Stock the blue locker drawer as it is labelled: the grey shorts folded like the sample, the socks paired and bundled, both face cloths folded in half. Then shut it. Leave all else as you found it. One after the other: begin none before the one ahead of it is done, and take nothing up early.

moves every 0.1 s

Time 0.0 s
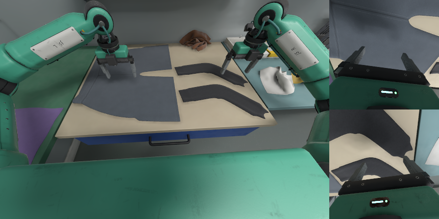C556 R584587361500600500600500506110e642569299 L451587355500600499600500505110e372553310 E497556

R500499499 L500499499
E509498
E532494
R499499499 E564488
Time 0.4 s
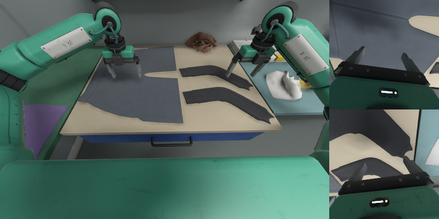C555 R593587354500600500600500498110e646570288 L460587358500600499600500497110e379553319 E501555

E597482
E622477
E635474
E635474
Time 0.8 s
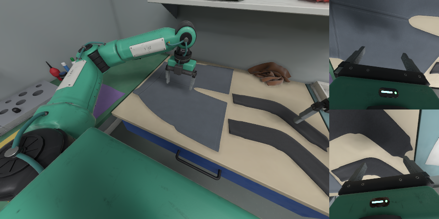C550 R641589290500600500586500448110e654571206 L528589359500600499585500448110e438555367 E531550

E621477
E595482
E560489
hold
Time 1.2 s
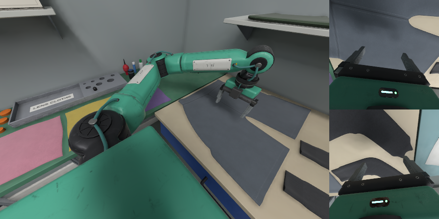C545 R653590233500600500560500420110e633573150 L573590339500600499560500420110e493557380 E553545

hold
hold
hold
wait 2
E499499
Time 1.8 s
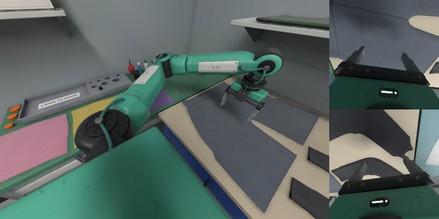C545 R653590226500600500557500418110e630573144 L578590336500600499556500417110e499557380 E555545

E487493
E461479
E428461
E397444
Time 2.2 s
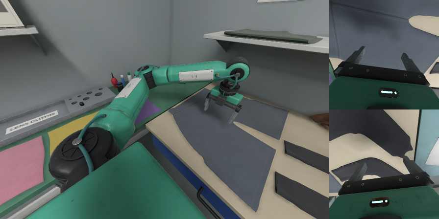C539 R650592255500600500572500431110e644575171 L556592348500600499571500430110e470559375 E544539

E375432
E367427
E372430
E392441
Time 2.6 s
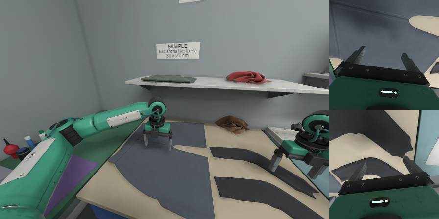C523 R620598323500600500597500474110e655581246 L492598358500600499596500473110e403565341 E515523

E425459
hold
hold
hold
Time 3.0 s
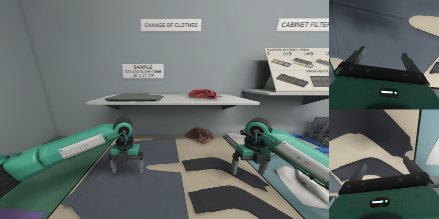C515 R591601350500600500600500500110e645584285 L459601351500600499600500499110e377568312 E500515

hold
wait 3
E493504
E472517
E440536
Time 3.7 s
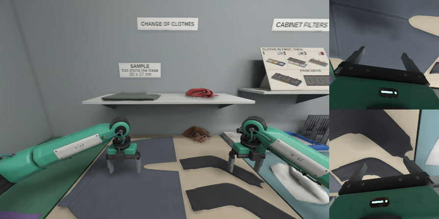C516 R586601354500600500600500504110e643584290 L454601350500600499600500503110e374567307 E498516

E407556
E383570
E372577
E377574
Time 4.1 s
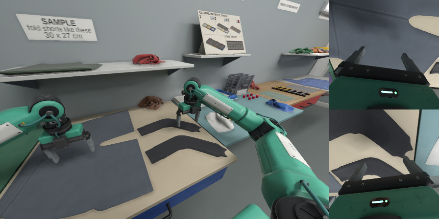C532 R522595380500600500588500547110e601578348 L405595318501600500589500547110e352561245 E472532

E398561
E431541
hold
hold
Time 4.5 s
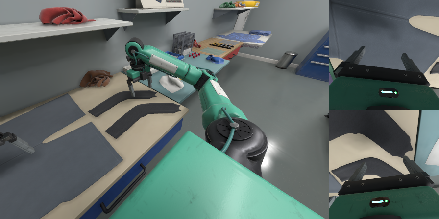C544 R469591380500600500567500575110e554573377 L380590282501600500567500574110e355557195 E452544

hold
hold
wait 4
L500500499
Re499498500 Le500499500
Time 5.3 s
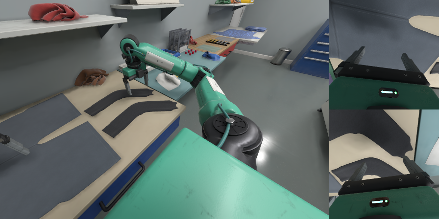C545 R464590380500600500564500577110e549573379 L378590279501600500565500576110e356557191 E450545

Re500497500 Le500498500
Re501496499 Le500497500
hold
R500500499e501495499 Le500496499
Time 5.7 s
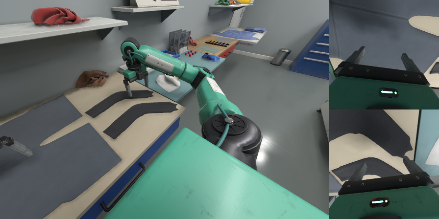C545 R464593379500600500564500577110e550574379 L378593279501600500565500576110e356558191 E450545

Re502493499 Le500495499
Re502491499 Le500494499
Re502492499 Le500495499
Re502491499 L500500499e500493499
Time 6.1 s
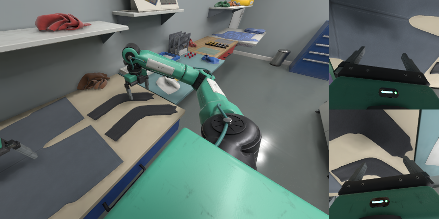C545 R464598380500600500564500577110e551575378 L378598279501600500565500576110e356560190 E450545

Re502490499 Le500492499
Re502490499 Le500492499
Re502490498 Le500493499
Re502488498 Le501491499
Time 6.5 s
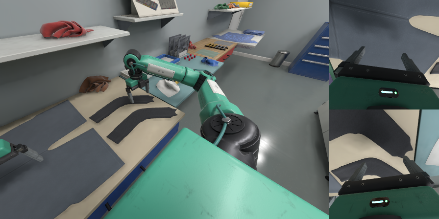C545 R464604379500600500564500577110e553577378 L378604278501600500565500576110e357563189 E450545

Re502486498 Le501489499
Re502486498 Le501489499
Re502486498 Le501489499
Re502486498 Le501489500
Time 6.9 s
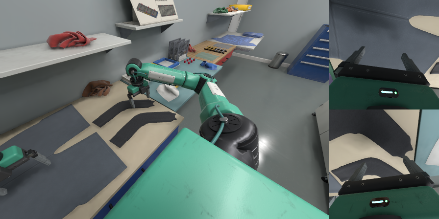C545 R464615379500600500564500577110e555581377 L378615278501600500565500576110e357569188 E450545

R500499500e501486498 Le501490500
Re501486498 Le501490500
Re501486498 L500500499e501489500
Re500487498 Le501489500
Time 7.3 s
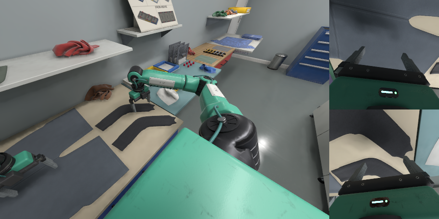C545 R464625379500600500564500577110e556584376 L378625278501600500565500576110e357573188 E450545

Re500487498 L500499499e501490500
Re500487498 Le502490501
Re499487498 Le502489501
Re499487498 Le502489501
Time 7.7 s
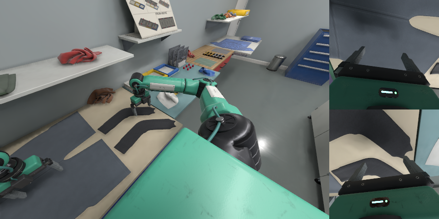C545 R464634379500600500564500577110e557586375 L378634278501600500565500576110e358577188 E450545

Re499487498 Le502489501
Re499487498 Le502489501
Re498487498 Le502489501
Re498487498 Le502489502
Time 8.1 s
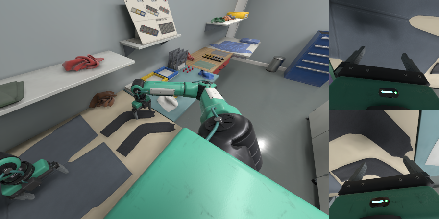C545 R464643379500600500564500577110e557589374 L378643278501600500565500576110e359581188 E450545

R500499499e498488498 Le502489502
Re497488498 Le502490502
Re497488498 L500499499e503490502
Re497488498 Le503489502
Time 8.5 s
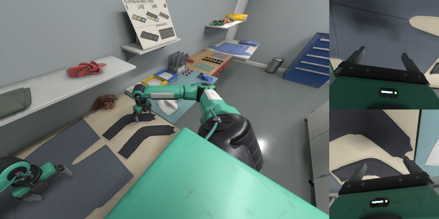C545 R464651379500600500564500577110e557592373 L378651278501600500565500576110e360584188 E450545

Re497487498 Le503489502
Re497488498 Le503490502
Re497491498 Le502492502
Re497493499 Le502493502
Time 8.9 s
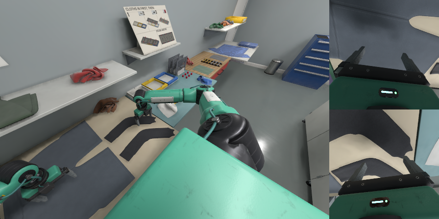C545 R464660379500600500564500577110e557595372 L378660278501600500565499576110e361588188 E450545

Re497494499 Le502494502
Re497495499 Le502495502
R501498499e497496499 Le501496502
Re497497499 L500498499
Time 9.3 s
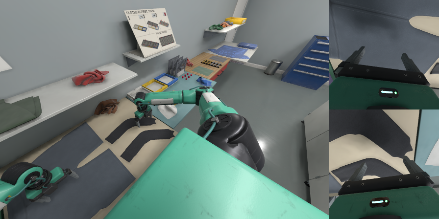C545 R464664379500600500564500577110e557596371 L378664278501600500565499576110e362590189 E450545

R500498499
hold
hold
hold
hold
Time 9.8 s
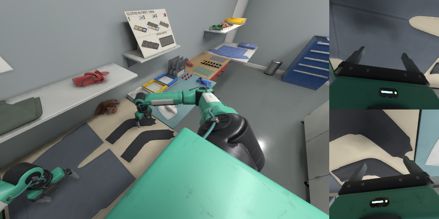C545 R464665379500600500564500577110e557597371 L378665278501600500565499576110e362590189 E450545

E507500
E528500
E560500
E593500
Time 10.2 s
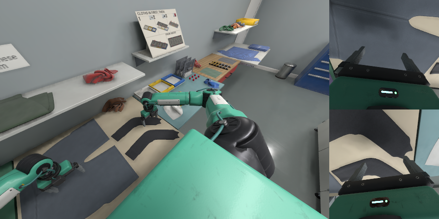C545 R474665381500600500569500572110e566597367 L382664286501600500570499572110e359590198 E454545

E617500
E628500
L500499498 E623500
E603500
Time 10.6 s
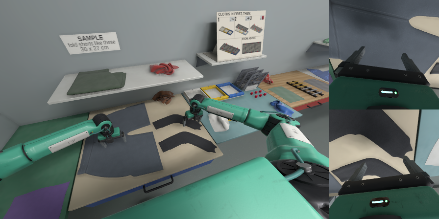C545 R559665372500600500597500524110e629597310 L430664341501600499597499523110e363590278 E486545

E569500
hold
hold
hold
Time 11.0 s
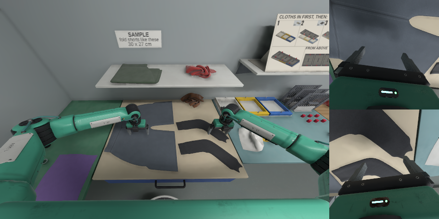C545 R590665354500600500600500501110e644597278 L458664354501600499600499500110e378590309 E500545

hold
hold
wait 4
R500498499e499502502 L500498499e501502501
Re500505502 Le500505502
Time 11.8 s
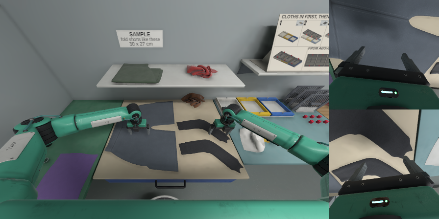C545 R591664353500600500600500500110e644596277 L458663354501600499600499499110e379590310 E500545

Re501508502 Le500507502
Re500510502 Le499508502
R499498499e500511503 Le499509502
Re501512503 Le499510502
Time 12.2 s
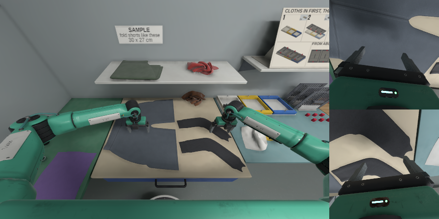C545 R591657353500600500600500500110e645593277 L458657354501600499600499499110e378586310 E500545

Re501513503 Le499511502
Re501514503 Le499511502
Re501515503 Le499512502
Re500515503 Le499512502
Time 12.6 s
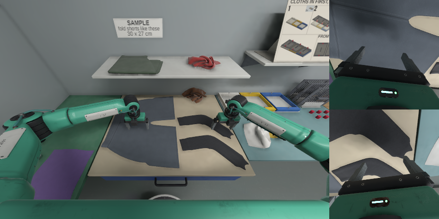C545 R591648353500600500600500500110e646590278 L458648354501600499600499499110e377582311 E500545

Re500514503 Le500511502
Re500513504 Le500510502
Re500513504 Le500511502
Re500514504 Le500511502
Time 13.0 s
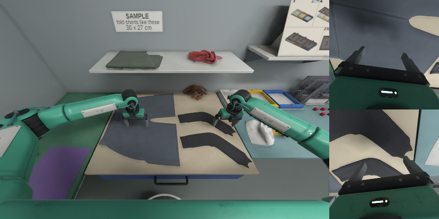C545 R591640353500600500600500500110e647588278 L458640354501600499600499499110e376579311 E500545

Re500515504 Le500511502
R499499499e500515504 Le500512502
Re499512504 Le501510502
R500499499e499509503 Le501507502
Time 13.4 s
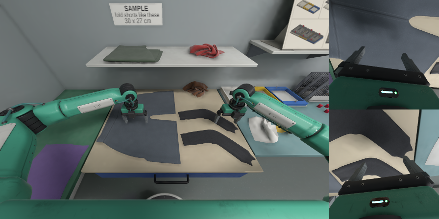C545 R591632354500600500600500500110e647586279 L458632355500600499600500499110e376576312 E500545

Re499507503 L500500499e501505502
Le502504502
R499500499
hold
hold
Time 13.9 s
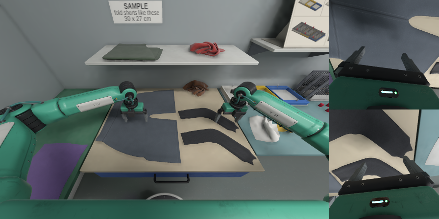C545 R591630353500600500600500500110e647585280 L458630355500600499600500499110e376575312 E500545

hold
B504502500
B515508500
B528516500
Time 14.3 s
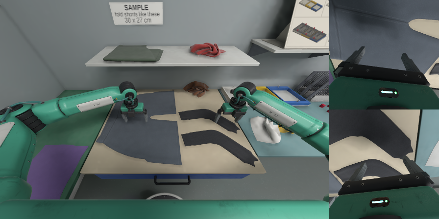C545 R590630355500600500600500500110e647585280 L458630356500600500600500499110e375575312 E500545

B537521500
B540522500
B536520500
B526515500
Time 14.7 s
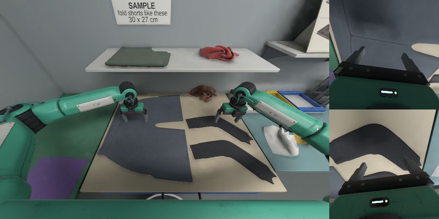C545 R591631353500600499600500500110e649585277 L459631354501600499600499499110e377575309 E500545

B513507500
hold
hold
hold
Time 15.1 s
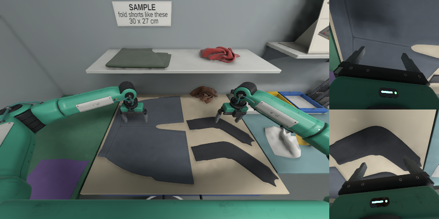C545 R591630353500600500600500500110e647585280 L458630355500600500600500499110e375575313 E500545

hold
hold
hold
hold
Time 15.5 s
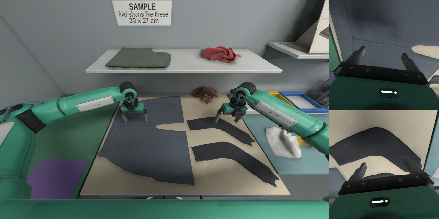C545 R591630353500600499600500500110e647585279 L458630355500600499600500499110e376575312 E500545

hold
hold
R495499502501500500500 L498499501
R490499505501500500495 L497499503501500500495
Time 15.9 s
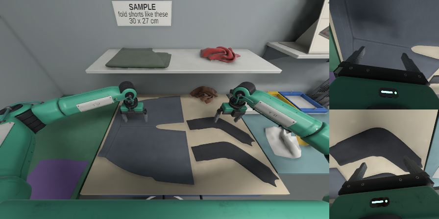C545 R590630354500600500600500500110e647585280 L458630355500600499600500499110e375575312 E500545

R482499510502500500500 L494499506503500500500
R475499516504500500494 L492500510504500500496
R469499521505500500500 L490500513505500500500
R466499524506500500496 L488499515506500500495
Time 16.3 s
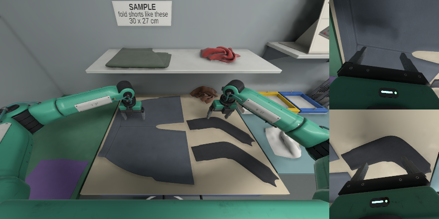C545 R580630361500600505600500500100e641589288 L455630360500600505600500499101e374575311 E500545

R466499526506500500500 L487499515506500500500
R467498526506500500495 L487499516506500500496
R467499527506500500500 L487499516506500500500
R469499527506501500495 L487499516506500500495
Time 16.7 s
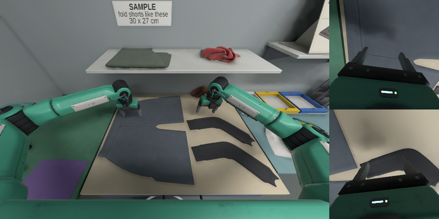C545 R564630375500599514600500500086e630592300 L449630368500599515600500499086e372574309 E500545

R470499528506500500500 L487499517506500500500
R470498529507500500496 L486499517506499500495
R471498529507500500500 L486499517506499500500
R472499529506500500495 L487499517506500500495
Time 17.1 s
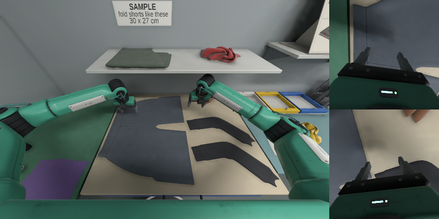C545 R551630388500597523600500500077e618592310 L443630376500597523600500500076e369574307 E500545

R473499531506500500500 L486499518506500500500
R475500531506500500494 L485500518506500500495
R476501531507500500500e469502516 L485501519507500500500
R476501532507500500495e468502515 L485501519507500500494
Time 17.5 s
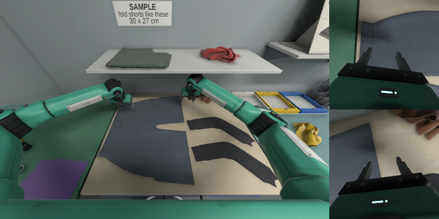C545 R539631403500595532600500499066e605592318 L437631385501595533600500500065e368574305 E500545

R477503533507500500500e467500515 L485502519506500501500
R478504535507500500494 L484504519506500501495
R479505536507500501500 L485505520506500500500
R480505536506500501496 L484505520506500500496
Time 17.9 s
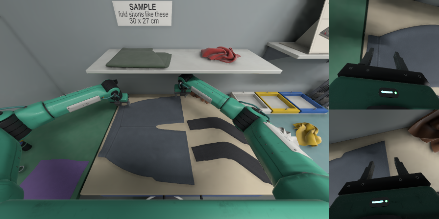C545 R530633417500592540600500499060e591591324 L431633393500592540600500499061e367575303 E500545

R483505532506500500500 L485504518506500500500
R486504527506500500500 L487504515505500500500
R492502519504500500500 L492502510504500500500
R496501511502500500500 L496501506
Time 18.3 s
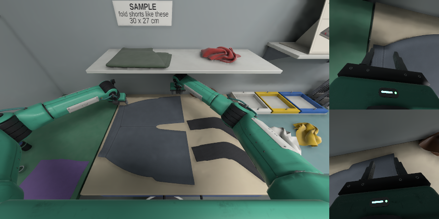C545 R524635430501589546600500499056e579589328 L425635400501589546600500500057e367577302 E500545

R499500504
hold
R502499499501500500500 L501498499
hold
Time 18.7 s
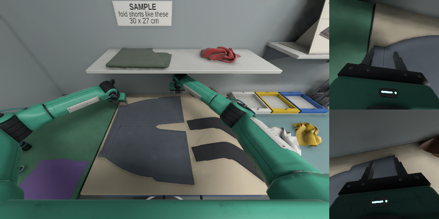C545 R523635430501588547600500499056e577588328 L424635401500588547600500499057e367577303 E500545

hold
hold
R501498498 L501498498
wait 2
L502498499
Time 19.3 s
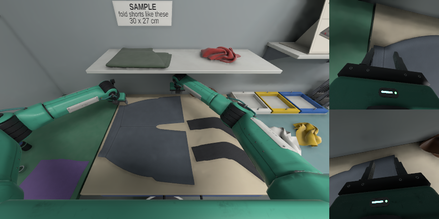C545 R523635430501588547600500499056e578588328 L424635401500588547600500500057e366577302 E500545

hold
hold
R501502499 L501502499
R501506499 L502506500501500500500
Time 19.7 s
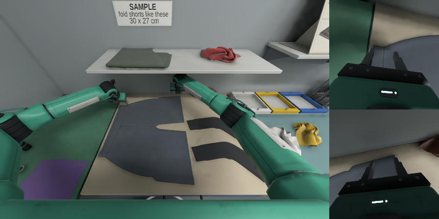C545 R523636430501588547600500499056e578589328 L425636401501588547600500500057e367577303 E500545

R500510500 L503511501
R500512500500500501500 L503512502
R500511500 L502510502
R500508499 L502507501
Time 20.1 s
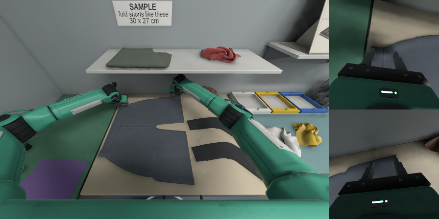C545 R523641431500588547600500500056e576590328 L425641402501588547600500500057e368579303 E500545

R500503499 L502503499
hold
hold
hold
R501500499 L501499500
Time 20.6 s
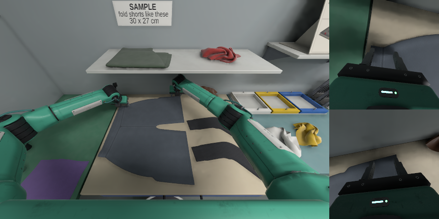C545 R523642431500588547600500499056e576591328 L426642402500588547600500500057e368580303 E500545

R501501499 L501501500
R501502498 L501502499
R501502498 L501502499
R501502499 L501502499
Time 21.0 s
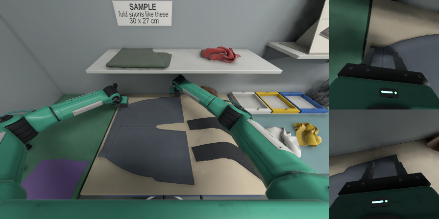C545 R523643431500588547600500499056e576591327 L426644402501588547600500500057e369580304 E500545

R501502499 L501502499
R501502499 L501502499
R501502499 L501501499
R501502498 L501501499
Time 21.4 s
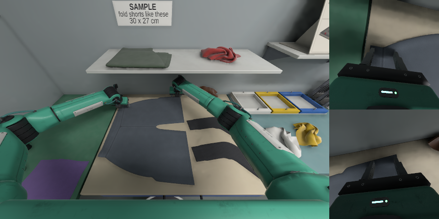C545 R523645431500588547600500499056e575592327 L426645402501588547600500500057e369581304 E500545

R501502498 L501502499500500501497
R501502499500500500497 L501502499500500501508
R501502499500500500496 L501502499
R501502499500500500509
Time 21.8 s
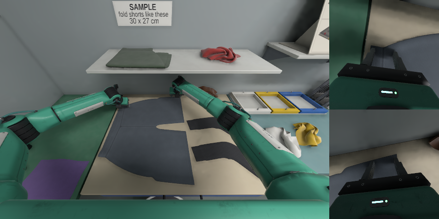C545 R523646431500588547600500500056e575592328 L426645403500588547600501500054e369581304 E500545

L500502498
hold
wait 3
R500502499500500500493 L501502499500500500494
R499502499 L502503499
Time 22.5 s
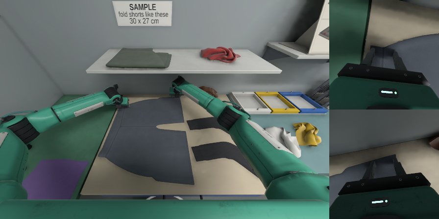C545 R523646431500588547600500500049e575592328 L426645403500588548600500500049e369581304 E500545

R499502499500500501494 L503503499499500500494
R498502499 L503502499
R498503499500500500494 L503502499500500500494
R497503499 L504503499
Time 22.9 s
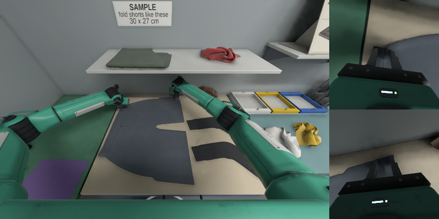C545 R522646431500588548600500500037e574592328 L427645403500588548600500500037e370581305 E500545

R498502498499500500493 L503503499499500500493
R498503499 L504503499
R498503499500500501494 L504503499500500500494
R497503499 L504502499
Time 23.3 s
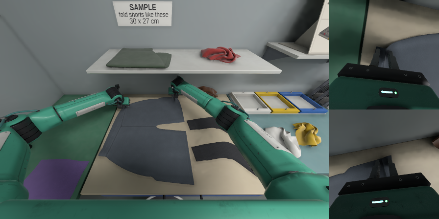C545 R521646431500588547600500500024e573592328 L428645403499588548600501500024e370582305 E500545

R498503499499500500494 L504503499500501499494
R497503499499500500500 L504503499
R498503499500500500494 L503503499499500500493
R498503499 L504503499
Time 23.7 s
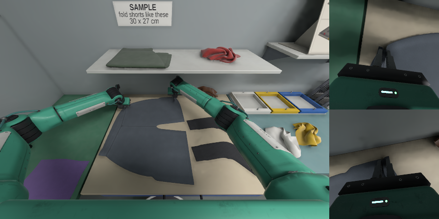C545 R520646432500588547600500500013e572592328 L429645403500588548600500499012e371582306 E500545

R498503499499500501495 L505502499499500500496
R498503499 L505503499
R498503499500500500495 L504503499500500500495
R498502499 L503503499500500500495
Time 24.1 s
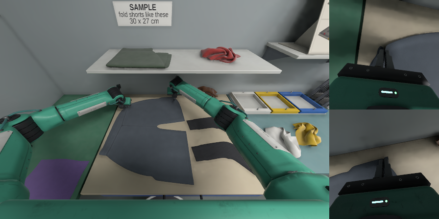C545 R518646432500588547600500500004e571592328 L430645403500588548600501500005e371582306 E500545

R499503499 L503503499
R499503499
hold
L501502499499500500490
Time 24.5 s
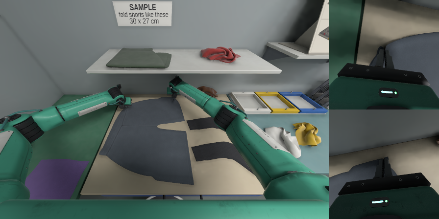C545 R518646432500588548600500500004e571592328 L431645403500588548600501500005e371582306 E500545

hold
hold
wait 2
R500500497 L501500498500500499500
R500496495500500500500 L501497497501500499500
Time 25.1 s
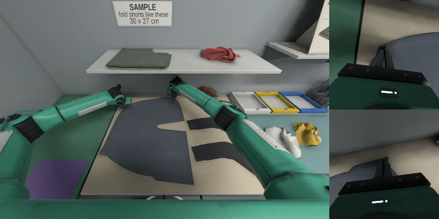C545 R518646431500588547600500500004e571592328 L431645402500588548600500500005e371582306 E500545

R501489491502500500500 L500492495502501500500
R501481486503500500500 L500486492503501500500
R502479482503500500500 L501483490504500500500
R501479479504500500500 L501483490504500500500
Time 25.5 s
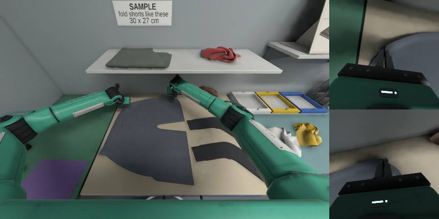C545 R518640426500587550600500499004e580592327 L431641400501586551600500499005e368580303 E500545

R501482477504500500500 L501486489504500500500
R501484475503500500500 L500487489504500500500
R501485474503500500500e517505494 L500488488504500500500
R501485473504500500500 L500488488504500500500
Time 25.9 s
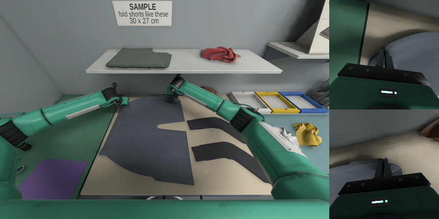C545 R518632415500583556600500499004e589593324 L430635395501582557600499499005e364579299 E500545

R501485473503500500500 L500489487503500500500
R502484474503500500500 L500489487503500501500
R501485474503500500500 L501490487503500500500
R501485474 L501490487502500500500
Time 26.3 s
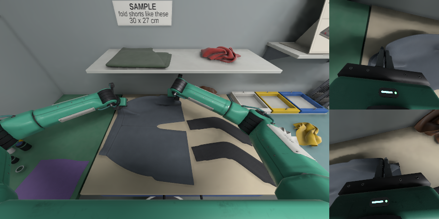C545 R518626405500580560600501499004e597593321 L430630390501580560600500499005e360577295 E500545

R501485473502500499500 L500491486502500500500
R501484473e508501496 L500491486502500500500
R501484474502500500500 L500491485502500501500
R501485474503500500500 L501490485503499501500
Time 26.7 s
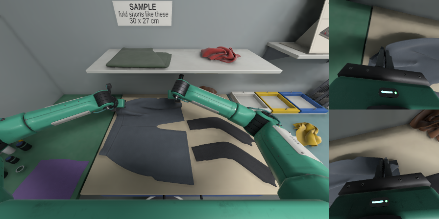C545 R518619393500578562600500500004e602593319 L430627384501578562600499499005e357576291 E500545

R501485474 L501491485503499500500
R501485474502500500500 L500492485502500500500
R500486476502500500500 L500493486502500500500
R500489479502500500500 L500494488502500500500
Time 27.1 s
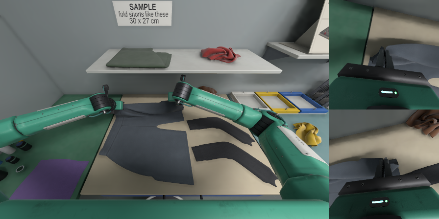C545 R518612381500576565600501500004e605592318 L430623377501575566600500499004e354575287 E500545

R501492486 L501496491
R501495492 L501498494
R501497496
L501499499501500500500
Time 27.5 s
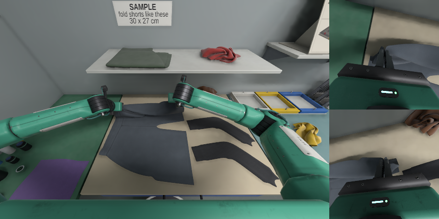C545 R518610377500575566600501500004e606591318 L430622375501575566600500499005e353575286 E500545

hold
hold
hold
hold
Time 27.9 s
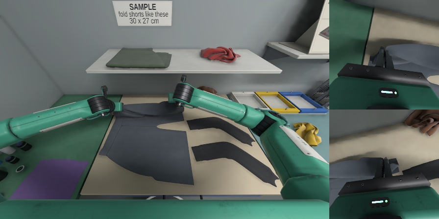C545 R518610377500575566600501500004e606591318 L430622375501574567600499499005e353575286 E500545

hold
hold
R501494498501500499500 L500495497
R501487496 L500491495
R500477493502500500500 L500485492502500501500
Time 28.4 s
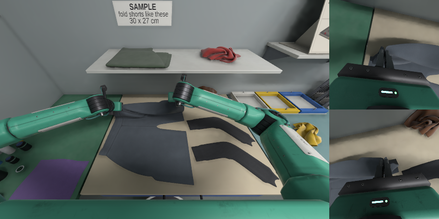C545 R518607376500575567600500500004e606589319 L430621374501574567600499499005e353575285 E500545

R500469489503500500500e501477507 L501481488503500501500
R501466485504501500500e505470507 L501479485503499500500
R501466481504500500500e506463506 L500480484503499500500
R501469478504500499500e508460505 L500483482
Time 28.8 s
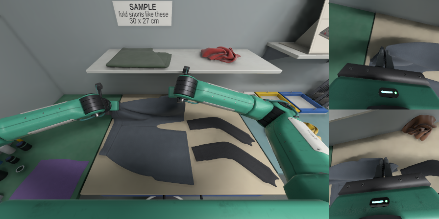C545 R518594371500571571600500499004e608577322 L430613368500571570600500500004e350572282 E500545

R501472475505500499500e507459503 L501487481502500500500
R500476472505500500500e503464502 L501490481503500500500
R501481472504500500500e501470501 L501493482
R501488479503500500500e501478501 L500495487501500500500
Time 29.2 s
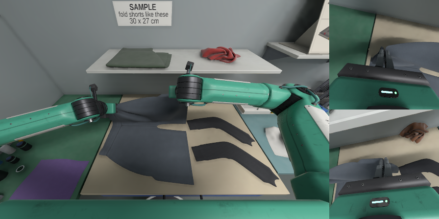C545 R518584361501566576600500499004e610561323 L430609362500569572600500499004e348570277 E500545

R501492486e499484500 L501496492
R501497493e499493500
R501499497e500497499
Le502503503
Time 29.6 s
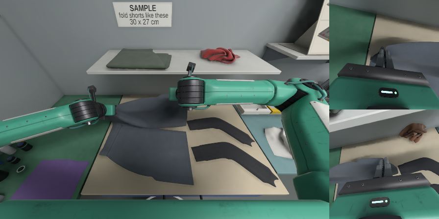C545 R518581356501564577600500499004e610556323 L430608359501569573600500499004e347570276 E500545

hold
hold
hold
hold
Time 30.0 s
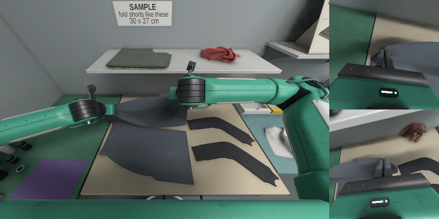C545 R518582356501564577600500499004e610556323 L430608359501569573600500499004e347570276 E500545

hold
hold
hold
hold
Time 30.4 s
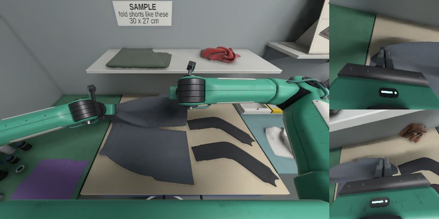C545 R518582356501564577600500499004e610556322 L430608359501569573600500499004e347570276 E500545

hold
R501499500 L500499500
R501499501 L500499501 B498500500
R501499502 L501499502 B497500500
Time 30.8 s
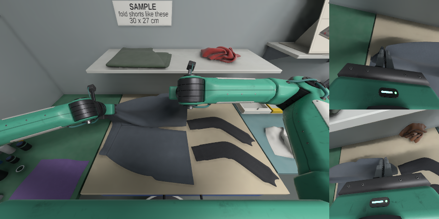C545 R518582356501564577600500499004e610556322 L430608359501569573600500499004e347570276 E500545

R501498502 L501498502501500501500 B496500500
R501498503 L501498503 B495500500
R501499505 L501499505 B494500500
R501499506 L501499506 B493500500
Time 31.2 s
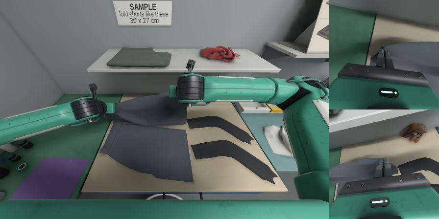C545 R518581359501564577600500499004e610556323 L430608362500568573600500499004e348570278 E500545

R501499506 L501499507 B492500500
R501499507 L501498507 B491500500
R501499508 L500498508 B491500500
R501499509 L500499509 B490500500
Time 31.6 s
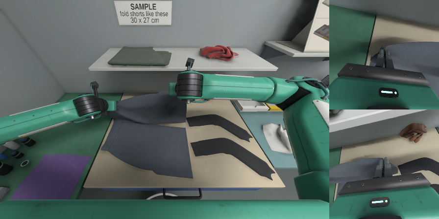C545 R518581362501564577600500499004e610556322 L430608365500568573600500499004e349570280 E500545

R501499510 L501499510 B489500500
R501499510 L501498511 B488500500
R501498511501500500500 L501498511 B487500500
R502498512 L500499512 B486500500
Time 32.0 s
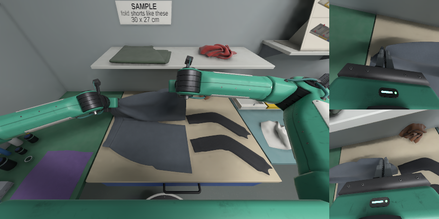C545 R518581367501564577600500499004e610556322 L430608370500568573600500499004e350571282 E500545

R501499512 L500499512 B486500500
R501499513 L501498513 B486500500
R501499514 L501498514 B485500500
R501499515 L500499515 B484500500
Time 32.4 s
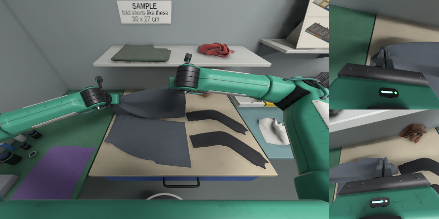C545 R518582374501564577600500499004e610556322 L430608377500568573600500499004e352571285 E500545

R501498513 L501498514 B484500500
R501498514 L501498514 B484500500
R501499515 L501499515 B484500500
R501499515 L501499515 B483500500
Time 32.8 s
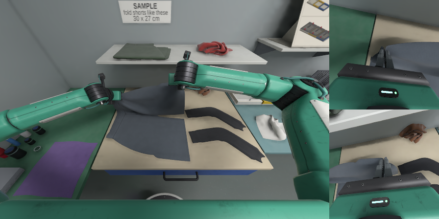C545 R518582382501564577600500499004e609556324 L430608385500568573600500499004e355572290 E500545

R501499516 L501498515 B483500500
R501498515e497506502 L500497515 B483500500
R501498515e496504502 L500498516 B483500500
R501499515e496501502 L501499516 B483500500
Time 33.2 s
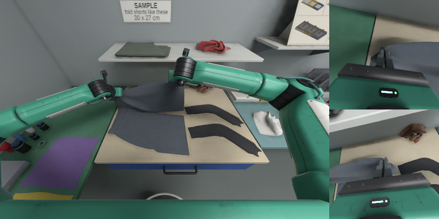C545 R518581390501564577600499499004e608557324 L430607392500568573600500499004e357572294 E500545

R501499515e495501502 L501498515e507498510 B484500500
R501499515 L501498514 B484500500
R501499514 L500499514 B484500500
R501499513 L500499514 B484500500
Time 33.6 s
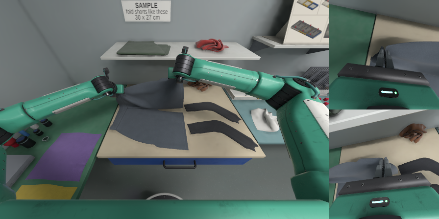C545 R518582396501564577600499499004e606557325 L430608399500568573600500499004e360572298 E500545

R501498514 L501498514 B484500500
R501498514 L501499514 B485500500
R501499513 L501499513 B485500500
R501499512 L500498512 B486500500
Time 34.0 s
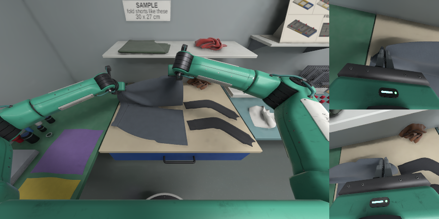C545 R518582403501564577600499499004e604557326 L430608406500568573600500499004e363572301 E500545

R501499511 L500498511 B487500500
R501498511 L501498511 B487500500
R501499511 L501499511 B488500500
R501498509 L500498509 B489500500
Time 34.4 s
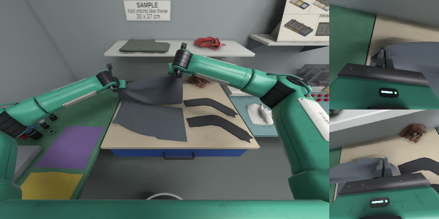C545 R518581408501564577600499499004e602557326 L430608411500568573600500499004e366572303 E500545

R501499509 L500499509 B490500500
R501499508500500500500 L501499508 B490500500
R501499507 L501499508 B491500500
R501498505 L501498506 B492500500
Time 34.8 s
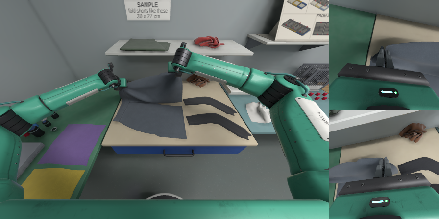C545 R518582412501564577600500499004e600557327 L430608415500568573600500499004e368572305 E500545

R501498505 L500498505 B494500500
R501499505 L501499504 B494500500
R501499504 L501499504 B495500500
R501499502 L500498502 B496500500
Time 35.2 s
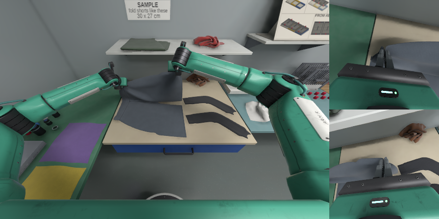C545 R518582415501564577600499499004e599557327 L430608418500568573600500499004e369572306 E500545

R501498501 L500498501
R501499500 B498500500
R501499500 L501499500
hold
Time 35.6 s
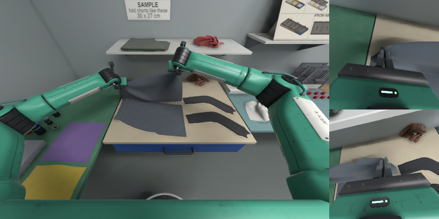C545 R518581415501564577600499499004e599557327 L430608418500568573600500499004e370572307 E500545

hold
hold
hold
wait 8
R501499496 L501499497
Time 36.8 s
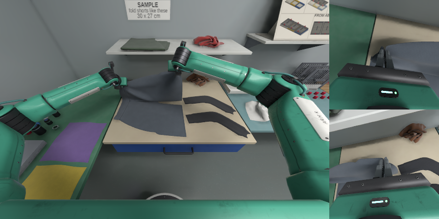C545 R518581415501564577600499499004e599556327 L430608418500568573600500499004e370572307 E500545

R501500491 L501499495
R501501485 L500499491501500500500
R501502479 L500499487
R501504475 L500500485502500500500
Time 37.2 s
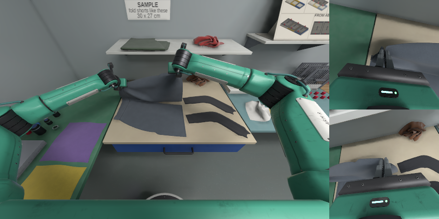C545 R518582410501564577600500499004e602557326 L430608415501567574600500499004e368572305 E500545

R500506472 L501501484
R501507472 L501502484502500500500
R501508473 L501502484
R501508474 L500503485501499500500
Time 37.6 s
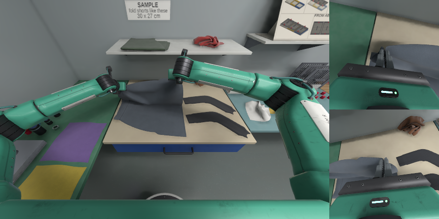C545 R518585399501564577600500499004e606558324 L430609409501565576600500499004e364574301 E500545

R501509474 L500504485501499500500
R501510474 L500505485501500500500
R500511474 L500505485
R500513475 L501506486
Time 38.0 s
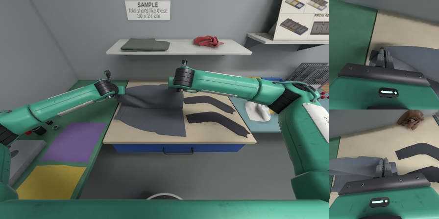C545 R518590387501564577600500499004e609561323 L430612402501564577600500499004e361575297 E500545

R501515475 L500507486
R501516476 L500508486
R501517476 L500509487
R501518478 L501509488
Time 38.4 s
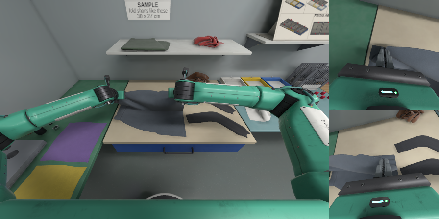C545 R518598376501564577600500499004e611565322 L430616396501564577600500499004e359576294 E500545

R500518479 L500509488
R501519480 L500509488
R501520481 L500510488
R501520481 L501510489
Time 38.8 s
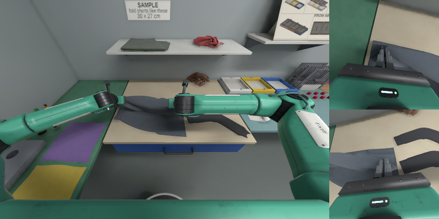C545 R518607368500564577600500499004e611570321 L430621391501564576600500499004e357578291 E500545

R501522482 L500510490
R501523483 L500511489
R500523484e499519497 L500512490
R500524485 L500512491
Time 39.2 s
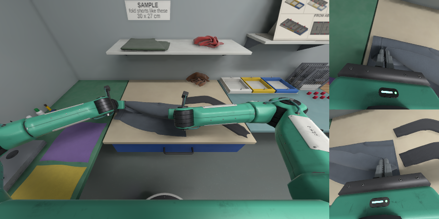C545 R518616361500564577600500499004e611577320 L429625388501564576600500499004e356580289 E500545

R501524487 L500513491
R501524488 L501512491
R501524488 L501513492
R501523490 L501512493
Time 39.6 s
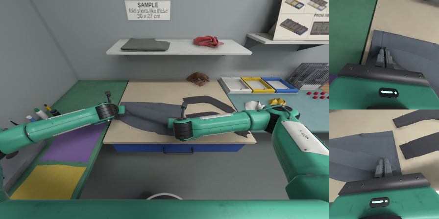C545 R518628355500564577600500499004e610584318 L429632384501564576600500499004e356583287 E500545

R501520492 L500510494
R501514495 L500507495
R501508496e499499501 L500503497
R501503498
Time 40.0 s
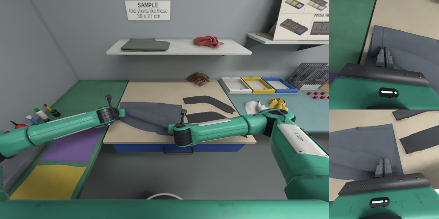C545 R518635353500564577600500499004e610586318 L429636382501564576600500499004e355584286 E500545

L500500499
hold
hold
R501502497e499496502 L500500497
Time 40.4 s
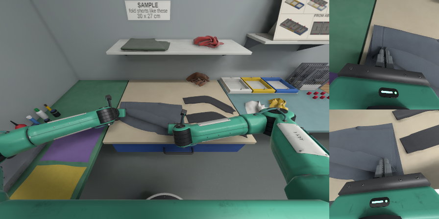C545 R518635353500564577600500500004e610586318 L429636382501564576600500499004e355584286 E500545

R502505494500500500509e499493503 L500501495501500501508
R503506493e499492503 L498502494
R504506493499500500514e499491503 L497503493500500500514
R505504494499501500510e499491503 L496502494500500500509
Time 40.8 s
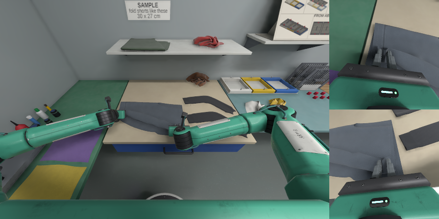C545 R519638351500564576600500500019e609583319 L428637380500564577600500499020e354584284 E500545

R505501496500500500507e501493501 L496501496500500500506
R505500497500500500500e503494500 L497500498
R505500498500500500512e503497499 L497499498500500500517
R504500498e502496500 L497499498
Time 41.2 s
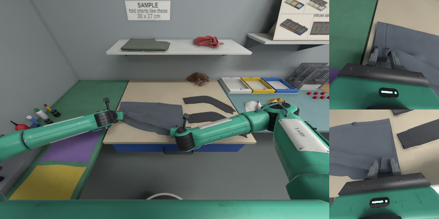C545 R521639350501564576600500499038e610580320 L426638379500564577600500499038e353584282 E500545

R504499497 L497498497
R504494493496500500500 L498495493497500500500
R504489488493500500500 L498490488493500500500
R503483486491500500500 L499483487491500500500
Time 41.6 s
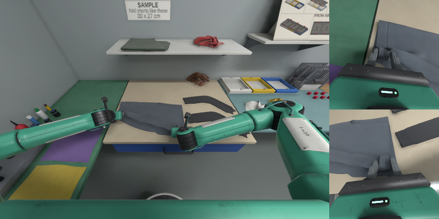C545 R522637348500568574600500499038e612577319 L425637377500567574600500499038e352581281 E500545

R503479487489500500503 L499480487489499500503
R503479493487500500500 L502480491486499500500
R504480499485500500500 L505480495484500500500
R505481503484500500500 L508481498484500500500
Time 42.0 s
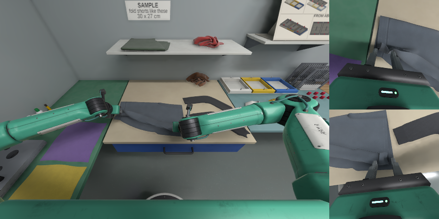C545 R524628344501581558600500499041e615569319 L425628373500581558600500500041e352575284 E500545

R504482506484500500500 L510481499484500500500
R504483509485500500500 L511482500486500500500e514489524
R504485511487500501500 L511484500488500500500e513488522
R502489509491500501500 L508489500491500501500e511494517
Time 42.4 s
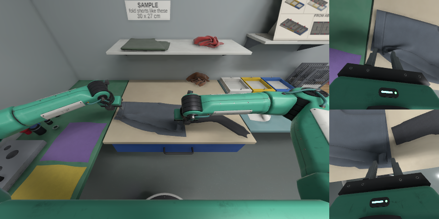C545 R525621348500592538600500499041e618562318 L430620373500592539600500500041e357570293 E500545

R501493505495500500500 L505493500494500500500
R501496502 L503496500
hold
hold
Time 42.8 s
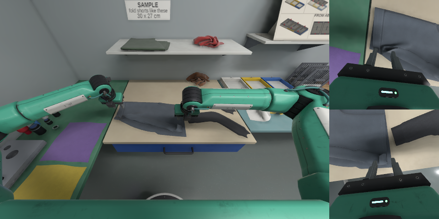C545 R526619350500594534600500499041e618561318 L431619373500594534600500500041e359570296 E500545

hold
hold
hold
R500500499 L499500499
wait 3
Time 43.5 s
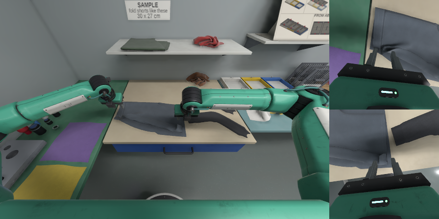C545 R526619350500594534600500499041e618561318 L431619373500594534600500500041e359570295 E500545

R498500503499501500503 L507499501499502501504
R494500507497503501517 L514500503497503501518
R488502515494506501500 L524502507495505501500
R484505522492508502518 L533504511492508501518
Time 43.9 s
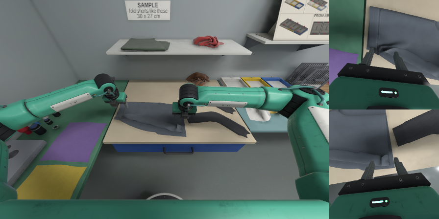C545 R522620354501596529600500494058e613562321 L436620375501595530600501495059e363570301 E500545

R481509524491510502500 L538508512490510502500
R480512523489511502519 L540513512489511502518
R481515519489511503500 L535516510489512502500
R484518515489511503514 L529518508489512502515
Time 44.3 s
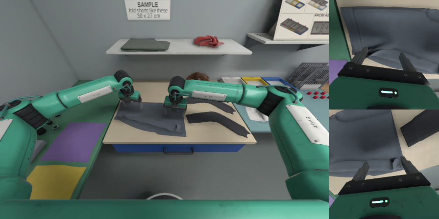C545 R515624363502599515598501480095e601566326 L451624380502599516598502480095e379572315 E500545

R487521510490511502500 L523521506490511502500
R489523505492509502500 L517523505491509502500
R492525502495505501500 L511525504495505501500
R494526501 L508526503
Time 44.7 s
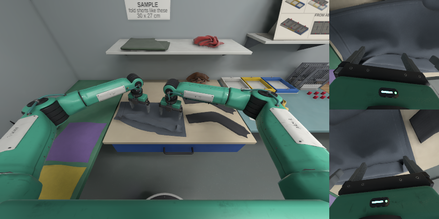C545 R508636367500600499594500465110e593573328 L460636383500600500594500465110e391576321 E500545

R497521500 L504521501500500500500
R499513499 L501512501
R500505499 L500505500
R500501499
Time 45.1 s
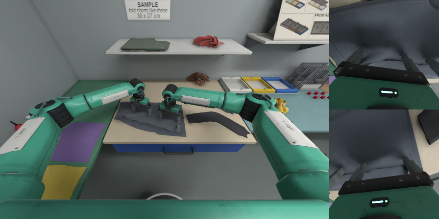C545 R508643368500600499594500465110e591576328 L461643384500600500594500465110e393579322 E500545

hold
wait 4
R500498499
hold
hold
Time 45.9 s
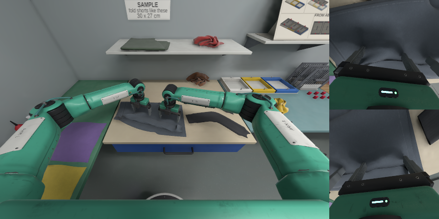C545 R507643368500600500594500465110e591576328 L461643384500600500594500465110e393579322 E500545

hold
L501499499
R501500499
L500500499
R501500499
R500500499 L500500499
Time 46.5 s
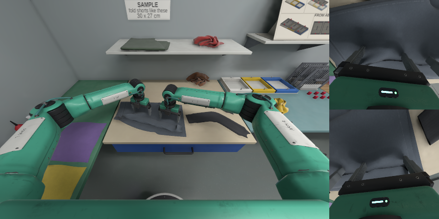C545 R508643368500600500594500466110e591576328 L461643384500600500594500465110e393580322 E500545

R500501499 L501500499
L501501499
R501500499
R500500499 L500500499
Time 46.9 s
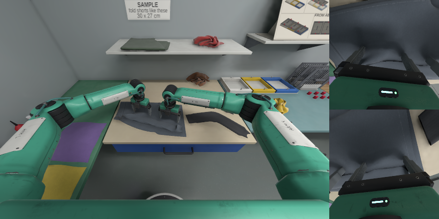C545 R508644368500600500594500466110e591577328 L462644384500600500594500465110e393580322 E500545

R500501499
L500500499
hold
hold
hold
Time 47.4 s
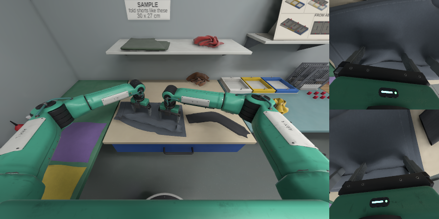C545 R507644368500600500594500466110e591577328 L461644384500600500594500465110e393580321 E500545

R500500497 L500500497
R500501495 L499501495
R499501493 L498501493
R497500490501501501500 L497500490
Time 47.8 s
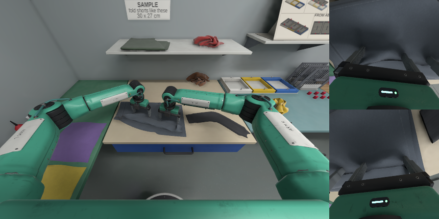C545 R507645366500600500594500465110e592577328 L461645382500600500594500465110e392580321 E500545

R496500487 L496499487
R496500486500500500500 L495499486
R496500486 L495500485
R495499485 L495500485
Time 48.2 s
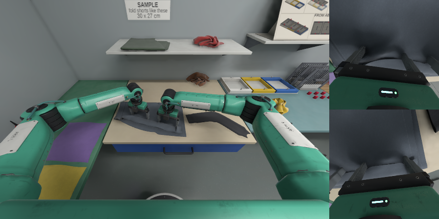C545 R505645360500600500594500465110e592578327 L459645376500600500594500465110e387581318 E500545

R495499486 L495499486
R496499487 L496499487
R497499490 L498499490
R498500493 L499499493
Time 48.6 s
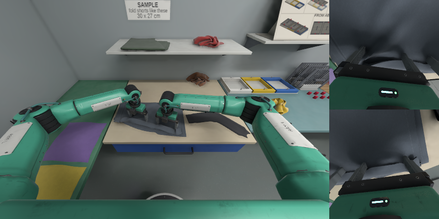C545 R503645356500600500594500465110e592578328 L457645372500600500594500465110e383581316 E500545

hold
hold
hold
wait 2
R500498497 L500499497501500501500
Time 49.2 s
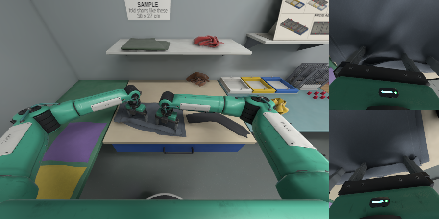C545 R503645355500600500594500465110e592579327 L457645371500600500594500465110e383581315 E500545

R499498495 L499498495501500502500
R497498492 L497496492501500503500
R496498488500499500500 L496495489501499504500
R495498485 L496497485
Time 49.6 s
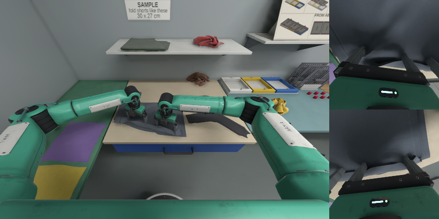C545 R502645352500600500594500465110e592579328 L456644368496600502594505466110e381580315 E500545

R495498484 L495498483
R494499483 L494499483
R494499482 L494499483
R495499483 L495499482
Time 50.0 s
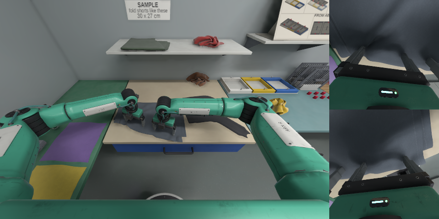C545 R499644344500600500594500466110e591579328 L453643360495600502594505466110e377579311 E500545

R495499483 L495499482
R494498482 L494499482
R494498481 L493499481
R494498482 L494497482
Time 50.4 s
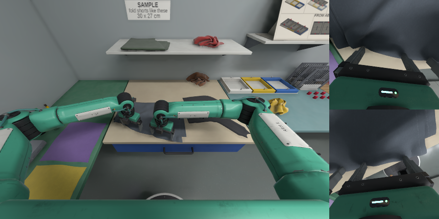C545 R496644336500600500594500466110e589580328 L450643352495600502594505466110e372579307 E500545

R495497484 L495496484
R498495490 L498496490
R501494496 L500495497
R504493499 L501493500
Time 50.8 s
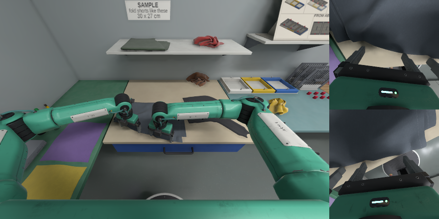C545 R495642333500600500594500466110e588580329 L449642349495600502594505466110e369579305 E500545

R506492500 L501491499
R507490501 L501489499
R509488501 L500488499
R511486501 L500487499
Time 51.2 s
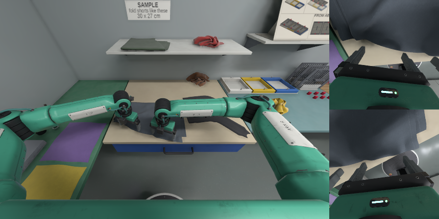C545 R498637333500600500594500466110e591578328 L448637349495600502594505466110e369577305 E500545

R514485503 L501486499
R516484504 L502484499
R518483505 L501483499
R518483506 L501483499
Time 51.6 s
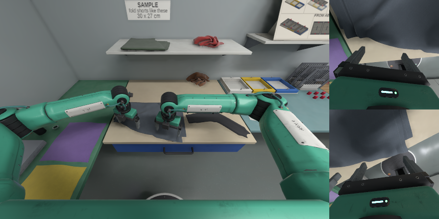C545 R504631335499600500594500466110e597573327 L449631349495600502594505466110e369574306 E500545

R517484506 L501485499
R512488504 L501489499
R508493503 L500493499
R504496501
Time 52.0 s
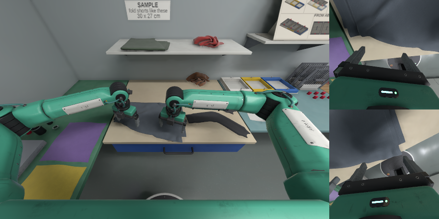C545 R510626338500600500594500466110e602570325 L448627349495600502594505466110e368572306 E500545

hold
hold
L501499499
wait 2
R501500505500499500500 L501499505500499500500
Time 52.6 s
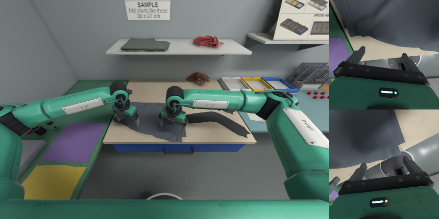C545 R510626338500600500594500466110e603570325 L449627349495600502594505466110e369572306 E500545

R501500512500497500500 L501499512500498500500
R500500523500495500500 L502499522500495499500
R500500533500493500500 L502500531500493499500
R500501541500491500500 L503502538500491499500
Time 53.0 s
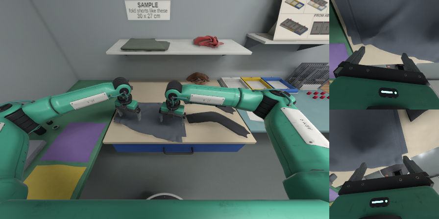C545 R510627351500600499597500474110e601570326 L449627361496600501596504474110e372573310 E500545

R500503543501490500500 L503503541500490498500
R500504542501490500500 L503503541501489498500
R500505539501489500500 L502504539501489499500
R500507536501489500500 L502505537501490499500
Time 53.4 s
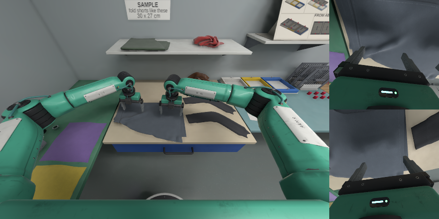C545 R510629367500600499599500488110e595569328 L450629377498600500599502489110e381574316 E500545

R500509533501490500500 L502507534501490498500
R499514531501493500500 L501513532501493499500
R498519527 L501519530501497500500
R498524523501499500500 L500524525
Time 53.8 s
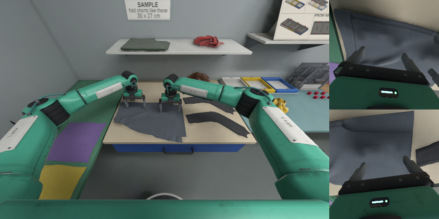C545 R509635381500600500600500499110e587572330 L451635392500600499600500499110e391576321 E500545

R498526517 L500526519
R498520510 L500520512501500500500
R500512505 L501512507
R500505502 L500505502
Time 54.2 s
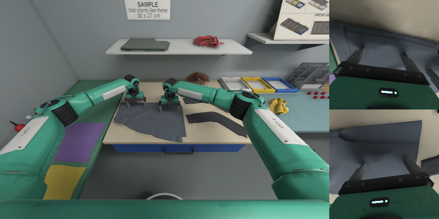C545 R508645387500600500600500499110e582576330 L451644399500600500600500499110e396580323 E500545

hold
hold
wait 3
L501500499
R500500498
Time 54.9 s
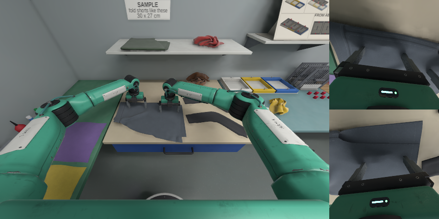C545 R508645387500600500600500499110e582576330 L451645399500600500600500499110e396580323 E500545

hold
R501500499 L500500499
R501500499
hold
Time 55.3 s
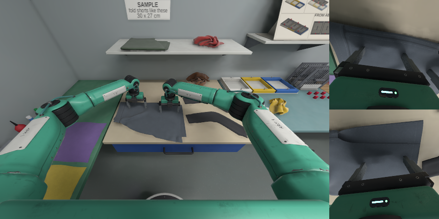C545 R508645387500600500600500499110e582577330 L451645399500600500600500499110e396580323 E500545

R500500499 L501500499
hold
R501500499
R501500499 L500500499
R501501500 L500500500
R501501502 L500500501
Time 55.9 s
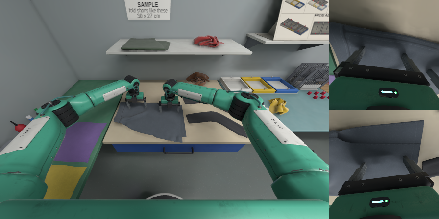C545 R508646387500600500600500499110e582577330 L451645399500600500600500499110e397580323 E500545

R502500503 L501499502
R502500503 L501499502
R502500504 L500500502
R502500504 L500500503
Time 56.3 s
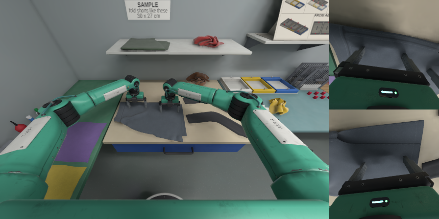C545 R509646389500600500600500499110e581577331 L451645400500600500600500499110e398580324 E500545

R502500503500500500500 L500499503
R502500503 L500500502
R502500504 L500500502
R502500504 L500500502
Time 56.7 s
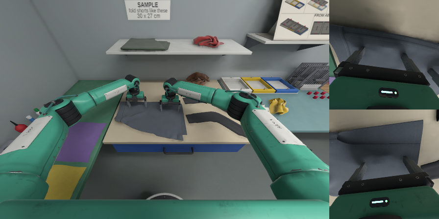C545 R509646391500600500600500500110e580577331 L451645402500600500600500499110e399580324 E500545

L500499502
R501500501
hold
L501500499
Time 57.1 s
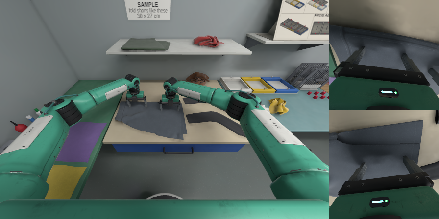C545 R509646392500600500600500500110e580577331 L451645402500600500600500499110e400580325 E500545

hold
R501497498 L501497499
R502492497 L501492499
R504483494 L503484498
R505473490 L506474497
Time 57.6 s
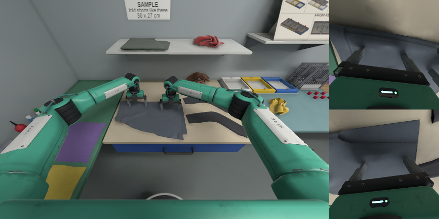C545 R510643390500600500600500499110e582575330 L451642402500600500600500499110e399578324 E500545

R509473485501500500488 L510474496500500500493
R512483478503500500500 L514484495
R517493472505500500482 L520492495500499500483
R521497466506500500500 L526495495
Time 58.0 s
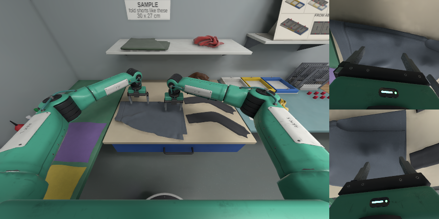C545 R514635383500600504600500499087e594571328 L456635401500600500600500499110e401575326 E500545

R523497460506500500483 L532497495500500500479
R525498457506500500500 L536498495
R524498458506500500484 L537498495500500500490
R522499460506500500500 L539498495
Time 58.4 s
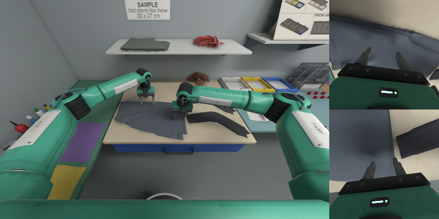C545 R526634364500599515600500499046e612570320 L472634399500600500600500500073e410575329 E500545

R517500467505500500488 L539499494500500500492
R513502474504500500500 L539500493
R510505479503500500492 L540501493501500500491
R508509482503500500500 L541503492
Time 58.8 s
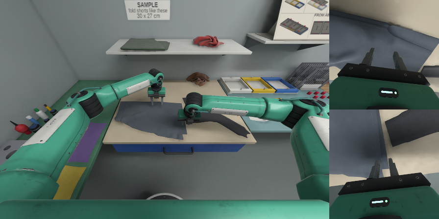C545 R531635353500598522600500500026e621571314 L488634397500600500600500500056e422575332 E500545

R506512485503500499494 L542505492500500500494
R504514490502500499500 L540506493
R503514494501500500500 L535510494
R502512496 L528517495
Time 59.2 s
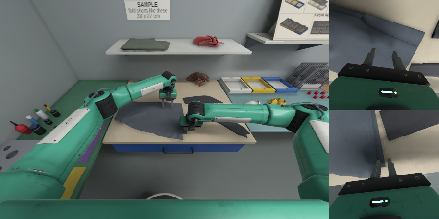C545 R534641347500597526600500500020e624574311 L508638394499600500600501500050e437577333 E500545

R501509497 L520518496
R500506499 L512512498
R499503499 L505506499
L501502499
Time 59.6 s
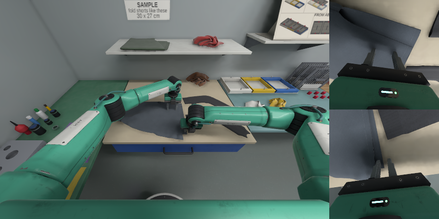C545 R535645347500597526600500499020e624576311 L514644393499600500600501500050e444580332 E500545

hold
hold
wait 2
R498499499 L498498499
hold
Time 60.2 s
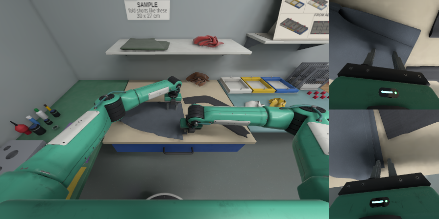C545 R534645347500597526600500500020e624576311 L514644393500600500600500500050e444580332 E500545

R498499499
hold
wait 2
R502500499
R504501499
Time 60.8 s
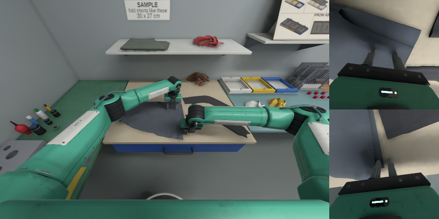C545 R535645347500597526600500500020e624576311 L514644393500600500600500500050e444580332 E500545

R503502499
R500502499
R499502499
R499502499
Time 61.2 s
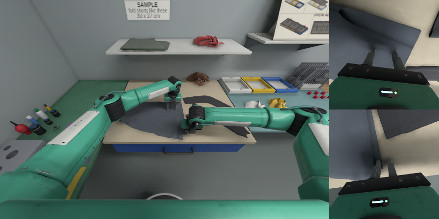C545 R536646347500597526600500500020e624576310 L514644393500600500600500500050e444580332 E500545

R499502499
R499503499
R499502499
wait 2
L499500499
L499502499
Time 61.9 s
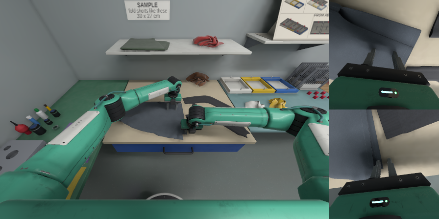C545 R536646347500597526600500500020e624577310 L514645393500600500600500500050e444580332 E500545

L499503499
hold
L499500499
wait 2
L498500499
hold
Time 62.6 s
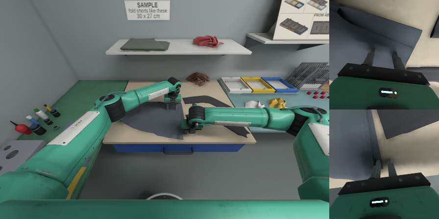C545 R535646347500597526600500500020e624577310 L514645393500600500600500500050e444580332 E500545

L499500499
L499500500
L500500501
L500500503
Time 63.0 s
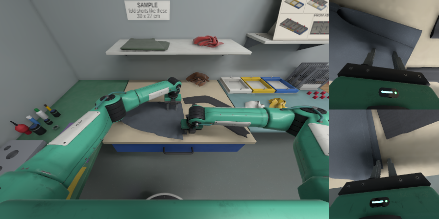C545 R536646347500597526600500499020e625577310 L514646394500600500600500500050e445580332 E500545

L500499504
L500499504
L500500504
L500500504
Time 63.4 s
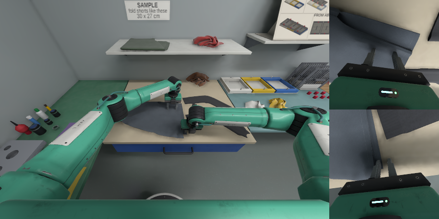C545 R536646347500597526600500500020e624577310 L515645395500600500600500500050e447580332 E500545

L500499504
L500499504
L500500503
L500500503
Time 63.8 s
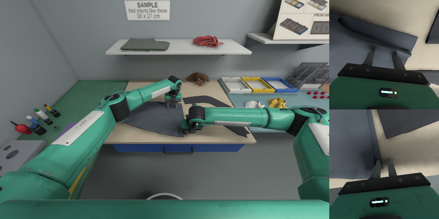C545 R536646347500597526600500500020e624577310 L515645397500600500600500500050e449579332 E500545

L500500503
L500500504
L500499504
L500500503
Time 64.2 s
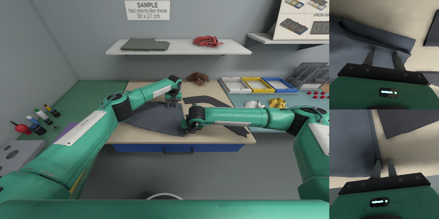C545 R535646347500597526600500500020e624577310 L515645400500600500600500500050e452579332 E500545

L500500503
L500500502
hold
hold
hold
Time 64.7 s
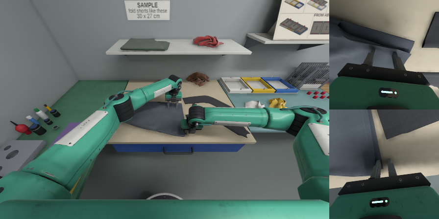C545 R536646347500597526600500500020e624577310 L516645400500600500600500500050e454579331 E500545

R499497498 L498495499
R499491496 L498489499
R499481494 L496479498
R499474491501501500500 L494471496501501499500
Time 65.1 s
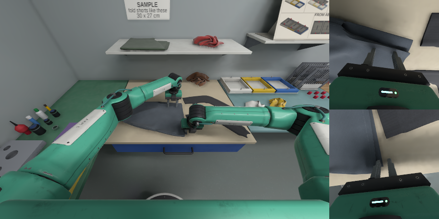C545 R535642345500597526600500500020e625575310 L515641400500600500600500500050e452576332 E500545

R499478489501506501500 L490471494
R499485489501510503504 L486477492
R498489490502513504500 L482481492
R496491490502515504503 L477483490
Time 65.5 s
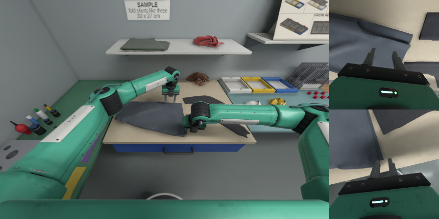C545 R535634341500596528599505486024e626573309 L509630398500600501600500499050e441572334 E500545

R495492491502515504500 L473484488
R494493491502515505500 L469485487
R494494491502515505500 L467487486
R493495491502515504505 L466488486
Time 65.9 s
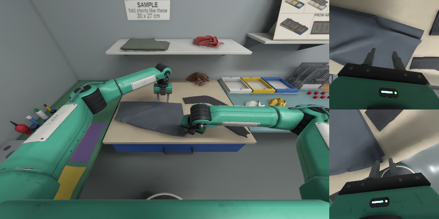C545 R533631337499595531592512463027e626575309 L497624392500600501600500499050e424570333 E500545

R493496491502515504500 L465489486
R493497490502515505500 L464490486
R494498489502515505500 L466491486
R494499489502515505504 L467491486
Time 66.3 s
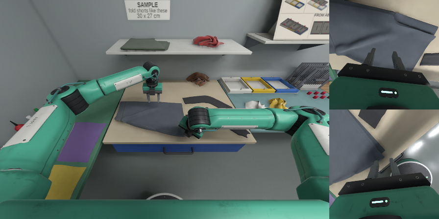C545 R531630333500594533580520444032e623578311 L482620387500600501600500499050e407569330 E500545

R494500488502515505500 L467492486
R494500487502514506500 L467492487
R493502486503514506500 L466492487
R493503485503514506500 L466493487
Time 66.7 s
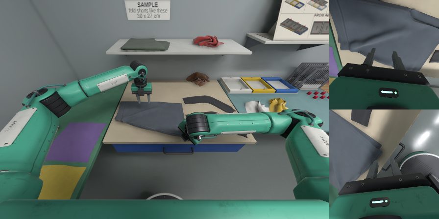C545 R528631328500593537563529428036e621583312 L467616381500600501600500499050e393568324 E500545

R493504484502515506500 L465493487
R493505484502515506503 L466493486
R493506485503514506500 L466494486
R494507485503514506500e491515500 L466494487
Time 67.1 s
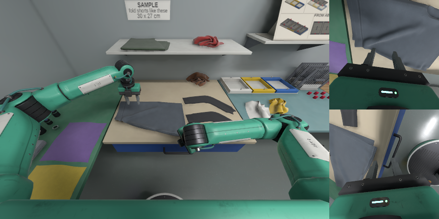C545 R525633322500592540542536417039e617590312 L451614376501600501600500499050e380567316 E500545

R494509487503514506500e491508503 L468494487
R495511489503514506500e491503504 L469493486
R495515491502514506500e492502504 L470493486
R496521493502514506500e494505502 L472493487
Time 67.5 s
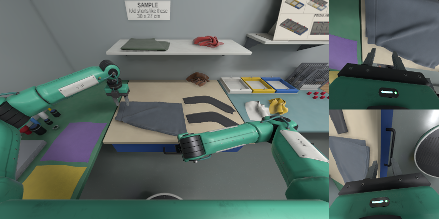C545 R522639317500590544520543412039e613593313 L437612370501600501600499499050e369565307 E500545

R497528495502513506500e496514496 L476494488
R498530496502510506500e499520490 L482494489
R499524498502507504500 L488495492
R500515498501504502500 L493497495
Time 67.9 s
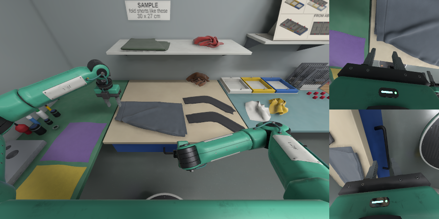C545 R521651316501589546502546411039e611600311 L429609366500600501600500499050e363564301 E500545

R500507499501502501500 L497498497
hold
hold
hold
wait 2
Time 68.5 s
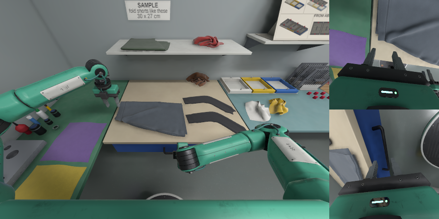C545 R521653315501588547500547412039e611602310 L428609366500600501600500499050e362564300 E500545

R502499500 L502499499
hold
L502499499
hold
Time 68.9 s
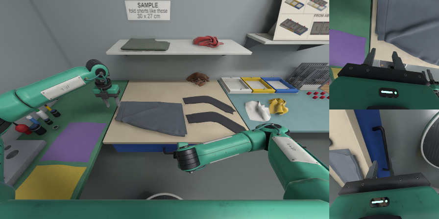C545 R521653316501588547500547412039e612601310 L428609366500600501600500499050e362564301 E500545

hold
R500502499501500500500
R500505499503500500500
R500510499506500501500
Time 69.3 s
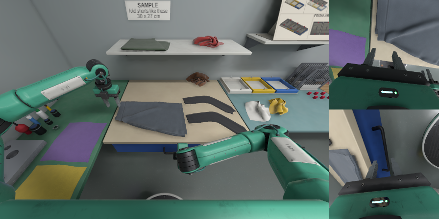C545 R521654316501587550500550413039e611602310 L428609366500600501600500499050e362564301 E500545

R500515500509500501497e495499504
R499517500510500500500e481476524
R497516500510500500500e458448546
R499516503510500500500e445440548
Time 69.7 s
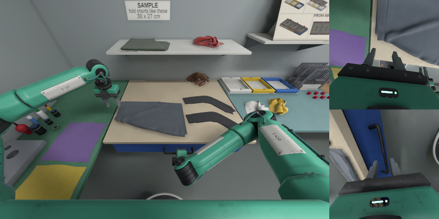C545 R520662316500578563499563422036e601592320 L428609366500600501600500499050e362564301 E500545

R502516506507500500500e445450534
R502515509504500500500e462469519
R502515514e483485508
R502515514e493493503
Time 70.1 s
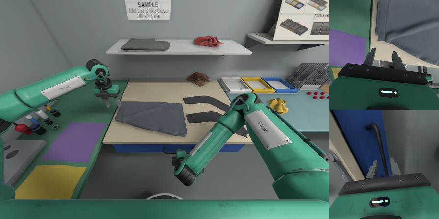C545 R521669322500574567500567426036e585578330 L428609366500600501600500499050e362564301 E500545

R501513512e494495502
R500509508e494497501
R500505504e497498501
R500502501
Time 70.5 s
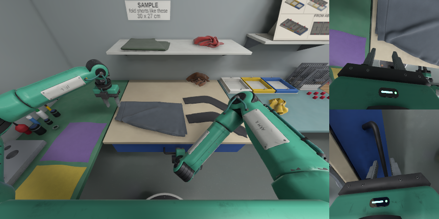C545 R521673325500575567500567425036e583576331 L428609366500600501600500499050e362564300 E500545

R501500500
hold
hold
R500499499500500500463
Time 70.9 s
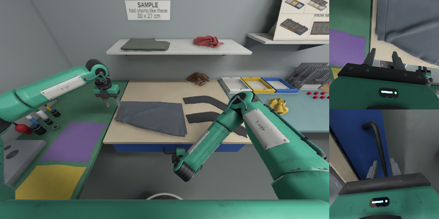C545 R521673325500575567500567425036e583576331 L428609366500600501600500499050e362564300 E500545

hold
hold
hold
R501500499
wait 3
R501500498
R501500497
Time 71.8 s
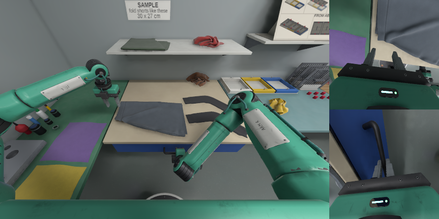C545 R521673325500575567500567425012e582576331 L428609366500600501600500499050e362564300 E500545

R501500494e497501500
R501500492e495500501
R501500491500501501500e494500501
R501500492
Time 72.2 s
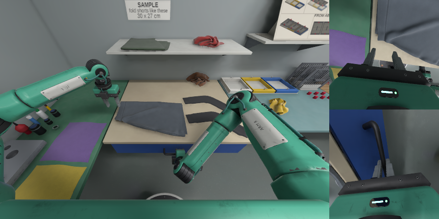C545 R521673323500574567500567426012e580576331 L428609366500600501600500499050e362564300 E500545

R501501492
R501501492
R501501493e496502500
R501501495
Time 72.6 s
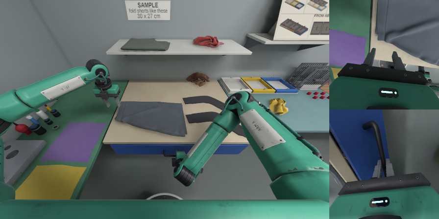C545 R521673321500574567500567426012e579577331 L428609366500600501600500499050e362564300 E500545

hold
R501501497
hold
hold
R501501495
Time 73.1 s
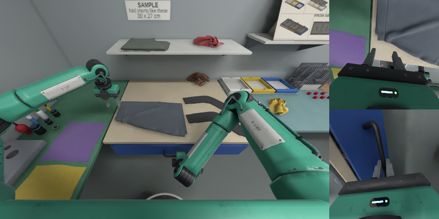C545 R521673320500574567500567426012e579577331 L428609366500600501600500499050e362564300 E500545

R502501492
R502501487498501501500
R502501482496502501500
R502502477495502501500
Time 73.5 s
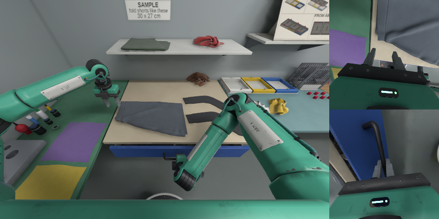C545 R521673315501576565500565424012e578579331 L428609366500600501600500499050e362564300 E500545

R502502475494501501500
R501502473492501501500
R501503472490501502500e503503499
R501503473489501502500
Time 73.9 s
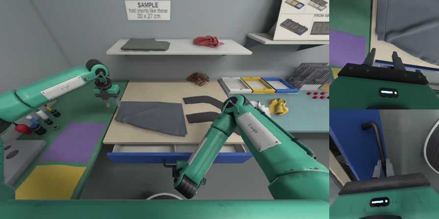C545 R521673305501583556500556417012e577581331 L428609366500600501600500499050e362564301 E500545

R501503474489501502500
R501503473488501502500
R501503473488501502500
R501503473488501502500
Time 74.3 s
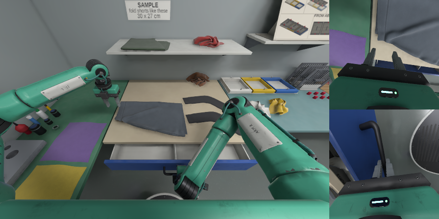C545 R521674294501590543500543410012e579583330 L428609366500600501600500499050e362564300 E500545

R501502473489502502500e506504498
R501502472489502502500e504504498
R501502472489501502500
R501502472490501502500
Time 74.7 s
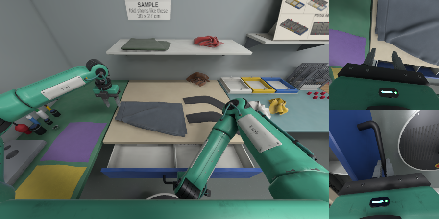C545 R521674283501596529500529404012e579584329 L428609366500600501600500499050e362564300 E500545

R501502473491502502500
R501502473491502501500
R501502473491502501500
R501502473491502502500e504509496
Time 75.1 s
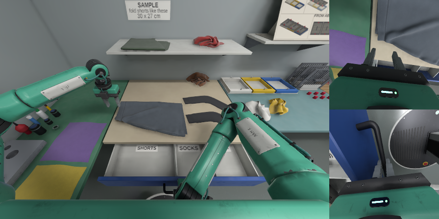C545 R521674272501598517500517402012e579589328 L428609366500600501600500499050e362564300 E500545

R501501473491502502500e503507497
R501501475492502501500
R501501479493502501500
R501501485495502501500
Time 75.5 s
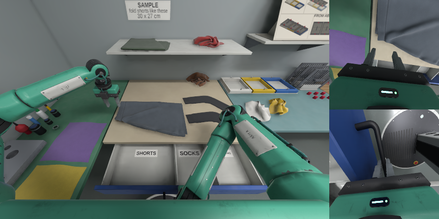C545 R521674264501600509500509400012e578592327 L428609366500600501600500499050e362564301 E500545

R501501489
R501501493498502501500
hold
hold
hold
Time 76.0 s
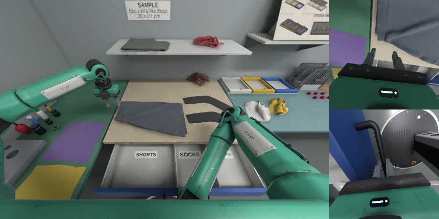C545 R521674262501600506500506400012e578594327 L428609366500600501600500499050e362564301 E500545

Re514507495
Re523515490
Re525518487
Re519513490
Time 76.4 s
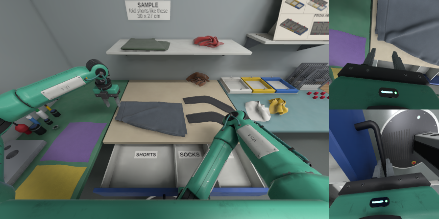C545 R521674262501600506500506400012e583599323 L428609366500600501600500499050e362564301 E500545

R501501496
R501501494
R501501492
R501501492
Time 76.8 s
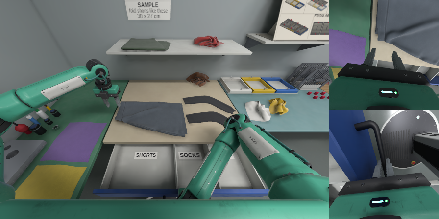C545 R521674260501600506500506400012e584601322 L428609366500600501600500499050e362564300 E500545

R501501492
R501501492
R501501492
R501501492
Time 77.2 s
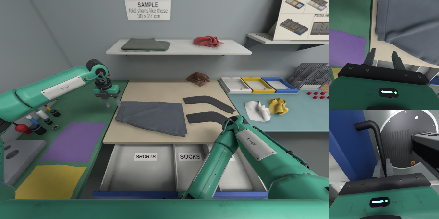C545 R521674258501600506500506400012e583603321 L428609366500600501600500499050e362564300 E500545

R501501492
R501501492
R501501492
R501501492
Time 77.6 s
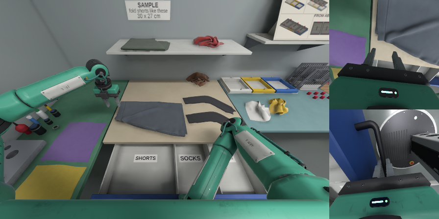C545 R521674256501600506500506400012e581605320 L428609366500600501600500499050e362564301 E500545

R501501492
R500501492498502502500
R500501492
R500501492499502501500
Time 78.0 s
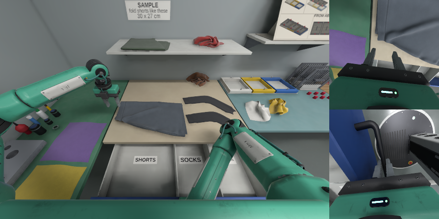C545 R521674253501600505500505400012e581607320 L428609366500600501600500499050e362564301 E500545

R501501492
R501501492
R501501492
R501501491
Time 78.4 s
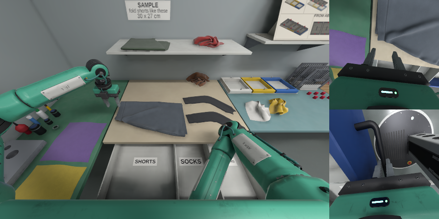C545 R521674251501600505500505400012e579610319 L428609366500600501600500499050e362564301 E500545

R500501492
R500501492
R500501492
R500501492
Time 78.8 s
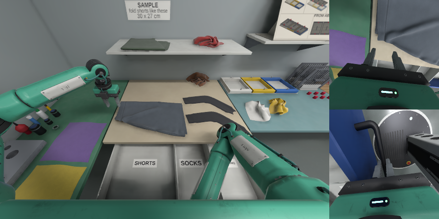C545 R521674248501600505500505400012e578612317 L428609366500600501600500499050e362564301 E500545

R500501492
R500501492
R500501492
R500501492499502501500
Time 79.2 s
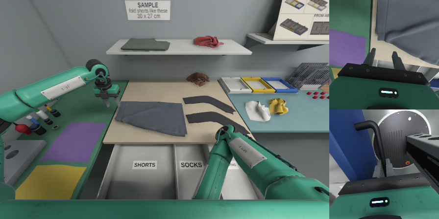C545 R521674245501600505500505400012e576614316 L428609366500600501600500499050e362564301 E500545

R500501492
R500501492
R500501492
R500502492
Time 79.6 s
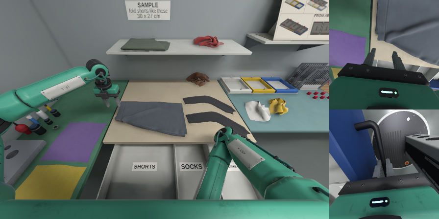C545 R521674243501600505500505400012e575616315 L428609366500600501600500499050e362564301 E500545

R500502492
R500502492e500502498
R500502492e500502498
R500502492e502504497
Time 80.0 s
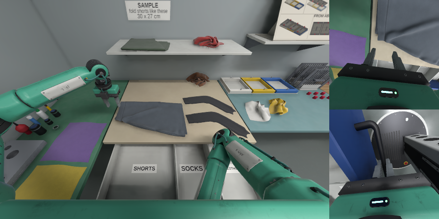C545 R521674240501600505500505400012e573618314 L428609366500600501600500499050e362564301 E500545

R500502492e502505497
R500502492
R500502492
R500502492
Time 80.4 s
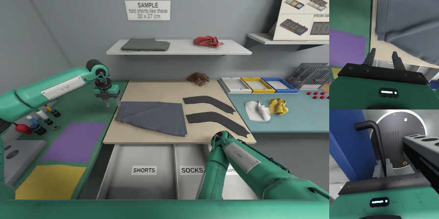C545 R521674238500600505500505400012e572620312 L428609366500600501600500499050e362564301 E500545

R500502492
R500502493
R500502493499502502500
R500502492
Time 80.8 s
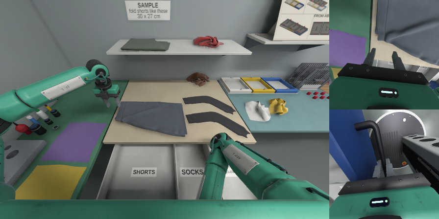C545 R521674236500600505500505400012e570622311 L428609366500600501600500499050e362564301 E500545

R500502491e499503498
R500502492e497502499
R500502492e498501499
R500502492e498501499
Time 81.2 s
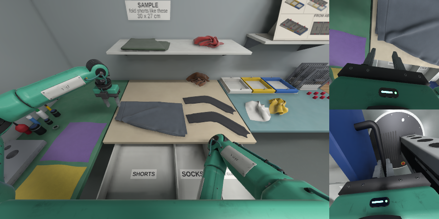C545 R521674233500600505500505400012e567624310 L428609366500600501600500499050e362564301 E500545

R500502493e499502499
R500502493e500503498
R500502492
R500502492
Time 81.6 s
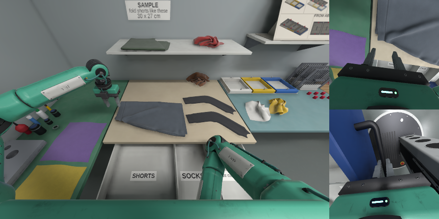C545 R521674230500600505500505400012e565625309 L428609366500600501600500499050e362564301 E500545

R500502493
R500502494
hold
R500502497
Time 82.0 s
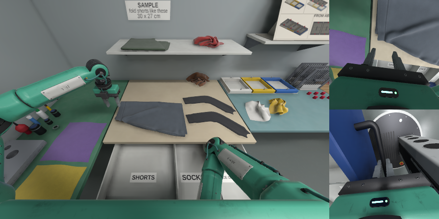C545 R521674229500600505500505400012e564627307 L428609366500600501600500499050e362564301 E500545

hold
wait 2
B499500500
B496500500
B493500500
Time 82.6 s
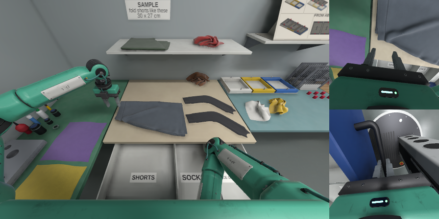C545 R521674228500600505500505400012e564627307 L428609366500600500600500499050e362564300 E500545

B491500500
B489500500
B487500500
B486500501
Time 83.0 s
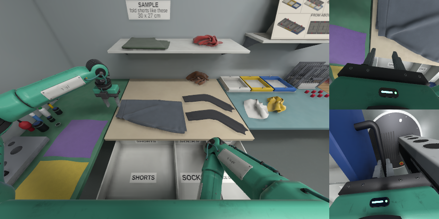C545 R521674229500600505500505400012e564627308 L428609366500600501600500499050e362564301 E500545

B486500501
R501500497500500500500 B502500500
hold
hold
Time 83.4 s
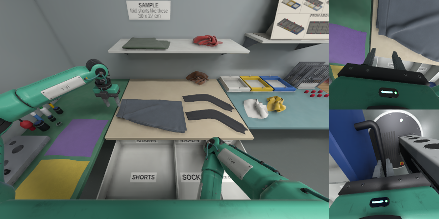C545 R521674229500600506500506400012e564627308 L428609366500600501600500499050e362564301 E500545

hold
hold
hold
hold
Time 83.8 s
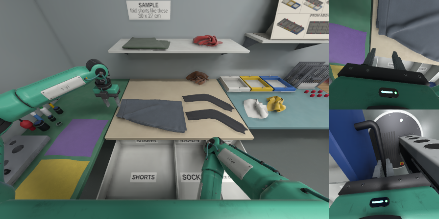C545 R521674229500600506500506400012e564626308 L428609366500600501600500499050e362564301 E500545

hold
hold
hold
R501500499500500500500
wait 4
R501500499500500500522
hold
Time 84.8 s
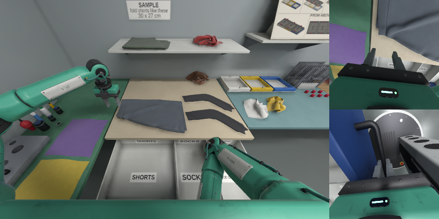C545 R521674229500600506500506400012e564627308 L428609366500600501600500499050e362564301 E500545

hold
hold
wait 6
R501499499 L501497499
R501494499e501492501 L501492499e501494501
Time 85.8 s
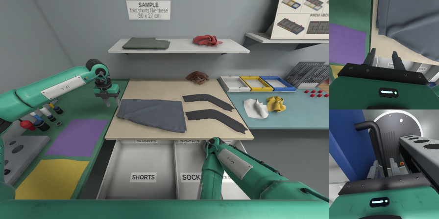C545 R521674229500600506500506400034e564627308 L428609366500600501600500499050e362564301 E500545

R500486499e501484501 L501485499e501486501
R500479499e501479501 L501479499e501480501
R501500499e502496501 L501499499e501499501
Re501507502 L501508499e501510501
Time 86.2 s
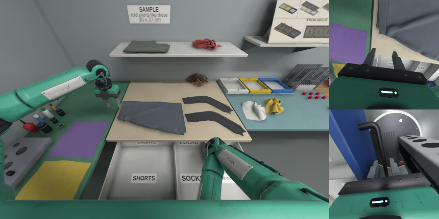C545 R521675229500600506500506400034e564626308 L428610366500600500600500499050e362563301 E500545

hold
hold
hold
hold
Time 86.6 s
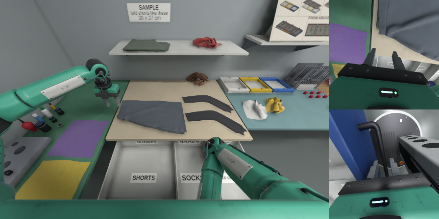C545 R521674229500600506500506400034e564626308 L428609366500600501600500499050e362564301 E500545

L501500499
Re503496501 Le501499501
Re504492500 Le501496500
R501501499e504489500 Le501494500
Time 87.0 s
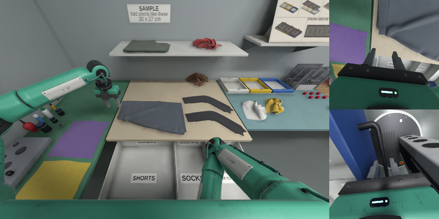C545 R521676229500600506500506400034e564627307 L428611366500600501600500499050e362565301 E500545

Re504486500 Le501493500
Re505484500 Le501492500
Re505483500 Le501490500
Re505482499 L501500499e501489500
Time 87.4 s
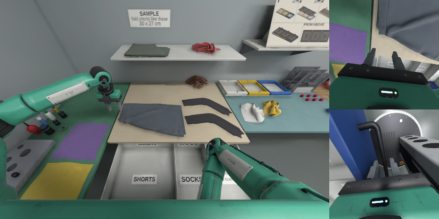C545 R521682229500600506500506400034e566627307 L428617366500600501600500499050e362567300 E500545

Re505481499 Le501488500
Re504481499 Le501488500
Re504481499 Le501488500
Re504481498 Le502488500
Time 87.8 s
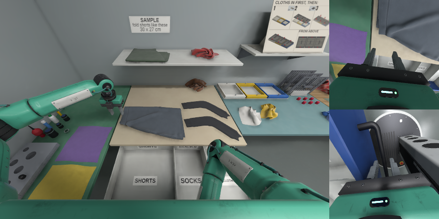C545 R521692229500600506500506400034e567630306 L428627366500600500600500499050e363572300 E500545

Re503482498 Le502489500
R501499500e503484499 Le502490500
Re504487499 Le502491501
R501499499e504490498 L500498499e501493501
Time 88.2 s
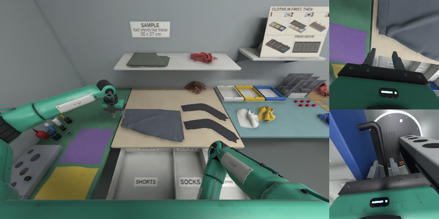C545 R521700229500600506500506400034e568630304 L428634366500600500600500499050e363574300 E500545

Re504493498 Le501495501
L501498499
hold
hold
hold
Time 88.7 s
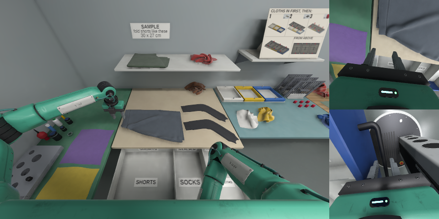C545 R521701229500600506500506400034e569630304 L428636366500600501600500499050e363574300 E500545

hold
R501494499
R501489500
R501481501
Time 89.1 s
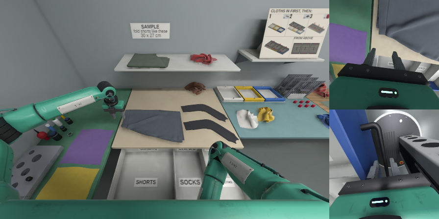C545 R521698229500600506500506400034e569630304 L428636366500600501600500499050e363574300 E500545

R501472502
R503465505
R504463510500500500503e502482514
R504470517500500500503e506476518
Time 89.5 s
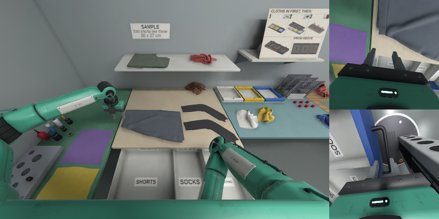C545 R522683233500600505500505400034e570626308 L428636366500600501600500499050e363575300 E500545

R504481526501500500506e513472521 L502499501
R505490534e520467523 L503501503
R504495540500500500506e523462524 L505501505
R503497541500498500500e522459522 L506500506500500501500
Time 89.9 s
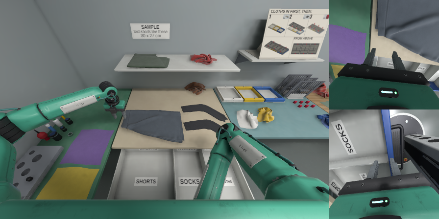C545 R524680246500600506500506400035e577612318 L429637367500600501600500499050e364575301 E500545

R501497540500496500500e521460518 L506500507
R500497540500495500500e527468510 L508501507
R499498540500494500500e529474505 L510503508
R499498539500492500500e529478501 L512503509500500500500
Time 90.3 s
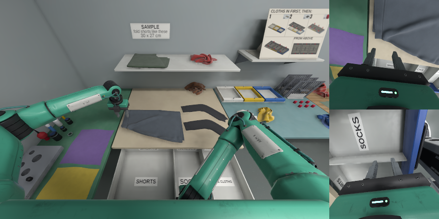C545 R523679267500600505510505401040e588597323 L433638372500600500600500499050e368576304 E500545

R499497539500492500505e523478501 L512503510
R498495538501490499500 L514503511501500500500
R497492536501487499509 L515503512502500500500
R495487536501486499500 L516504514502500500500
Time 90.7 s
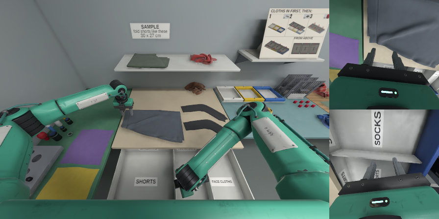C545 R522676284500600506527506404050e594585325 L439640377500600501600500499050e373577309 E500545

R494482536501486499506 L519505516502500500500
R493479535501485499500e494457510 L521505517503500500500
R492477534502484499506 L522505518503500500500
R491477534502484499500 L522505518503500500500
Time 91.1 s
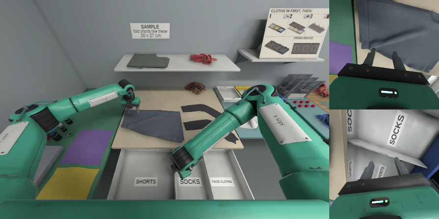C545 R519667300500600508549507413062e591568329 L448643385500600505600500499050e382579315 E500545

R490478534501485499506 L523505518503500500500
R489481534501485499500 L522506517
R489485533502485499504e490473502 L521506516503500500505
R488490532502485498500 L519506515
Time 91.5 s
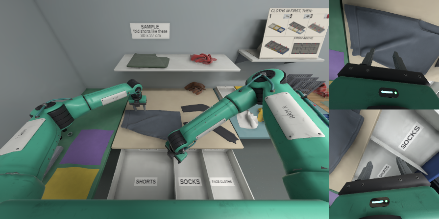C545 R513660315500599510568508427072e588554330 L458646393500600508600500499055e392581321 E500545

R486494532501484498504 L518506513503500500508
R484497531501484498500 L516506513503500500500
R482497531502485497504 L515505513503500500507
R480497531502485497500 L515505512
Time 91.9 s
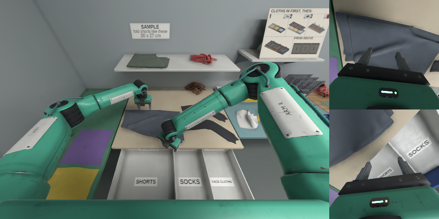C545 R507659328501599512582506443080e581549332 L464649399500599511600500499070e401582325 E500545

R478497531502484497504 L515505511502500500508
R477498531502484498500e476499503 L514506511503500500500
R476498530501484498504e476499502 L514507511503500500507
R477498529501485497500 L515508511503500500500
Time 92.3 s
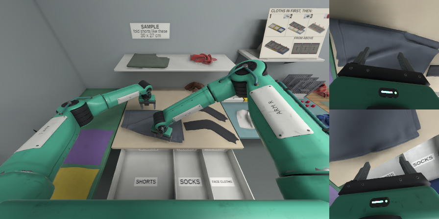C545 R497658342502599514594503465088e571547333 L470652404500599514600500499085e409584327 E500545

R477499529502485497500 L516509511503500500505
R479500528502485498500 L516511510
R480504526501485499500 L517515508
R483511523501487500500 L517517508501500500500
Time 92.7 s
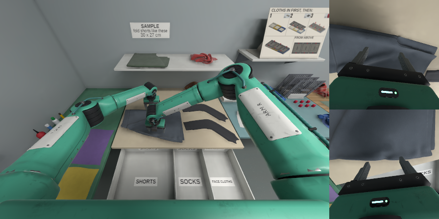C545 R486659357502599516600500490088e562550334 L478659410500599517600500500090e419586329 E500545

R486516519501490500503 L515519506
R491514512501494500500 L511515503
R494509507501496500500 L507509501
L503502500
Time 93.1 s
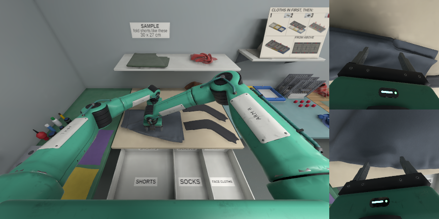C545 R482665362501599517600500499091e557557333 L482665412500599517600500500090e428589329 E500545

R500500499
hold
hold
R501504501 L500504499
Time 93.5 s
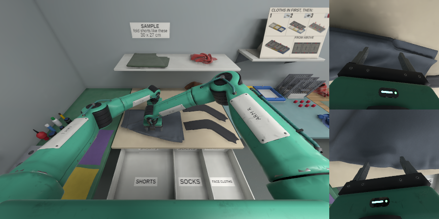C545 R482665362500598517600500499091e557557334 L482665412500598517600500500090e428589329 E500545

R501509502500500501500 L500509499
R500514503 L501513499
R500516503 L500515500
R500514503 L500514499
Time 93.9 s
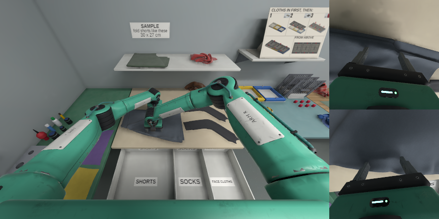C545 R482672364500599517600500499091e556562333 L482671412500599517600500500090e431592328 E500545

R501510502 L500510499501500501500
R501505500 L500504499
hold
L500499498
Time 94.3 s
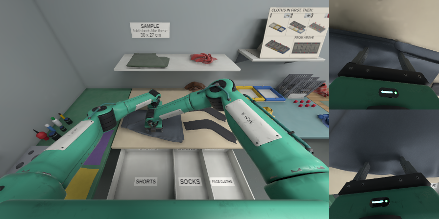C545 R482674364500599517600501499091e555565333 L482674412499598518600501500090e432593328 E500545

hold
hold
hold
R500498499
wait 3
L500499499
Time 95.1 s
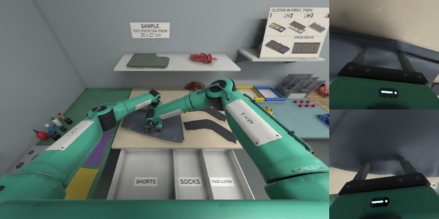C545 R482674364500598517600501499091e555564333 L482674412500598518600501500090e432593328 E500545

R500501499 L500501499
R500503499 L501502498
R501503499 L501503498
R501502500500500500497 L500503499
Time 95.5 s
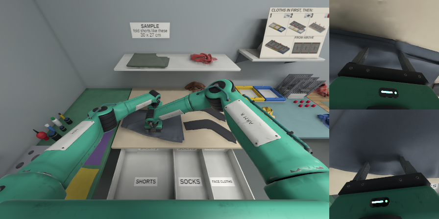C545 R482675364500599517600501499091e555565333 L482675412500598518600501499090e433594328 E500545

R501502500 L500503498
R501502499 L500503498500500500500
R501503499
hold
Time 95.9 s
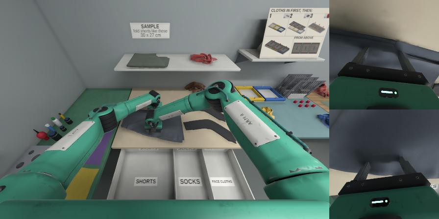C545 R482676365500599517600500499088e555566334 L482675413500598518600500499090e433594328 E500545

R501503499
R500503500500500500503
hold
R501503499500500500497
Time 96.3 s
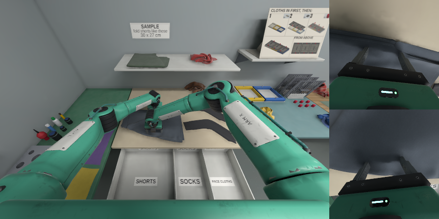C545 R482676365500599517600500499091e554566334 L482675413500598518600500499090e433594328 E500545

hold
hold
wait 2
R501503499500500501494 L500503498500500501492
hold
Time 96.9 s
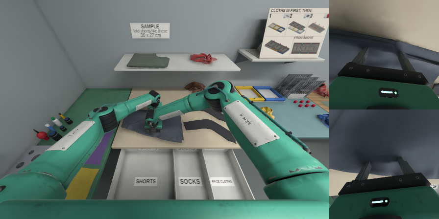C545 R482676365500598517600500499082e555566334 L482675413500598518600500499087e433594328 E500545

hold
R501502499
R501502499500500500493 L500503499500500500493
R501503499
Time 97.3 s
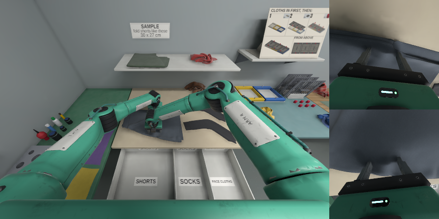C545 R482676365500598517600500499075e555566334 L483675413500598518600500499075e433594328 E500545

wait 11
R500502499
hold
R500503499
hold
hold
hold
L499504498
hold
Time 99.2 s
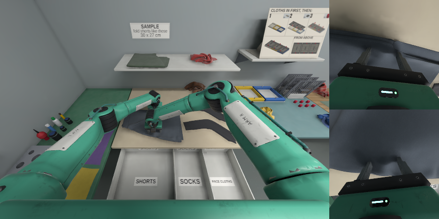C545 R482676365500598517600500499075e554566334 L482675413501598518600500499075e433594328 E500545

L500503498
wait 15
L499504498
hold
L499503498499500501500
hold
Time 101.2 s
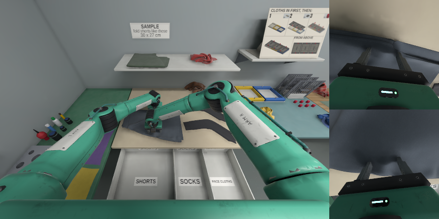C545 R482676365500598517600500499075e554566334 L482675413500598518600500499075e433594328 E500545

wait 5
L500504498
hold
L499503498
hold
R501502499500500500492 L499503498500500501492
hold
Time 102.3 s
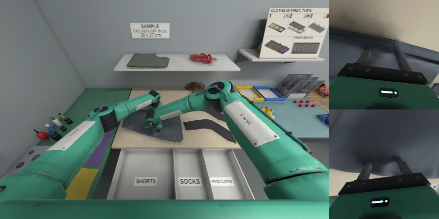C545 R482675365500598517600500499067e554566334 L482675413500598518600500499067e433594328 E500545

R500503499
hold
R500503499500500501492 L499504498500500500492
hold
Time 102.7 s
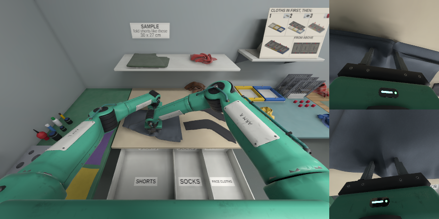C545 R482676365500598517600500499060e554566334 L482675413500598518600500499060e433594328 E500545

hold
L500503499
R501502499500500500492 L500503498500500501492
R501503499
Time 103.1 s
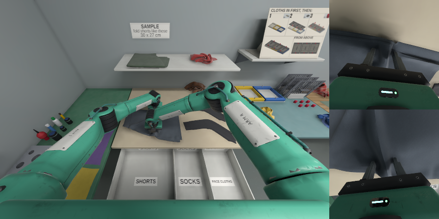C545 R482675365500598517600500499052e555566334 L483675413500598518600500499052e433594328 E500545

hold
hold
R501503499500500500493 L499504498500500500493
hold
L499503498499500501497
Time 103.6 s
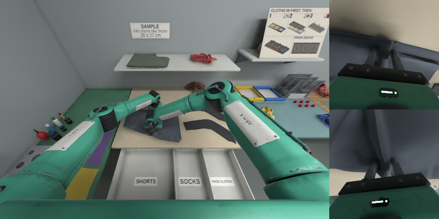C545 R482676365500598517600500499045e554566334 L483675413500598518600500499045e433594328 E500545

hold
R501503499500500500492 L500504499500500500494
hold
L499503498
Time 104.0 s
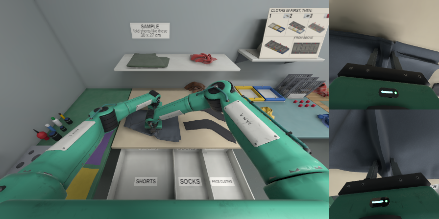C545 R482676365500598518600500499038e554566334 L483675413500598518600500499037e433594329 E500545

hold
R500503498500500500492 L499503498500500501493
hold
hold
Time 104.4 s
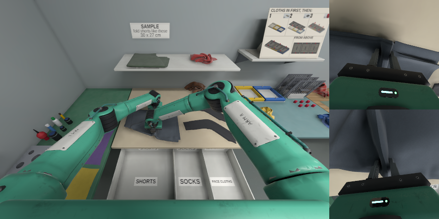C545 R482676365500598518600500499030e554566334 L482675413500598518600500499031e433594328 E500545

hold
R501502499500500500492 L500504498500500500492
hold
R501503499 L499503498
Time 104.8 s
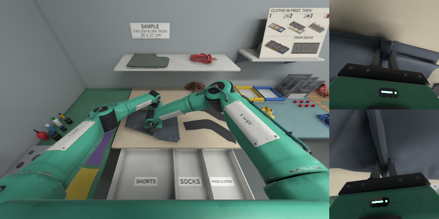C545 R482675365500598518600500499022e555566334 L483675413500598518600500499024e433594328 E500545

hold
R501503499499500500492 L500504498499500500490
hold
R500503498500500500500 L500504498
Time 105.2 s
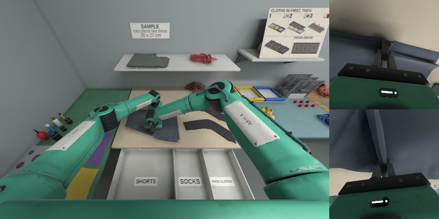C545 R482675365500599517600500499016e555566334 L482675413500598518600500499016e433594329 E500545

hold
R501503499500500500493 L499503498500500500492
hold
hold
hold
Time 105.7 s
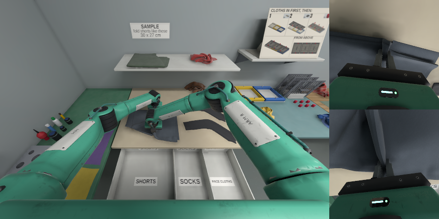C545 R482675365500598518600501499011e555566334 L482675413500598518600500499012e433594329 E500545

R500503498500499500494 L500504498500500501494
R500503498500499500494 L500503498
L500503498500500500495
R501503497 L499504498500500500495
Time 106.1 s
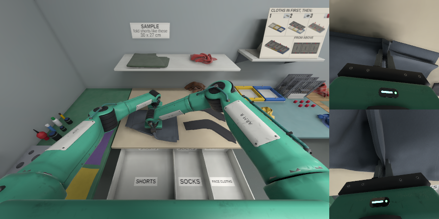C545 R482675365499598518600501500008e555566334 L483674413500598518600501499010e433593328 E500545

L499503498500499500495
hold
L500503498500500500500
hold
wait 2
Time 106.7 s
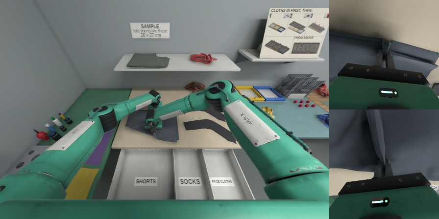C545 R482675365499598518600501500008e555566334 L483674413500598518600500499010e433593328 E500545

R501500497 L500501498
R501496497 L500497498
R501490497499501499500 L499491499
R501483497 L499484499
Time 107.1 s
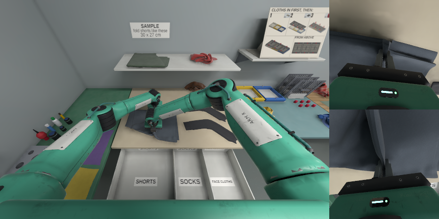C545 R482672364500598517600500499008e555564333 L482672412500598518600501499009e432592328 E500545

R500478497 L500478498500500499500
R500475496499500499500 L500474498
R500474497 L499473499
R500474497 L499473499
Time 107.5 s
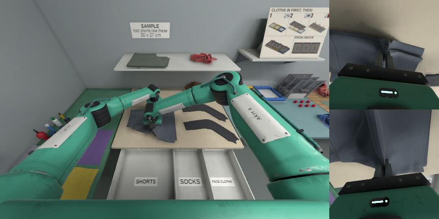C545 R482662364501599517600499499008e557557334 L482661412500598517600500499009e427588329 E500545

R500474497 L499474499
R499474497e501485500 L499473498500499500500
R498474496e503484499 L498472498
R497474495e501486499 L498473497500500500500
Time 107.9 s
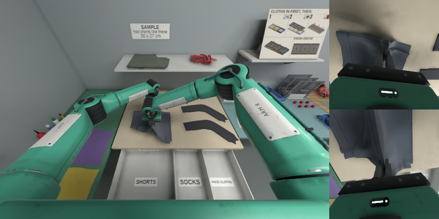C545 R481653363501599517600499499008e559551333 L481653411500599517600500500009e423583330 E500545

R498475495e501488499 L498474497
R498474496e502485498 L497473498
R497475495 L497474497
R496475495 L497473496
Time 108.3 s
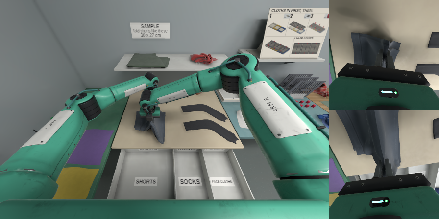C545 R480641362501599517600499499008e560543332 L480641410500599517600500499009e419577331 E500545

R497475494 L496474496
R496476494 L496474495
R495475493 L495474494
R495476492 L493475494
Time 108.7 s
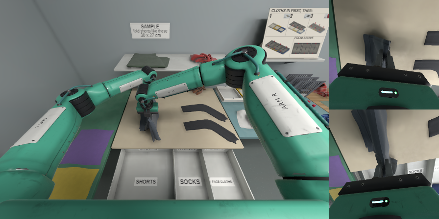C545 R478630360501599517600499499008e560537331 L478630408500599517600500499009e414572331 E500545

R493476491 L493476493
R492476490 L492476491
R492477489 L492475490
R492477489 L491476490
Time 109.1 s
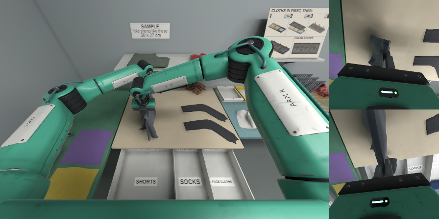C545 R474620356501599517600499499008e559531330 L474620404500599517600500499009e408568329 E500545

R492480489 L492478491
R493482490 L493481492
R495488492 L495487494
R497493495 L497492497
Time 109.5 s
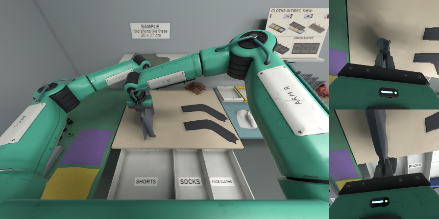C545 R471614354501599517600499498008e557528329 L471614401500599517600500499009e404565328 E500545

R499496497 L499495499
hold
hold
hold
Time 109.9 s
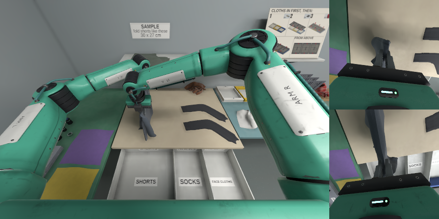C545 R471613353501599517600499498008e557527329 L471613401500599516600500499009e403564328 E500545

hold
hold
hold
hold
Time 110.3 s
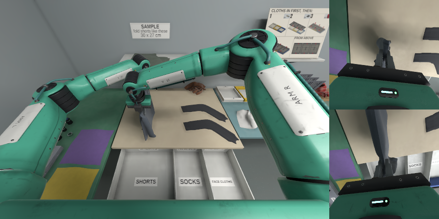C545 R471613353501599517600499498008e557527329 L471613401500599516600500499009e403564328 E500545

hold
hold
hold
hold
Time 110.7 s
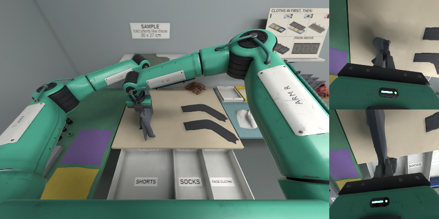C545 R471613353501599517600499498008e557527329 L471613401500599516600500499009e403564328 E500545

hold
hold
hold
hold
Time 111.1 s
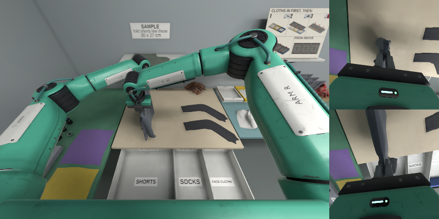C545 R471613353501599517600499498008e557527329 L471613401500599516600500499009e403564328 E500545

hold
hold
hold
hold
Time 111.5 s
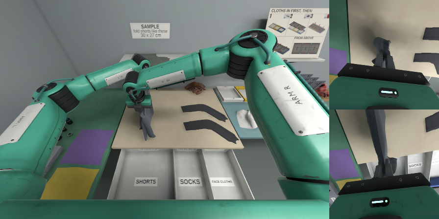C545 R471613353501599517600499498008e557527329 L471613401500599516600500499009e403564328 E500545

hold
hold
hold
hold
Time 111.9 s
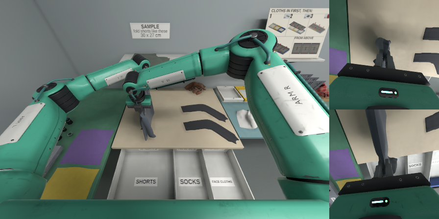C545 R471613353501599517600499498008e557527329 L471613401500599516600500499009e403564328 E500545

hold
hold
B494500500
B481500500
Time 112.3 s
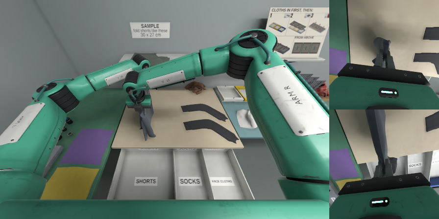C545 R471613353501599516600499498008e557527328 L471613401500599516600500499009e403564327 E500545

B466500500
B454500500
B447500500
B446500500
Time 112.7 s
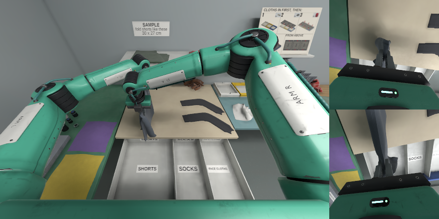C545 R471613352501599517600499499008e557527329 L471612400500599517600500499009e402564328 E500545

B449500500
B458500500
B472500500
B487500500
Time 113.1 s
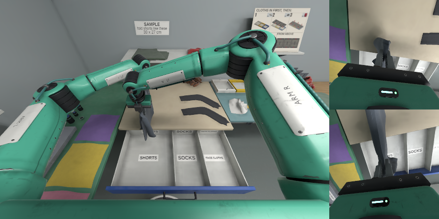C545 R471613354501599517600499498008e557528332 L471613402500599517600500499009e403564331 E500545

hold
hold
hold
hold
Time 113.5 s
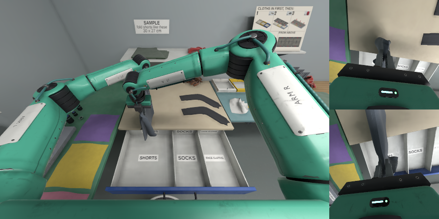C545 R471614353501599516600499498008e557527328 L471614401500599516600500499009e403564327 E500545

hold
hold
hold
hold
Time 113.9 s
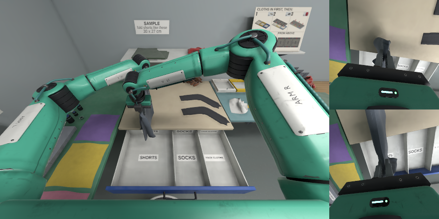C545 R471613353501599517600499498008e557527329 L471613401500599517600500499009e403564328 E500545

hold
L501498498500500500500
hold
hold
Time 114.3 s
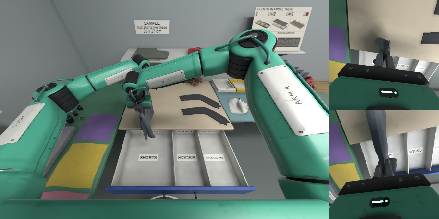C545 R471613353501599517600499498008e557527329 L471613401501599516600500499009e403564328 E500545

R501499499
hold
hold
R500499496 L499498496
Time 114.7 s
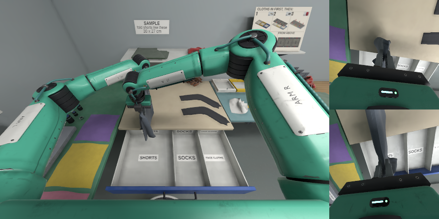C545 R471613353501599516600499498008e557527329 L471613401501599516600500499009e403564328 E500545

R498499492 L497498492
R494498486 L494498486
R491498481 L491498481
R488499477 L488498477
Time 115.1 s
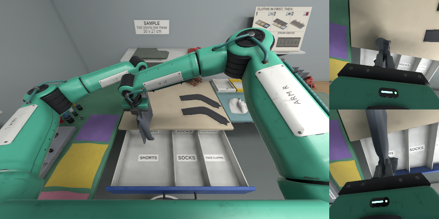C545 R467613347501599517600499498008e554526328 L467613394500599516600500499009e397565326 E500545

R487499474 L487498475
R487498474501500501500 L486498474
R486499474 L486498474501500500500
R486499475 L486498475
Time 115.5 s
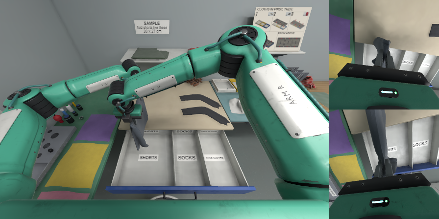C545 R462613337500598518600500499008e549525327 L462613385501598517600500499009e387565320 E500545

R486498476 L486499476
R486498477 L486499477
R486499477500499500500 L486499477
R486500477e482499495 L485499477
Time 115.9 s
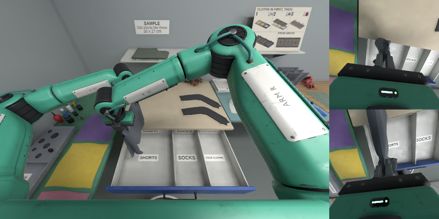C545 R454613326500598518600500499008e541524326 L454613374501598517600500499009e378566314 E500545

R485502476e480501495 L484501477
R483506476e478504495 L483505476
R483511476 L482510476
R484514478 L483515478
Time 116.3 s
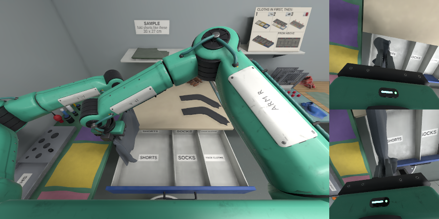C545 R447616318501598518600500499008e531525323 L447616365501598517600500499009e369567306 E500545

R485516481 L485517481
R487517485 L488517485500500501500
R490519489e487521501 L490519490
R493521493e491531505 L492521494
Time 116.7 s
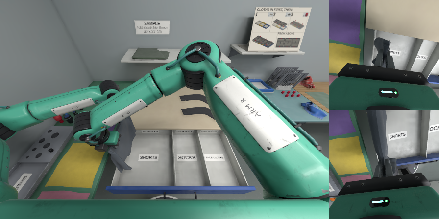C545 R441626311500598518600500499008e524532322 L441626358500599517600500499009e363570300 E500545

R495523496e496536507 L494523496
R497524498e498538507 L496523497
R498522498e499533505 L498521498
R500515498e499526503 L499515498
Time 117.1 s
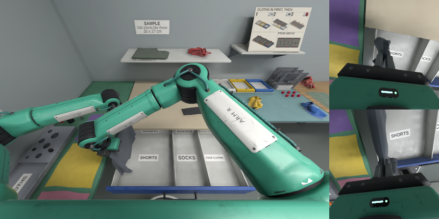C545 R439636310500598517600500499008e522547325 L439636357500599517600500499009e362574297 E500545

R501509498e500519502 L500509498
hold
hold
hold
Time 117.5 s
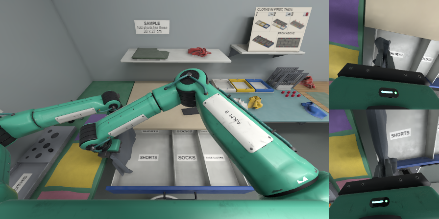C545 R439638310500598518600500499008e523551325 L439638357500598517600500499009e362575297 E500545

hold
L501499499
hold
R502499498
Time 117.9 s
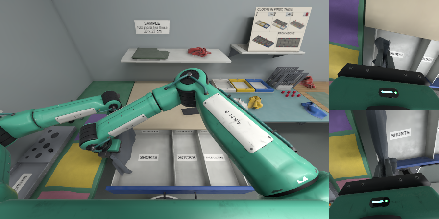C545 R439638310500598518600500500008e523551325 L439638357500598517600500499009e362575297 E500545

hold
hold
hold
hold
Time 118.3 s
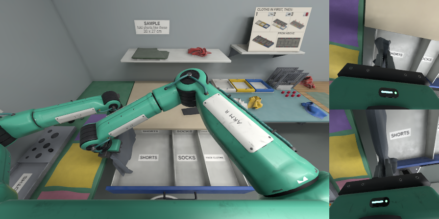C545 R439638310500598518600500500008e523551325 L439638357500598517600500499009e362575297 E500545

hold
hold
hold
hold
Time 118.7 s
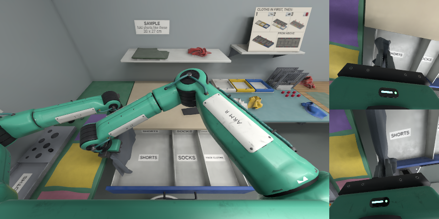C545 R439638310500598518600500500008e523551325 L439638357500598517600500499009e362575297 E500545

hold
hold
hold
hold
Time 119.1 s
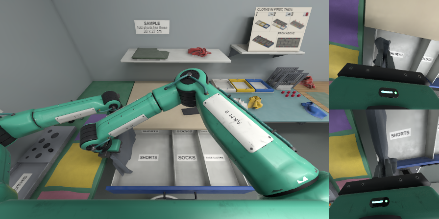C545 R439638310500598518600500500008e523551325 L439638357500598517600500499009e362575297 E500545

hold
hold
R500501498 L501501499
R499504497 L500504498
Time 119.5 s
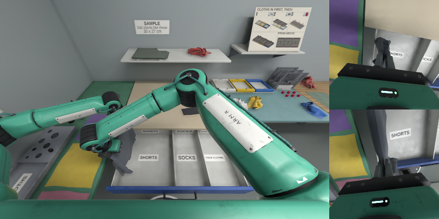C545 R438639310500598518600500500008e522551325 L439639357500598517600500499009e362575297 E500545

R499509496e498516500 L499509496
R499513495e500526502 L499513495
R499517495e499526500 L499517495e500502499
R499518495e499526499 L499518495e500507497
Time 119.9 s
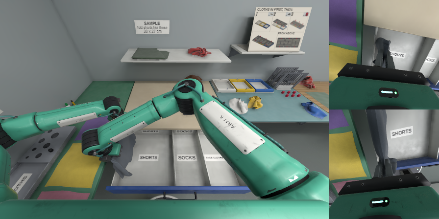C545 R437646308500598517600500500008e522560325 L438646356500599517600500499009e361577296 E500545

R500518495e500529499 L500518495e501511497
R501517495e500524498 L501517496
R504516496500501501500e506522500 L504515497500500501500
R507514497500501502500e511526501 L506514497501500502500
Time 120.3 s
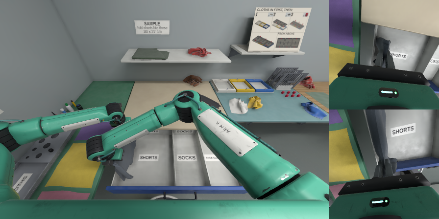C545 R438654307499598517600501499008e523571325 L439654354499599517600501499009e362581296 E500545

R511513497500500503500 L511513498501500503500
R515513497500500504500 L516513498500500503500
R518512498500500503500 L518513498500500503500
R519512498500500503500 L519512498500500503500
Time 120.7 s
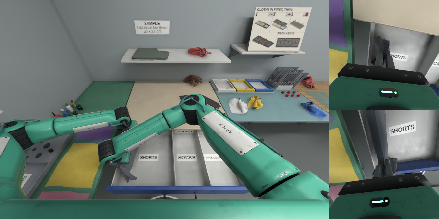C545 R444660306495598517600506499007e530577327 L445660354495598517600505499009e367585300 E500545

R519512498500500503500 L519511498501500503500
R518512498500500503500 L519511498501500504500
R517511499500500504500 L517511499500500505500
R516511500500500505500 L516511500500500505500
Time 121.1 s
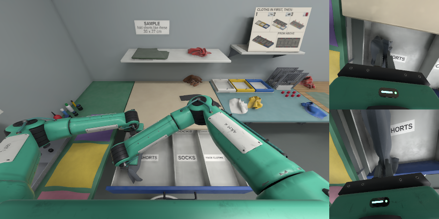C545 R452666306489598517599511499007e539580329 L452666354489598517599512499009e375589307 E500545

R516511500500500506500 L516511501500500505500
R516511500500500506500 L516510500500500506500
R516511501500500506500 L516510501501500506500
R516511501500500505500 L516510501501500505500
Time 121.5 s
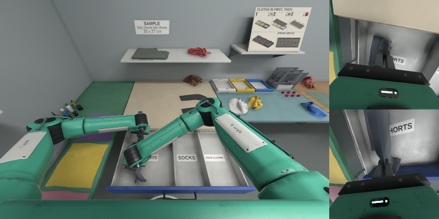C545 R458671307480597517598520499007e549584330 L459671354480596518598520499009e385593312 E500545

R517511501501500505500 L516510501500500505500
R516511501501500506500 L516510502500500506500
R516511501500500507500 L516511502500500506500
R516511502500500507500 L516511502501500507500
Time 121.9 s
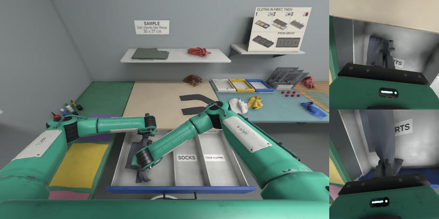C545 R465676308472594518596529499007e559588330 L466676355472594517596529499009e395597317 E500545

R515511502500500506500 L515511502501500507500
R515511503500500506500 L515510503500500506500
R515511504500500507500 L515510503500500506500
R515511503500500507500 L515511503501500507500
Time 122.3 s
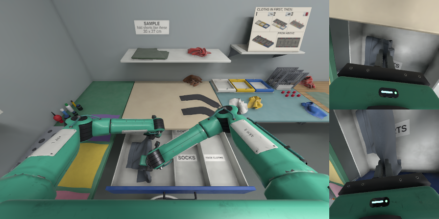C545 R471682309463591517592538499007e571593328 L472682357463591518592538499008e407600321 E500545

R515511504500500506500 L515510504501500507500
R515511504500500506500 L515510504500500506500
R515511504501500507500 L514510504500500506500
R515510504501500507500 L514509504501500506500
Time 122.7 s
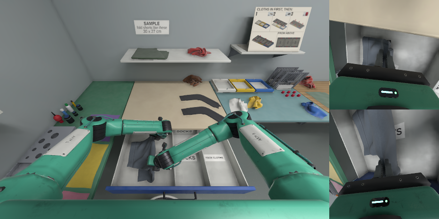C545 R478687311454587518588547499007e582598324 L478687359454587518588547500008e420603322 E500545

R514509504500500506500 L514508504501500506500
R512508503500500505500e522511488 L511507503500500505500
R508505502500500503500e519513488 L508505502500500503500
R504502501500500502500e512510491 L504502501
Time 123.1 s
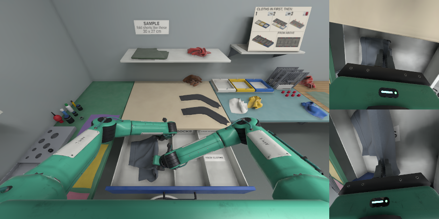C545 R482690313449584517585552499007e592602319 L482690360448584518585553500008e430605323 E500545

L501500500
L500499500
L500499500500500501500
hold
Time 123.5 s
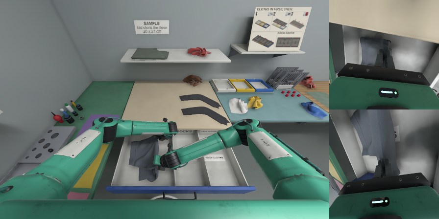C545 R482690313448584517585553499007e593604318 L483690361448583518585553500008e432605323 E500545

hold
R500499499
hold
R499500499 L498499499
hold
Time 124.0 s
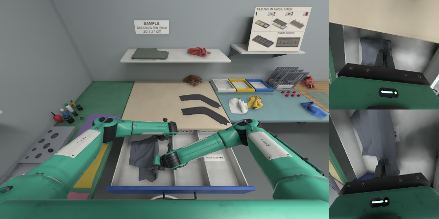C545 R482690313448584517585553499007e593604318 L482690361448583518585553500008e432605323 E500545

hold
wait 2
R501501500 L501500500
R503503500 L503502500500500499500
R507506500500500498500 L506506500500501497500
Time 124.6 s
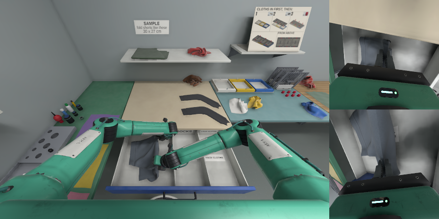C545 R483692313449584517585552499007e594604317 L483691361449584517585552499008e432606323 E500545

R509508501501500497500 L509509501500501496500
R510510501501500497500 L511510501501500496500
R511511500500500496500 L511511500501500495500
R510511500500500495500 L510511500500500494500
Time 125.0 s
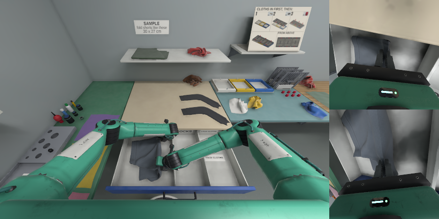C545 R487696314453586518588548499007e594604317 L488696361454587518588547499008e434608321 E500545

R509511500500500494500 L509511500500500494500
R506508499500500495500 L506508500500500495500
R504504499500500497500 L504505499
R502502499
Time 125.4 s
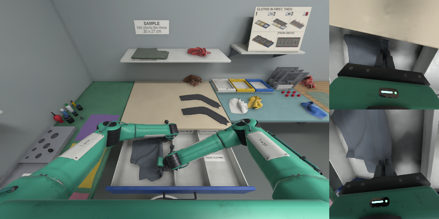C545 R491700314459590518591541499007e592604318 L491700362460590517591541499008e435610320 E500545

L500499499501501499500
hold
L500499499500500500500
hold
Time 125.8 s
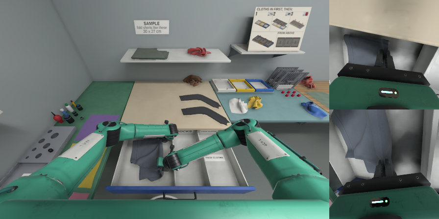C545 R491700314459590518591541499007e592604318 L491700362460590518591541499008e435610320 E500545

hold
hold
R502499499 L502499500
R505500499 L505500500
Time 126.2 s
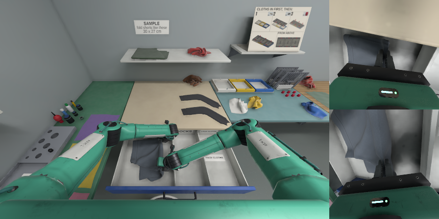C545 R491700314459590518591541499007e593604318 L492700362460590518591541499008e436610320 E500545

R508500499 L508500499500499501500
R510500499 L510500499
R509500499 L508499500500500501500
R506500499e509501496 L506499500
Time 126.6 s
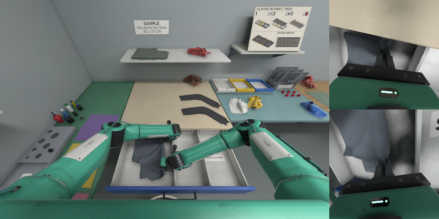C545 R495701314459590518591542499007e596603317 L495701362459589517591542499008e440610320 E500545

R503500499
hold
hold
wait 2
L500499499500500500504
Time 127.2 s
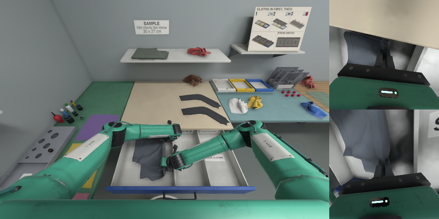C545 R496701314459590518591542499007e597604316 L496701362459589517591542499009e441611320 E500545

hold
R500499500500499501505 L500499499500500500515
hold
R501499500501500500505 L500499500501500500494
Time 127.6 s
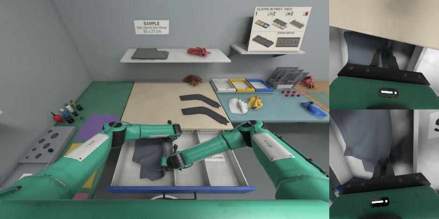C545 R496701315458589517591542500018e598604316 L496701362459589517591542499022e441611320 E500545

L501498499
R501498499500500500508 L502498499500500500509
R502498499 L502498499
R503497499500500500504 L503497499500500500509
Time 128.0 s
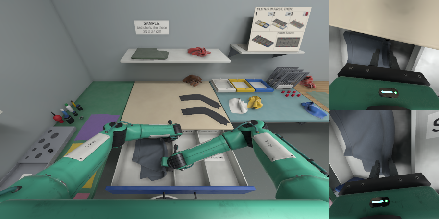C545 R497700315458589518591542500030e599604315 L497700362458589518591542500030e442610320 E500545

R504493499 L505493499
R506488499 L506488499500500499500
R507481498500500498500 L506480498500500497500
R506475498500500496500 L506475498500500496500e491493505
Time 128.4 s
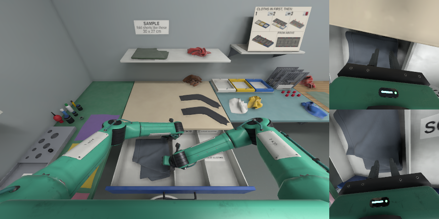C545 R499694314460590518591541500030e601600316 L500694362461590518592540499030e441608321 E500545

R505473498500500495500 L506473498500500496500e490493504
R505475498500500494500 L504475498500500495500
R506477499500500494500 L501476499500500494500
R506479500500500494500 L496478499500500494500
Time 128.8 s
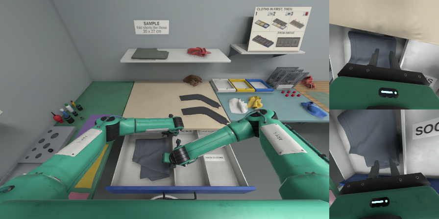C545 R502683314468593518594533500030e601591320 L501683361469593518595532499030e435604323 E500545

R508480501500500493500 L492478498500500494500
R509482502500500493500e496477509 L487479497500500494500
R510483503500500494500e497477508 L484480498500499493500
R511483503500500494500 L482481498500499493500
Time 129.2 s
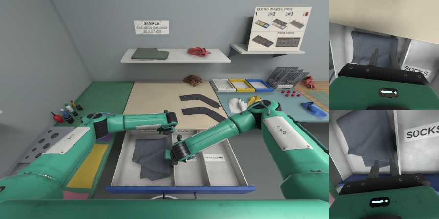C545 R507675316477596518597524500030e601581323 L495674361478596518597522500030e423600324 E500545

R513484504500500493500 L481481498500500494500
R513484504500500494500 L481481498500500494500
R513485504500500495500 L481483499500500495500
R514485505500500495500 L482483499500500496500
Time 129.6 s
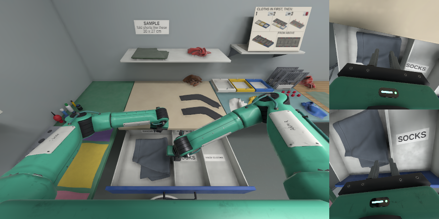C545 R513668318485597518599515500030e602573325 L487666361486597518599514500030e409597323 E500545

R516485506500500495500 L482483499500500496500
R517486506500500496500 L481484499500500496500
R517486507500500497500 L481484499499500497500
R518486508500500497500 L481484499499500497500
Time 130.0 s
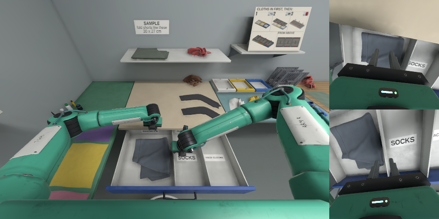C545 R521662321491598518600509500030e606566324 L479659360492598517600508500030e398593320 E500545

R520487509500500496500 L480485499500500497500
R521488509500500496500 L480485499500500497500
R521488510500500497500e513482493 L479486499500500497500e489496495
R521488510500500497500 L479487499500500497500e479496488
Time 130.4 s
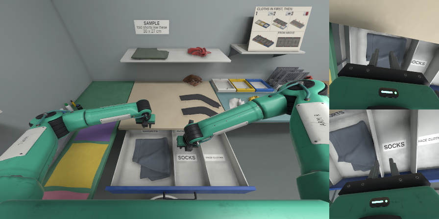C545 R529658326495598518600505500030e613558321 L471653361496598517600505500030e388589316 E500545

R521490510500500497500 L480488499500500497500
R519491509500500497500 L482490499500500498500
R514494506 L488494499500500498500
R508496504 L493496499
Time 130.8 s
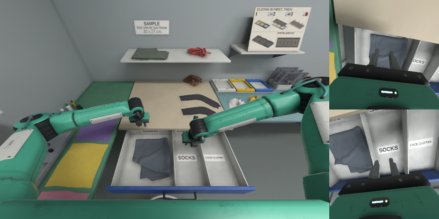C545 R537654330499598517600501500030e618553317 L463650361500598517600500500030e380588312 E500545

R504499501500501499500 L497498499
hold
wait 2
L500499499
hold
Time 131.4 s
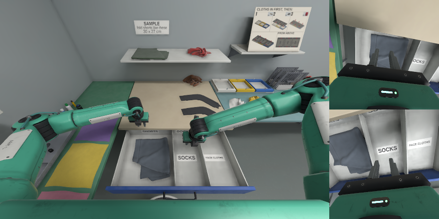C545 R538654330500598517600500499030e618553317 L463649361500598517600500500030e379587311 E500545

hold
L501499499
hold
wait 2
B501498500
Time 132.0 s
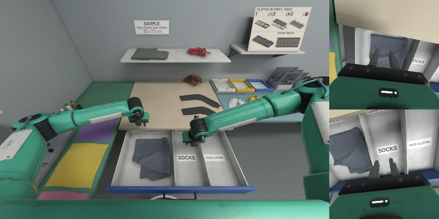C545 R538654330500598517600500499030e618553317 L463649361500598517600500500030e380587311 E500545

B507492500
B514484500
B521476500
B527469500
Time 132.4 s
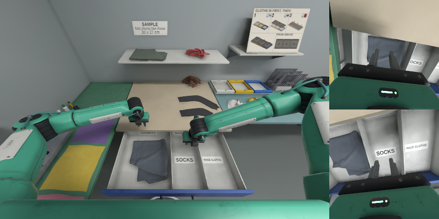C545 R538654331500598518600500499030e621553319 L464649361500598518600500500030e383588314 E500545

R502500500 B533463500
B538458500
B541454500
B543451501
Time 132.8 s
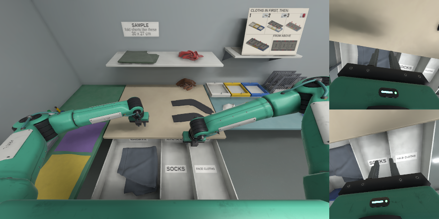C545 R538654331500598517600500499030e621553320 L463649361500598517600500500030e383587314 E500545

B543451501
B541453500
B540455500
B537459500
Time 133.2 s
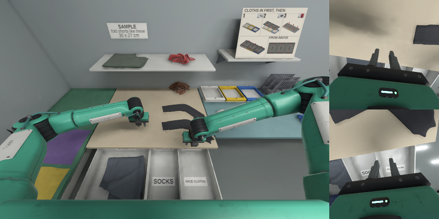C545 R537655330499598517600501499030e617553317 L463649360500599517600500500030e379587311 E500545

L498499498 B533463500
B526469500
B520476500
B513485500
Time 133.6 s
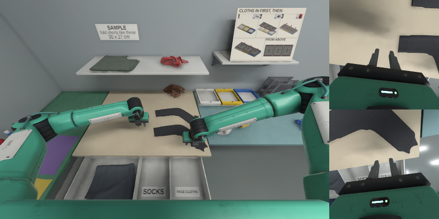C545 R537655329499599517600501500030e617553316 L463649360500599517600501500030e378587310 E500545

B506493500
hold
hold
hold
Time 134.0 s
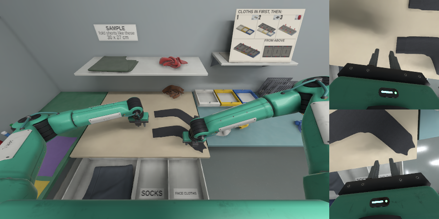C545 R538654330500598518600500500030e618553317 L463649360500598517600500500030e380587311 E500545

hold
R502500505500502500500 L504500504
R503499509499504500503 L506499508
R506499518498506501500 L511499515501499500500
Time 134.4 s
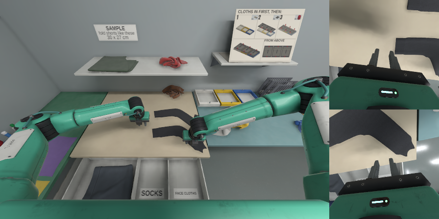C545 R538654332500599517600500496030e618553317 L464649362500599517600500500030e381587312 E500545

R509500527498509501504 L516501522502498500504
R511502533497513501500 L520503529502498500500
R511503537497514501500 L521504533502498500505
R511503539497514501500 L521505534502498500500
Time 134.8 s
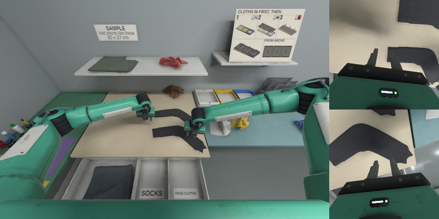C545 R542655345501599513598501481034e619554316 L471651373499598519600500502037e392589319 E500545

R511504537497514501505e493504505 L521506533503498500500
R511505536497515501500 L519507532503497500500
R510505536497514501500 L518508532503498500504
R510506536497514501500 L518510532503498500500
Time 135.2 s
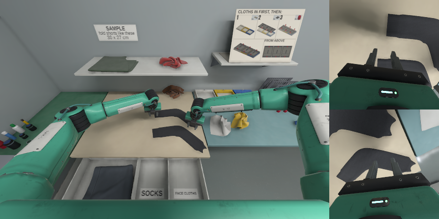C545 R547658362502600507592501460039e616556318 L480655388498598522600500506041e407590325 E500545

R510507535498514501504 L517511532502498500500
R509510535498515501500 L515514532502497500500
R509513534498515501500 L514517531502497500504
R507514529499513501500 L512519527502498500500
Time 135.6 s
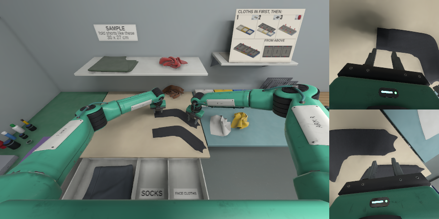C545 R551663378502600502580500440043e610563321 L488661403497597524599501510045e424591328 E500545

R506513525499510501500 L510517523502498500500
R504509517500507501500 L507512516
R502505509500505501500 L503506509501499500500
R500501503 L500502503
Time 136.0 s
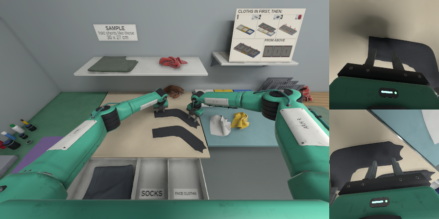C545 R554668388500600500570500429043e605568323 L492668412496597525599501513045e436593328 E500545

hold
R499499499
hold
hold
hold
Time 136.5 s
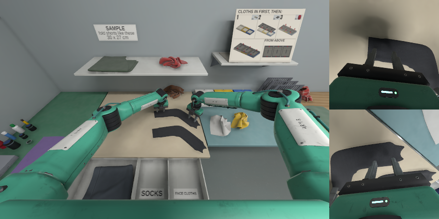C545 R554669389500600500570500429043e605569323 L492669413496597525599500513045e437593328 E500545

hold
hold
L498498499
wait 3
R500502499 L500502499
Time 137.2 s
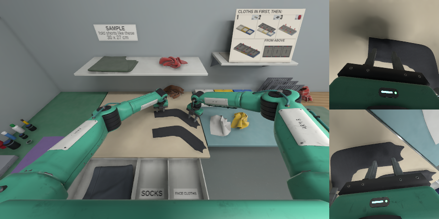C545 R554669389500600500570500429043e605569323 L492668413496597525599500513045e437593328 E500545

R500506500 L499506500
R501510501 L499510500
R501512501 L499511501501500499500
R500511500 L500510501
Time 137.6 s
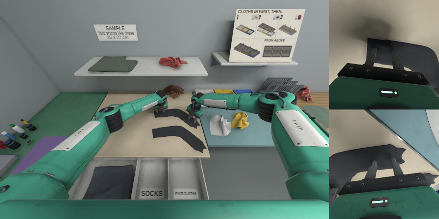C545 R555673389500600500570500429043e604572324 L492673414497597526599500513045e439595327 E500545

R500507500 L499507500
R499503499 L499502499
hold
hold
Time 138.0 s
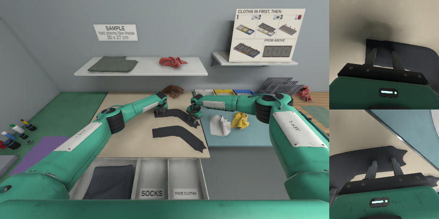C545 R555676389500600500570500429043e603573324 L492675414497597526599500513045e441595327 E500545

hold
L499499499
hold
R500498499
Re495499503
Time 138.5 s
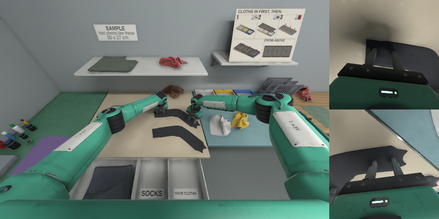C545 R555676389500600500570500429043e603573324 L492675415497597526599500513045e441595327 E500545

R499498499
hold
R499499499500500499500
hold
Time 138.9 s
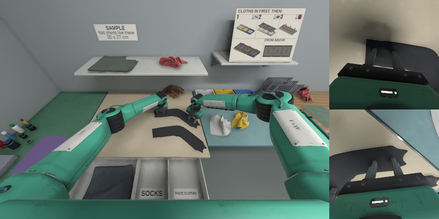C545 R555675390500600500570500429043e602572324 L492675415497597526599500513045e441595327 E500545

L499499498
R500501498 L499501498
R500502498 L499502498
R500502499 L499502498
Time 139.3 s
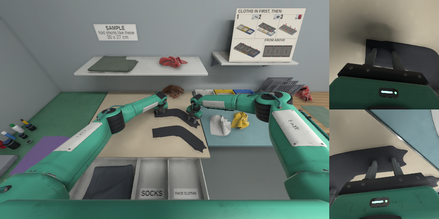C545 R555676389500600500570500429043e602572324 L492675415497597526599500513045e441596327 E500545

R499502499 L499502498
R499502499 L499502498
R500502499 L499502498
R500502499
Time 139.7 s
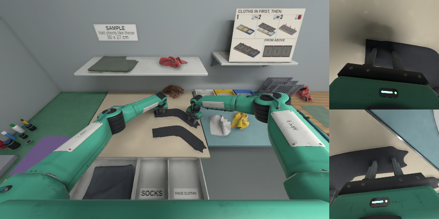C545 R555677390500600500570500429043e602573325 L492676415497596526599499513045e442596327 E500545

R499503499 L499503498
hold
hold
hold
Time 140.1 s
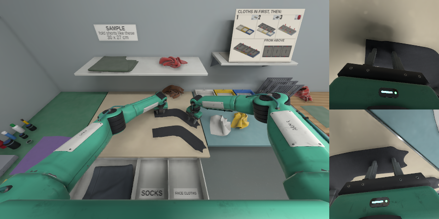C545 R555677390500600500570500429043e601573325 L492676415497596526599499513045e442596328 E500545

R499502500500500500496 L500502498499500500494
L501502498
R498502500500500500490 L502503499500500500490
R498502500 L502502499
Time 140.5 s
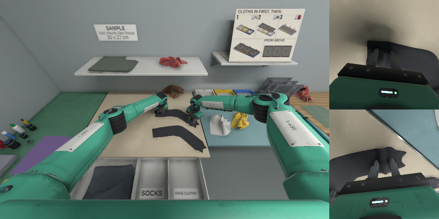C545 R554677391500600500570500428032e601574325 L493676415497597526599500513033e443596328 E500545

R498502500500500500494 L501502498500500500492
R497502501 L501502499
R497502501500500500493 L501502499500500500494
hold
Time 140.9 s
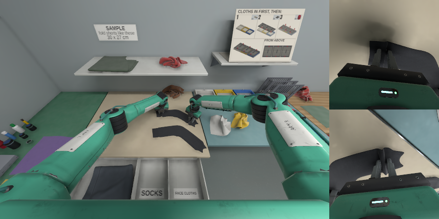C545 R554677391500600500570500428019e600574325 L494676415497596526599500513019e444596327 E500545

R498502500500500500494 L501502498500500500493
L502502499
R498502500500500500495 L502502499500500500496
R498503500 L502502498
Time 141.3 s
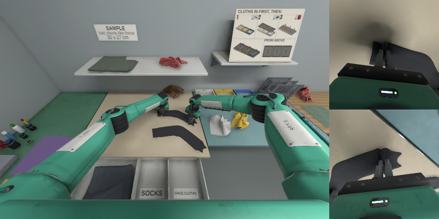C545 R553677392500600500570500428006e599574326 L494676415497596526599500513007e446596327 E500545

R498502500500500500495 L501502498500500500495
R498502500 L502502499
R498503500
hold
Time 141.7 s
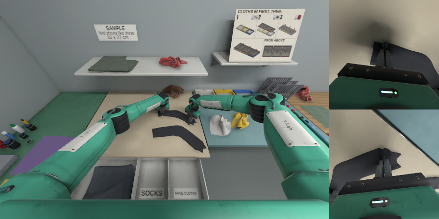C545 R553677393500600500570500428003e599574326 L495676416497596526599500513003e447595327 E500545

L500503498
hold
R499502498
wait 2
R499498499 L499499498
R499494498 L499494498
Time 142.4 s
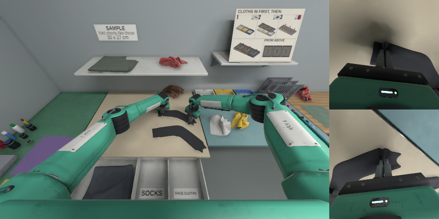C545 R553677392500600500570500428003e599574326 L495676415497596526599500513003e446595327 E500545

R499485497500499500500 L498486497
R499476495 L499478494
R499472491 L499474491499499500500
R499473487 L499474487
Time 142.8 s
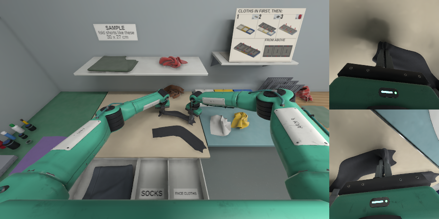C545 R552668390500600500570500429003e603568324 L495668413497597526599500513003e440592328 E500545

R499475481 L499475481
R498477475 L499478475500500499500
R499483471 L499483471
R500488469 L499488470
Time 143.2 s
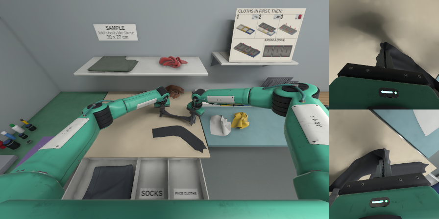C545 R552659380500600501570500429003e611560321 L495659403497597526599499513003e427589329 E500545

R500493469e513490493 L499493470
R499496470 L499496470
R499497470 L499498469
R499498469 L500498468
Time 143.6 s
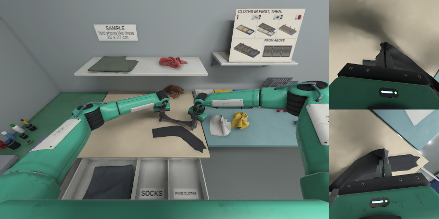C545 R552657367500600500570500429003e618557317 L495657390497597526599499513003e418590327 E500545

R499498470 L499498470e489507495
R499498473 L500499474
R500499481 L499500481
R500500488 L500500488
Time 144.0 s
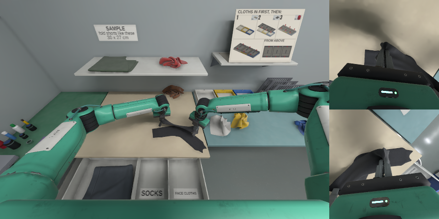C545 R552657356500600500570500429003e622556314 L495656380497597525599499513003e413592326 E500545

L499500494
hold
hold
hold
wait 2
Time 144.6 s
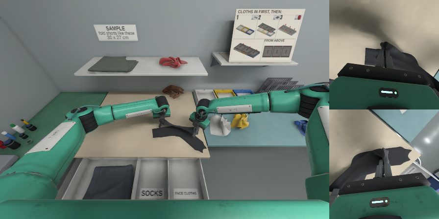C545 R552657355500600500570500429003e622556314 L495657378497597525599499513003e412592325 E500545

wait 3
R499501497 L500501498
R499504495 L500504496
R499508492 L500508493
R498512490 L500512490501500501500
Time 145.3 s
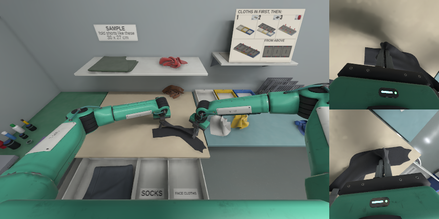C545 R552659354500600500570500429003e622557314 L495658377497597525599499513003e412593325 E500545

R498515488 L500515488
R498517488 L500517487
R499518487e497509502 L500517488
R499517488e497508502 L500517488
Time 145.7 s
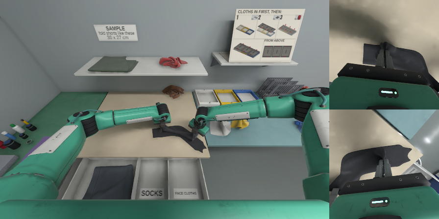C545 R551667348500600500570500429003e622561314 L495666372496597526599500513003e412597324 E500545

R499516489e497509502 L500516489
R500514490 L500514490
R500510492 L500511492
R500505495 L499506495
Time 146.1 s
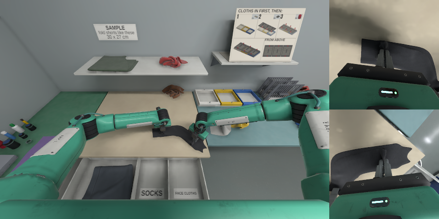C545 R551673344500600500570500429003e621563314 L496672368496597526599500513003e412600322 E500545

R499502497
L499500499
hold
hold
hold
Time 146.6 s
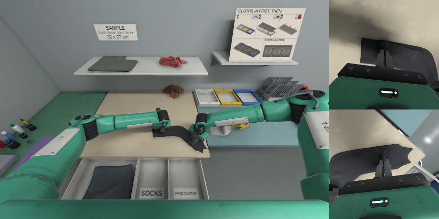C545 R551673344500600500570500429003e621564314 L496673367496597526599500513003e412600322 E500545

R501499499500500500515 L499499499
R502499498500500500511 L498499499500500500515
R503500496 L497499498500500500510
R503500495500500500513 L495499498500500500513
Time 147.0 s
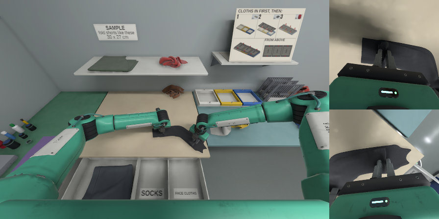C545 R553674343500600500570500429016e622564314 L495673367496597526599500513015e411600322 E500545

R504499495 L494499498
R504499495500500500515 L494499498500501500516
R503499496 L495499499
R502498497500500500503 L495498499500500500503
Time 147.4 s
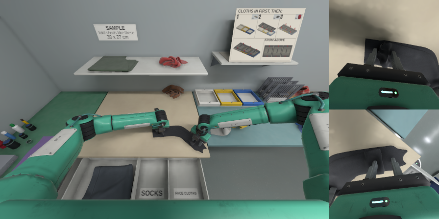C545 R554673342500600500570500429044e624563312 L493673367496597526599500512045e409600321 E500545

R501488498 L495489499
R500478498501500500503 L494479499
R498472499501498500500 L493471498
R495471502500495500505 L491468497499501499500
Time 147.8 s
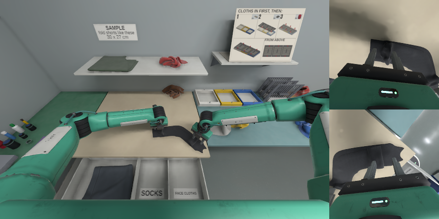C545 R554664342499600501572501430052e626559311 L490663367497597526599500512045e406596322 E500545

R489477508499492500500 L482471497497502499500
R482484515500489500506e483490513 L473477495496503500500e489492498
R476488520500488500500 L466481494496503500500e471488490
R473490522500488499504 L462484492496504499500
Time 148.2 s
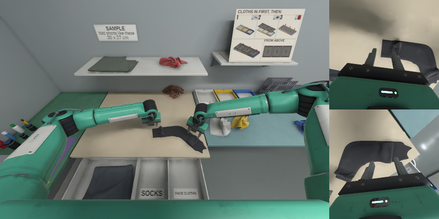C545 R546658349499600500582500443062e621555315 L478654365498598520600500508045e395591319 E500545

R473493520500489499500 L463486492497504499500
R475494519500490500504 L466488492498503500500
R476496519500490501500 L467488492499503500500
R476497517501490500500 L468489491499503500500
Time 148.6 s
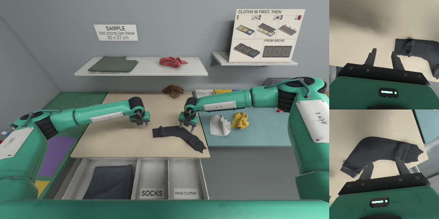C545 R535657358500600499590500457066e610556322 L462649362500598518600500503045e381586313 E500545

R477497516501492500500 L470492491499503500500
R480497514500493500503 L474495492500502500500
R487499509500495500500 L481497494500502501500
R492499505501497501500 L489498495
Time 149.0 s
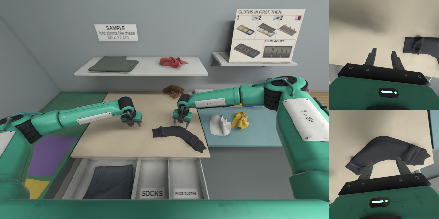C545 R528656364500600499594500466069e602557326 L453647359500598518600500499045e372583306 E500545

R497499502 L496498497
L500499499500500500500
R501499499500500500500
L500499499
hold
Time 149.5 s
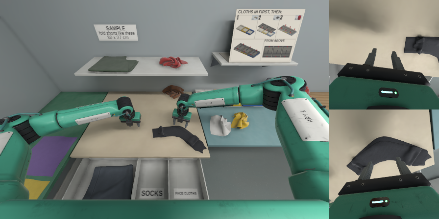C545 R527656364499600500594501467069e601557326 L452647359500598517600500499045e370582305 E500545

hold
R501500499 L502499499
R502500499
hold
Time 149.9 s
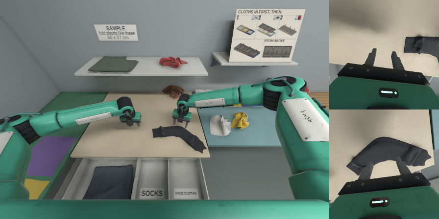C545 R527656365499600500594501467069e601558326 L452647359500598518600500499045e371582305 E500545

hold
hold
R500504499
R500511499500500500505
R500519500
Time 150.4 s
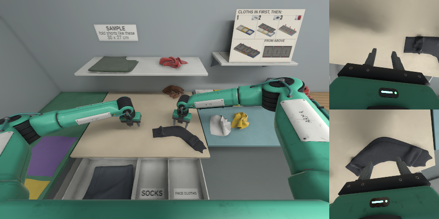C545 R527659364500600500594500467073e601559326 L452647359500598518600500499045e371582305 E500545

R499525501500500499500
R500529500e488517504
R500527500e489515503
R500521499
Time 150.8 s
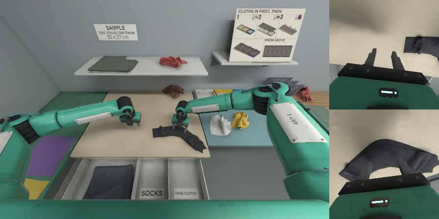C545 R527669365501600499594499467074e597565328 L452647359500598517600500499045e371582305 E500545

R501513499
R501507498
hold
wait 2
R501500499
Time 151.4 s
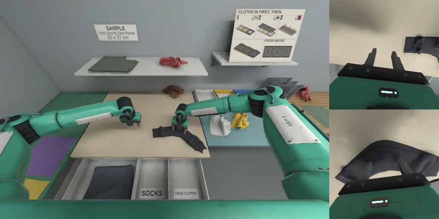C545 R527675365500600500594499467074e596568328 L452647359500598518600500499045e371582305 E500545

R501502499
R501503499
R500503499
R500502499
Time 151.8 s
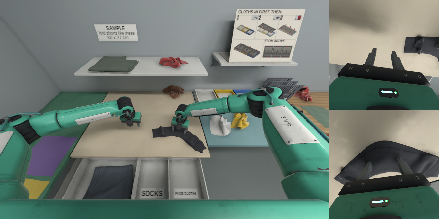C545 R527676365500600500594500467074e596569328 L452647359500598518600500499045e371582305 E500545

R500502499
R500503499
R501503498
R501503498
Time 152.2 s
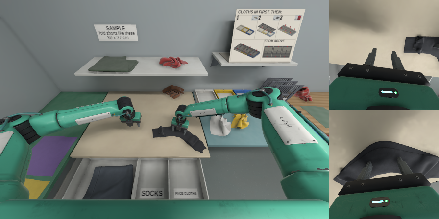C545 R527677365500600500594500467074e595570328 L452647359500598518600500499045e371582305 E500545

hold
hold
R500503499500500500492
hold
hold
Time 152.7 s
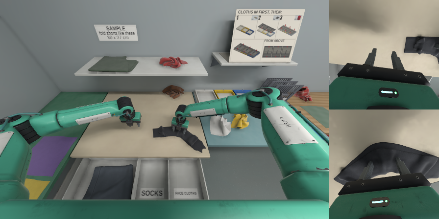C545 R527677365500600500594500467067e595570328 L452647359500598518600500499045e371582305 E500545

R501502498
R501502498500500500491
R501503498
hold
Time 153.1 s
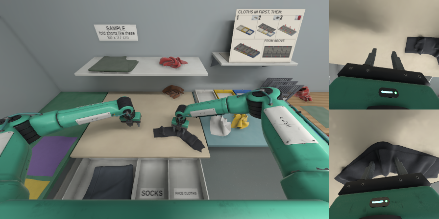C545 R527677365500600500594500467058e595570328 L452647359500598518600500499045e371582305 E500545

hold
R501502498500500500492
hold
R501503498499500500491
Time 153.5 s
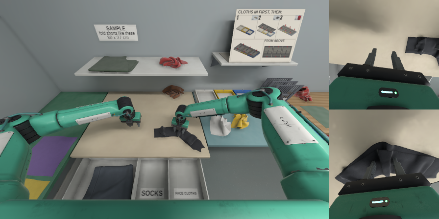C545 R527677365500600500594500467050e595570328 L452647359500598518600500499045e371582305 E500545

hold
hold
hold
R501503498500500500492
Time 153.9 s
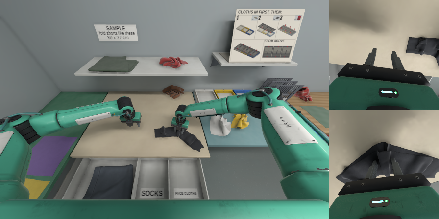C545 R527677365500600500594500467033e595570328 L452647359500598518600500499045e371582305 E500545

hold
R502502499500500500491
hold
R501503498500500500492
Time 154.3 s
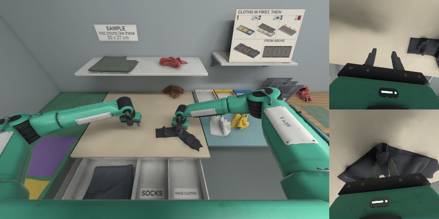C545 R527677365500600500594500467024e595570328 L452647359500598518600500499045e371582305 E500545

hold
R501503498500500500491
hold
R501502498500500500495
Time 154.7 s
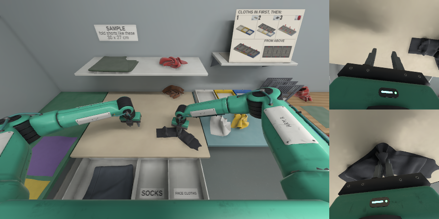C545 R527677365500600500594500467008e595570328 L452647359500598518600500499045e371582305 E500545

R501502498500500500495
R501503498
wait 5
R501499498 L499499500
R501494499 L497499500
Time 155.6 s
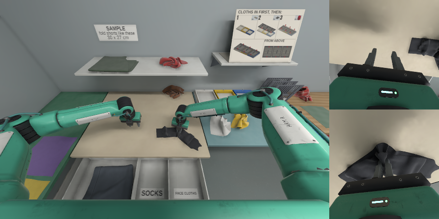C545 R527677365500600501594500467008e596570328 L452647359500598518600500499045e371582305 E500545

R501486499502500499500 L494499499
R501477499504500499500 L492499498
R501470498504499498500 L489499498
R500467498505498498500 L486499498
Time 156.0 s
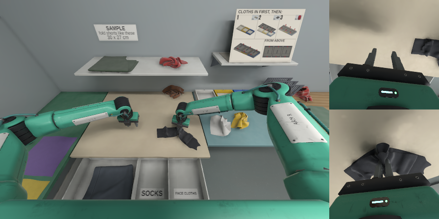C545 R527668365502600505595500468007e598563327 L448647359500598518600500499045e368582303 E500545

R498465498506497498500 L485499497
R496465497507495498500 L485500495
R492464497507495498500 L485500492
R490465496507495498500e496476500 L484499491
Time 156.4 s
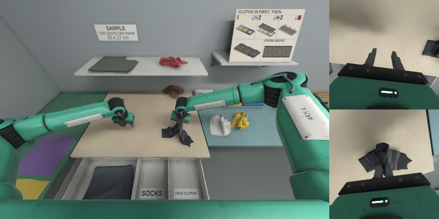C545 R526655364504599514596500473007e600553327 L442647358500598518600500499045e363580298 E500545

R488468496508495498500e492478501 L484499491
R487471496507495498500e491481501 L485499492
R485475496506495498500 L485499493
R483478496506495499500 L485499495
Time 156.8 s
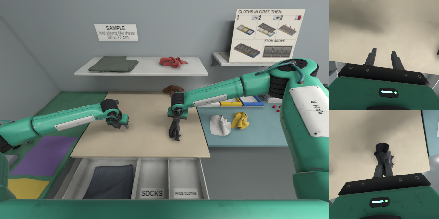C545 R519640363505596526598500482007e596543327 L434647354500598518600500499045e358579292 E500545

R479480496505494500500 L485499495
R476482496505494500500 L486499495
R472484496505494499500 L486499496
R469485496505494499500 L487499496
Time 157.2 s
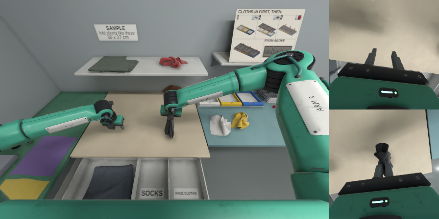C545 R508632362503594534600500491007e589539329 L427647353500598518600500499045e354577287 E500545

R469488496504494500500 L488499497
R473491497504495500500 L489499498
R482494498503496500500 L493499498
R489496498 L497499498
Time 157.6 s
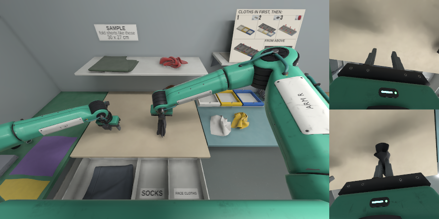C545 R496628361501592539600500498007e580537330 L423647352501598518600500499045e353576283 E500545

hold
R500499499
hold
hold
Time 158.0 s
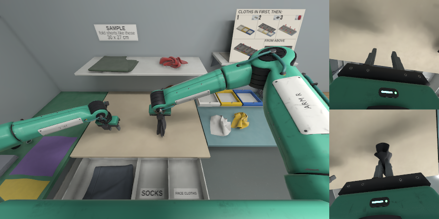C545 R495628361501592539600500498007e579537331 L422647352500598518600500499045e352576283 E500545

hold
hold
hold
hold
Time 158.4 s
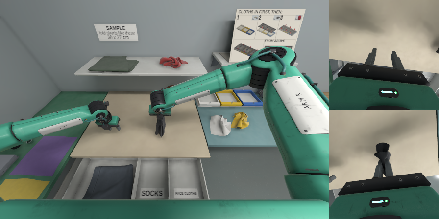C545 R495628361501592539600500498007e579537331 L422647352500598518600500499045e352576283 E500545

hold
hold
hold
hold
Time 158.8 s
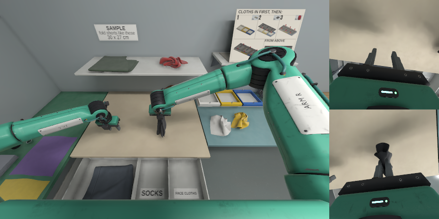C545 R495628361501592539600500498007e579537331 L422647352500598518600500499045e352576283 E500545

hold
hold
hold
hold
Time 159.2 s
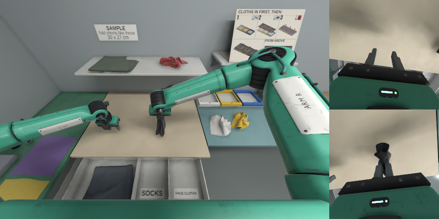C545 R495628361501592539600500498007e579537331 L422647352500598518600500499045e352576283 E500545

hold
hold
hold
hold
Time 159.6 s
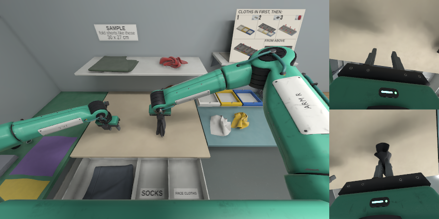C545 R495628361501592539600500498007e579537331 L422647352500598518600500499045e352576283 E500545

R501501499501499500500
R501504499
R500509498e493505502
R498512499501500500500
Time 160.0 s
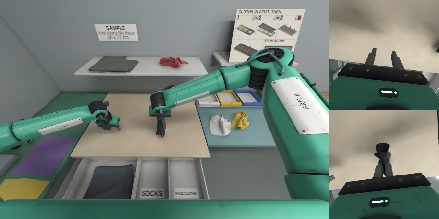C545 R495630361501592540600500499007e578538331 L422647352500598518600500499045e352576283 E500545

R497514499501499499500
R496514499501499498500
R492512499501500497500
R489510499500500495500 L501498499
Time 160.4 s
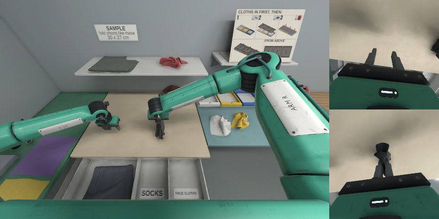C545 R492636361503591541600497499007e572542332 L422647352500598518600500499045e352576283 E500545

R486509499500500494500
R484509498500500495500
R485509498500500495500
R486510499500499495500
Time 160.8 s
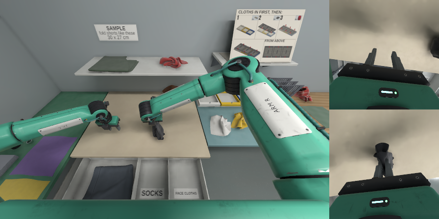C545 R485641361511591541599488499007e561545333 L422647352500598518600500499045e352576283 E500545

R487511499
R487511499
R489509499 L501499499
R491508499
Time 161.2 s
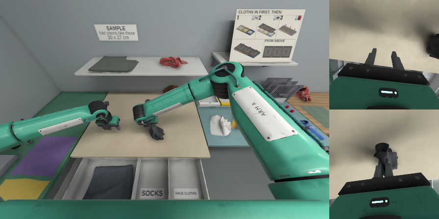C545 R480646361513590541599486500007e553549333 L422647352500598518600500499045e352576283 E500545

R494506499
R496504499
hold
hold
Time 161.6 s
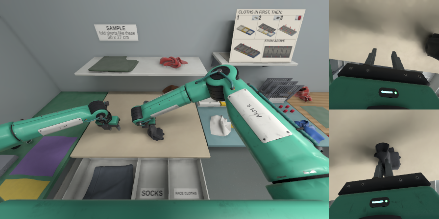C545 R477648361513590541599486500007e551551333 L422647352500598518600500499045e352576283 E500545

hold
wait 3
R503500499500500501500
R505501499500500503500
R507503499500500507500
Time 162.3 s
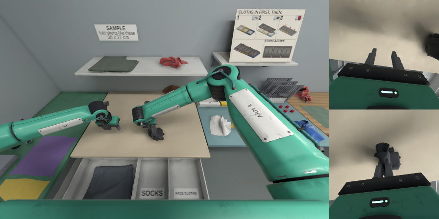C545 R477649361512590541599487500007e553552333 L422647352500598518600500499045e352576283 E500545

R510505499500500511500
R513507499500500513500
R513507499500500514500
R513508499500500514500
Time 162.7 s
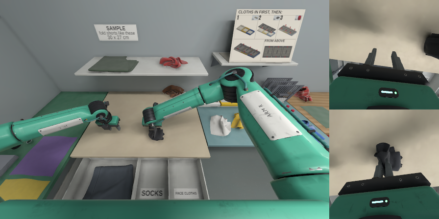C545 R482652361494591541600507499007e566555334 L422647352500598518600500499045e352576283 E500545

R513509499500500514500
R513509499500500514500
R514509499500500513500
R514509499500500512500
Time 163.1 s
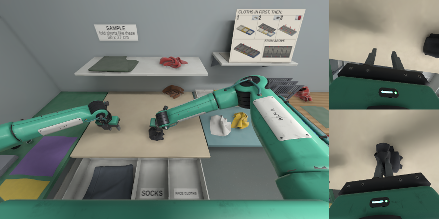C545 R488656361476588541596527499007e582561332 L422647352500598518600500499045e352576283 E500545

R513509499500500512500
R513509500501500513500
R513510500501500513500e532521488
R513510499500500512500e529521487
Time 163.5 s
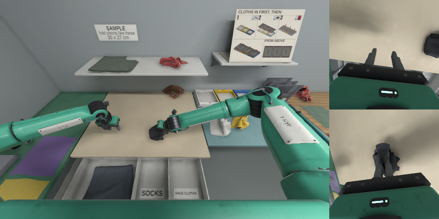C545 R493661361460582541590544499007e596570328 L422647352500598518600500499045e352576283 E500545

R513510499500500512500e527522486
R512510499501500512500
R512510499501500511500
R512509499500500510500e523526481
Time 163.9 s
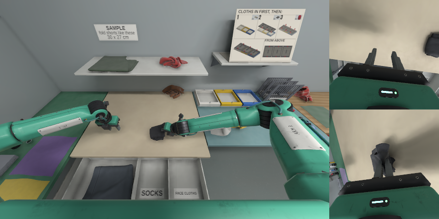C545 R498665361447574541581559499007e608580321 L422647352500598518600500499045e352576283 E500545

R510508499500500509500e520528480
R507506499501500506500e514522484
R505503500501500504500e508514490
Re504507495
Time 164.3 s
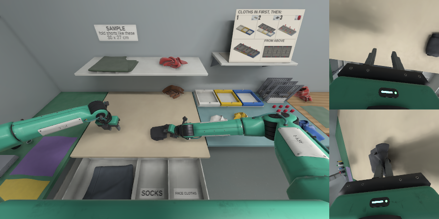C545 R501668361440569541575566499007e614590314 L422647352500598518600500499045e352576283 E500545

R501500499500500501500
hold
hold
hold
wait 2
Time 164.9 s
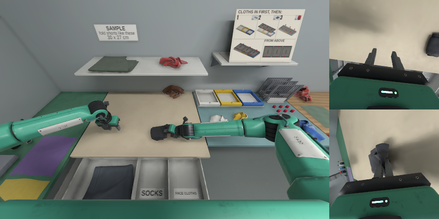C545 R501669361440568541574567499007e615590313 L422647352500598518600500499045e352576283 E500545

R500499499500500500504e500503499
Re501504498
R502499499500500501511
R503499500
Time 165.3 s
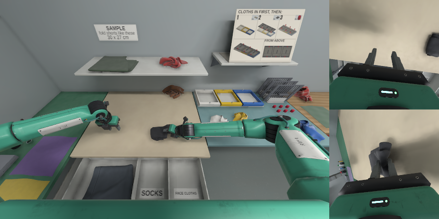C545 R501669361439568541574567499021e615591312 L422647352500598518600500499045e352576283 E500545

R504499499501500500507e503502497
R507498499e505500497
R511496498500500499500e507496497
R519492497e513487496
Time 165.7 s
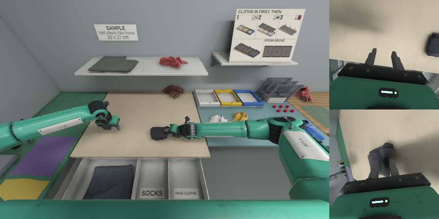C545 R504668361440568541575566499028e618591311 L422647352500598518600500499045e352576283 E500545

R524488496500499498503e516479496
R519486495498499494500
R509485495497498492508
R502484496495497489500
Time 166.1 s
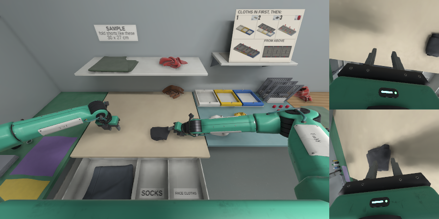C545 R512662359446575538581559499039e622580312 L422647352500598518600500499045e351576283 E500545

R499483495494497486506
R497483495493496485500
R497485495493496486508e469457522
R496488495493497486500e467462519 Le501500502
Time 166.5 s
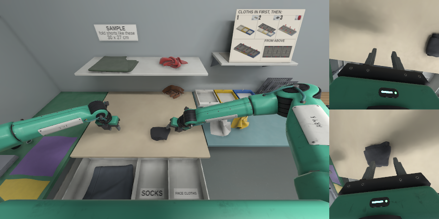C545 R511655358462588527592540499053e612561321 L422647352500598518600500499045e352576283 E500545

R495493495492497486507
R491495496491497486500
R488496495491498486507
R484497495491499487500
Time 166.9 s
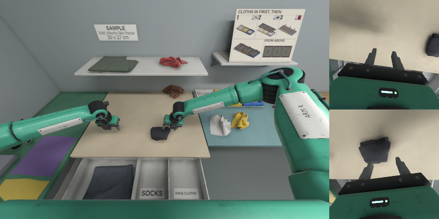C545 R507653356481597514598519498067e596551328 L422647352500598518600500499045e352576283 E500545

R481498495491499487506
R481498496492498488500
R482498496493498490500
R487498497495499493500
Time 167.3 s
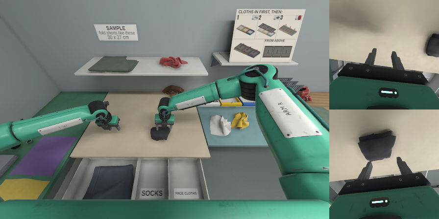C545 R498653355498600502600502499073e580550332 L422647352500598518600500499045e352576283 E500545

R493499498497500496500
R498499498
hold
hold
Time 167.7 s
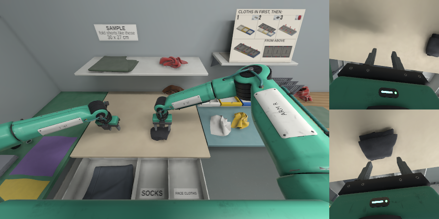C545 R497653355500600500600500499073e576551333 L422647352500598518600500499045e352576283 E500545

hold
R499502501500500500505
R497504504500501500517
R495508507500503500500
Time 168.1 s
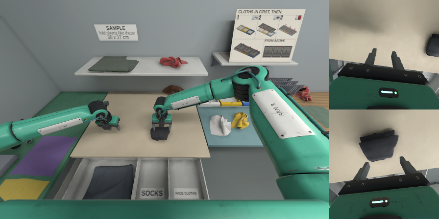C545 R496654356500600500600500497090e575552333 L422647352500598518600500499045e352576283 E500545

R493512509500505500515
R492516509500506500500
R493518508500506501504
R496519506501504501500e487513501
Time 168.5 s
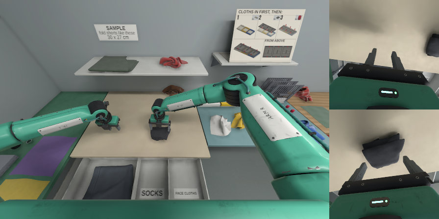C545 R492662360500600499599500489109e570558334 L422647352500598518600500499045e352576283 E500545

R500520503501502500500e491513500
R500519501
R500518500500501500500
R501513500
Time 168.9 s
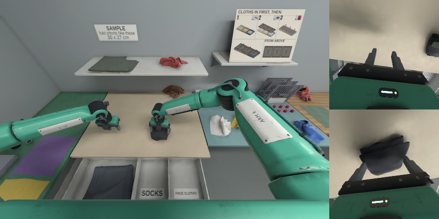C545 R492670361500600500599500487109e566564334 L422647352500598518600500499045e352576283 E500545

R501508499
R501503499
hold
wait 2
R501500499
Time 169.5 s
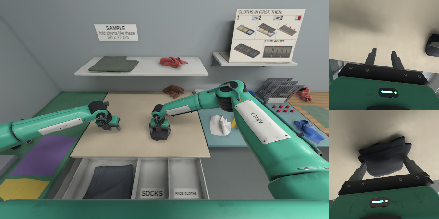C545 R492673361500600500599500487109e566566334 L422647352500598518600500499045e352576283 E500545

R501501499
R501502499
R501502499
R501502498
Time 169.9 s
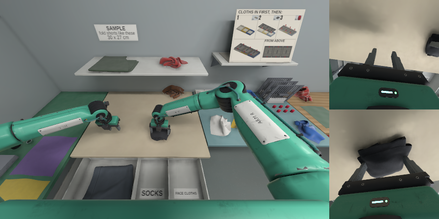C545 R492674361500600500599500487109e566567334 L422647352500598518600500499045e352576283 E500545

hold
R500501499
R500502499
hold
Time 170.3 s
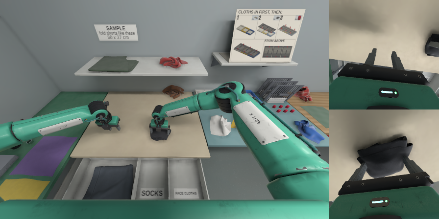C545 R492675361500600500599500487109e565567334 L422647352500598518600500499045e352576283 E500545

hold
R501500499
R501501499
hold
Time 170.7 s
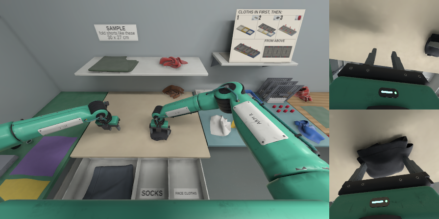C545 R492675361500600500599500487109e565568334 L422647352500598518600500499045e352576283 E500545

hold
hold
R502500499500500500490
hold
R501501499
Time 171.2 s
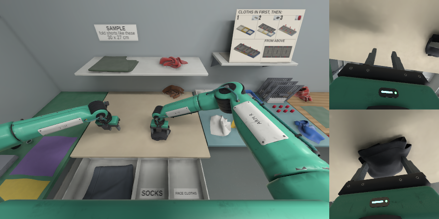C545 R492675361500600500599500487099e565568334 L422647352500598518600500499045e352576283 E500545

hold
R501501499500500500492
hold
hold
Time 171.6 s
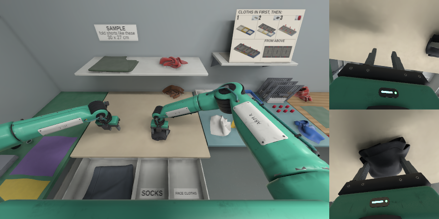C545 R492676361499600500599501487092e565568334 L422647352500598518600500499045e352576283 E500545

R501501499
R501501499500500500490
hold
R502502499
R502501499500500499500
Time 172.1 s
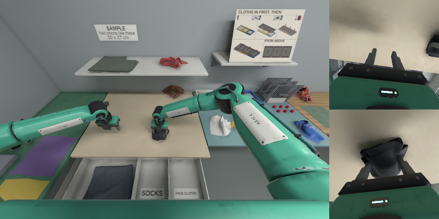C545 R492676361499600500599501487082e565568334 L422647352500598518600500499045e352576283 E500545

R502501499500500499490
hold
hold
hold
R502502499500500500492
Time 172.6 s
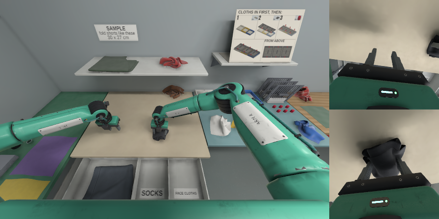C545 R492676361499600500599501487072e565568334 L422647352500598518600500499045e352576283 E500545

hold
R502501499500500499500
hold
R501502499500500499490
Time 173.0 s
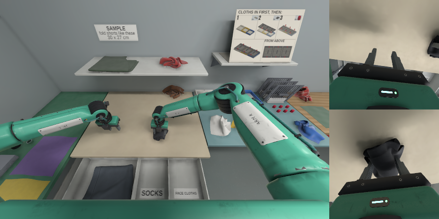C545 R492676361499600500599501487055e565568334 L422647352500598518600500499045e352576283 E500545

hold
R502501498
hold
R502502499500500500490
hold
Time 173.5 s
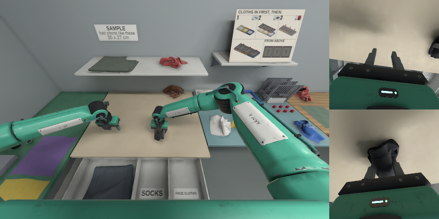C545 R492676361499600500599501488045e565568334 L422647352500598518600500499045e352576283 E500545

hold
R502501499
R501501499500500499490
hold
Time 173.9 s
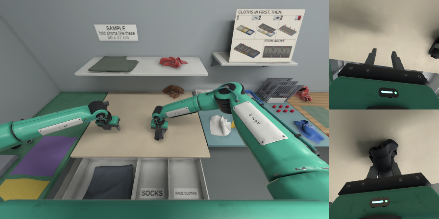C545 R492676361500600500599500488036e565568334 L422647352500598518600500499045e352576283 E500545

hold
hold
R502502498500500500490
hold
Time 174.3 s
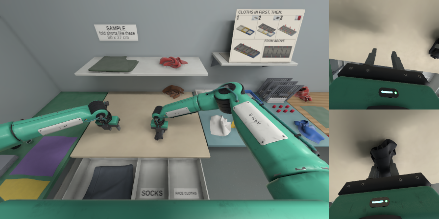C545 R492676361500600501599500487028e565568334 L422647352500598518600500499045e352576283 E500545

R502501499
hold
R502502499499500500490
hold
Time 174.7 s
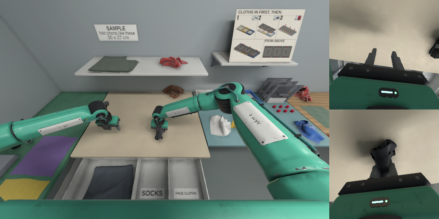C545 R492676362499600500599501488023e565568334 L422647352500598518600500499045e352576283 E500545

hold
hold
R501501498500500499490
R501502498500500499490
R501502498500500500490
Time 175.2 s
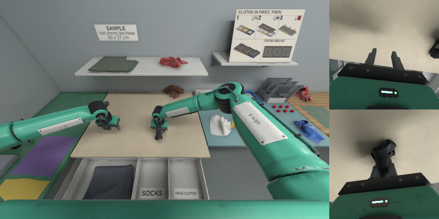C545 R492676361500600500599500488021e565568334 L422647352500598518600500499045e352576283 E500545

R502501498500500500490
R502502499500500500490
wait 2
R501501498
hold
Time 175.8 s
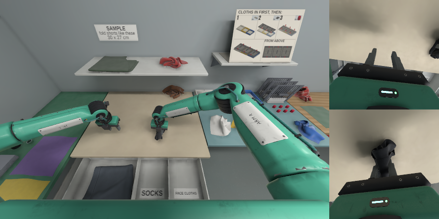C545 R492675361500600500599500487021e565568334 L422647352500598518600500499045e352576283 E500545

hold
R502498498
R501493498
R500486497
R500479495
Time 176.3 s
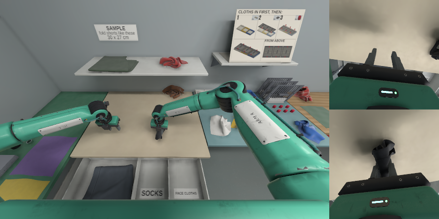C545 R492672361500600500599500487021e566566334 L422647352500598518600500499045e352576283 E500545

R500476492500499500500
R499476490500498500500
R498479488500497500500
R497481487500496500500
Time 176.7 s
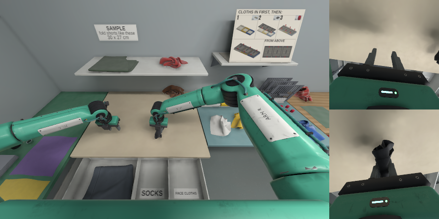C545 R491663357500600500599500490021e568559334 L422647352500598518600500499045e352576283 E500545

R497486488500496500500
R499492491
R500496495
hold
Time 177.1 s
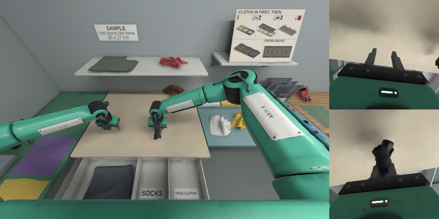C545 R490659354500600500600500493021e569556334 L422647352500598518600500499045e352576283 E500545

R501499499500499500500
hold
hold
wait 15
R500499495500501500500
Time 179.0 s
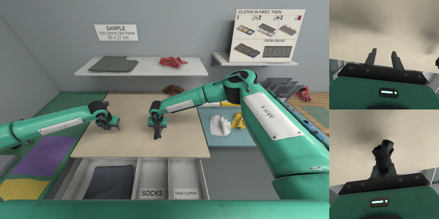C545 R490659353500600500600500493021e569556334 L422647352500598518600500499045e352576283 E500545

R499499489501503500500
R497499481502507500500
R496499474503510501500
R495500469504512501500e492492500
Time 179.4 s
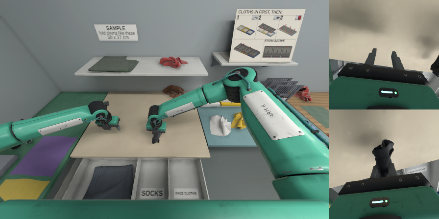C545 R488659344499600504598501481021e568554334 L422647352500598518600500499045e352576283 E500545

R495500466505514501500e489492500
R496500466505516502500e490495500
R495500467504516502500e489498500
R496500469504516501500e487499500
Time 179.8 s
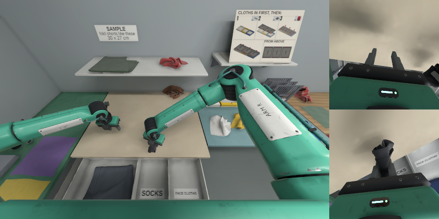C545 R486660330499599511591505460021e563551334 L422648352500598518600500499045e352576283 E500545

R497501471505517501500e487500500
R497500474505517502500
R498501476505516503500
R498503477505516504500
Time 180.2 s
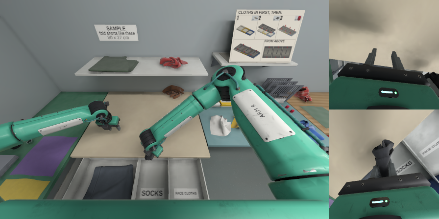C545 R484660319500598519579512440020e557552334 L422647352500598518600500499045e352576283 E500545

R499505478505516504500
R499506480505515504500
R499508481505515504500
R499510481505516505500
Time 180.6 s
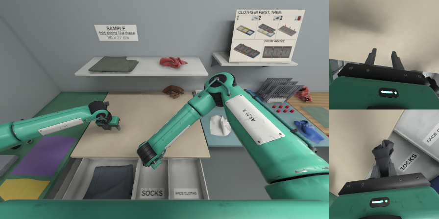C545 R483664310499596526563521425020e553559334 L422647352500598518600500499045e352576283 E500545

R499512482505516505500
R499513484505516505500
R500513486506515505500
R500514488506515504500
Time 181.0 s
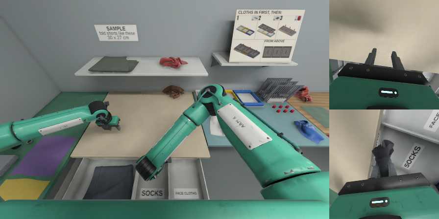C545 R482670304499594534543532415020e549570333 L422647352500598518600500499045e352576283 E500545

R500515490506515504500
R500518493507514506500
R500521494508513507500e491527493
R501524494509513507500
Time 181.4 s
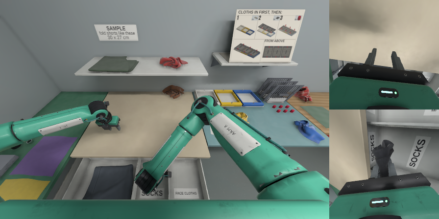C545 R482678301499590544522543413020e544581330 L422647352500598518600500499045e352576284 E500545

R500526495509513507500
R500528497509512507500
R501529498509512506500
R501529499509508505500e502539483
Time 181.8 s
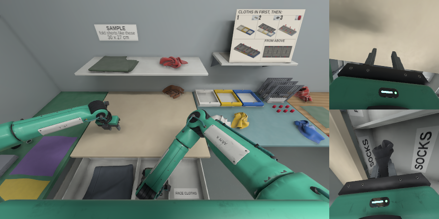C545 R482689300500584555504555416020e541596324 L422647352500598518600500499045e352576284 E500545

R501529500509504503500e504539482
R502528501509502501500
R501524502508501501500
R501517501505501501500
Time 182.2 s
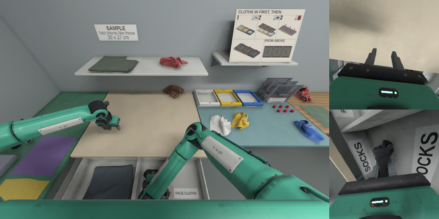C545 R482703301501576565500565424020e540609317 L422647352500598518600500499045e352576284 E500545

R501510501
R501504500501500500500
hold
R501499499501500501500
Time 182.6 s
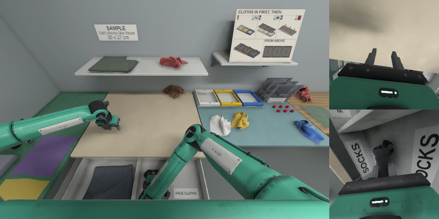C545 R482705301501575566500566425020e539611316 L422647352500598518600500499045e352576284 E500545

hold
hold
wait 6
R500499499501501501508
hold
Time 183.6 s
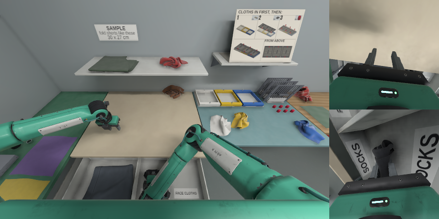C545 R482705301500575567499567425022e539611316 L422647352500598518600500499045e352576284 E500545

R501499499500500500515
R501499499500500500504
R501499500501500500497
R501499499501500500508
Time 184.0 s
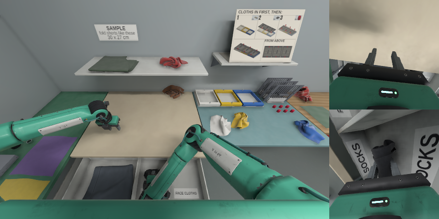C545 R482705301501574567500567426036e539611316 L422647352500598518600500499045e352576284 E500545

R501498499500500500511
hold
R500498499500500500508
hold
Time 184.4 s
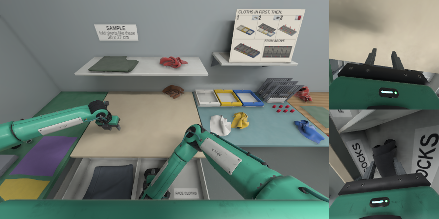C545 R482704301501574567500567426053e539611316 L422647352500598518600500499045e352576284 E500545

R501498497500501500505
R501495494
R501491490501500501504
R500486485
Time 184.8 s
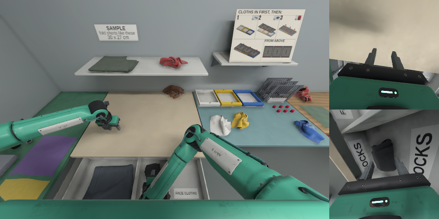C545 R482702298500574567499567426062e539611316 L422647352500598518600500499045e352576284 E500545

R500483480
R500483478
R501484479
R501484481
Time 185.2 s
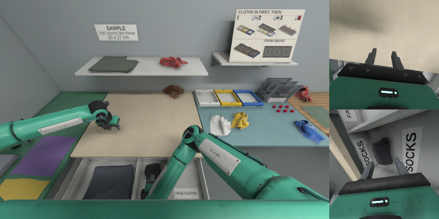C545 R482694289500574567499567426062e537612315 L422647352500598518600500499045e352576284 E500545

R501483483499500499500
R501482488498499499500
R500482493496497498500
R500482497492495497500
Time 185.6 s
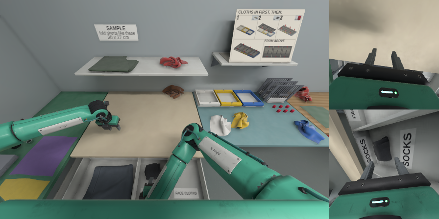C545 R482687285500578563503563422062e536609316 L422647352500598518600500499045e352576284 E500545

R500482499490494497500
R501481501489494496500
R501480503489494496500
R501480506489494496500
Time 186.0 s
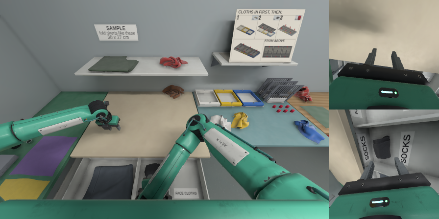C545 R482678286500587549514549414062e541601322 L422647352500598518600500499045e352576284 E500545

R501480508489494497500
R501480510490494497500
R501482510492495497500
R501487509495496498500
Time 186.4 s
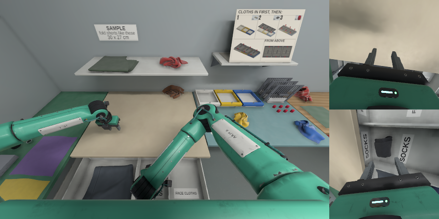C545 R482670290500593537523536410062e548591328 L422647352500598518600500499045e352576284 E500545

R501493505497498499500
R501496503498499500500
hold
hold
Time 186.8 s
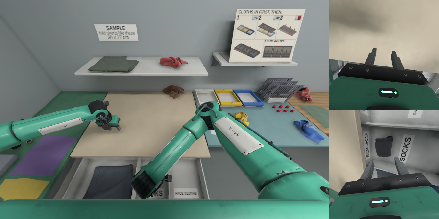C545 R482669292500594534525533409062e550588329 L422647352500598518600500499045e352576284 E500545

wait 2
B500500501
B500500509
B500500523
B500500539
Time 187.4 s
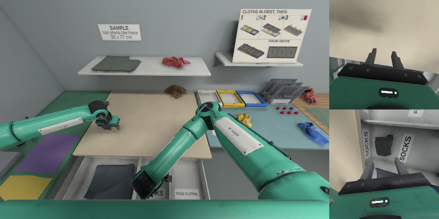C545 R482669291500594534525533409062e549588329 L422647352500598518600500499045e352576283 E500545

B500500552
B500500561
B500500565
B500500565
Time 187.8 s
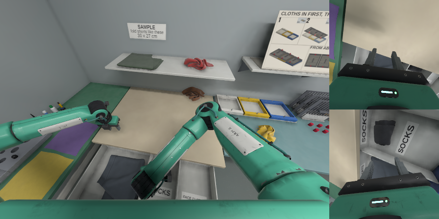C545 R482669291500594534525533409062e550588329 L422647352500598518600500499045e352576283 E500545

B500500560
B500500550
B500500537
B500500522
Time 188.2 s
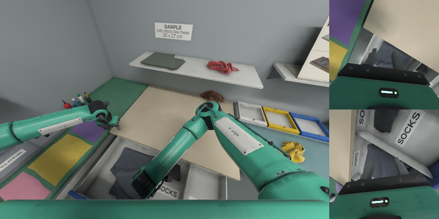C545 R482669292500594534525533409062e550588329 L423647352501598518600500499045e353576284 E500545

hold
hold
hold
hold
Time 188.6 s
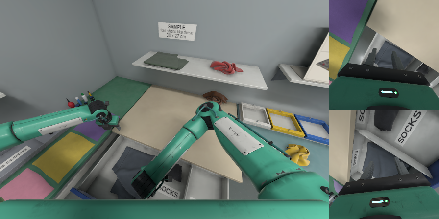C545 R482669292500594534525533409062e550588329 L422647352500598518600500499045e352576284 E500545

hold
R504497502500499499500
R509494506499498498500
R517489511498496497500
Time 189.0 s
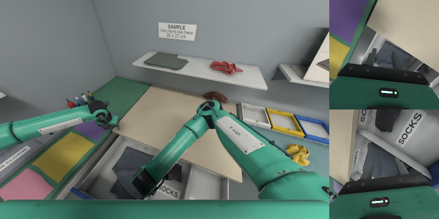C545 R484668293501594534527532409062e552586330 L422647352500598518600500499045e352576284 E500545

R524485516497493496500
R529482521496492495500
R533480524495491494500
R535480525495490493500
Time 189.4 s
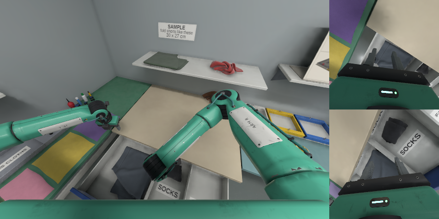C545 R496661302504596528540524412062e566574333 L422647352500598518600500499045e352576283 E500545

R535481525495491493500
R534482525495491493500
R534483526496491493500
R535484526496491493500e533467494
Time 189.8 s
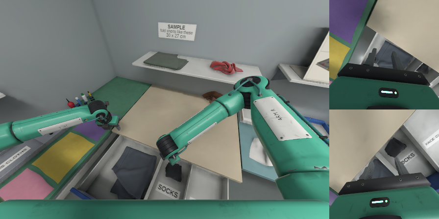C545 R511653314511597523555513417062e583559332 L422647352500598518600500499045e352576283 E500545

R536485525495491493500
R536486526496491493500
R537488526497491493500
R537488526500491494500
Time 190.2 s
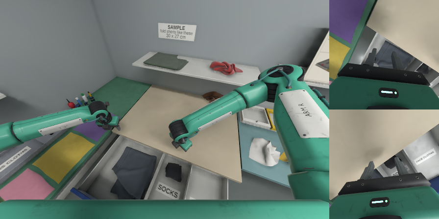C545 R526648326518597519567502426062e597548328 L422648352500598518600500499045e352576283 E500545

R537489527503492496500
R538489528504493497500
R540489527505493496500
R540490527505493496500e536499479
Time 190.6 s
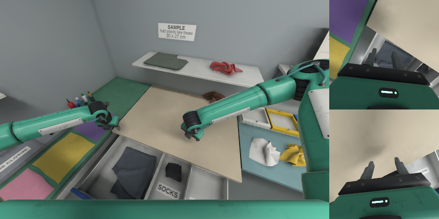C545 R543643338521594526575501434062e611542320 L422648352500598518600500499045e352576283 E500545

R540490527505493496500e538505477
R539490527505493497500e536510476
R539491528505493496500e532507477
R539493528505493496500e529509477
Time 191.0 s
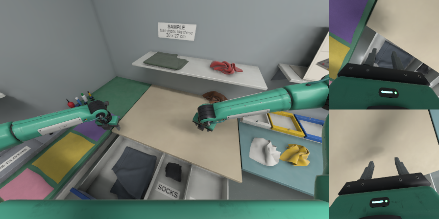C545 R560639351523591535582501443062e627544310 L422647352500598518600500499045e352576283 E500545

R537492530505493497500e525511478
R534493531505493497500
R533495532506493496500
R530495533505494496500
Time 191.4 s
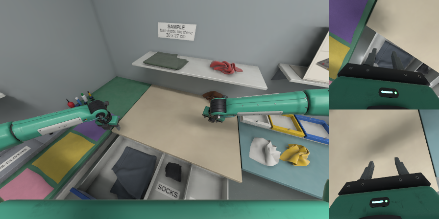C545 R576636365523587544588501453062e636546301 L422647352500598518600500499045e351576283 E500545

R527496534505495497500
R525497536505496498500
R526497537504498498500
R526497538504498498500
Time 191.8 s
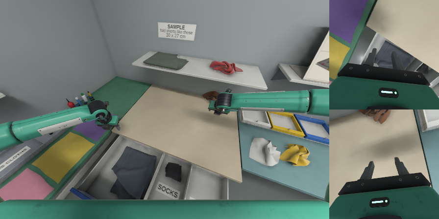C545 R588635382524583551591500458062e638547299 L422647352500598518600500499045e352576283 E500545

R525497538504498499500
R524497539505499499500
R522497540505499498500
R519498536504499498500
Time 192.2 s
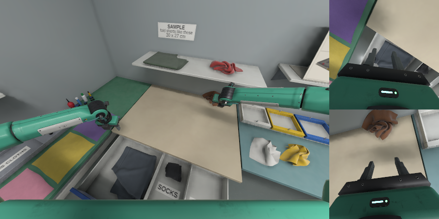C545 R598634400524579556592500460062e636549302 L422647352500598518600500499045e351576283 E500545

R516498531503499499500
R510498522502499499500
R505498513502499500500
R502498505
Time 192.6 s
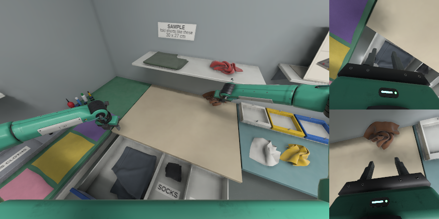C545 R604634410525577559592500462062e633550305 L422647352500598518600500499045e351576283 E500545

hold
hold
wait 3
R499499499
R498499499
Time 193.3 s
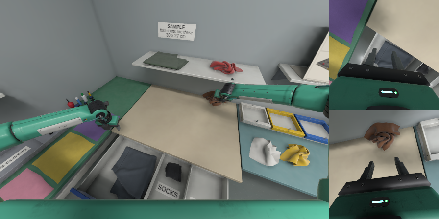C545 R604634411524577559593501462062e633550305 L422647352500598518600500499045e351576283 E500545

hold
R500499499
hold
R500500499
R500504499e497505503 L500504499e501505502
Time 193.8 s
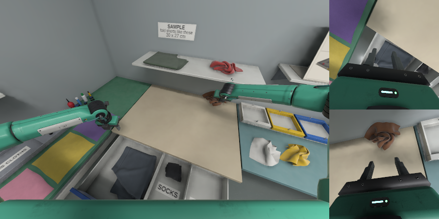C545 R603634411524577559592501462062e632550305 L422647352500598518600500499045e351576283 E500545

R500511499e497512503 L500512499e501513502
R500518499e498520503 L500519499e501521502
R500523499e498525503 L500523500e502524502
R500524499e497524503 L500523499e502522502
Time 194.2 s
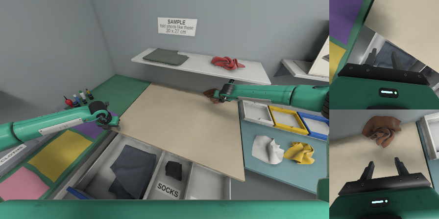C545 R603636411524577559592500462062e632550305 L422648352500598517600500499045e352575283 E500545

R501521499e497522503 L501522499e502521502
R500517498e498519502 L500518499e501519502
R500517498e498520502 L500517498e501520502
R500515499e498521502 L500515499e500520501
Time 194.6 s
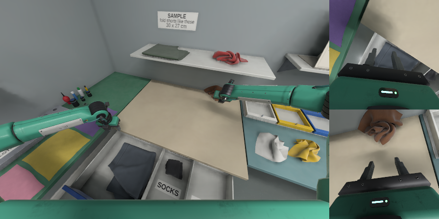C545 R603636411524577559592500462062e632550306 L422648352500598518600500499045e352575283 E500545

R500509499e498515501 L500509499e501515501
L500502499
hold
R500499499
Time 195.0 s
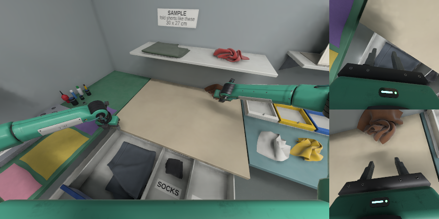C545 R603634411524577559592501462062e633550305 L422647352500598518600500499045e351576283 E500545

hold
hold
R501499502500500499497
R503500506500500499495
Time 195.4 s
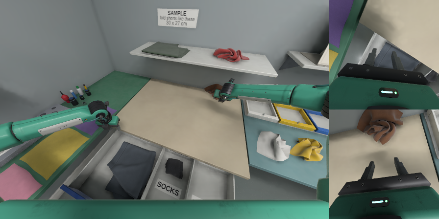C545 R604635412525577559593500462057e632550306 L422647352500598518600500499045e352576283 E500545

R506502512
R509503517500500500496
R510505521
R511508523500500500496
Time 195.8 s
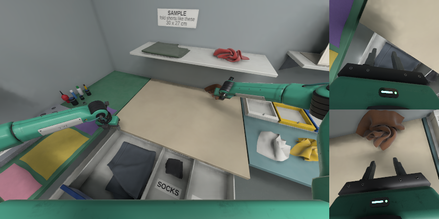C545 R607636419525577559592500462053e628553310 L422647352500598518600500499045e352576283 E500545

R511510522
R510511521501500500497
R509511519
R509513518
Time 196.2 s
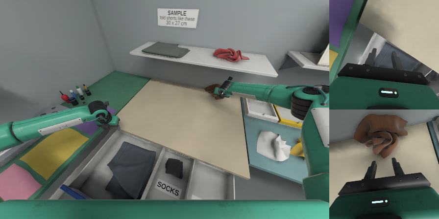C545 R612643430525577559592500462046e621559315 L422647352500598518600500499045e352576283 E500545

R509516517
R508517515
R506518513
R505517510
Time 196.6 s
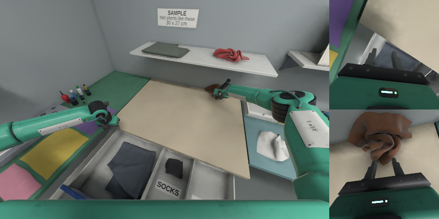C545 R615651437524577559593500462046e613568320 L422647352500598518600500499045e352576283 E500545

R504512506
R502506503
R501502500
hold
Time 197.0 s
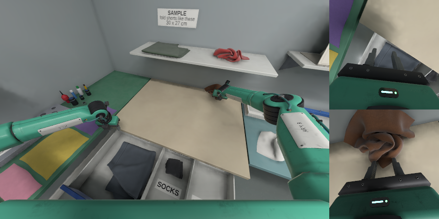C545 R616654439525576560593500462046e609572321 L422647352500598518600500499045e352576283 E500545

hold
hold
hold
hold
R500498498
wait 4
R500500498
R500502498
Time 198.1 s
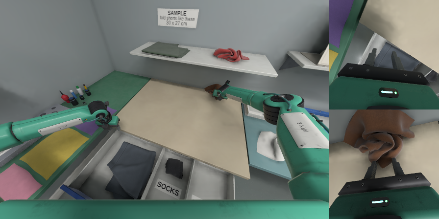C545 R617654439525576560592500462046e610572321 L422647352500598518600500499045e352576283 E500545

R499502498
R499501499
R500501498
R500502498
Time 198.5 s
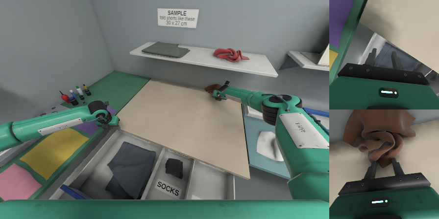C545 R616655439525576560592500462046e609573321 L422647352500598518600500499045e352576283 E500545

R500502498
R500502498
R500501498
R500501498
hold
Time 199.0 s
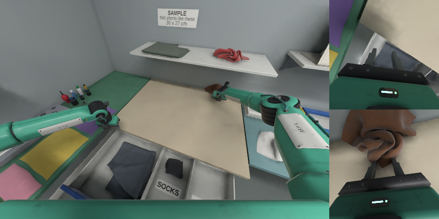C545 R616656439525576560593500462046e608574322 L422647352500598518600500499045e352576283 E500545

hold
R501501499
R501501501
R502501503
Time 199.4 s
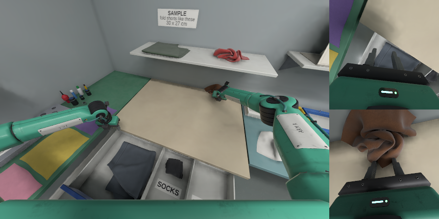C545 R617656440525577559593500462046e608575322 L422647352500598518600500499045e352576283 E500545

R503501505
R502501503500500500493
hold
hold
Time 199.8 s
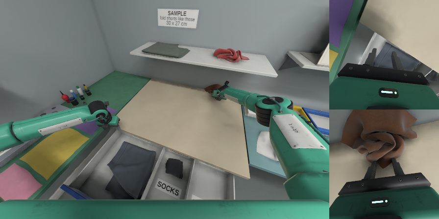C545 R617656442525577559593499462046e605577323 L422647352500598518600500499045e352576284 E500545

R501501499500500500504
hold
hold
R500501499500501500497
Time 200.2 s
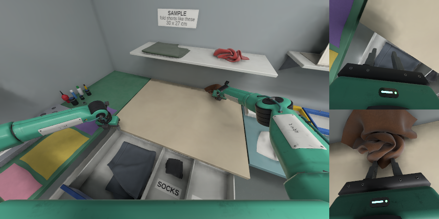C545 R617656442525577559593499462040e605577323 L422647352500598518600500499045e352576283 E500545

R500501499500501500490
hold
R501501498500500500509
hold
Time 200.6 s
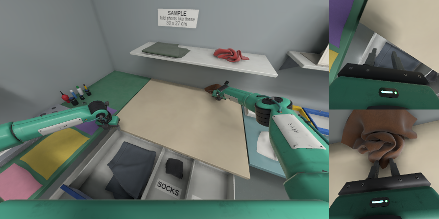C545 R617656442525577559592499462031e605577323 L422647352500598518600500499045e352576283 E500545

hold
hold
R501500499
R501500499500500500494
hold
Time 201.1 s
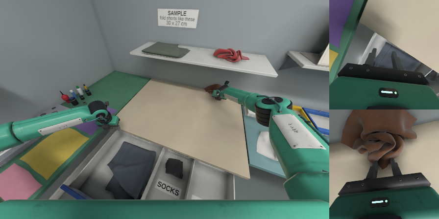C545 R617656442525577559592499462037e605577323 L422647352500598518600500499045e352576283 E500545

R500501498
hold
R500501498500500500493
hold
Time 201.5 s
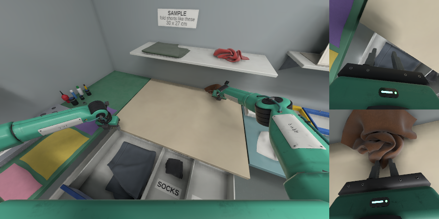C545 R617656442525577559592499462026e605577323 L422647352500598518600500499045e352576283 E500545

hold
hold
R500500498500500500493
hold
R500501498
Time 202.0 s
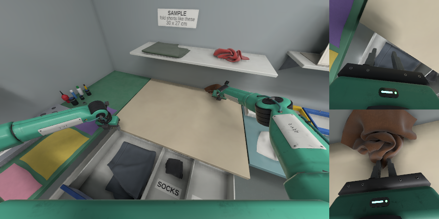C545 R617656441525577559592499462020e605576323 L422647352500598518600500499045e352576283 E500545

hold
R500501498500500500493
R500500498
hold
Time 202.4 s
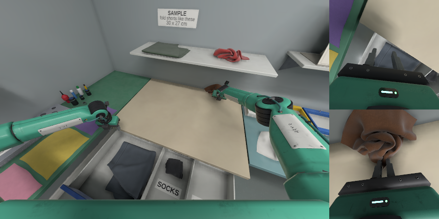C545 R617656442525577559592499462013e605576323 L422647352500598518600500499045e352576283 E500545

R500501498
R500501498500500500495
R500500498
hold
hold
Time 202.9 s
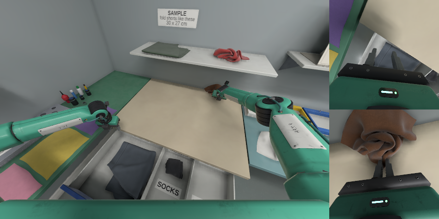C545 R617656441525577559592499462009e605576323 L422647352500598518600500499045e352576283 E500545

R500500498500500500495
R500500498500500500495
hold
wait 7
R500498497
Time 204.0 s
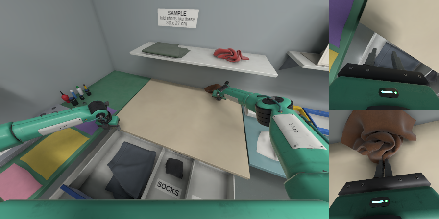C545 R617656441525576559592499462005e605576323 L422647352500598518600500499045e352576283 E500545

R499494494
R496486490
R494479486
R493477481500499501500
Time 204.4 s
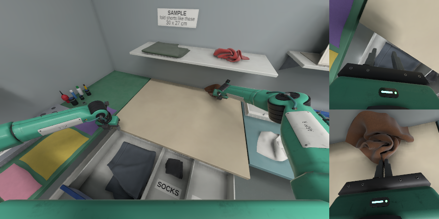C545 R615651437525576559592500462004e612569320 L422647352500598518600500499045e352576283 E500545

R491478478
R490481477499500501500
R489483476498500501500
R489485475
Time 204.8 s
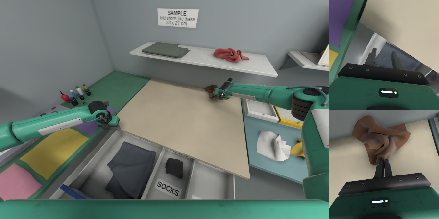C545 R611643427524578559593500462004e622559314 L422647352500598518600500499045e352576283 E500545

R488486474498500501500
R487486473
R486487473498500500500
R485489472498500501500
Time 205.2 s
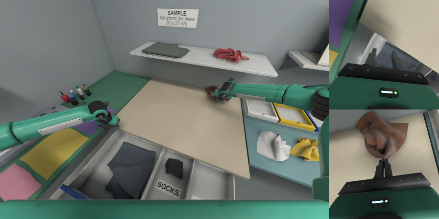C545 R605637415523579557593500462004e629553309 L422647352500598518600500499045e351576283 E500545

R484491471498500501500
R485493473
R487495477498500500500
R490498483
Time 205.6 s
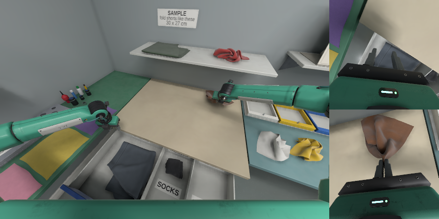C545 R598635405522581555593500462004e634551304 L422647352500598518600500499045e352576283 E500545

R494499489
R498499494
hold
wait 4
R500500500
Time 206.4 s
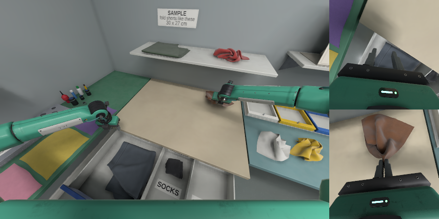C545 R598635403522581554593500462004e634550303 L422647352500598518600500499045e352576283 E500545

hold
R500499499
hold
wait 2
R498497497 L500498499
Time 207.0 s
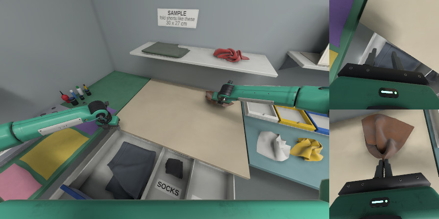C545 R598635403522581554593500462004e634550303 L422647352500598518600500499045e352576283 E500545

R495494493e499494500 L500497500
R490490488499499501500 L501494500
R486486484 L501492500
R482482481499498500500 L501490500
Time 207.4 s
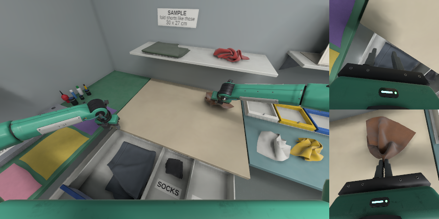C545 R592630397521582554593500463004e635547302 L422644352500598518600500499045e352576283 E500545

R480480479499498500500 L501490500
R479479480498498501500 L501490501
R479479481498498501500 L501490501
R479479482498498500500 L501491500
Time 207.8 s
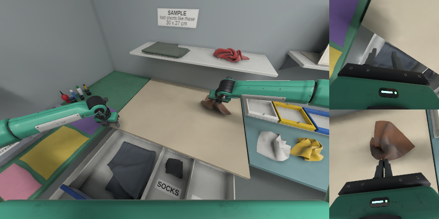C545 R583621389519583553594500467004e637543299 L423640353500598518600500499045e352574284 E500545

R479478482499498500500 L501491500
R479477483499498501500 L501491500
R479477485499497501500 L501490499
R479477487499497500500e495487502 L501491499500499500500
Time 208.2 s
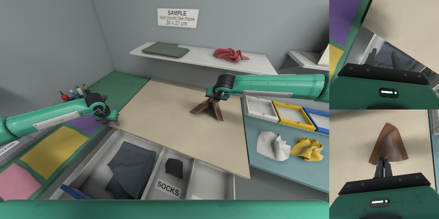C545 R575612383516584552595501470004e636538299 L423637353500598518600500499045e352573284 E500545

R479476488499497500500e493485503 L500492499
R478475488499496500500e493486503 L500492499
R479474489499496500500e493487503 L501492499
R479474490500496500500e491487504 L501492498
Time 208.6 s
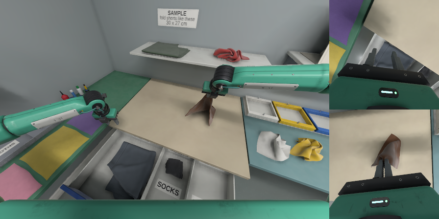C545 R564600378513584552597500475004e634532299 L423634353500598517600500500045e352572284 E500545

R478474491500497500500 L501492498
R477473491500497500500 L501492499
R478473492499496500500 L501493499
R479472493499496501500 L501493499
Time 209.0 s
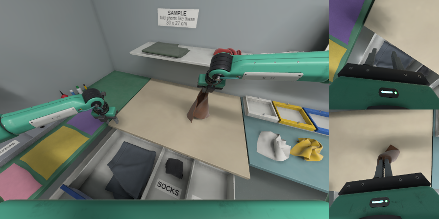C545 R554589375511585552598500480004e630526301 L424631353500598517600500499045e352571285 E500545

R478472493500496501500 L501492499
R478472493500496500500 L502492498
R478473492500496500500e486484504 L502492498
R479472492500497500500e486483503 L501492499
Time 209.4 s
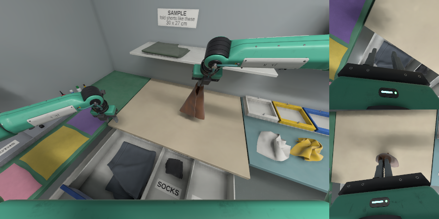C545 R546578372508585552599500485004e625519302 L424628353500598517600500499045e352570285 E500545

R480473493500496500500e486486503 L501492499500500500505
R480473493500496500500 L502492498
R480472493500496500500 L503492498500500500503
R479471494500496500500 L503492498
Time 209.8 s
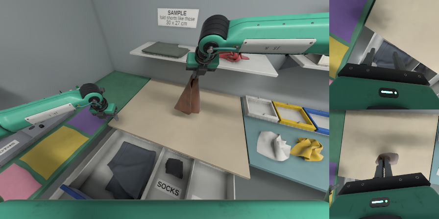C545 R535564369505585553600500491004e619512303 L425624353500598517600500499053e352569285 E500545

R479472494500496500500 L503492498500500500503
R480472494500496500500 L503491498
R481473494500497501500 L503491498500500500503
R483475494500497501500e486487501 L503492498
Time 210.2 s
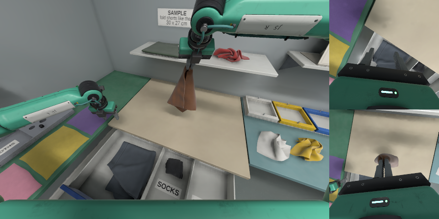C545 R526553367502585552600501496004e613507304 L426621352500598517600500500059e352568286 E500545

R486478495501497500500 L503494498
R490484496501498500500 L503495498
R494491498500498500500 L502497499
R498495499
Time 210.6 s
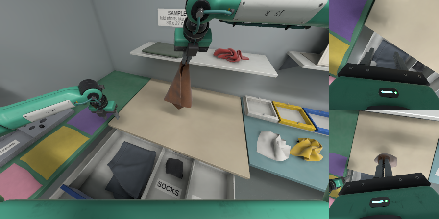C545 R522547367500585553600500499004e609503304 L426620352500599517600500500059e352568286 E500545

hold
hold
L501498498
hold
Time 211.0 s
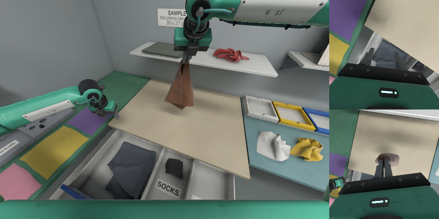C545 R522547367500585553600500499004e609503304 L426619352500599517600500499059e352568286 E500545

hold
hold
R502499498
hold
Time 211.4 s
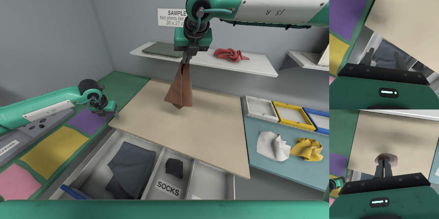C545 R522547366500585553600500499004e609503304 L426619352500599517600500499059e352568286 E500545

hold
hold
hold
hold
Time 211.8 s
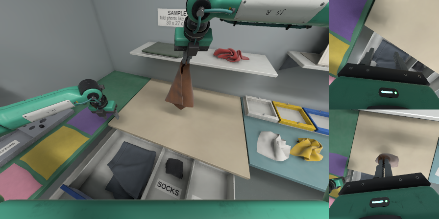C545 R522547366500585553600500499004e609503304 L426619352500599517600500499059e352568286 E500545

hold
B500500498
B500500488
B500500472
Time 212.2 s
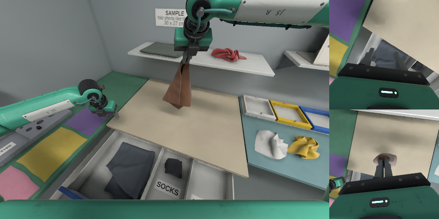C545 R522547366500585553600500499004e609503305 L427620352500598517600500500059e352568285 E500545

B500500457
B500500445
B500500437
L501499499 B500500433
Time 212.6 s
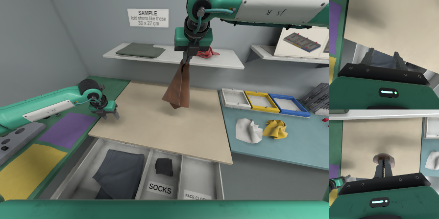C545 R522547366500585553600500500004e609503303 L427619352500599517600500499059e352568286 E500545

B500500435
R501499498500501500500 B500500441
B500500450
R500499499500501500490 B500500464
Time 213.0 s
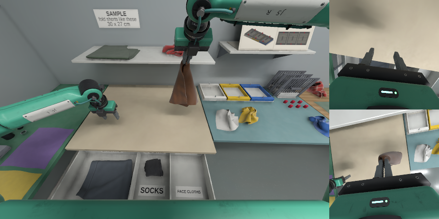C545 R522547366500585553600501499004e609503303 L426619352500599517600500499059e352568286 E500545

B500500480
hold
hold
hold
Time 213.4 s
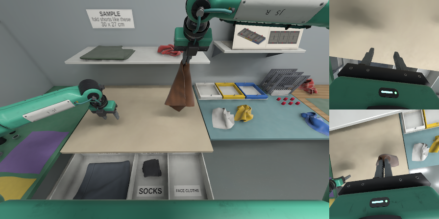C545 R522547366500585552600500499004e609503304 L426620352500599517600500500059e352568286 E500545

hold
hold
hold
hold
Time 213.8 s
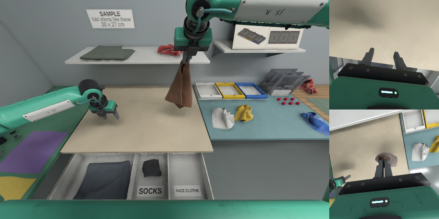C545 R522547367500585552600500499004e609503304 L426620352500599517600500499059e352568286 E500545

hold
hold
hold
hold
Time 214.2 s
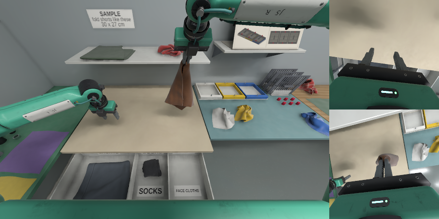C545 R522547367500585552600500499004e609503304 L426620352500599517600500499059e352568286 E500545

hold
hold
hold
hold
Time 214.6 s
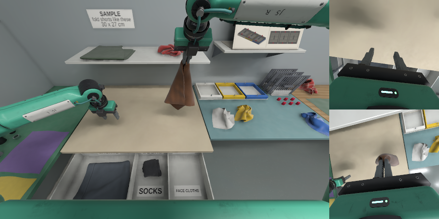C545 R522547367500585552600500499004e609503304 L426620352500599517600500499059e352568286 E500545

hold
hold
hold
hold
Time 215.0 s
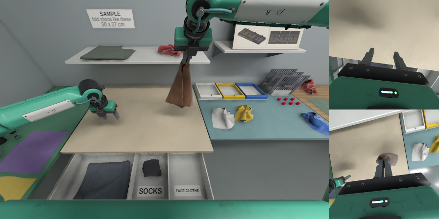C545 R522547367500585552600500499004e609503304 L426620352500599517600500499059e352568286 E500545

hold
hold
hold
hold
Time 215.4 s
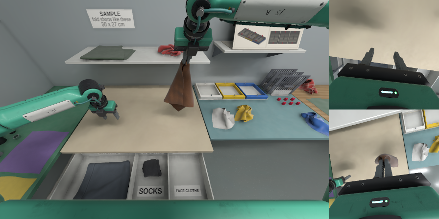C545 R522547367500585552600500499004e609503304 L426620352500599517600500499059e352568286 E500545

hold
hold
hold
hold
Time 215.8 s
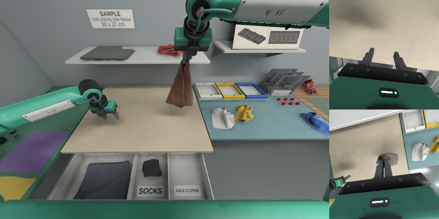C545 R522547367500585552600500499004e609503304 L426620352500599517600500499059e352568286 E500545

hold
hold
hold
hold
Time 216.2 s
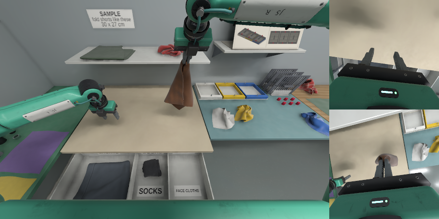C545 R522547367500585552600500499004e609503304 L427620352500599517600500499059e352568286 E500545

hold
hold
hold
hold
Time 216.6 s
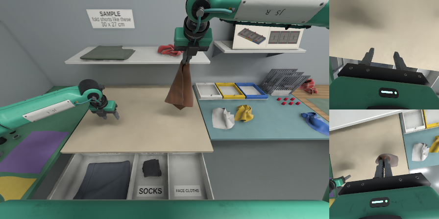C545 R522547367500585552600500499004e609503304 L426620352500599517600500499059e352568286 E500545

hold
hold
hold
hold
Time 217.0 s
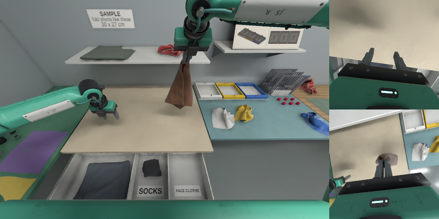C545 R522547367500585552600500499004e609503304 L426620352500599517600500499059e352568286 E500545

hold
hold
hold
hold
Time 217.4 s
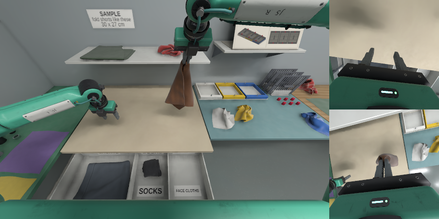C545 R522547367500585552600500499004e609503304 L426620352500599517600500499059e352568286 E500545

hold
hold
hold
hold
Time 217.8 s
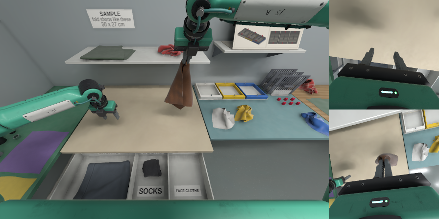C545 R522547367500585552600500499004e609503304 L426620352500599517600500499059e352568286 E500545

hold
hold
hold
hold
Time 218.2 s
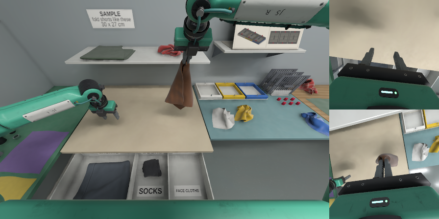C545 R522547367500585552600500499004e609503304 L426620352500599517600500499059e352568286 E500545

hold
hold
hold
hold
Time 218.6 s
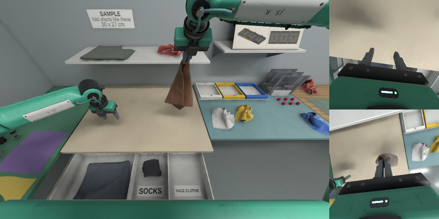C545 R522547367500585552600500499004e609503304 L426620352500599517600500499059e352568286 E500545

hold
hold
hold
hold
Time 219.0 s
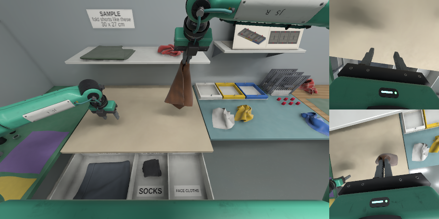C545 R522547367500585552600500499004e609503304 L426620352500599517600500499059e352568286 E500545

hold
hold
hold
hold
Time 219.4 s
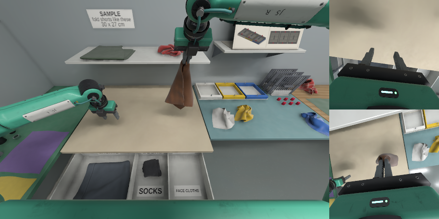C545 R522547367500585552600500499004e609503304 L426620352500599517600500499059e352568286 E500545

hold
hold
hold
hold
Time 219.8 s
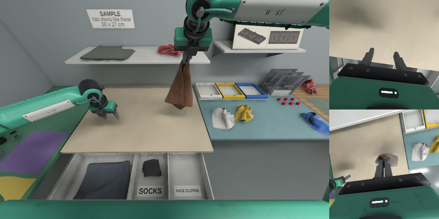C545 R522547367500585552600500499004e609503304 L426620352500599517600500499059e352568286 E500545

hold
hold
hold
hold
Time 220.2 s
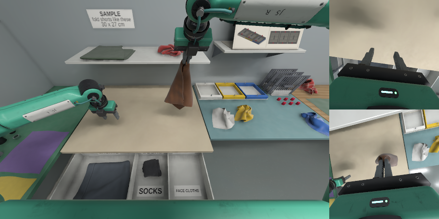C545 R522547367500585552600500499004e609503304 L426620352500599517600500499059e352568286 E500545

hold
hold
L502498499499498500500
L503498499498496499500
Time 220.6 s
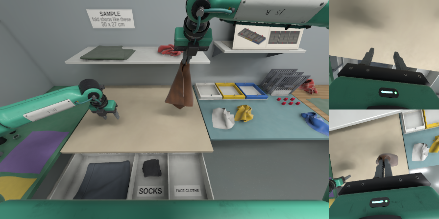C545 R522547367500585552600500499004e609503304 L427619352500599516600500502059e353568287 E500545

L504497498497494498500
L505495497496491498500
L507494497495488498500
L508494497494486497500
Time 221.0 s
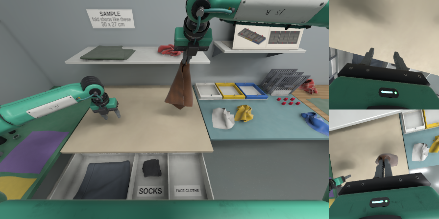C545 R522547367500585552600500499004e609503304 L429618351502600509598497517059e354568289 E500545

L509494497494486497500
L510493497493486497500
L510493497493486497500
L510493497494486497500
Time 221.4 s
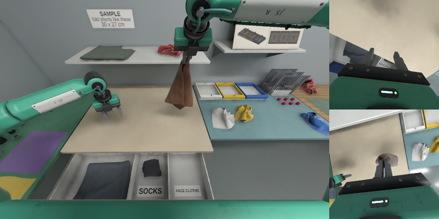C545 R522547366500585552600500499004e609503304 L433615350505600500592495539059e357568293 E500545

L510493497494486497500
L510493497493486497500
L511494497493486497500
L511494497494486497500
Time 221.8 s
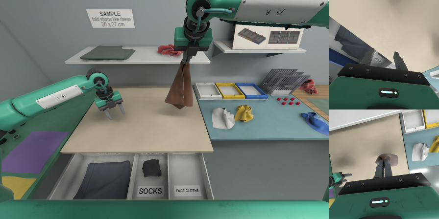C545 R522547366500585552600500499004e609503304 L437613349511599491581496558059e359569296 E500545

L511493497494486497500
L512493497494486496500
L512493497494486496500
L512493497494487496500
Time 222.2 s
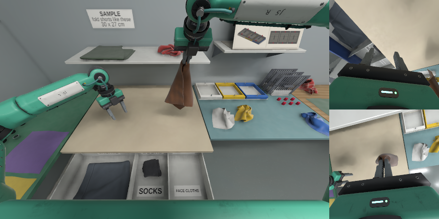C545 R522547366500585552600500499004e609503304 L442610348519597485566499575059e361569298 E500545

L513493498496487494500e501500501
L514493499497487492500e497499497
L513492499498487491500e497502496
L513492499499487491500
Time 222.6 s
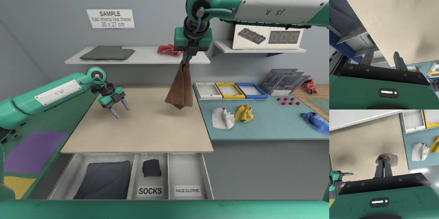C545 R522547366500585552600500499004e609503304 L448607348533593485550496587059e360569297 E500545

L515492498498487491500
L515492498498487491500
L515492499499487491500
L515492500499487491500
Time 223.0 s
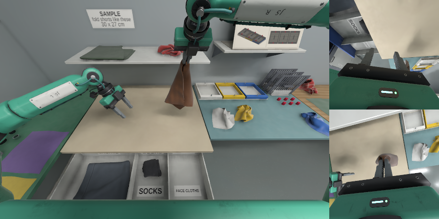C545 R522547366500585552600500499004e609503304 L454604348548587491530493595059e358571294 E500545

L515492499498487491500
L516492499498487491500
L516492499499487491500
L516492499499487491500
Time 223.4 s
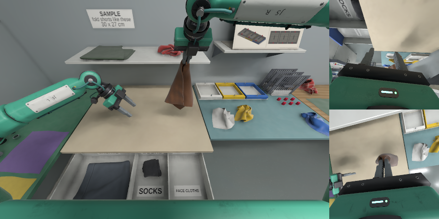C545 R522547366500585552600500499004e609503304 L461601348560580500509493599059e357573292 E500545

L516491499498487491500
L516491499498487491500
L516491499498487491500
L516491499499487491500
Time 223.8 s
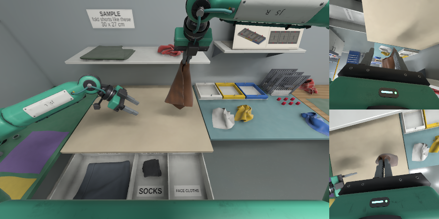C545 R522547366500585552600500499004e609503304 L468597348569571511488497599059e355574290 E500545

L515492499499488492500
L513493499499490493500e499499499
L509495500499493495500
L505496499500496497500
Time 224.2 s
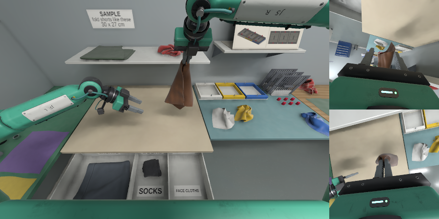C545 R522547367500585552600500499004e609503304 L472595349573565519476500597059e355574289 E500545

L503498499
hold
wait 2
R501499499499501501500
R501499499498503503500 L500500499500500499500
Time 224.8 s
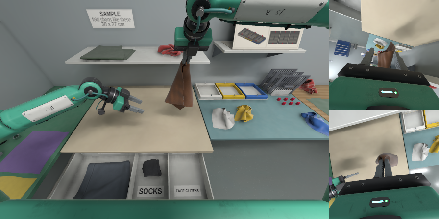C545 R522547367500586552600501498004e609503304 L473594349574564520474500597059e355574289 E500545

R501500499496505505500 L498500499500500498500
R500500498495506507500 L497500499501500497500
R500500498493508508500 L497501499501501497500
R501500499492509510500 L498501498501501497500
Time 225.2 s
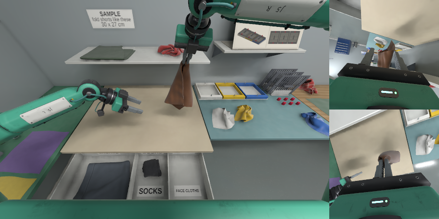C545 R522547366497588547599509491004e610505305 L472595349576562520474500597059e353575286 E500545

R501500499492509510500 L498501499501501496500
R501500499492509510500 L497501499501501496500
R500500499491509511500 L497501499501501497500
R500500499491509511500 L498500498501501497500
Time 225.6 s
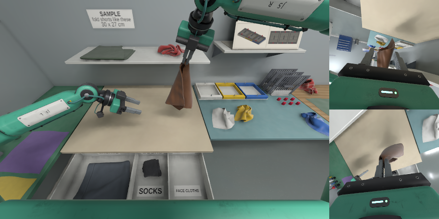C545 R522548367487593534594523473004e612509306 L470596349580557520476500597059e352577283 E500545

R500500498492509510500 L498501498501501496500
R500500498492509510500 L498501499501501496500
R500500498492509510500 L498501499501501496500
R500500498492509510500 L498500499501501496500
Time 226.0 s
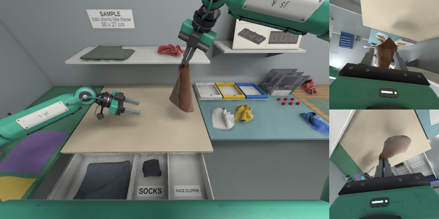C545 R521548366477594525585532458004e614512307 L469597349584551519478500597059e351578281 E500545

R500500498491509511500 L498500499501501497500
R499499498491509511500e505507501 L499500499501501497500
R499499498491509510500 L499501499501501497500
R500499497491509509500 L499501499501500497500
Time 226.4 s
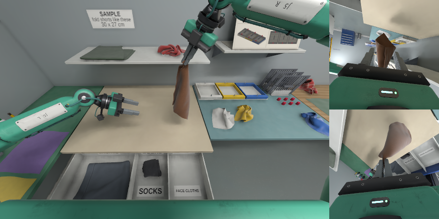C545 R520548366467593517574537444004e617515307 L468597349586547518479500598059e350580278 E500545

R500500497491509509500 L499501499501500497500
R500500498490509509500 L499501499500501497500
R500500498490509509500 L499500500500501497500
R500500498490508509500 L499500501501500497500
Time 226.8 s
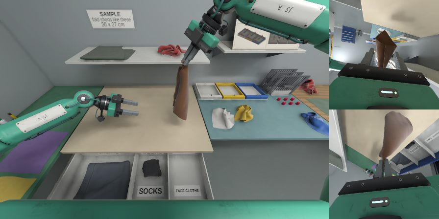C545 R520549366456589509560537429004e619519307 L467598349588543518480501598059e350582277 E500545

R500500498490508510500 L499501500501500497500
R499500497490509510500 L499500500501501497500
R499500497491509509500 L499500501501501497500
R500500498491509509500 L499500501501500497500
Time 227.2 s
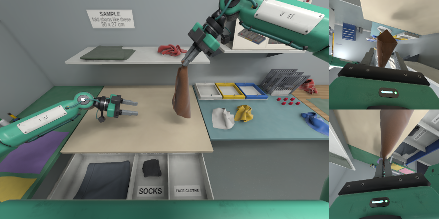C545 R519549365443582502543532416004e622524307 L466598350591538518481500598059e350584276 E500545

R500500498490509509500 L500501501500500497500
R500500498490508509500 L500501502500501497500
R499500499490508509500e506508498 L500500502501501497500
R499501499490509509500 L499500502501500497500
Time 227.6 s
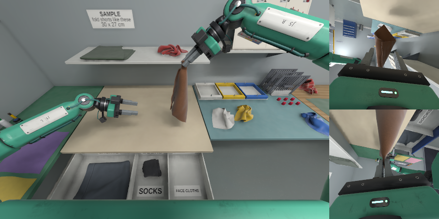C545 R519550365432573498527523407004e626528306 L466599351592534518481500598059e350586275 E500545

R500500498490509509500 L499500501501500497500
R500500498490509510500 L500500501501501498500
R499501499490509509500 L501500502500501497500
R500501499491508509500 L501500503500500497500
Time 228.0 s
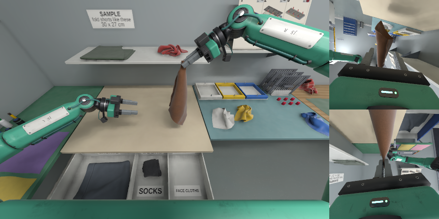C545 R518550365422563498512511401004e629533304 L466599352594530517482501598059e351588275 E500545

R500501499492508508500 L500500502501500498500
R500500499492507507500 L500500501501500498500
R500499499494505505500 L500499500
R500500499497503503500 L500499500500500499500
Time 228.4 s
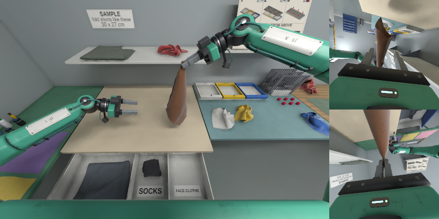C545 R518551365416555499502501400004e632536302 L466600353595527517482500598059e351590275 E500545

hold
hold
hold
hold
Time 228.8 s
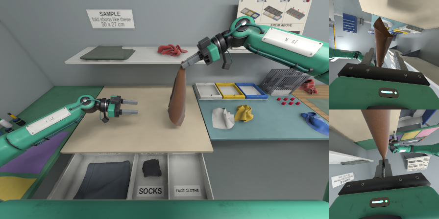C545 R518551365415553500500500400004e633537302 L466600354595526517482501598059e351590275 E500545

hold
hold
hold
hold
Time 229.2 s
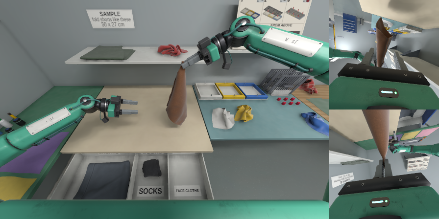C545 R518551365415553500500500400004e633537302 L466600354595526517482501598059e351590275 E500545

hold
hold
hold
hold
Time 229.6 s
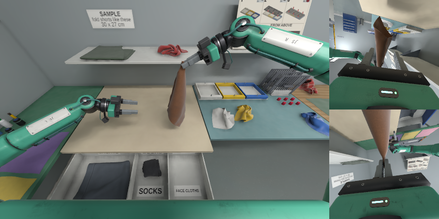C545 R518551365415553500500500400004e633537302 L466600354595526517482501598059e351590275 E500545

hold
hold
hold
hold
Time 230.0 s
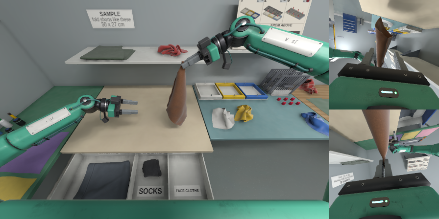C545 R518551365415553500500500400004e633537302 L466600354595526517482501598059e351590275 E500545

hold
hold
hold
hold
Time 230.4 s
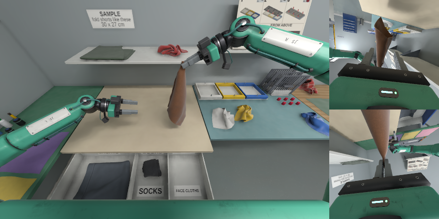C545 R518551365415553500500500400004e633537302 L466600354595526517482501598059e351590275 E500545

hold
hold
hold
hold
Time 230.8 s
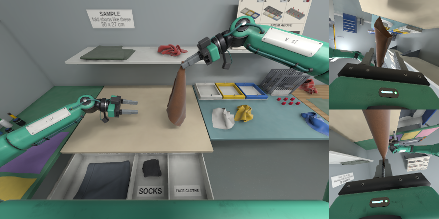C545 R518551365415553500500500400004e633537302 L466600354595526517482501598059e351590275 E500545

hold
hold
hold
hold
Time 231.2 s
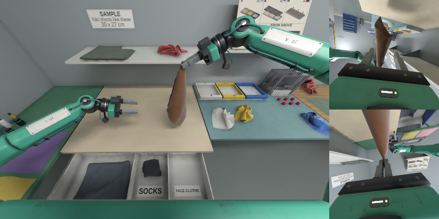C545 R518551365415553500500500400004e633537302 L466600354595526517482501598059e351590275 E500545

hold
hold
hold
hold
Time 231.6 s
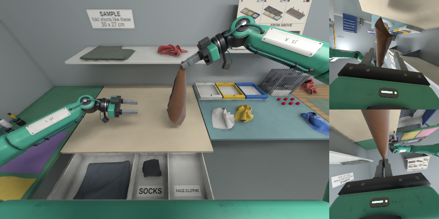C545 R518551365415553500500500400004e633537302 L466600354595526517482501598059e351590275 E500545

hold
hold
hold
hold
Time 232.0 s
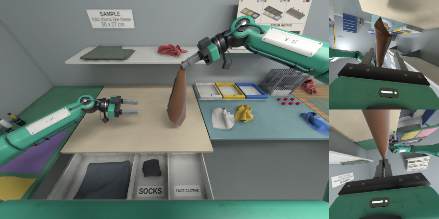C545 R518551365415553500500500400004e633537302 L466600354595526517482501598059e351590275 E500545

hold
hold
hold
hold
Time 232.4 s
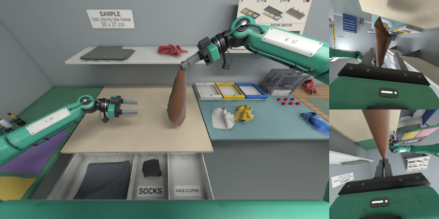C545 R518551365415553500500500400004e633537302 L466600354595526517482501598059e351590275 E500545

hold
hold
hold
hold
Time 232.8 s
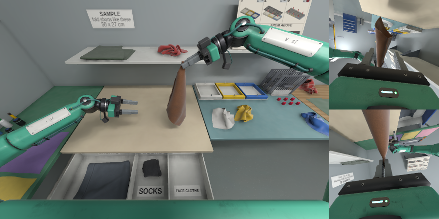C545 R518551365415553500500500400004e633537302 L466600354595526517482501598059e351590275 E500545

hold
hold
hold
hold
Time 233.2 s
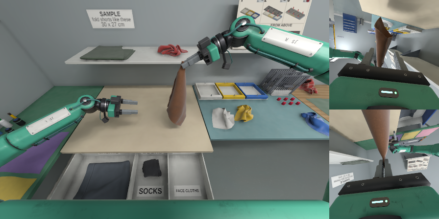C545 R518551365415553500500500400004e633537302 L466600354595526517482501598059e351590275 E500545

hold
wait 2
L504499499500499500500
L508499500501496499495
L515499501501492499500
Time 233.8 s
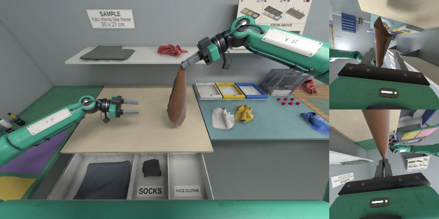C545 R518551365415553500500500400004e633537302 L467600354595525520479500598054e352591275 E500545

L520499502501489499495
L522499503501488499500
L523500503501487499495
L519501503501488500500
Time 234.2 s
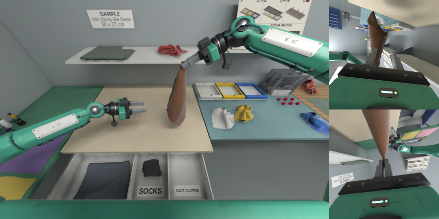C545 R518551365415553500500500400004e633537302 L475600355591524535464500593044e352586280 E500545

L514500501500491500500
L512499499500494499500
L513499498501495499500e510524504
L511500500501493499495e513534501
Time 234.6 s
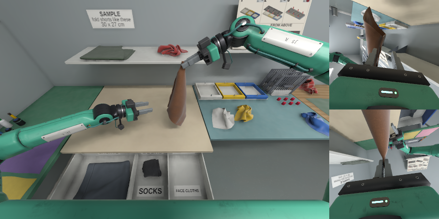C545 R518551365415553500500500400004e633537302 L482600356586523545453500589044e355587284 E500545

L513500503501491499500
L519501505501490499500
L522502509500492499500
L523504512
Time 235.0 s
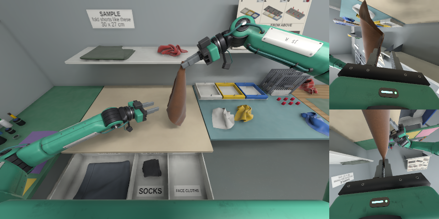C545 R518551365415553500500500400004e633537302 L490601358580521557442500581039e365606286 E500545

L521505514
L518504515501500500497
L512503511e513503513
L508502507e508500509
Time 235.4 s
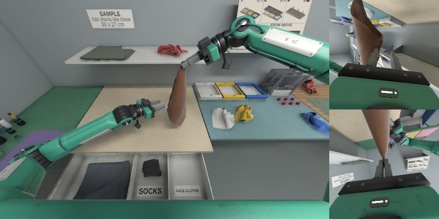C545 R518551365415553500500500400004e632537302 L498603365579521557441499581036e374611292 E500545

hold
L501500500
hold
L500499499
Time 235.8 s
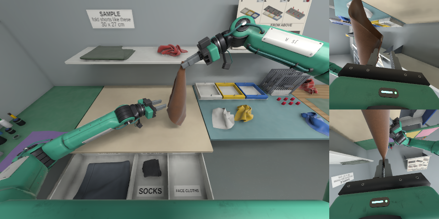C545 R518551365415553500500500400004e633537302 L499604366579521557441499581036e375611293 E500545

hold
hold
hold
hold
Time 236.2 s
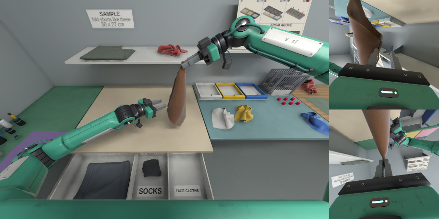C545 R518551365415553500500500400004e633537302 L499604366579521557441499581036e375611293 E500545

hold
L501499500
L502500501
L505501503
L507501504
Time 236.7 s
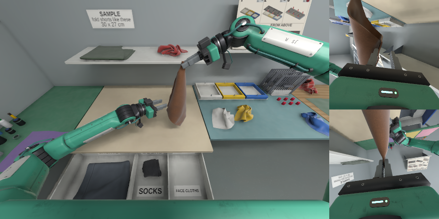C545 R518551365415553500500500400004e633537302 L500604367579521557441499581036e376611294 E500545

L509501506
L510501507
L510502507499500499500
L510502506
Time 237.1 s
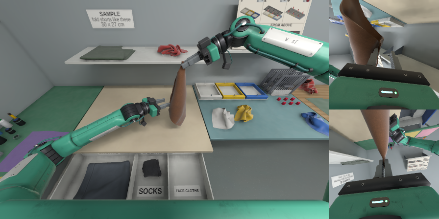C545 R518551365415553500500500400004e632537302 L505605370579521557441500581036e381613297 E500545

L509501505500499500500
L507501505
L505501503
L503500502
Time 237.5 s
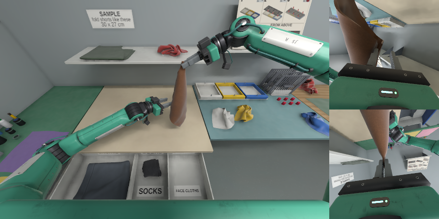C545 R518551365415553500500500400004e632537302 L508606373579521558441500581036e385615298 E500545

hold
hold
hold
L500499499
hold
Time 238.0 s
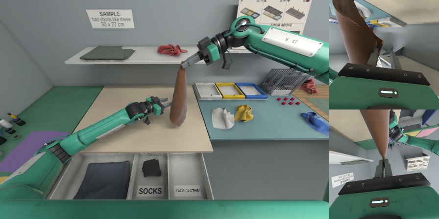C545 R518551365415553500500500400004e633537302 L508606373579521558441500581036e385615299 E500545

hold
hold
hold
hold
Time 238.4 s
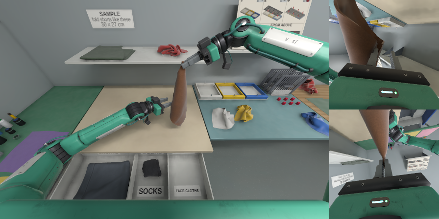C545 R518551365415553500500500400004e633537302 L509606373579521558441500581036e385615299 E500545

hold
L498499498
L497499497
L495500497
L493500497e492493499
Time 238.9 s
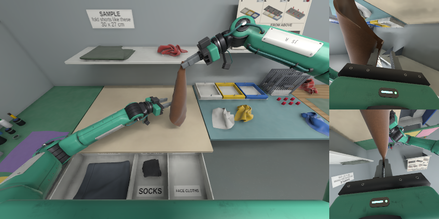C545 R518551365415553500500500400004e632537302 L508606373579521558441500581036e384615298 E500545

L492500498e491492500
L492500500501501500500e493494500
L494501503e496494501
L496500507500500500500
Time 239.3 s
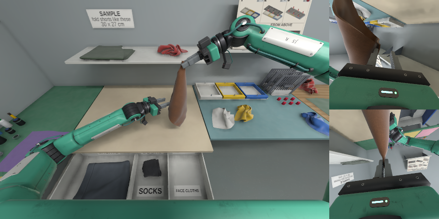C545 R518551365415553500500500400004e633537302 L504607373579520557441500581036e381612298 E500545

L497500509
L499500508
L500500507
L502500506
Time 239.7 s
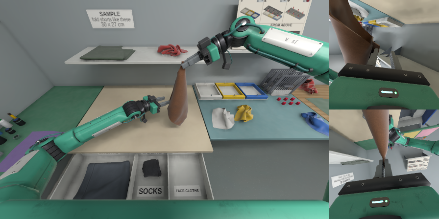C545 R518551365415553500500500400004e633537302 L504607377579521557441500581036e381610299 E500545

L502499503
L501499501
L500499500
hold
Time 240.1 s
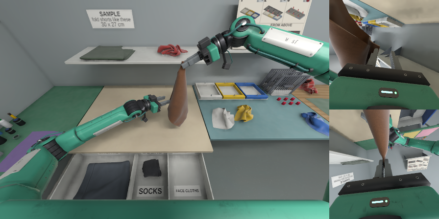C545 R518551365415553500500500400004e633537302 L504607379579521557441500581036e382610300 E500545

hold
L500499499500501500500
L501499499500503500500
L502499499500506500500
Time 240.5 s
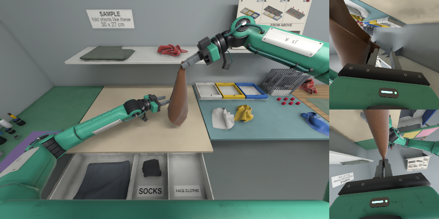C545 R518551365415553500500500400004e633537302 L505607379580521556443500582036e381608301 E500545

L501499499500508500500
L500498500500509500500
R499499498499500500500 L503498498500510500500
L504498498500508500500
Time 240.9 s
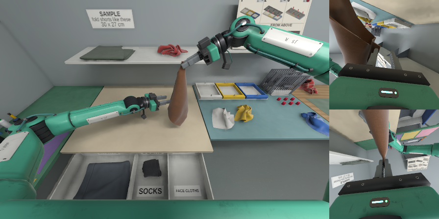C545 R518551365415553500500500400004e633537302 L506607379587520544455500589036e377588309 E500545

L505498498500506500500
L500498499500505501500e516414525
L496497501501504501500
L497498499500505501500
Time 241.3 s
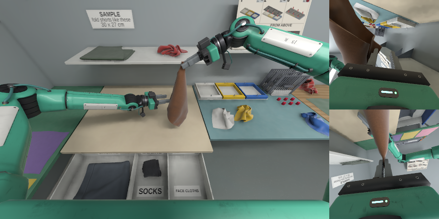C545 R518551365415553500500500400004e632537302 L506607379591520537462500593036e381558318 E500545

R499499499 L501500498499508501500
L503498499500510501500
L504497497500511501500
L503496497500512500500
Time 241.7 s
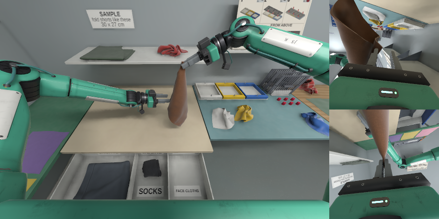C545 R518551365415553500500500400004e632537302 L507606379595521522477500597036e390543322 E500545

L503495497500512500500e519488507
L504495497500512501500e518493507
L505494497500512501500e521490507
L506494497500511500500e523492508
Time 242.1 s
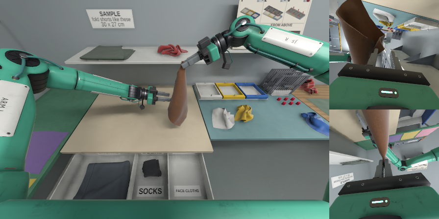C545 R518551365415553500500500400004e633537302 L508604378598521506493500600036e399537324 E500545

L506496497500509500500e519497507
L506498498500506500500
L506501497500503500500
L506504497
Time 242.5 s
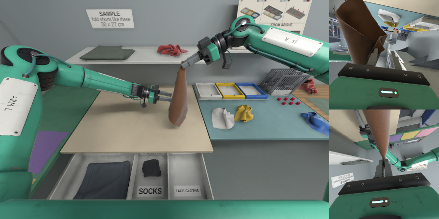C545 R518551365415553500500500400004e632537302 L512604378598521496504500600036e404536326 E500545

L506505497
L506506497
L505505497
L502504498
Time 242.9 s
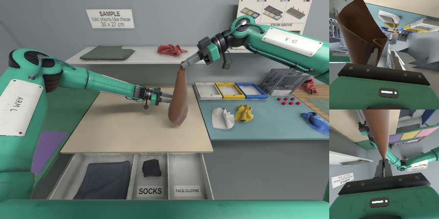C545 R518551365415553500500500400004e632537302 L514607377598521497503500600036e406538327 E500545

hold
hold
L500499498
hold
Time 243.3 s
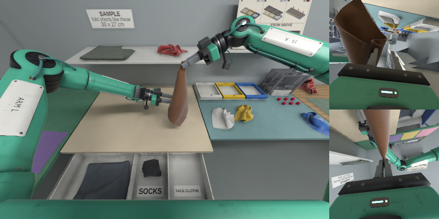C545 R518551365415553500500500400004e632537302 L514607377598521497503500600036e406538328 E500545

hold
hold
hold
L499499499
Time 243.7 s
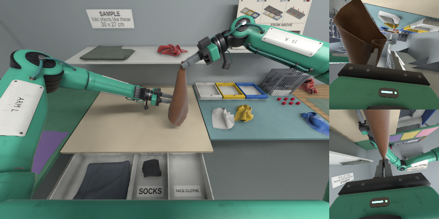C545 R518551365415553500500500400004e632537302 L514607377598521497503500600036e406538328 E500545

hold
hold
hold
hold
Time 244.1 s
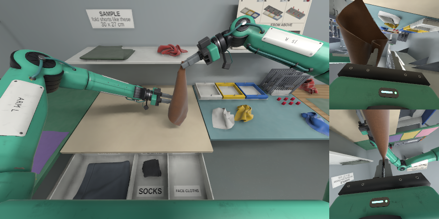C545 R518551365415553500500500400004e632537302 L514607377598521497503500600036e406538328 E500545

hold
hold
hold
hold
hold
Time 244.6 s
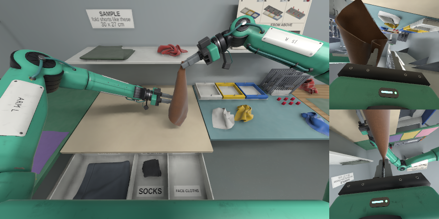C545 R518551365415553500500500400004e632537302 L514607377598521497503500600036e406538328 E500545

hold
hold
hold
hold
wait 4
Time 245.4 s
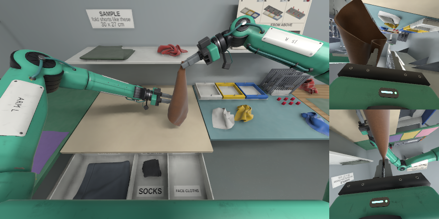C545 R518551365415553500500500400004e632537302 L514607377598521497503500600036e406538328 E500545

L495499498
R499497499 L489499498501500499503
R499495498 L480499497501499498500
R498493498 L473499495500498498500e477506492
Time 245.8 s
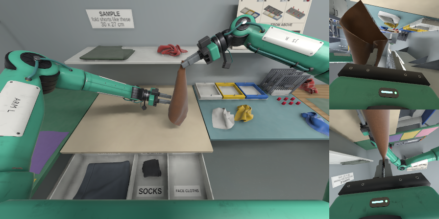C545 R518550365415553500500500400004e632536302 L510607376598520498503500600039e402539326 E500545

R498491498 L471498494500498497500e475508491
R498489499500500501500 L474498494501497496500e477508491
R499487499 L481498493502496494500e477514491
R500485499 L487497492502494491500
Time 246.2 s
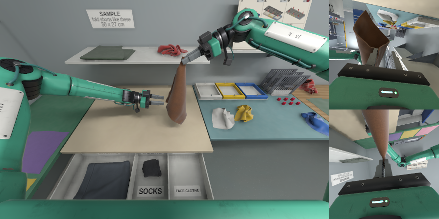C545 R518546365415553500500500400004e632535302 L499607374599514503498498600039e390542322 E500545

R500483498 L489497491502493489500
R499482498 L490497490503493488500
R499480499 L491497490503493489500
R500478499e494488501 L491497489503493489500
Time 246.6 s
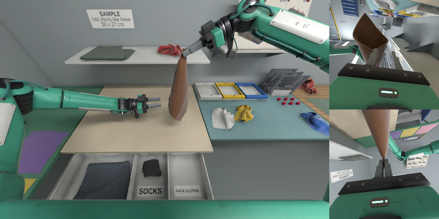C545 R518538365415553500500500400004e631532302 L495606371599497514486496599039e379554316 E500545

R500476498 L492496488503492489500
R500475498 L492496486503492489500
R500473498 L493496485503493489500
R500471499 L494497485503493488500
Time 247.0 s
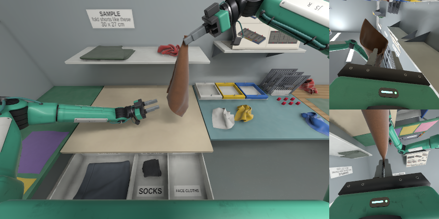C545 R518529365415553500500500400004e628526302 L491604366595482524475495597039e371567309 E500545

R500470498 L495497484503493488500
R500469498 L495497483503493489500
R500465498e489483501 L495497481503493489500
R500465498 L496497481503493489500
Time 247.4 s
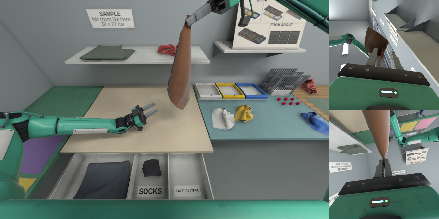C545 R518513365415553500500500400004e625520302 L489603358586463534462496592039e368578304 E500545

R499467498 L497496482502493490500
R500471499 L498497484502494491500
R500479499 L499498488502496494500
R501487499 L500499492501498497500e503505501
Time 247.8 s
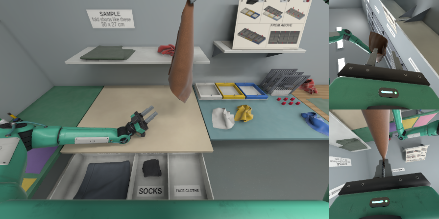C545 R518501365415553500500500400004e620515303 L488602352577451541453499588039e367587301 E500545

R500493498 L500499496501500498500
R500497498
L500499499500500500500
hold
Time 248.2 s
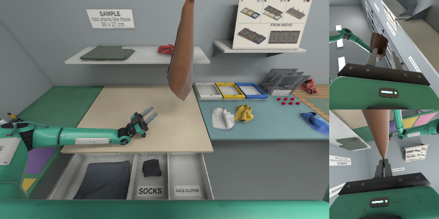C545 R518499365415553500500500400004e620514303 L487602351576450540453499588039e368587301 E500545

hold
hold
hold
hold
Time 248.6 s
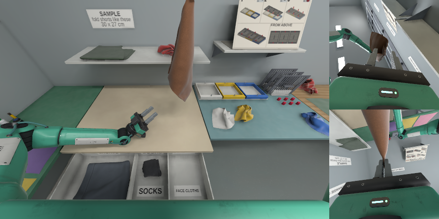C545 R518499365415553500500500400004e620514303 L487602351576450541453500588039e368587301 E500545

hold
hold
hold
hold
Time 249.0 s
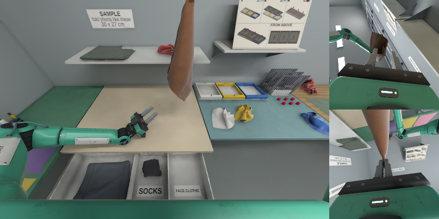C545 R518499365415553500500500400004e620514303 L487602351576450541453500588039e368587301 E500545

hold
hold
hold
hold
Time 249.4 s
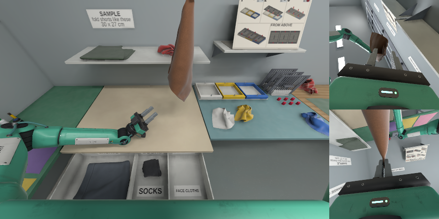C545 R518499365415553500500500400004e620514303 L487602351576450541453500588039e368587301 E500545

hold
L505498498501499499500
L511498496501498499500
L521497494501495498500
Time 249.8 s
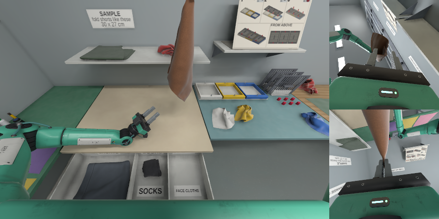C545 R518499365415553500500500400004e620514303 L491601350575449542451499587039e369588302 E500545

L529496493502493497500
L534493493503492496500e529524514
L535491494503491496500e533524514
L535489495503490496500e535525513
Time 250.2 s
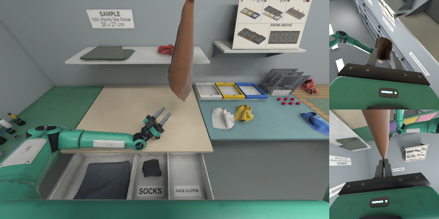C545 R518500365415553500500500400004e620514303 L506599348565443549440499580039e381599307 E500545

L532487497503490496500
L529485498503491496500
L526484500503491496500
L524483504502494497500
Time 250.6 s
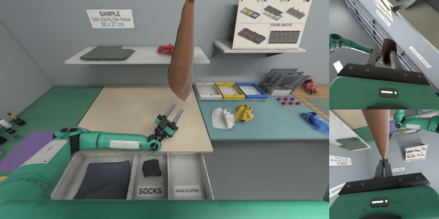C545 R518499365415553500500500400004e620514303 L519592348555437555429500570039e396609311 E500545

L522480508501497498497
L517480513e519493513
L513480516
L508484513
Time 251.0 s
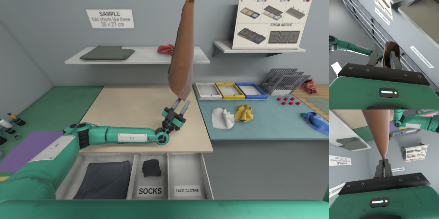C545 R518499365415553500500500400004e619514303 L526584355553436555428500569036e405607316 E500545

L504490507
L501495502
L500498500
hold
hold
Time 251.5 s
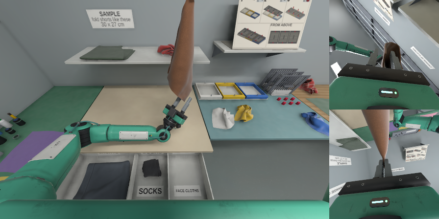C545 R518499365415553500500500400004e620514303 L527582356553436555428500569036e406606317 E500545

hold
L499499499500500500495
hold
L499499499500500500487
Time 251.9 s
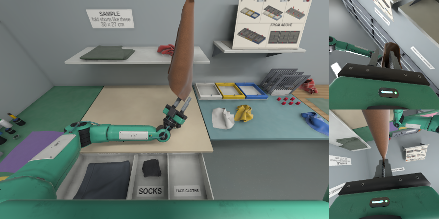C545 R518499365415553500500500400004e620514303 L527582356553436555428500569020e406606317 E500545

hold
L499499498501500500490
hold
L499499499500500500497
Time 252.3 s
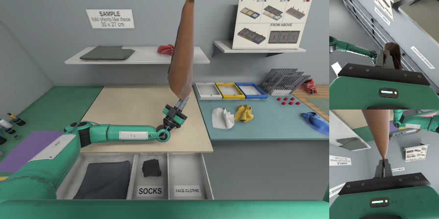C545 R518499365415553500500500400004e619514303 L527582356553436555428500569003e406606317 E500545

hold
hold
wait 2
R502500499 L498498499499500501500
R507500499 L496497499498501503500
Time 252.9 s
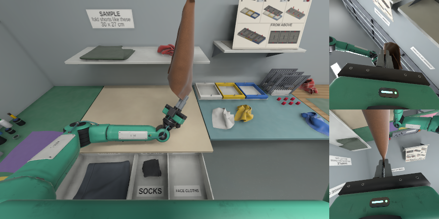C545 R518500365415553500500500400004e620514303 L527582356554437556428500569003e405606317 E500545

R514501500 L494495500496503506500
R520503500500500501500 L491493501494504508500
R525505501e513509494 L489491501492505510500
R528506501500500501500e513509493 L488491500491506512500
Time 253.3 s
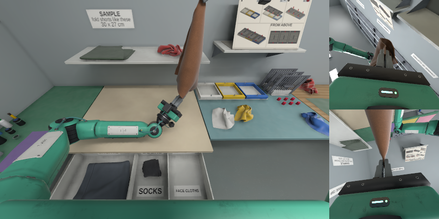C545 R527501366414552500500500400004e625517301 L523580357564449558432498573003e396599317 E500545

R527507501500500501500e513511494 L487490500491506512500
R525508501500500501500e512512494 L486490501490506512500
R523509501500500501500e511511495 L487490501490506513500
R522510500e511512495 L486490501491506513500
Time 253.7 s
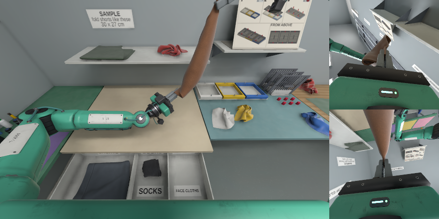C545 R540506367413550500500500400004e631522297 L517576358578474557441497580003e384583316 E500545

R520511500500500501500e510511495 L486490501491506512500
R518512500 L486490500491506512500
R516512500499500501500 L485490500490506513500
R513512499499500502500 L485489500490506513500
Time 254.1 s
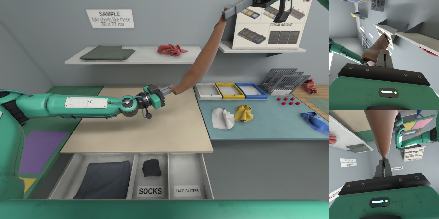C545 R547511367413549500500500400004e636527294 L512572358585494552448498585003e375561313 E500545

R510513499500501502500 L485489500491506513500
R508514499500501502500 L484489500493506514500
R506515499500500502500 L483488501494507514500
R505516498500500503500 L483488501494507515500
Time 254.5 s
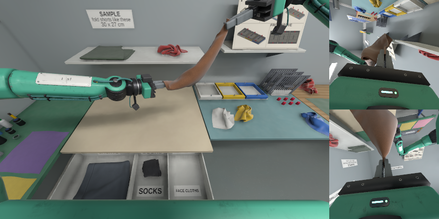C545 R551517367411545500500500400004e639532292 L505568359589517543457499590003e370535306 E500545

R505518498500500503500 L482488501495506515500
R505519498500500503500 L482487502495506515500
R504521498499500503500 L482486502495507515500
R504522498500500503500e507510493 L482487501495507515500
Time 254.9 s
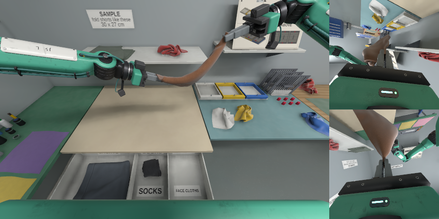C545 R553526367409541500500500400004e643539290 L497563360586540532466497594003e374511296 E500545

R503523498500500503500e507512493 L481487501495506515500
R502524498500501503500e506513495 L481487501495506515500
R501526498500500503500 L483487500495507515500e517476492
R501526498499500503500 L484488500495507515500e514485497
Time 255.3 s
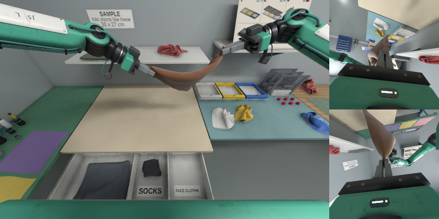C545 R555538367407537500500501400004e646544286 L489557361577560520477498597003e381496290 E500545

R499527497499500503500 L484489500496506515500e512489500
R496528497500500503500 L485489499496506515500e512491502
R489532496500500503500 L485489498497505516500e512492503
R483536496500501503500 L485489498498505516500e512494504
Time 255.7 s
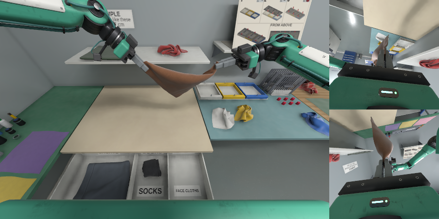C545 R553551366405532500500500400004e648550284 L482553361562578510485499599003e385491289 E500545

R478537495500501504500 L485489499498505516500e513495505
R476537495500500504500 L486490499498505516500e514496507
R479534496500500504500 L488490498498505516500e514497509
R484529497500500503515 L489491498498505515500e514498510
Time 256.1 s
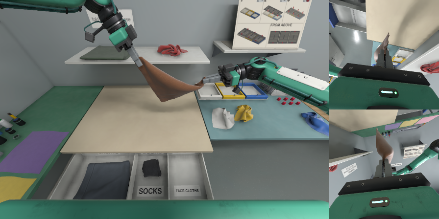C545 R543569364403525500500501400004e648557285 L476548361539592502494500600003e391489290 E500545

R490524498500500502500 L492492498499504514500e513500510
R493520498500500501521 L493493499500503512500e512501510
R496516498 L494494499500502511500e512499507
R497511499500500500506 L494495498500502509500e513496504
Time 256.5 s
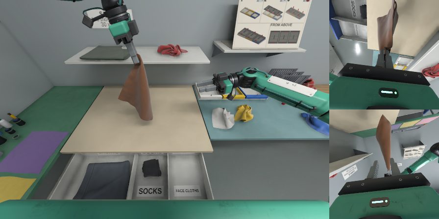C545 R540577363403524500500501400034e647561286 L473545361524597501498500600003e395488293 E500545

R498506499 L496496498500502506500
R499503499 L498498499500501504500
hold
hold
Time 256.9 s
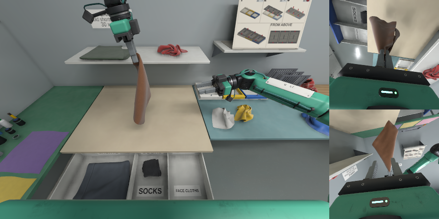C545 R540579364403524500500500400040e647562287 L473544361517599500500500600003e398486293 E500545

hold
hold
hold
L499499498
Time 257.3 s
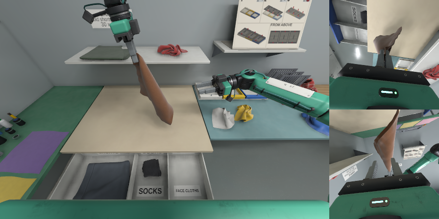C545 R540579364403524500500500400040e647562287 L473544361517599500499500600003e398486293 E500545

R498498498
hold
hold
hold
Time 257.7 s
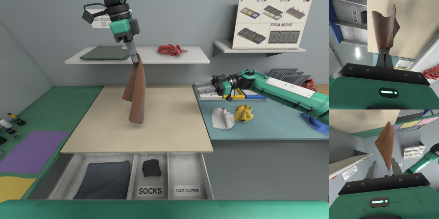C545 R540579363403524500500500400040e647562287 L473544361517598500499500600003e398486293 E500545

hold
hold
hold
hold
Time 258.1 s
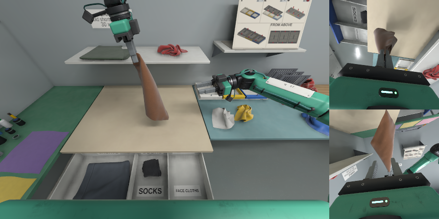C545 R540579363403524500500500400040e647562287 L473544361517598500499500600003e398486293 E500545

hold
hold
hold
hold
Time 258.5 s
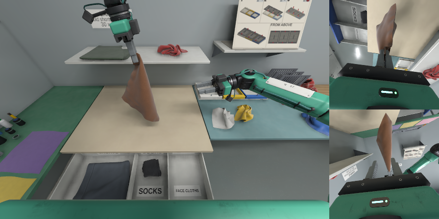C545 R540579363403524500500500400040e647562287 L473544361517598500499500600003e398486293 E500545

hold
hold
hold
hold
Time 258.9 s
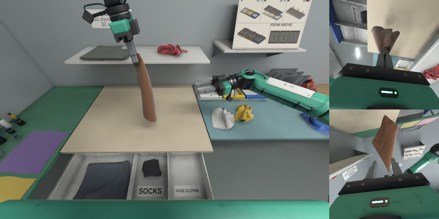C545 R540579363403524500500500400040e647562287 L473544361517598500499500600003e398486293 E500545

hold
hold
hold
hold
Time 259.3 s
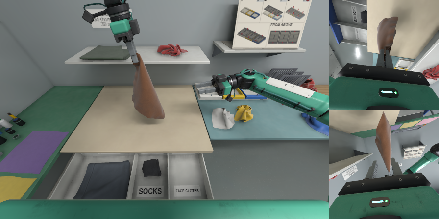C545 R540579363403524500500500400040e647562287 L473544361517598500499500600003e398486293 E500545

hold
hold
hold
hold
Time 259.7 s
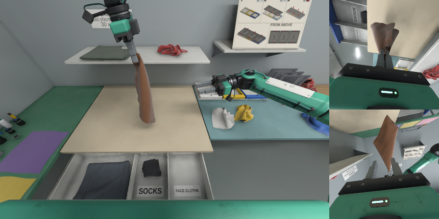C545 R540579363403524500500500400040e647562287 L473544361517598500499500600003e398486293 E500545

hold
hold
hold
hold
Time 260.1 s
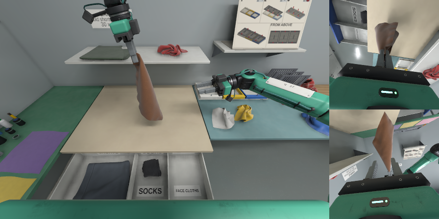C545 R540579363403524500500500400040e647562287 L473544361517598500499500600003e398486293 E500545

hold
hold
hold
hold
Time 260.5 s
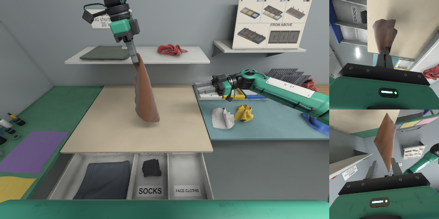C545 R540579363403524500500500400040e647562287 L473544361517598500499500600003e398486293 E500545

hold
hold
hold
hold
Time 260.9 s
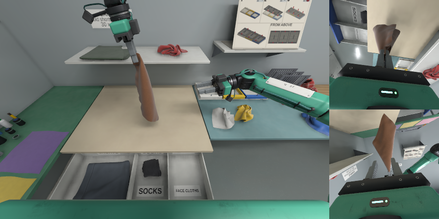C545 R540579363403524500500500400040e647562287 L473544361517598500499500600003e398486293 E500545

hold
hold
hold
hold
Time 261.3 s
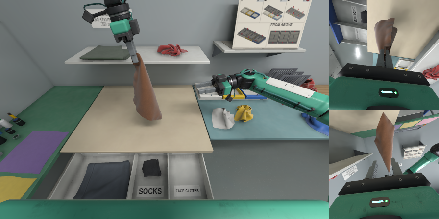C545 R540579363403524500500500400040e647562287 L473544361517598500499500600003e398486293 E500545

hold
hold
hold
hold
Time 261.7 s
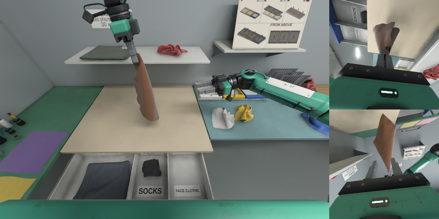C545 R540579363403524500500500400040e647562287 L473544361517598500499500600003e398486293 E500545

hold
hold
hold
hold
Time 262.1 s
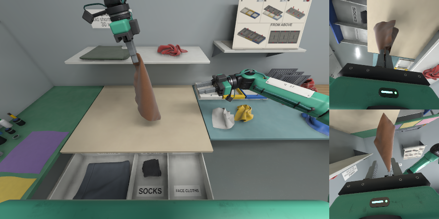C545 R540579363403524500500500400040e647562287 L473544361517598500499500600003e398486293 E500545

hold
hold
hold
hold
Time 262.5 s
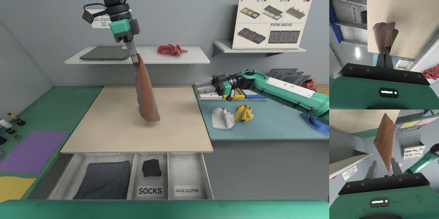C545 R540579363403524500500500400040e647562287 L473544361517598500499500600003e398486293 E500545

hold
hold
hold
hold
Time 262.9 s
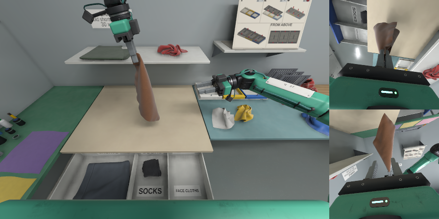C545 R540579363403524500500500400040e647562287 L473544361517598500499500600003e398486293 E500545

hold
hold
hold
hold
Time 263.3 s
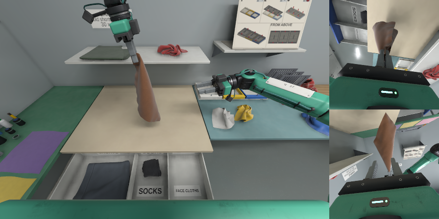C545 R540579363403524500500500400040e647562287 L473544361517598500499500600003e398486293 E500545

hold
hold
hold
hold
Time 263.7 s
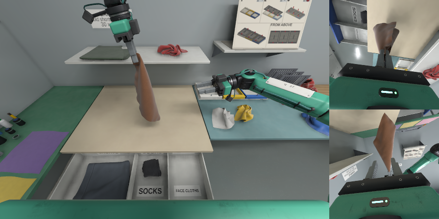C545 R540579363403524500500500400040e647562287 L473544361517598500499500600003e398486293 E500545

hold
hold
hold
hold
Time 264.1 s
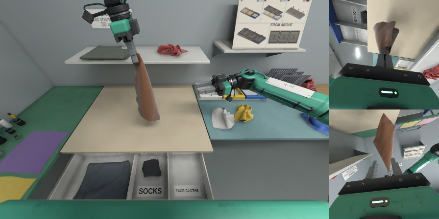C545 R540579363403524500500500400040e647562287 L473544361517598500499500600003e398486293 E500545

hold
hold
hold
hold
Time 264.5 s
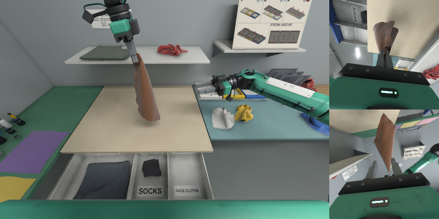C545 R540579363403524500500500400040e647562287 L473544361517598500499500600003e398486293 E500545

hold
hold
hold
hold
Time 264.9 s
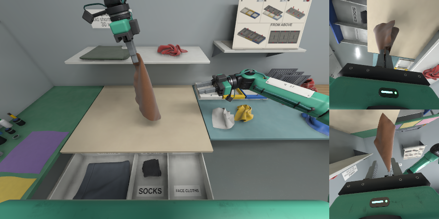C545 R540579363403524500500500400040e647562287 L473544361517598500499500600003e398486293 E500545

hold
hold
hold
hold
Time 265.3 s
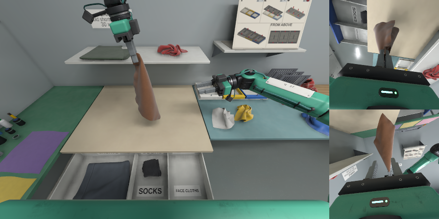C545 R540579363403524500500500400040e647562287 L473544361517598500499500600003e398486293 E500545

hold
hold
hold
hold
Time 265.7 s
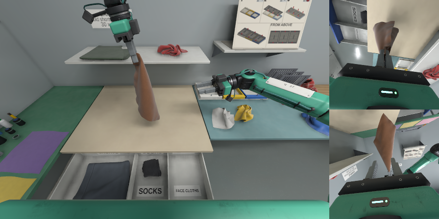C545 R540579363403524500500500400040e647562287 L473544361517598500499500600003e398486293 E500545

hold
hold
hold
hold
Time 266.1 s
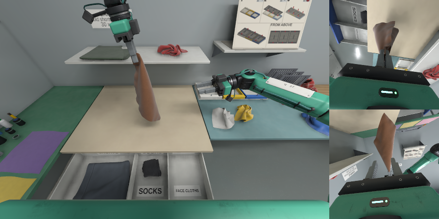C545 R540579363403524500500500400040e647562287 L473544361517598500499500600003e398486293 E500545

hold
hold
hold
hold
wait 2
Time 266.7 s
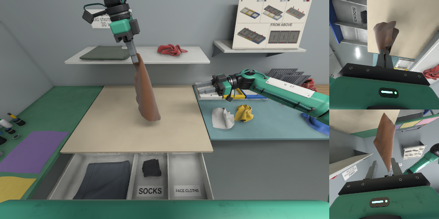C545 R540579363403524500500500400040e647562287 L473544361517598500499500600003e398486293 E500545

hold
hold
hold
hold
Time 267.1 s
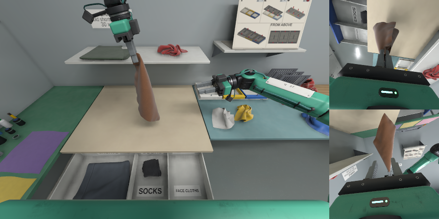C545 R540579363403524500500500400040e647562287 L473544361517598500499500600003e398486293 E500545

hold
hold
R498499499 L499498499500498500500
L499498499500496500500e499504505
R497500498500501501500 L499497499499492501500e499506507
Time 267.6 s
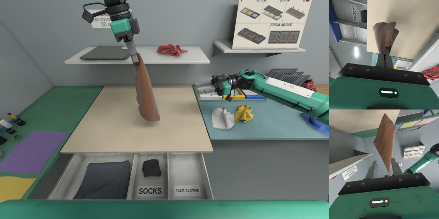C545 R540579364403524500500500400040e647562287 L473544361517599501496500600003e398487293 E500545

R496501498 L499496499499488502500
R496501498500500502500 L500495499499485502500
R497500497500500503500 L501494499499483502500e507498502
R497500497500501502500 L501494499499482502500e505502505
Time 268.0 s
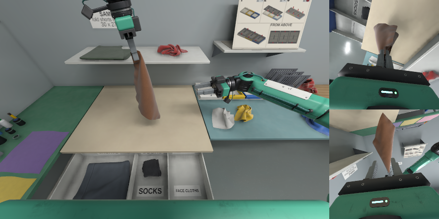C545 R538580363402520501499500400040e647564287 L473542361513599502471501596003e400486293 E500545

R495501498500501502500 L500495500498481503500e508498503
R495501498500501502500 L499495500498481503500
R495501497500501502500 L500494499499482502500e509497502
R496500497500501503500 L500494499499482502500e505502505
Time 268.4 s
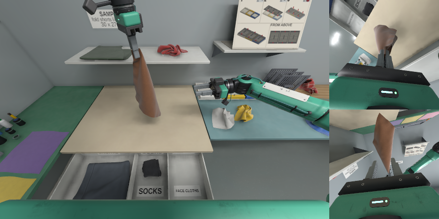C545 R536581362402517502498500400040e647565286 L474540362508600503446502584003e403484293 E500545

R495500497500500503500 L499494499499482503500
R495501498500500502500 L499495500498482503500
R496501497500501502500 L499495499498482502500e509499503
R496500497500501502500 L499494499499482502500e505503506
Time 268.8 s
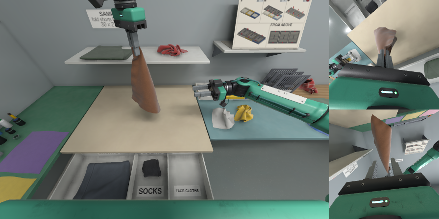C545 R535581362401513503497500400040e647567286 L474538362503600501424502565003e406483294 E500545

R495500497500500502500 L498495499499482503500
R495501497500500502500 L498495499498482502500
R496501497500501503500 L499495499497482501500
R496500497 L500494499496483501500e505505509
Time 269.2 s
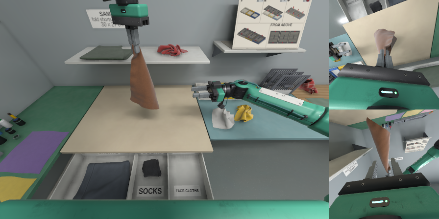C545 R533582361401510504496499400040e647569286 L474536362500600498409501542003e409482294 E500545

R495500497501501502500 L499494499496482500500e503507511
R494500497501501503500 L498495500496482500500
R495501496 L499495500495482500500
R496501496500500502500 L501495499495483499500
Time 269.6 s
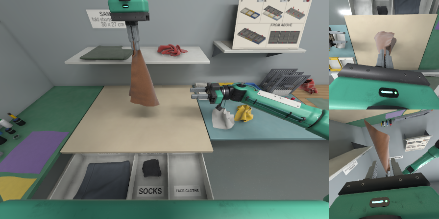C545 R532583360400507505495500400040e647571286 L474534363501600492402503519003e412484297 E500545

R496500497500500503500 L500494499496483499500
R495500497500501502500 L499494500496482500500
R495501496500501502500 L499495500495482500500
R496501496500500502500 L499495499495482500500
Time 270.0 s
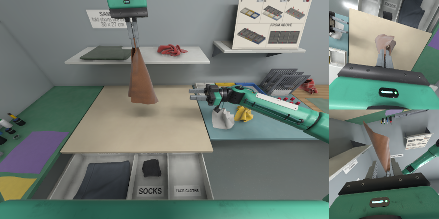C545 R530584359400503506494500400040e647573286 L474532363505599484401503488003e414484297 E500545

R496501497500500502500 L500495499496482500500
R495500497500501503500 L500495500496482500500e500507508
R495500496500501503500 L499495499496483500500e499507508
R495500497501501502500 L498496499495483499500e502503504
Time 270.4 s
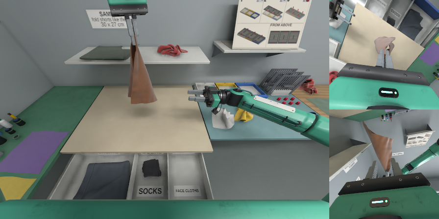C545 R528584358400499507493500400040e646576285 L475530364510597480407501462003e414485299 E500545

R495501496501500502500 L500496498495482499500e502502503
R495500496500500502500 L501496498496482497500e494508506
R495500497500501502500 L501496499497483495500e487510506
R494501497500501502500 L499496499496484493500e488507502
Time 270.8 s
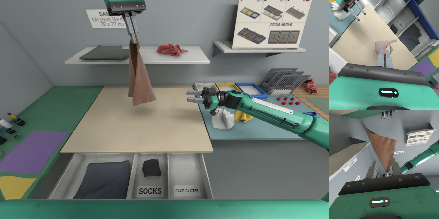C545 R527585357400495508492500400040e646578285 L475529364520595477421502439003e411486300 E500545

R494500496500500502500 L499496498496484493500e489503499
R495500496500500503500 L500496498497483493500e487504499
R496501497 L501496498497483493500e482509501
R495501497501500502500 L500496499497483493500e482509501
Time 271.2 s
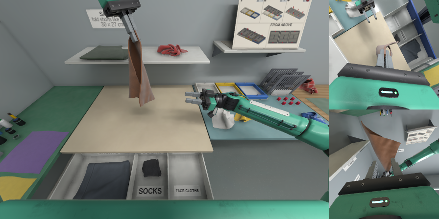C545 R525585356401492508492500400040e645581285 L476527363536591479440506420003e404488298 E500545

R495500497501500502500 L498496499496483493500
R495501497500500502500 L498496499496483493500
R495500496500501503500 L499496498497484493500
R495500496 L499496499497484494500e483507496
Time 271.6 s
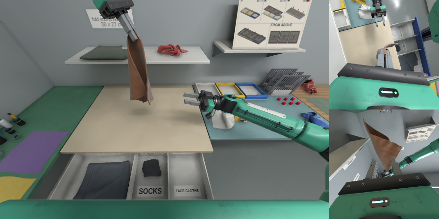C545 R523586355401488509491500400040e644584285 L476526363549586485463506407003e397489295 E500545

R495501497500500502500 L498496499496483494500e481509497
R495501497500500502500 L498497499496483493500
R495501497500500502500 L498497499497483493500
R496500497501500502500 L498497498497485494500
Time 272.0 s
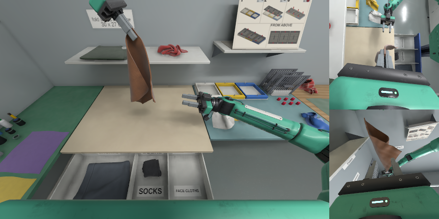C545 R521587354401485508492499400040e643586285 L475525364560580495488502401003e389491291 E500545

R496500497501500502500 L498497498498488495500
L498498499498491496500
R498499498500500501500 L499499499499494498500e495505500
hold
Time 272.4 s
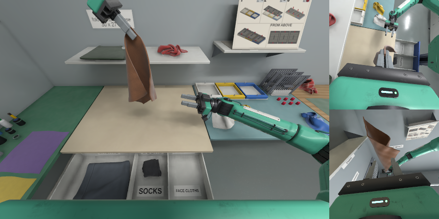C545 R520587354402483508492500400040e643588286 L475524364564577500500500400003e385492289 E500545

hold
R500499499
hold
hold
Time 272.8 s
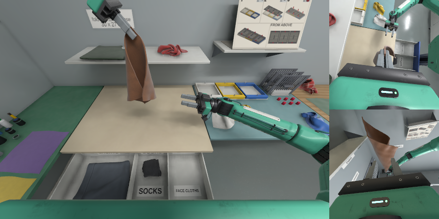C545 R520587354402483508492500400040e643588286 L475524364564577500500500400003e384492289 E500545

hold
hold
R500500499
hold
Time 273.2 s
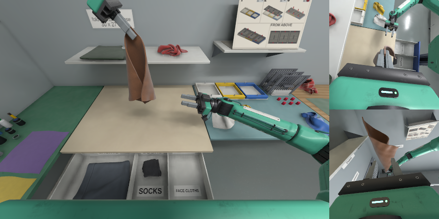C545 R520587354402483508492500400040e643588286 L475524364564577500500500400003e385492289 E500545

hold
hold
hold
hold
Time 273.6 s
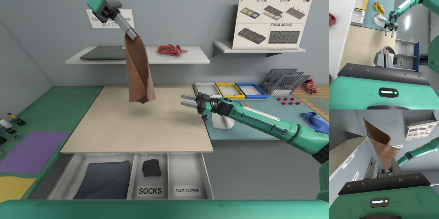C545 R520587354402483508492500400040e643588286 L475524364564577500500500400003e385492289 E500545

hold
hold
hold
hold
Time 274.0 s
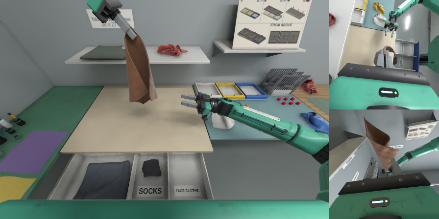C545 R520587354402483508492500400040e643588286 L475524364564577500500500400003e385492289 E500545

hold
hold
hold
hold
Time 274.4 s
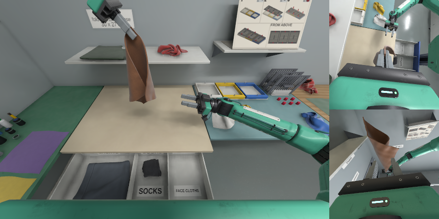C545 R520587354402483508492500400040e643588286 L475524364564577500500500400003e385492289 E500545

hold
hold
hold
hold
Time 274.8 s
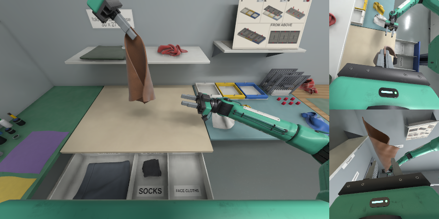C545 R520587354402483508492500400040e643588286 L475524364564577500500500400003e385492289 E500545

hold
hold
hold
hold
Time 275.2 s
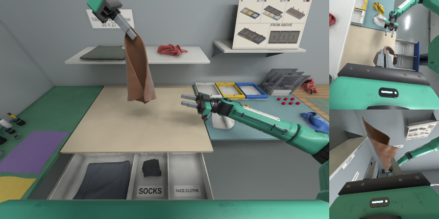C545 R520587354402483508492500400040e643588286 L475524364564577500500500400003e385492289 E500545

hold
hold
hold
hold
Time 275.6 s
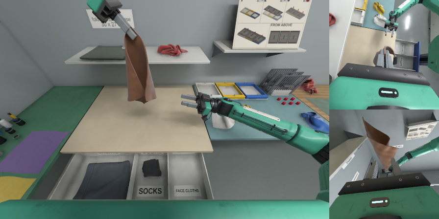C545 R520587354402483508492500400040e643588286 L475524364564577500500500400003e385492289 E500545

hold
hold
hold
hold
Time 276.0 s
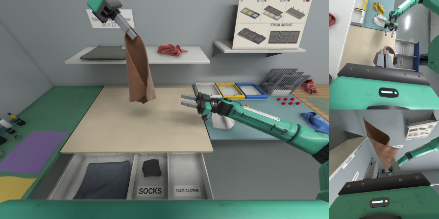C545 R520587354402483508492500400040e643588286 L475524364564577500500500400003e385492289 E500545

hold
hold
hold
hold
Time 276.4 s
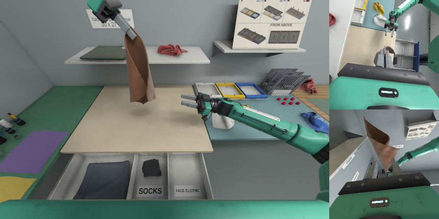C545 R520587354402483508492500400040e643588286 L475524364564577500500500400003e385492289 E500545

hold
hold
hold
hold
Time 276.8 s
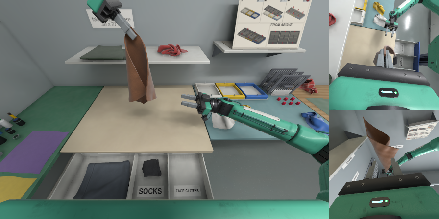C545 R520587354402483508492500400040e643588286 L475524364564577500500500400003e385492289 E500545

hold
hold
hold
hold
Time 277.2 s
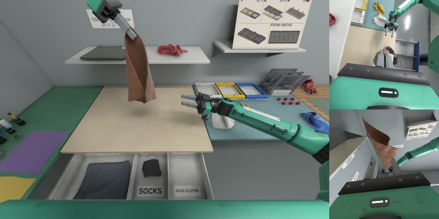C545 R520587354402483508492500400040e643588286 L475524364564577500500500400003e385492289 E500545

hold
hold
hold
hold
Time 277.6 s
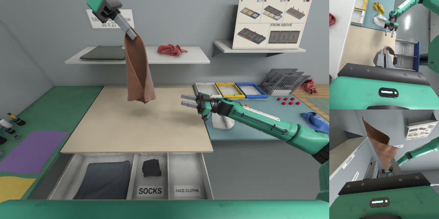C545 R520587354402483508492500400040e643588286 L475524364564577500500500400003e385492289 E500545

hold
hold
hold
hold
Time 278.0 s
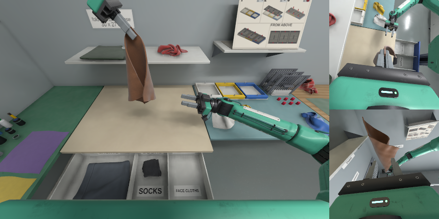C545 R520587354402483508492500400040e643588286 L475524364564577500500500400003e385492289 E500545

hold
hold
hold
hold
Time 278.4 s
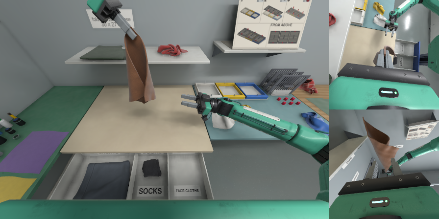C545 R520587354402483508492500400040e643588286 L475524364564577500500500400003e385492289 E500545

hold
hold
hold
hold
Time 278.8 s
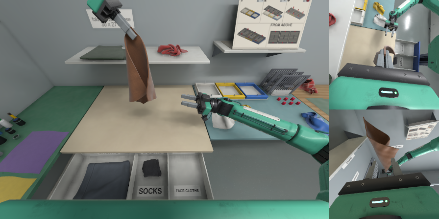C545 R520587354402483508492500400040e643588286 L475524364564577500500500400003e385492289 E500545

hold
hold
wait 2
R499498500500501499500 L499499499500498500500
R498497500499503499500 L500499501500497500500
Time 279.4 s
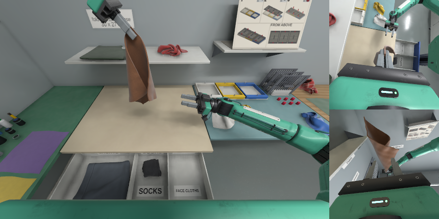C545 R520587354402483509491500400040e643588286 L475524364564577500500500400003e384492288 E500545

R497496501498505498500 L501498503500496499500
R496495503498507496500 L501498505500494499500
R496493504498508495500 L501499506500492500500e501501502
R495493505497509495500 L502499506500490500500e500503504
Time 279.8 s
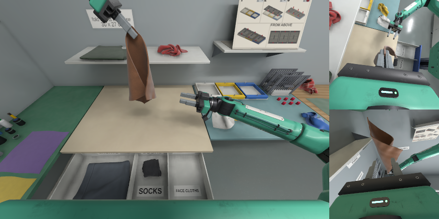C545 R519585355402488517483498402040e644585285 L475524366564577505508500400003e385492288 E500545

R495492505497510495500 L502499507500490500500e501501503
R495493505497510494500 L501499508501491500500e504497501
R495492505497510494500 L502499508501491500500
R495492505497510494500 L502499507500490500500
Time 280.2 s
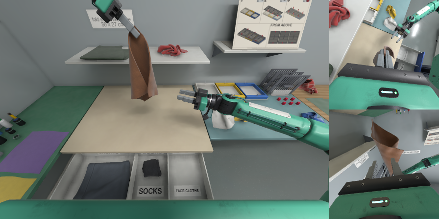C545 R517583358405497532468495405040e645578287 L477525370562577514522500402003e386491288 E500545

R495493504497510494500 L502498507500490499500
R495492504497510495503 L501499507500490499500
R495492505497510495500 L501499507501491500500
R495492505497510494500 L502499507501491500500
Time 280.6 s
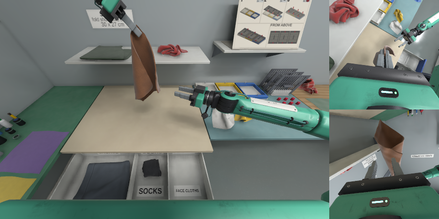C545 R515579361413508548452494413043e645567290 L478524374560576524537500407003e388488286 E500545

R495492504497509494500 L502499507500490500500
R495493504497509494500 L501499507500490500500
R496493504497510494500 L501498507500491500500
R496492504497510495500 L501498507500491500500
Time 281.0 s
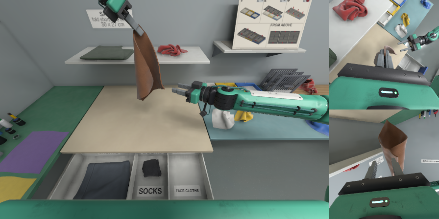C545 R513576364422518560439495421043e641553295 L479524378556577532550500413003e392484285 E500545

R496492504497510495500 L501499508501490500500
R496493504497510494500e485478513 L501499507501490500500
R496492504497510494500 L501499506500491500500
R496493503497510494500 L501499507500491500500
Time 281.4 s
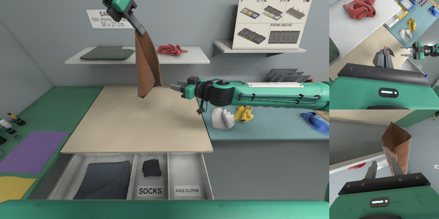C545 R511573366433527570427497431043e636543300 L479524382550577540562500422003e397480283 E500545

R496493503497509495500 L501499507500491500500
R496494502497507496500 L501498505501493499500
R498495501498505497500 L500498502501495500500
R499497500499503498500 L500499501500497500500
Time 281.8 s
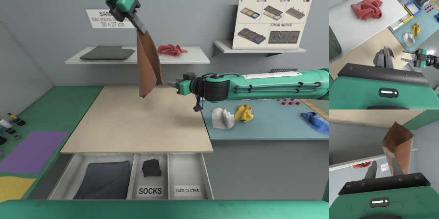C545 R510571367443534575420499440043e630535304 L480524384546576545570500429003e402477282 E500545

R500498499500502499500 L500499500500498500500
hold
R499499499
L500499498
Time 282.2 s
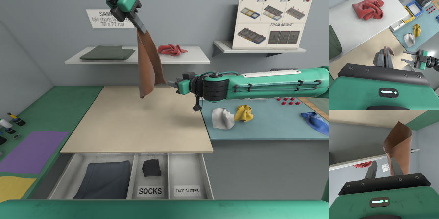C545 R510571368445534576419500442043e629534304 L480524385545576546571500430003e402477282 E500545

hold
hold
hold
hold
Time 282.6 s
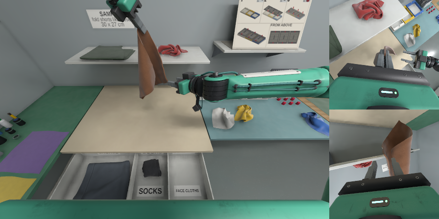C545 R510571368445534576419500441043e630534304 L480524385545576546571500430003e402477282 E500545

hold
hold
hold
hold
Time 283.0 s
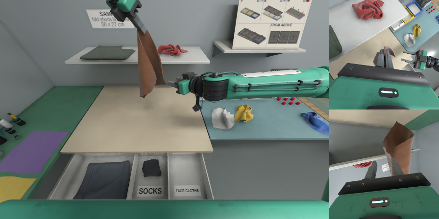C545 R510571368445534576419500441043e630534304 L480524385545576546571500430003e402477282 E500545

hold
hold
hold
hold
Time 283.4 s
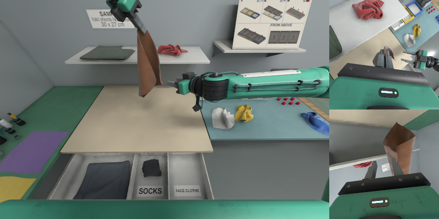C545 R510571368445534576419500441043e630534304 L480524385545576546571500430003e402477282 E500545

hold
hold
hold
hold
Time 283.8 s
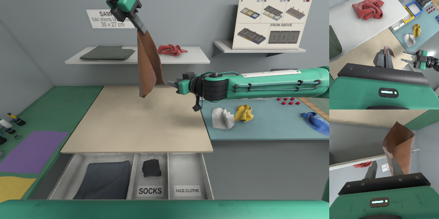C545 R510571368445534576419500441043e630534304 L480524385545576546571500430003e402477282 E500545

hold
hold
hold
hold
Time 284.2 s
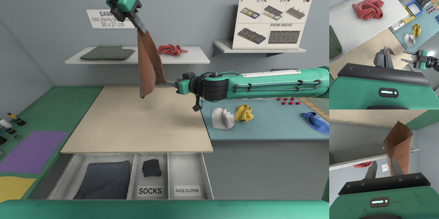C545 R510571368445534576419500441043e630534304 L480524385545576546571500430003e402477282 E500545

hold
hold
hold
hold
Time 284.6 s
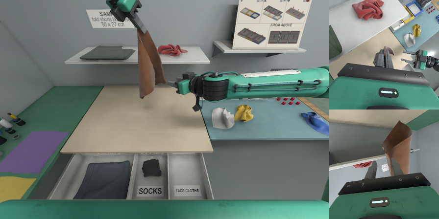C545 R510571368445534576419500441043e630534304 L480524385545576546571500430003e402477282 E500545

hold
hold
hold
hold
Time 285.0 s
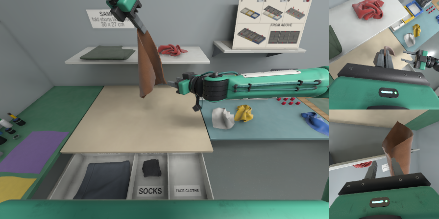C545 R510571368445534576419500441043e630534304 L480524385545576546571500430003e402477282 E500545

hold
hold
hold
hold
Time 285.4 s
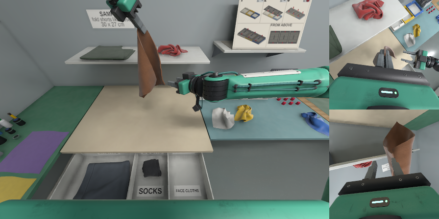C545 R510571368445534576419500441043e630534304 L480524385545576546571500430003e402477282 E500545

hold
hold
R499499499
R497500498
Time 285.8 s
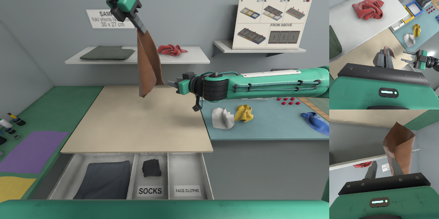C545 R510571368445534576419500441043e629534304 L480524385545576546571500430003e402477282 E500545

R494500497500501500500
R489502497500502500500
R484503497500503500500
R483504498500504500500
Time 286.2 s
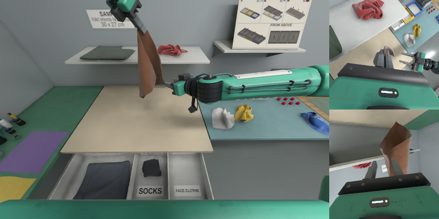C545 R507572367447534577418500443043e625535309 L480524385545576546571500430003e402477282 E500545

R484505499500504500496
R485505502
R488505506500501500495
R491505511
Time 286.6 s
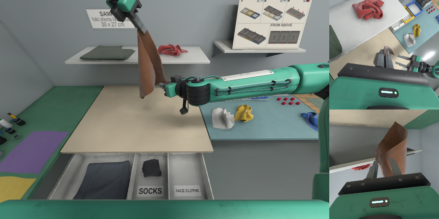C545 R499574369450534579415500447037e618536315 L480524385545576546571500430003e403477282 E500545

R492505513
R495503511
R498501507
R499500502
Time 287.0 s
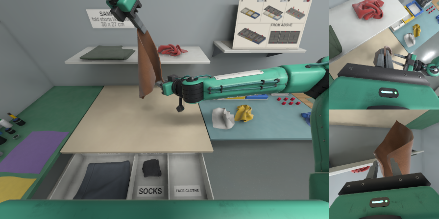C545 R497576373450535579415500447037e615537317 L480524385545576546571500430003e403477282 E500545

hold
hold
hold
hold
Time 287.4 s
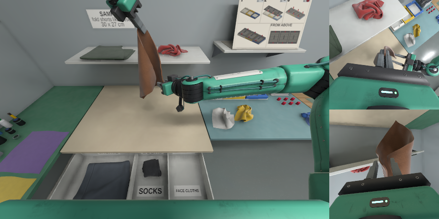C545 R497576374450535579415500447037e614537317 L480524385545576546571500430003e402477282 E500545

hold
hold
hold
hold
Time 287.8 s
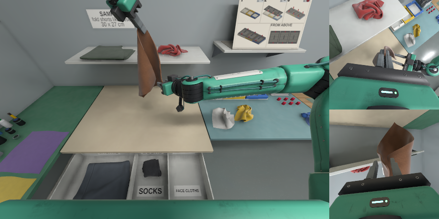C545 R497576374450535579415500447037e614537317 L480524385545576546571500430003e402477282 E500545

hold
hold
hold
hold
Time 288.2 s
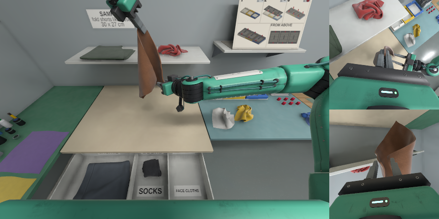C545 R497576374450535579415500447037e614537317 L480524385545576546571500430003e402477282 E500545

hold
hold
hold
hold
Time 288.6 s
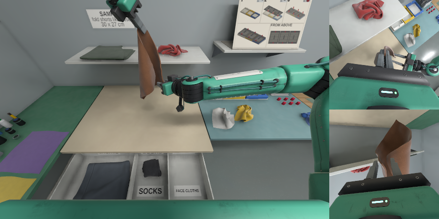C545 R497576374450535579415500447037e614537317 L480524385545576546571500430003e402477282 E500545

hold
hold
hold
hold
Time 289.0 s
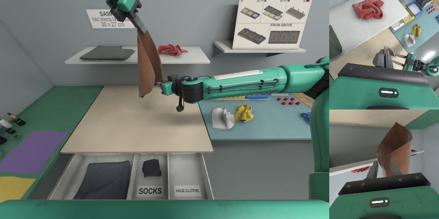C545 R497576374450535579415500447037e614537317 L480524385545576546571500430003e402477282 E500545

hold
hold
hold
hold
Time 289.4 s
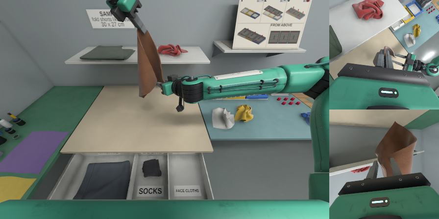C545 R497576374450535579415500447037e614537317 L480524385545576546571500430003e402477282 E500545

hold
hold
hold
hold
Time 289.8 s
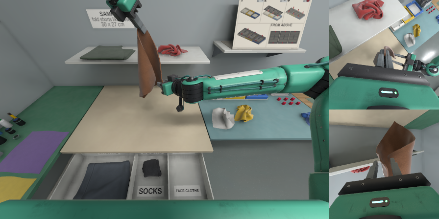C545 R497576374450535579415500447037e614537317 L480524385545576546571500430003e402477282 E500545

hold
hold
hold
hold
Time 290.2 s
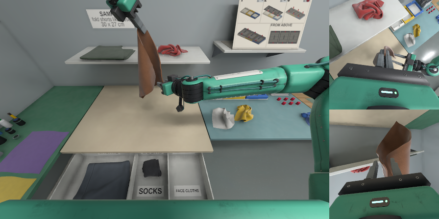C545 R497576374450535579415500447037e614537317 L480524385545576546571500430003e402477282 E500545

hold
hold
hold
hold
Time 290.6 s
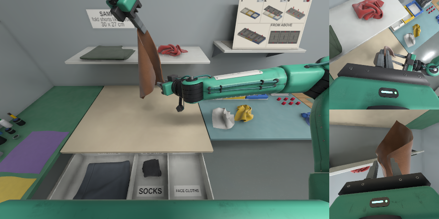C545 R497576374450535579415500447037e614537317 L480524385545576546571500430003e402477282 E500545

hold
hold
hold
hold
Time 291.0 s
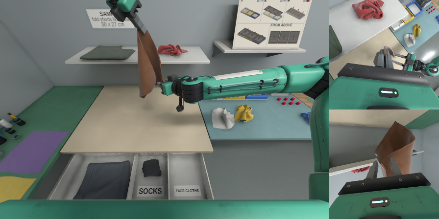C545 R497576374450535579415500447037e614537317 L480524385545576546571500430003e402477282 E500545

hold
hold
hold
hold
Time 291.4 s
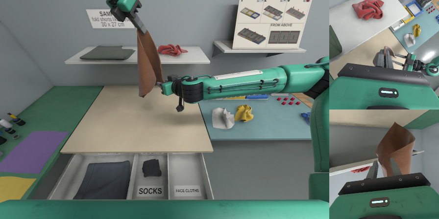C545 R497576374450535579415500447037e614537317 L480524385545576546571500430003e402477282 E500545

hold
hold
hold
hold
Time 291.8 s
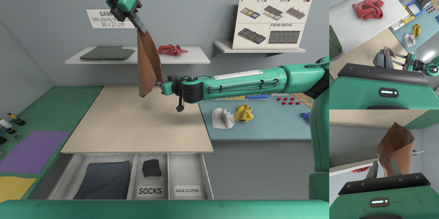C545 R497576374450535579415500447037e614537317 L480524385545576546571500430003e402477282 E500545

hold
hold
hold
hold
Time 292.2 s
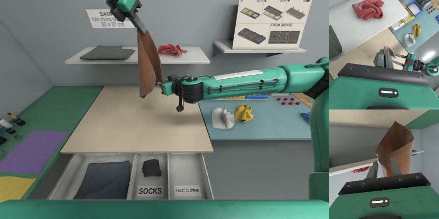C545 R497576374450535579415500447037e614537317 L480524385545576546571500430003e402477282 E500545

hold
hold
hold
hold
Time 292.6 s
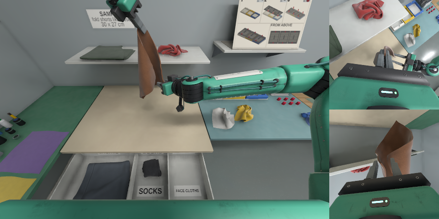C545 R497576374450535579415500447037e614537317 L480524385545576546571500430003e402477282 E500545

hold
hold
R500499499500500500494
hold
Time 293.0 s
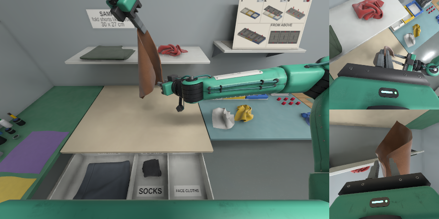C545 R497576374450535579415500447031e614537317 L480524385545576546571500430003e402477282 E500545

R500499499501500500487
R499500500
R499500500500500500491
R499500500
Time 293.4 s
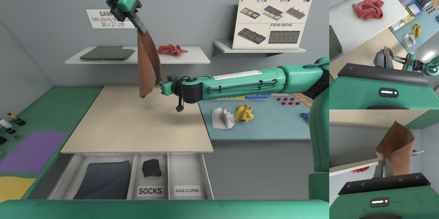C545 R497577374450534580415500447008e614538317 L480524385545576546571500430003e402477282 E500545

R499500501500500500497
hold
R500499499500500500505
R500499498500500500495
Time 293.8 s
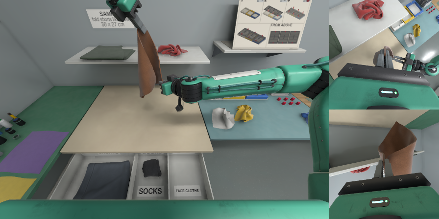C545 R496577375450534580415500447006e614538318 L480524385545576546571500430003e402477282 E500545

hold
R500499499
hold
hold
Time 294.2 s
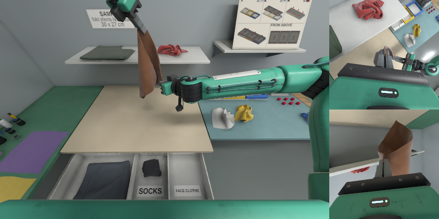C545 R496577375450534580415500447003e614538318 L480524385545576546571500430003e402477282 E500545

R500499499
hold
hold
hold
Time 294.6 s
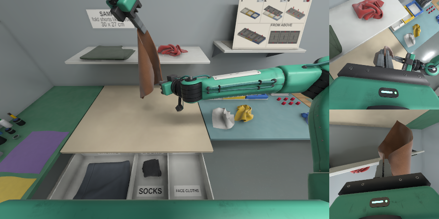C545 R496577375450534580415500447003e614538318 L480524385545576546571500430003e402477282 E500545

hold
hold
hold
hold
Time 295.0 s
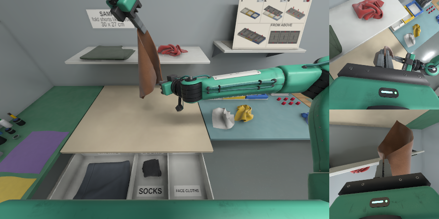C545 R496577375450534580415500447003e614538318 L480524385545576546571500430003e402477282 E500545

hold
hold
hold
hold
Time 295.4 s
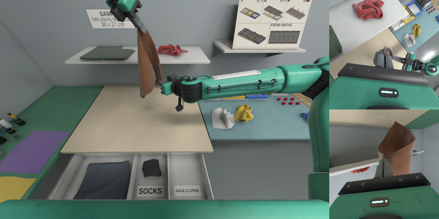C545 R496577375450534580415500447003e614538318 L480524385545576546571500430003e402477282 E500545

hold
hold
hold
hold
hold
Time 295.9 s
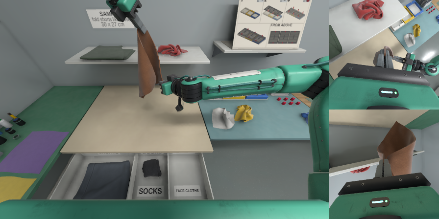C545 R496577375450534580415500447003e614538318 L480524385545576546571500430003e402477282 E500545

hold
hold
hold
hold
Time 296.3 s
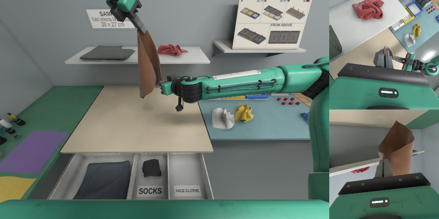C545 R496577375450534580415500447003e614538318 L480524385545576546571500430003e402477282 E500545

hold
hold
hold
hold
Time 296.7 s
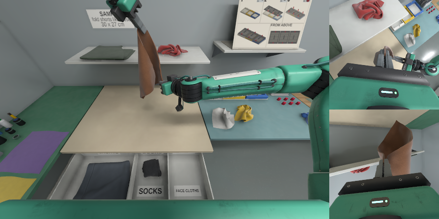C545 R496577375450534580415500447003e614538318 L480524385545576546571500430003e402477282 E500545

hold
hold
Re496492500
Re493478498
Re489471497
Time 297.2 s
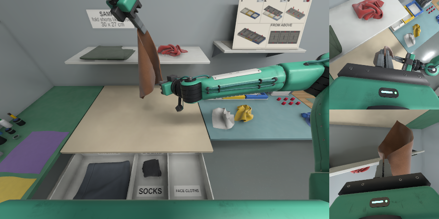C545 R496577375450534580415500447003e613533317 L480524385545576546571500430003e402477282 E500545

R499499498e488469496
Re485470496
Re485470495
Re487474495 L500500498
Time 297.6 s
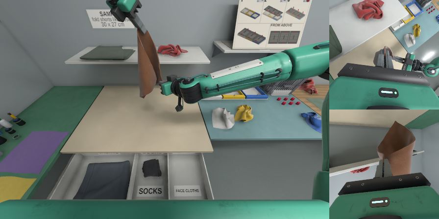C545 R496577375450534580415500447003e607520315 L480524385545576546571500430003e403477282 E500545

R502499498499499499500 L499501498500501500500
R505499498498497498500 L498503497500502500500
R508500497497494497500 L498507496500504499500
R511501496496492496500 L497511495501506499500
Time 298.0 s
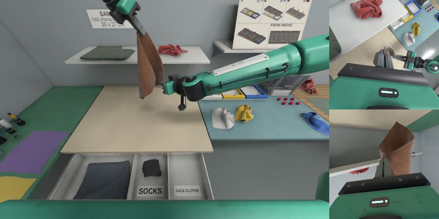C545 R498577375447538576418501443003e608514312 L479526384547576544568500427003e400479283 E500545

R513501496496490495500 L496513493501508499500
R514501495495489494500 L495514492501509499500
R514501494494489493500 L495515493501508499500
R514500495494488493500 L495516492500509498500
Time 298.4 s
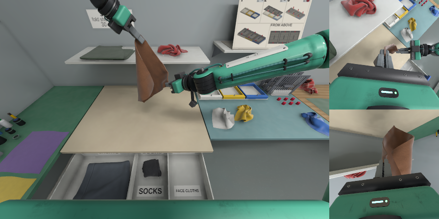C545 R504578373440548564428503431003e612506304 L477533382554575539559500419003e392484285 E500545

R514500495495488494500 L496516492500509498500
R513501495495489494500 L496516493501509499500
R511500496495490495500 L498514493501508499500
R510499496495491495500e485481491 L498513493500507499500
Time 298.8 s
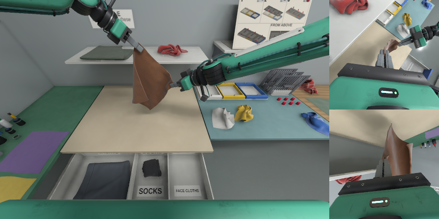C545 R510579371435558549441502419003e608495297 L476540379560573532548500412003e385491288 E500545

R509500495496492495500e495492496 L499512493500507499500
R511502496496492494500e504502500 L500511494501506499500
R511501497496493495500e508507502 L500511494501506500500
R511501496496492495500e506506501 L500512493500507500500
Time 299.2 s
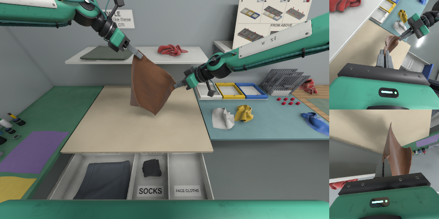C545 R515579370435566538451501413003e609493295 L475546376564572527539500408003e381496290 E500545

R511500496497490493500e502503501 L500515492500508499500
R511498496498489492500e502502501 L500517492501508498500
R511497496498489492500e503504502 L499518492500508498500
R511496496498489492500e504506503 L500517491500509498500
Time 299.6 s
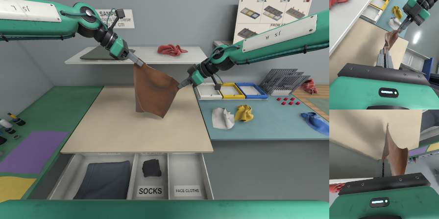C545 R520579369438574525465502406003e610494294 L475553374568571520528499404003e377503293 E500545

R512496495498489491500e505507504 L501518491500509499500
R512495495498490491500e505508505 L501518491500508499500
R511493496498490491500e504509506 L500519491501509499500
R510493496498489492500e503510507 L500518491501509498500
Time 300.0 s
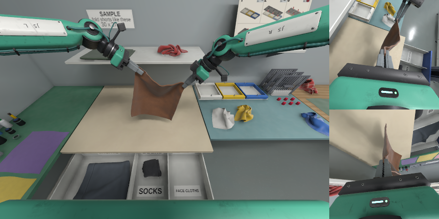C545 R525577367445583513480502402002e613496295 L475562370571569511515500401003e373511296 E500545

R510492496498489492500e503510507 L500518491500508498500
R510492497498490492500e502510508 L500517492500508499500
R509493497499491493500e501510509 L501515492500507499500
R506495497499493494500e501510508 L501512494500505499500
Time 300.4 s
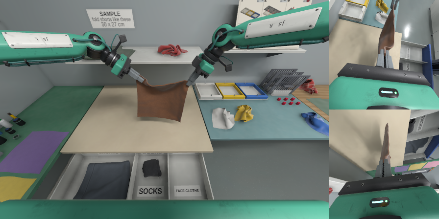C545 R529574366454589503496501400002e614500297 L475570367574567502503499400003e372517298 E500545

R504496497499496496500e500509507 L500507495500504500500
R502497498 L500503497
R501498499500499500500 L500500498
hold
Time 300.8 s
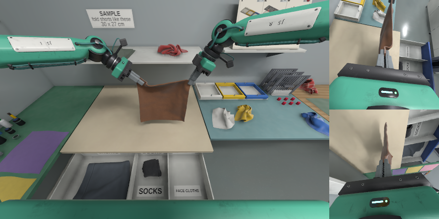C545 R530573366458591500499500400002e615502298 L475572366574567500500499400003e371519299 E500545

R500500498500499500500
hold
R500499499
hold
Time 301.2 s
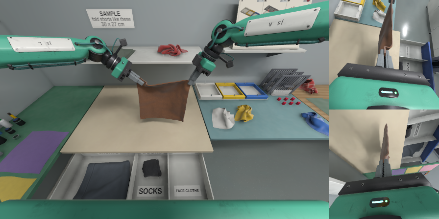C545 R530573366458591500500500400002e615502298 L475572366574567500500499400003e371519299 E500545

hold
hold
hold
hold
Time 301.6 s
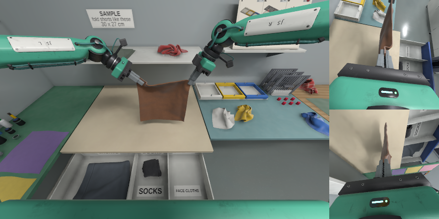C545 R530573366458591500500500400002e615502298 L475572366574567500500499400003e371519299 E500545

hold
hold
hold
hold
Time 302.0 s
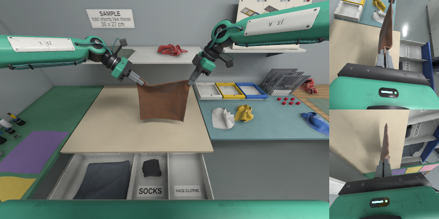C545 R530573366458591500500500400002e615502298 L475572366574567500500499400003e371519299 E500545

hold
hold
hold
hold
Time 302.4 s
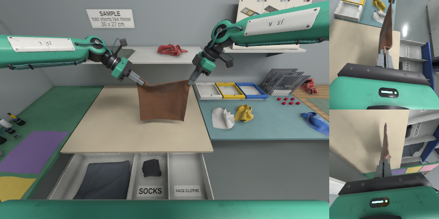C545 R530573366458591500500500400002e615502298 L475572366574567500500499400003e371519299 E500545

hold
hold
hold
hold
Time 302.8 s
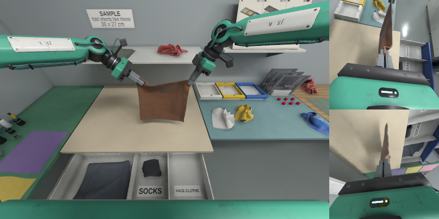C545 R530573366458591500500500400002e615502298 L475572366574567500500499400003e371519299 E500545

hold
hold
hold
R501499502501500500500 L500499503501500500500
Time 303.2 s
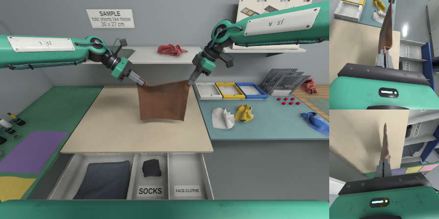C545 R530573366458591500500500400002e615502298 L475572366574567500500499400003e371519299 E500545

R501499508502500500500e501509508 L500499508502500500500
R501501516503499500500e501515512 L501500516504501500500
R502502523504499500500e496514514 L501502523505501500500
R502504528506500500500 L500504529506500500500
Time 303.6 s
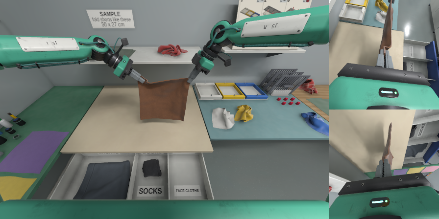C545 R530574373458591503501504400002e615506302 L475573373574567502499504400003e374521302 E500545

R501505530507500500500 L499505530507499499500
R501506529507500500500 L500507528507500499500
R501508527507500500500 L500509527507500500500
R501510525507500500500 L500511526507500501500
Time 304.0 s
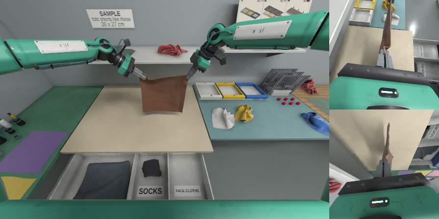C545 R531577386458590512501514401002e611510307 L475576387575566509500514401003e378525308 E500545

R501513525506500500500e489510513 L500514524506499501500
R500519524505500500500 L500519523504499501500
R499524522505500500500 L500523522504500502500
R500527518504500500500 L500526518504500502500
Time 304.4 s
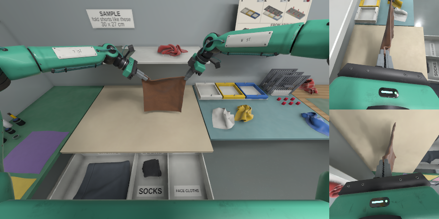C545 R531586398458589518501521402002e608516313 L475585398573567514499521402003e383531314 E500545

R501526512503500500500 L501526512504499502500
R501525503 L500525503
R501523495 L500523494501499501500
R500523488e506514503 L500523488500499502500
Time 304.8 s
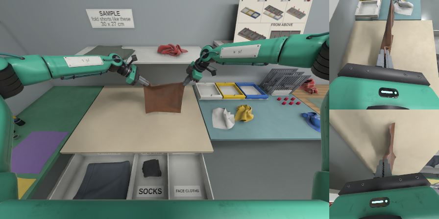C545 R531598400458588520501523403002e607522315 L475597400572568517500524403003e384536316 E500545

R500523483e509514501 L500523483
R501523479500501500500e509510499 L500524479499500502500
R501522476499501500500 L500523476499500502500
R500522473e511511498 L500522474499500502500
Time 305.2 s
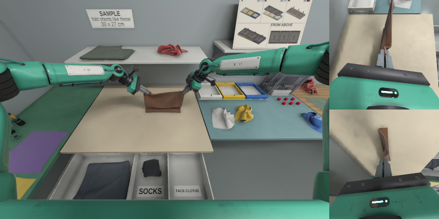C545 R531607393458588521500523403002e612525314 L475606393570570516500523403003e381537314 E500545

R500522472e512514498 L500522472
R500522471499500500500e511512497 L500522471500500502500
R501522472e511513497 L500521471499500502500
R501521473e511515498 L500520473499500502500
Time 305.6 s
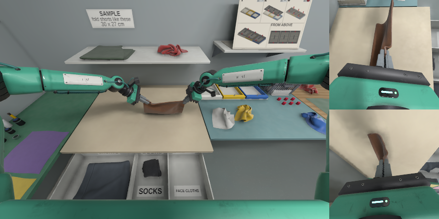C545 R531618379458589519500521402002e618529312 L475617379568572516500522402003e378537312 E500545

R501521474e511518498 L500521475
R500521475499500500500e509518499 L501521475500500502500
R500520476e511521498 L500521476
R500520476e509517498 L500520476500499502500
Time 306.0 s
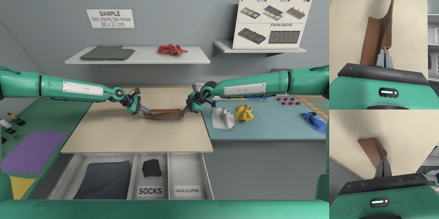C545 R531628369458589518500520402002e623537311 L475627369566573515500521402003e377537311 E500545

R501521475e509516497 L500520475499499502500
R500520474e509517497 L501519474499500502500
R500519474e508516497 L500518474500500502500
R500518474499500500500e508519497 L500518474500500502500
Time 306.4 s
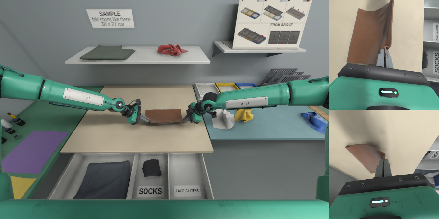C545 R531637358458589518500520402002e627543309 L475636358564575515500520402003e379534312 E500545

R501516475e510521495 L501517475500500502500
R501513480 L501513479
R500509484 L500508484500500501500
R499506487 L499506487500500501500e502502502
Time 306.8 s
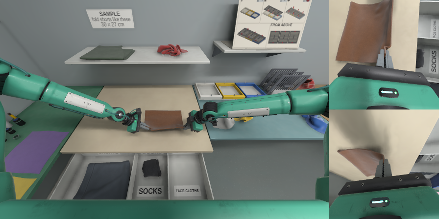C545 R531643349458589517500519402002e630549307 L475642349562577515500520402003e383532315 E500545

R500506487 L499506487500500501500e498506501
R500505487 L499506487e496508500
R500505487 L501505487500500501500e494512499
R500505487 L501505486499500501500e483523494
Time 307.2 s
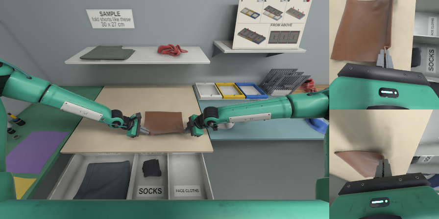C545 R531646344458589517500519402002e631551307 L475645344562577515499519402003e382534315 E500545

R500505487 L500505486499499501500e478531491
R499505486499500500500 L500505486500499501500
R500505483 L501506483
R501506480 L501507479500500501500e483531489
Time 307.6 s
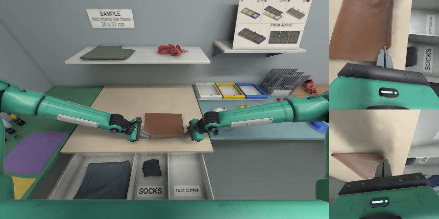C545 R531648339458589516500518402002e633554305 L475647339560578515500518402003e372547310 E500545

R501505483 L500505482e487527490
R500503488 L500503488500500501500e492516494
R500501494499500499500 L500501494
R500501497 L500500497
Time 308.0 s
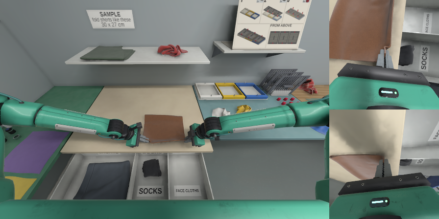C545 R531651333458589516500518402002e634556305 L475650333559579514500518402003e367555306 E500545

hold
hold
hold
hold
R500499495 L501500495499500500500
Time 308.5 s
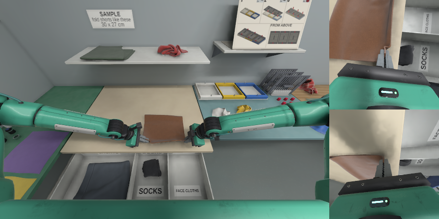C545 R531651332458590515500517401002e633556305 L475650332559579514500518402003e367555306 E500545

R500499491 L501500490e497508497
R500500486501500501500 L500500485499499500500e492514493
R500500483 L500500483498499500500e492516491
R500499485 L500500484498500500500e494512493
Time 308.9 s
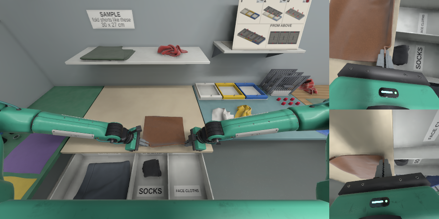C545 R531651327457589516500518402002e635558303 L476650327559580513500515401003e364560303 E500545

R500500489 L500501488e495508495
R500500494 L500500494499500500500e499505498
Le501503500
hold
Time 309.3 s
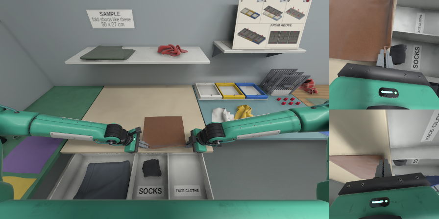C545 R531651324457589516500518402002e636559302 L475650324559580511500514401003e362562301 E500545

hold
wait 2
L501500499
hold
hold
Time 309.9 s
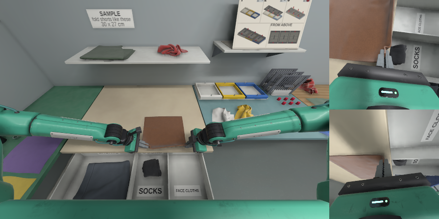C545 R531650324457589516500518402002e636559302 L476650324559580511500514401003e363563301 E500545

hold
R500499499500500500515 L501499498500500500514
R500499499500500500505 L501500498500500500505e500506499
R500499498501500500509 L500500498500500500503e498507497
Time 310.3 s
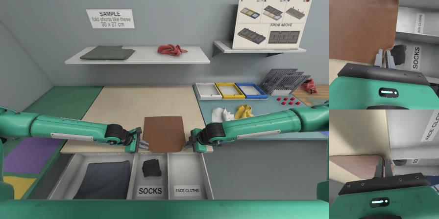C545 R531651324457589516500518402005e636559302 L476650324559580511500514401007e362564301 E500545

R500500497 L499499498e498508496
R500500497500500500534 L500499497500500500522e498509496
R500499496 L500499496e498508496
R502495495500500500506 L498496495500500500506e496505494
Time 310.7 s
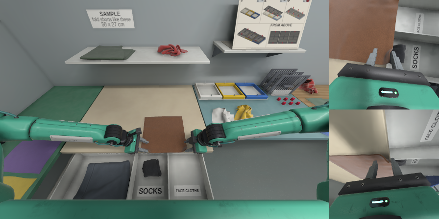C545 R531651323457589516500518402039e636559302 L476650323559580511500513401040e361568299 E500545

R505488494 L494489495e492505488
R508479493 L490481494
R510470493 L486472494
R508470495501496498500e511487486 L488471498502503502500
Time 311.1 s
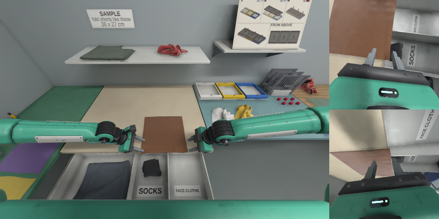C545 R534642321457589516500518402045e641554296 L471642321559580511500514401046e355566292 E500545

R504478498503491495500 L494477502505508506500
R500486500504489493500 L500483508507512508500
R497490501504488493500 L502487515508513509500
R496490501504488493500 L503487519508513509500
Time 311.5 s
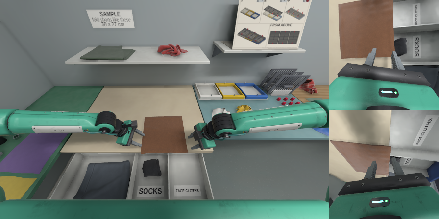C545 R534634321464592515520523405045e640549297 L470634326550586511480524405046e357559294 E500545

R496490501505488493500 L504487522508513509500e515483520
R494491500505487493500 L504488524508513509500e519484521
R494493501504488493500 L505490527508512509500e519484521
R493493502504488493500 L506491528508512509500
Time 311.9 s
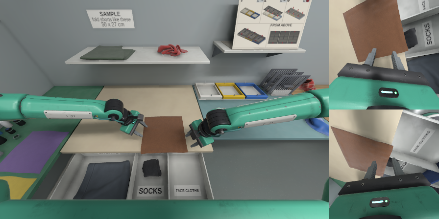C545 R532631322470594515538526411045e634543303 L472630336542590512461530413046e364552303 E500545

R492495502505488493500 L506492528508512509500
R492497502505488493500 L506495527508512508500
R492496502505488493500 L506495525508513508500
R491498502504487493500 L507497522507513509500
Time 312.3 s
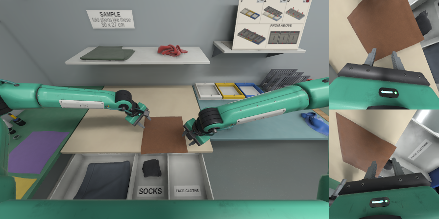C545 R529630323478596517556527422045e626539309 L475628348533593516441533427046e373548311 E500545

R490500501503486493500e478489514 L508499520505513509500
R488501501502485494500e476489514 L509501519503514508500e524493517
R487502501502484494500 L510502518502514508500
R485503502502484493500 L511503518503514508500
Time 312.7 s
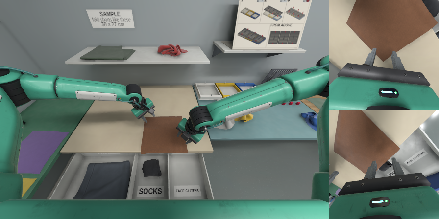C545 R524630324484597516575523438045e616534315 L479628358524596515423528443046e383544318 E500545

R484505502501484493500 L512506517503514508500
R482506502501484494500 L513507517503514508500
R481507502502485494500 L514509517502514508500
R479508502502484494500 L515510517502514508500
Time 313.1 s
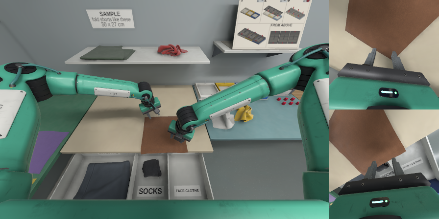C545 R516633326490598515590515459045e602533322 L485632366515598514409519463046e395545325 E500545

R478509502502484494500e464499514 L516511517503514508500
R477511503502484494500 L516512516503514508500
R476512503502485493500 L517513516503514508500
R477512503502486494500 L517514515503513508500
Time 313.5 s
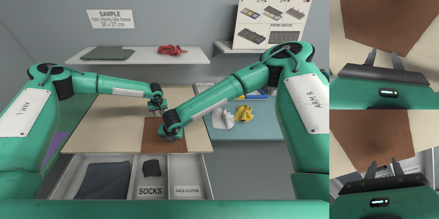C545 R506639327496599516598506483045e585534328 L492638373506599515402509485046e410548330 E500545

R479511502502487495500 L516514513502512507500
R484509501501489496500 L513511510502509505500
R489506501501493498500 L508507506502506503500
R494503500501497499500 L504503503501503502500
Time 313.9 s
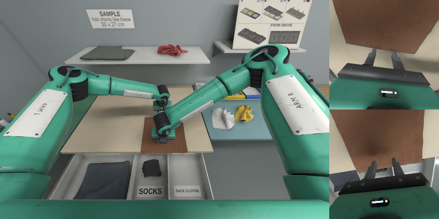C545 R498643329500598517600500500045e575536331 L498644378500599517400500500046e420551333 E500545

hold
L501499499
hold
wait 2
R500502499 L500502498
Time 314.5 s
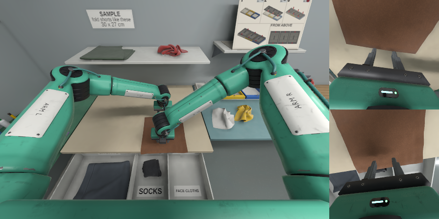C545 R498644329500598517600500500045e574536331 L498644379500598517400500500046e421551333 E500545

R501507498 L500506497
R502513497 L501512496
R503516497 L501516496
R503518496 L501518496
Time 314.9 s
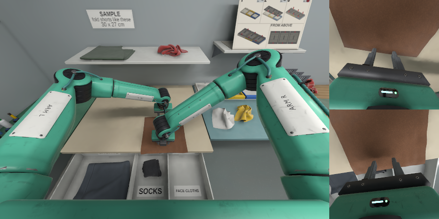C545 R499649328500598517600500500045e573540332 L498649378500599517400500500046e422554333 E500545

R503517496500499500500e496511502 L501517496e506509501
R502513496 L501512496
R501508497 L501508496
R500503498
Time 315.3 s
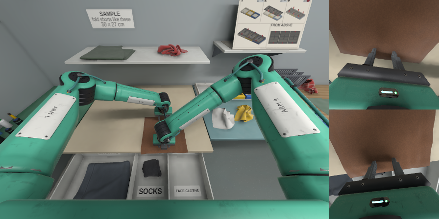C545 R500655327500599517600500501045e572544332 L499654376500599517400500500046e423557334 E500545

hold
R500500499
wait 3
L500500499
R500500499 L500502499
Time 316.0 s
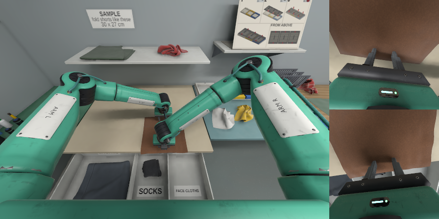C545 R500655327500599517600500501045e572544333 L499655376500598517400500500046e423557334 E500545

R500502499 L500503499
R501502499 L500503499
R501502499 L500503499
R500502499 L500504499
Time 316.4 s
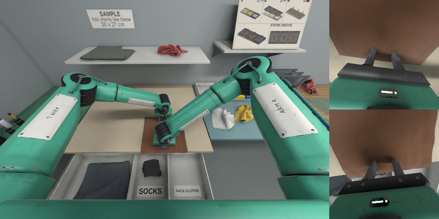C545 R500656327500598517600500501045e572545333 L499657376500598517400500500046e423558334 E500545

R500502499
R500502499 L500504499
R500502500
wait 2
R500502499500500500495 L500504499500500500495
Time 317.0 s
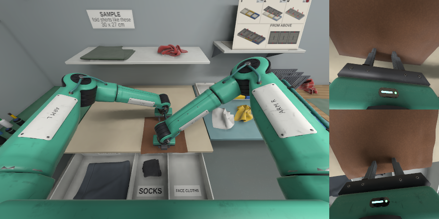C545 R500657327500598517600500501045e572545333 L499657377500598517400500500046e423559334 E500545

L500503499
hold
hold
hold
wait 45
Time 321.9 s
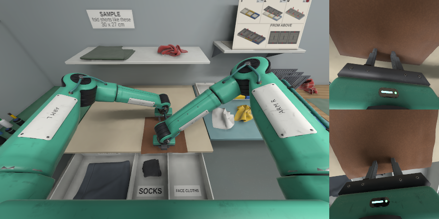C545 R500657327500598517600500501041e571545333 L499657377500598517400500500041e423558334 E500545

R501503500500500500495 L500503499500500500494
hold
R500502499
hold
hold
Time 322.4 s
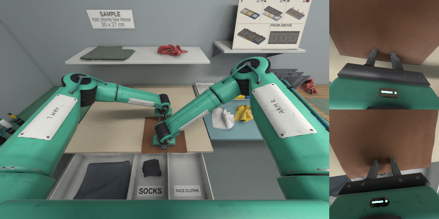C545 R500657327500598517600500501036e571545333 L499657377500598517400500500041e423558334 E500545

hold
L499503499
hold
R500502499500500500495 L499503499500500500495
hold
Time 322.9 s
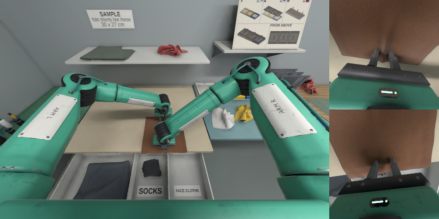C545 R499657327500598517600500501035e571545333 L499657377500598518400500500030e423558334 E500545

hold
hold
hold
L499504499
hold
L499503499
hold
hold
hold
hold
hold
hold
hold
hold
L499504499
hold
L499503499
hold
hold
hold
hold
hold
hold
hold
hold
hold
L499504499
hold
L499503499
hold
hold
hold
hold
hold
hold
hold
L499504499
hold
L499503499
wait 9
R501502500500501500494 L499504499500500501495
hold
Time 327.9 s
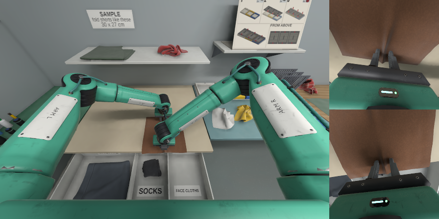C545 R500657327500598518600500500025e571545333 L499657377500598518400500500026e423559334 E500545

R500502499500500500500 L499503499
R500502499
hold
L499503499500500500500
hold
hold
R500503499
hold
R500502499
L499504499
hold
hold
L499503499
hold
hold
hold
hold
hold
L499504499
hold
L499503499
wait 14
L499504499
hold
L499503499
hold
hold
hold
hold
hold
hold
hold
hold
hold
hold
R500502499500500500495 L499504499500500500495
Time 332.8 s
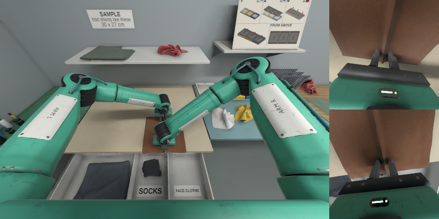C545 R500657327500598518600500500024e571545333 L499657377500598518400500500026e423559334 E500545

hold
L499503499500500500494
hold
R500502499500500500495 L500503499500500501495
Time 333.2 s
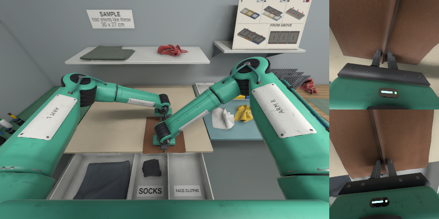C545 R500657327500598518600500500020e571545333 L499657377501598518400501500020e423559334 E500545

hold
hold
hold
R500503499500500500495 L499503499500500500495
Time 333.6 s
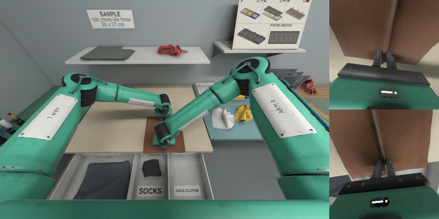C545 R500657327500598518600500500011e571545333 L499657377500598518400500500011e424558334 E500545

hold
R501502499
hold
R500502499500500500497 L499504499500500500497
R501502499500500500497 L499504499500500500497
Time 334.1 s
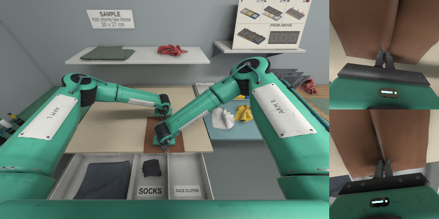C545 R499657327500598518600500500007e571545333 L499657377500598518400500500007e423558334 E500545

R501502499499500500497 L499503499500500500497
hold
R500503499500500500500
hold
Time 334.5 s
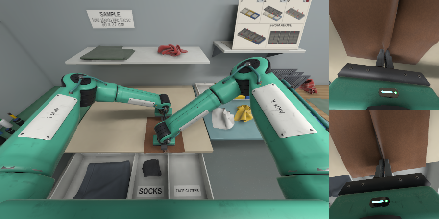C545 R500657327500598518600500500004e571546333 L499657377500598518400500500004e423558334 E500545

R500502499
L499503499499500500490
hold
hold
L499504499
hold
L499503499
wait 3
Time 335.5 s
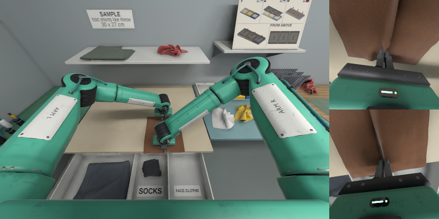C545 R500657327500598518600500501004e571545333 L499657377501599517400500500004e423559334 E500545

R500498499 L499500499
R500494499 L499495499
R500486499 L499487500
R500478498 L500478500
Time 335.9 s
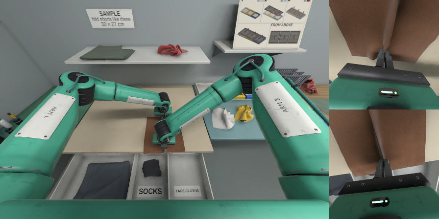C545 R500652327500598517600500501004e572543332 L499653376500599517400500500004e422557333 E500545

R501472497 L501472499501499500500
R501470498 L500469499
R500469498 L499469500500500501500
R500469498 L500469500
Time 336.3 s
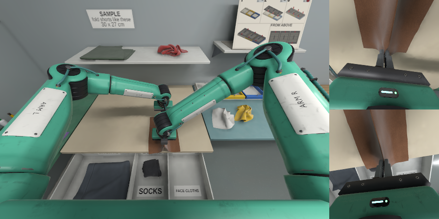C545 R500641327500598518600500501004e576534330 L499641377500598518400500500004e420550333 E500545

R502469498e510478493 L502469500
R504469498e511479492 L504468500
R506469498e514481491 L507469499
R508470498e516482490 L508469500
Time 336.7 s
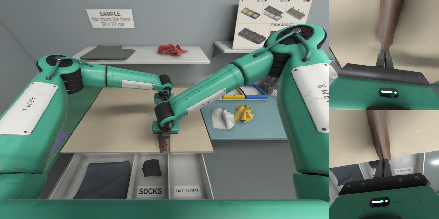C545 R501627326500598518600500500004e580525327 L500628377500598517400500500004e420542332 E500545

R508473498e516485491 L509472500
R508477498e515488492 L508476500
R506484498e511492494 L506484500
R503490498e507496497 L503490500
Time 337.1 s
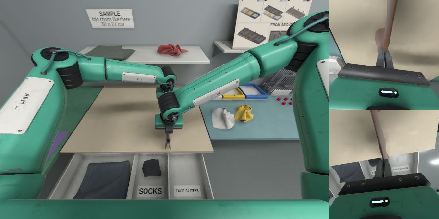C545 R505617326500598518600500500004e586518323 L503618377499598517400499500004e421537331 E500545

R501496498e503501500 L501495500
Re502502501
L500499501
hold
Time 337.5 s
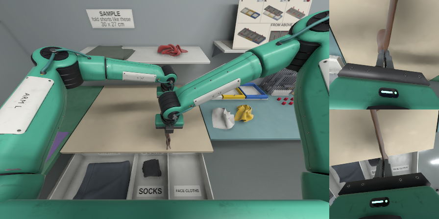C545 R505616326500598518600500500004e587518322 L504617377499599517400499500004e422537331 E500545

hold
hold
hold
hold
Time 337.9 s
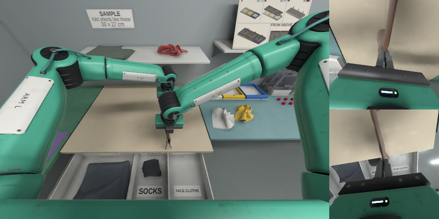C545 R505616326500598518600500500004e587518322 L504617377499599517400499500004e422537331 E500545

hold
hold
hold
hold
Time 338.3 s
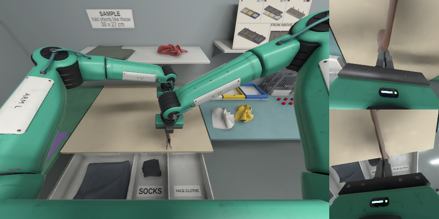C545 R505616326500598518600500500004e587518322 L504617377499599517400499500004e422537331 E500545

hold
hold
hold
hold
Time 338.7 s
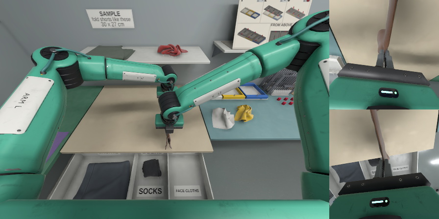C545 R505616326500598518600500500004e587518322 L504617377499599517400499500004e422537331 E500545

hold
hold
hold
hold
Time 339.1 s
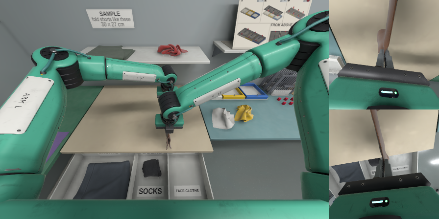C545 R505616326500598518600500500004e587518322 L504617377499599517400499500004e422537331 E500545

hold
hold
hold
hold
hold
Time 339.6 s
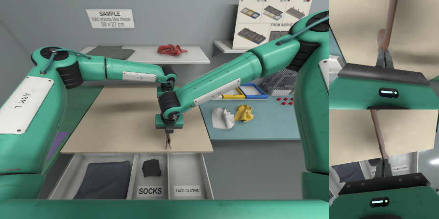C545 R505616326500598518600500500004e587518322 L504617377499599517400499500004e422537331 E500545

B496499500
B488495500
B478491500
B467488500
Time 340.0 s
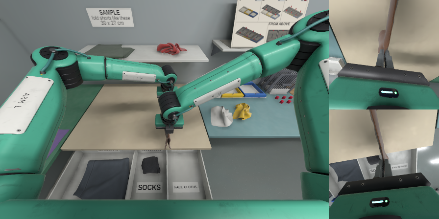C545 R505616325500598517600499500004e586517323 L504617376500599517400500500004e422537332 E500545

B458484500
B451481500
B446480500
B441478500
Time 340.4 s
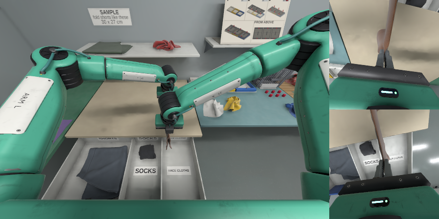C545 R505616326500598518600500500004e585518325 L504616376499599517400499500004e421537334 E500545

B440477501
B440477501
B443479500
B447480500
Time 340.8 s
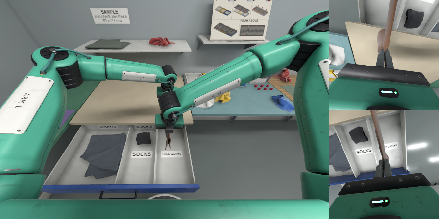C545 R505616327500598518600500500004e585518326 L504616377499598517400499500004e421537335 E500545

B453482500
B461485500
B470489500
B481493500
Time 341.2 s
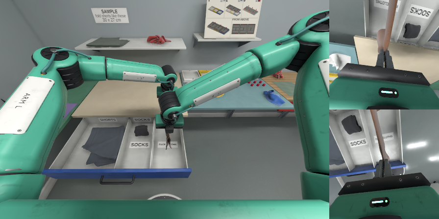C545 R505616327500598518600500500004e586518324 L504616377499598517400499500004e421537333 E500545

B491497500
hold
hold
hold
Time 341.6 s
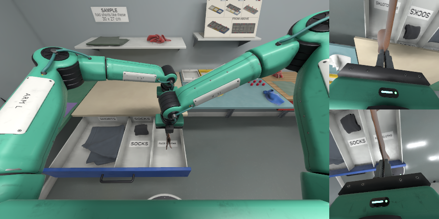C545 R505616326500598517600500500004e587518322 L504617377500599517400499500004e422537331 E500545

hold
R500498497 L500498497
R500499499 L500499499500500500500
hold
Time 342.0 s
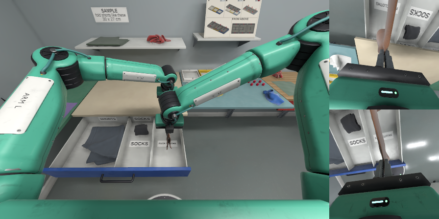C545 R505616327500598518600500500004e587518322 L504616377500599517400499500004e422537331 E500545

hold
hold
hold
hold
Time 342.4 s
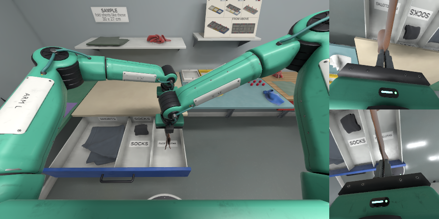C545 R505616327500598518600500500004e587518322 L504617377500599517400500500004e422537331 E500545

hold
hold
hold
hold
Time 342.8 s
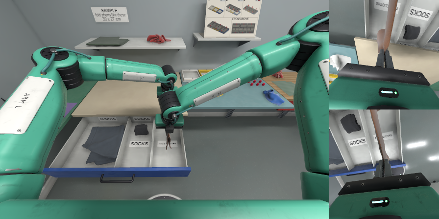C545 R505616327500598518600500500004e587518322 L504617377500599517400500500004e422537331 E500545

hold
hold
hold
hold
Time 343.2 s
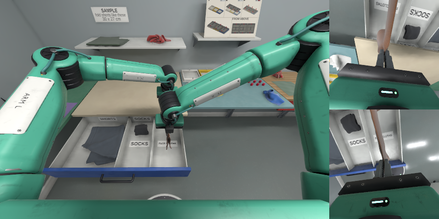C545 R505616327500598518600500500004e587518322 L504617377500599517400500500004e422537331 E500545

hold
hold
hold
hold
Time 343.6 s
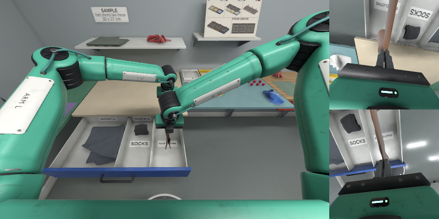C545 R505616327500598518600500500004e587518322 L504617377500599517400500500004e422537331 E500545

hold
hold
hold
hold
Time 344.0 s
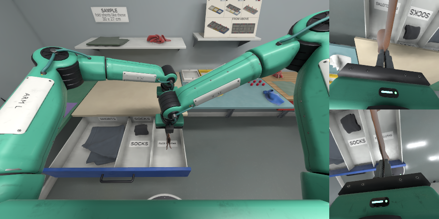C545 R505616327500598518600500500004e587518322 L504617377500599517400500500004e422537331 E500545

hold
hold
hold
hold
R502501498 L502501499
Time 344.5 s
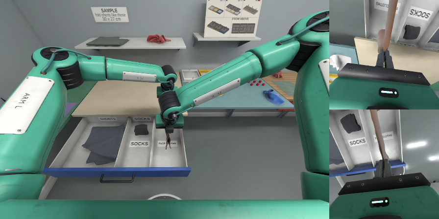C545 R505616327500598518600500500004e587518322 L504617377500599517400500500004e422537331 E500545

R504504497 L504503498
R508508496 L508507496
R512512495500500501500 L512511495
R515515495 L515514495501500501500
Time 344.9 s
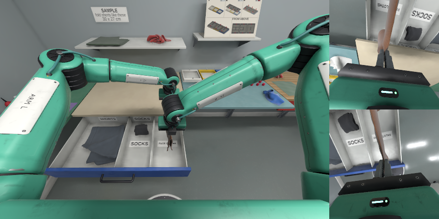C545 R508619326500598518600500500004e590520322 L507619376500599517400500500004e425539332 E500545

R515516495500500501500 L516515495
R515518495 L516517495
R514518495500500501500 L514518495500500501500
R513519496 L513518495
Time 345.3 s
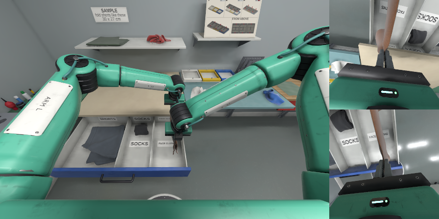C545 R515628324498598518600502500004e595525323 L514628374498599517400498500004e432543334 E500545

R512519496500500501500e508512501 L512518496
R511519497 L511519497501500501500
R510519498500501501500 L510519497
R509520498 L509519498
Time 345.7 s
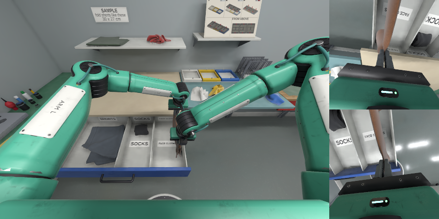C545 R520637323497598517600503500004e599531323 L519637372497598518400497500004e439549334 E500545

R508520499500500501500 L508519499500500501500
R507520499e513525501 L507520499500500502500
R508521499501500502500e518531499 L507521499
R507522500e514528499 L507522499501500501500
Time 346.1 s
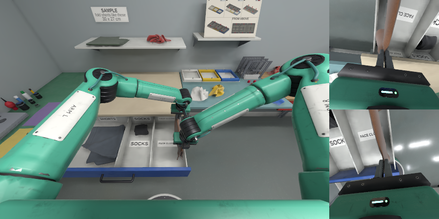C545 R524646323495598518600505500004e604541323 L523646372495598517400495500004e445555334 E500545

R505523499500500501500e509525500 L505522499501500502500
R502523499500500501500e508527500 L502522499
R500522499e509530499 L499521500
R496522499500500501500 L495522499
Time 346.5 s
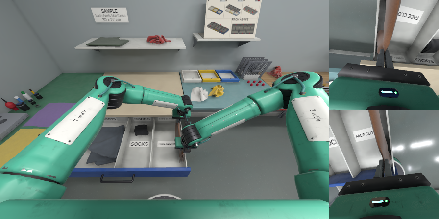C545 R525656323494598518600506500004e607554323 L525656372493598518400493500004e449562334 E500545

R491521499 L491521499
R485516499500500499500 L485516499500500499500
R481511499500500497500 L481511499500500497500
R479510499500500496500 L479510499500500496500
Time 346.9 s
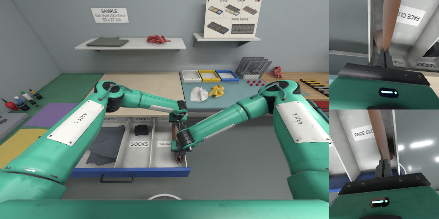C545 R521665323495598517600506500004e599562327 L520665372495598518400495500004e444566334 E500545

R480511498500500496500 L479511499500500496500
R481512498501500495500 L481513499500500496500
R482513499501500495500 L482513499500500496500
R482513499500500495500 L482513499500500495500
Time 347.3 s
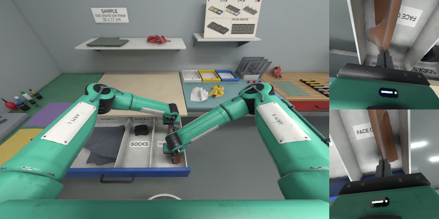C545 R511672323503598518600497500004e586567331 L511671372502598518400502500004e435569334 E500545

R482513499500500496500 L482513499500500494500
R482513499500500495500 L482513499500500495500
R482512499500500495500 L481512499501500495500
R481511499500500495500 L481511499501500495500
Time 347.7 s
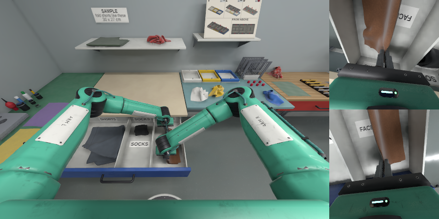C545 R505677323509598518600491500004e574573332 L504677372508598517400508500004e425573333 E500545

R481510499500500496500 L481510499500500495500e481506497
R483509499500500496500 L483509499500500495500
R485507499500500497500 L485507500500500496500
R490504499500500498500 L490504499
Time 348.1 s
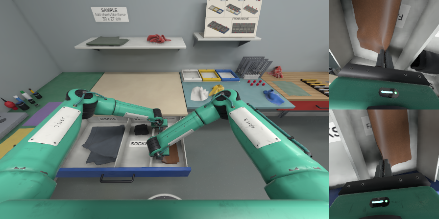C545 R497680323515597517599485500004e563576332 L496680372515597518401516500004e417574331 E500545

R494503499500500498500 L494502499500500498500
hold
hold
hold
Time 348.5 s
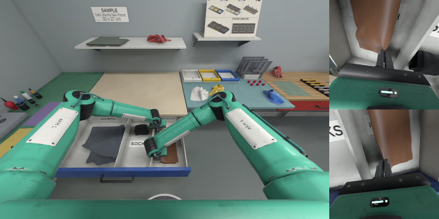C545 R494682323517597517598483500004e561577332 L494682372517597518402518500004e415575331 E500545

hold
L500499499
R501499499
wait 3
R499498499500500498500 L499498499500500498500
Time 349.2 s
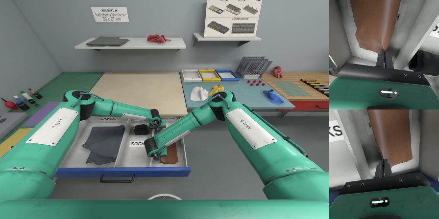C545 R494682323517597517599483500004e561577332 L494682372517597518402517500004e415575331 E500545

R498496499500500496500 L498497500500500496500
R496494500500500493500 L496495500500500493500
R494493500501500491509 L495493500500500491509
R496493499501500490500 L496493500500500490500
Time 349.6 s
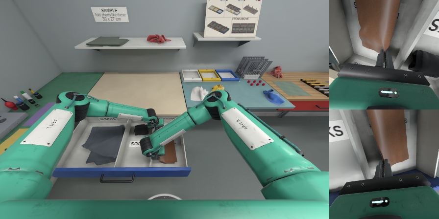C545 R493680323526595518596474500005e554576332 L492680373526595517404526500005e408575329 E500545

R498494499500500491514 L498495499500500492514
R499496499500500495507 L499497499500500495507
L501498499
hold
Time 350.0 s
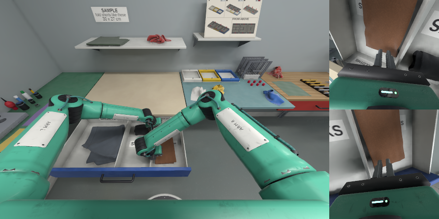C545 R492678323534592518594465500012e549576332 L491679373534592517406535500012e404577327 E500545

R501499500500500500509 L501498499501500501509
hold
L500499499500500500500
hold
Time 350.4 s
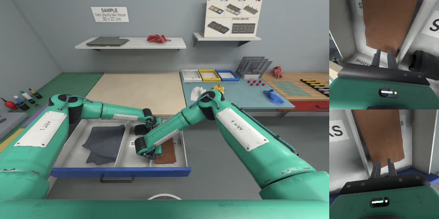C545 R492678323534592518594465500021e549576332 L491678373534593518406534500021e404576327 E500545

R500498499500500501503 L500497499500500500503
R499491499 L499490499500500501500
R497482499500500502500 L497482499500500502500
R495469499501501503500 L495470499500501502500e494479501
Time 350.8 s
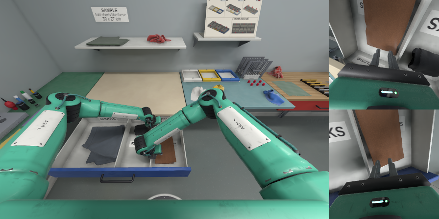C545 R491675323532593518594467500024e550573332 L490675373532593517406533500024e402574327 E500545

R494460499501502504500 L493460499501501503500
R498460500502504507500 L491460499503503503500
R503464501504506509503 L489465498504506502503
R506467502505508510500 L488468499505507502500
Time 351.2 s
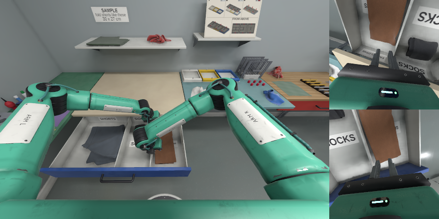C545 R490658324524595520597477493026e557562334 L486658373530593520405530506027e396562326 E500545

R508468503505508510500 L487469499505507502500
R512468504504508510500e532478500 L485469498505507502500e482480490
R516468505504508510503 L484469497505507502503e483479490
R520468506505507510500 L482470497505506502500e481482488
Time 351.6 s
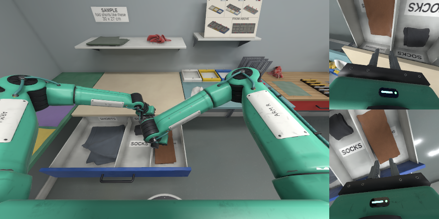C545 R495644326512596524598493480030e571553334 L479645373530592524405526519030e388553321 E500545

R523470507505507510500 L481472497505506501500e481485487
R526471508505508510500 L479473496505507501500
R529472509505508509503 L477474496505507502503
R533473510504508509500 L475475496505506502500
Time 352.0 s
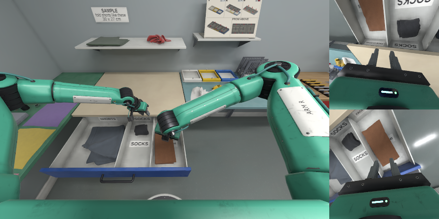C545 R506631330500595531594510469033e591546329 L469633372531591529407522530033e378546314 E500545

R537474510504508510500 L475477495504506502500
R541475511505507510500 L474479495504507502500
R543476511505507510503 L473480495505507502503
R542480510504507508500 L473484495505506502500
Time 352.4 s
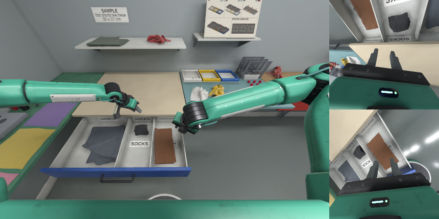C545 R523620335489592538587527459036e619543316 L457624370532589532410517541036e367543304 E500545

R538484510504506507500 L476487495504505501500e484496481
R528488508503504505500 L482491497502503501500
R517493504501503503500 L490495498501502501500
R508497502 L495499499
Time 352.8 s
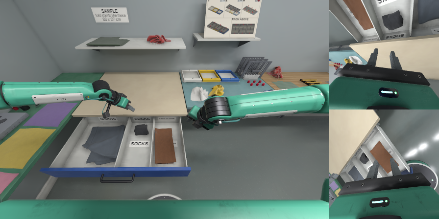C545 R535615339485589542582535455036e634544303 L449620369532588534412514546036e361542297 E500545

hold
L500499499
hold
hold
hold
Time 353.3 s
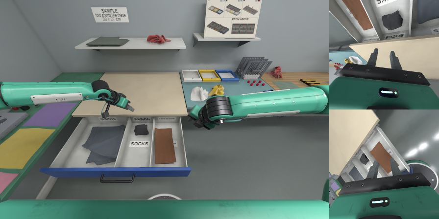C545 R536615339485589542582535454036e635544302 L449620369532588534413514547036e361542297 E500545

B502501500
B508504500
B517508500
R499501501500500500500 B526512500
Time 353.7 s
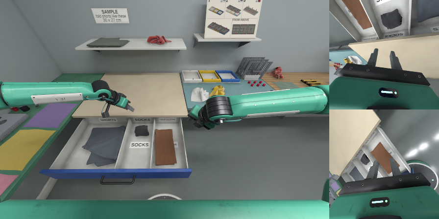C545 R536614340485589542582536454036e634544304 L449619370532588534413513547036e360542299 E500545

B534515500
B541518501
B547521501
B550523500
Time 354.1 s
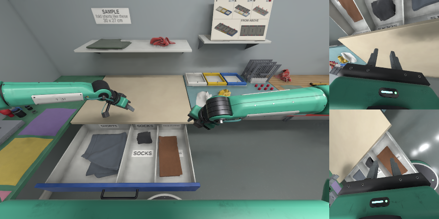C545 R536615339485589542581536454036e634544302 L449620369532588534413514547036e360542297 E500545

B554525500
B555525501
B555525501
B554524500
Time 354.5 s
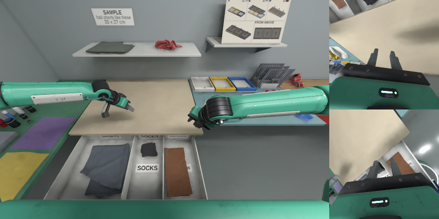C545 R536615339485589542582536454036e635544302 L449620369532588534413514547036e361542297 E500545

B550523500
B546521501
B540518501
B532515500
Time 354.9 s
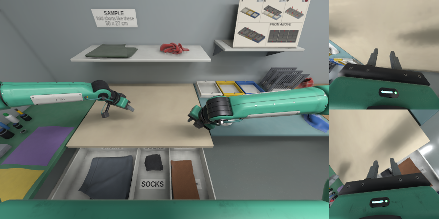C545 R537615338485589542582535454036e635544301 L449620369532588534413514547036e361542296 E500545

B525512500
B517507500
R501498498 B508503500
hold
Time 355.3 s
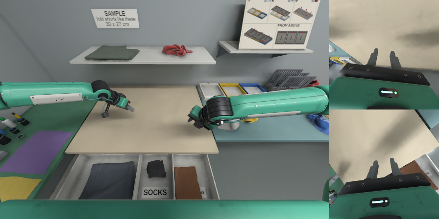C545 R537615338485589542582535454036e635544301 L449620368532588534413514547036e361542296 E500545

hold
hold
hold
R500499501500502501500
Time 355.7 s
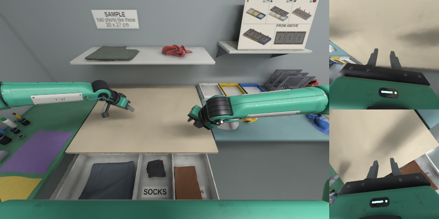C545 R536614339485589542582536454036e635544302 L449620369532588534413514547036e360542297 E500545

R502497499500504502500
R504494498500507504500
R505492499500510507500
R505491501500513508500
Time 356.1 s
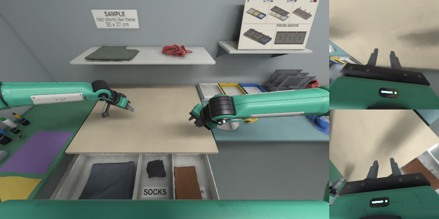C545 R538612339483588544574541446036e637545300 L449620369532588534413514547036e361542297 E500545

R505489502500515509500
R506488503500516510500 L500499499
R506488504500515510500
R505488504500515509500
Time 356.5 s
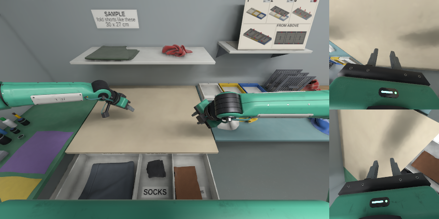C545 R540608341482586548552550431036e641547296 L449620369532588534413514547036e360542297 E500545

R504488505500516509500
R504488506500516509500e504498496
R504487506500515510500
R504487507500515510500
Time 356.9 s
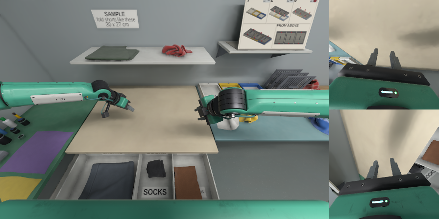C545 R542602344481583552527555421036e642546293 L449620369532588534413514547036e361542297 E500545

R504487507500516509500
R504487508500516509500
R503486509500515509500
R503486509500515509500
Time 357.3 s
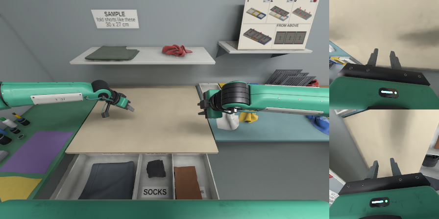C545 R543597348483581556499556417036e643547293 L449620369532588534413514547036e360542297 E500545

R503486510500516510500
R503486511500516510500e498496502
R502486511500515509500
R502486511500515509500
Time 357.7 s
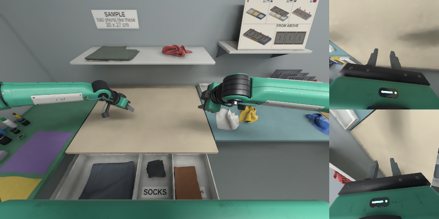C545 R545592352485579559474554420036e642546293 L449620369532588534413514547036e360542297 E500545

R502486512500515509500
R502485513500516509500
R502485513500516509500
R502485514500515509500
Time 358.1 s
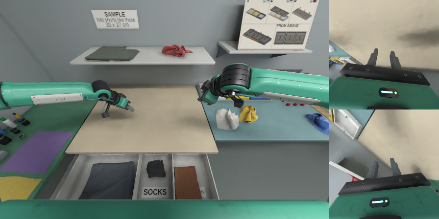C545 R546585359489578562445548431036e640545296 L449620369532588534413514547036e360542297 E500545

R502485514500515510500
R502485515500516510500
R502485515500516509500e492494508
R501484515500515509500
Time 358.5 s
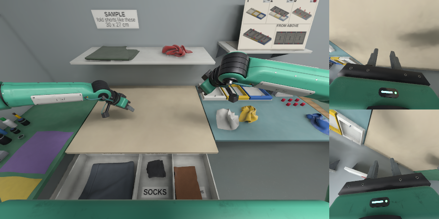C545 R546579366493576564424537447036e637543298 L449620369532588534413514547036e360542297 E500545

R501484516500515509500
R502484516501515509500
R501484517501516509500
R501484517500516509500
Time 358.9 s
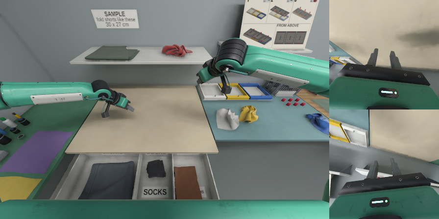C545 R547572374498576565409526467036e634541302 L449619369532588534413514547036e360542297 E500545

R501484518500515510500
R502484518500515510500
R501484518500515509500
R501484518500516509500
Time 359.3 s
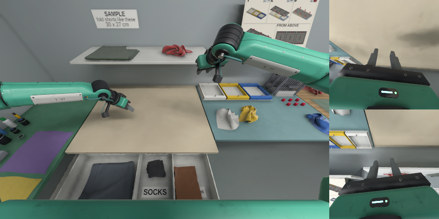C545 R547566382501576565402513487036e629540306 L449620369532588534413514547036e360542297 E500545

R501484519500515509500e486492510
R501483521501512507500
R500482523503509504500
R499479529504506502500
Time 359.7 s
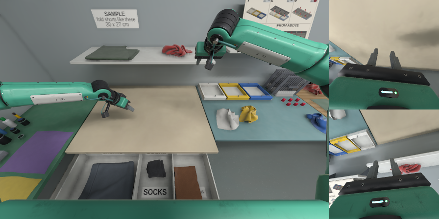C545 R548558393506576565400501509036e623536311 L449619369532588534413514547036e360542297 E500545

R499476536505503500500
R497477541505501500500
R496478545506501500500
R497482546506502499500
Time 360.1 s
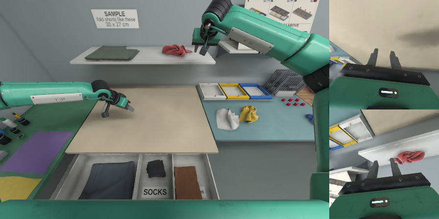C545 R547549409508572569401500512036e613533317 L449619369532588534413514547036e361542297 E500545

R497486546505502499500
R497493544504501500500
R497501542
R498507542
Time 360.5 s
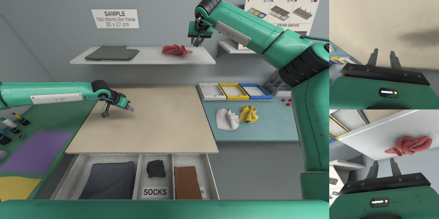C545 R545545429510568573401500515036e599533324 L449620369532588534413514547036e361542297 E500545

R498511541
R498514537
R498515532
R499511522
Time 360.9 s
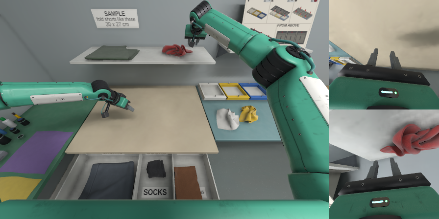C545 R544551449510568573401500515036e584536329 L449620369532588534413514547036e361542296 E500545

R500507512
R502503504
hold
R501499498
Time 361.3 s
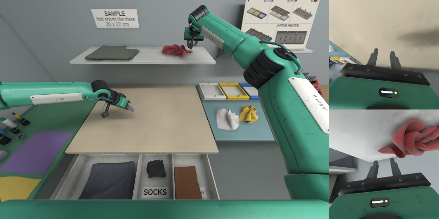C545 R544553452510567573401500514036e580537330 L449619369532588534413514547036e361542296 E500545

hold
hold
hold
R501500502501500500500
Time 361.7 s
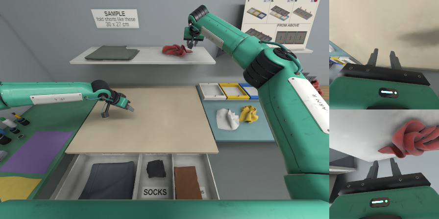C545 R544553452510567573401500514036e580537330 L449619369532588534413514547036e361542296 E500545

R500501507502500499500
R499505513504500499500
R499508515505500499497
R499512513504500499497
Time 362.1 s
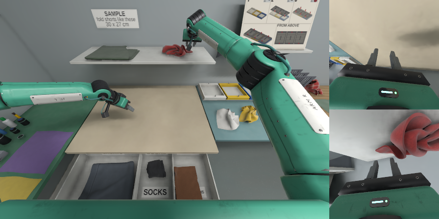C545 R543555457511564576401500514035e574539332 L449619369532588534413514547036e361542296 E500545

R501513509
R501511504502500500500
R501508501
R502505499
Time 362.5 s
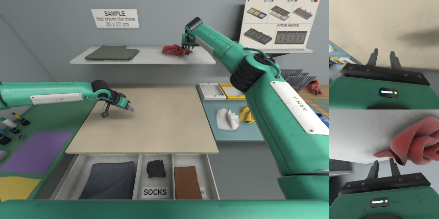C545 R543561462512561578401500514033e571542332 L449619369532588534413514547036e361542296 E500545

hold
hold
hold
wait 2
R502498496
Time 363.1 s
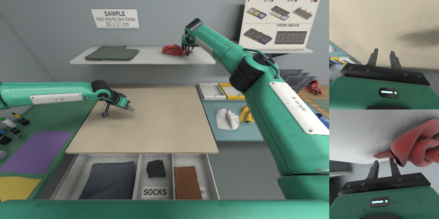C545 R543562462512561578401501514033e571543332 L449619369532588534413514547036e361542296 E500545

hold
hold
hold
R501500498
R501501498
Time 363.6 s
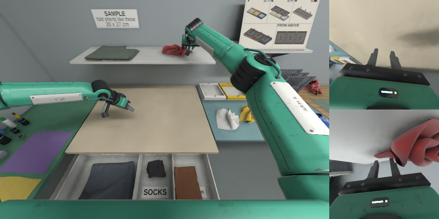C545 R543562462512561578401501514033e572543332 L449619369532588534413514547036e361542296 E500545

R501502497
R501502497
R502502498
R502502498
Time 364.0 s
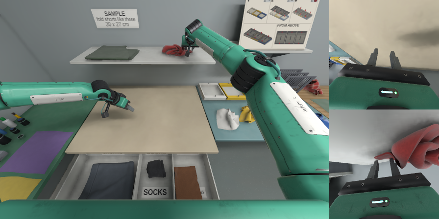C545 R543563462511561578401501514033e572543332 L449619369532588534413514547036e361542296 E500545

R501502497
R501502497
R502502498
R501502498
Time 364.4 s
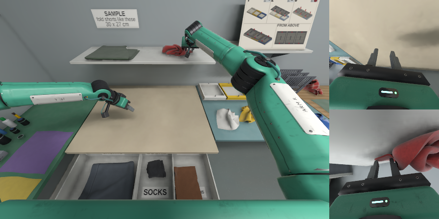C545 R543564461512561578401501514033e573544332 L449619369532588534413514547036e361542296 E500545

hold
R501500498
hold
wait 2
R501500497
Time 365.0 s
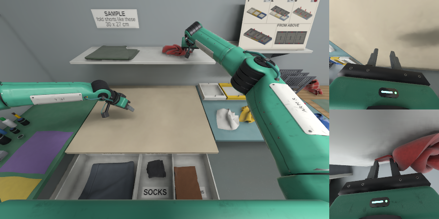C545 R543565462511561578401501514033e573544332 L449619369532588534413514547036e361542296 E500545

R501501497
R501502498
R501503498
hold
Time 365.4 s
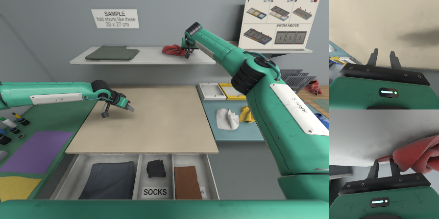C545 R543565462511561579401500514033e573545333 L449619369532588534413514547036e361542297 E500545

hold
R501503498
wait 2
R501503498499500500496
R500503498
R499503499499500500490
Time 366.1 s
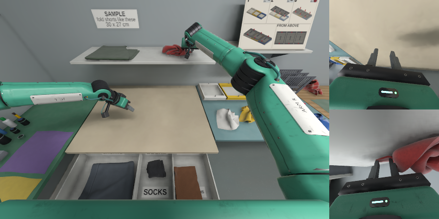C545 R543565462511561579401500514023e573545333 L449619369532588534413514547036e361542297 E500545

R498503499
R498503499499500500497
R499503499
R499502498499500500495
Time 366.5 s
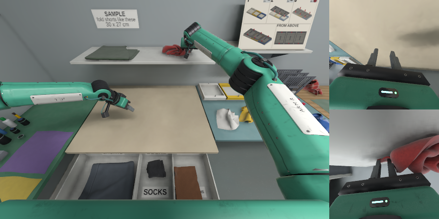C545 R542565462512561578401501514015e571545333 L449619369532588534413514547036e361542297 E500545

R498503498
R498503498500500501495
R498502498
R499502499499500500497
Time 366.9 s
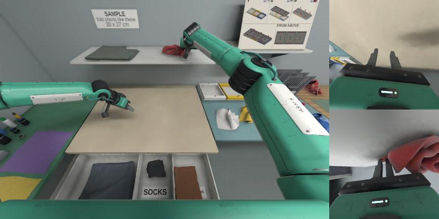C545 R541565462511561579401500514005e571545333 L449619369532588534413514547036e361542297 E500545

R498503499
R497503498500500500495
hold
R500503499
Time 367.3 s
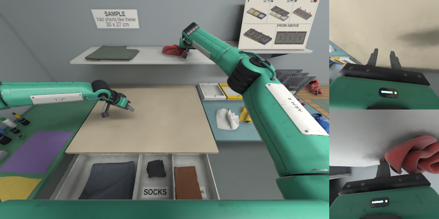C545 R540565462512561579401500514000e570545333 L449619369532588534413514547036e361542297 E500545

hold
hold
hold
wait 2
R502499498
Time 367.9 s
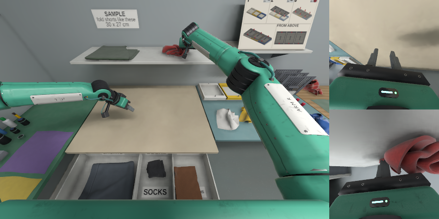C545 R540565462512561579401500514000e569545333 L449619369532588534413514547036e361542297 E500545

R502495497499500500514
R503489496499500500509
R503484495500500500516
R505483494
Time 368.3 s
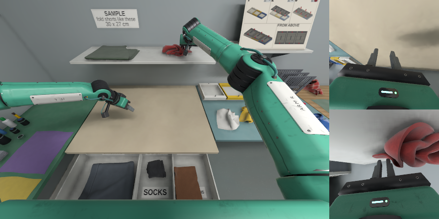C545 R540560461512561578401501514023e569542332 L449619368532588534413514547036e361542296 E500545

R506485493500500501525
R506489493
R505492494500500500506
R504495495
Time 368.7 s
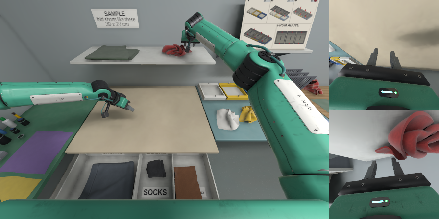C545 R542557460512561578401500515045e572540332 L449619369532588534413514547036e360542296 E500545

R503497495
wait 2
R501499498
hold
R501499498500500500497
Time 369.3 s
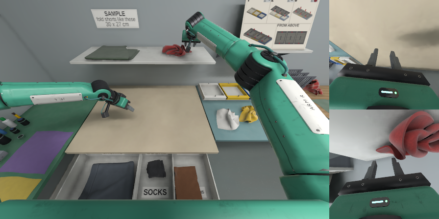C545 R543556459512561578401500515045e574540332 L449619369532588534413514547036e361542296 E500545

R500499496500499500497
R499499494500498500495
R498499492500496500500
R497499490500493501493
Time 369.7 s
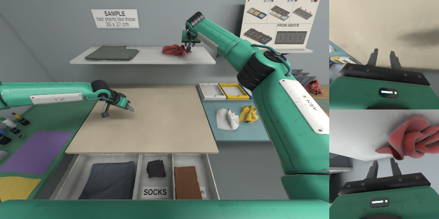C545 R542556457509562578401501511037e577540331 L449619369532588534413514547036e361542296 E500545

R495499490500492501500
R494500493500491500497
R492504496500491500500
R492509498500492501500
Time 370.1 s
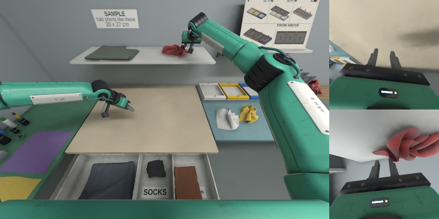C545 R538557455499562579400500498027e583541331 L449619369532588534413514547036e360542296 E500545

R493512500500493500500
R496512502500494500500
R497509505
R498506507500499500497
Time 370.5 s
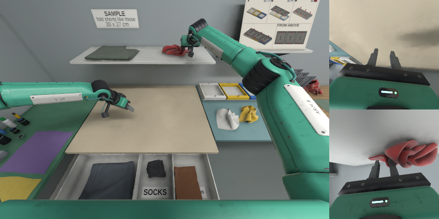C545 R536562456492562578400500490027e582545331 L449619369532588534413514547036e361542296 E500545

R499503508
R500501508
R500500505
R500499502
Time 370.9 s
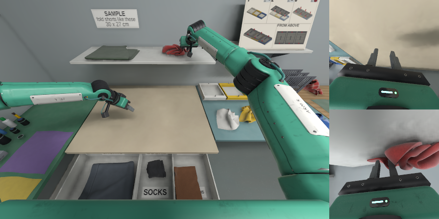C545 R535563461492562578401500490024e575545332 L449620369532588534413514547036e361542296 E500545

R501499500
hold
hold
R501499498501500500497
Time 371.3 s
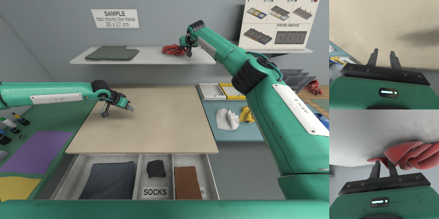C545 R535563461492562578401500490024e574545332 L449619369532588534413514547036e361542296 E500545

hold
hold
hold
R502499498500500500497
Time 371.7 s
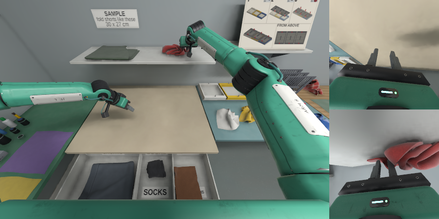C545 R535563461492561579401500490018e575545332 L449619369532588534413514547036e361542296 E500545

R502500498
R501500498500500501494
R501500498
R502500499500500500496
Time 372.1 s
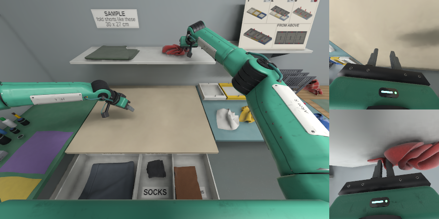C545 R535564462492561578401500490006e574546332 L449619369532588534413514547036e361542296 E500545

hold
R502500498500500500495
R502500498
hold
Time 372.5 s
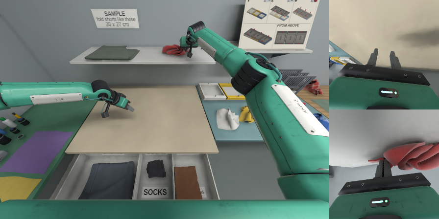C545 R535564462492562578401500490002e574546333 L449619369532588534413514547036e361542296 E500545

R501500498
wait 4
R501500498
hold
R501500498
hold
hold
R501497497 L501499499501501500500
R501492496 L502498498502503500500
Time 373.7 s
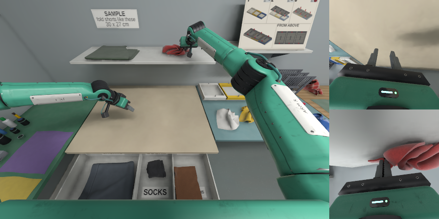C545 R535564462492562578401500490002e574546333 L449619369532588534413513547036e360542296 E500545

R500483494500499500500 L503497496504506500500
R499475491500498500500 L503497495507509499503
R498470488500498500500 L504496495508511499500
R498467487500498500500 L505496494509512499500
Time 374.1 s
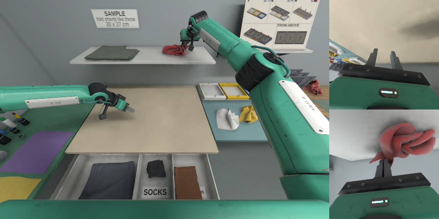C545 R534553459490562578401500487002e575541332 L450618367539584538421509561039e358543293 E500545

R499467487500497500500 L506496494509512499500
R499467487500497500500 L507497495509512498500
R500468486500497500500 L507496495509512498500
R499467485500496500500 L506496495508511497500
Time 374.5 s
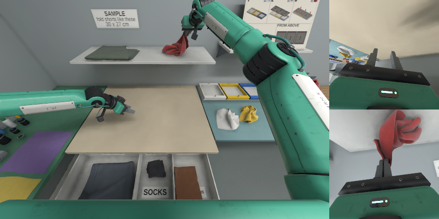C545 R534539454487562577401500483002e578534330 L453617365549577541434501575039e355546290 E500545

R499467485500495500500 L507496495507507495500e496504495
R499465484500494500500 L508496495507504493500
R500464483499493500500 L509496495507503492500
R500463483499492500500 L508496496506502491500
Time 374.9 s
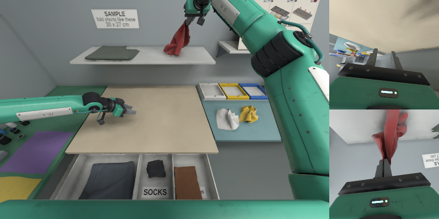C545 R533523448480563575403500474002e579527328 L456616364559567545439500579039e352549286 E500545

R499463482500492500500 L509496496506503491500
R499463481500493500500 L509496495506503492500
R500464480499493500500 L510496495506503492500
R500467480499493500500 L510496495506503491500
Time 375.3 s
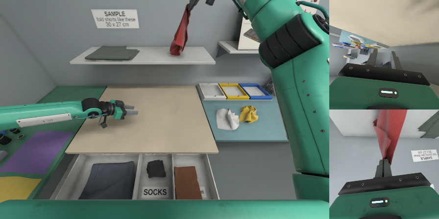C545 R532507440472563572407500464002e578519325 L459614362569554548443501582039e351553284 E500545

R500470479500493500500 L511496495506503491500
R499473478500493500500 L511496495506502492500
R500478477499493500500 L511496495506502492500
R500483475499492500500 L512496495506503491500
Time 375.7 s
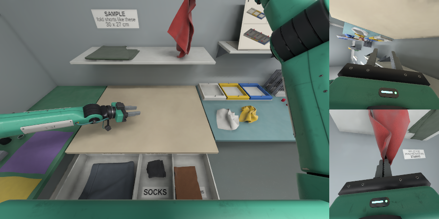C545 R531497431465564568411500454002e580514322 L464613361577540549446501584039e350559282 E500545

R500489473499491499500 L513495495507503490500
R500493472498490498500 L514495495507502490500
R499494469497488498500 L514495494507502489500
R498495465497488498500 L514495494507502488500
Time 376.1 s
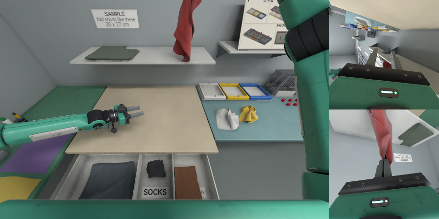C545 R530494418457567560419501441002e588514320 L469611359584521550449500586039e350570281 E500545

R499496462497488498500 L516494494507502488500
R499496460497487498500 L517494494507502489500e506525503
R499497460497487497500 L516494494507502489500e508524504
R499498460497487497500 L516495493507502488500e509522506
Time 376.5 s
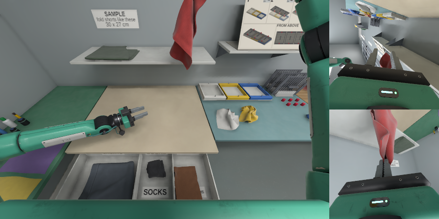C545 R529492402450571549432502427002e596515318 L475608357587501548452500588039e352581281 E500545

R498499460497487498500 L516495493507502488500e511519509
R498500461496487498500 L517495493507502488500
R498502463497486496500 L517495493507501488500
R498505464497485495500 L515496492507500487500
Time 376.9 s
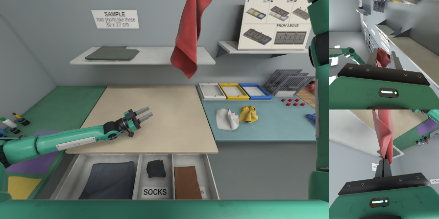C545 R528493387445575537445501416002e602517316 L481607355587483546453500588039e356590284 E500545

R497508464497485495500 L515495491507500486500
R496510466497485496500 L516495491507500487500
R497511469498486496500 L515496492507500488500
R498511474498488496500 L512497493505500490500
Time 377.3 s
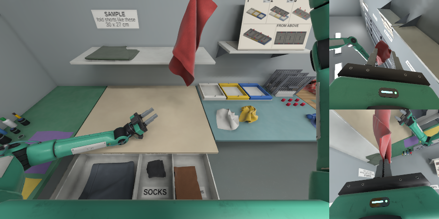C545 R526497373444580522465501406002e605520316 L488605351581461543453500588039e364601287 E500545

R498509481498491497500 L509498494504500493500
R498505488499495499500 L505498496503500496500
R499501493 L502498498501500498500
R500499497500499500500
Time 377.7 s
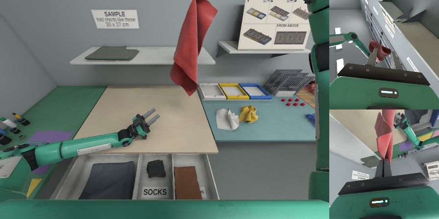C545 R525500367445582516473500404002e606521316 L490605350578453542453500588039e367605289 E500545

hold
hold
hold
hold
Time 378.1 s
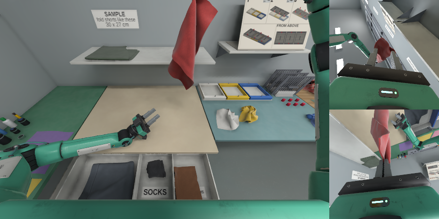C545 R525500367445582515473500404002e606521317 L490605350578453542453500588039e367605289 E500545

R500499498
hold
R499499499
hold
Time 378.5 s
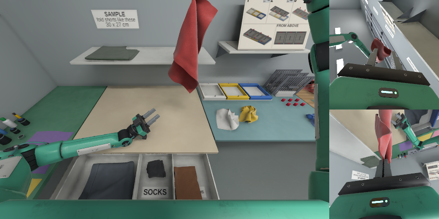C545 R525500367445582515473500404002e605521317 L490605350578453542453500588039e367605289 E500545

hold
R501499498
hold
hold
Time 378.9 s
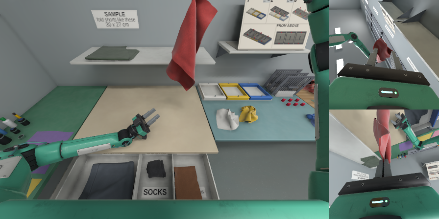C545 R525500367445582516473500404002e605521317 L490605350578453542453500588039e367605289 E500545

hold
hold
hold
hold
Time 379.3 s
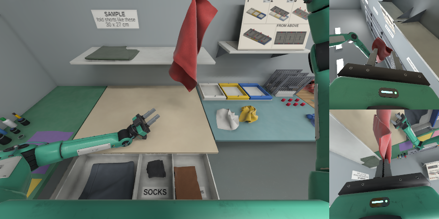C545 R525500367445582516473500404002e605521317 L490605350578453542453500588039e367605289 E500545

hold
hold
hold
hold
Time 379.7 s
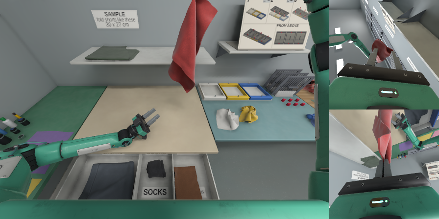C545 R525500367445582516473500404002e605521317 L490605350578453542453500588039e367605289 E500545

hold
hold
hold
hold
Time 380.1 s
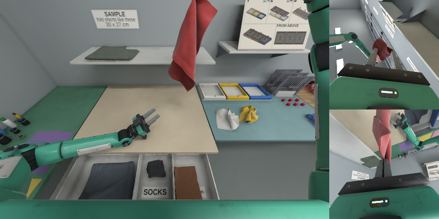C545 R525500367445582516473500404002e605521317 L490605350578453542453500588039e367605289 E500545

hold
hold
hold
hold
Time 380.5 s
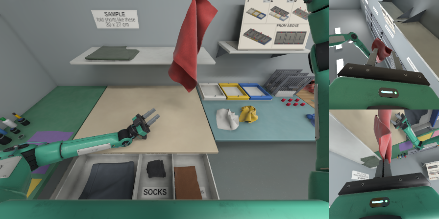C545 R525500367445582516473500404002e605521317 L490605350578453542453500588039e367605289 E500545

hold
hold
hold
hold
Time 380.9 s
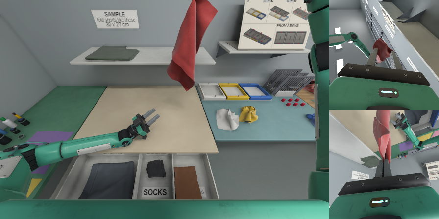C545 R525500367445582516473500404002e605521317 L490605350578453542453500588039e367605289 E500545

hold
hold
hold
hold
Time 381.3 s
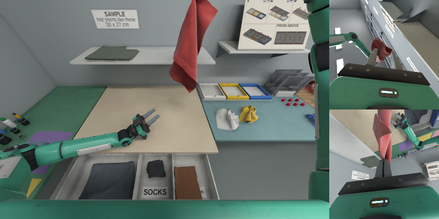C545 R525500367445582516473500404002e605521317 L490605350578453542453500588039e367605289 E500545

hold
hold
hold
hold
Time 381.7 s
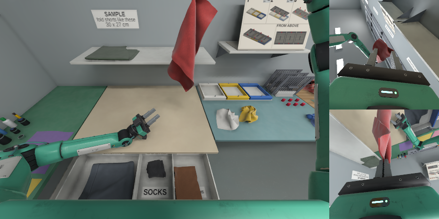C545 R525500367445582516473500404002e605521317 L490605350578453542453500588039e367605289 E500545

hold
hold
hold
hold
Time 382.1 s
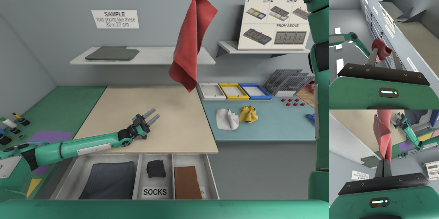C545 R525500367445582516473500404002e605521317 L490605350578453542453500588039e367605289 E500545

hold
hold
hold
hold
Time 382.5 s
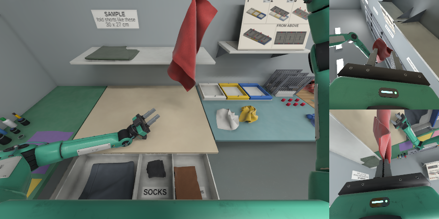C545 R525500367445582516473500404002e605521317 L490605350578453542453500588039e367605289 E500545

hold
hold
hold
hold
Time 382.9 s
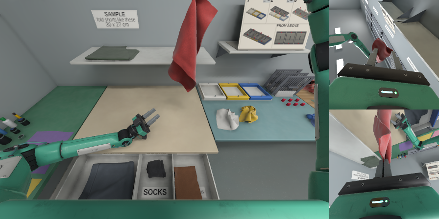C545 R525500367445582516473500404002e605521317 L490605350578453542453500588039e367605289 E500545

hold
hold
hold
hold
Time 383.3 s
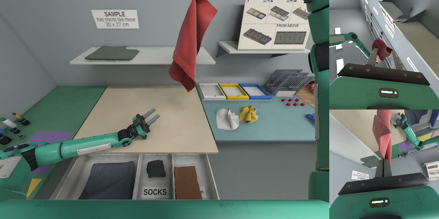C545 R525500367445582516473500404002e605521317 L490605350578453542453500588039e367605289 E500545

hold
hold
hold
hold
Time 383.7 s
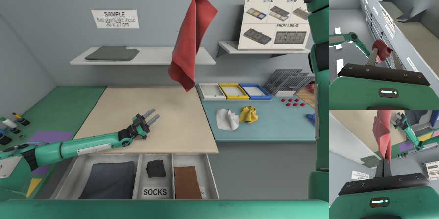C545 R525500367445582516473500404002e605521317 L490605350578453542453500588039e367605289 E500545

hold
hold
hold
hold
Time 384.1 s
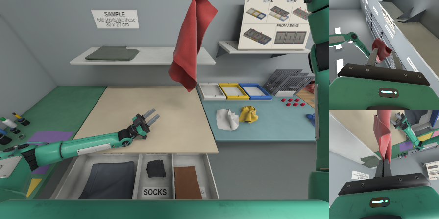C545 R525500367445582516473500404002e605521317 L490605350578453542453500588039e367605289 E500545

hold
hold
hold
hold
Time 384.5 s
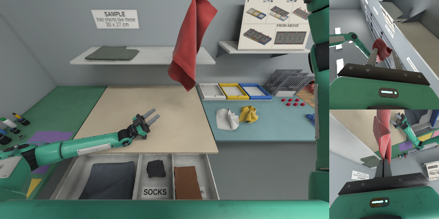C545 R525500367445582516473500404002e605521317 L490605350578453542453500588039e367605289 E500545

hold
hold
hold
hold
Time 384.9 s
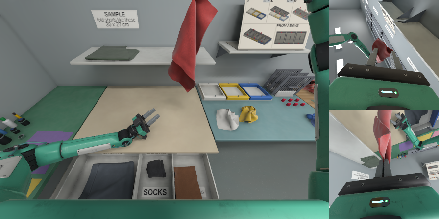C545 R525500367445582516473500404002e605521317 L490605350578453542453500588039e367605289 E500545

hold
hold
hold
hold
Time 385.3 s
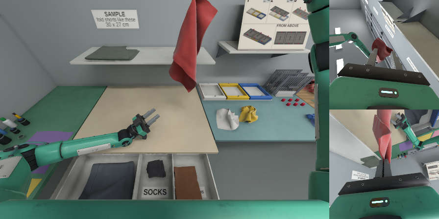C545 R525500367445582516473500404002e605521317 L490605350578453542453500588039e367605289 E500545

hold
hold
hold
hold
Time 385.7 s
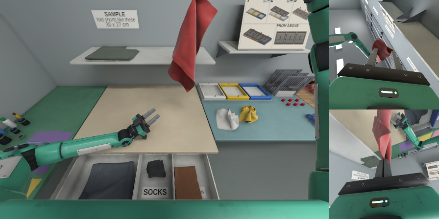C545 R525500367445582516473500404002e605521317 L490605350578453542453500588039e367605289 E500545

hold
hold
hold
hold
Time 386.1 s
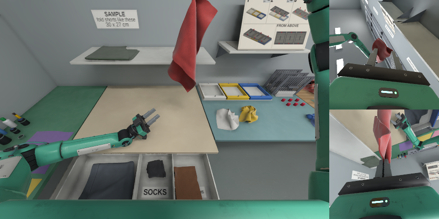C545 R525500367445582516473500404002e605521317 L490605350578453542453500588039e367605289 E500545

hold
hold
hold
hold
R500500498500501500500 L502499499
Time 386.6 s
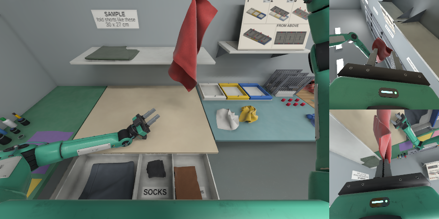C545 R525500367445582516473500404002e605521317 L490605350578453542453500588039e367605289 E500545

R500500499500503500500 L503498499500499500500
R500500499500505500500 L505497499500497500500
R500501499500508500500 L507497500500496500500
R500502500500511500500 L509496500501496500500
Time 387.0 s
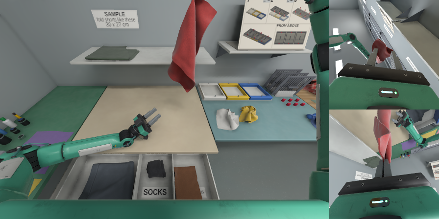C545 R525500368446582519467500406002e607521316 L492604350577453544450500587039e368607288 E500545

R500502500500512500500 L510495500501495500500
R500502500500512500500 L510495500500494500500
R500502499500512500500 L509495501500494499500
R500503500500513500500 L509495501500494499500
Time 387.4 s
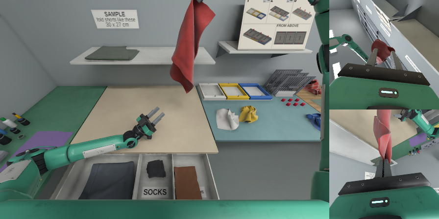C545 R525502368451582529449500414002e609520314 L496602351572453550443500582039e372613288 E500545

R500503500500513500500 L510495500500494500500
R500502500500513500500 L510494500500494500500e511511502
R500502500500513500500 L510495500500495500500e512511503
R500503499500513500500 L510495501501495500500e513513500
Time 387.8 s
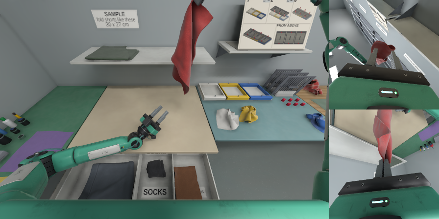C545 R525503369458582538433500426002e609519313 L501600352568453556436500577039e377618288 E500545

R500502499500513500500 L509495501501494500500e514514499
R500502499500512500500 L509495501500494500500e515513500
R500503500500512500500 L510495500500494500500e515513500
R500502499500513500500 L510495500500494499500
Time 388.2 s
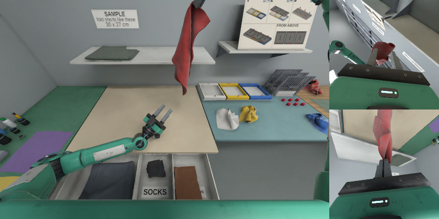C545 R525505369466582545420500440002e610517312 L505598353562453562429499571039e383625287 E500545

R500502499501513500500 L509495500500494499500
R500502499501512500500 L509495500500494500500
R500503499500512500500 L509495500500495500500
R500503499500513500500 L510495500500495500500
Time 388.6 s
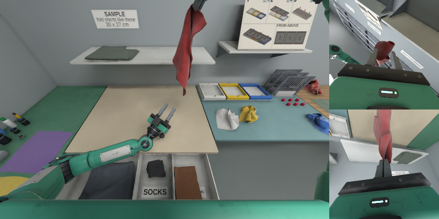C545 R525507370475582552410500456002e609515311 L509596353556452567423500564039e390630287 E500545

R500502499500513500500 L509495501500494500500
R500502499500513500500 L509495500501494500500
R501503499500513500500 L509495499501494500500
R501502499500512500500 L509495500500494499500
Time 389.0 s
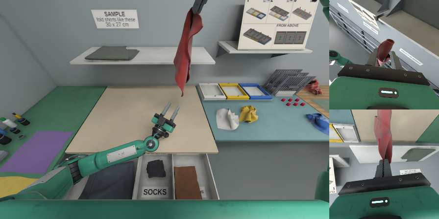C545 R525508370486582556403500475002e607512311 L513595354550452572418499557039e398634287 E500545

R500502498500512500500 L509495501500495499500
R500502498500511500500 L508495500500495500500
R500501498500510500500 L507496500500496500500
R500501498500507500500e496494499 L505497500500497500500
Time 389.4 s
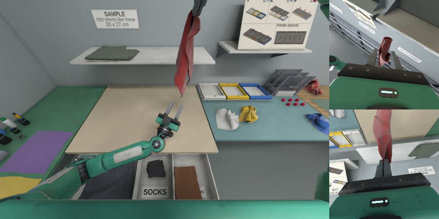C545 R525509370495582557400500491002e605510311 L517593355544452575414500551039e405637288 E500545

R500500499500504500500 L503497499
R500499498500502500500e499496498
Re499497498
hold
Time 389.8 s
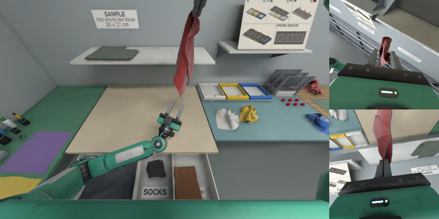C545 R525510370497582557400500495002e604508310 L518593355543452576413500550039e406637288 E500545

hold
hold
hold
hold
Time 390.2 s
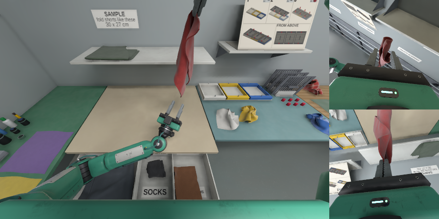C545 R525510370497582557400500495002e604508310 L518593355543452576413500550039e406637288 E500545

R499499499
hold
hold
L501498501
L503496504501499500500
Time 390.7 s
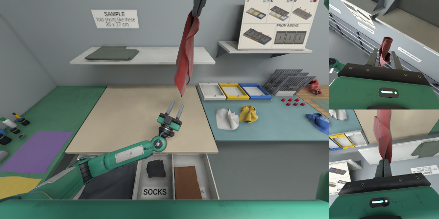C545 R525510370497582557400500495002e604508310 L518593355543452576413500550039e407637288 E500545

L505494509
L508492513
L509490515e511493515
L509490516500500500497e511492515
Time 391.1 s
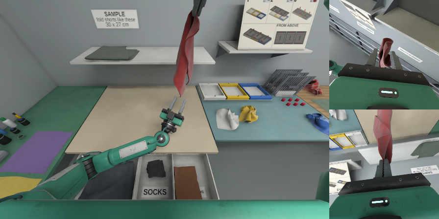C545 R525510370497582557400500495002e604508310 L521589361543451576413500549039e411636293 E500545

L509490515e512494513
L508491514e511495511
L506492510e508495509
L503495506
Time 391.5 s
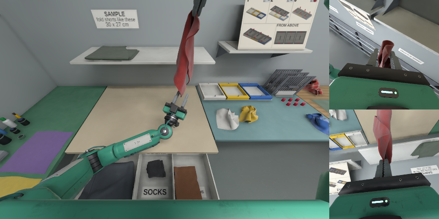C545 R525510370497582557400500495002e604508310 L525586367543451576413500549036e415633297 E500545

hold
hold
hold
L500499499
L500499499500500500495
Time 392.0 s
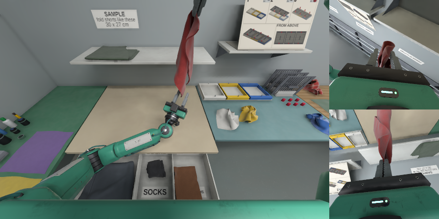C545 R525510370497582557400500495002e604508310 L525586368543451576413500549036e416633298 E500545

hold
hold
hold
L499499499500500500487
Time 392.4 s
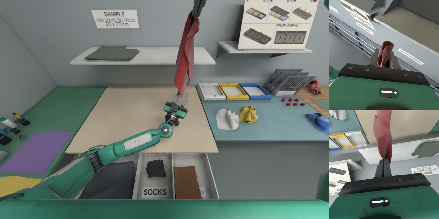C545 R525510370497582557400500495002e604508310 L525586368543451576413500549031e416633298 E500545

L500498499
L500498499
hold
L499499499500500500490
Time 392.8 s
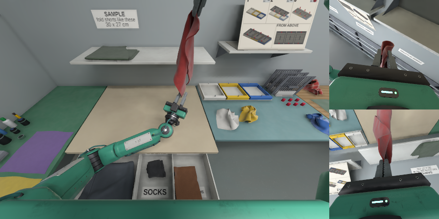C545 R525510370497582557400500495002e604508310 L525585368543451576413500549018e416633298 E500545

hold
L500499499500500500497
hold
hold
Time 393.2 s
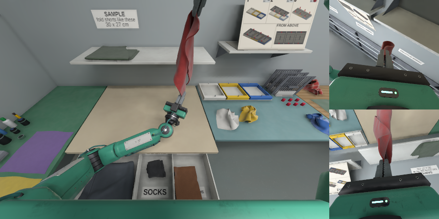C545 R525510370497582557400500495002e604508310 L525585368543451576413500549003e416633298 E500545

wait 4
L499498500
hold
hold
hold
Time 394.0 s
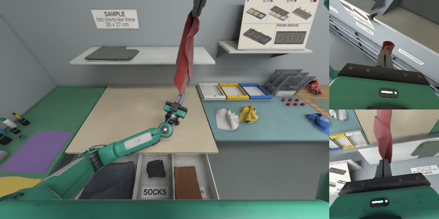C545 R525510370497582557400500495002e604508310 L525585368543451576413500549003e416633298 E500545

hold
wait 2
Le497492508
Le491479520
L499498499e488468528
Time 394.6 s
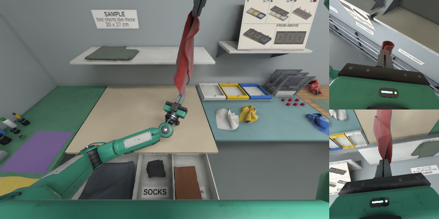C545 R525510370497582557400500495002e604508310 L525585368543451576413500549003e414629302 E500545

Le489464530
Le492462529
Le495461527
Le498460525
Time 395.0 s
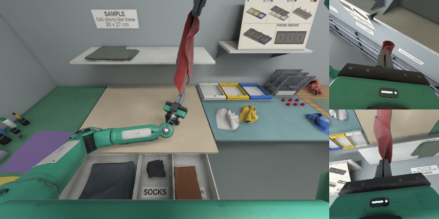C545 R525510370497582557400500495002e604507309 L525585368543451576413500549003e410612314 E500545

R500499498 Le500460524
Le503460522
Le506458521
L500498499e509458519
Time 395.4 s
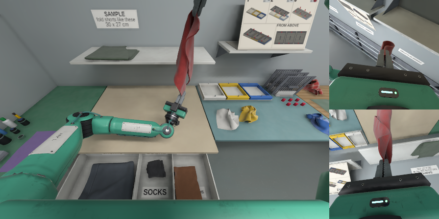C545 R525510370497582557400500495002e604508309 L525585368543451576413500549003e411594324 E500545

Le512458517
Le515459515
Le517460513
L500498499500500499500e521457512
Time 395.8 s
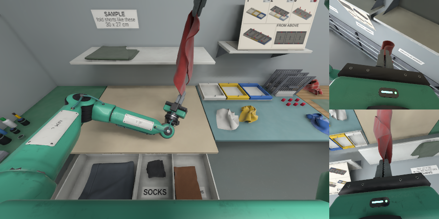C545 R525510370497582557400500495002e604508309 L525585368543451576413500549003e416575331 E500545

Le522459509
Le525460507
Re498504502 Le527461505
Le529463502
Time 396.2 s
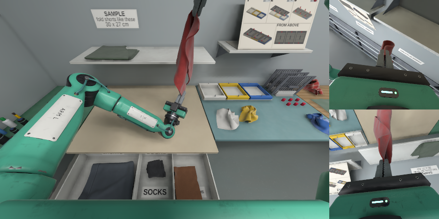C545 R525509370497582557400500495002e604508310 L525585368543451576413500549003e427557334 E500545

Le531464500
R500499498 L499498498e524471499
R503499499501500500500 L497496499498500502500e506485498
R507500499501498500500 L495496500496502504500e488491498
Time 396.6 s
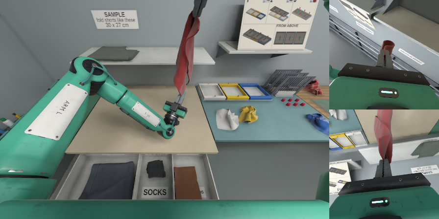C545 R526510370497582558400500495002e605508310 L525585368543452577413499549003e436544334 E500545

R511499500502496500500 L491494501493504505500
R516500500503495501500 L488489500491506507500
R520503499504495501500 L486488499489507509500
R522503499504494501500 L486487500488507510500
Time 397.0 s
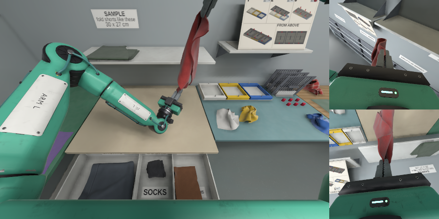C545 R533510370492579561401499487002e613512307 L520581369554468578417498556003e424533331 E500545

R521504499504493500500 L485487500487508511500
R519505500504493500500 L485487501487508511500e470456477
R516506500504493501500 L484486501487508510500e473458474
R515507499504493501500 L484485500487508510500
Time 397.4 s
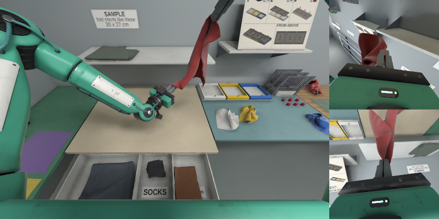C545 R542513371484575564403499477002e624520303 L514576369566493575425497566003e411514321 E500545

R513508499505493501500 L485485500487507511500
R511508499505493501500 L485484500488507511500
R509509499504493501500 L485485500488507511500
R507511499504493501500 L484485501488507513500
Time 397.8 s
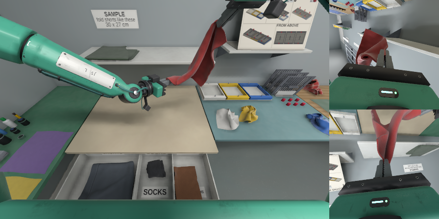C545 R547517371477571567405500468002e632527299 L508570370572514567432499573003e400500307 E500545

R506513498504493502500 L484484501489506514500
R506516496503493502500 L483483500490506514500
R506518495503493502500 L484482500490506514500
R505520496504493502500e516518486 L483482501490506514500
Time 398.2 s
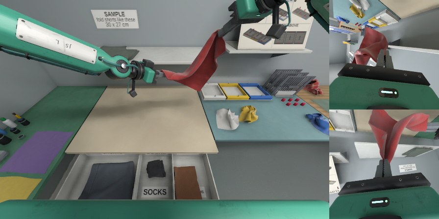C545 R551525370467566568410499457002e639535294 L500562371572543554441498580003e395490295 E500545

R504521495504493502500 L483482501490506514500
R503523495504493502500 L484482501490506515500
R502524495504494502500 L485481501490505515500
R501524495504494502500 L487482501490505514500e504497500
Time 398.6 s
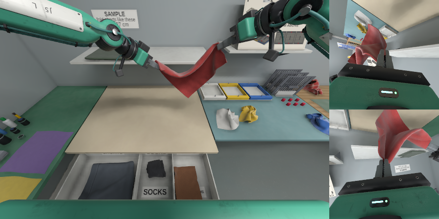C545 R552534369460561568414500449002e646544287 L494555372566563542447498585003e395485288 E500545

R500524495504494502500 L488483501491505514500e504502506
R496526496504494502500 L486483501491504515500e508502508
R490529496503494502500 L487482501491502516500e514499509
R485532496503495503500 L488481502491500516500e518498510
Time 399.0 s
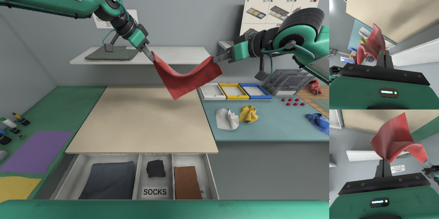C545 R551546367452556568419500442002e650551282 L489547373552581528453500588003e398484290 E500545

R482533496504495503500 L489481502491500516500e521499512
R481531496504495503500 L489483502491500516500e522501514
R482527495503495503500 L490485501492500516500e524502516
R486521495503496502515 L493487501492499515500e524504516
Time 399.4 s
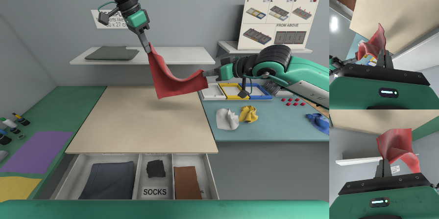C545 R544560366444550567423500436002e651557281 L484540375530594516453500588003e407484295 E500545

R492513495503498502513 L495490501493495512500e523505516
R497508495502499502520 L497493501494491510500e523504513
R499505495502499501500 L499494500494489509500e524503511
R499504495502500501528 L499494500494488508500e523504511
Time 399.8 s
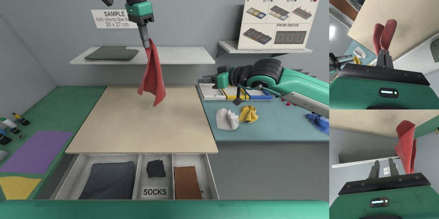C545 R541566364441545567425500434036e651560279 L482535376510599506443500582003e417485300 E500545

R499502495 L499495501495487506500e520504511
R498501495501500501500 L499496501496485504500e515506511
R498500495 L499496501496483502500e511508511
R498500495 L500496501496483501500e512506509
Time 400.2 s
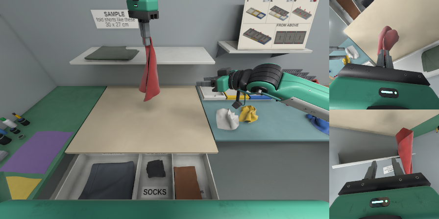C545 R541567362440543568425500434045e652561277 L483534377502600500426501567003e423487304 E500545

R499500496 L500495500497483501500
R499500495500501500500 L500495500497482501500
R498499495501501500500 L501495500497482501500
R498499496 L500496501496483501500
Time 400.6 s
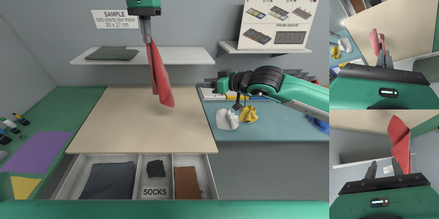C545 R541568360441543568424500434045e652561277 L483532378501600496412503548003e428487305 E500545

R498500496 L500496501496483500500
R498500496500501501500 L500497501497482501500
R498499496 L500496500497482501500
R499499495501500500500 L500495499497483501500
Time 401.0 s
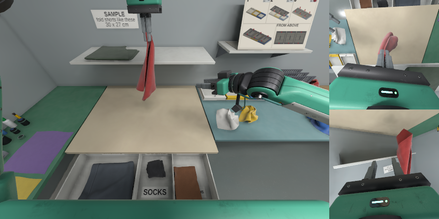C545 R541568359441542569424499435045e653561276 L484531379501600490403503522003e432488306 E500545

R498499496 L500496500497483501500e506510510
R498499496500501500500 L500497500496482501500e506511510
R497500497500501500500 L499498501496482500500
R498500497 L499497500497482500500
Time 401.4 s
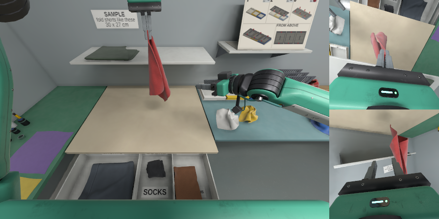C545 R540568358442542570423500436045e653562276 L484529380503599485400502492003e434491309 E500545

R498499497501500500500 L500496499497482501500
R498499497501501501500 L500496499496483501500
R498500497 L500498500496483499500e502510508
R497500497 L499498500497482498500
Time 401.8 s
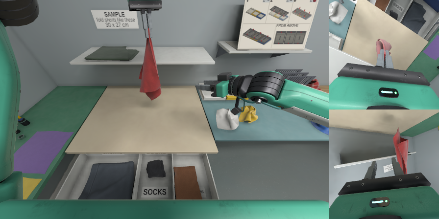C545 R540569357442541570423500436045e653562276 L485528380507598480406500466003e435493311 E500545

R496499498501500500500 L498497500497482497500
R497499497501501500500 L499497499497483496500
R498500497 L500497499497483496500
R497500498 L500497500497483496500
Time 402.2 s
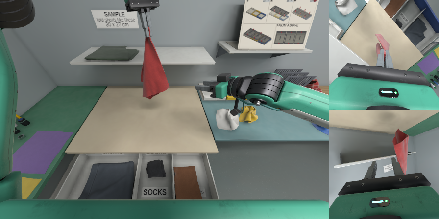C545 R539569356442540571422500437045e653563276 L485527381518596479419502442003e432493311 E500545

R496500498501501501500 L500498501497483497500
R496500498 L499498500497482497500e489506504
R496500498 L499497500497482496500
R496500498 L498497500497483496500
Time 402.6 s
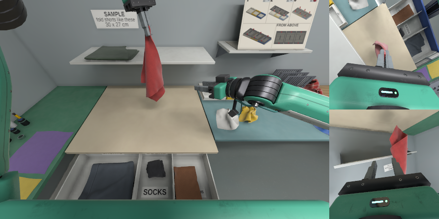C545 R538569356443539572422500438045e652563277 L486527381528594480438502422003e427494311 E500545

R496500498501501500500 L499498500498483496500
R496500498 L500498500498483496500
R496500498 L499498500497483496500
R496500499 L499498500497482496500e485504501
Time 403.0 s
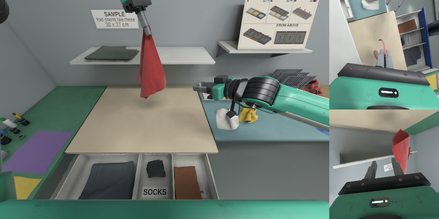C545 R537570356443538573421500439045e652564278 L486526382538591485460501408003e422492309 E500545

R496499499501501501500 L500498500498482496500
R496499499 L499498501499483495500
R496499498 L500498500500483495500
R496499498501501500500 L500498499501483495500e484497492
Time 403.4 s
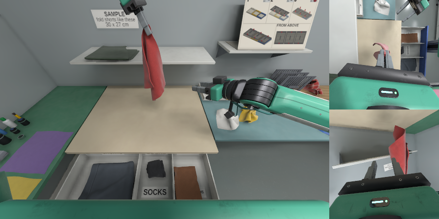C545 R536570356444537574421500439045e651565279 L487526383546588494486501401003e414491306 E500545

R496499499 L500497500502483495500e481500493
R496499499 L500498500501486495500
L499499499500492497500
L499499499e498503502
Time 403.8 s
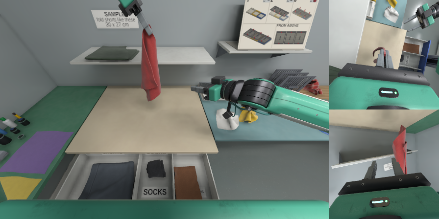C545 R535570356444537574420500440045e650566281 L487525383552585505506502400003e408490303 E500545

Le501504504
hold
hold
hold
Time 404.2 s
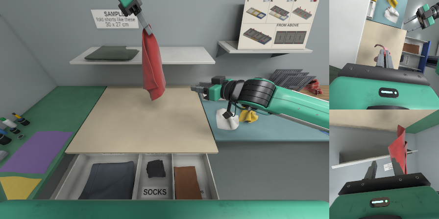C545 R535570356444537574420500440045e650565281 L487525383552585505507502400003e407491303 E500545

R498499498 L498498498
hold
R498499499
hold
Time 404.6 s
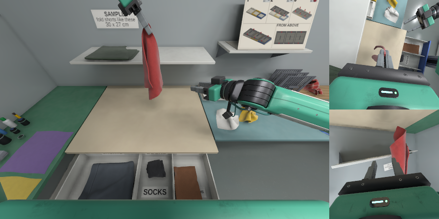C545 R534570356444537574420500440045e650566281 L487525383552585505507502400003e407491303 E500545

hold
hold
hold
hold
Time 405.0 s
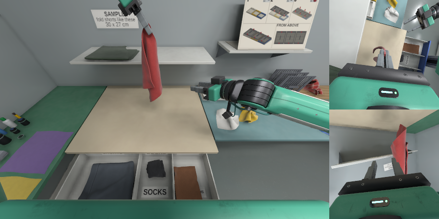C545 R534570356444537574420500440045e650566281 L487525383552585505507502400003e407491303 E500545

hold
R498499499 L499499499501492498500
R496499499501501501500 L500498499501485496500
R495498498 L499498498501483495500
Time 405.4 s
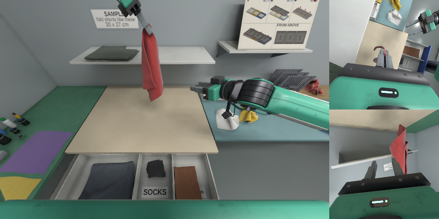C545 R534570356444536575420500440045e650566282 L487525383553584511518502402003e405489300 E500545

R495499498 L499498499501483495500
R495499499501501500500 L499498499501483495500
R496499499 L500498499501483495500
R496499499 L499498499501484495500
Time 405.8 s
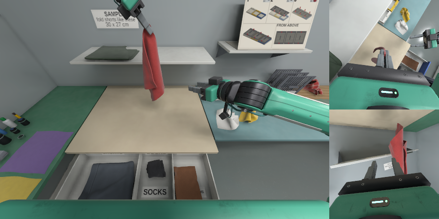C545 R532569356445535576419500441045e649567284 L487525384554580527543501410003e402485293 E500545

R497499499 L499498498501486496500
R497499499500501501500 L499498498501491498500
L499499499501495499500
L499499499500497499500
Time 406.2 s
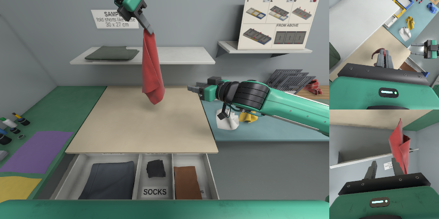C545 R531569356445534576419499442045e648568285 L487524384553577536556500417003e402481289 E500545

L499499499
hold
hold
hold
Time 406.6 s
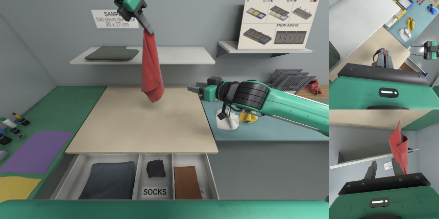C545 R531569356445534576419499442045e648568285 L487524384553577536557499418003e402481288 E500545

hold
hold
hold
hold
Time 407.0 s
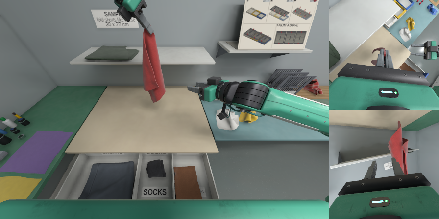C545 R531569356445534576419499442045e648568285 L487524384553577536557499418003e402481288 E500545

hold
hold
hold
hold
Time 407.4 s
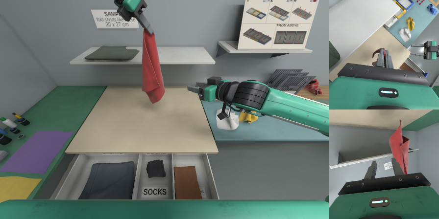C545 R531569356445534576419499442045e648568285 L487524384553577536557499418003e402481288 E500545

hold
hold
hold
hold
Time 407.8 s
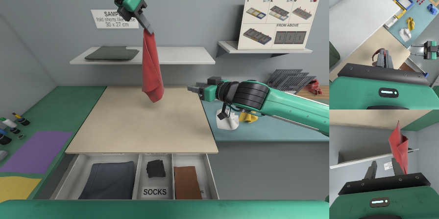C545 R531569356445534576419499442045e648568285 L487524384553577536557499418003e402481288 E500545

hold
hold
hold
hold
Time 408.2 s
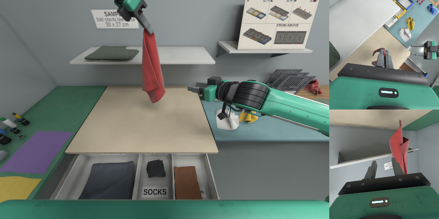C545 R531569356445534576419499442045e648568285 L487524384553577536557499418003e402481288 E500545

hold
hold
hold
hold
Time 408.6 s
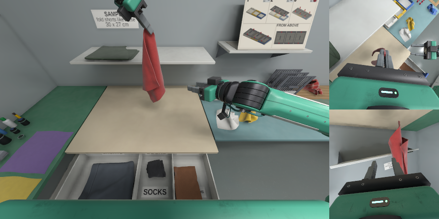C545 R531569356445534576419499442045e648568285 L487524384553577536557499418003e402481288 E500545

hold
hold
hold
hold
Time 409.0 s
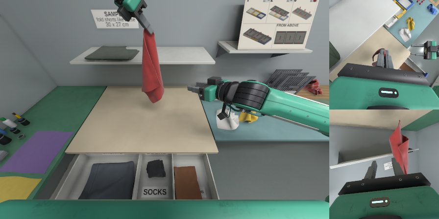C545 R531569356445534576419499442045e648568285 L487524384553577536557499418003e402481288 E500545

hold
hold
hold
hold
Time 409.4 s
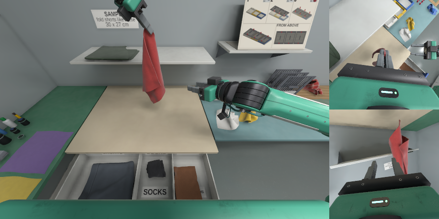C545 R531569356445534576419499442045e648568285 L487524384553577536557499418003e402481288 E500545

hold
hold
hold
hold
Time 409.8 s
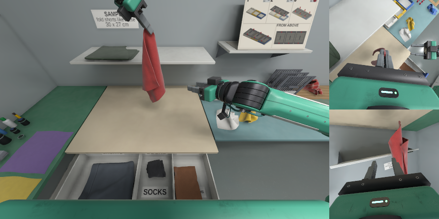C545 R531569356445534576419499442045e648568285 L487524384553577536557499418003e402481288 E500545

hold
hold
hold
hold
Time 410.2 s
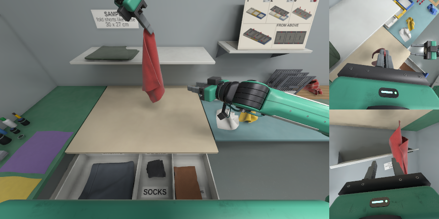C545 R531569356445534576419499442045e648568285 L487524384553577536557499418003e402481288 E500545

hold
hold
hold
hold
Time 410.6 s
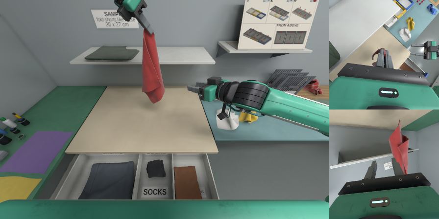C545 R531569356445534576419499442045e648568285 L487524384553577536557499418003e402481288 E500545

hold
hold
hold
hold
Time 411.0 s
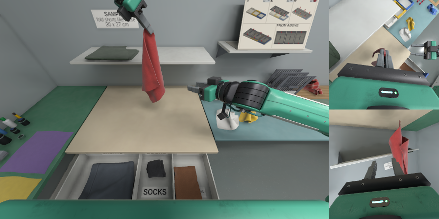C545 R531569356445534576419499442045e648568285 L487524384553577536557499418003e402481288 E500545

hold
hold
hold
hold
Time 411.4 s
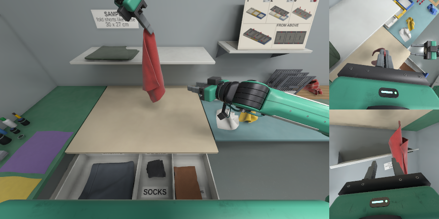C545 R531569356445534576419499442045e648568285 L487524384553577536557499418003e402481288 E500545

hold
hold
hold
hold
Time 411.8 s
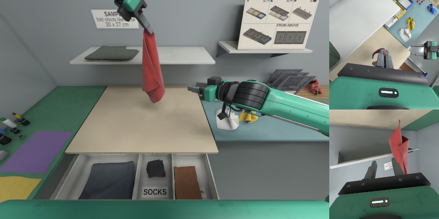C545 R531569356445534576419499442045e648568285 L487524384553577536557499418003e402481288 E500545

hold
hold
hold
hold
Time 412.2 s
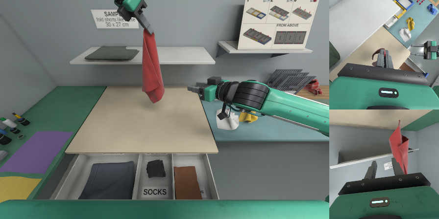C545 R531569356445534576419499442045e648568285 L487524384553577536557499418003e402481288 E500545

hold
hold
hold
hold
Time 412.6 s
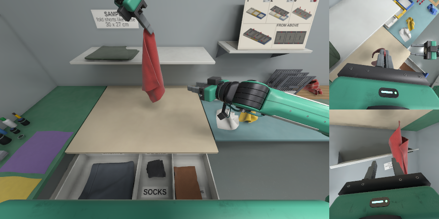C545 R531569356445534576419499442045e648568285 L487524384553577536557499418003e402481288 E500545

hold
hold
hold
hold
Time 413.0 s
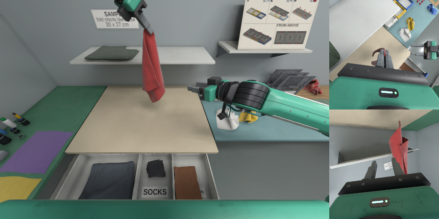C545 R531569356445534576419499442045e648568285 L487524384553577536557499418003e402481288 E500545

hold
hold
hold
hold
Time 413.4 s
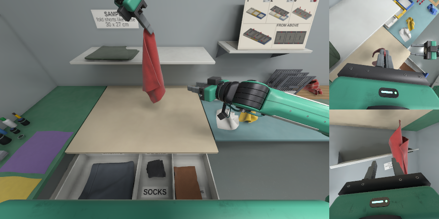C545 R531569356445534576419499442045e648568285 L487524384553577536557499418003e402481288 E500545

hold
hold
hold
hold
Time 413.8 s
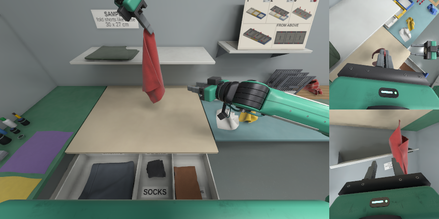C545 R531569356445534576419499442045e648568285 L487524384553577536557499418003e402481288 E500545

hold
hold
hold
hold
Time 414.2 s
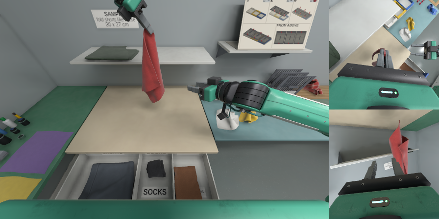C545 R531569356445534576419499442045e648568285 L487524384553577536557499418003e402481288 E500545

hold
hold
hold
hold
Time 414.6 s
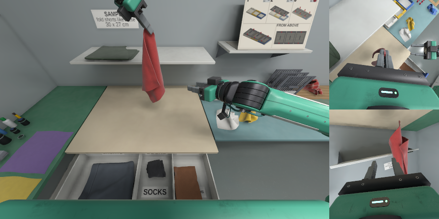C545 R531569356445534576419499442045e648568285 L487524384553577536557499418003e402481288 E500545

hold
hold
hold
hold
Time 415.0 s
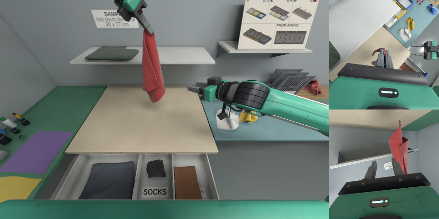C545 R531569356445534576419499442045e648568285 L487524384553577536557499418003e402481288 E500545

hold
R499500499501499500500 L499499498501502500500
L499500497501504500500
R500501499500498500500 L499501497500508501500
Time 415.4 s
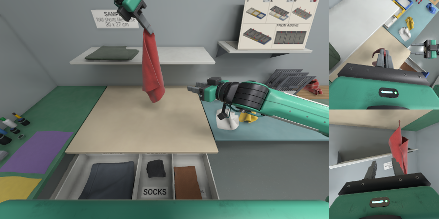C545 R531570356445534576419500441045e648568285 L487525383554577535554500416003e401482289 E500545

R501501499500496500500 L499500497500512502500
R502503499501495500500e505496491 L499501497500515502500
R502503499501495500500 L499502495500517502500
R501503498501495500500 L499502495500518502500
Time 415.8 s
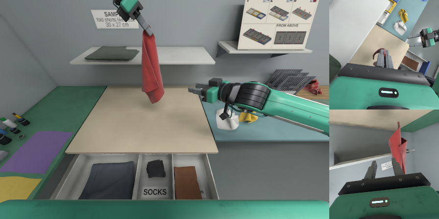C545 R532571356440533572423500436045e650567281 L487526382558579522534502406003e399487295 E500545

R501503499501495500500 L498501495500518502500
R501504499500494501500 L498502494500518502500
R501504498500494501500 L499502494500517502500
R501503498501495500500 L499502494500518502500
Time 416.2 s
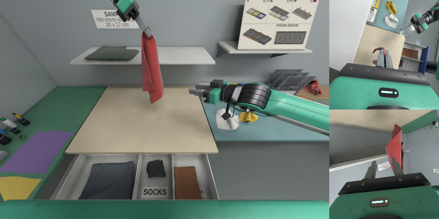C545 R532573356434532568428500430045e652566277 L487527381559580508511502401003e400493301 E500545

R501502499501495500500 L499501494500518502500
R501503499501495501500 L498502494500518503500
R501504499501495501500 L498502494500518503500
R500503499500494500500 L498502494500517502500
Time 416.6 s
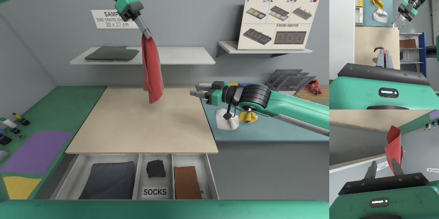C545 R533575356428531562434500424045e653566275 L486528378556583491480502402003e404497307 E500545

R500503498500494500500 L498502494500517502500
R499503498501495500500 L497501494500518502500
R499503499501495500500 L497502493500518502500
R499503499501494501500 L498502493500518502500
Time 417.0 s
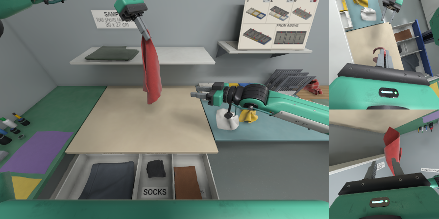C545 R534577356423530556441500419045e654564274 L486529376549584476454502411003e409501312 E500545

R499503498501494501500 L498502494500518502500
R499503498500495500500e498495503 L497501494501518502500
R498503499500495500500e498496504 L497501494501518502500
R497503498501495501500 L497502494502518502500
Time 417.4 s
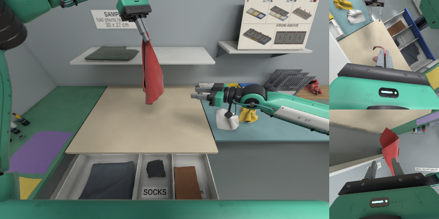C545 R533579356418529550448500414045e654563274 L485530374538586465432501427003e415503316 E500545

R498504498501496501500 L497502494502517501500
R498503499500496500500 L497502494502517501500
R498503499500495500500 L497501494502518500500
R498503499500495501500 L497502494502518500500
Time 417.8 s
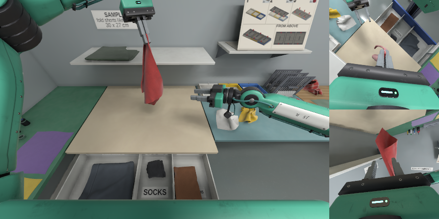C545 R533581356415528544454500411045e654565274 L484531373527587459415502448003e420505318 E500545

R498503498501495501500 L498502494503518501500e516501502
R498503498501495500500 L497501493503518501500e518494497
R498503498500495500500e497508505 L498501492502518501500e521487493
R498502498500495501500e497507505 L498501493503518501500e522484491
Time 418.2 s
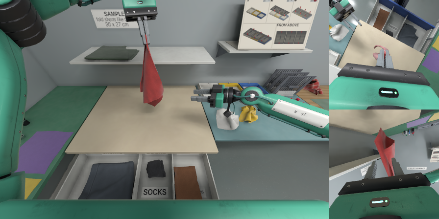C545 R533582356411527538461500408045e653569274 L484532370515589456404503473003e426501316 E500545

R498503499501495501500 L497501494503518501500e522484491
R498504499501496500500 L497501494502518500500e519488492
R498503499500496500500 L497501494502518500500e516491494
R498503499500495501500 L497502493503518501500e512495496
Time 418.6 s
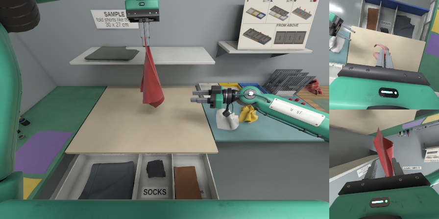C545 R533584356409526532467501406045e652572276 L483533369504590457400503498003e433494312 E500545

R498502499500495501500 L497501493503518501500e508497498
R498503499500495501500 L498501494502518501500e506499499
R498503499501495501500 L498501494502517501500e505498499
R498503499501496500500 L498502494502516500500
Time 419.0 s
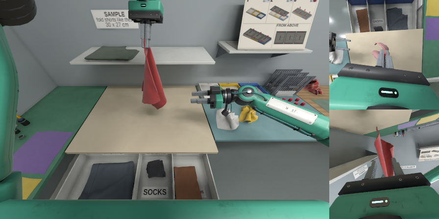C545 R532586356406524524475500403045e650576277 L482534366490592462404501528003e435492310 E500545

R499502499500497500500 L499501494502514500500
R499501498500497500500 L499500496501509500500
L498500497501505500500
R499500499
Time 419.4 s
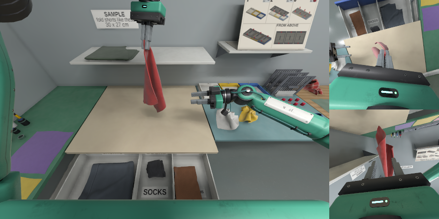C545 R532587356405524521479501402045e650578278 L482535365484593465409500542003e434491309 E500545

L499499498500501500500
hold
R499499499 L499499499
hold
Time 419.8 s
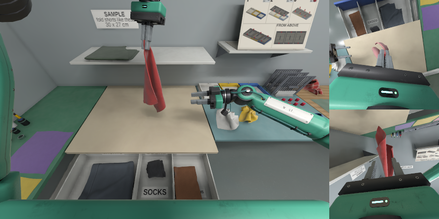C545 R532587356405524521479501402045e650578278 L482535365484592465410500543003e435491309 E500545

hold
hold
hold
hold
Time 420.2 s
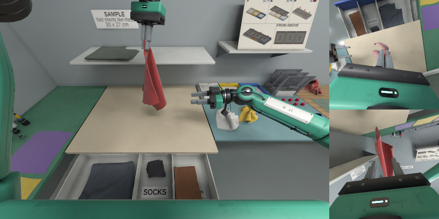C545 R532587356405524521479501402045e650578278 L482535365484592465410500543003e435491309 E500545

hold
hold
hold
hold
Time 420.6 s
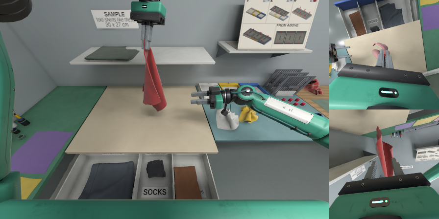C545 R532587356405524521479501402045e650578278 L482535365484592465410500543003e435491309 E500545

hold
hold
hold
hold
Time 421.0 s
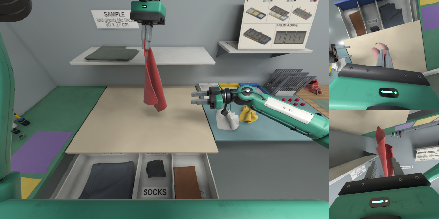C545 R532587356405524521479501402045e650578278 L482535365484592465410500543003e435491309 E500545

hold
hold
hold
hold
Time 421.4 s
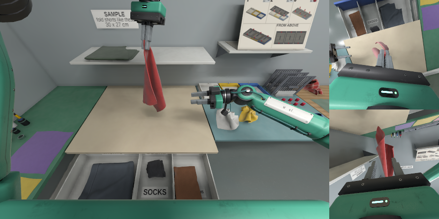C545 R532587356405524521479501402045e650578278 L482535365484592465410500543003e435491309 E500545

hold
hold
hold
hold
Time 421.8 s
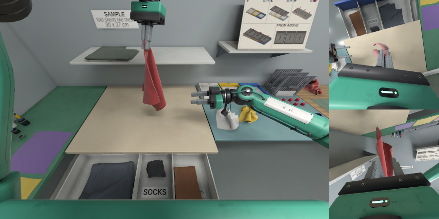C545 R532587356405524521479501402045e650578278 L482535365484592465410500543003e435491309 E500545

hold
hold
hold
hold
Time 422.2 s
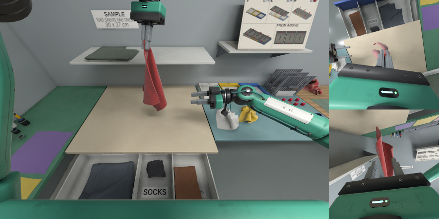C545 R532587356405524521479501402045e650578278 L482535365484592465410500543003e435491309 E500545

hold
hold
hold
hold
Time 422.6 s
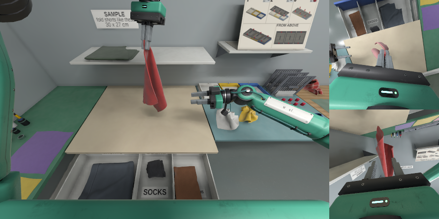C545 R532587356405524521479501402045e650578278 L482535365484592465410500543003e435491309 E500545

hold
hold
hold
hold
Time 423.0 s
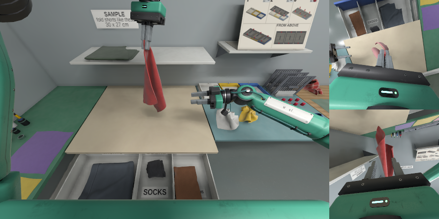C545 R532587356405524521479501402045e650578278 L482535365484592465410500543003e435491309 E500545

hold
hold
hold
hold
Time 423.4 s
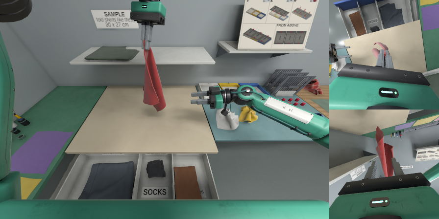C545 R532587356405524521479501402045e650578278 L482535365484592465410500543003e435491309 E500545

hold
hold
hold
hold
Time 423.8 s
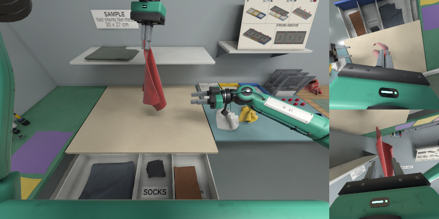C545 R532587356405524521479501402045e650578278 L482535365484592465410500543003e435491309 E500545

hold
hold
hold
hold
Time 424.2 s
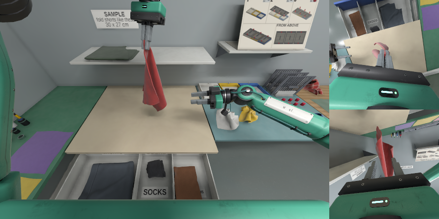C545 R532587356405524521479501402045e650578278 L482535365484592465410500543003e435491309 E500545

hold
hold
hold
hold
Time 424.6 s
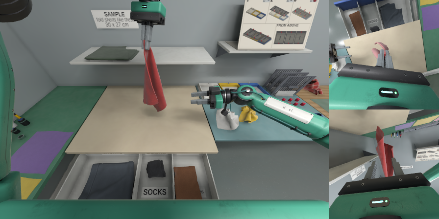C545 R532587356405524521479501402045e650578278 L482535365484592465410500543003e435491309 E500545

hold
hold
hold
R495499499
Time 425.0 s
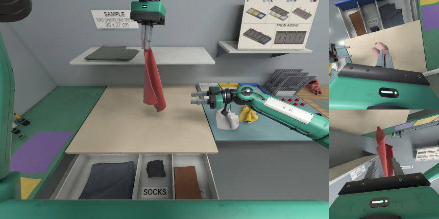C545 R532587356405524521479501402045e650578278 L482535365484592465410500543003e435491309 E500545

R490500498500500501497
R483501497
R476502497501499502500
R470502497501499502500
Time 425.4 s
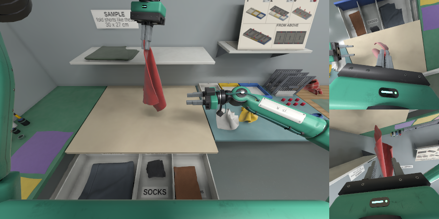C545 R526588355405522520479501402045e647580282 L482535365484592465410500543003e435491309 E500545

R466502497500499502500
R465502496500499503500
R465502496501499503491
R466503496501499502500
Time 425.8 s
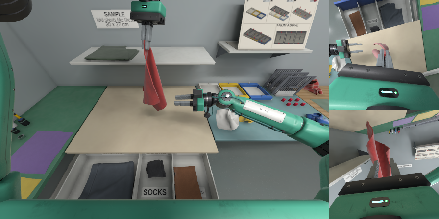C545 R513589354404519519481500402033e640583291 L482535365484592465410500543003e435491309 E500545

R467503496500500502500
R470503496500500502500
R473501496501499502500
R481500497
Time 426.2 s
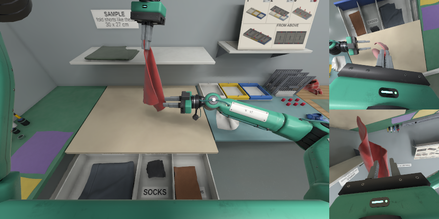C545 R498591353403515518482500402032e633585299 L482535365484592465410500543003e435491309 E500545

R488500498500500501497
hold
hold
hold
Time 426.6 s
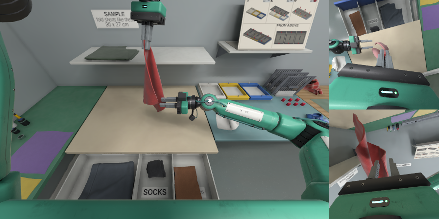C545 R495591353403514518482500402029e631585301 L483535365484592465410500543003e435491309 E500545

hold
hold
hold
hold
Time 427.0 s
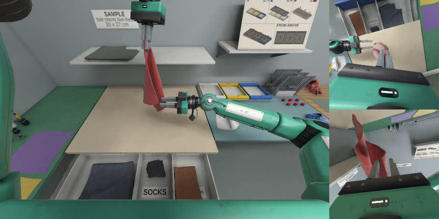C545 R495591353403514518482500402029e631585301 L482535365484592465410500543003e435491309 E500545

hold
hold
hold
hold
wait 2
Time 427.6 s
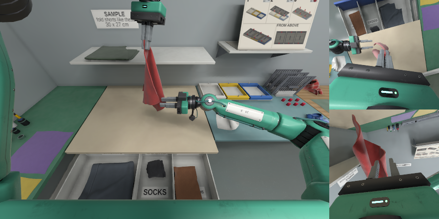C545 R495591353403514518482500402029e631585301 L482535365484592465410500543003e435491309 E500545

R496500500e497499504
R492500501
R488501502
R485501503
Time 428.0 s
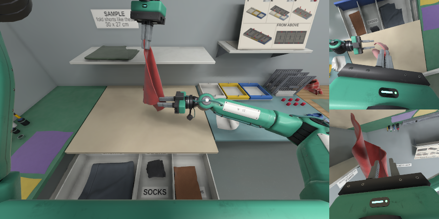C545 R491591354403514518482500402029e629584303 L482534365484592465410500543003e435491309 E500545

R483501502
R484501500
R487501499
R491501499
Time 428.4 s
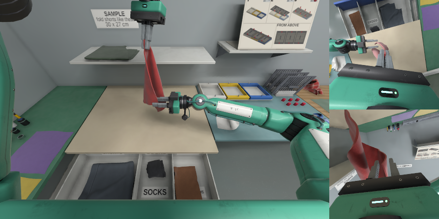C545 R485592355403514517482500402029e625583308 L483534365484592465410500543003e435491309 E500545

R495499499
hold
hold
hold
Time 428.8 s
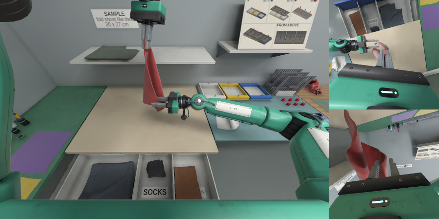C545 R485592355403514518482500402029e624582309 L482534365484592465410500543003e435491309 E500545

hold
hold
hold
hold
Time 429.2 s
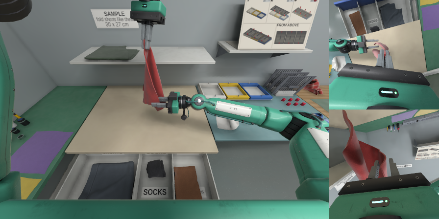C545 R485592355403514518482500402029e624582309 L482534365484592465410500543003e435491309 E500545

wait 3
R499499498500500500495
hold
hold
R499499499
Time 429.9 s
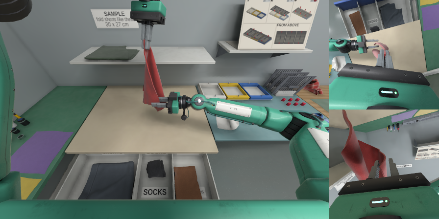C545 R485592354403514518482500402024e624582309 L482534365484592465410500543003e435491309 E500545

hold
hold
R499499499500500500490
hold
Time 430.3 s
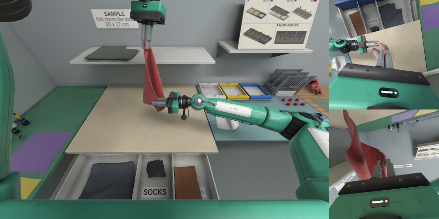C545 R485592355403514518482500402014e624583309 L482534365484592465410500543003e435491309 E500545

hold
R499499498500500500493
hold
R499499498500500500497
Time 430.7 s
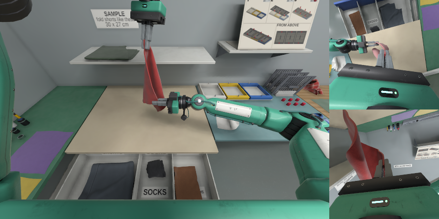C545 R485592354402514517482500402003e624583309 L482534365484592465410500543003e435491309 E500545

hold
R499499499
hold
hold
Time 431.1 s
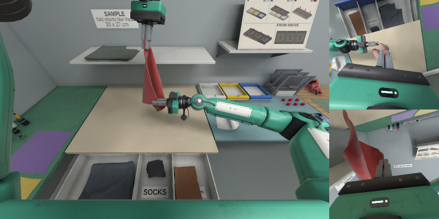C545 R485592355402514517482500402003e624583309 L482534365484592465410500543003e435491309 E500545

hold
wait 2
R500499499500500499500 L499499498500499500500
R503498499500500498500 L499499498500497500500
R506497498500499497500 L498499498499493500500
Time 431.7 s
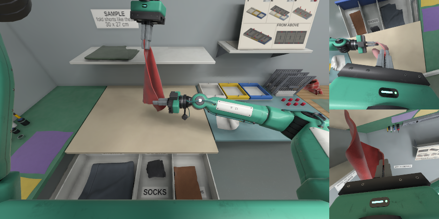C545 R486592355403516517482500402003e625581309 L482534365485592465408500539003e435491309 E500545

R508497498500499496500 L498500498498489500500
R511496500500499495500 L499500498497487499500
R513495500499499494500 L499500498497485499500
R513495500499499494500 L498500499498484500500
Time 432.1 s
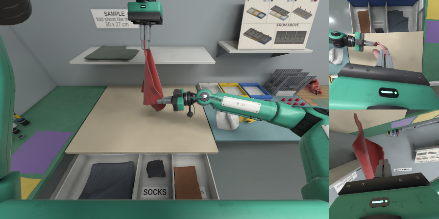C545 R491591355404522516484500401003e628575307 L482535364493591459402502522003e433492310 E500545

R512496500499499494500 L498501499498484500500e499502503
R512495501499499494500 L499501499497484499500
R513495502500499494500 L499501500497484500500e494508507
R514496502500498494500 L499502501497484500500e490511509
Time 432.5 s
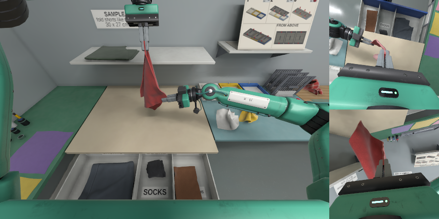C545 R498589356406532514485501401003e631569305 L482536365504589454400502494003e431493310 E500545

R513495502499498494500 L499502501497484499500
R513495503499499494500 L498502500497484499500
R513495503499499494500 L499502500498484500500e491508505
R514495502499499495500 L499502501498484500500e488511506
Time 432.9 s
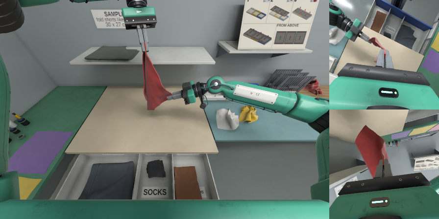C545 R503588358409539512487500401003e634565303 L482537366515587453404502473003e425495311 E500545

R513494503500499495500 L499503501497485500500
R513495504500498494500 L499503502497485499500
R514495504499498493500 L499503502497484499500
R514495503499499493500 L499504502498484498500e485507503
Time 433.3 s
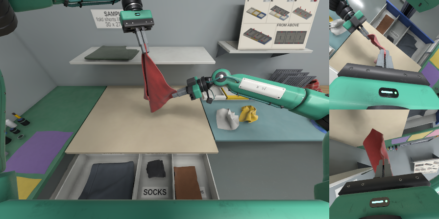C545 R511586360413548509489500401003e635561302 L482539367528584454414500448003e420497312 E500545

R514495504500499492500 L499505502498484497500e480511504
R515495506500498491500 L498507503498484496500
R515494507499498491500e498486502 L498509504498485496500
R516494507499498492500e498487502 L499510504498485496500e483510502
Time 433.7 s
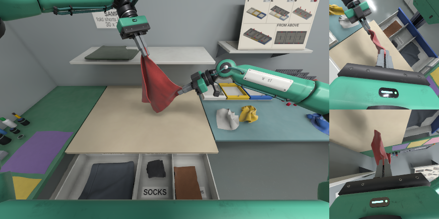C545 R518583363420559507492500400003e636555302 L482542369542581459429502430003e411499311 E500545

R517494507500498492500 L499511505497484496500e480514503
R516495509500499491500 L499512506497484496500e482513502
R515495510499499491500 L499514506498484497500e485509500
R515494511499498492500 L499514506498485497500e486507499
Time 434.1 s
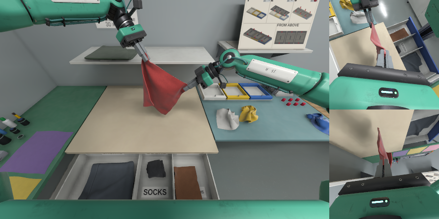C545 R526582368428569505494500400003e635550302 L482549372555577468448502415003e403503311 E500545

R515494511500498492500 L499514507498485496500e487507499
R513495511500499491500 L499515507498484496500e487507499
R512495511500499491500 L499516508498484497500e486512501
R510495512500498491500 L499516509498486497500e486517503
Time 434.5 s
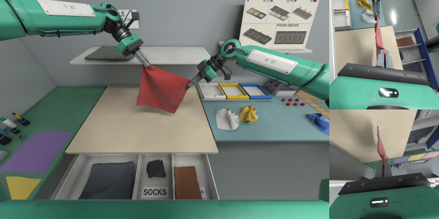C545 R531580373436577503495501400003e632546305 L482555376564574478467500406003e395507310 E500545

R509496513499498491500 L499518509499488497500
R509496514499499490500 L499519511500489497500
R509496515500499490500 L499521513500490497500
R508495517501499490500 L499522514500490497500
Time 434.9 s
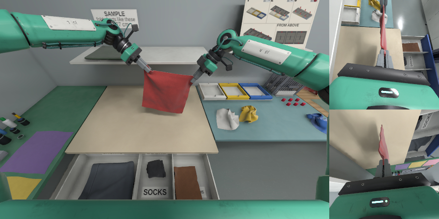C545 R536578381449586501498500400003e626541309 L482565382571570490485500401003e391512311 E500545

R507496518500499490500 L500523515500490497500
R506496517500498491500 L500522514500491498500
R505497514500499492500 L499519512500493498500
R504497509501499494500 L499514508500495499500
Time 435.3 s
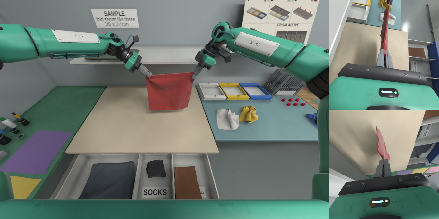C545 R538577388461592500499500400003e618537314 L482575388574567498497500400003e390517313 E500545

R502497505501499497500 L499508504500497500500
R501498502 L500503501500498500500
hold
R501499499
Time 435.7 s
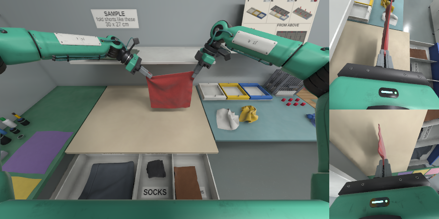C545 R539577389462593500500500400003e616536315 L483576389574567499500500400003e390519314 E500545

hold
hold
hold
hold
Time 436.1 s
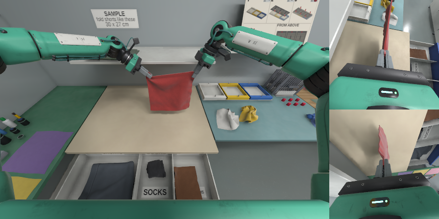C545 R539577389462593500500500400003e616536315 L483576389574567499500500400003e390519314 E500545

hold
hold
hold
hold
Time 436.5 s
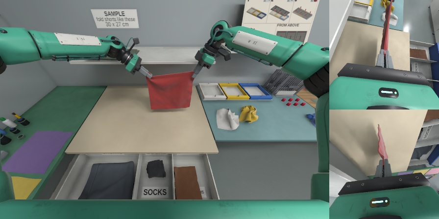C545 R539577389462593500500500400003e617536315 L483576389574567499499500400003e390519314 E500545

hold
hold
hold
hold
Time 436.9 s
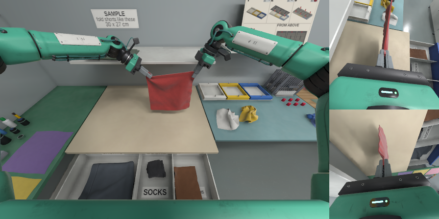C545 R539577389462593500500500400003e617536315 L483576389574567499499500400003e390519314 E500545

hold
hold
hold
hold
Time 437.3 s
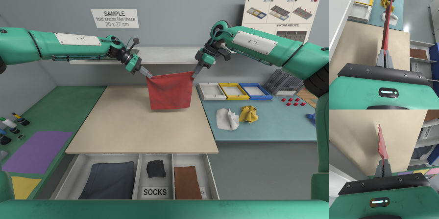C545 R539577389462593500500500400003e617536315 L483576389574567499499500400003e390519314 E500545

hold
hold
hold
hold
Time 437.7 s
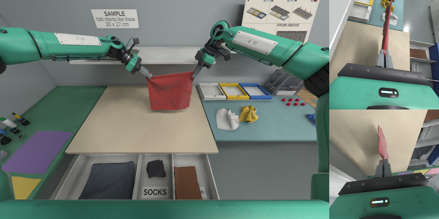C545 R539577389462593500500500400003e617536315 L483576389574567499499500400003e390519314 E500545

hold
hold
hold
hold
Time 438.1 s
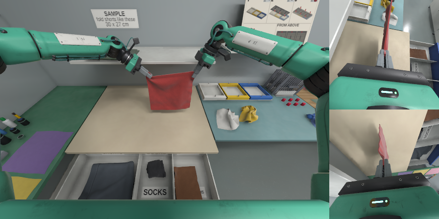C545 R539577389462593500500500400003e617536315 L483576389574567499499500400003e390519314 E500545

hold
hold
hold
hold
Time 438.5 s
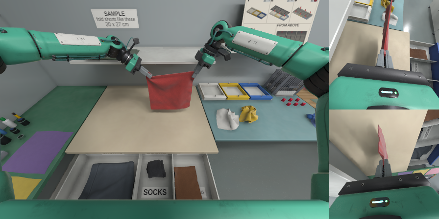C545 R539577389462593500500500400003e617536315 L483576389574567499499500400003e390519314 E500545

R500501501500500499500 L499501502
R500505505 L499504505
R500511510500500500500 L500509510
R499517512 L500515513
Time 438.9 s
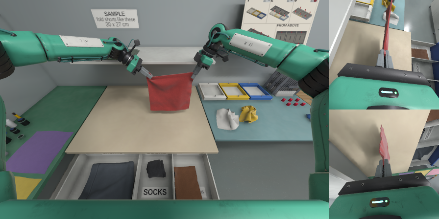C545 R539581393463593500500500400003e615537317 L483580393574567499499500400003e392521316 E500545

R499523509 L500521510
R500526504500501500500e496510505 L500524504501500501500
R500525496 L499524496
R500522488 L499523488
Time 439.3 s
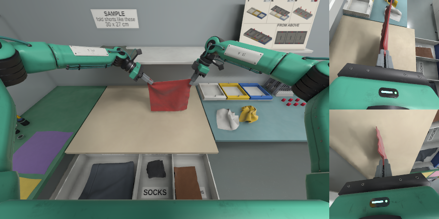C545 R538591394463593500499500400003e614542317 L483590394574567499499500400003e393526318 E500545

R500518478 L499518478
R500514472 L500514472500500502500
R500513471 L500514472501500502500
R501515474 L500516474501500502500
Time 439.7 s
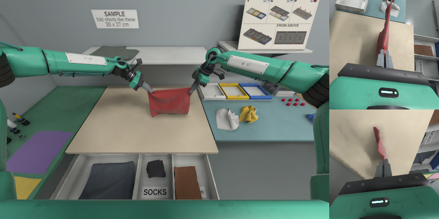C545 R538600383463593501499500400003e621545314 L483598383573569500499501400003e388526316 E500545

R500519477501499500500 L499519477
R500521478 L499520478501500502500
R500522478501500500500 L499522478
R500522479e508506494 L499522478501500502500e494509499
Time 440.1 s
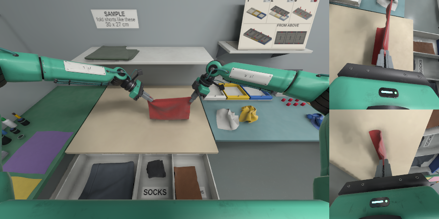C545 R538608374463593502499502400003e627548309 L482606375571570501499502400003e384527313 E500545

R500522479501500500500 L499523478501500502500e494511500
R500522479 L499523479501499502500
R500522478501500500500 L500522479501500502500
R501522478502500500500 L500522479501500502500
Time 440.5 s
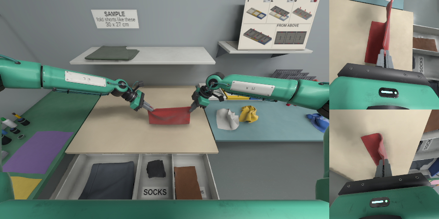C545 R538620364463593504499504400003e631551306 L483618364569572502499504400003e382530313 E500545

R501521479 L500521479502500502500
R500521478502499500500 L499522478502500503500
R500522479 L499522479502500503500
R500522479502500500500 L500522479502499502500
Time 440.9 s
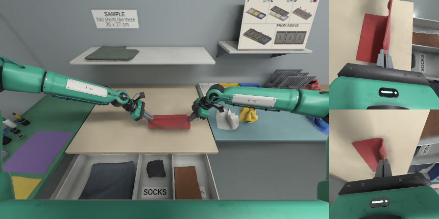C545 R538630355463593506499506400003e635555303 L482628355567574504499507400003e383530314 E500545

R500521479502500500500 L499522478502499502500
R500521478502500500500 L499521477502500503500
R500520477502500500500e504506496 L500519477502500503500
R500518477502500500500 L500518478502500503500
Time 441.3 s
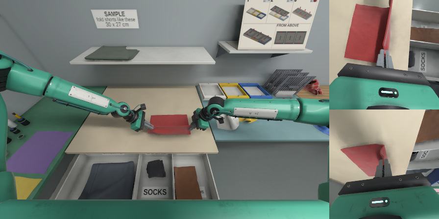C545 R538639347463592508499509400003e637558300 L482637347564576507500509400003e386529316 E500545

R500512483 L499512483
R500507489501500500500 L499507489501500501500
R500504491 L499505491501500501500e501502502
R500504491501500499500 L499505491501500501500e500504502
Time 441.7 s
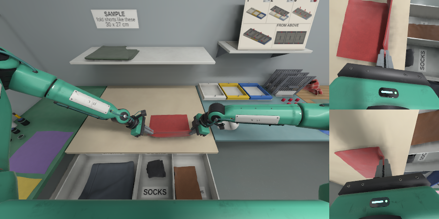C545 R538643340463592510499510401003e639560299 L482641341563577508499511401003e389529317 E500545

R500505491 L499505492501499501500e500505502
R500505491501500500500 L499505491501500501500e498507501
R500504490 L500505489501500502500e489514498
R500504489501500500500 L500504489
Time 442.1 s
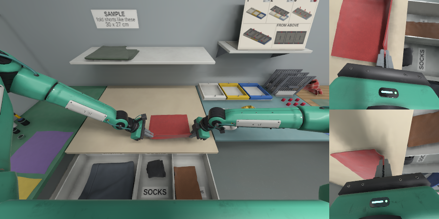C545 R538645337463592511499511401003e639561298 L482644337562578508498511401003e387531317 E500545

R500504490502500500500 L500505489502499501500e467543489
R499504490 L499505488502499501500e466549486
R499504489 L498505490e473543486
R500505486502500500500 L500506486502500501500e475546484
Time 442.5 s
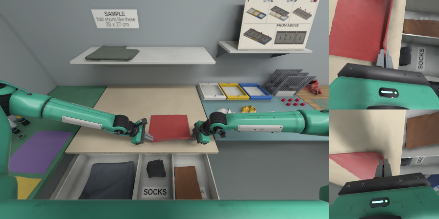C545 R538648332463592513499513401003e641563297 L483646332560579510499513401003e374550312 E500545

R501507482 L501507481502500502500e476556479
R501507483502500500500 L499506483502499502500e481547480
R500505487 L498504488e490531486
R500502493 L499502493e496515493
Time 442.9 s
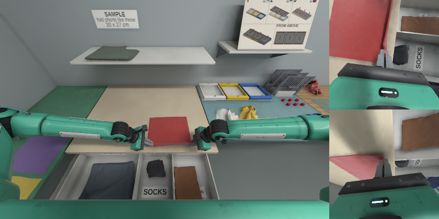C545 R538650326463592515499515401003e642566295 L482649327559580512499515401003e366569304 E500545

Le499505498
hold
hold
R500498498 L500499498
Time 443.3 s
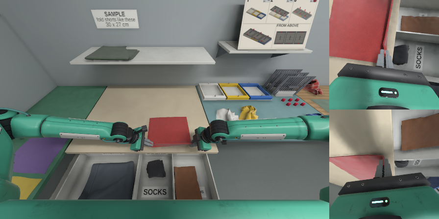C545 R538651326463592514499515401003e642566294 L482649326559580512499515401003e365571303 E500545

R500498494 L500499494
R501499491501500500514 L500499490499500501514e498506497
R501500489501500500509 L499499488498500501509e497509495
R500499488500500500521 L499499488498500500518e496508494
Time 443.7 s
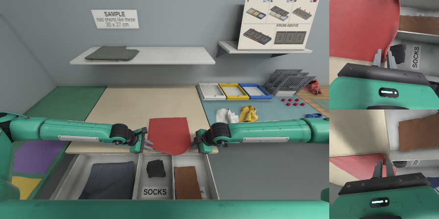C545 R538651323463592515499516401012e643566293 L482649323558581511499514401017e364573302 E500545

R499498490 L500499490e496509494
R499498493500500500533 L500498492500500500529e497508495
R500497493 L499497492500502501500e497505496
R502491492 L497493492500504501500e496501495
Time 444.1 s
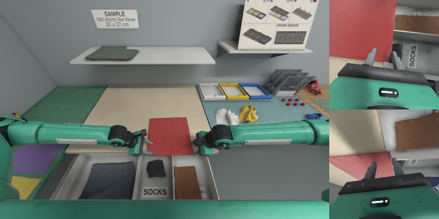C545 R538649319463592515499515401046e644567292 L482648319558581509497513401046e363576299 E500545

R507478492 L489481492500508502500e491491491
R511467492501499499500 L482470492501512505500e488478491
R508469494502495497500 L487471496504513506500e495475499
R502479497503490496500 L495478503506513507500
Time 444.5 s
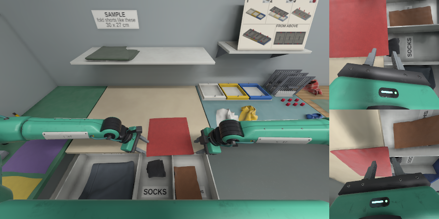C545 R542638317464592515502517402046e648561287 L476638317554584503482515403046e359569297 E500545

R498486501504486494500 L500483514508512508500
R497488503505485493500 L503485524509512508500
R495489503505485493500 L505486530510511508500
R493489503506485493500 L506487534511511508500
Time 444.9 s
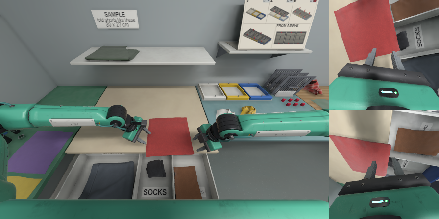C545 R540633318470594515529523407046e645556291 L478631329543590507460526412046e364563303 E500545

R492491504506485493500e485487519 L507488537511511508500e522484523
R492493505506485493500 L508490538510511508500
R492494504505484493500 L508492537510511508500
R491496504505484492500 L508494534510511508500
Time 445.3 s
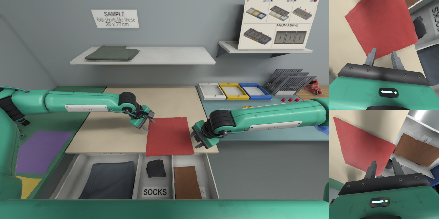C545 R537630320477596516553526419046e639551298 L481627345534593514442532425046e374557312 E500545

R489498503505485493500 L509497528508512508500
R489500502504484493500 L509500523506513509500e523490517
R488501502502484493500 L510501520505514508500
R487502502502484494500 L511502519503515508500
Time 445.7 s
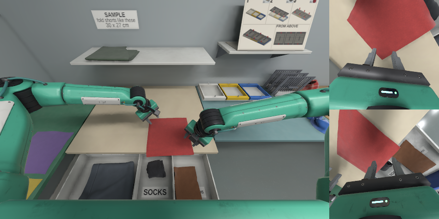C545 R531631322483597516573523436046e630548307 L486629356525595516424530442046e384554320 E500545

R485504502502484494500 L512504519502515509500
R483504502502483493500 L514505519503514509500
R482506503502483493500e469493521 L515507518503514508500
R481507502502484493500 L515509517503515508500
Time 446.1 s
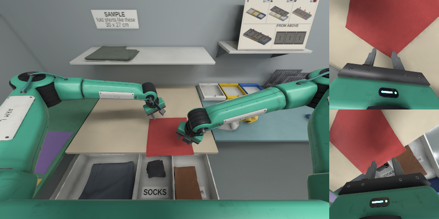C545 R524633323489598516589516458046e618545316 L492631365516598514410520462046e397553326 E500545

R480508502502484493500 L516510516503515508500
R478510502501484494500 L517512515503514508500
R477512502501484494500 L518514514503514509500
R477512503502484494500 L519514514503514508500
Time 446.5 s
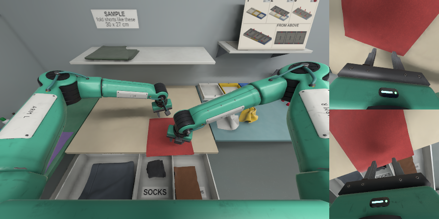C545 R514638325495599516598507482046e603545324 L500637372507599516402509485046e411554331 E500545

R478512502502485494500 L518514512502513507500
R481512501502488495500 L515514509502511506500
R487509500501491496500 L511510505502508505500
R492505500501495498500 L507505502501505503500
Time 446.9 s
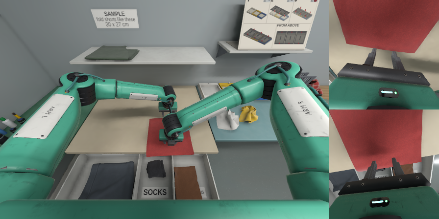C545 R507643326500599517600500499046e590547329 L506643376501598517400501500046e423557334 E500545

R496501500501498499500 L503501501501502501500
R498500499500499500500
R499499499 L499499499
hold
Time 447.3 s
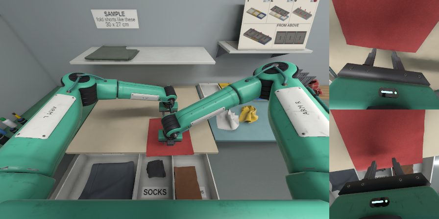C545 R507643326500598517600500500046e589547330 L506643376500598518400500501046e425558334 E500545

hold
hold
R501499499 L500499499
L501499500
hold
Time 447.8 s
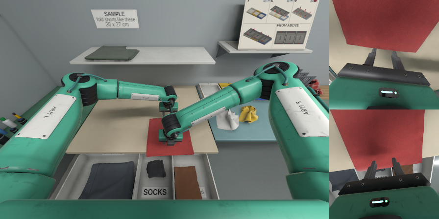C545 R507643326499598517600500500046e589547330 L507643376500598518400500501046e425558334 E500545

R500500500
hold
hold
R500503498 L500503498
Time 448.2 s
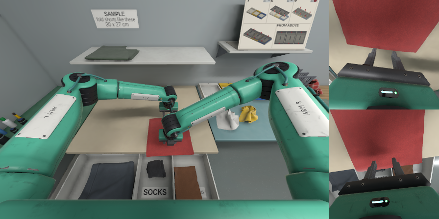C545 R507643326499598517600500500046e589547330 L507644376500598518400500501046e425558334 E500545

R501507497 L500507497e505503501
R502512497e497506501 L501513496
R502517496 L502516495
R503519495500501499500 L502518494
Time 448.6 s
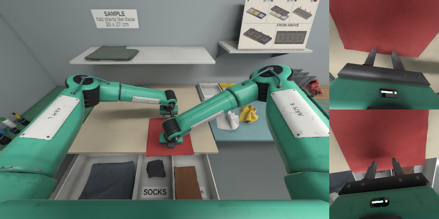C545 R508650325500598517600500500046e588550330 L507650375500598518400500501046e426560334 E500545

R503518496 L502518494
R502514497 L502514495500499500500
R501508497 L502508497
R500504498 L501503498
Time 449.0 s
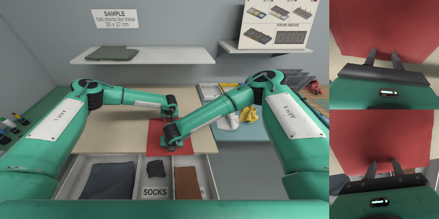C545 R509655324500598517600500499046e587555331 L508655373500598518400500500046e428564334 E500545

hold
hold
hold
L499500499
R500500499 L499501499
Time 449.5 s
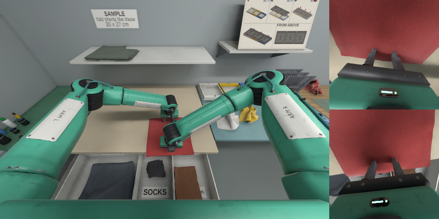C545 R509656324500598517600500499046e587555331 L508656373500598518400500500046e428564334 E500545

R500502499 L500503499
R500502499 L500503499
R500502499 L500504499
R500502499
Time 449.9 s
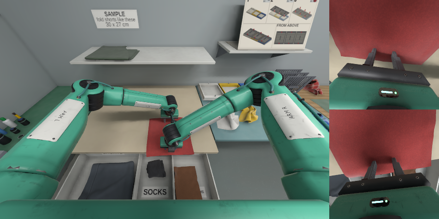C545 R509656324500598517600500499046e587556331 L508656373500598518400500500046e428565334 E500545

R500502499
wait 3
R500502499500500500497 L500503499500500500497
hold
R500502500500500500497
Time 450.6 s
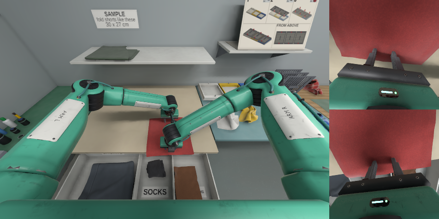C545 R509657324500598518600500499043e587556331 L508656374500598518400500500043e428565335 E500545

hold
hold
hold
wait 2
R501501499500500500503
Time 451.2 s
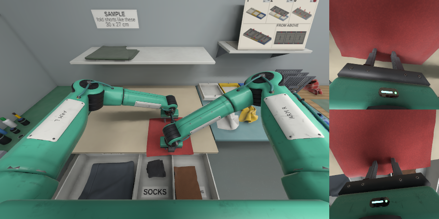C545 R509657324500598517600500500040e587556331 L508656374500598518400500500043e428565335 E500545

hold
R500502500500500500497
hold
hold
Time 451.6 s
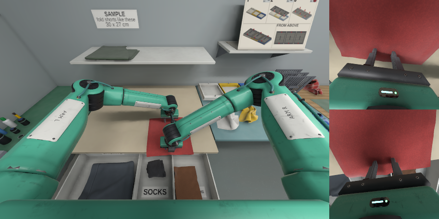C545 R509656324500598517600500500040e588556331 L508656374500598518400500500043e428565335 E500545

hold
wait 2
R500502499500500500503
L499504499
R501502499500500500497
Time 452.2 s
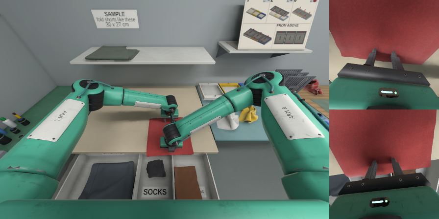C545 R508657324500598517600500500043e588556331 L508656374500598518400500500043e428565335 E500545

L499503499
hold
hold
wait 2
R500502500500500499503 L499504499
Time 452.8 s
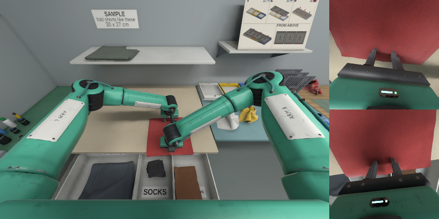C545 R509656324500598517600500500040e588556331 L508656374500598518400500500043e428565334 E500545

hold
R500502499500501500497
hold
L499503499
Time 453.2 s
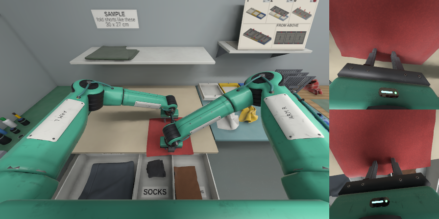C545 R508657324500598517600500499040e587556331 L508656374500598518400500500043e428565335 E500545

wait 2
L499504499
hold
R500502500500500500503
L499503499
hold
R501502499500500500497 L499504499
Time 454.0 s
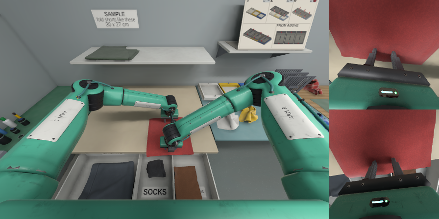C545 R508657324500599517600500499043e587556331 L508656374500598518400500500043e428565335 E500545

hold
hold
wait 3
R500502500500500500503
L499503499
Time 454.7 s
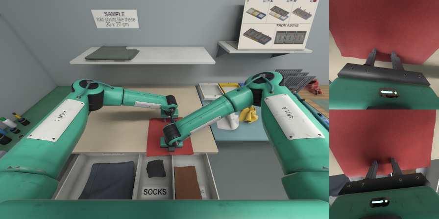C545 R509657324500598517600500499043e588556331 L508656374500598518400500500043e428565335 E500545

hold
R501502499500500499497 L499504499
hold
hold
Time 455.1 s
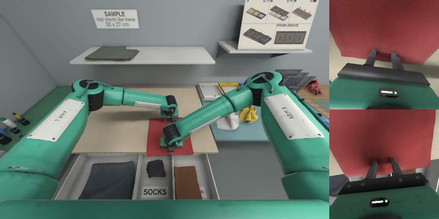C545 R509657324500599517600500499040e587556331 L508656374500598518400500500043e428565335 E500545

R500502500
hold
R500502500501500500497 L499503499499500500496
R500502500501500500496
R500502499500500500500 L499504499
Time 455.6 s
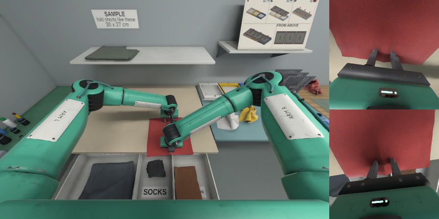C545 R509656324500598518600500499037e587556331 L508656374500599517400500500039e428565335 E500545

R500502499500500500503
R500502500500500500490 L500504499500500501497
R500502500500500500497
L499503499
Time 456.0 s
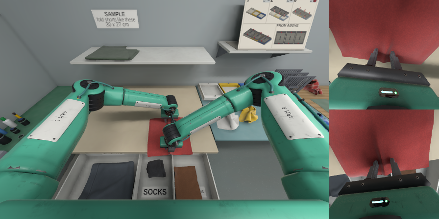C545 R508657324500598518600500499036e587556331 L508656374500599517400500500036e429565335 E500545

R501502499
R501502499500500500497 L499504499500500500497
hold
L499503500500500500497
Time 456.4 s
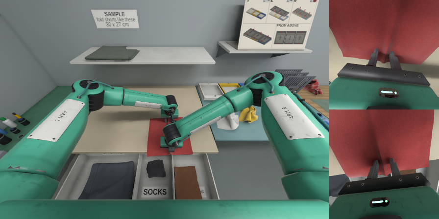C545 R509656324500598518600500499033e588556331 L508656374500598517400500500031e428565335 E500545

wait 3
L499504499
hold
L499504500500500500503
hold
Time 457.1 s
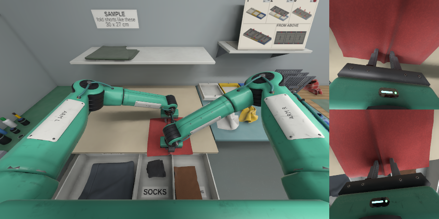C545 R509656324500598518600500499033e588556331 L508656374500599517400500500034e428565335 E500545

L499503499
L499503499500500500497
hold
L499504499
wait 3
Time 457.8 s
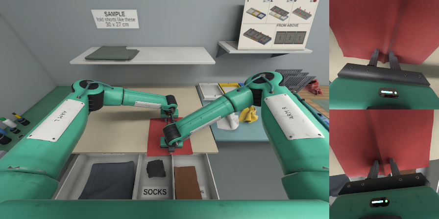C545 R509656324500598518600500499033e588556331 L508656374501599517400501500031e428565335 E500545

L499503499500500501503
hold
L500504499500500500497
hold
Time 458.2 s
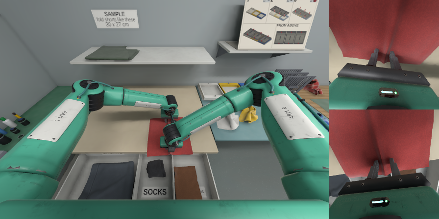C545 R509656324500598518600500499033e588556331 L508656374500599517400500500033e428565335 E500545

hold
L499503499
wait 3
L499504499500500500503
hold
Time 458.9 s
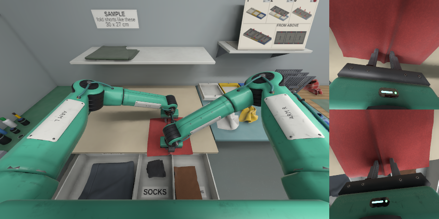C545 R509656324500598518600500499033e588556331 L508656374500598517400500500033e428565335 E500545

L499503499500500500497
hold
hold
L499504499
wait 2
L499503499500500500503
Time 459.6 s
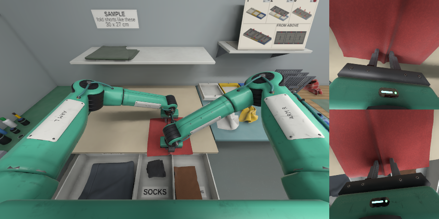C545 R509656324500598518600500499033e588556331 L508656374500598517400500500031e428565335 E500545

hold
L500504499500500501497
hold
hold
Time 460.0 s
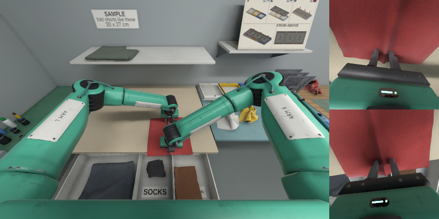C545 R509656324500598518600500499033e588556331 L508656374500598518400500500031e428565335 E500545

L499503499
hold
hold
L499504499
L499504499500500500503
hold
L499503499
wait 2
L499504499
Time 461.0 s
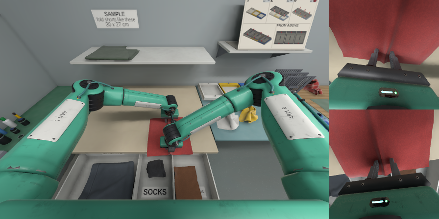C545 R509656324500598518600500499033e588556331 L508656374500598518400500500033e428565334 E500545

L499504499500500500497
R500502500500500499496
L499503499500500500497
R501502500500500500500
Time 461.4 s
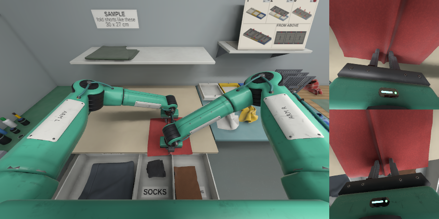C545 R508656324501598518600500499029e587556331 L508656374500598518400500500028e428565335 E500545

hold
R501502500500500500497 L499504500500500500497
hold
hold
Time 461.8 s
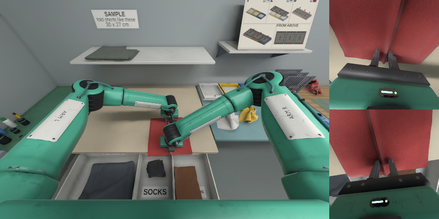C545 R509656324500598518600500499026e588556331 L508656374500598518400500500025e428565335 E500545

hold
R500502500500500500497 L499503500500500501497
L499503500500500501496
R500502500500500500497
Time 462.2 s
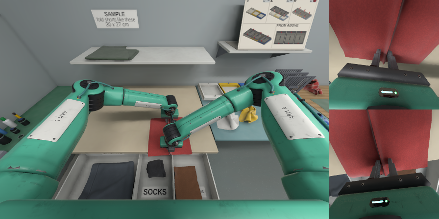C545 R508656324500598517600500499020e588556331 L508656374500598518400500500021e428565335 E500545

R500502500500500500490 L499504499
R500502500500500500497 L499504499500500500497
R501502500500500500506 L499503500500500500508
hold
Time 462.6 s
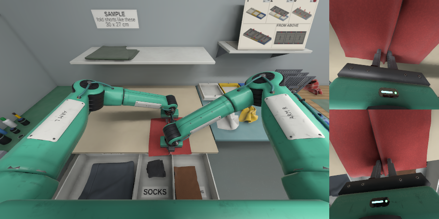C545 R509656325500599517600500500020e588556331 L508656374500598518400500500019e428565335 E500545

hold
R500502499501500499497 L499504499500500500497
hold
R501502500500500500497
R501502500500500500497 L499503500
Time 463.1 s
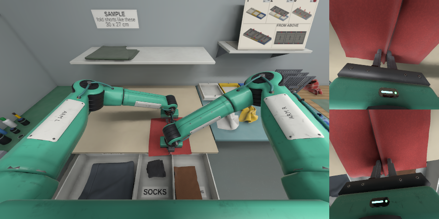C545 R509657325500598518600500500017e588556331 L508656374500598518400500500016e428565335 E500545

R500502499500500500497
hold
R500502500500500500497 L499504499500500500497
hold
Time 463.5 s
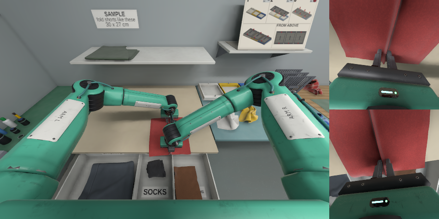C545 R508656325500598518600500500012e588556331 L508656374500598517400500500016e428565335 E500545

L499503500
L499503500500500500497
R500501500500500500497
R500502500500500500508 L500504500500500500497
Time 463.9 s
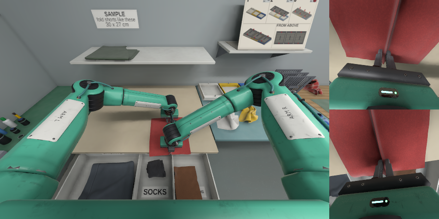C545 R508656325500598518600500500009e588556331 L508656374500598517400500500012e428565335 E500545

hold
hold
L499503499
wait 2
L500504499
R500499499 L500499499
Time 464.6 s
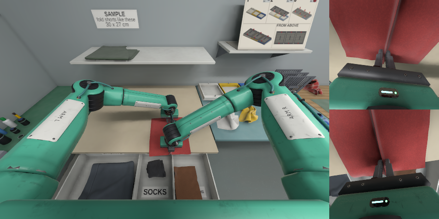C545 R508656325500598518600500500010e588556331 L508656374500598517400500500010e428565335 E500545

hold
hold
R500500499
hold
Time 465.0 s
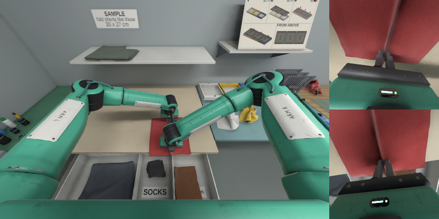C545 R508656324500598518600500500010e588556331 L508656374500598517400500500008e428565334 E500545

R500500500500500500495 L500500499500500500495
R500500499500500500495 L500501499
R500501499
hold
hold
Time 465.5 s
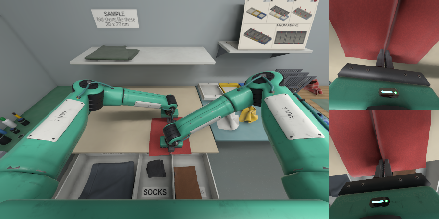C545 R508656324500598518600500500004e588556331 L508656374500599517400500500004e428565334 E500545

R500500499500500500490
hold
hold
R500498499 L500498500
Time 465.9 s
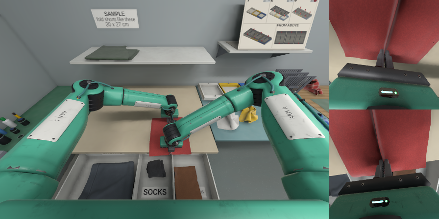C545 R508656324500598518600500500004e588556331 L508656374500599517400500500004e428565334 E500545

R500493499 L500494500
R500486499 L499486499
R500480499 L499479499
R499475499 L500474499
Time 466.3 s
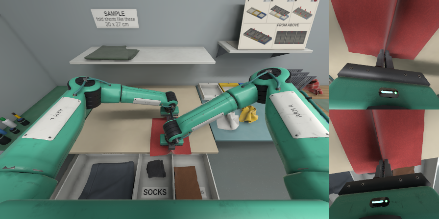C545 R509651324500598518600500500004e589552330 L508651374500598517400500500004e427562334 E500545

R499472499 L500472499
R500471499 L500471499
R500471498 L500471498
R500470499 L501470499
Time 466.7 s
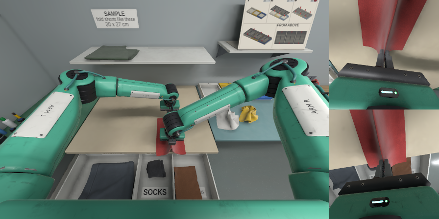C545 R508637324500598518600500500004e591544329 L508637373500598517400500500004e425555334 E500545

R502471499e506479494 L502471499
R503472499 L503471499
R504472499 L504472499e503484499
R505474499 L504474499
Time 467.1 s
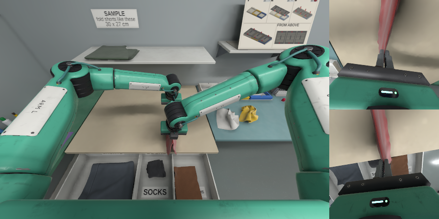C545 R510624324500598518600500500004e595535326 L510624374500598517400500500004e425548333 E500545

R505478498 L504478499
R503485498 L503485499
R501491499 L502490499
R500496500
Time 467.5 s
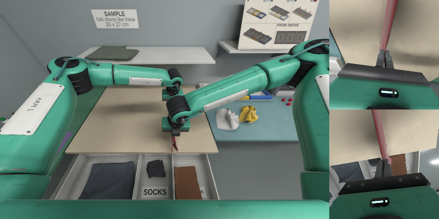C545 R511619324500598518600500500004e598531324 L511619374500599517400500500004e426544333 E500545

hold
hold
L500499499
hold
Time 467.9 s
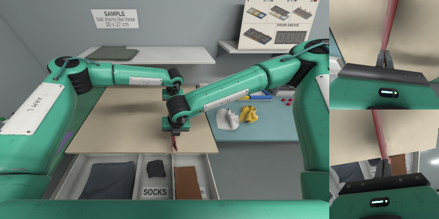C545 R511619324500598518600500500004e598531323 L511619374500599517400500500004e426544333 E500545

hold
hold
hold
B498499500
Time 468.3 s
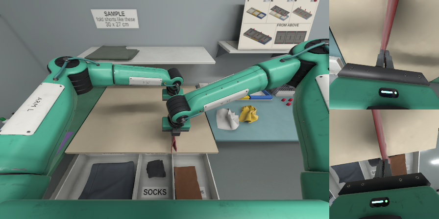C545 R511619324500598518600500500004e598531323 L511619374500599517400500500004e426544333 E500545

B491495500
B481491500
B471486500
B462482500
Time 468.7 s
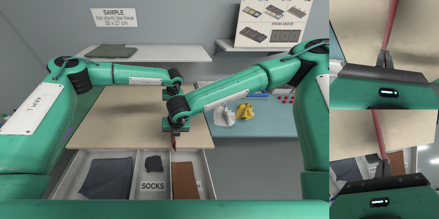C545 R512619323500599517600500500004e598530322 L512619373500599517400500500004e426544332 E500545

R501498497 B454478500
B449475500
B446473500
B443472500
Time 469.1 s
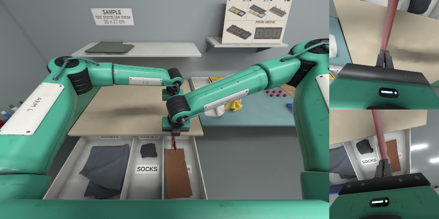C545 R511619324500598518600500500004e596530326 L511619373500599517400500500004e424544336 E500545

B442472500
B443472500
B445473500
B451476500
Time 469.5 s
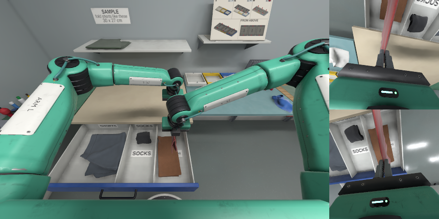C545 R511618325500598518600500500004e597531324 L511618374500598517400500500004e425544334 E500545

B457479500
B465483500
B474487500
B484492500
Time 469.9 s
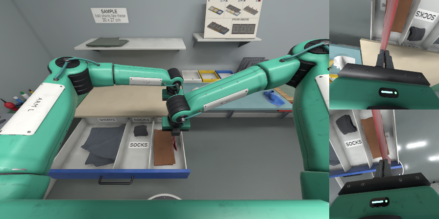C545 R511619325500598518600500500004e597531326 L511618374500598517400500500004e425544335 E500545

B493497500
hold
hold
hold
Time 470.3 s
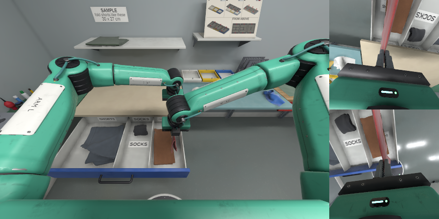C545 R511619324500598517600500500004e598531323 L511619374500599517400500500004e426544333 E500545

hold
hold
hold
L499500500
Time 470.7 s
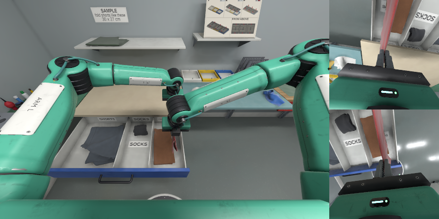C545 R511619324500598518600500500004e598531324 L511619374500599517400500500004e426544333 E500545

hold
hold
hold
hold
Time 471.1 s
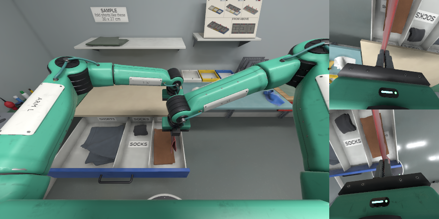C545 R511619324500598518600500500004e598531323 L511619374500599517400500500004e426544333 E500545

hold
hold
hold
hold
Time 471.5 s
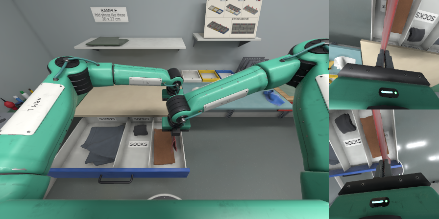C545 R511619324500598518600500500004e598531323 L511619374500599517400500500004e426544333 E500545

hold
hold
hold
hold
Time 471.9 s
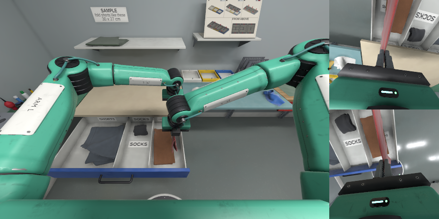C545 R511619324500598518600500500004e598531323 L511619374500599517400500500004e426544333 E500545

hold
hold
hold
hold
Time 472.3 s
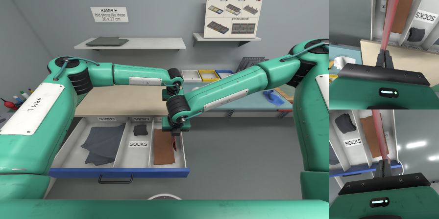C545 R511619324500598518600500500004e598531323 L511619374500599517400500500004e426544333 E500545

hold
hold
hold
hold
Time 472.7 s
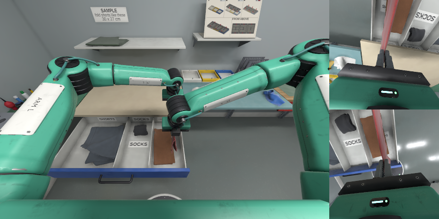C545 R511619324500598518600500500004e598531323 L511619374500599517400500500004e426544333 E500545

hold
hold
hold
hold
hold
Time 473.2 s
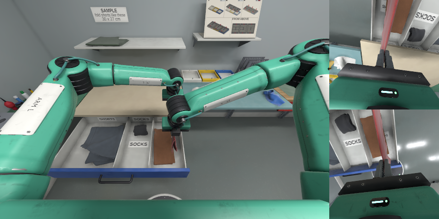C545 R511619324500598518600500500004e598531323 L511619374500599517400500500004e426544333 E500545

hold
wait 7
R501502499 L501501499
R502505498 L502504498
R504509497 L504509497
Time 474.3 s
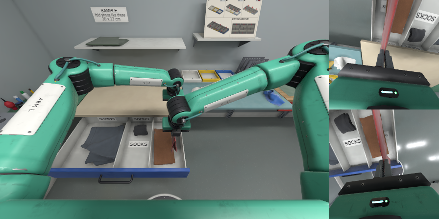C545 R512620324500598517600500500004e598531324 L512620374500599517400500500004e426545333 E500545

R507513497500500501500 L507513497500500501500
R509516497 L508516497
R510518497500500501500 L509519496501500501500
R509520497 L508520496
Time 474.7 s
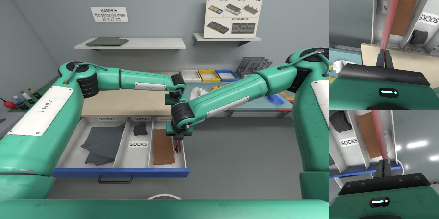C545 R515626323499598517600501500004e601537323 L515626373499599517400499500004e430549334 E500545

R507520497500500501500 L507519497500501501500
R507520498 L507519498500500501500
R507520498501501501500 L507520498501500501500
R507520498e506513500 L507521498
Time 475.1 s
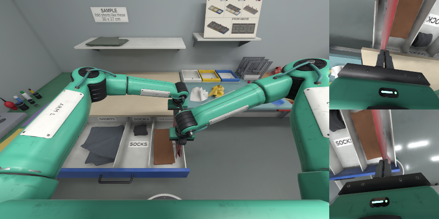C545 R519635323497598517600503500004e604543324 L518635372498598518400498500004e436554335 E500545

R506521499500500501500e506512500 L506520498500500502500
R506521500500500502500 L506520499
R506521499 L506521499
R506521499500500501500 L505521499501500501500
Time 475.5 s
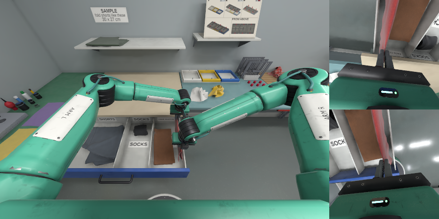C545 R522647323495598518600505500004e607550323 L522647372496598517400495500004e441560335 E500545

R504521499500500501500 L503520499501500502500
R501521499 L502521499
R499522499500500501500 L499522499500500501500
R496521499 L496521499
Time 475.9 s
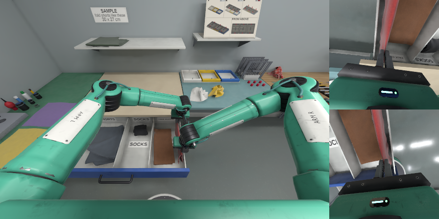C545 R523657323494598517600506500004e607557323 L523656372493598518400493500004e445566334 E500545

R493519499 L493520499
R488515499501501499500 L487514499500501499500
R483510499501501498500e477508510 L482510499500501497500
R479508499500500497500 L479508499500500496500
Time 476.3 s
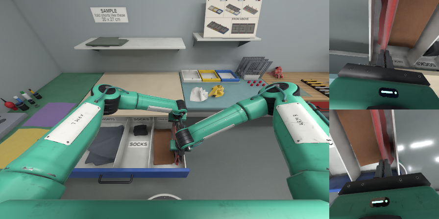C545 R518664323495598518600505499004e600563326 L518664372495598518400495501004e440570334 E500545

R478508499500500496500 L479509499500500496500
R480510499500500494500 L481510499500500495500
R482512499500500494500 L482511499500500494500e477506498
R483512499500500494500 L482512500500500493500e476507497
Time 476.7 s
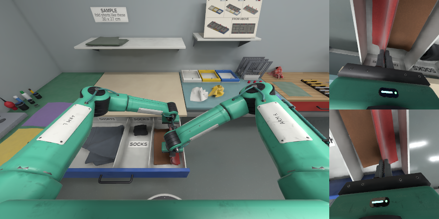C545 R510668323503598517600497500004e586567331 L510668372503598518400503501004e430572333 E500545

R484512499500500493500 L483512499500500493500
R483511499500500492500 L483512498500500492500
R482509499500500491500 L482510499500500491500
R482508499500500490500 L481508499500500490500
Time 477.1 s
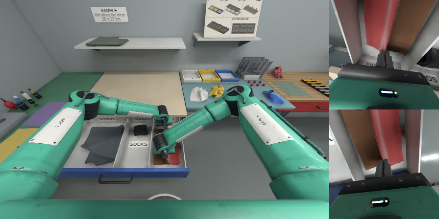C545 R503673323513598517599487500004e571571333 L503673372513598518401513500004e418576331 E500545

R482507499500500489500 L482507499500500489500
R483506498500500490500 L484505500500500490500
R486504498500500492500 L486505499500500491500
R491502499501500494500 L490502499500500494500
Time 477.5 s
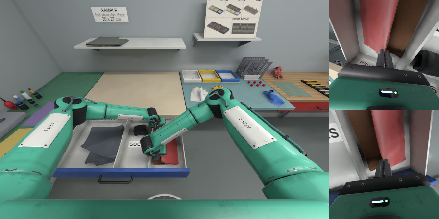C545 R496676322527595517596472500004e556574333 L496676372527595517404528500004e406580327 E500545

R495501499501500496500 L494501499500500496500
R498500499500500498500
hold
hold
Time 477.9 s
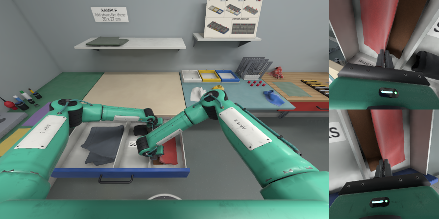C545 R493677323532593517595468500004e552575332 L493677372532593517405533500004e403581326 E500545

hold
hold
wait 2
L502499499
hold
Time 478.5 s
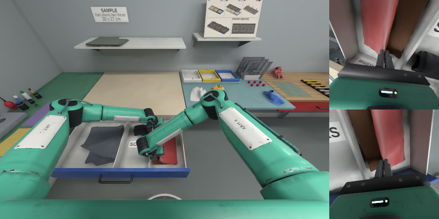C545 R493677323532593517595468500004e552575332 L494677372532593517405533500004e403581326 E500545

hold
hold
R501499500500500499508 L500499499500500499508
R501499500500500499514 L500499499500500499514
R501499500500500499505 L500499499501500499505
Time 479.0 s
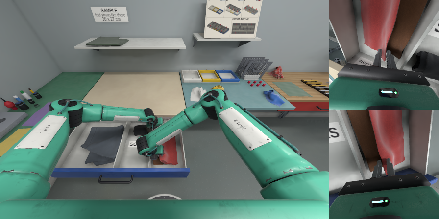C545 R494677323534592517594466500018e551575332 L493677372533593517406533500018e403581326 E500545

hold
R500500500500500500500 L499499500500500499509
R499499500500500499515 L499498500500500499515
R498497500 L497496500500500499500
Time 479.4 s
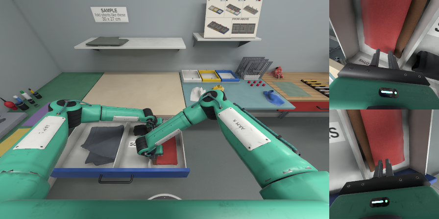C545 R493677323534592517594465500012e550575332 L493677372534592518406535500024e401581325 E500545

R497491500 L496491499
R493475499500500501500 L492476499500500501500e491483500
R490461499500501503500 L489461499500501503500e488474500
R495461499501502505500 L486462497502505504500e486475498
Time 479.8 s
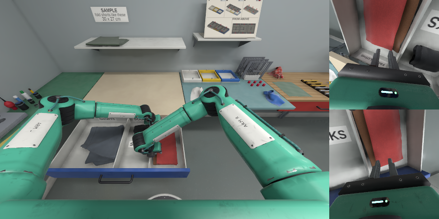C545 R491670323534593517594466500024e551569333 L490670372534592518406534501024e397574325 E500545

R504467499501502506505 L484471496504509504503e485480496
R514471500501502507500 L481477493505511504500e482483493
R523473501501503508503 L478478490505512504500e480483491
R530474500501503508500 L475479487506512504500
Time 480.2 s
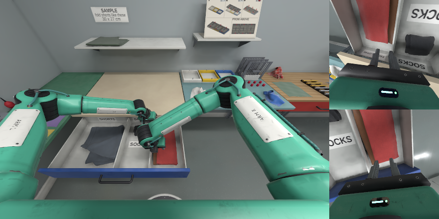C545 R494656323525595518597476496032e564560334 L482657370531593519405528516027e388566321 E500545

R534475500502503508503 L473481485506512504503
R537477501502503508500 L472483483505512505500
R539479501501503508500 L473486482505512505500
R540481501501503508500 L474488482506512504500
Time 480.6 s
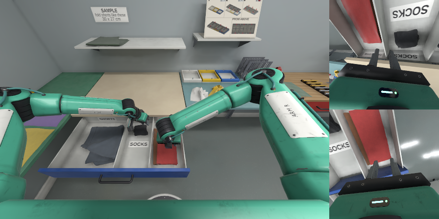C545 R509645324513597519599488491035e588552331 L470649364529593522409520535030e376559314 E500545

R539483501501503507505 L475490482506512504504e478488481
R536485501501503507500 L477493483505512505500
R532487501501503507500 L480495483505512505500
R529489502501502505500e540493476 L483498484505512504500
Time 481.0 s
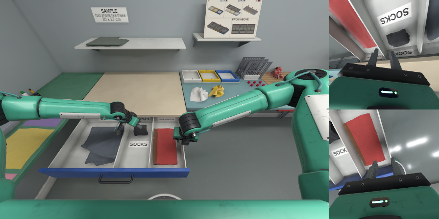C545 R525638325502598520599500486040e612549321 L459646357527593525416510553034e366555305 E500545

R527490502501502502505e532493479 L484500485504512505500
R525490502501502501500e528493480 L485500486504512505500
R525490503501502502500 L486499486504513505500
R525491504 L486500485504512506500
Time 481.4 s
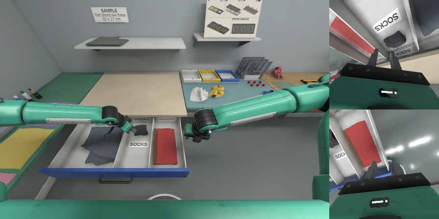C545 R537633326498598522598505483045e626546310 L451646350526593527427500569034e361554299 E500545

R525491504500501501504 L486500485504512506500
R525491504501502501500 L486501485504512505500
R524491504501502501500 L487501485504512505500
R523492505501502502500 L487502484504513505500e491504486
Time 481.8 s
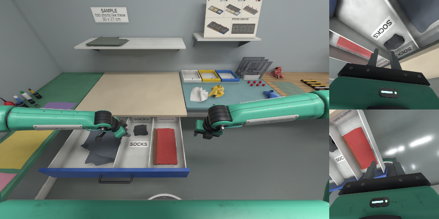C545 R548630328497597523598508481049e637545299 L445646344524593529442490581034e356553293 E500545

R523493506501502502504 L488503485504512505500e490508485
R523493506501502501500 L489504485504512505500e490508485
R521494506501502501500 L490504485504512505500e491506486
R521495507500502501500 L491506484504512505500e492506487
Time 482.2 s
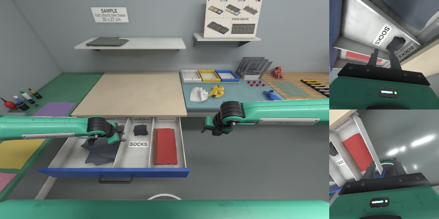C545 R558627332495597524597510478053e646545288 L440648338522593530460480589034e351556286 E500545

R521495507500502502505 L491506485504512506500e493508488
R520496506501501502500 L492507485504513506500e494508488
R519496507501501501500 L493508485504512505500e494508488
R516497507501502501500 L495508486504511504500e495509489
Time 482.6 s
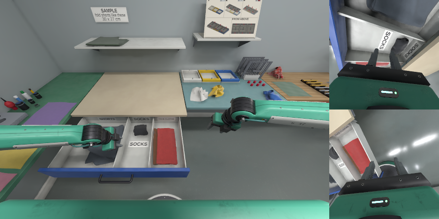C545 R568625336493597525596513476058e651547279 L436651331521592533482471594034e348560280 E500545

R513498506 L496508488503509504500e496508492
R510499504500501501500 L498506492502506503500e499506497
R506499502500501501503 L499503495501504501500e499504497
Le501501500
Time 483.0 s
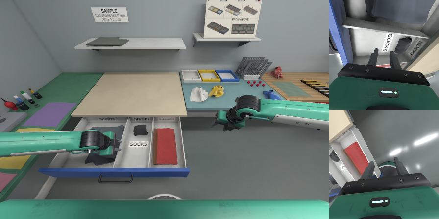C545 R572624338492596525595515474061e653548275 L434654327520592534493467594034e346563277 E500545

hold
R500499499 L500499499
hold
hold
hold
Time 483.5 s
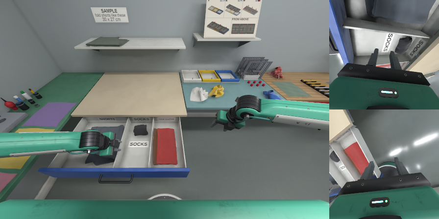C545 R572624338492596525595515474061e653548275 L434654327521592534493467594034e346562277 E500545

B496500500
B486501500
B472503500
B459504500
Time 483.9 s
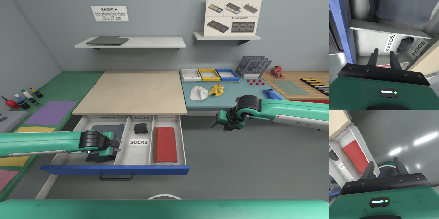C545 R572625337492597525595515474061e653547273 L434654326520592533493468594034e346562274 E500545

B449504500
B444505500
B444505500
B449504500
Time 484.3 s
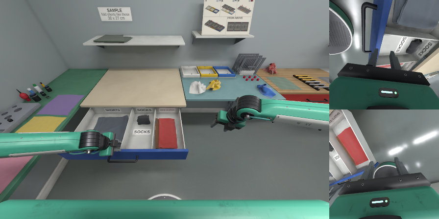C545 R572624338492596526595515474061e653548276 L434654327521592534493467594034e346562277 E500545

B458503500
B470503500
L501501502500500501500 B484502500
L500501501
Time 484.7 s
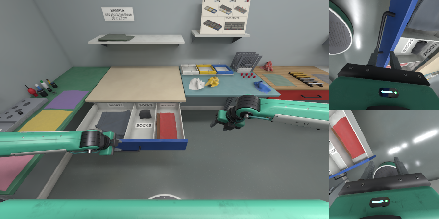C545 R572624339492596526595515474061e653548278 L435654328520592534494466594034e347563279 E500545

hold
hold
hold
hold
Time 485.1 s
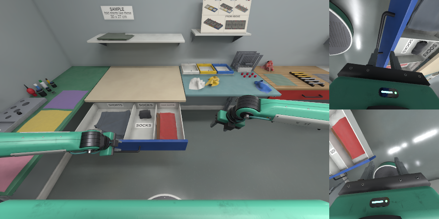C545 R572625338492596525595515474061e653548275 L434655327520592534494467594034e346562276 E500545

hold
hold
L500500500
R500499499 L500502499
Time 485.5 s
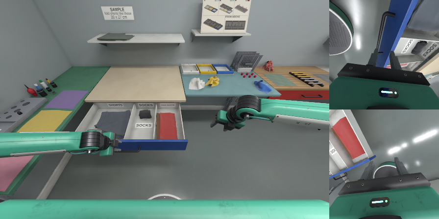C545 R572624338492596525595515474061e653548275 L434655327520592534494467594034e346562277 E500545

L499506497501500501500
L498513497503501502500e501511501
L497519497504502502500e501518498
L497523498504502503500
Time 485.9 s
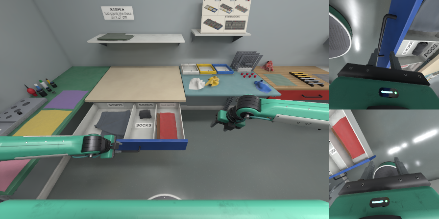C545 R572624338492596525595515474061e653548275 L434660326518591537496463593034e347567277 E500545

L498526499505502504497
L499527500505502504500
L500526500505501503500
L500525503504500501500e506523502
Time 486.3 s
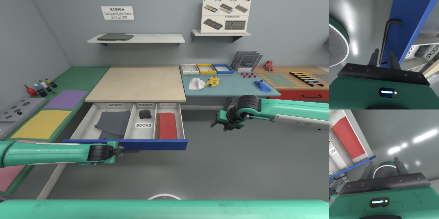C545 R572624338492596525595515474061e653548275 L433671326515590542500458591031e349575280 E500545

L502524507503500500500
L503521510
L504517511502500500500e507518504
L503511508e504517498
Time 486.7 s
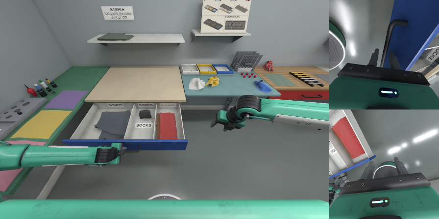C545 R572624338492596525595515474061e653548275 L434682331514588546500454589031e352584281 E500545

L501507504e502512497
Le501506498
hold
L500499499
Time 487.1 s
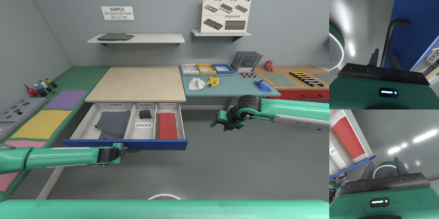C545 R572624338492596525595515474061e653548275 L435684332514588546500453588031e353587280 E500545

hold
L500499499500500500497
hold
L501500500
L501501500501501500492
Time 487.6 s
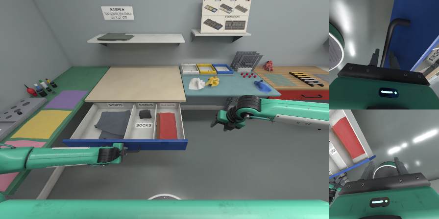C545 R572624338492596525595515474061e653548275 L435684332514588546500453588020e353587280 E500545

L500501500501501500484
L500500500500500500500
L500501500500500500497
hold
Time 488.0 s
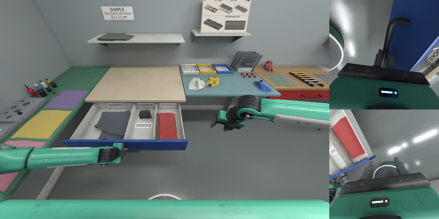C545 R572624338492596525595515474061e653548275 L435684333514587547501453588012e353587281 E500545

L500501500500500500497
hold
hold
L500501503
L500501507
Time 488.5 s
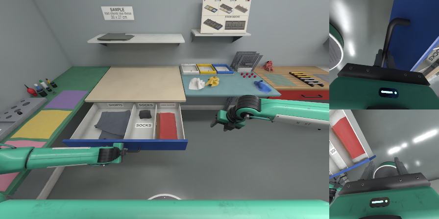C545 R572624338492596525595515474061e653548276 L435684333515587547500453588012e353587281 E500545

L500501516501501501500
L500501523502501501500
L500501528503501500500
L500501530503501500500
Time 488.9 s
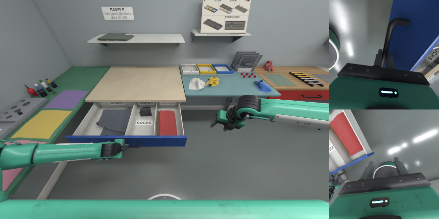C545 R572624338492596525595515474061e653548276 L435684342514586549500451587012e355588284 E500545

L500501531502501501500
L500501531503501501500
L500501532
L500501531503501500500
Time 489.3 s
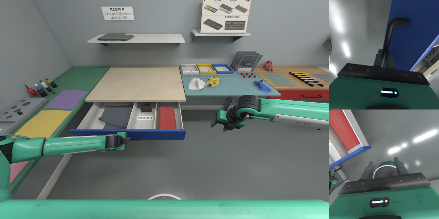C545 R572624338492596525595515474061e653548276 L435684356514585551500448585012e358589289 E500545

L500501531503501500500e511500515
L500501531503501501500e512500516
L500501532503501501500e512501515
L500501530503501500500e512501514
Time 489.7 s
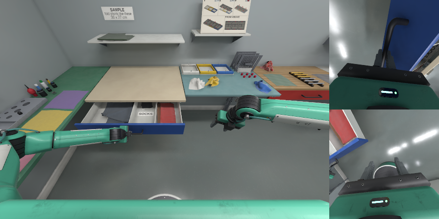C545 R572624338492596525595515474061e653548276 L435685369514583555500445583012e363589295 E500545

L500501529503501500500
L500501530503501501500
L500501530503501501500
L500500531503502500500
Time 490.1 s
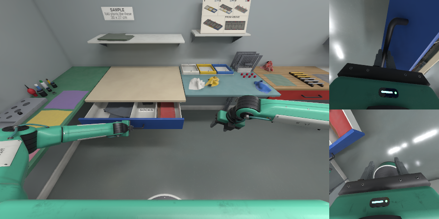C545 R572625338492596525595515474061e653548276 L435685383513580558500441581012e368590301 E500545

L500500530503501500500
L500500530504501501500e515502514
L500500530504501501500e516501515
L500500531504501500500e517502514
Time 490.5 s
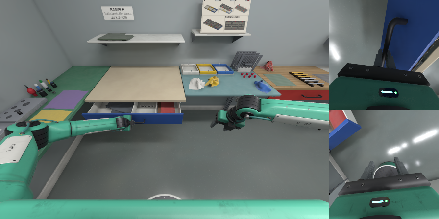C545 R572624338492596525595515474061e653548276 L435684396514577562500438578012e374590307 E500545

L500500530504501500500
L500499529503501501500
L500499529503501501500
L500499530
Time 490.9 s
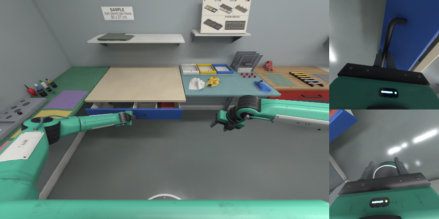C545 R572624338492596525595515474061e653548275 L435685408514575565500435576012e382591312 E500545

L500499529502501500500
L500499529
L500499526e527495517
L500499522502501501500e526495516
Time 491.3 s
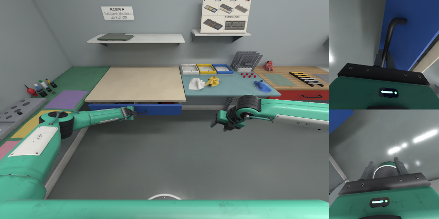C545 R572624338492596525595515474061e653548275 L435685421514574566500433574012e393590319 E500545

L500498515e519496511
L500498508e513498507
L500498503e508499504
Le505500502
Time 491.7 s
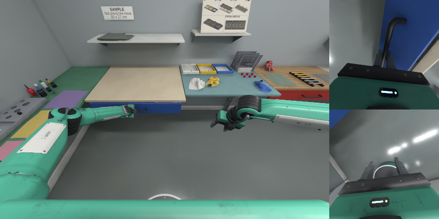C545 R572624338492596525595515474061e653548275 L435685427514573567500432573012e397589322 E500545

hold
hold
hold
hold
L500498500
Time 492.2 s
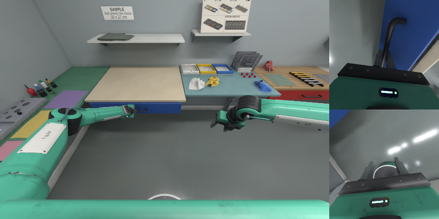C545 R572624337492596525595515474061e653548275 L435685427514573567500432573012e398589321 E500545

L500498501
L500498502501501501500
L500498504
L500497505502501500500
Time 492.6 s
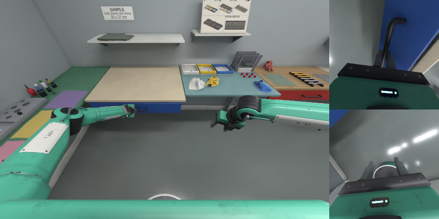C545 R572624338492596525595515474061e653548275 L435685429514572568501432573012e399589322 E500545

L500497505
L500497504502501501500
L500496505502501501500
L500496505502501500500
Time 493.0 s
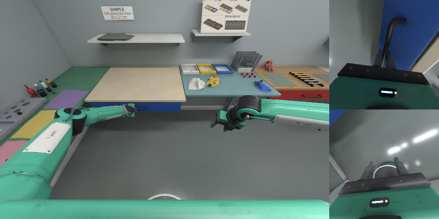C545 R572624337492596525595515474061e653548275 L435685432514571569501430571012e401590323 E500545

L500496505502501500500
L500496504502501501500
L500495504502501501500
L500495504502501500500
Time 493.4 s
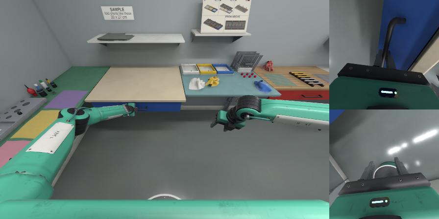C545 R572624337492596525595515474061e653548275 L435685433514570570501429570012e404591323 E500545

L500498498500500500500
L499497497501500500500
hold
hold
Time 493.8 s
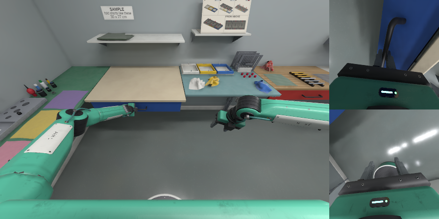C545 R572625337492596525595515474061e653548275 L435685433514569571500428570012e402592322 E500545

hold
hold
L500497498501501501500
L500496498
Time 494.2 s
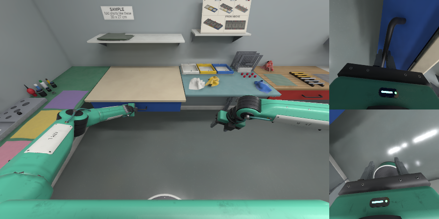C545 R572624337492596525595515474061e653548274 L435685433514569571500428570012e402592322 E500545

L500496498501501501514
L500496498501501500507
L500498496
L499498494500500501507
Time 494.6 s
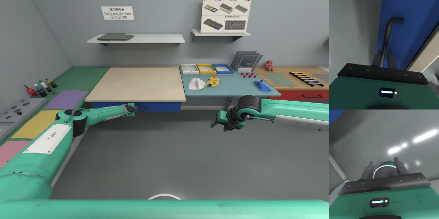C545 R572624337492596525595515474061e653548275 L435684433514568572501427569019e402592322 E500545

L499495491
L497486482
R499499499500500500503 L495477474499500499507
L493473471498500499500
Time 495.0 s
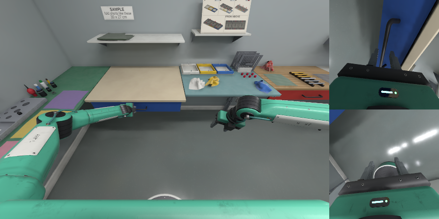C545 R572625337492596525595515474061e653548275 L434678427514569571501428569033e390590317 E500545

R499498499500500500509 L494475471497500499510
R500499499 L495479472495500499500
R500499499500500500506 L495479472494500498509
L494480472494499498500e480476491
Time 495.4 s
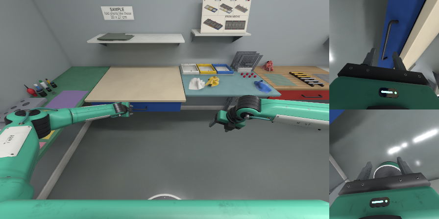C545 R572624338491596525595515474076e653548275 L432668415515573567500432574052e377581311 E500545

R500499499500500500506 L493480472494499498510
L493480472494500499500
R500499499500500500505 L493480471494500499509
L494481471494499498500
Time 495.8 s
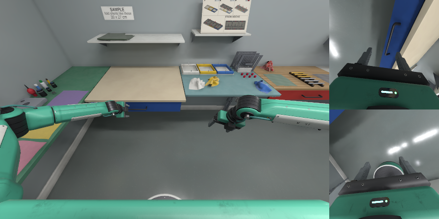C545 R572624338491596525595515474087e653548275 L428658401516578560497439580071e368572306 E500545

R500499499501500500506 L493481471494499498510
L493481471494500499500e485482486
R500499498500500500506 L493481471494500499510e486482486
R500499499 L492481470494499498500
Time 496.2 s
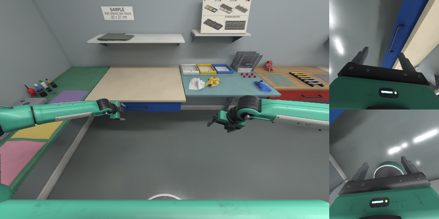C545 R572624337491596525595515474099e653548275 L425649389517583554495446584091e360564298 E500545

R500499499500500500505 L492482470494499498509
R499499499 L492482470494499499500
R499500499500500500505 L492483470494500499507
L493485472495500498500
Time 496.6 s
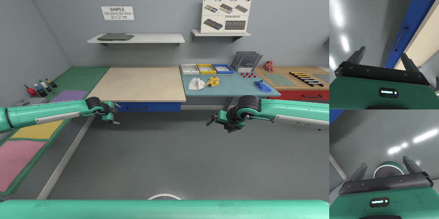C545 R572624338491596525595515474109e653548275 L422641376518586547494453588107e353560289 E500545

R500499499 L494487476495500498503
L495491483
L498494490498500500500
L499497495
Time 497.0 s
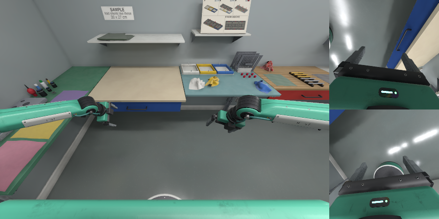C545 R572624338491596525595515474109e653548275 L420638370519588543493457590110e349558283 E500545

hold
hold
hold
hold
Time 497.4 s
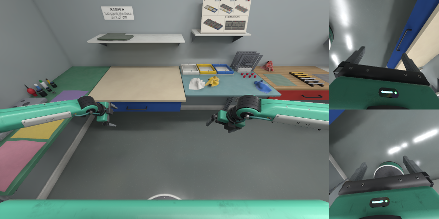C545 R572624338491596525595515474109e653548275 L420638370519588543493457590110e349558282 E500545

hold
hold
hold
hold
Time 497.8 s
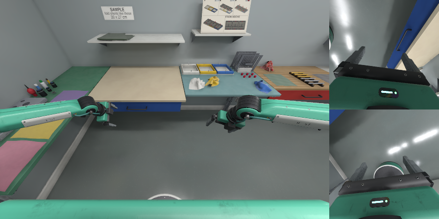C545 R572624338491596525595515474109e653548275 L420638370519588543493457590110e349558282 E500545

done
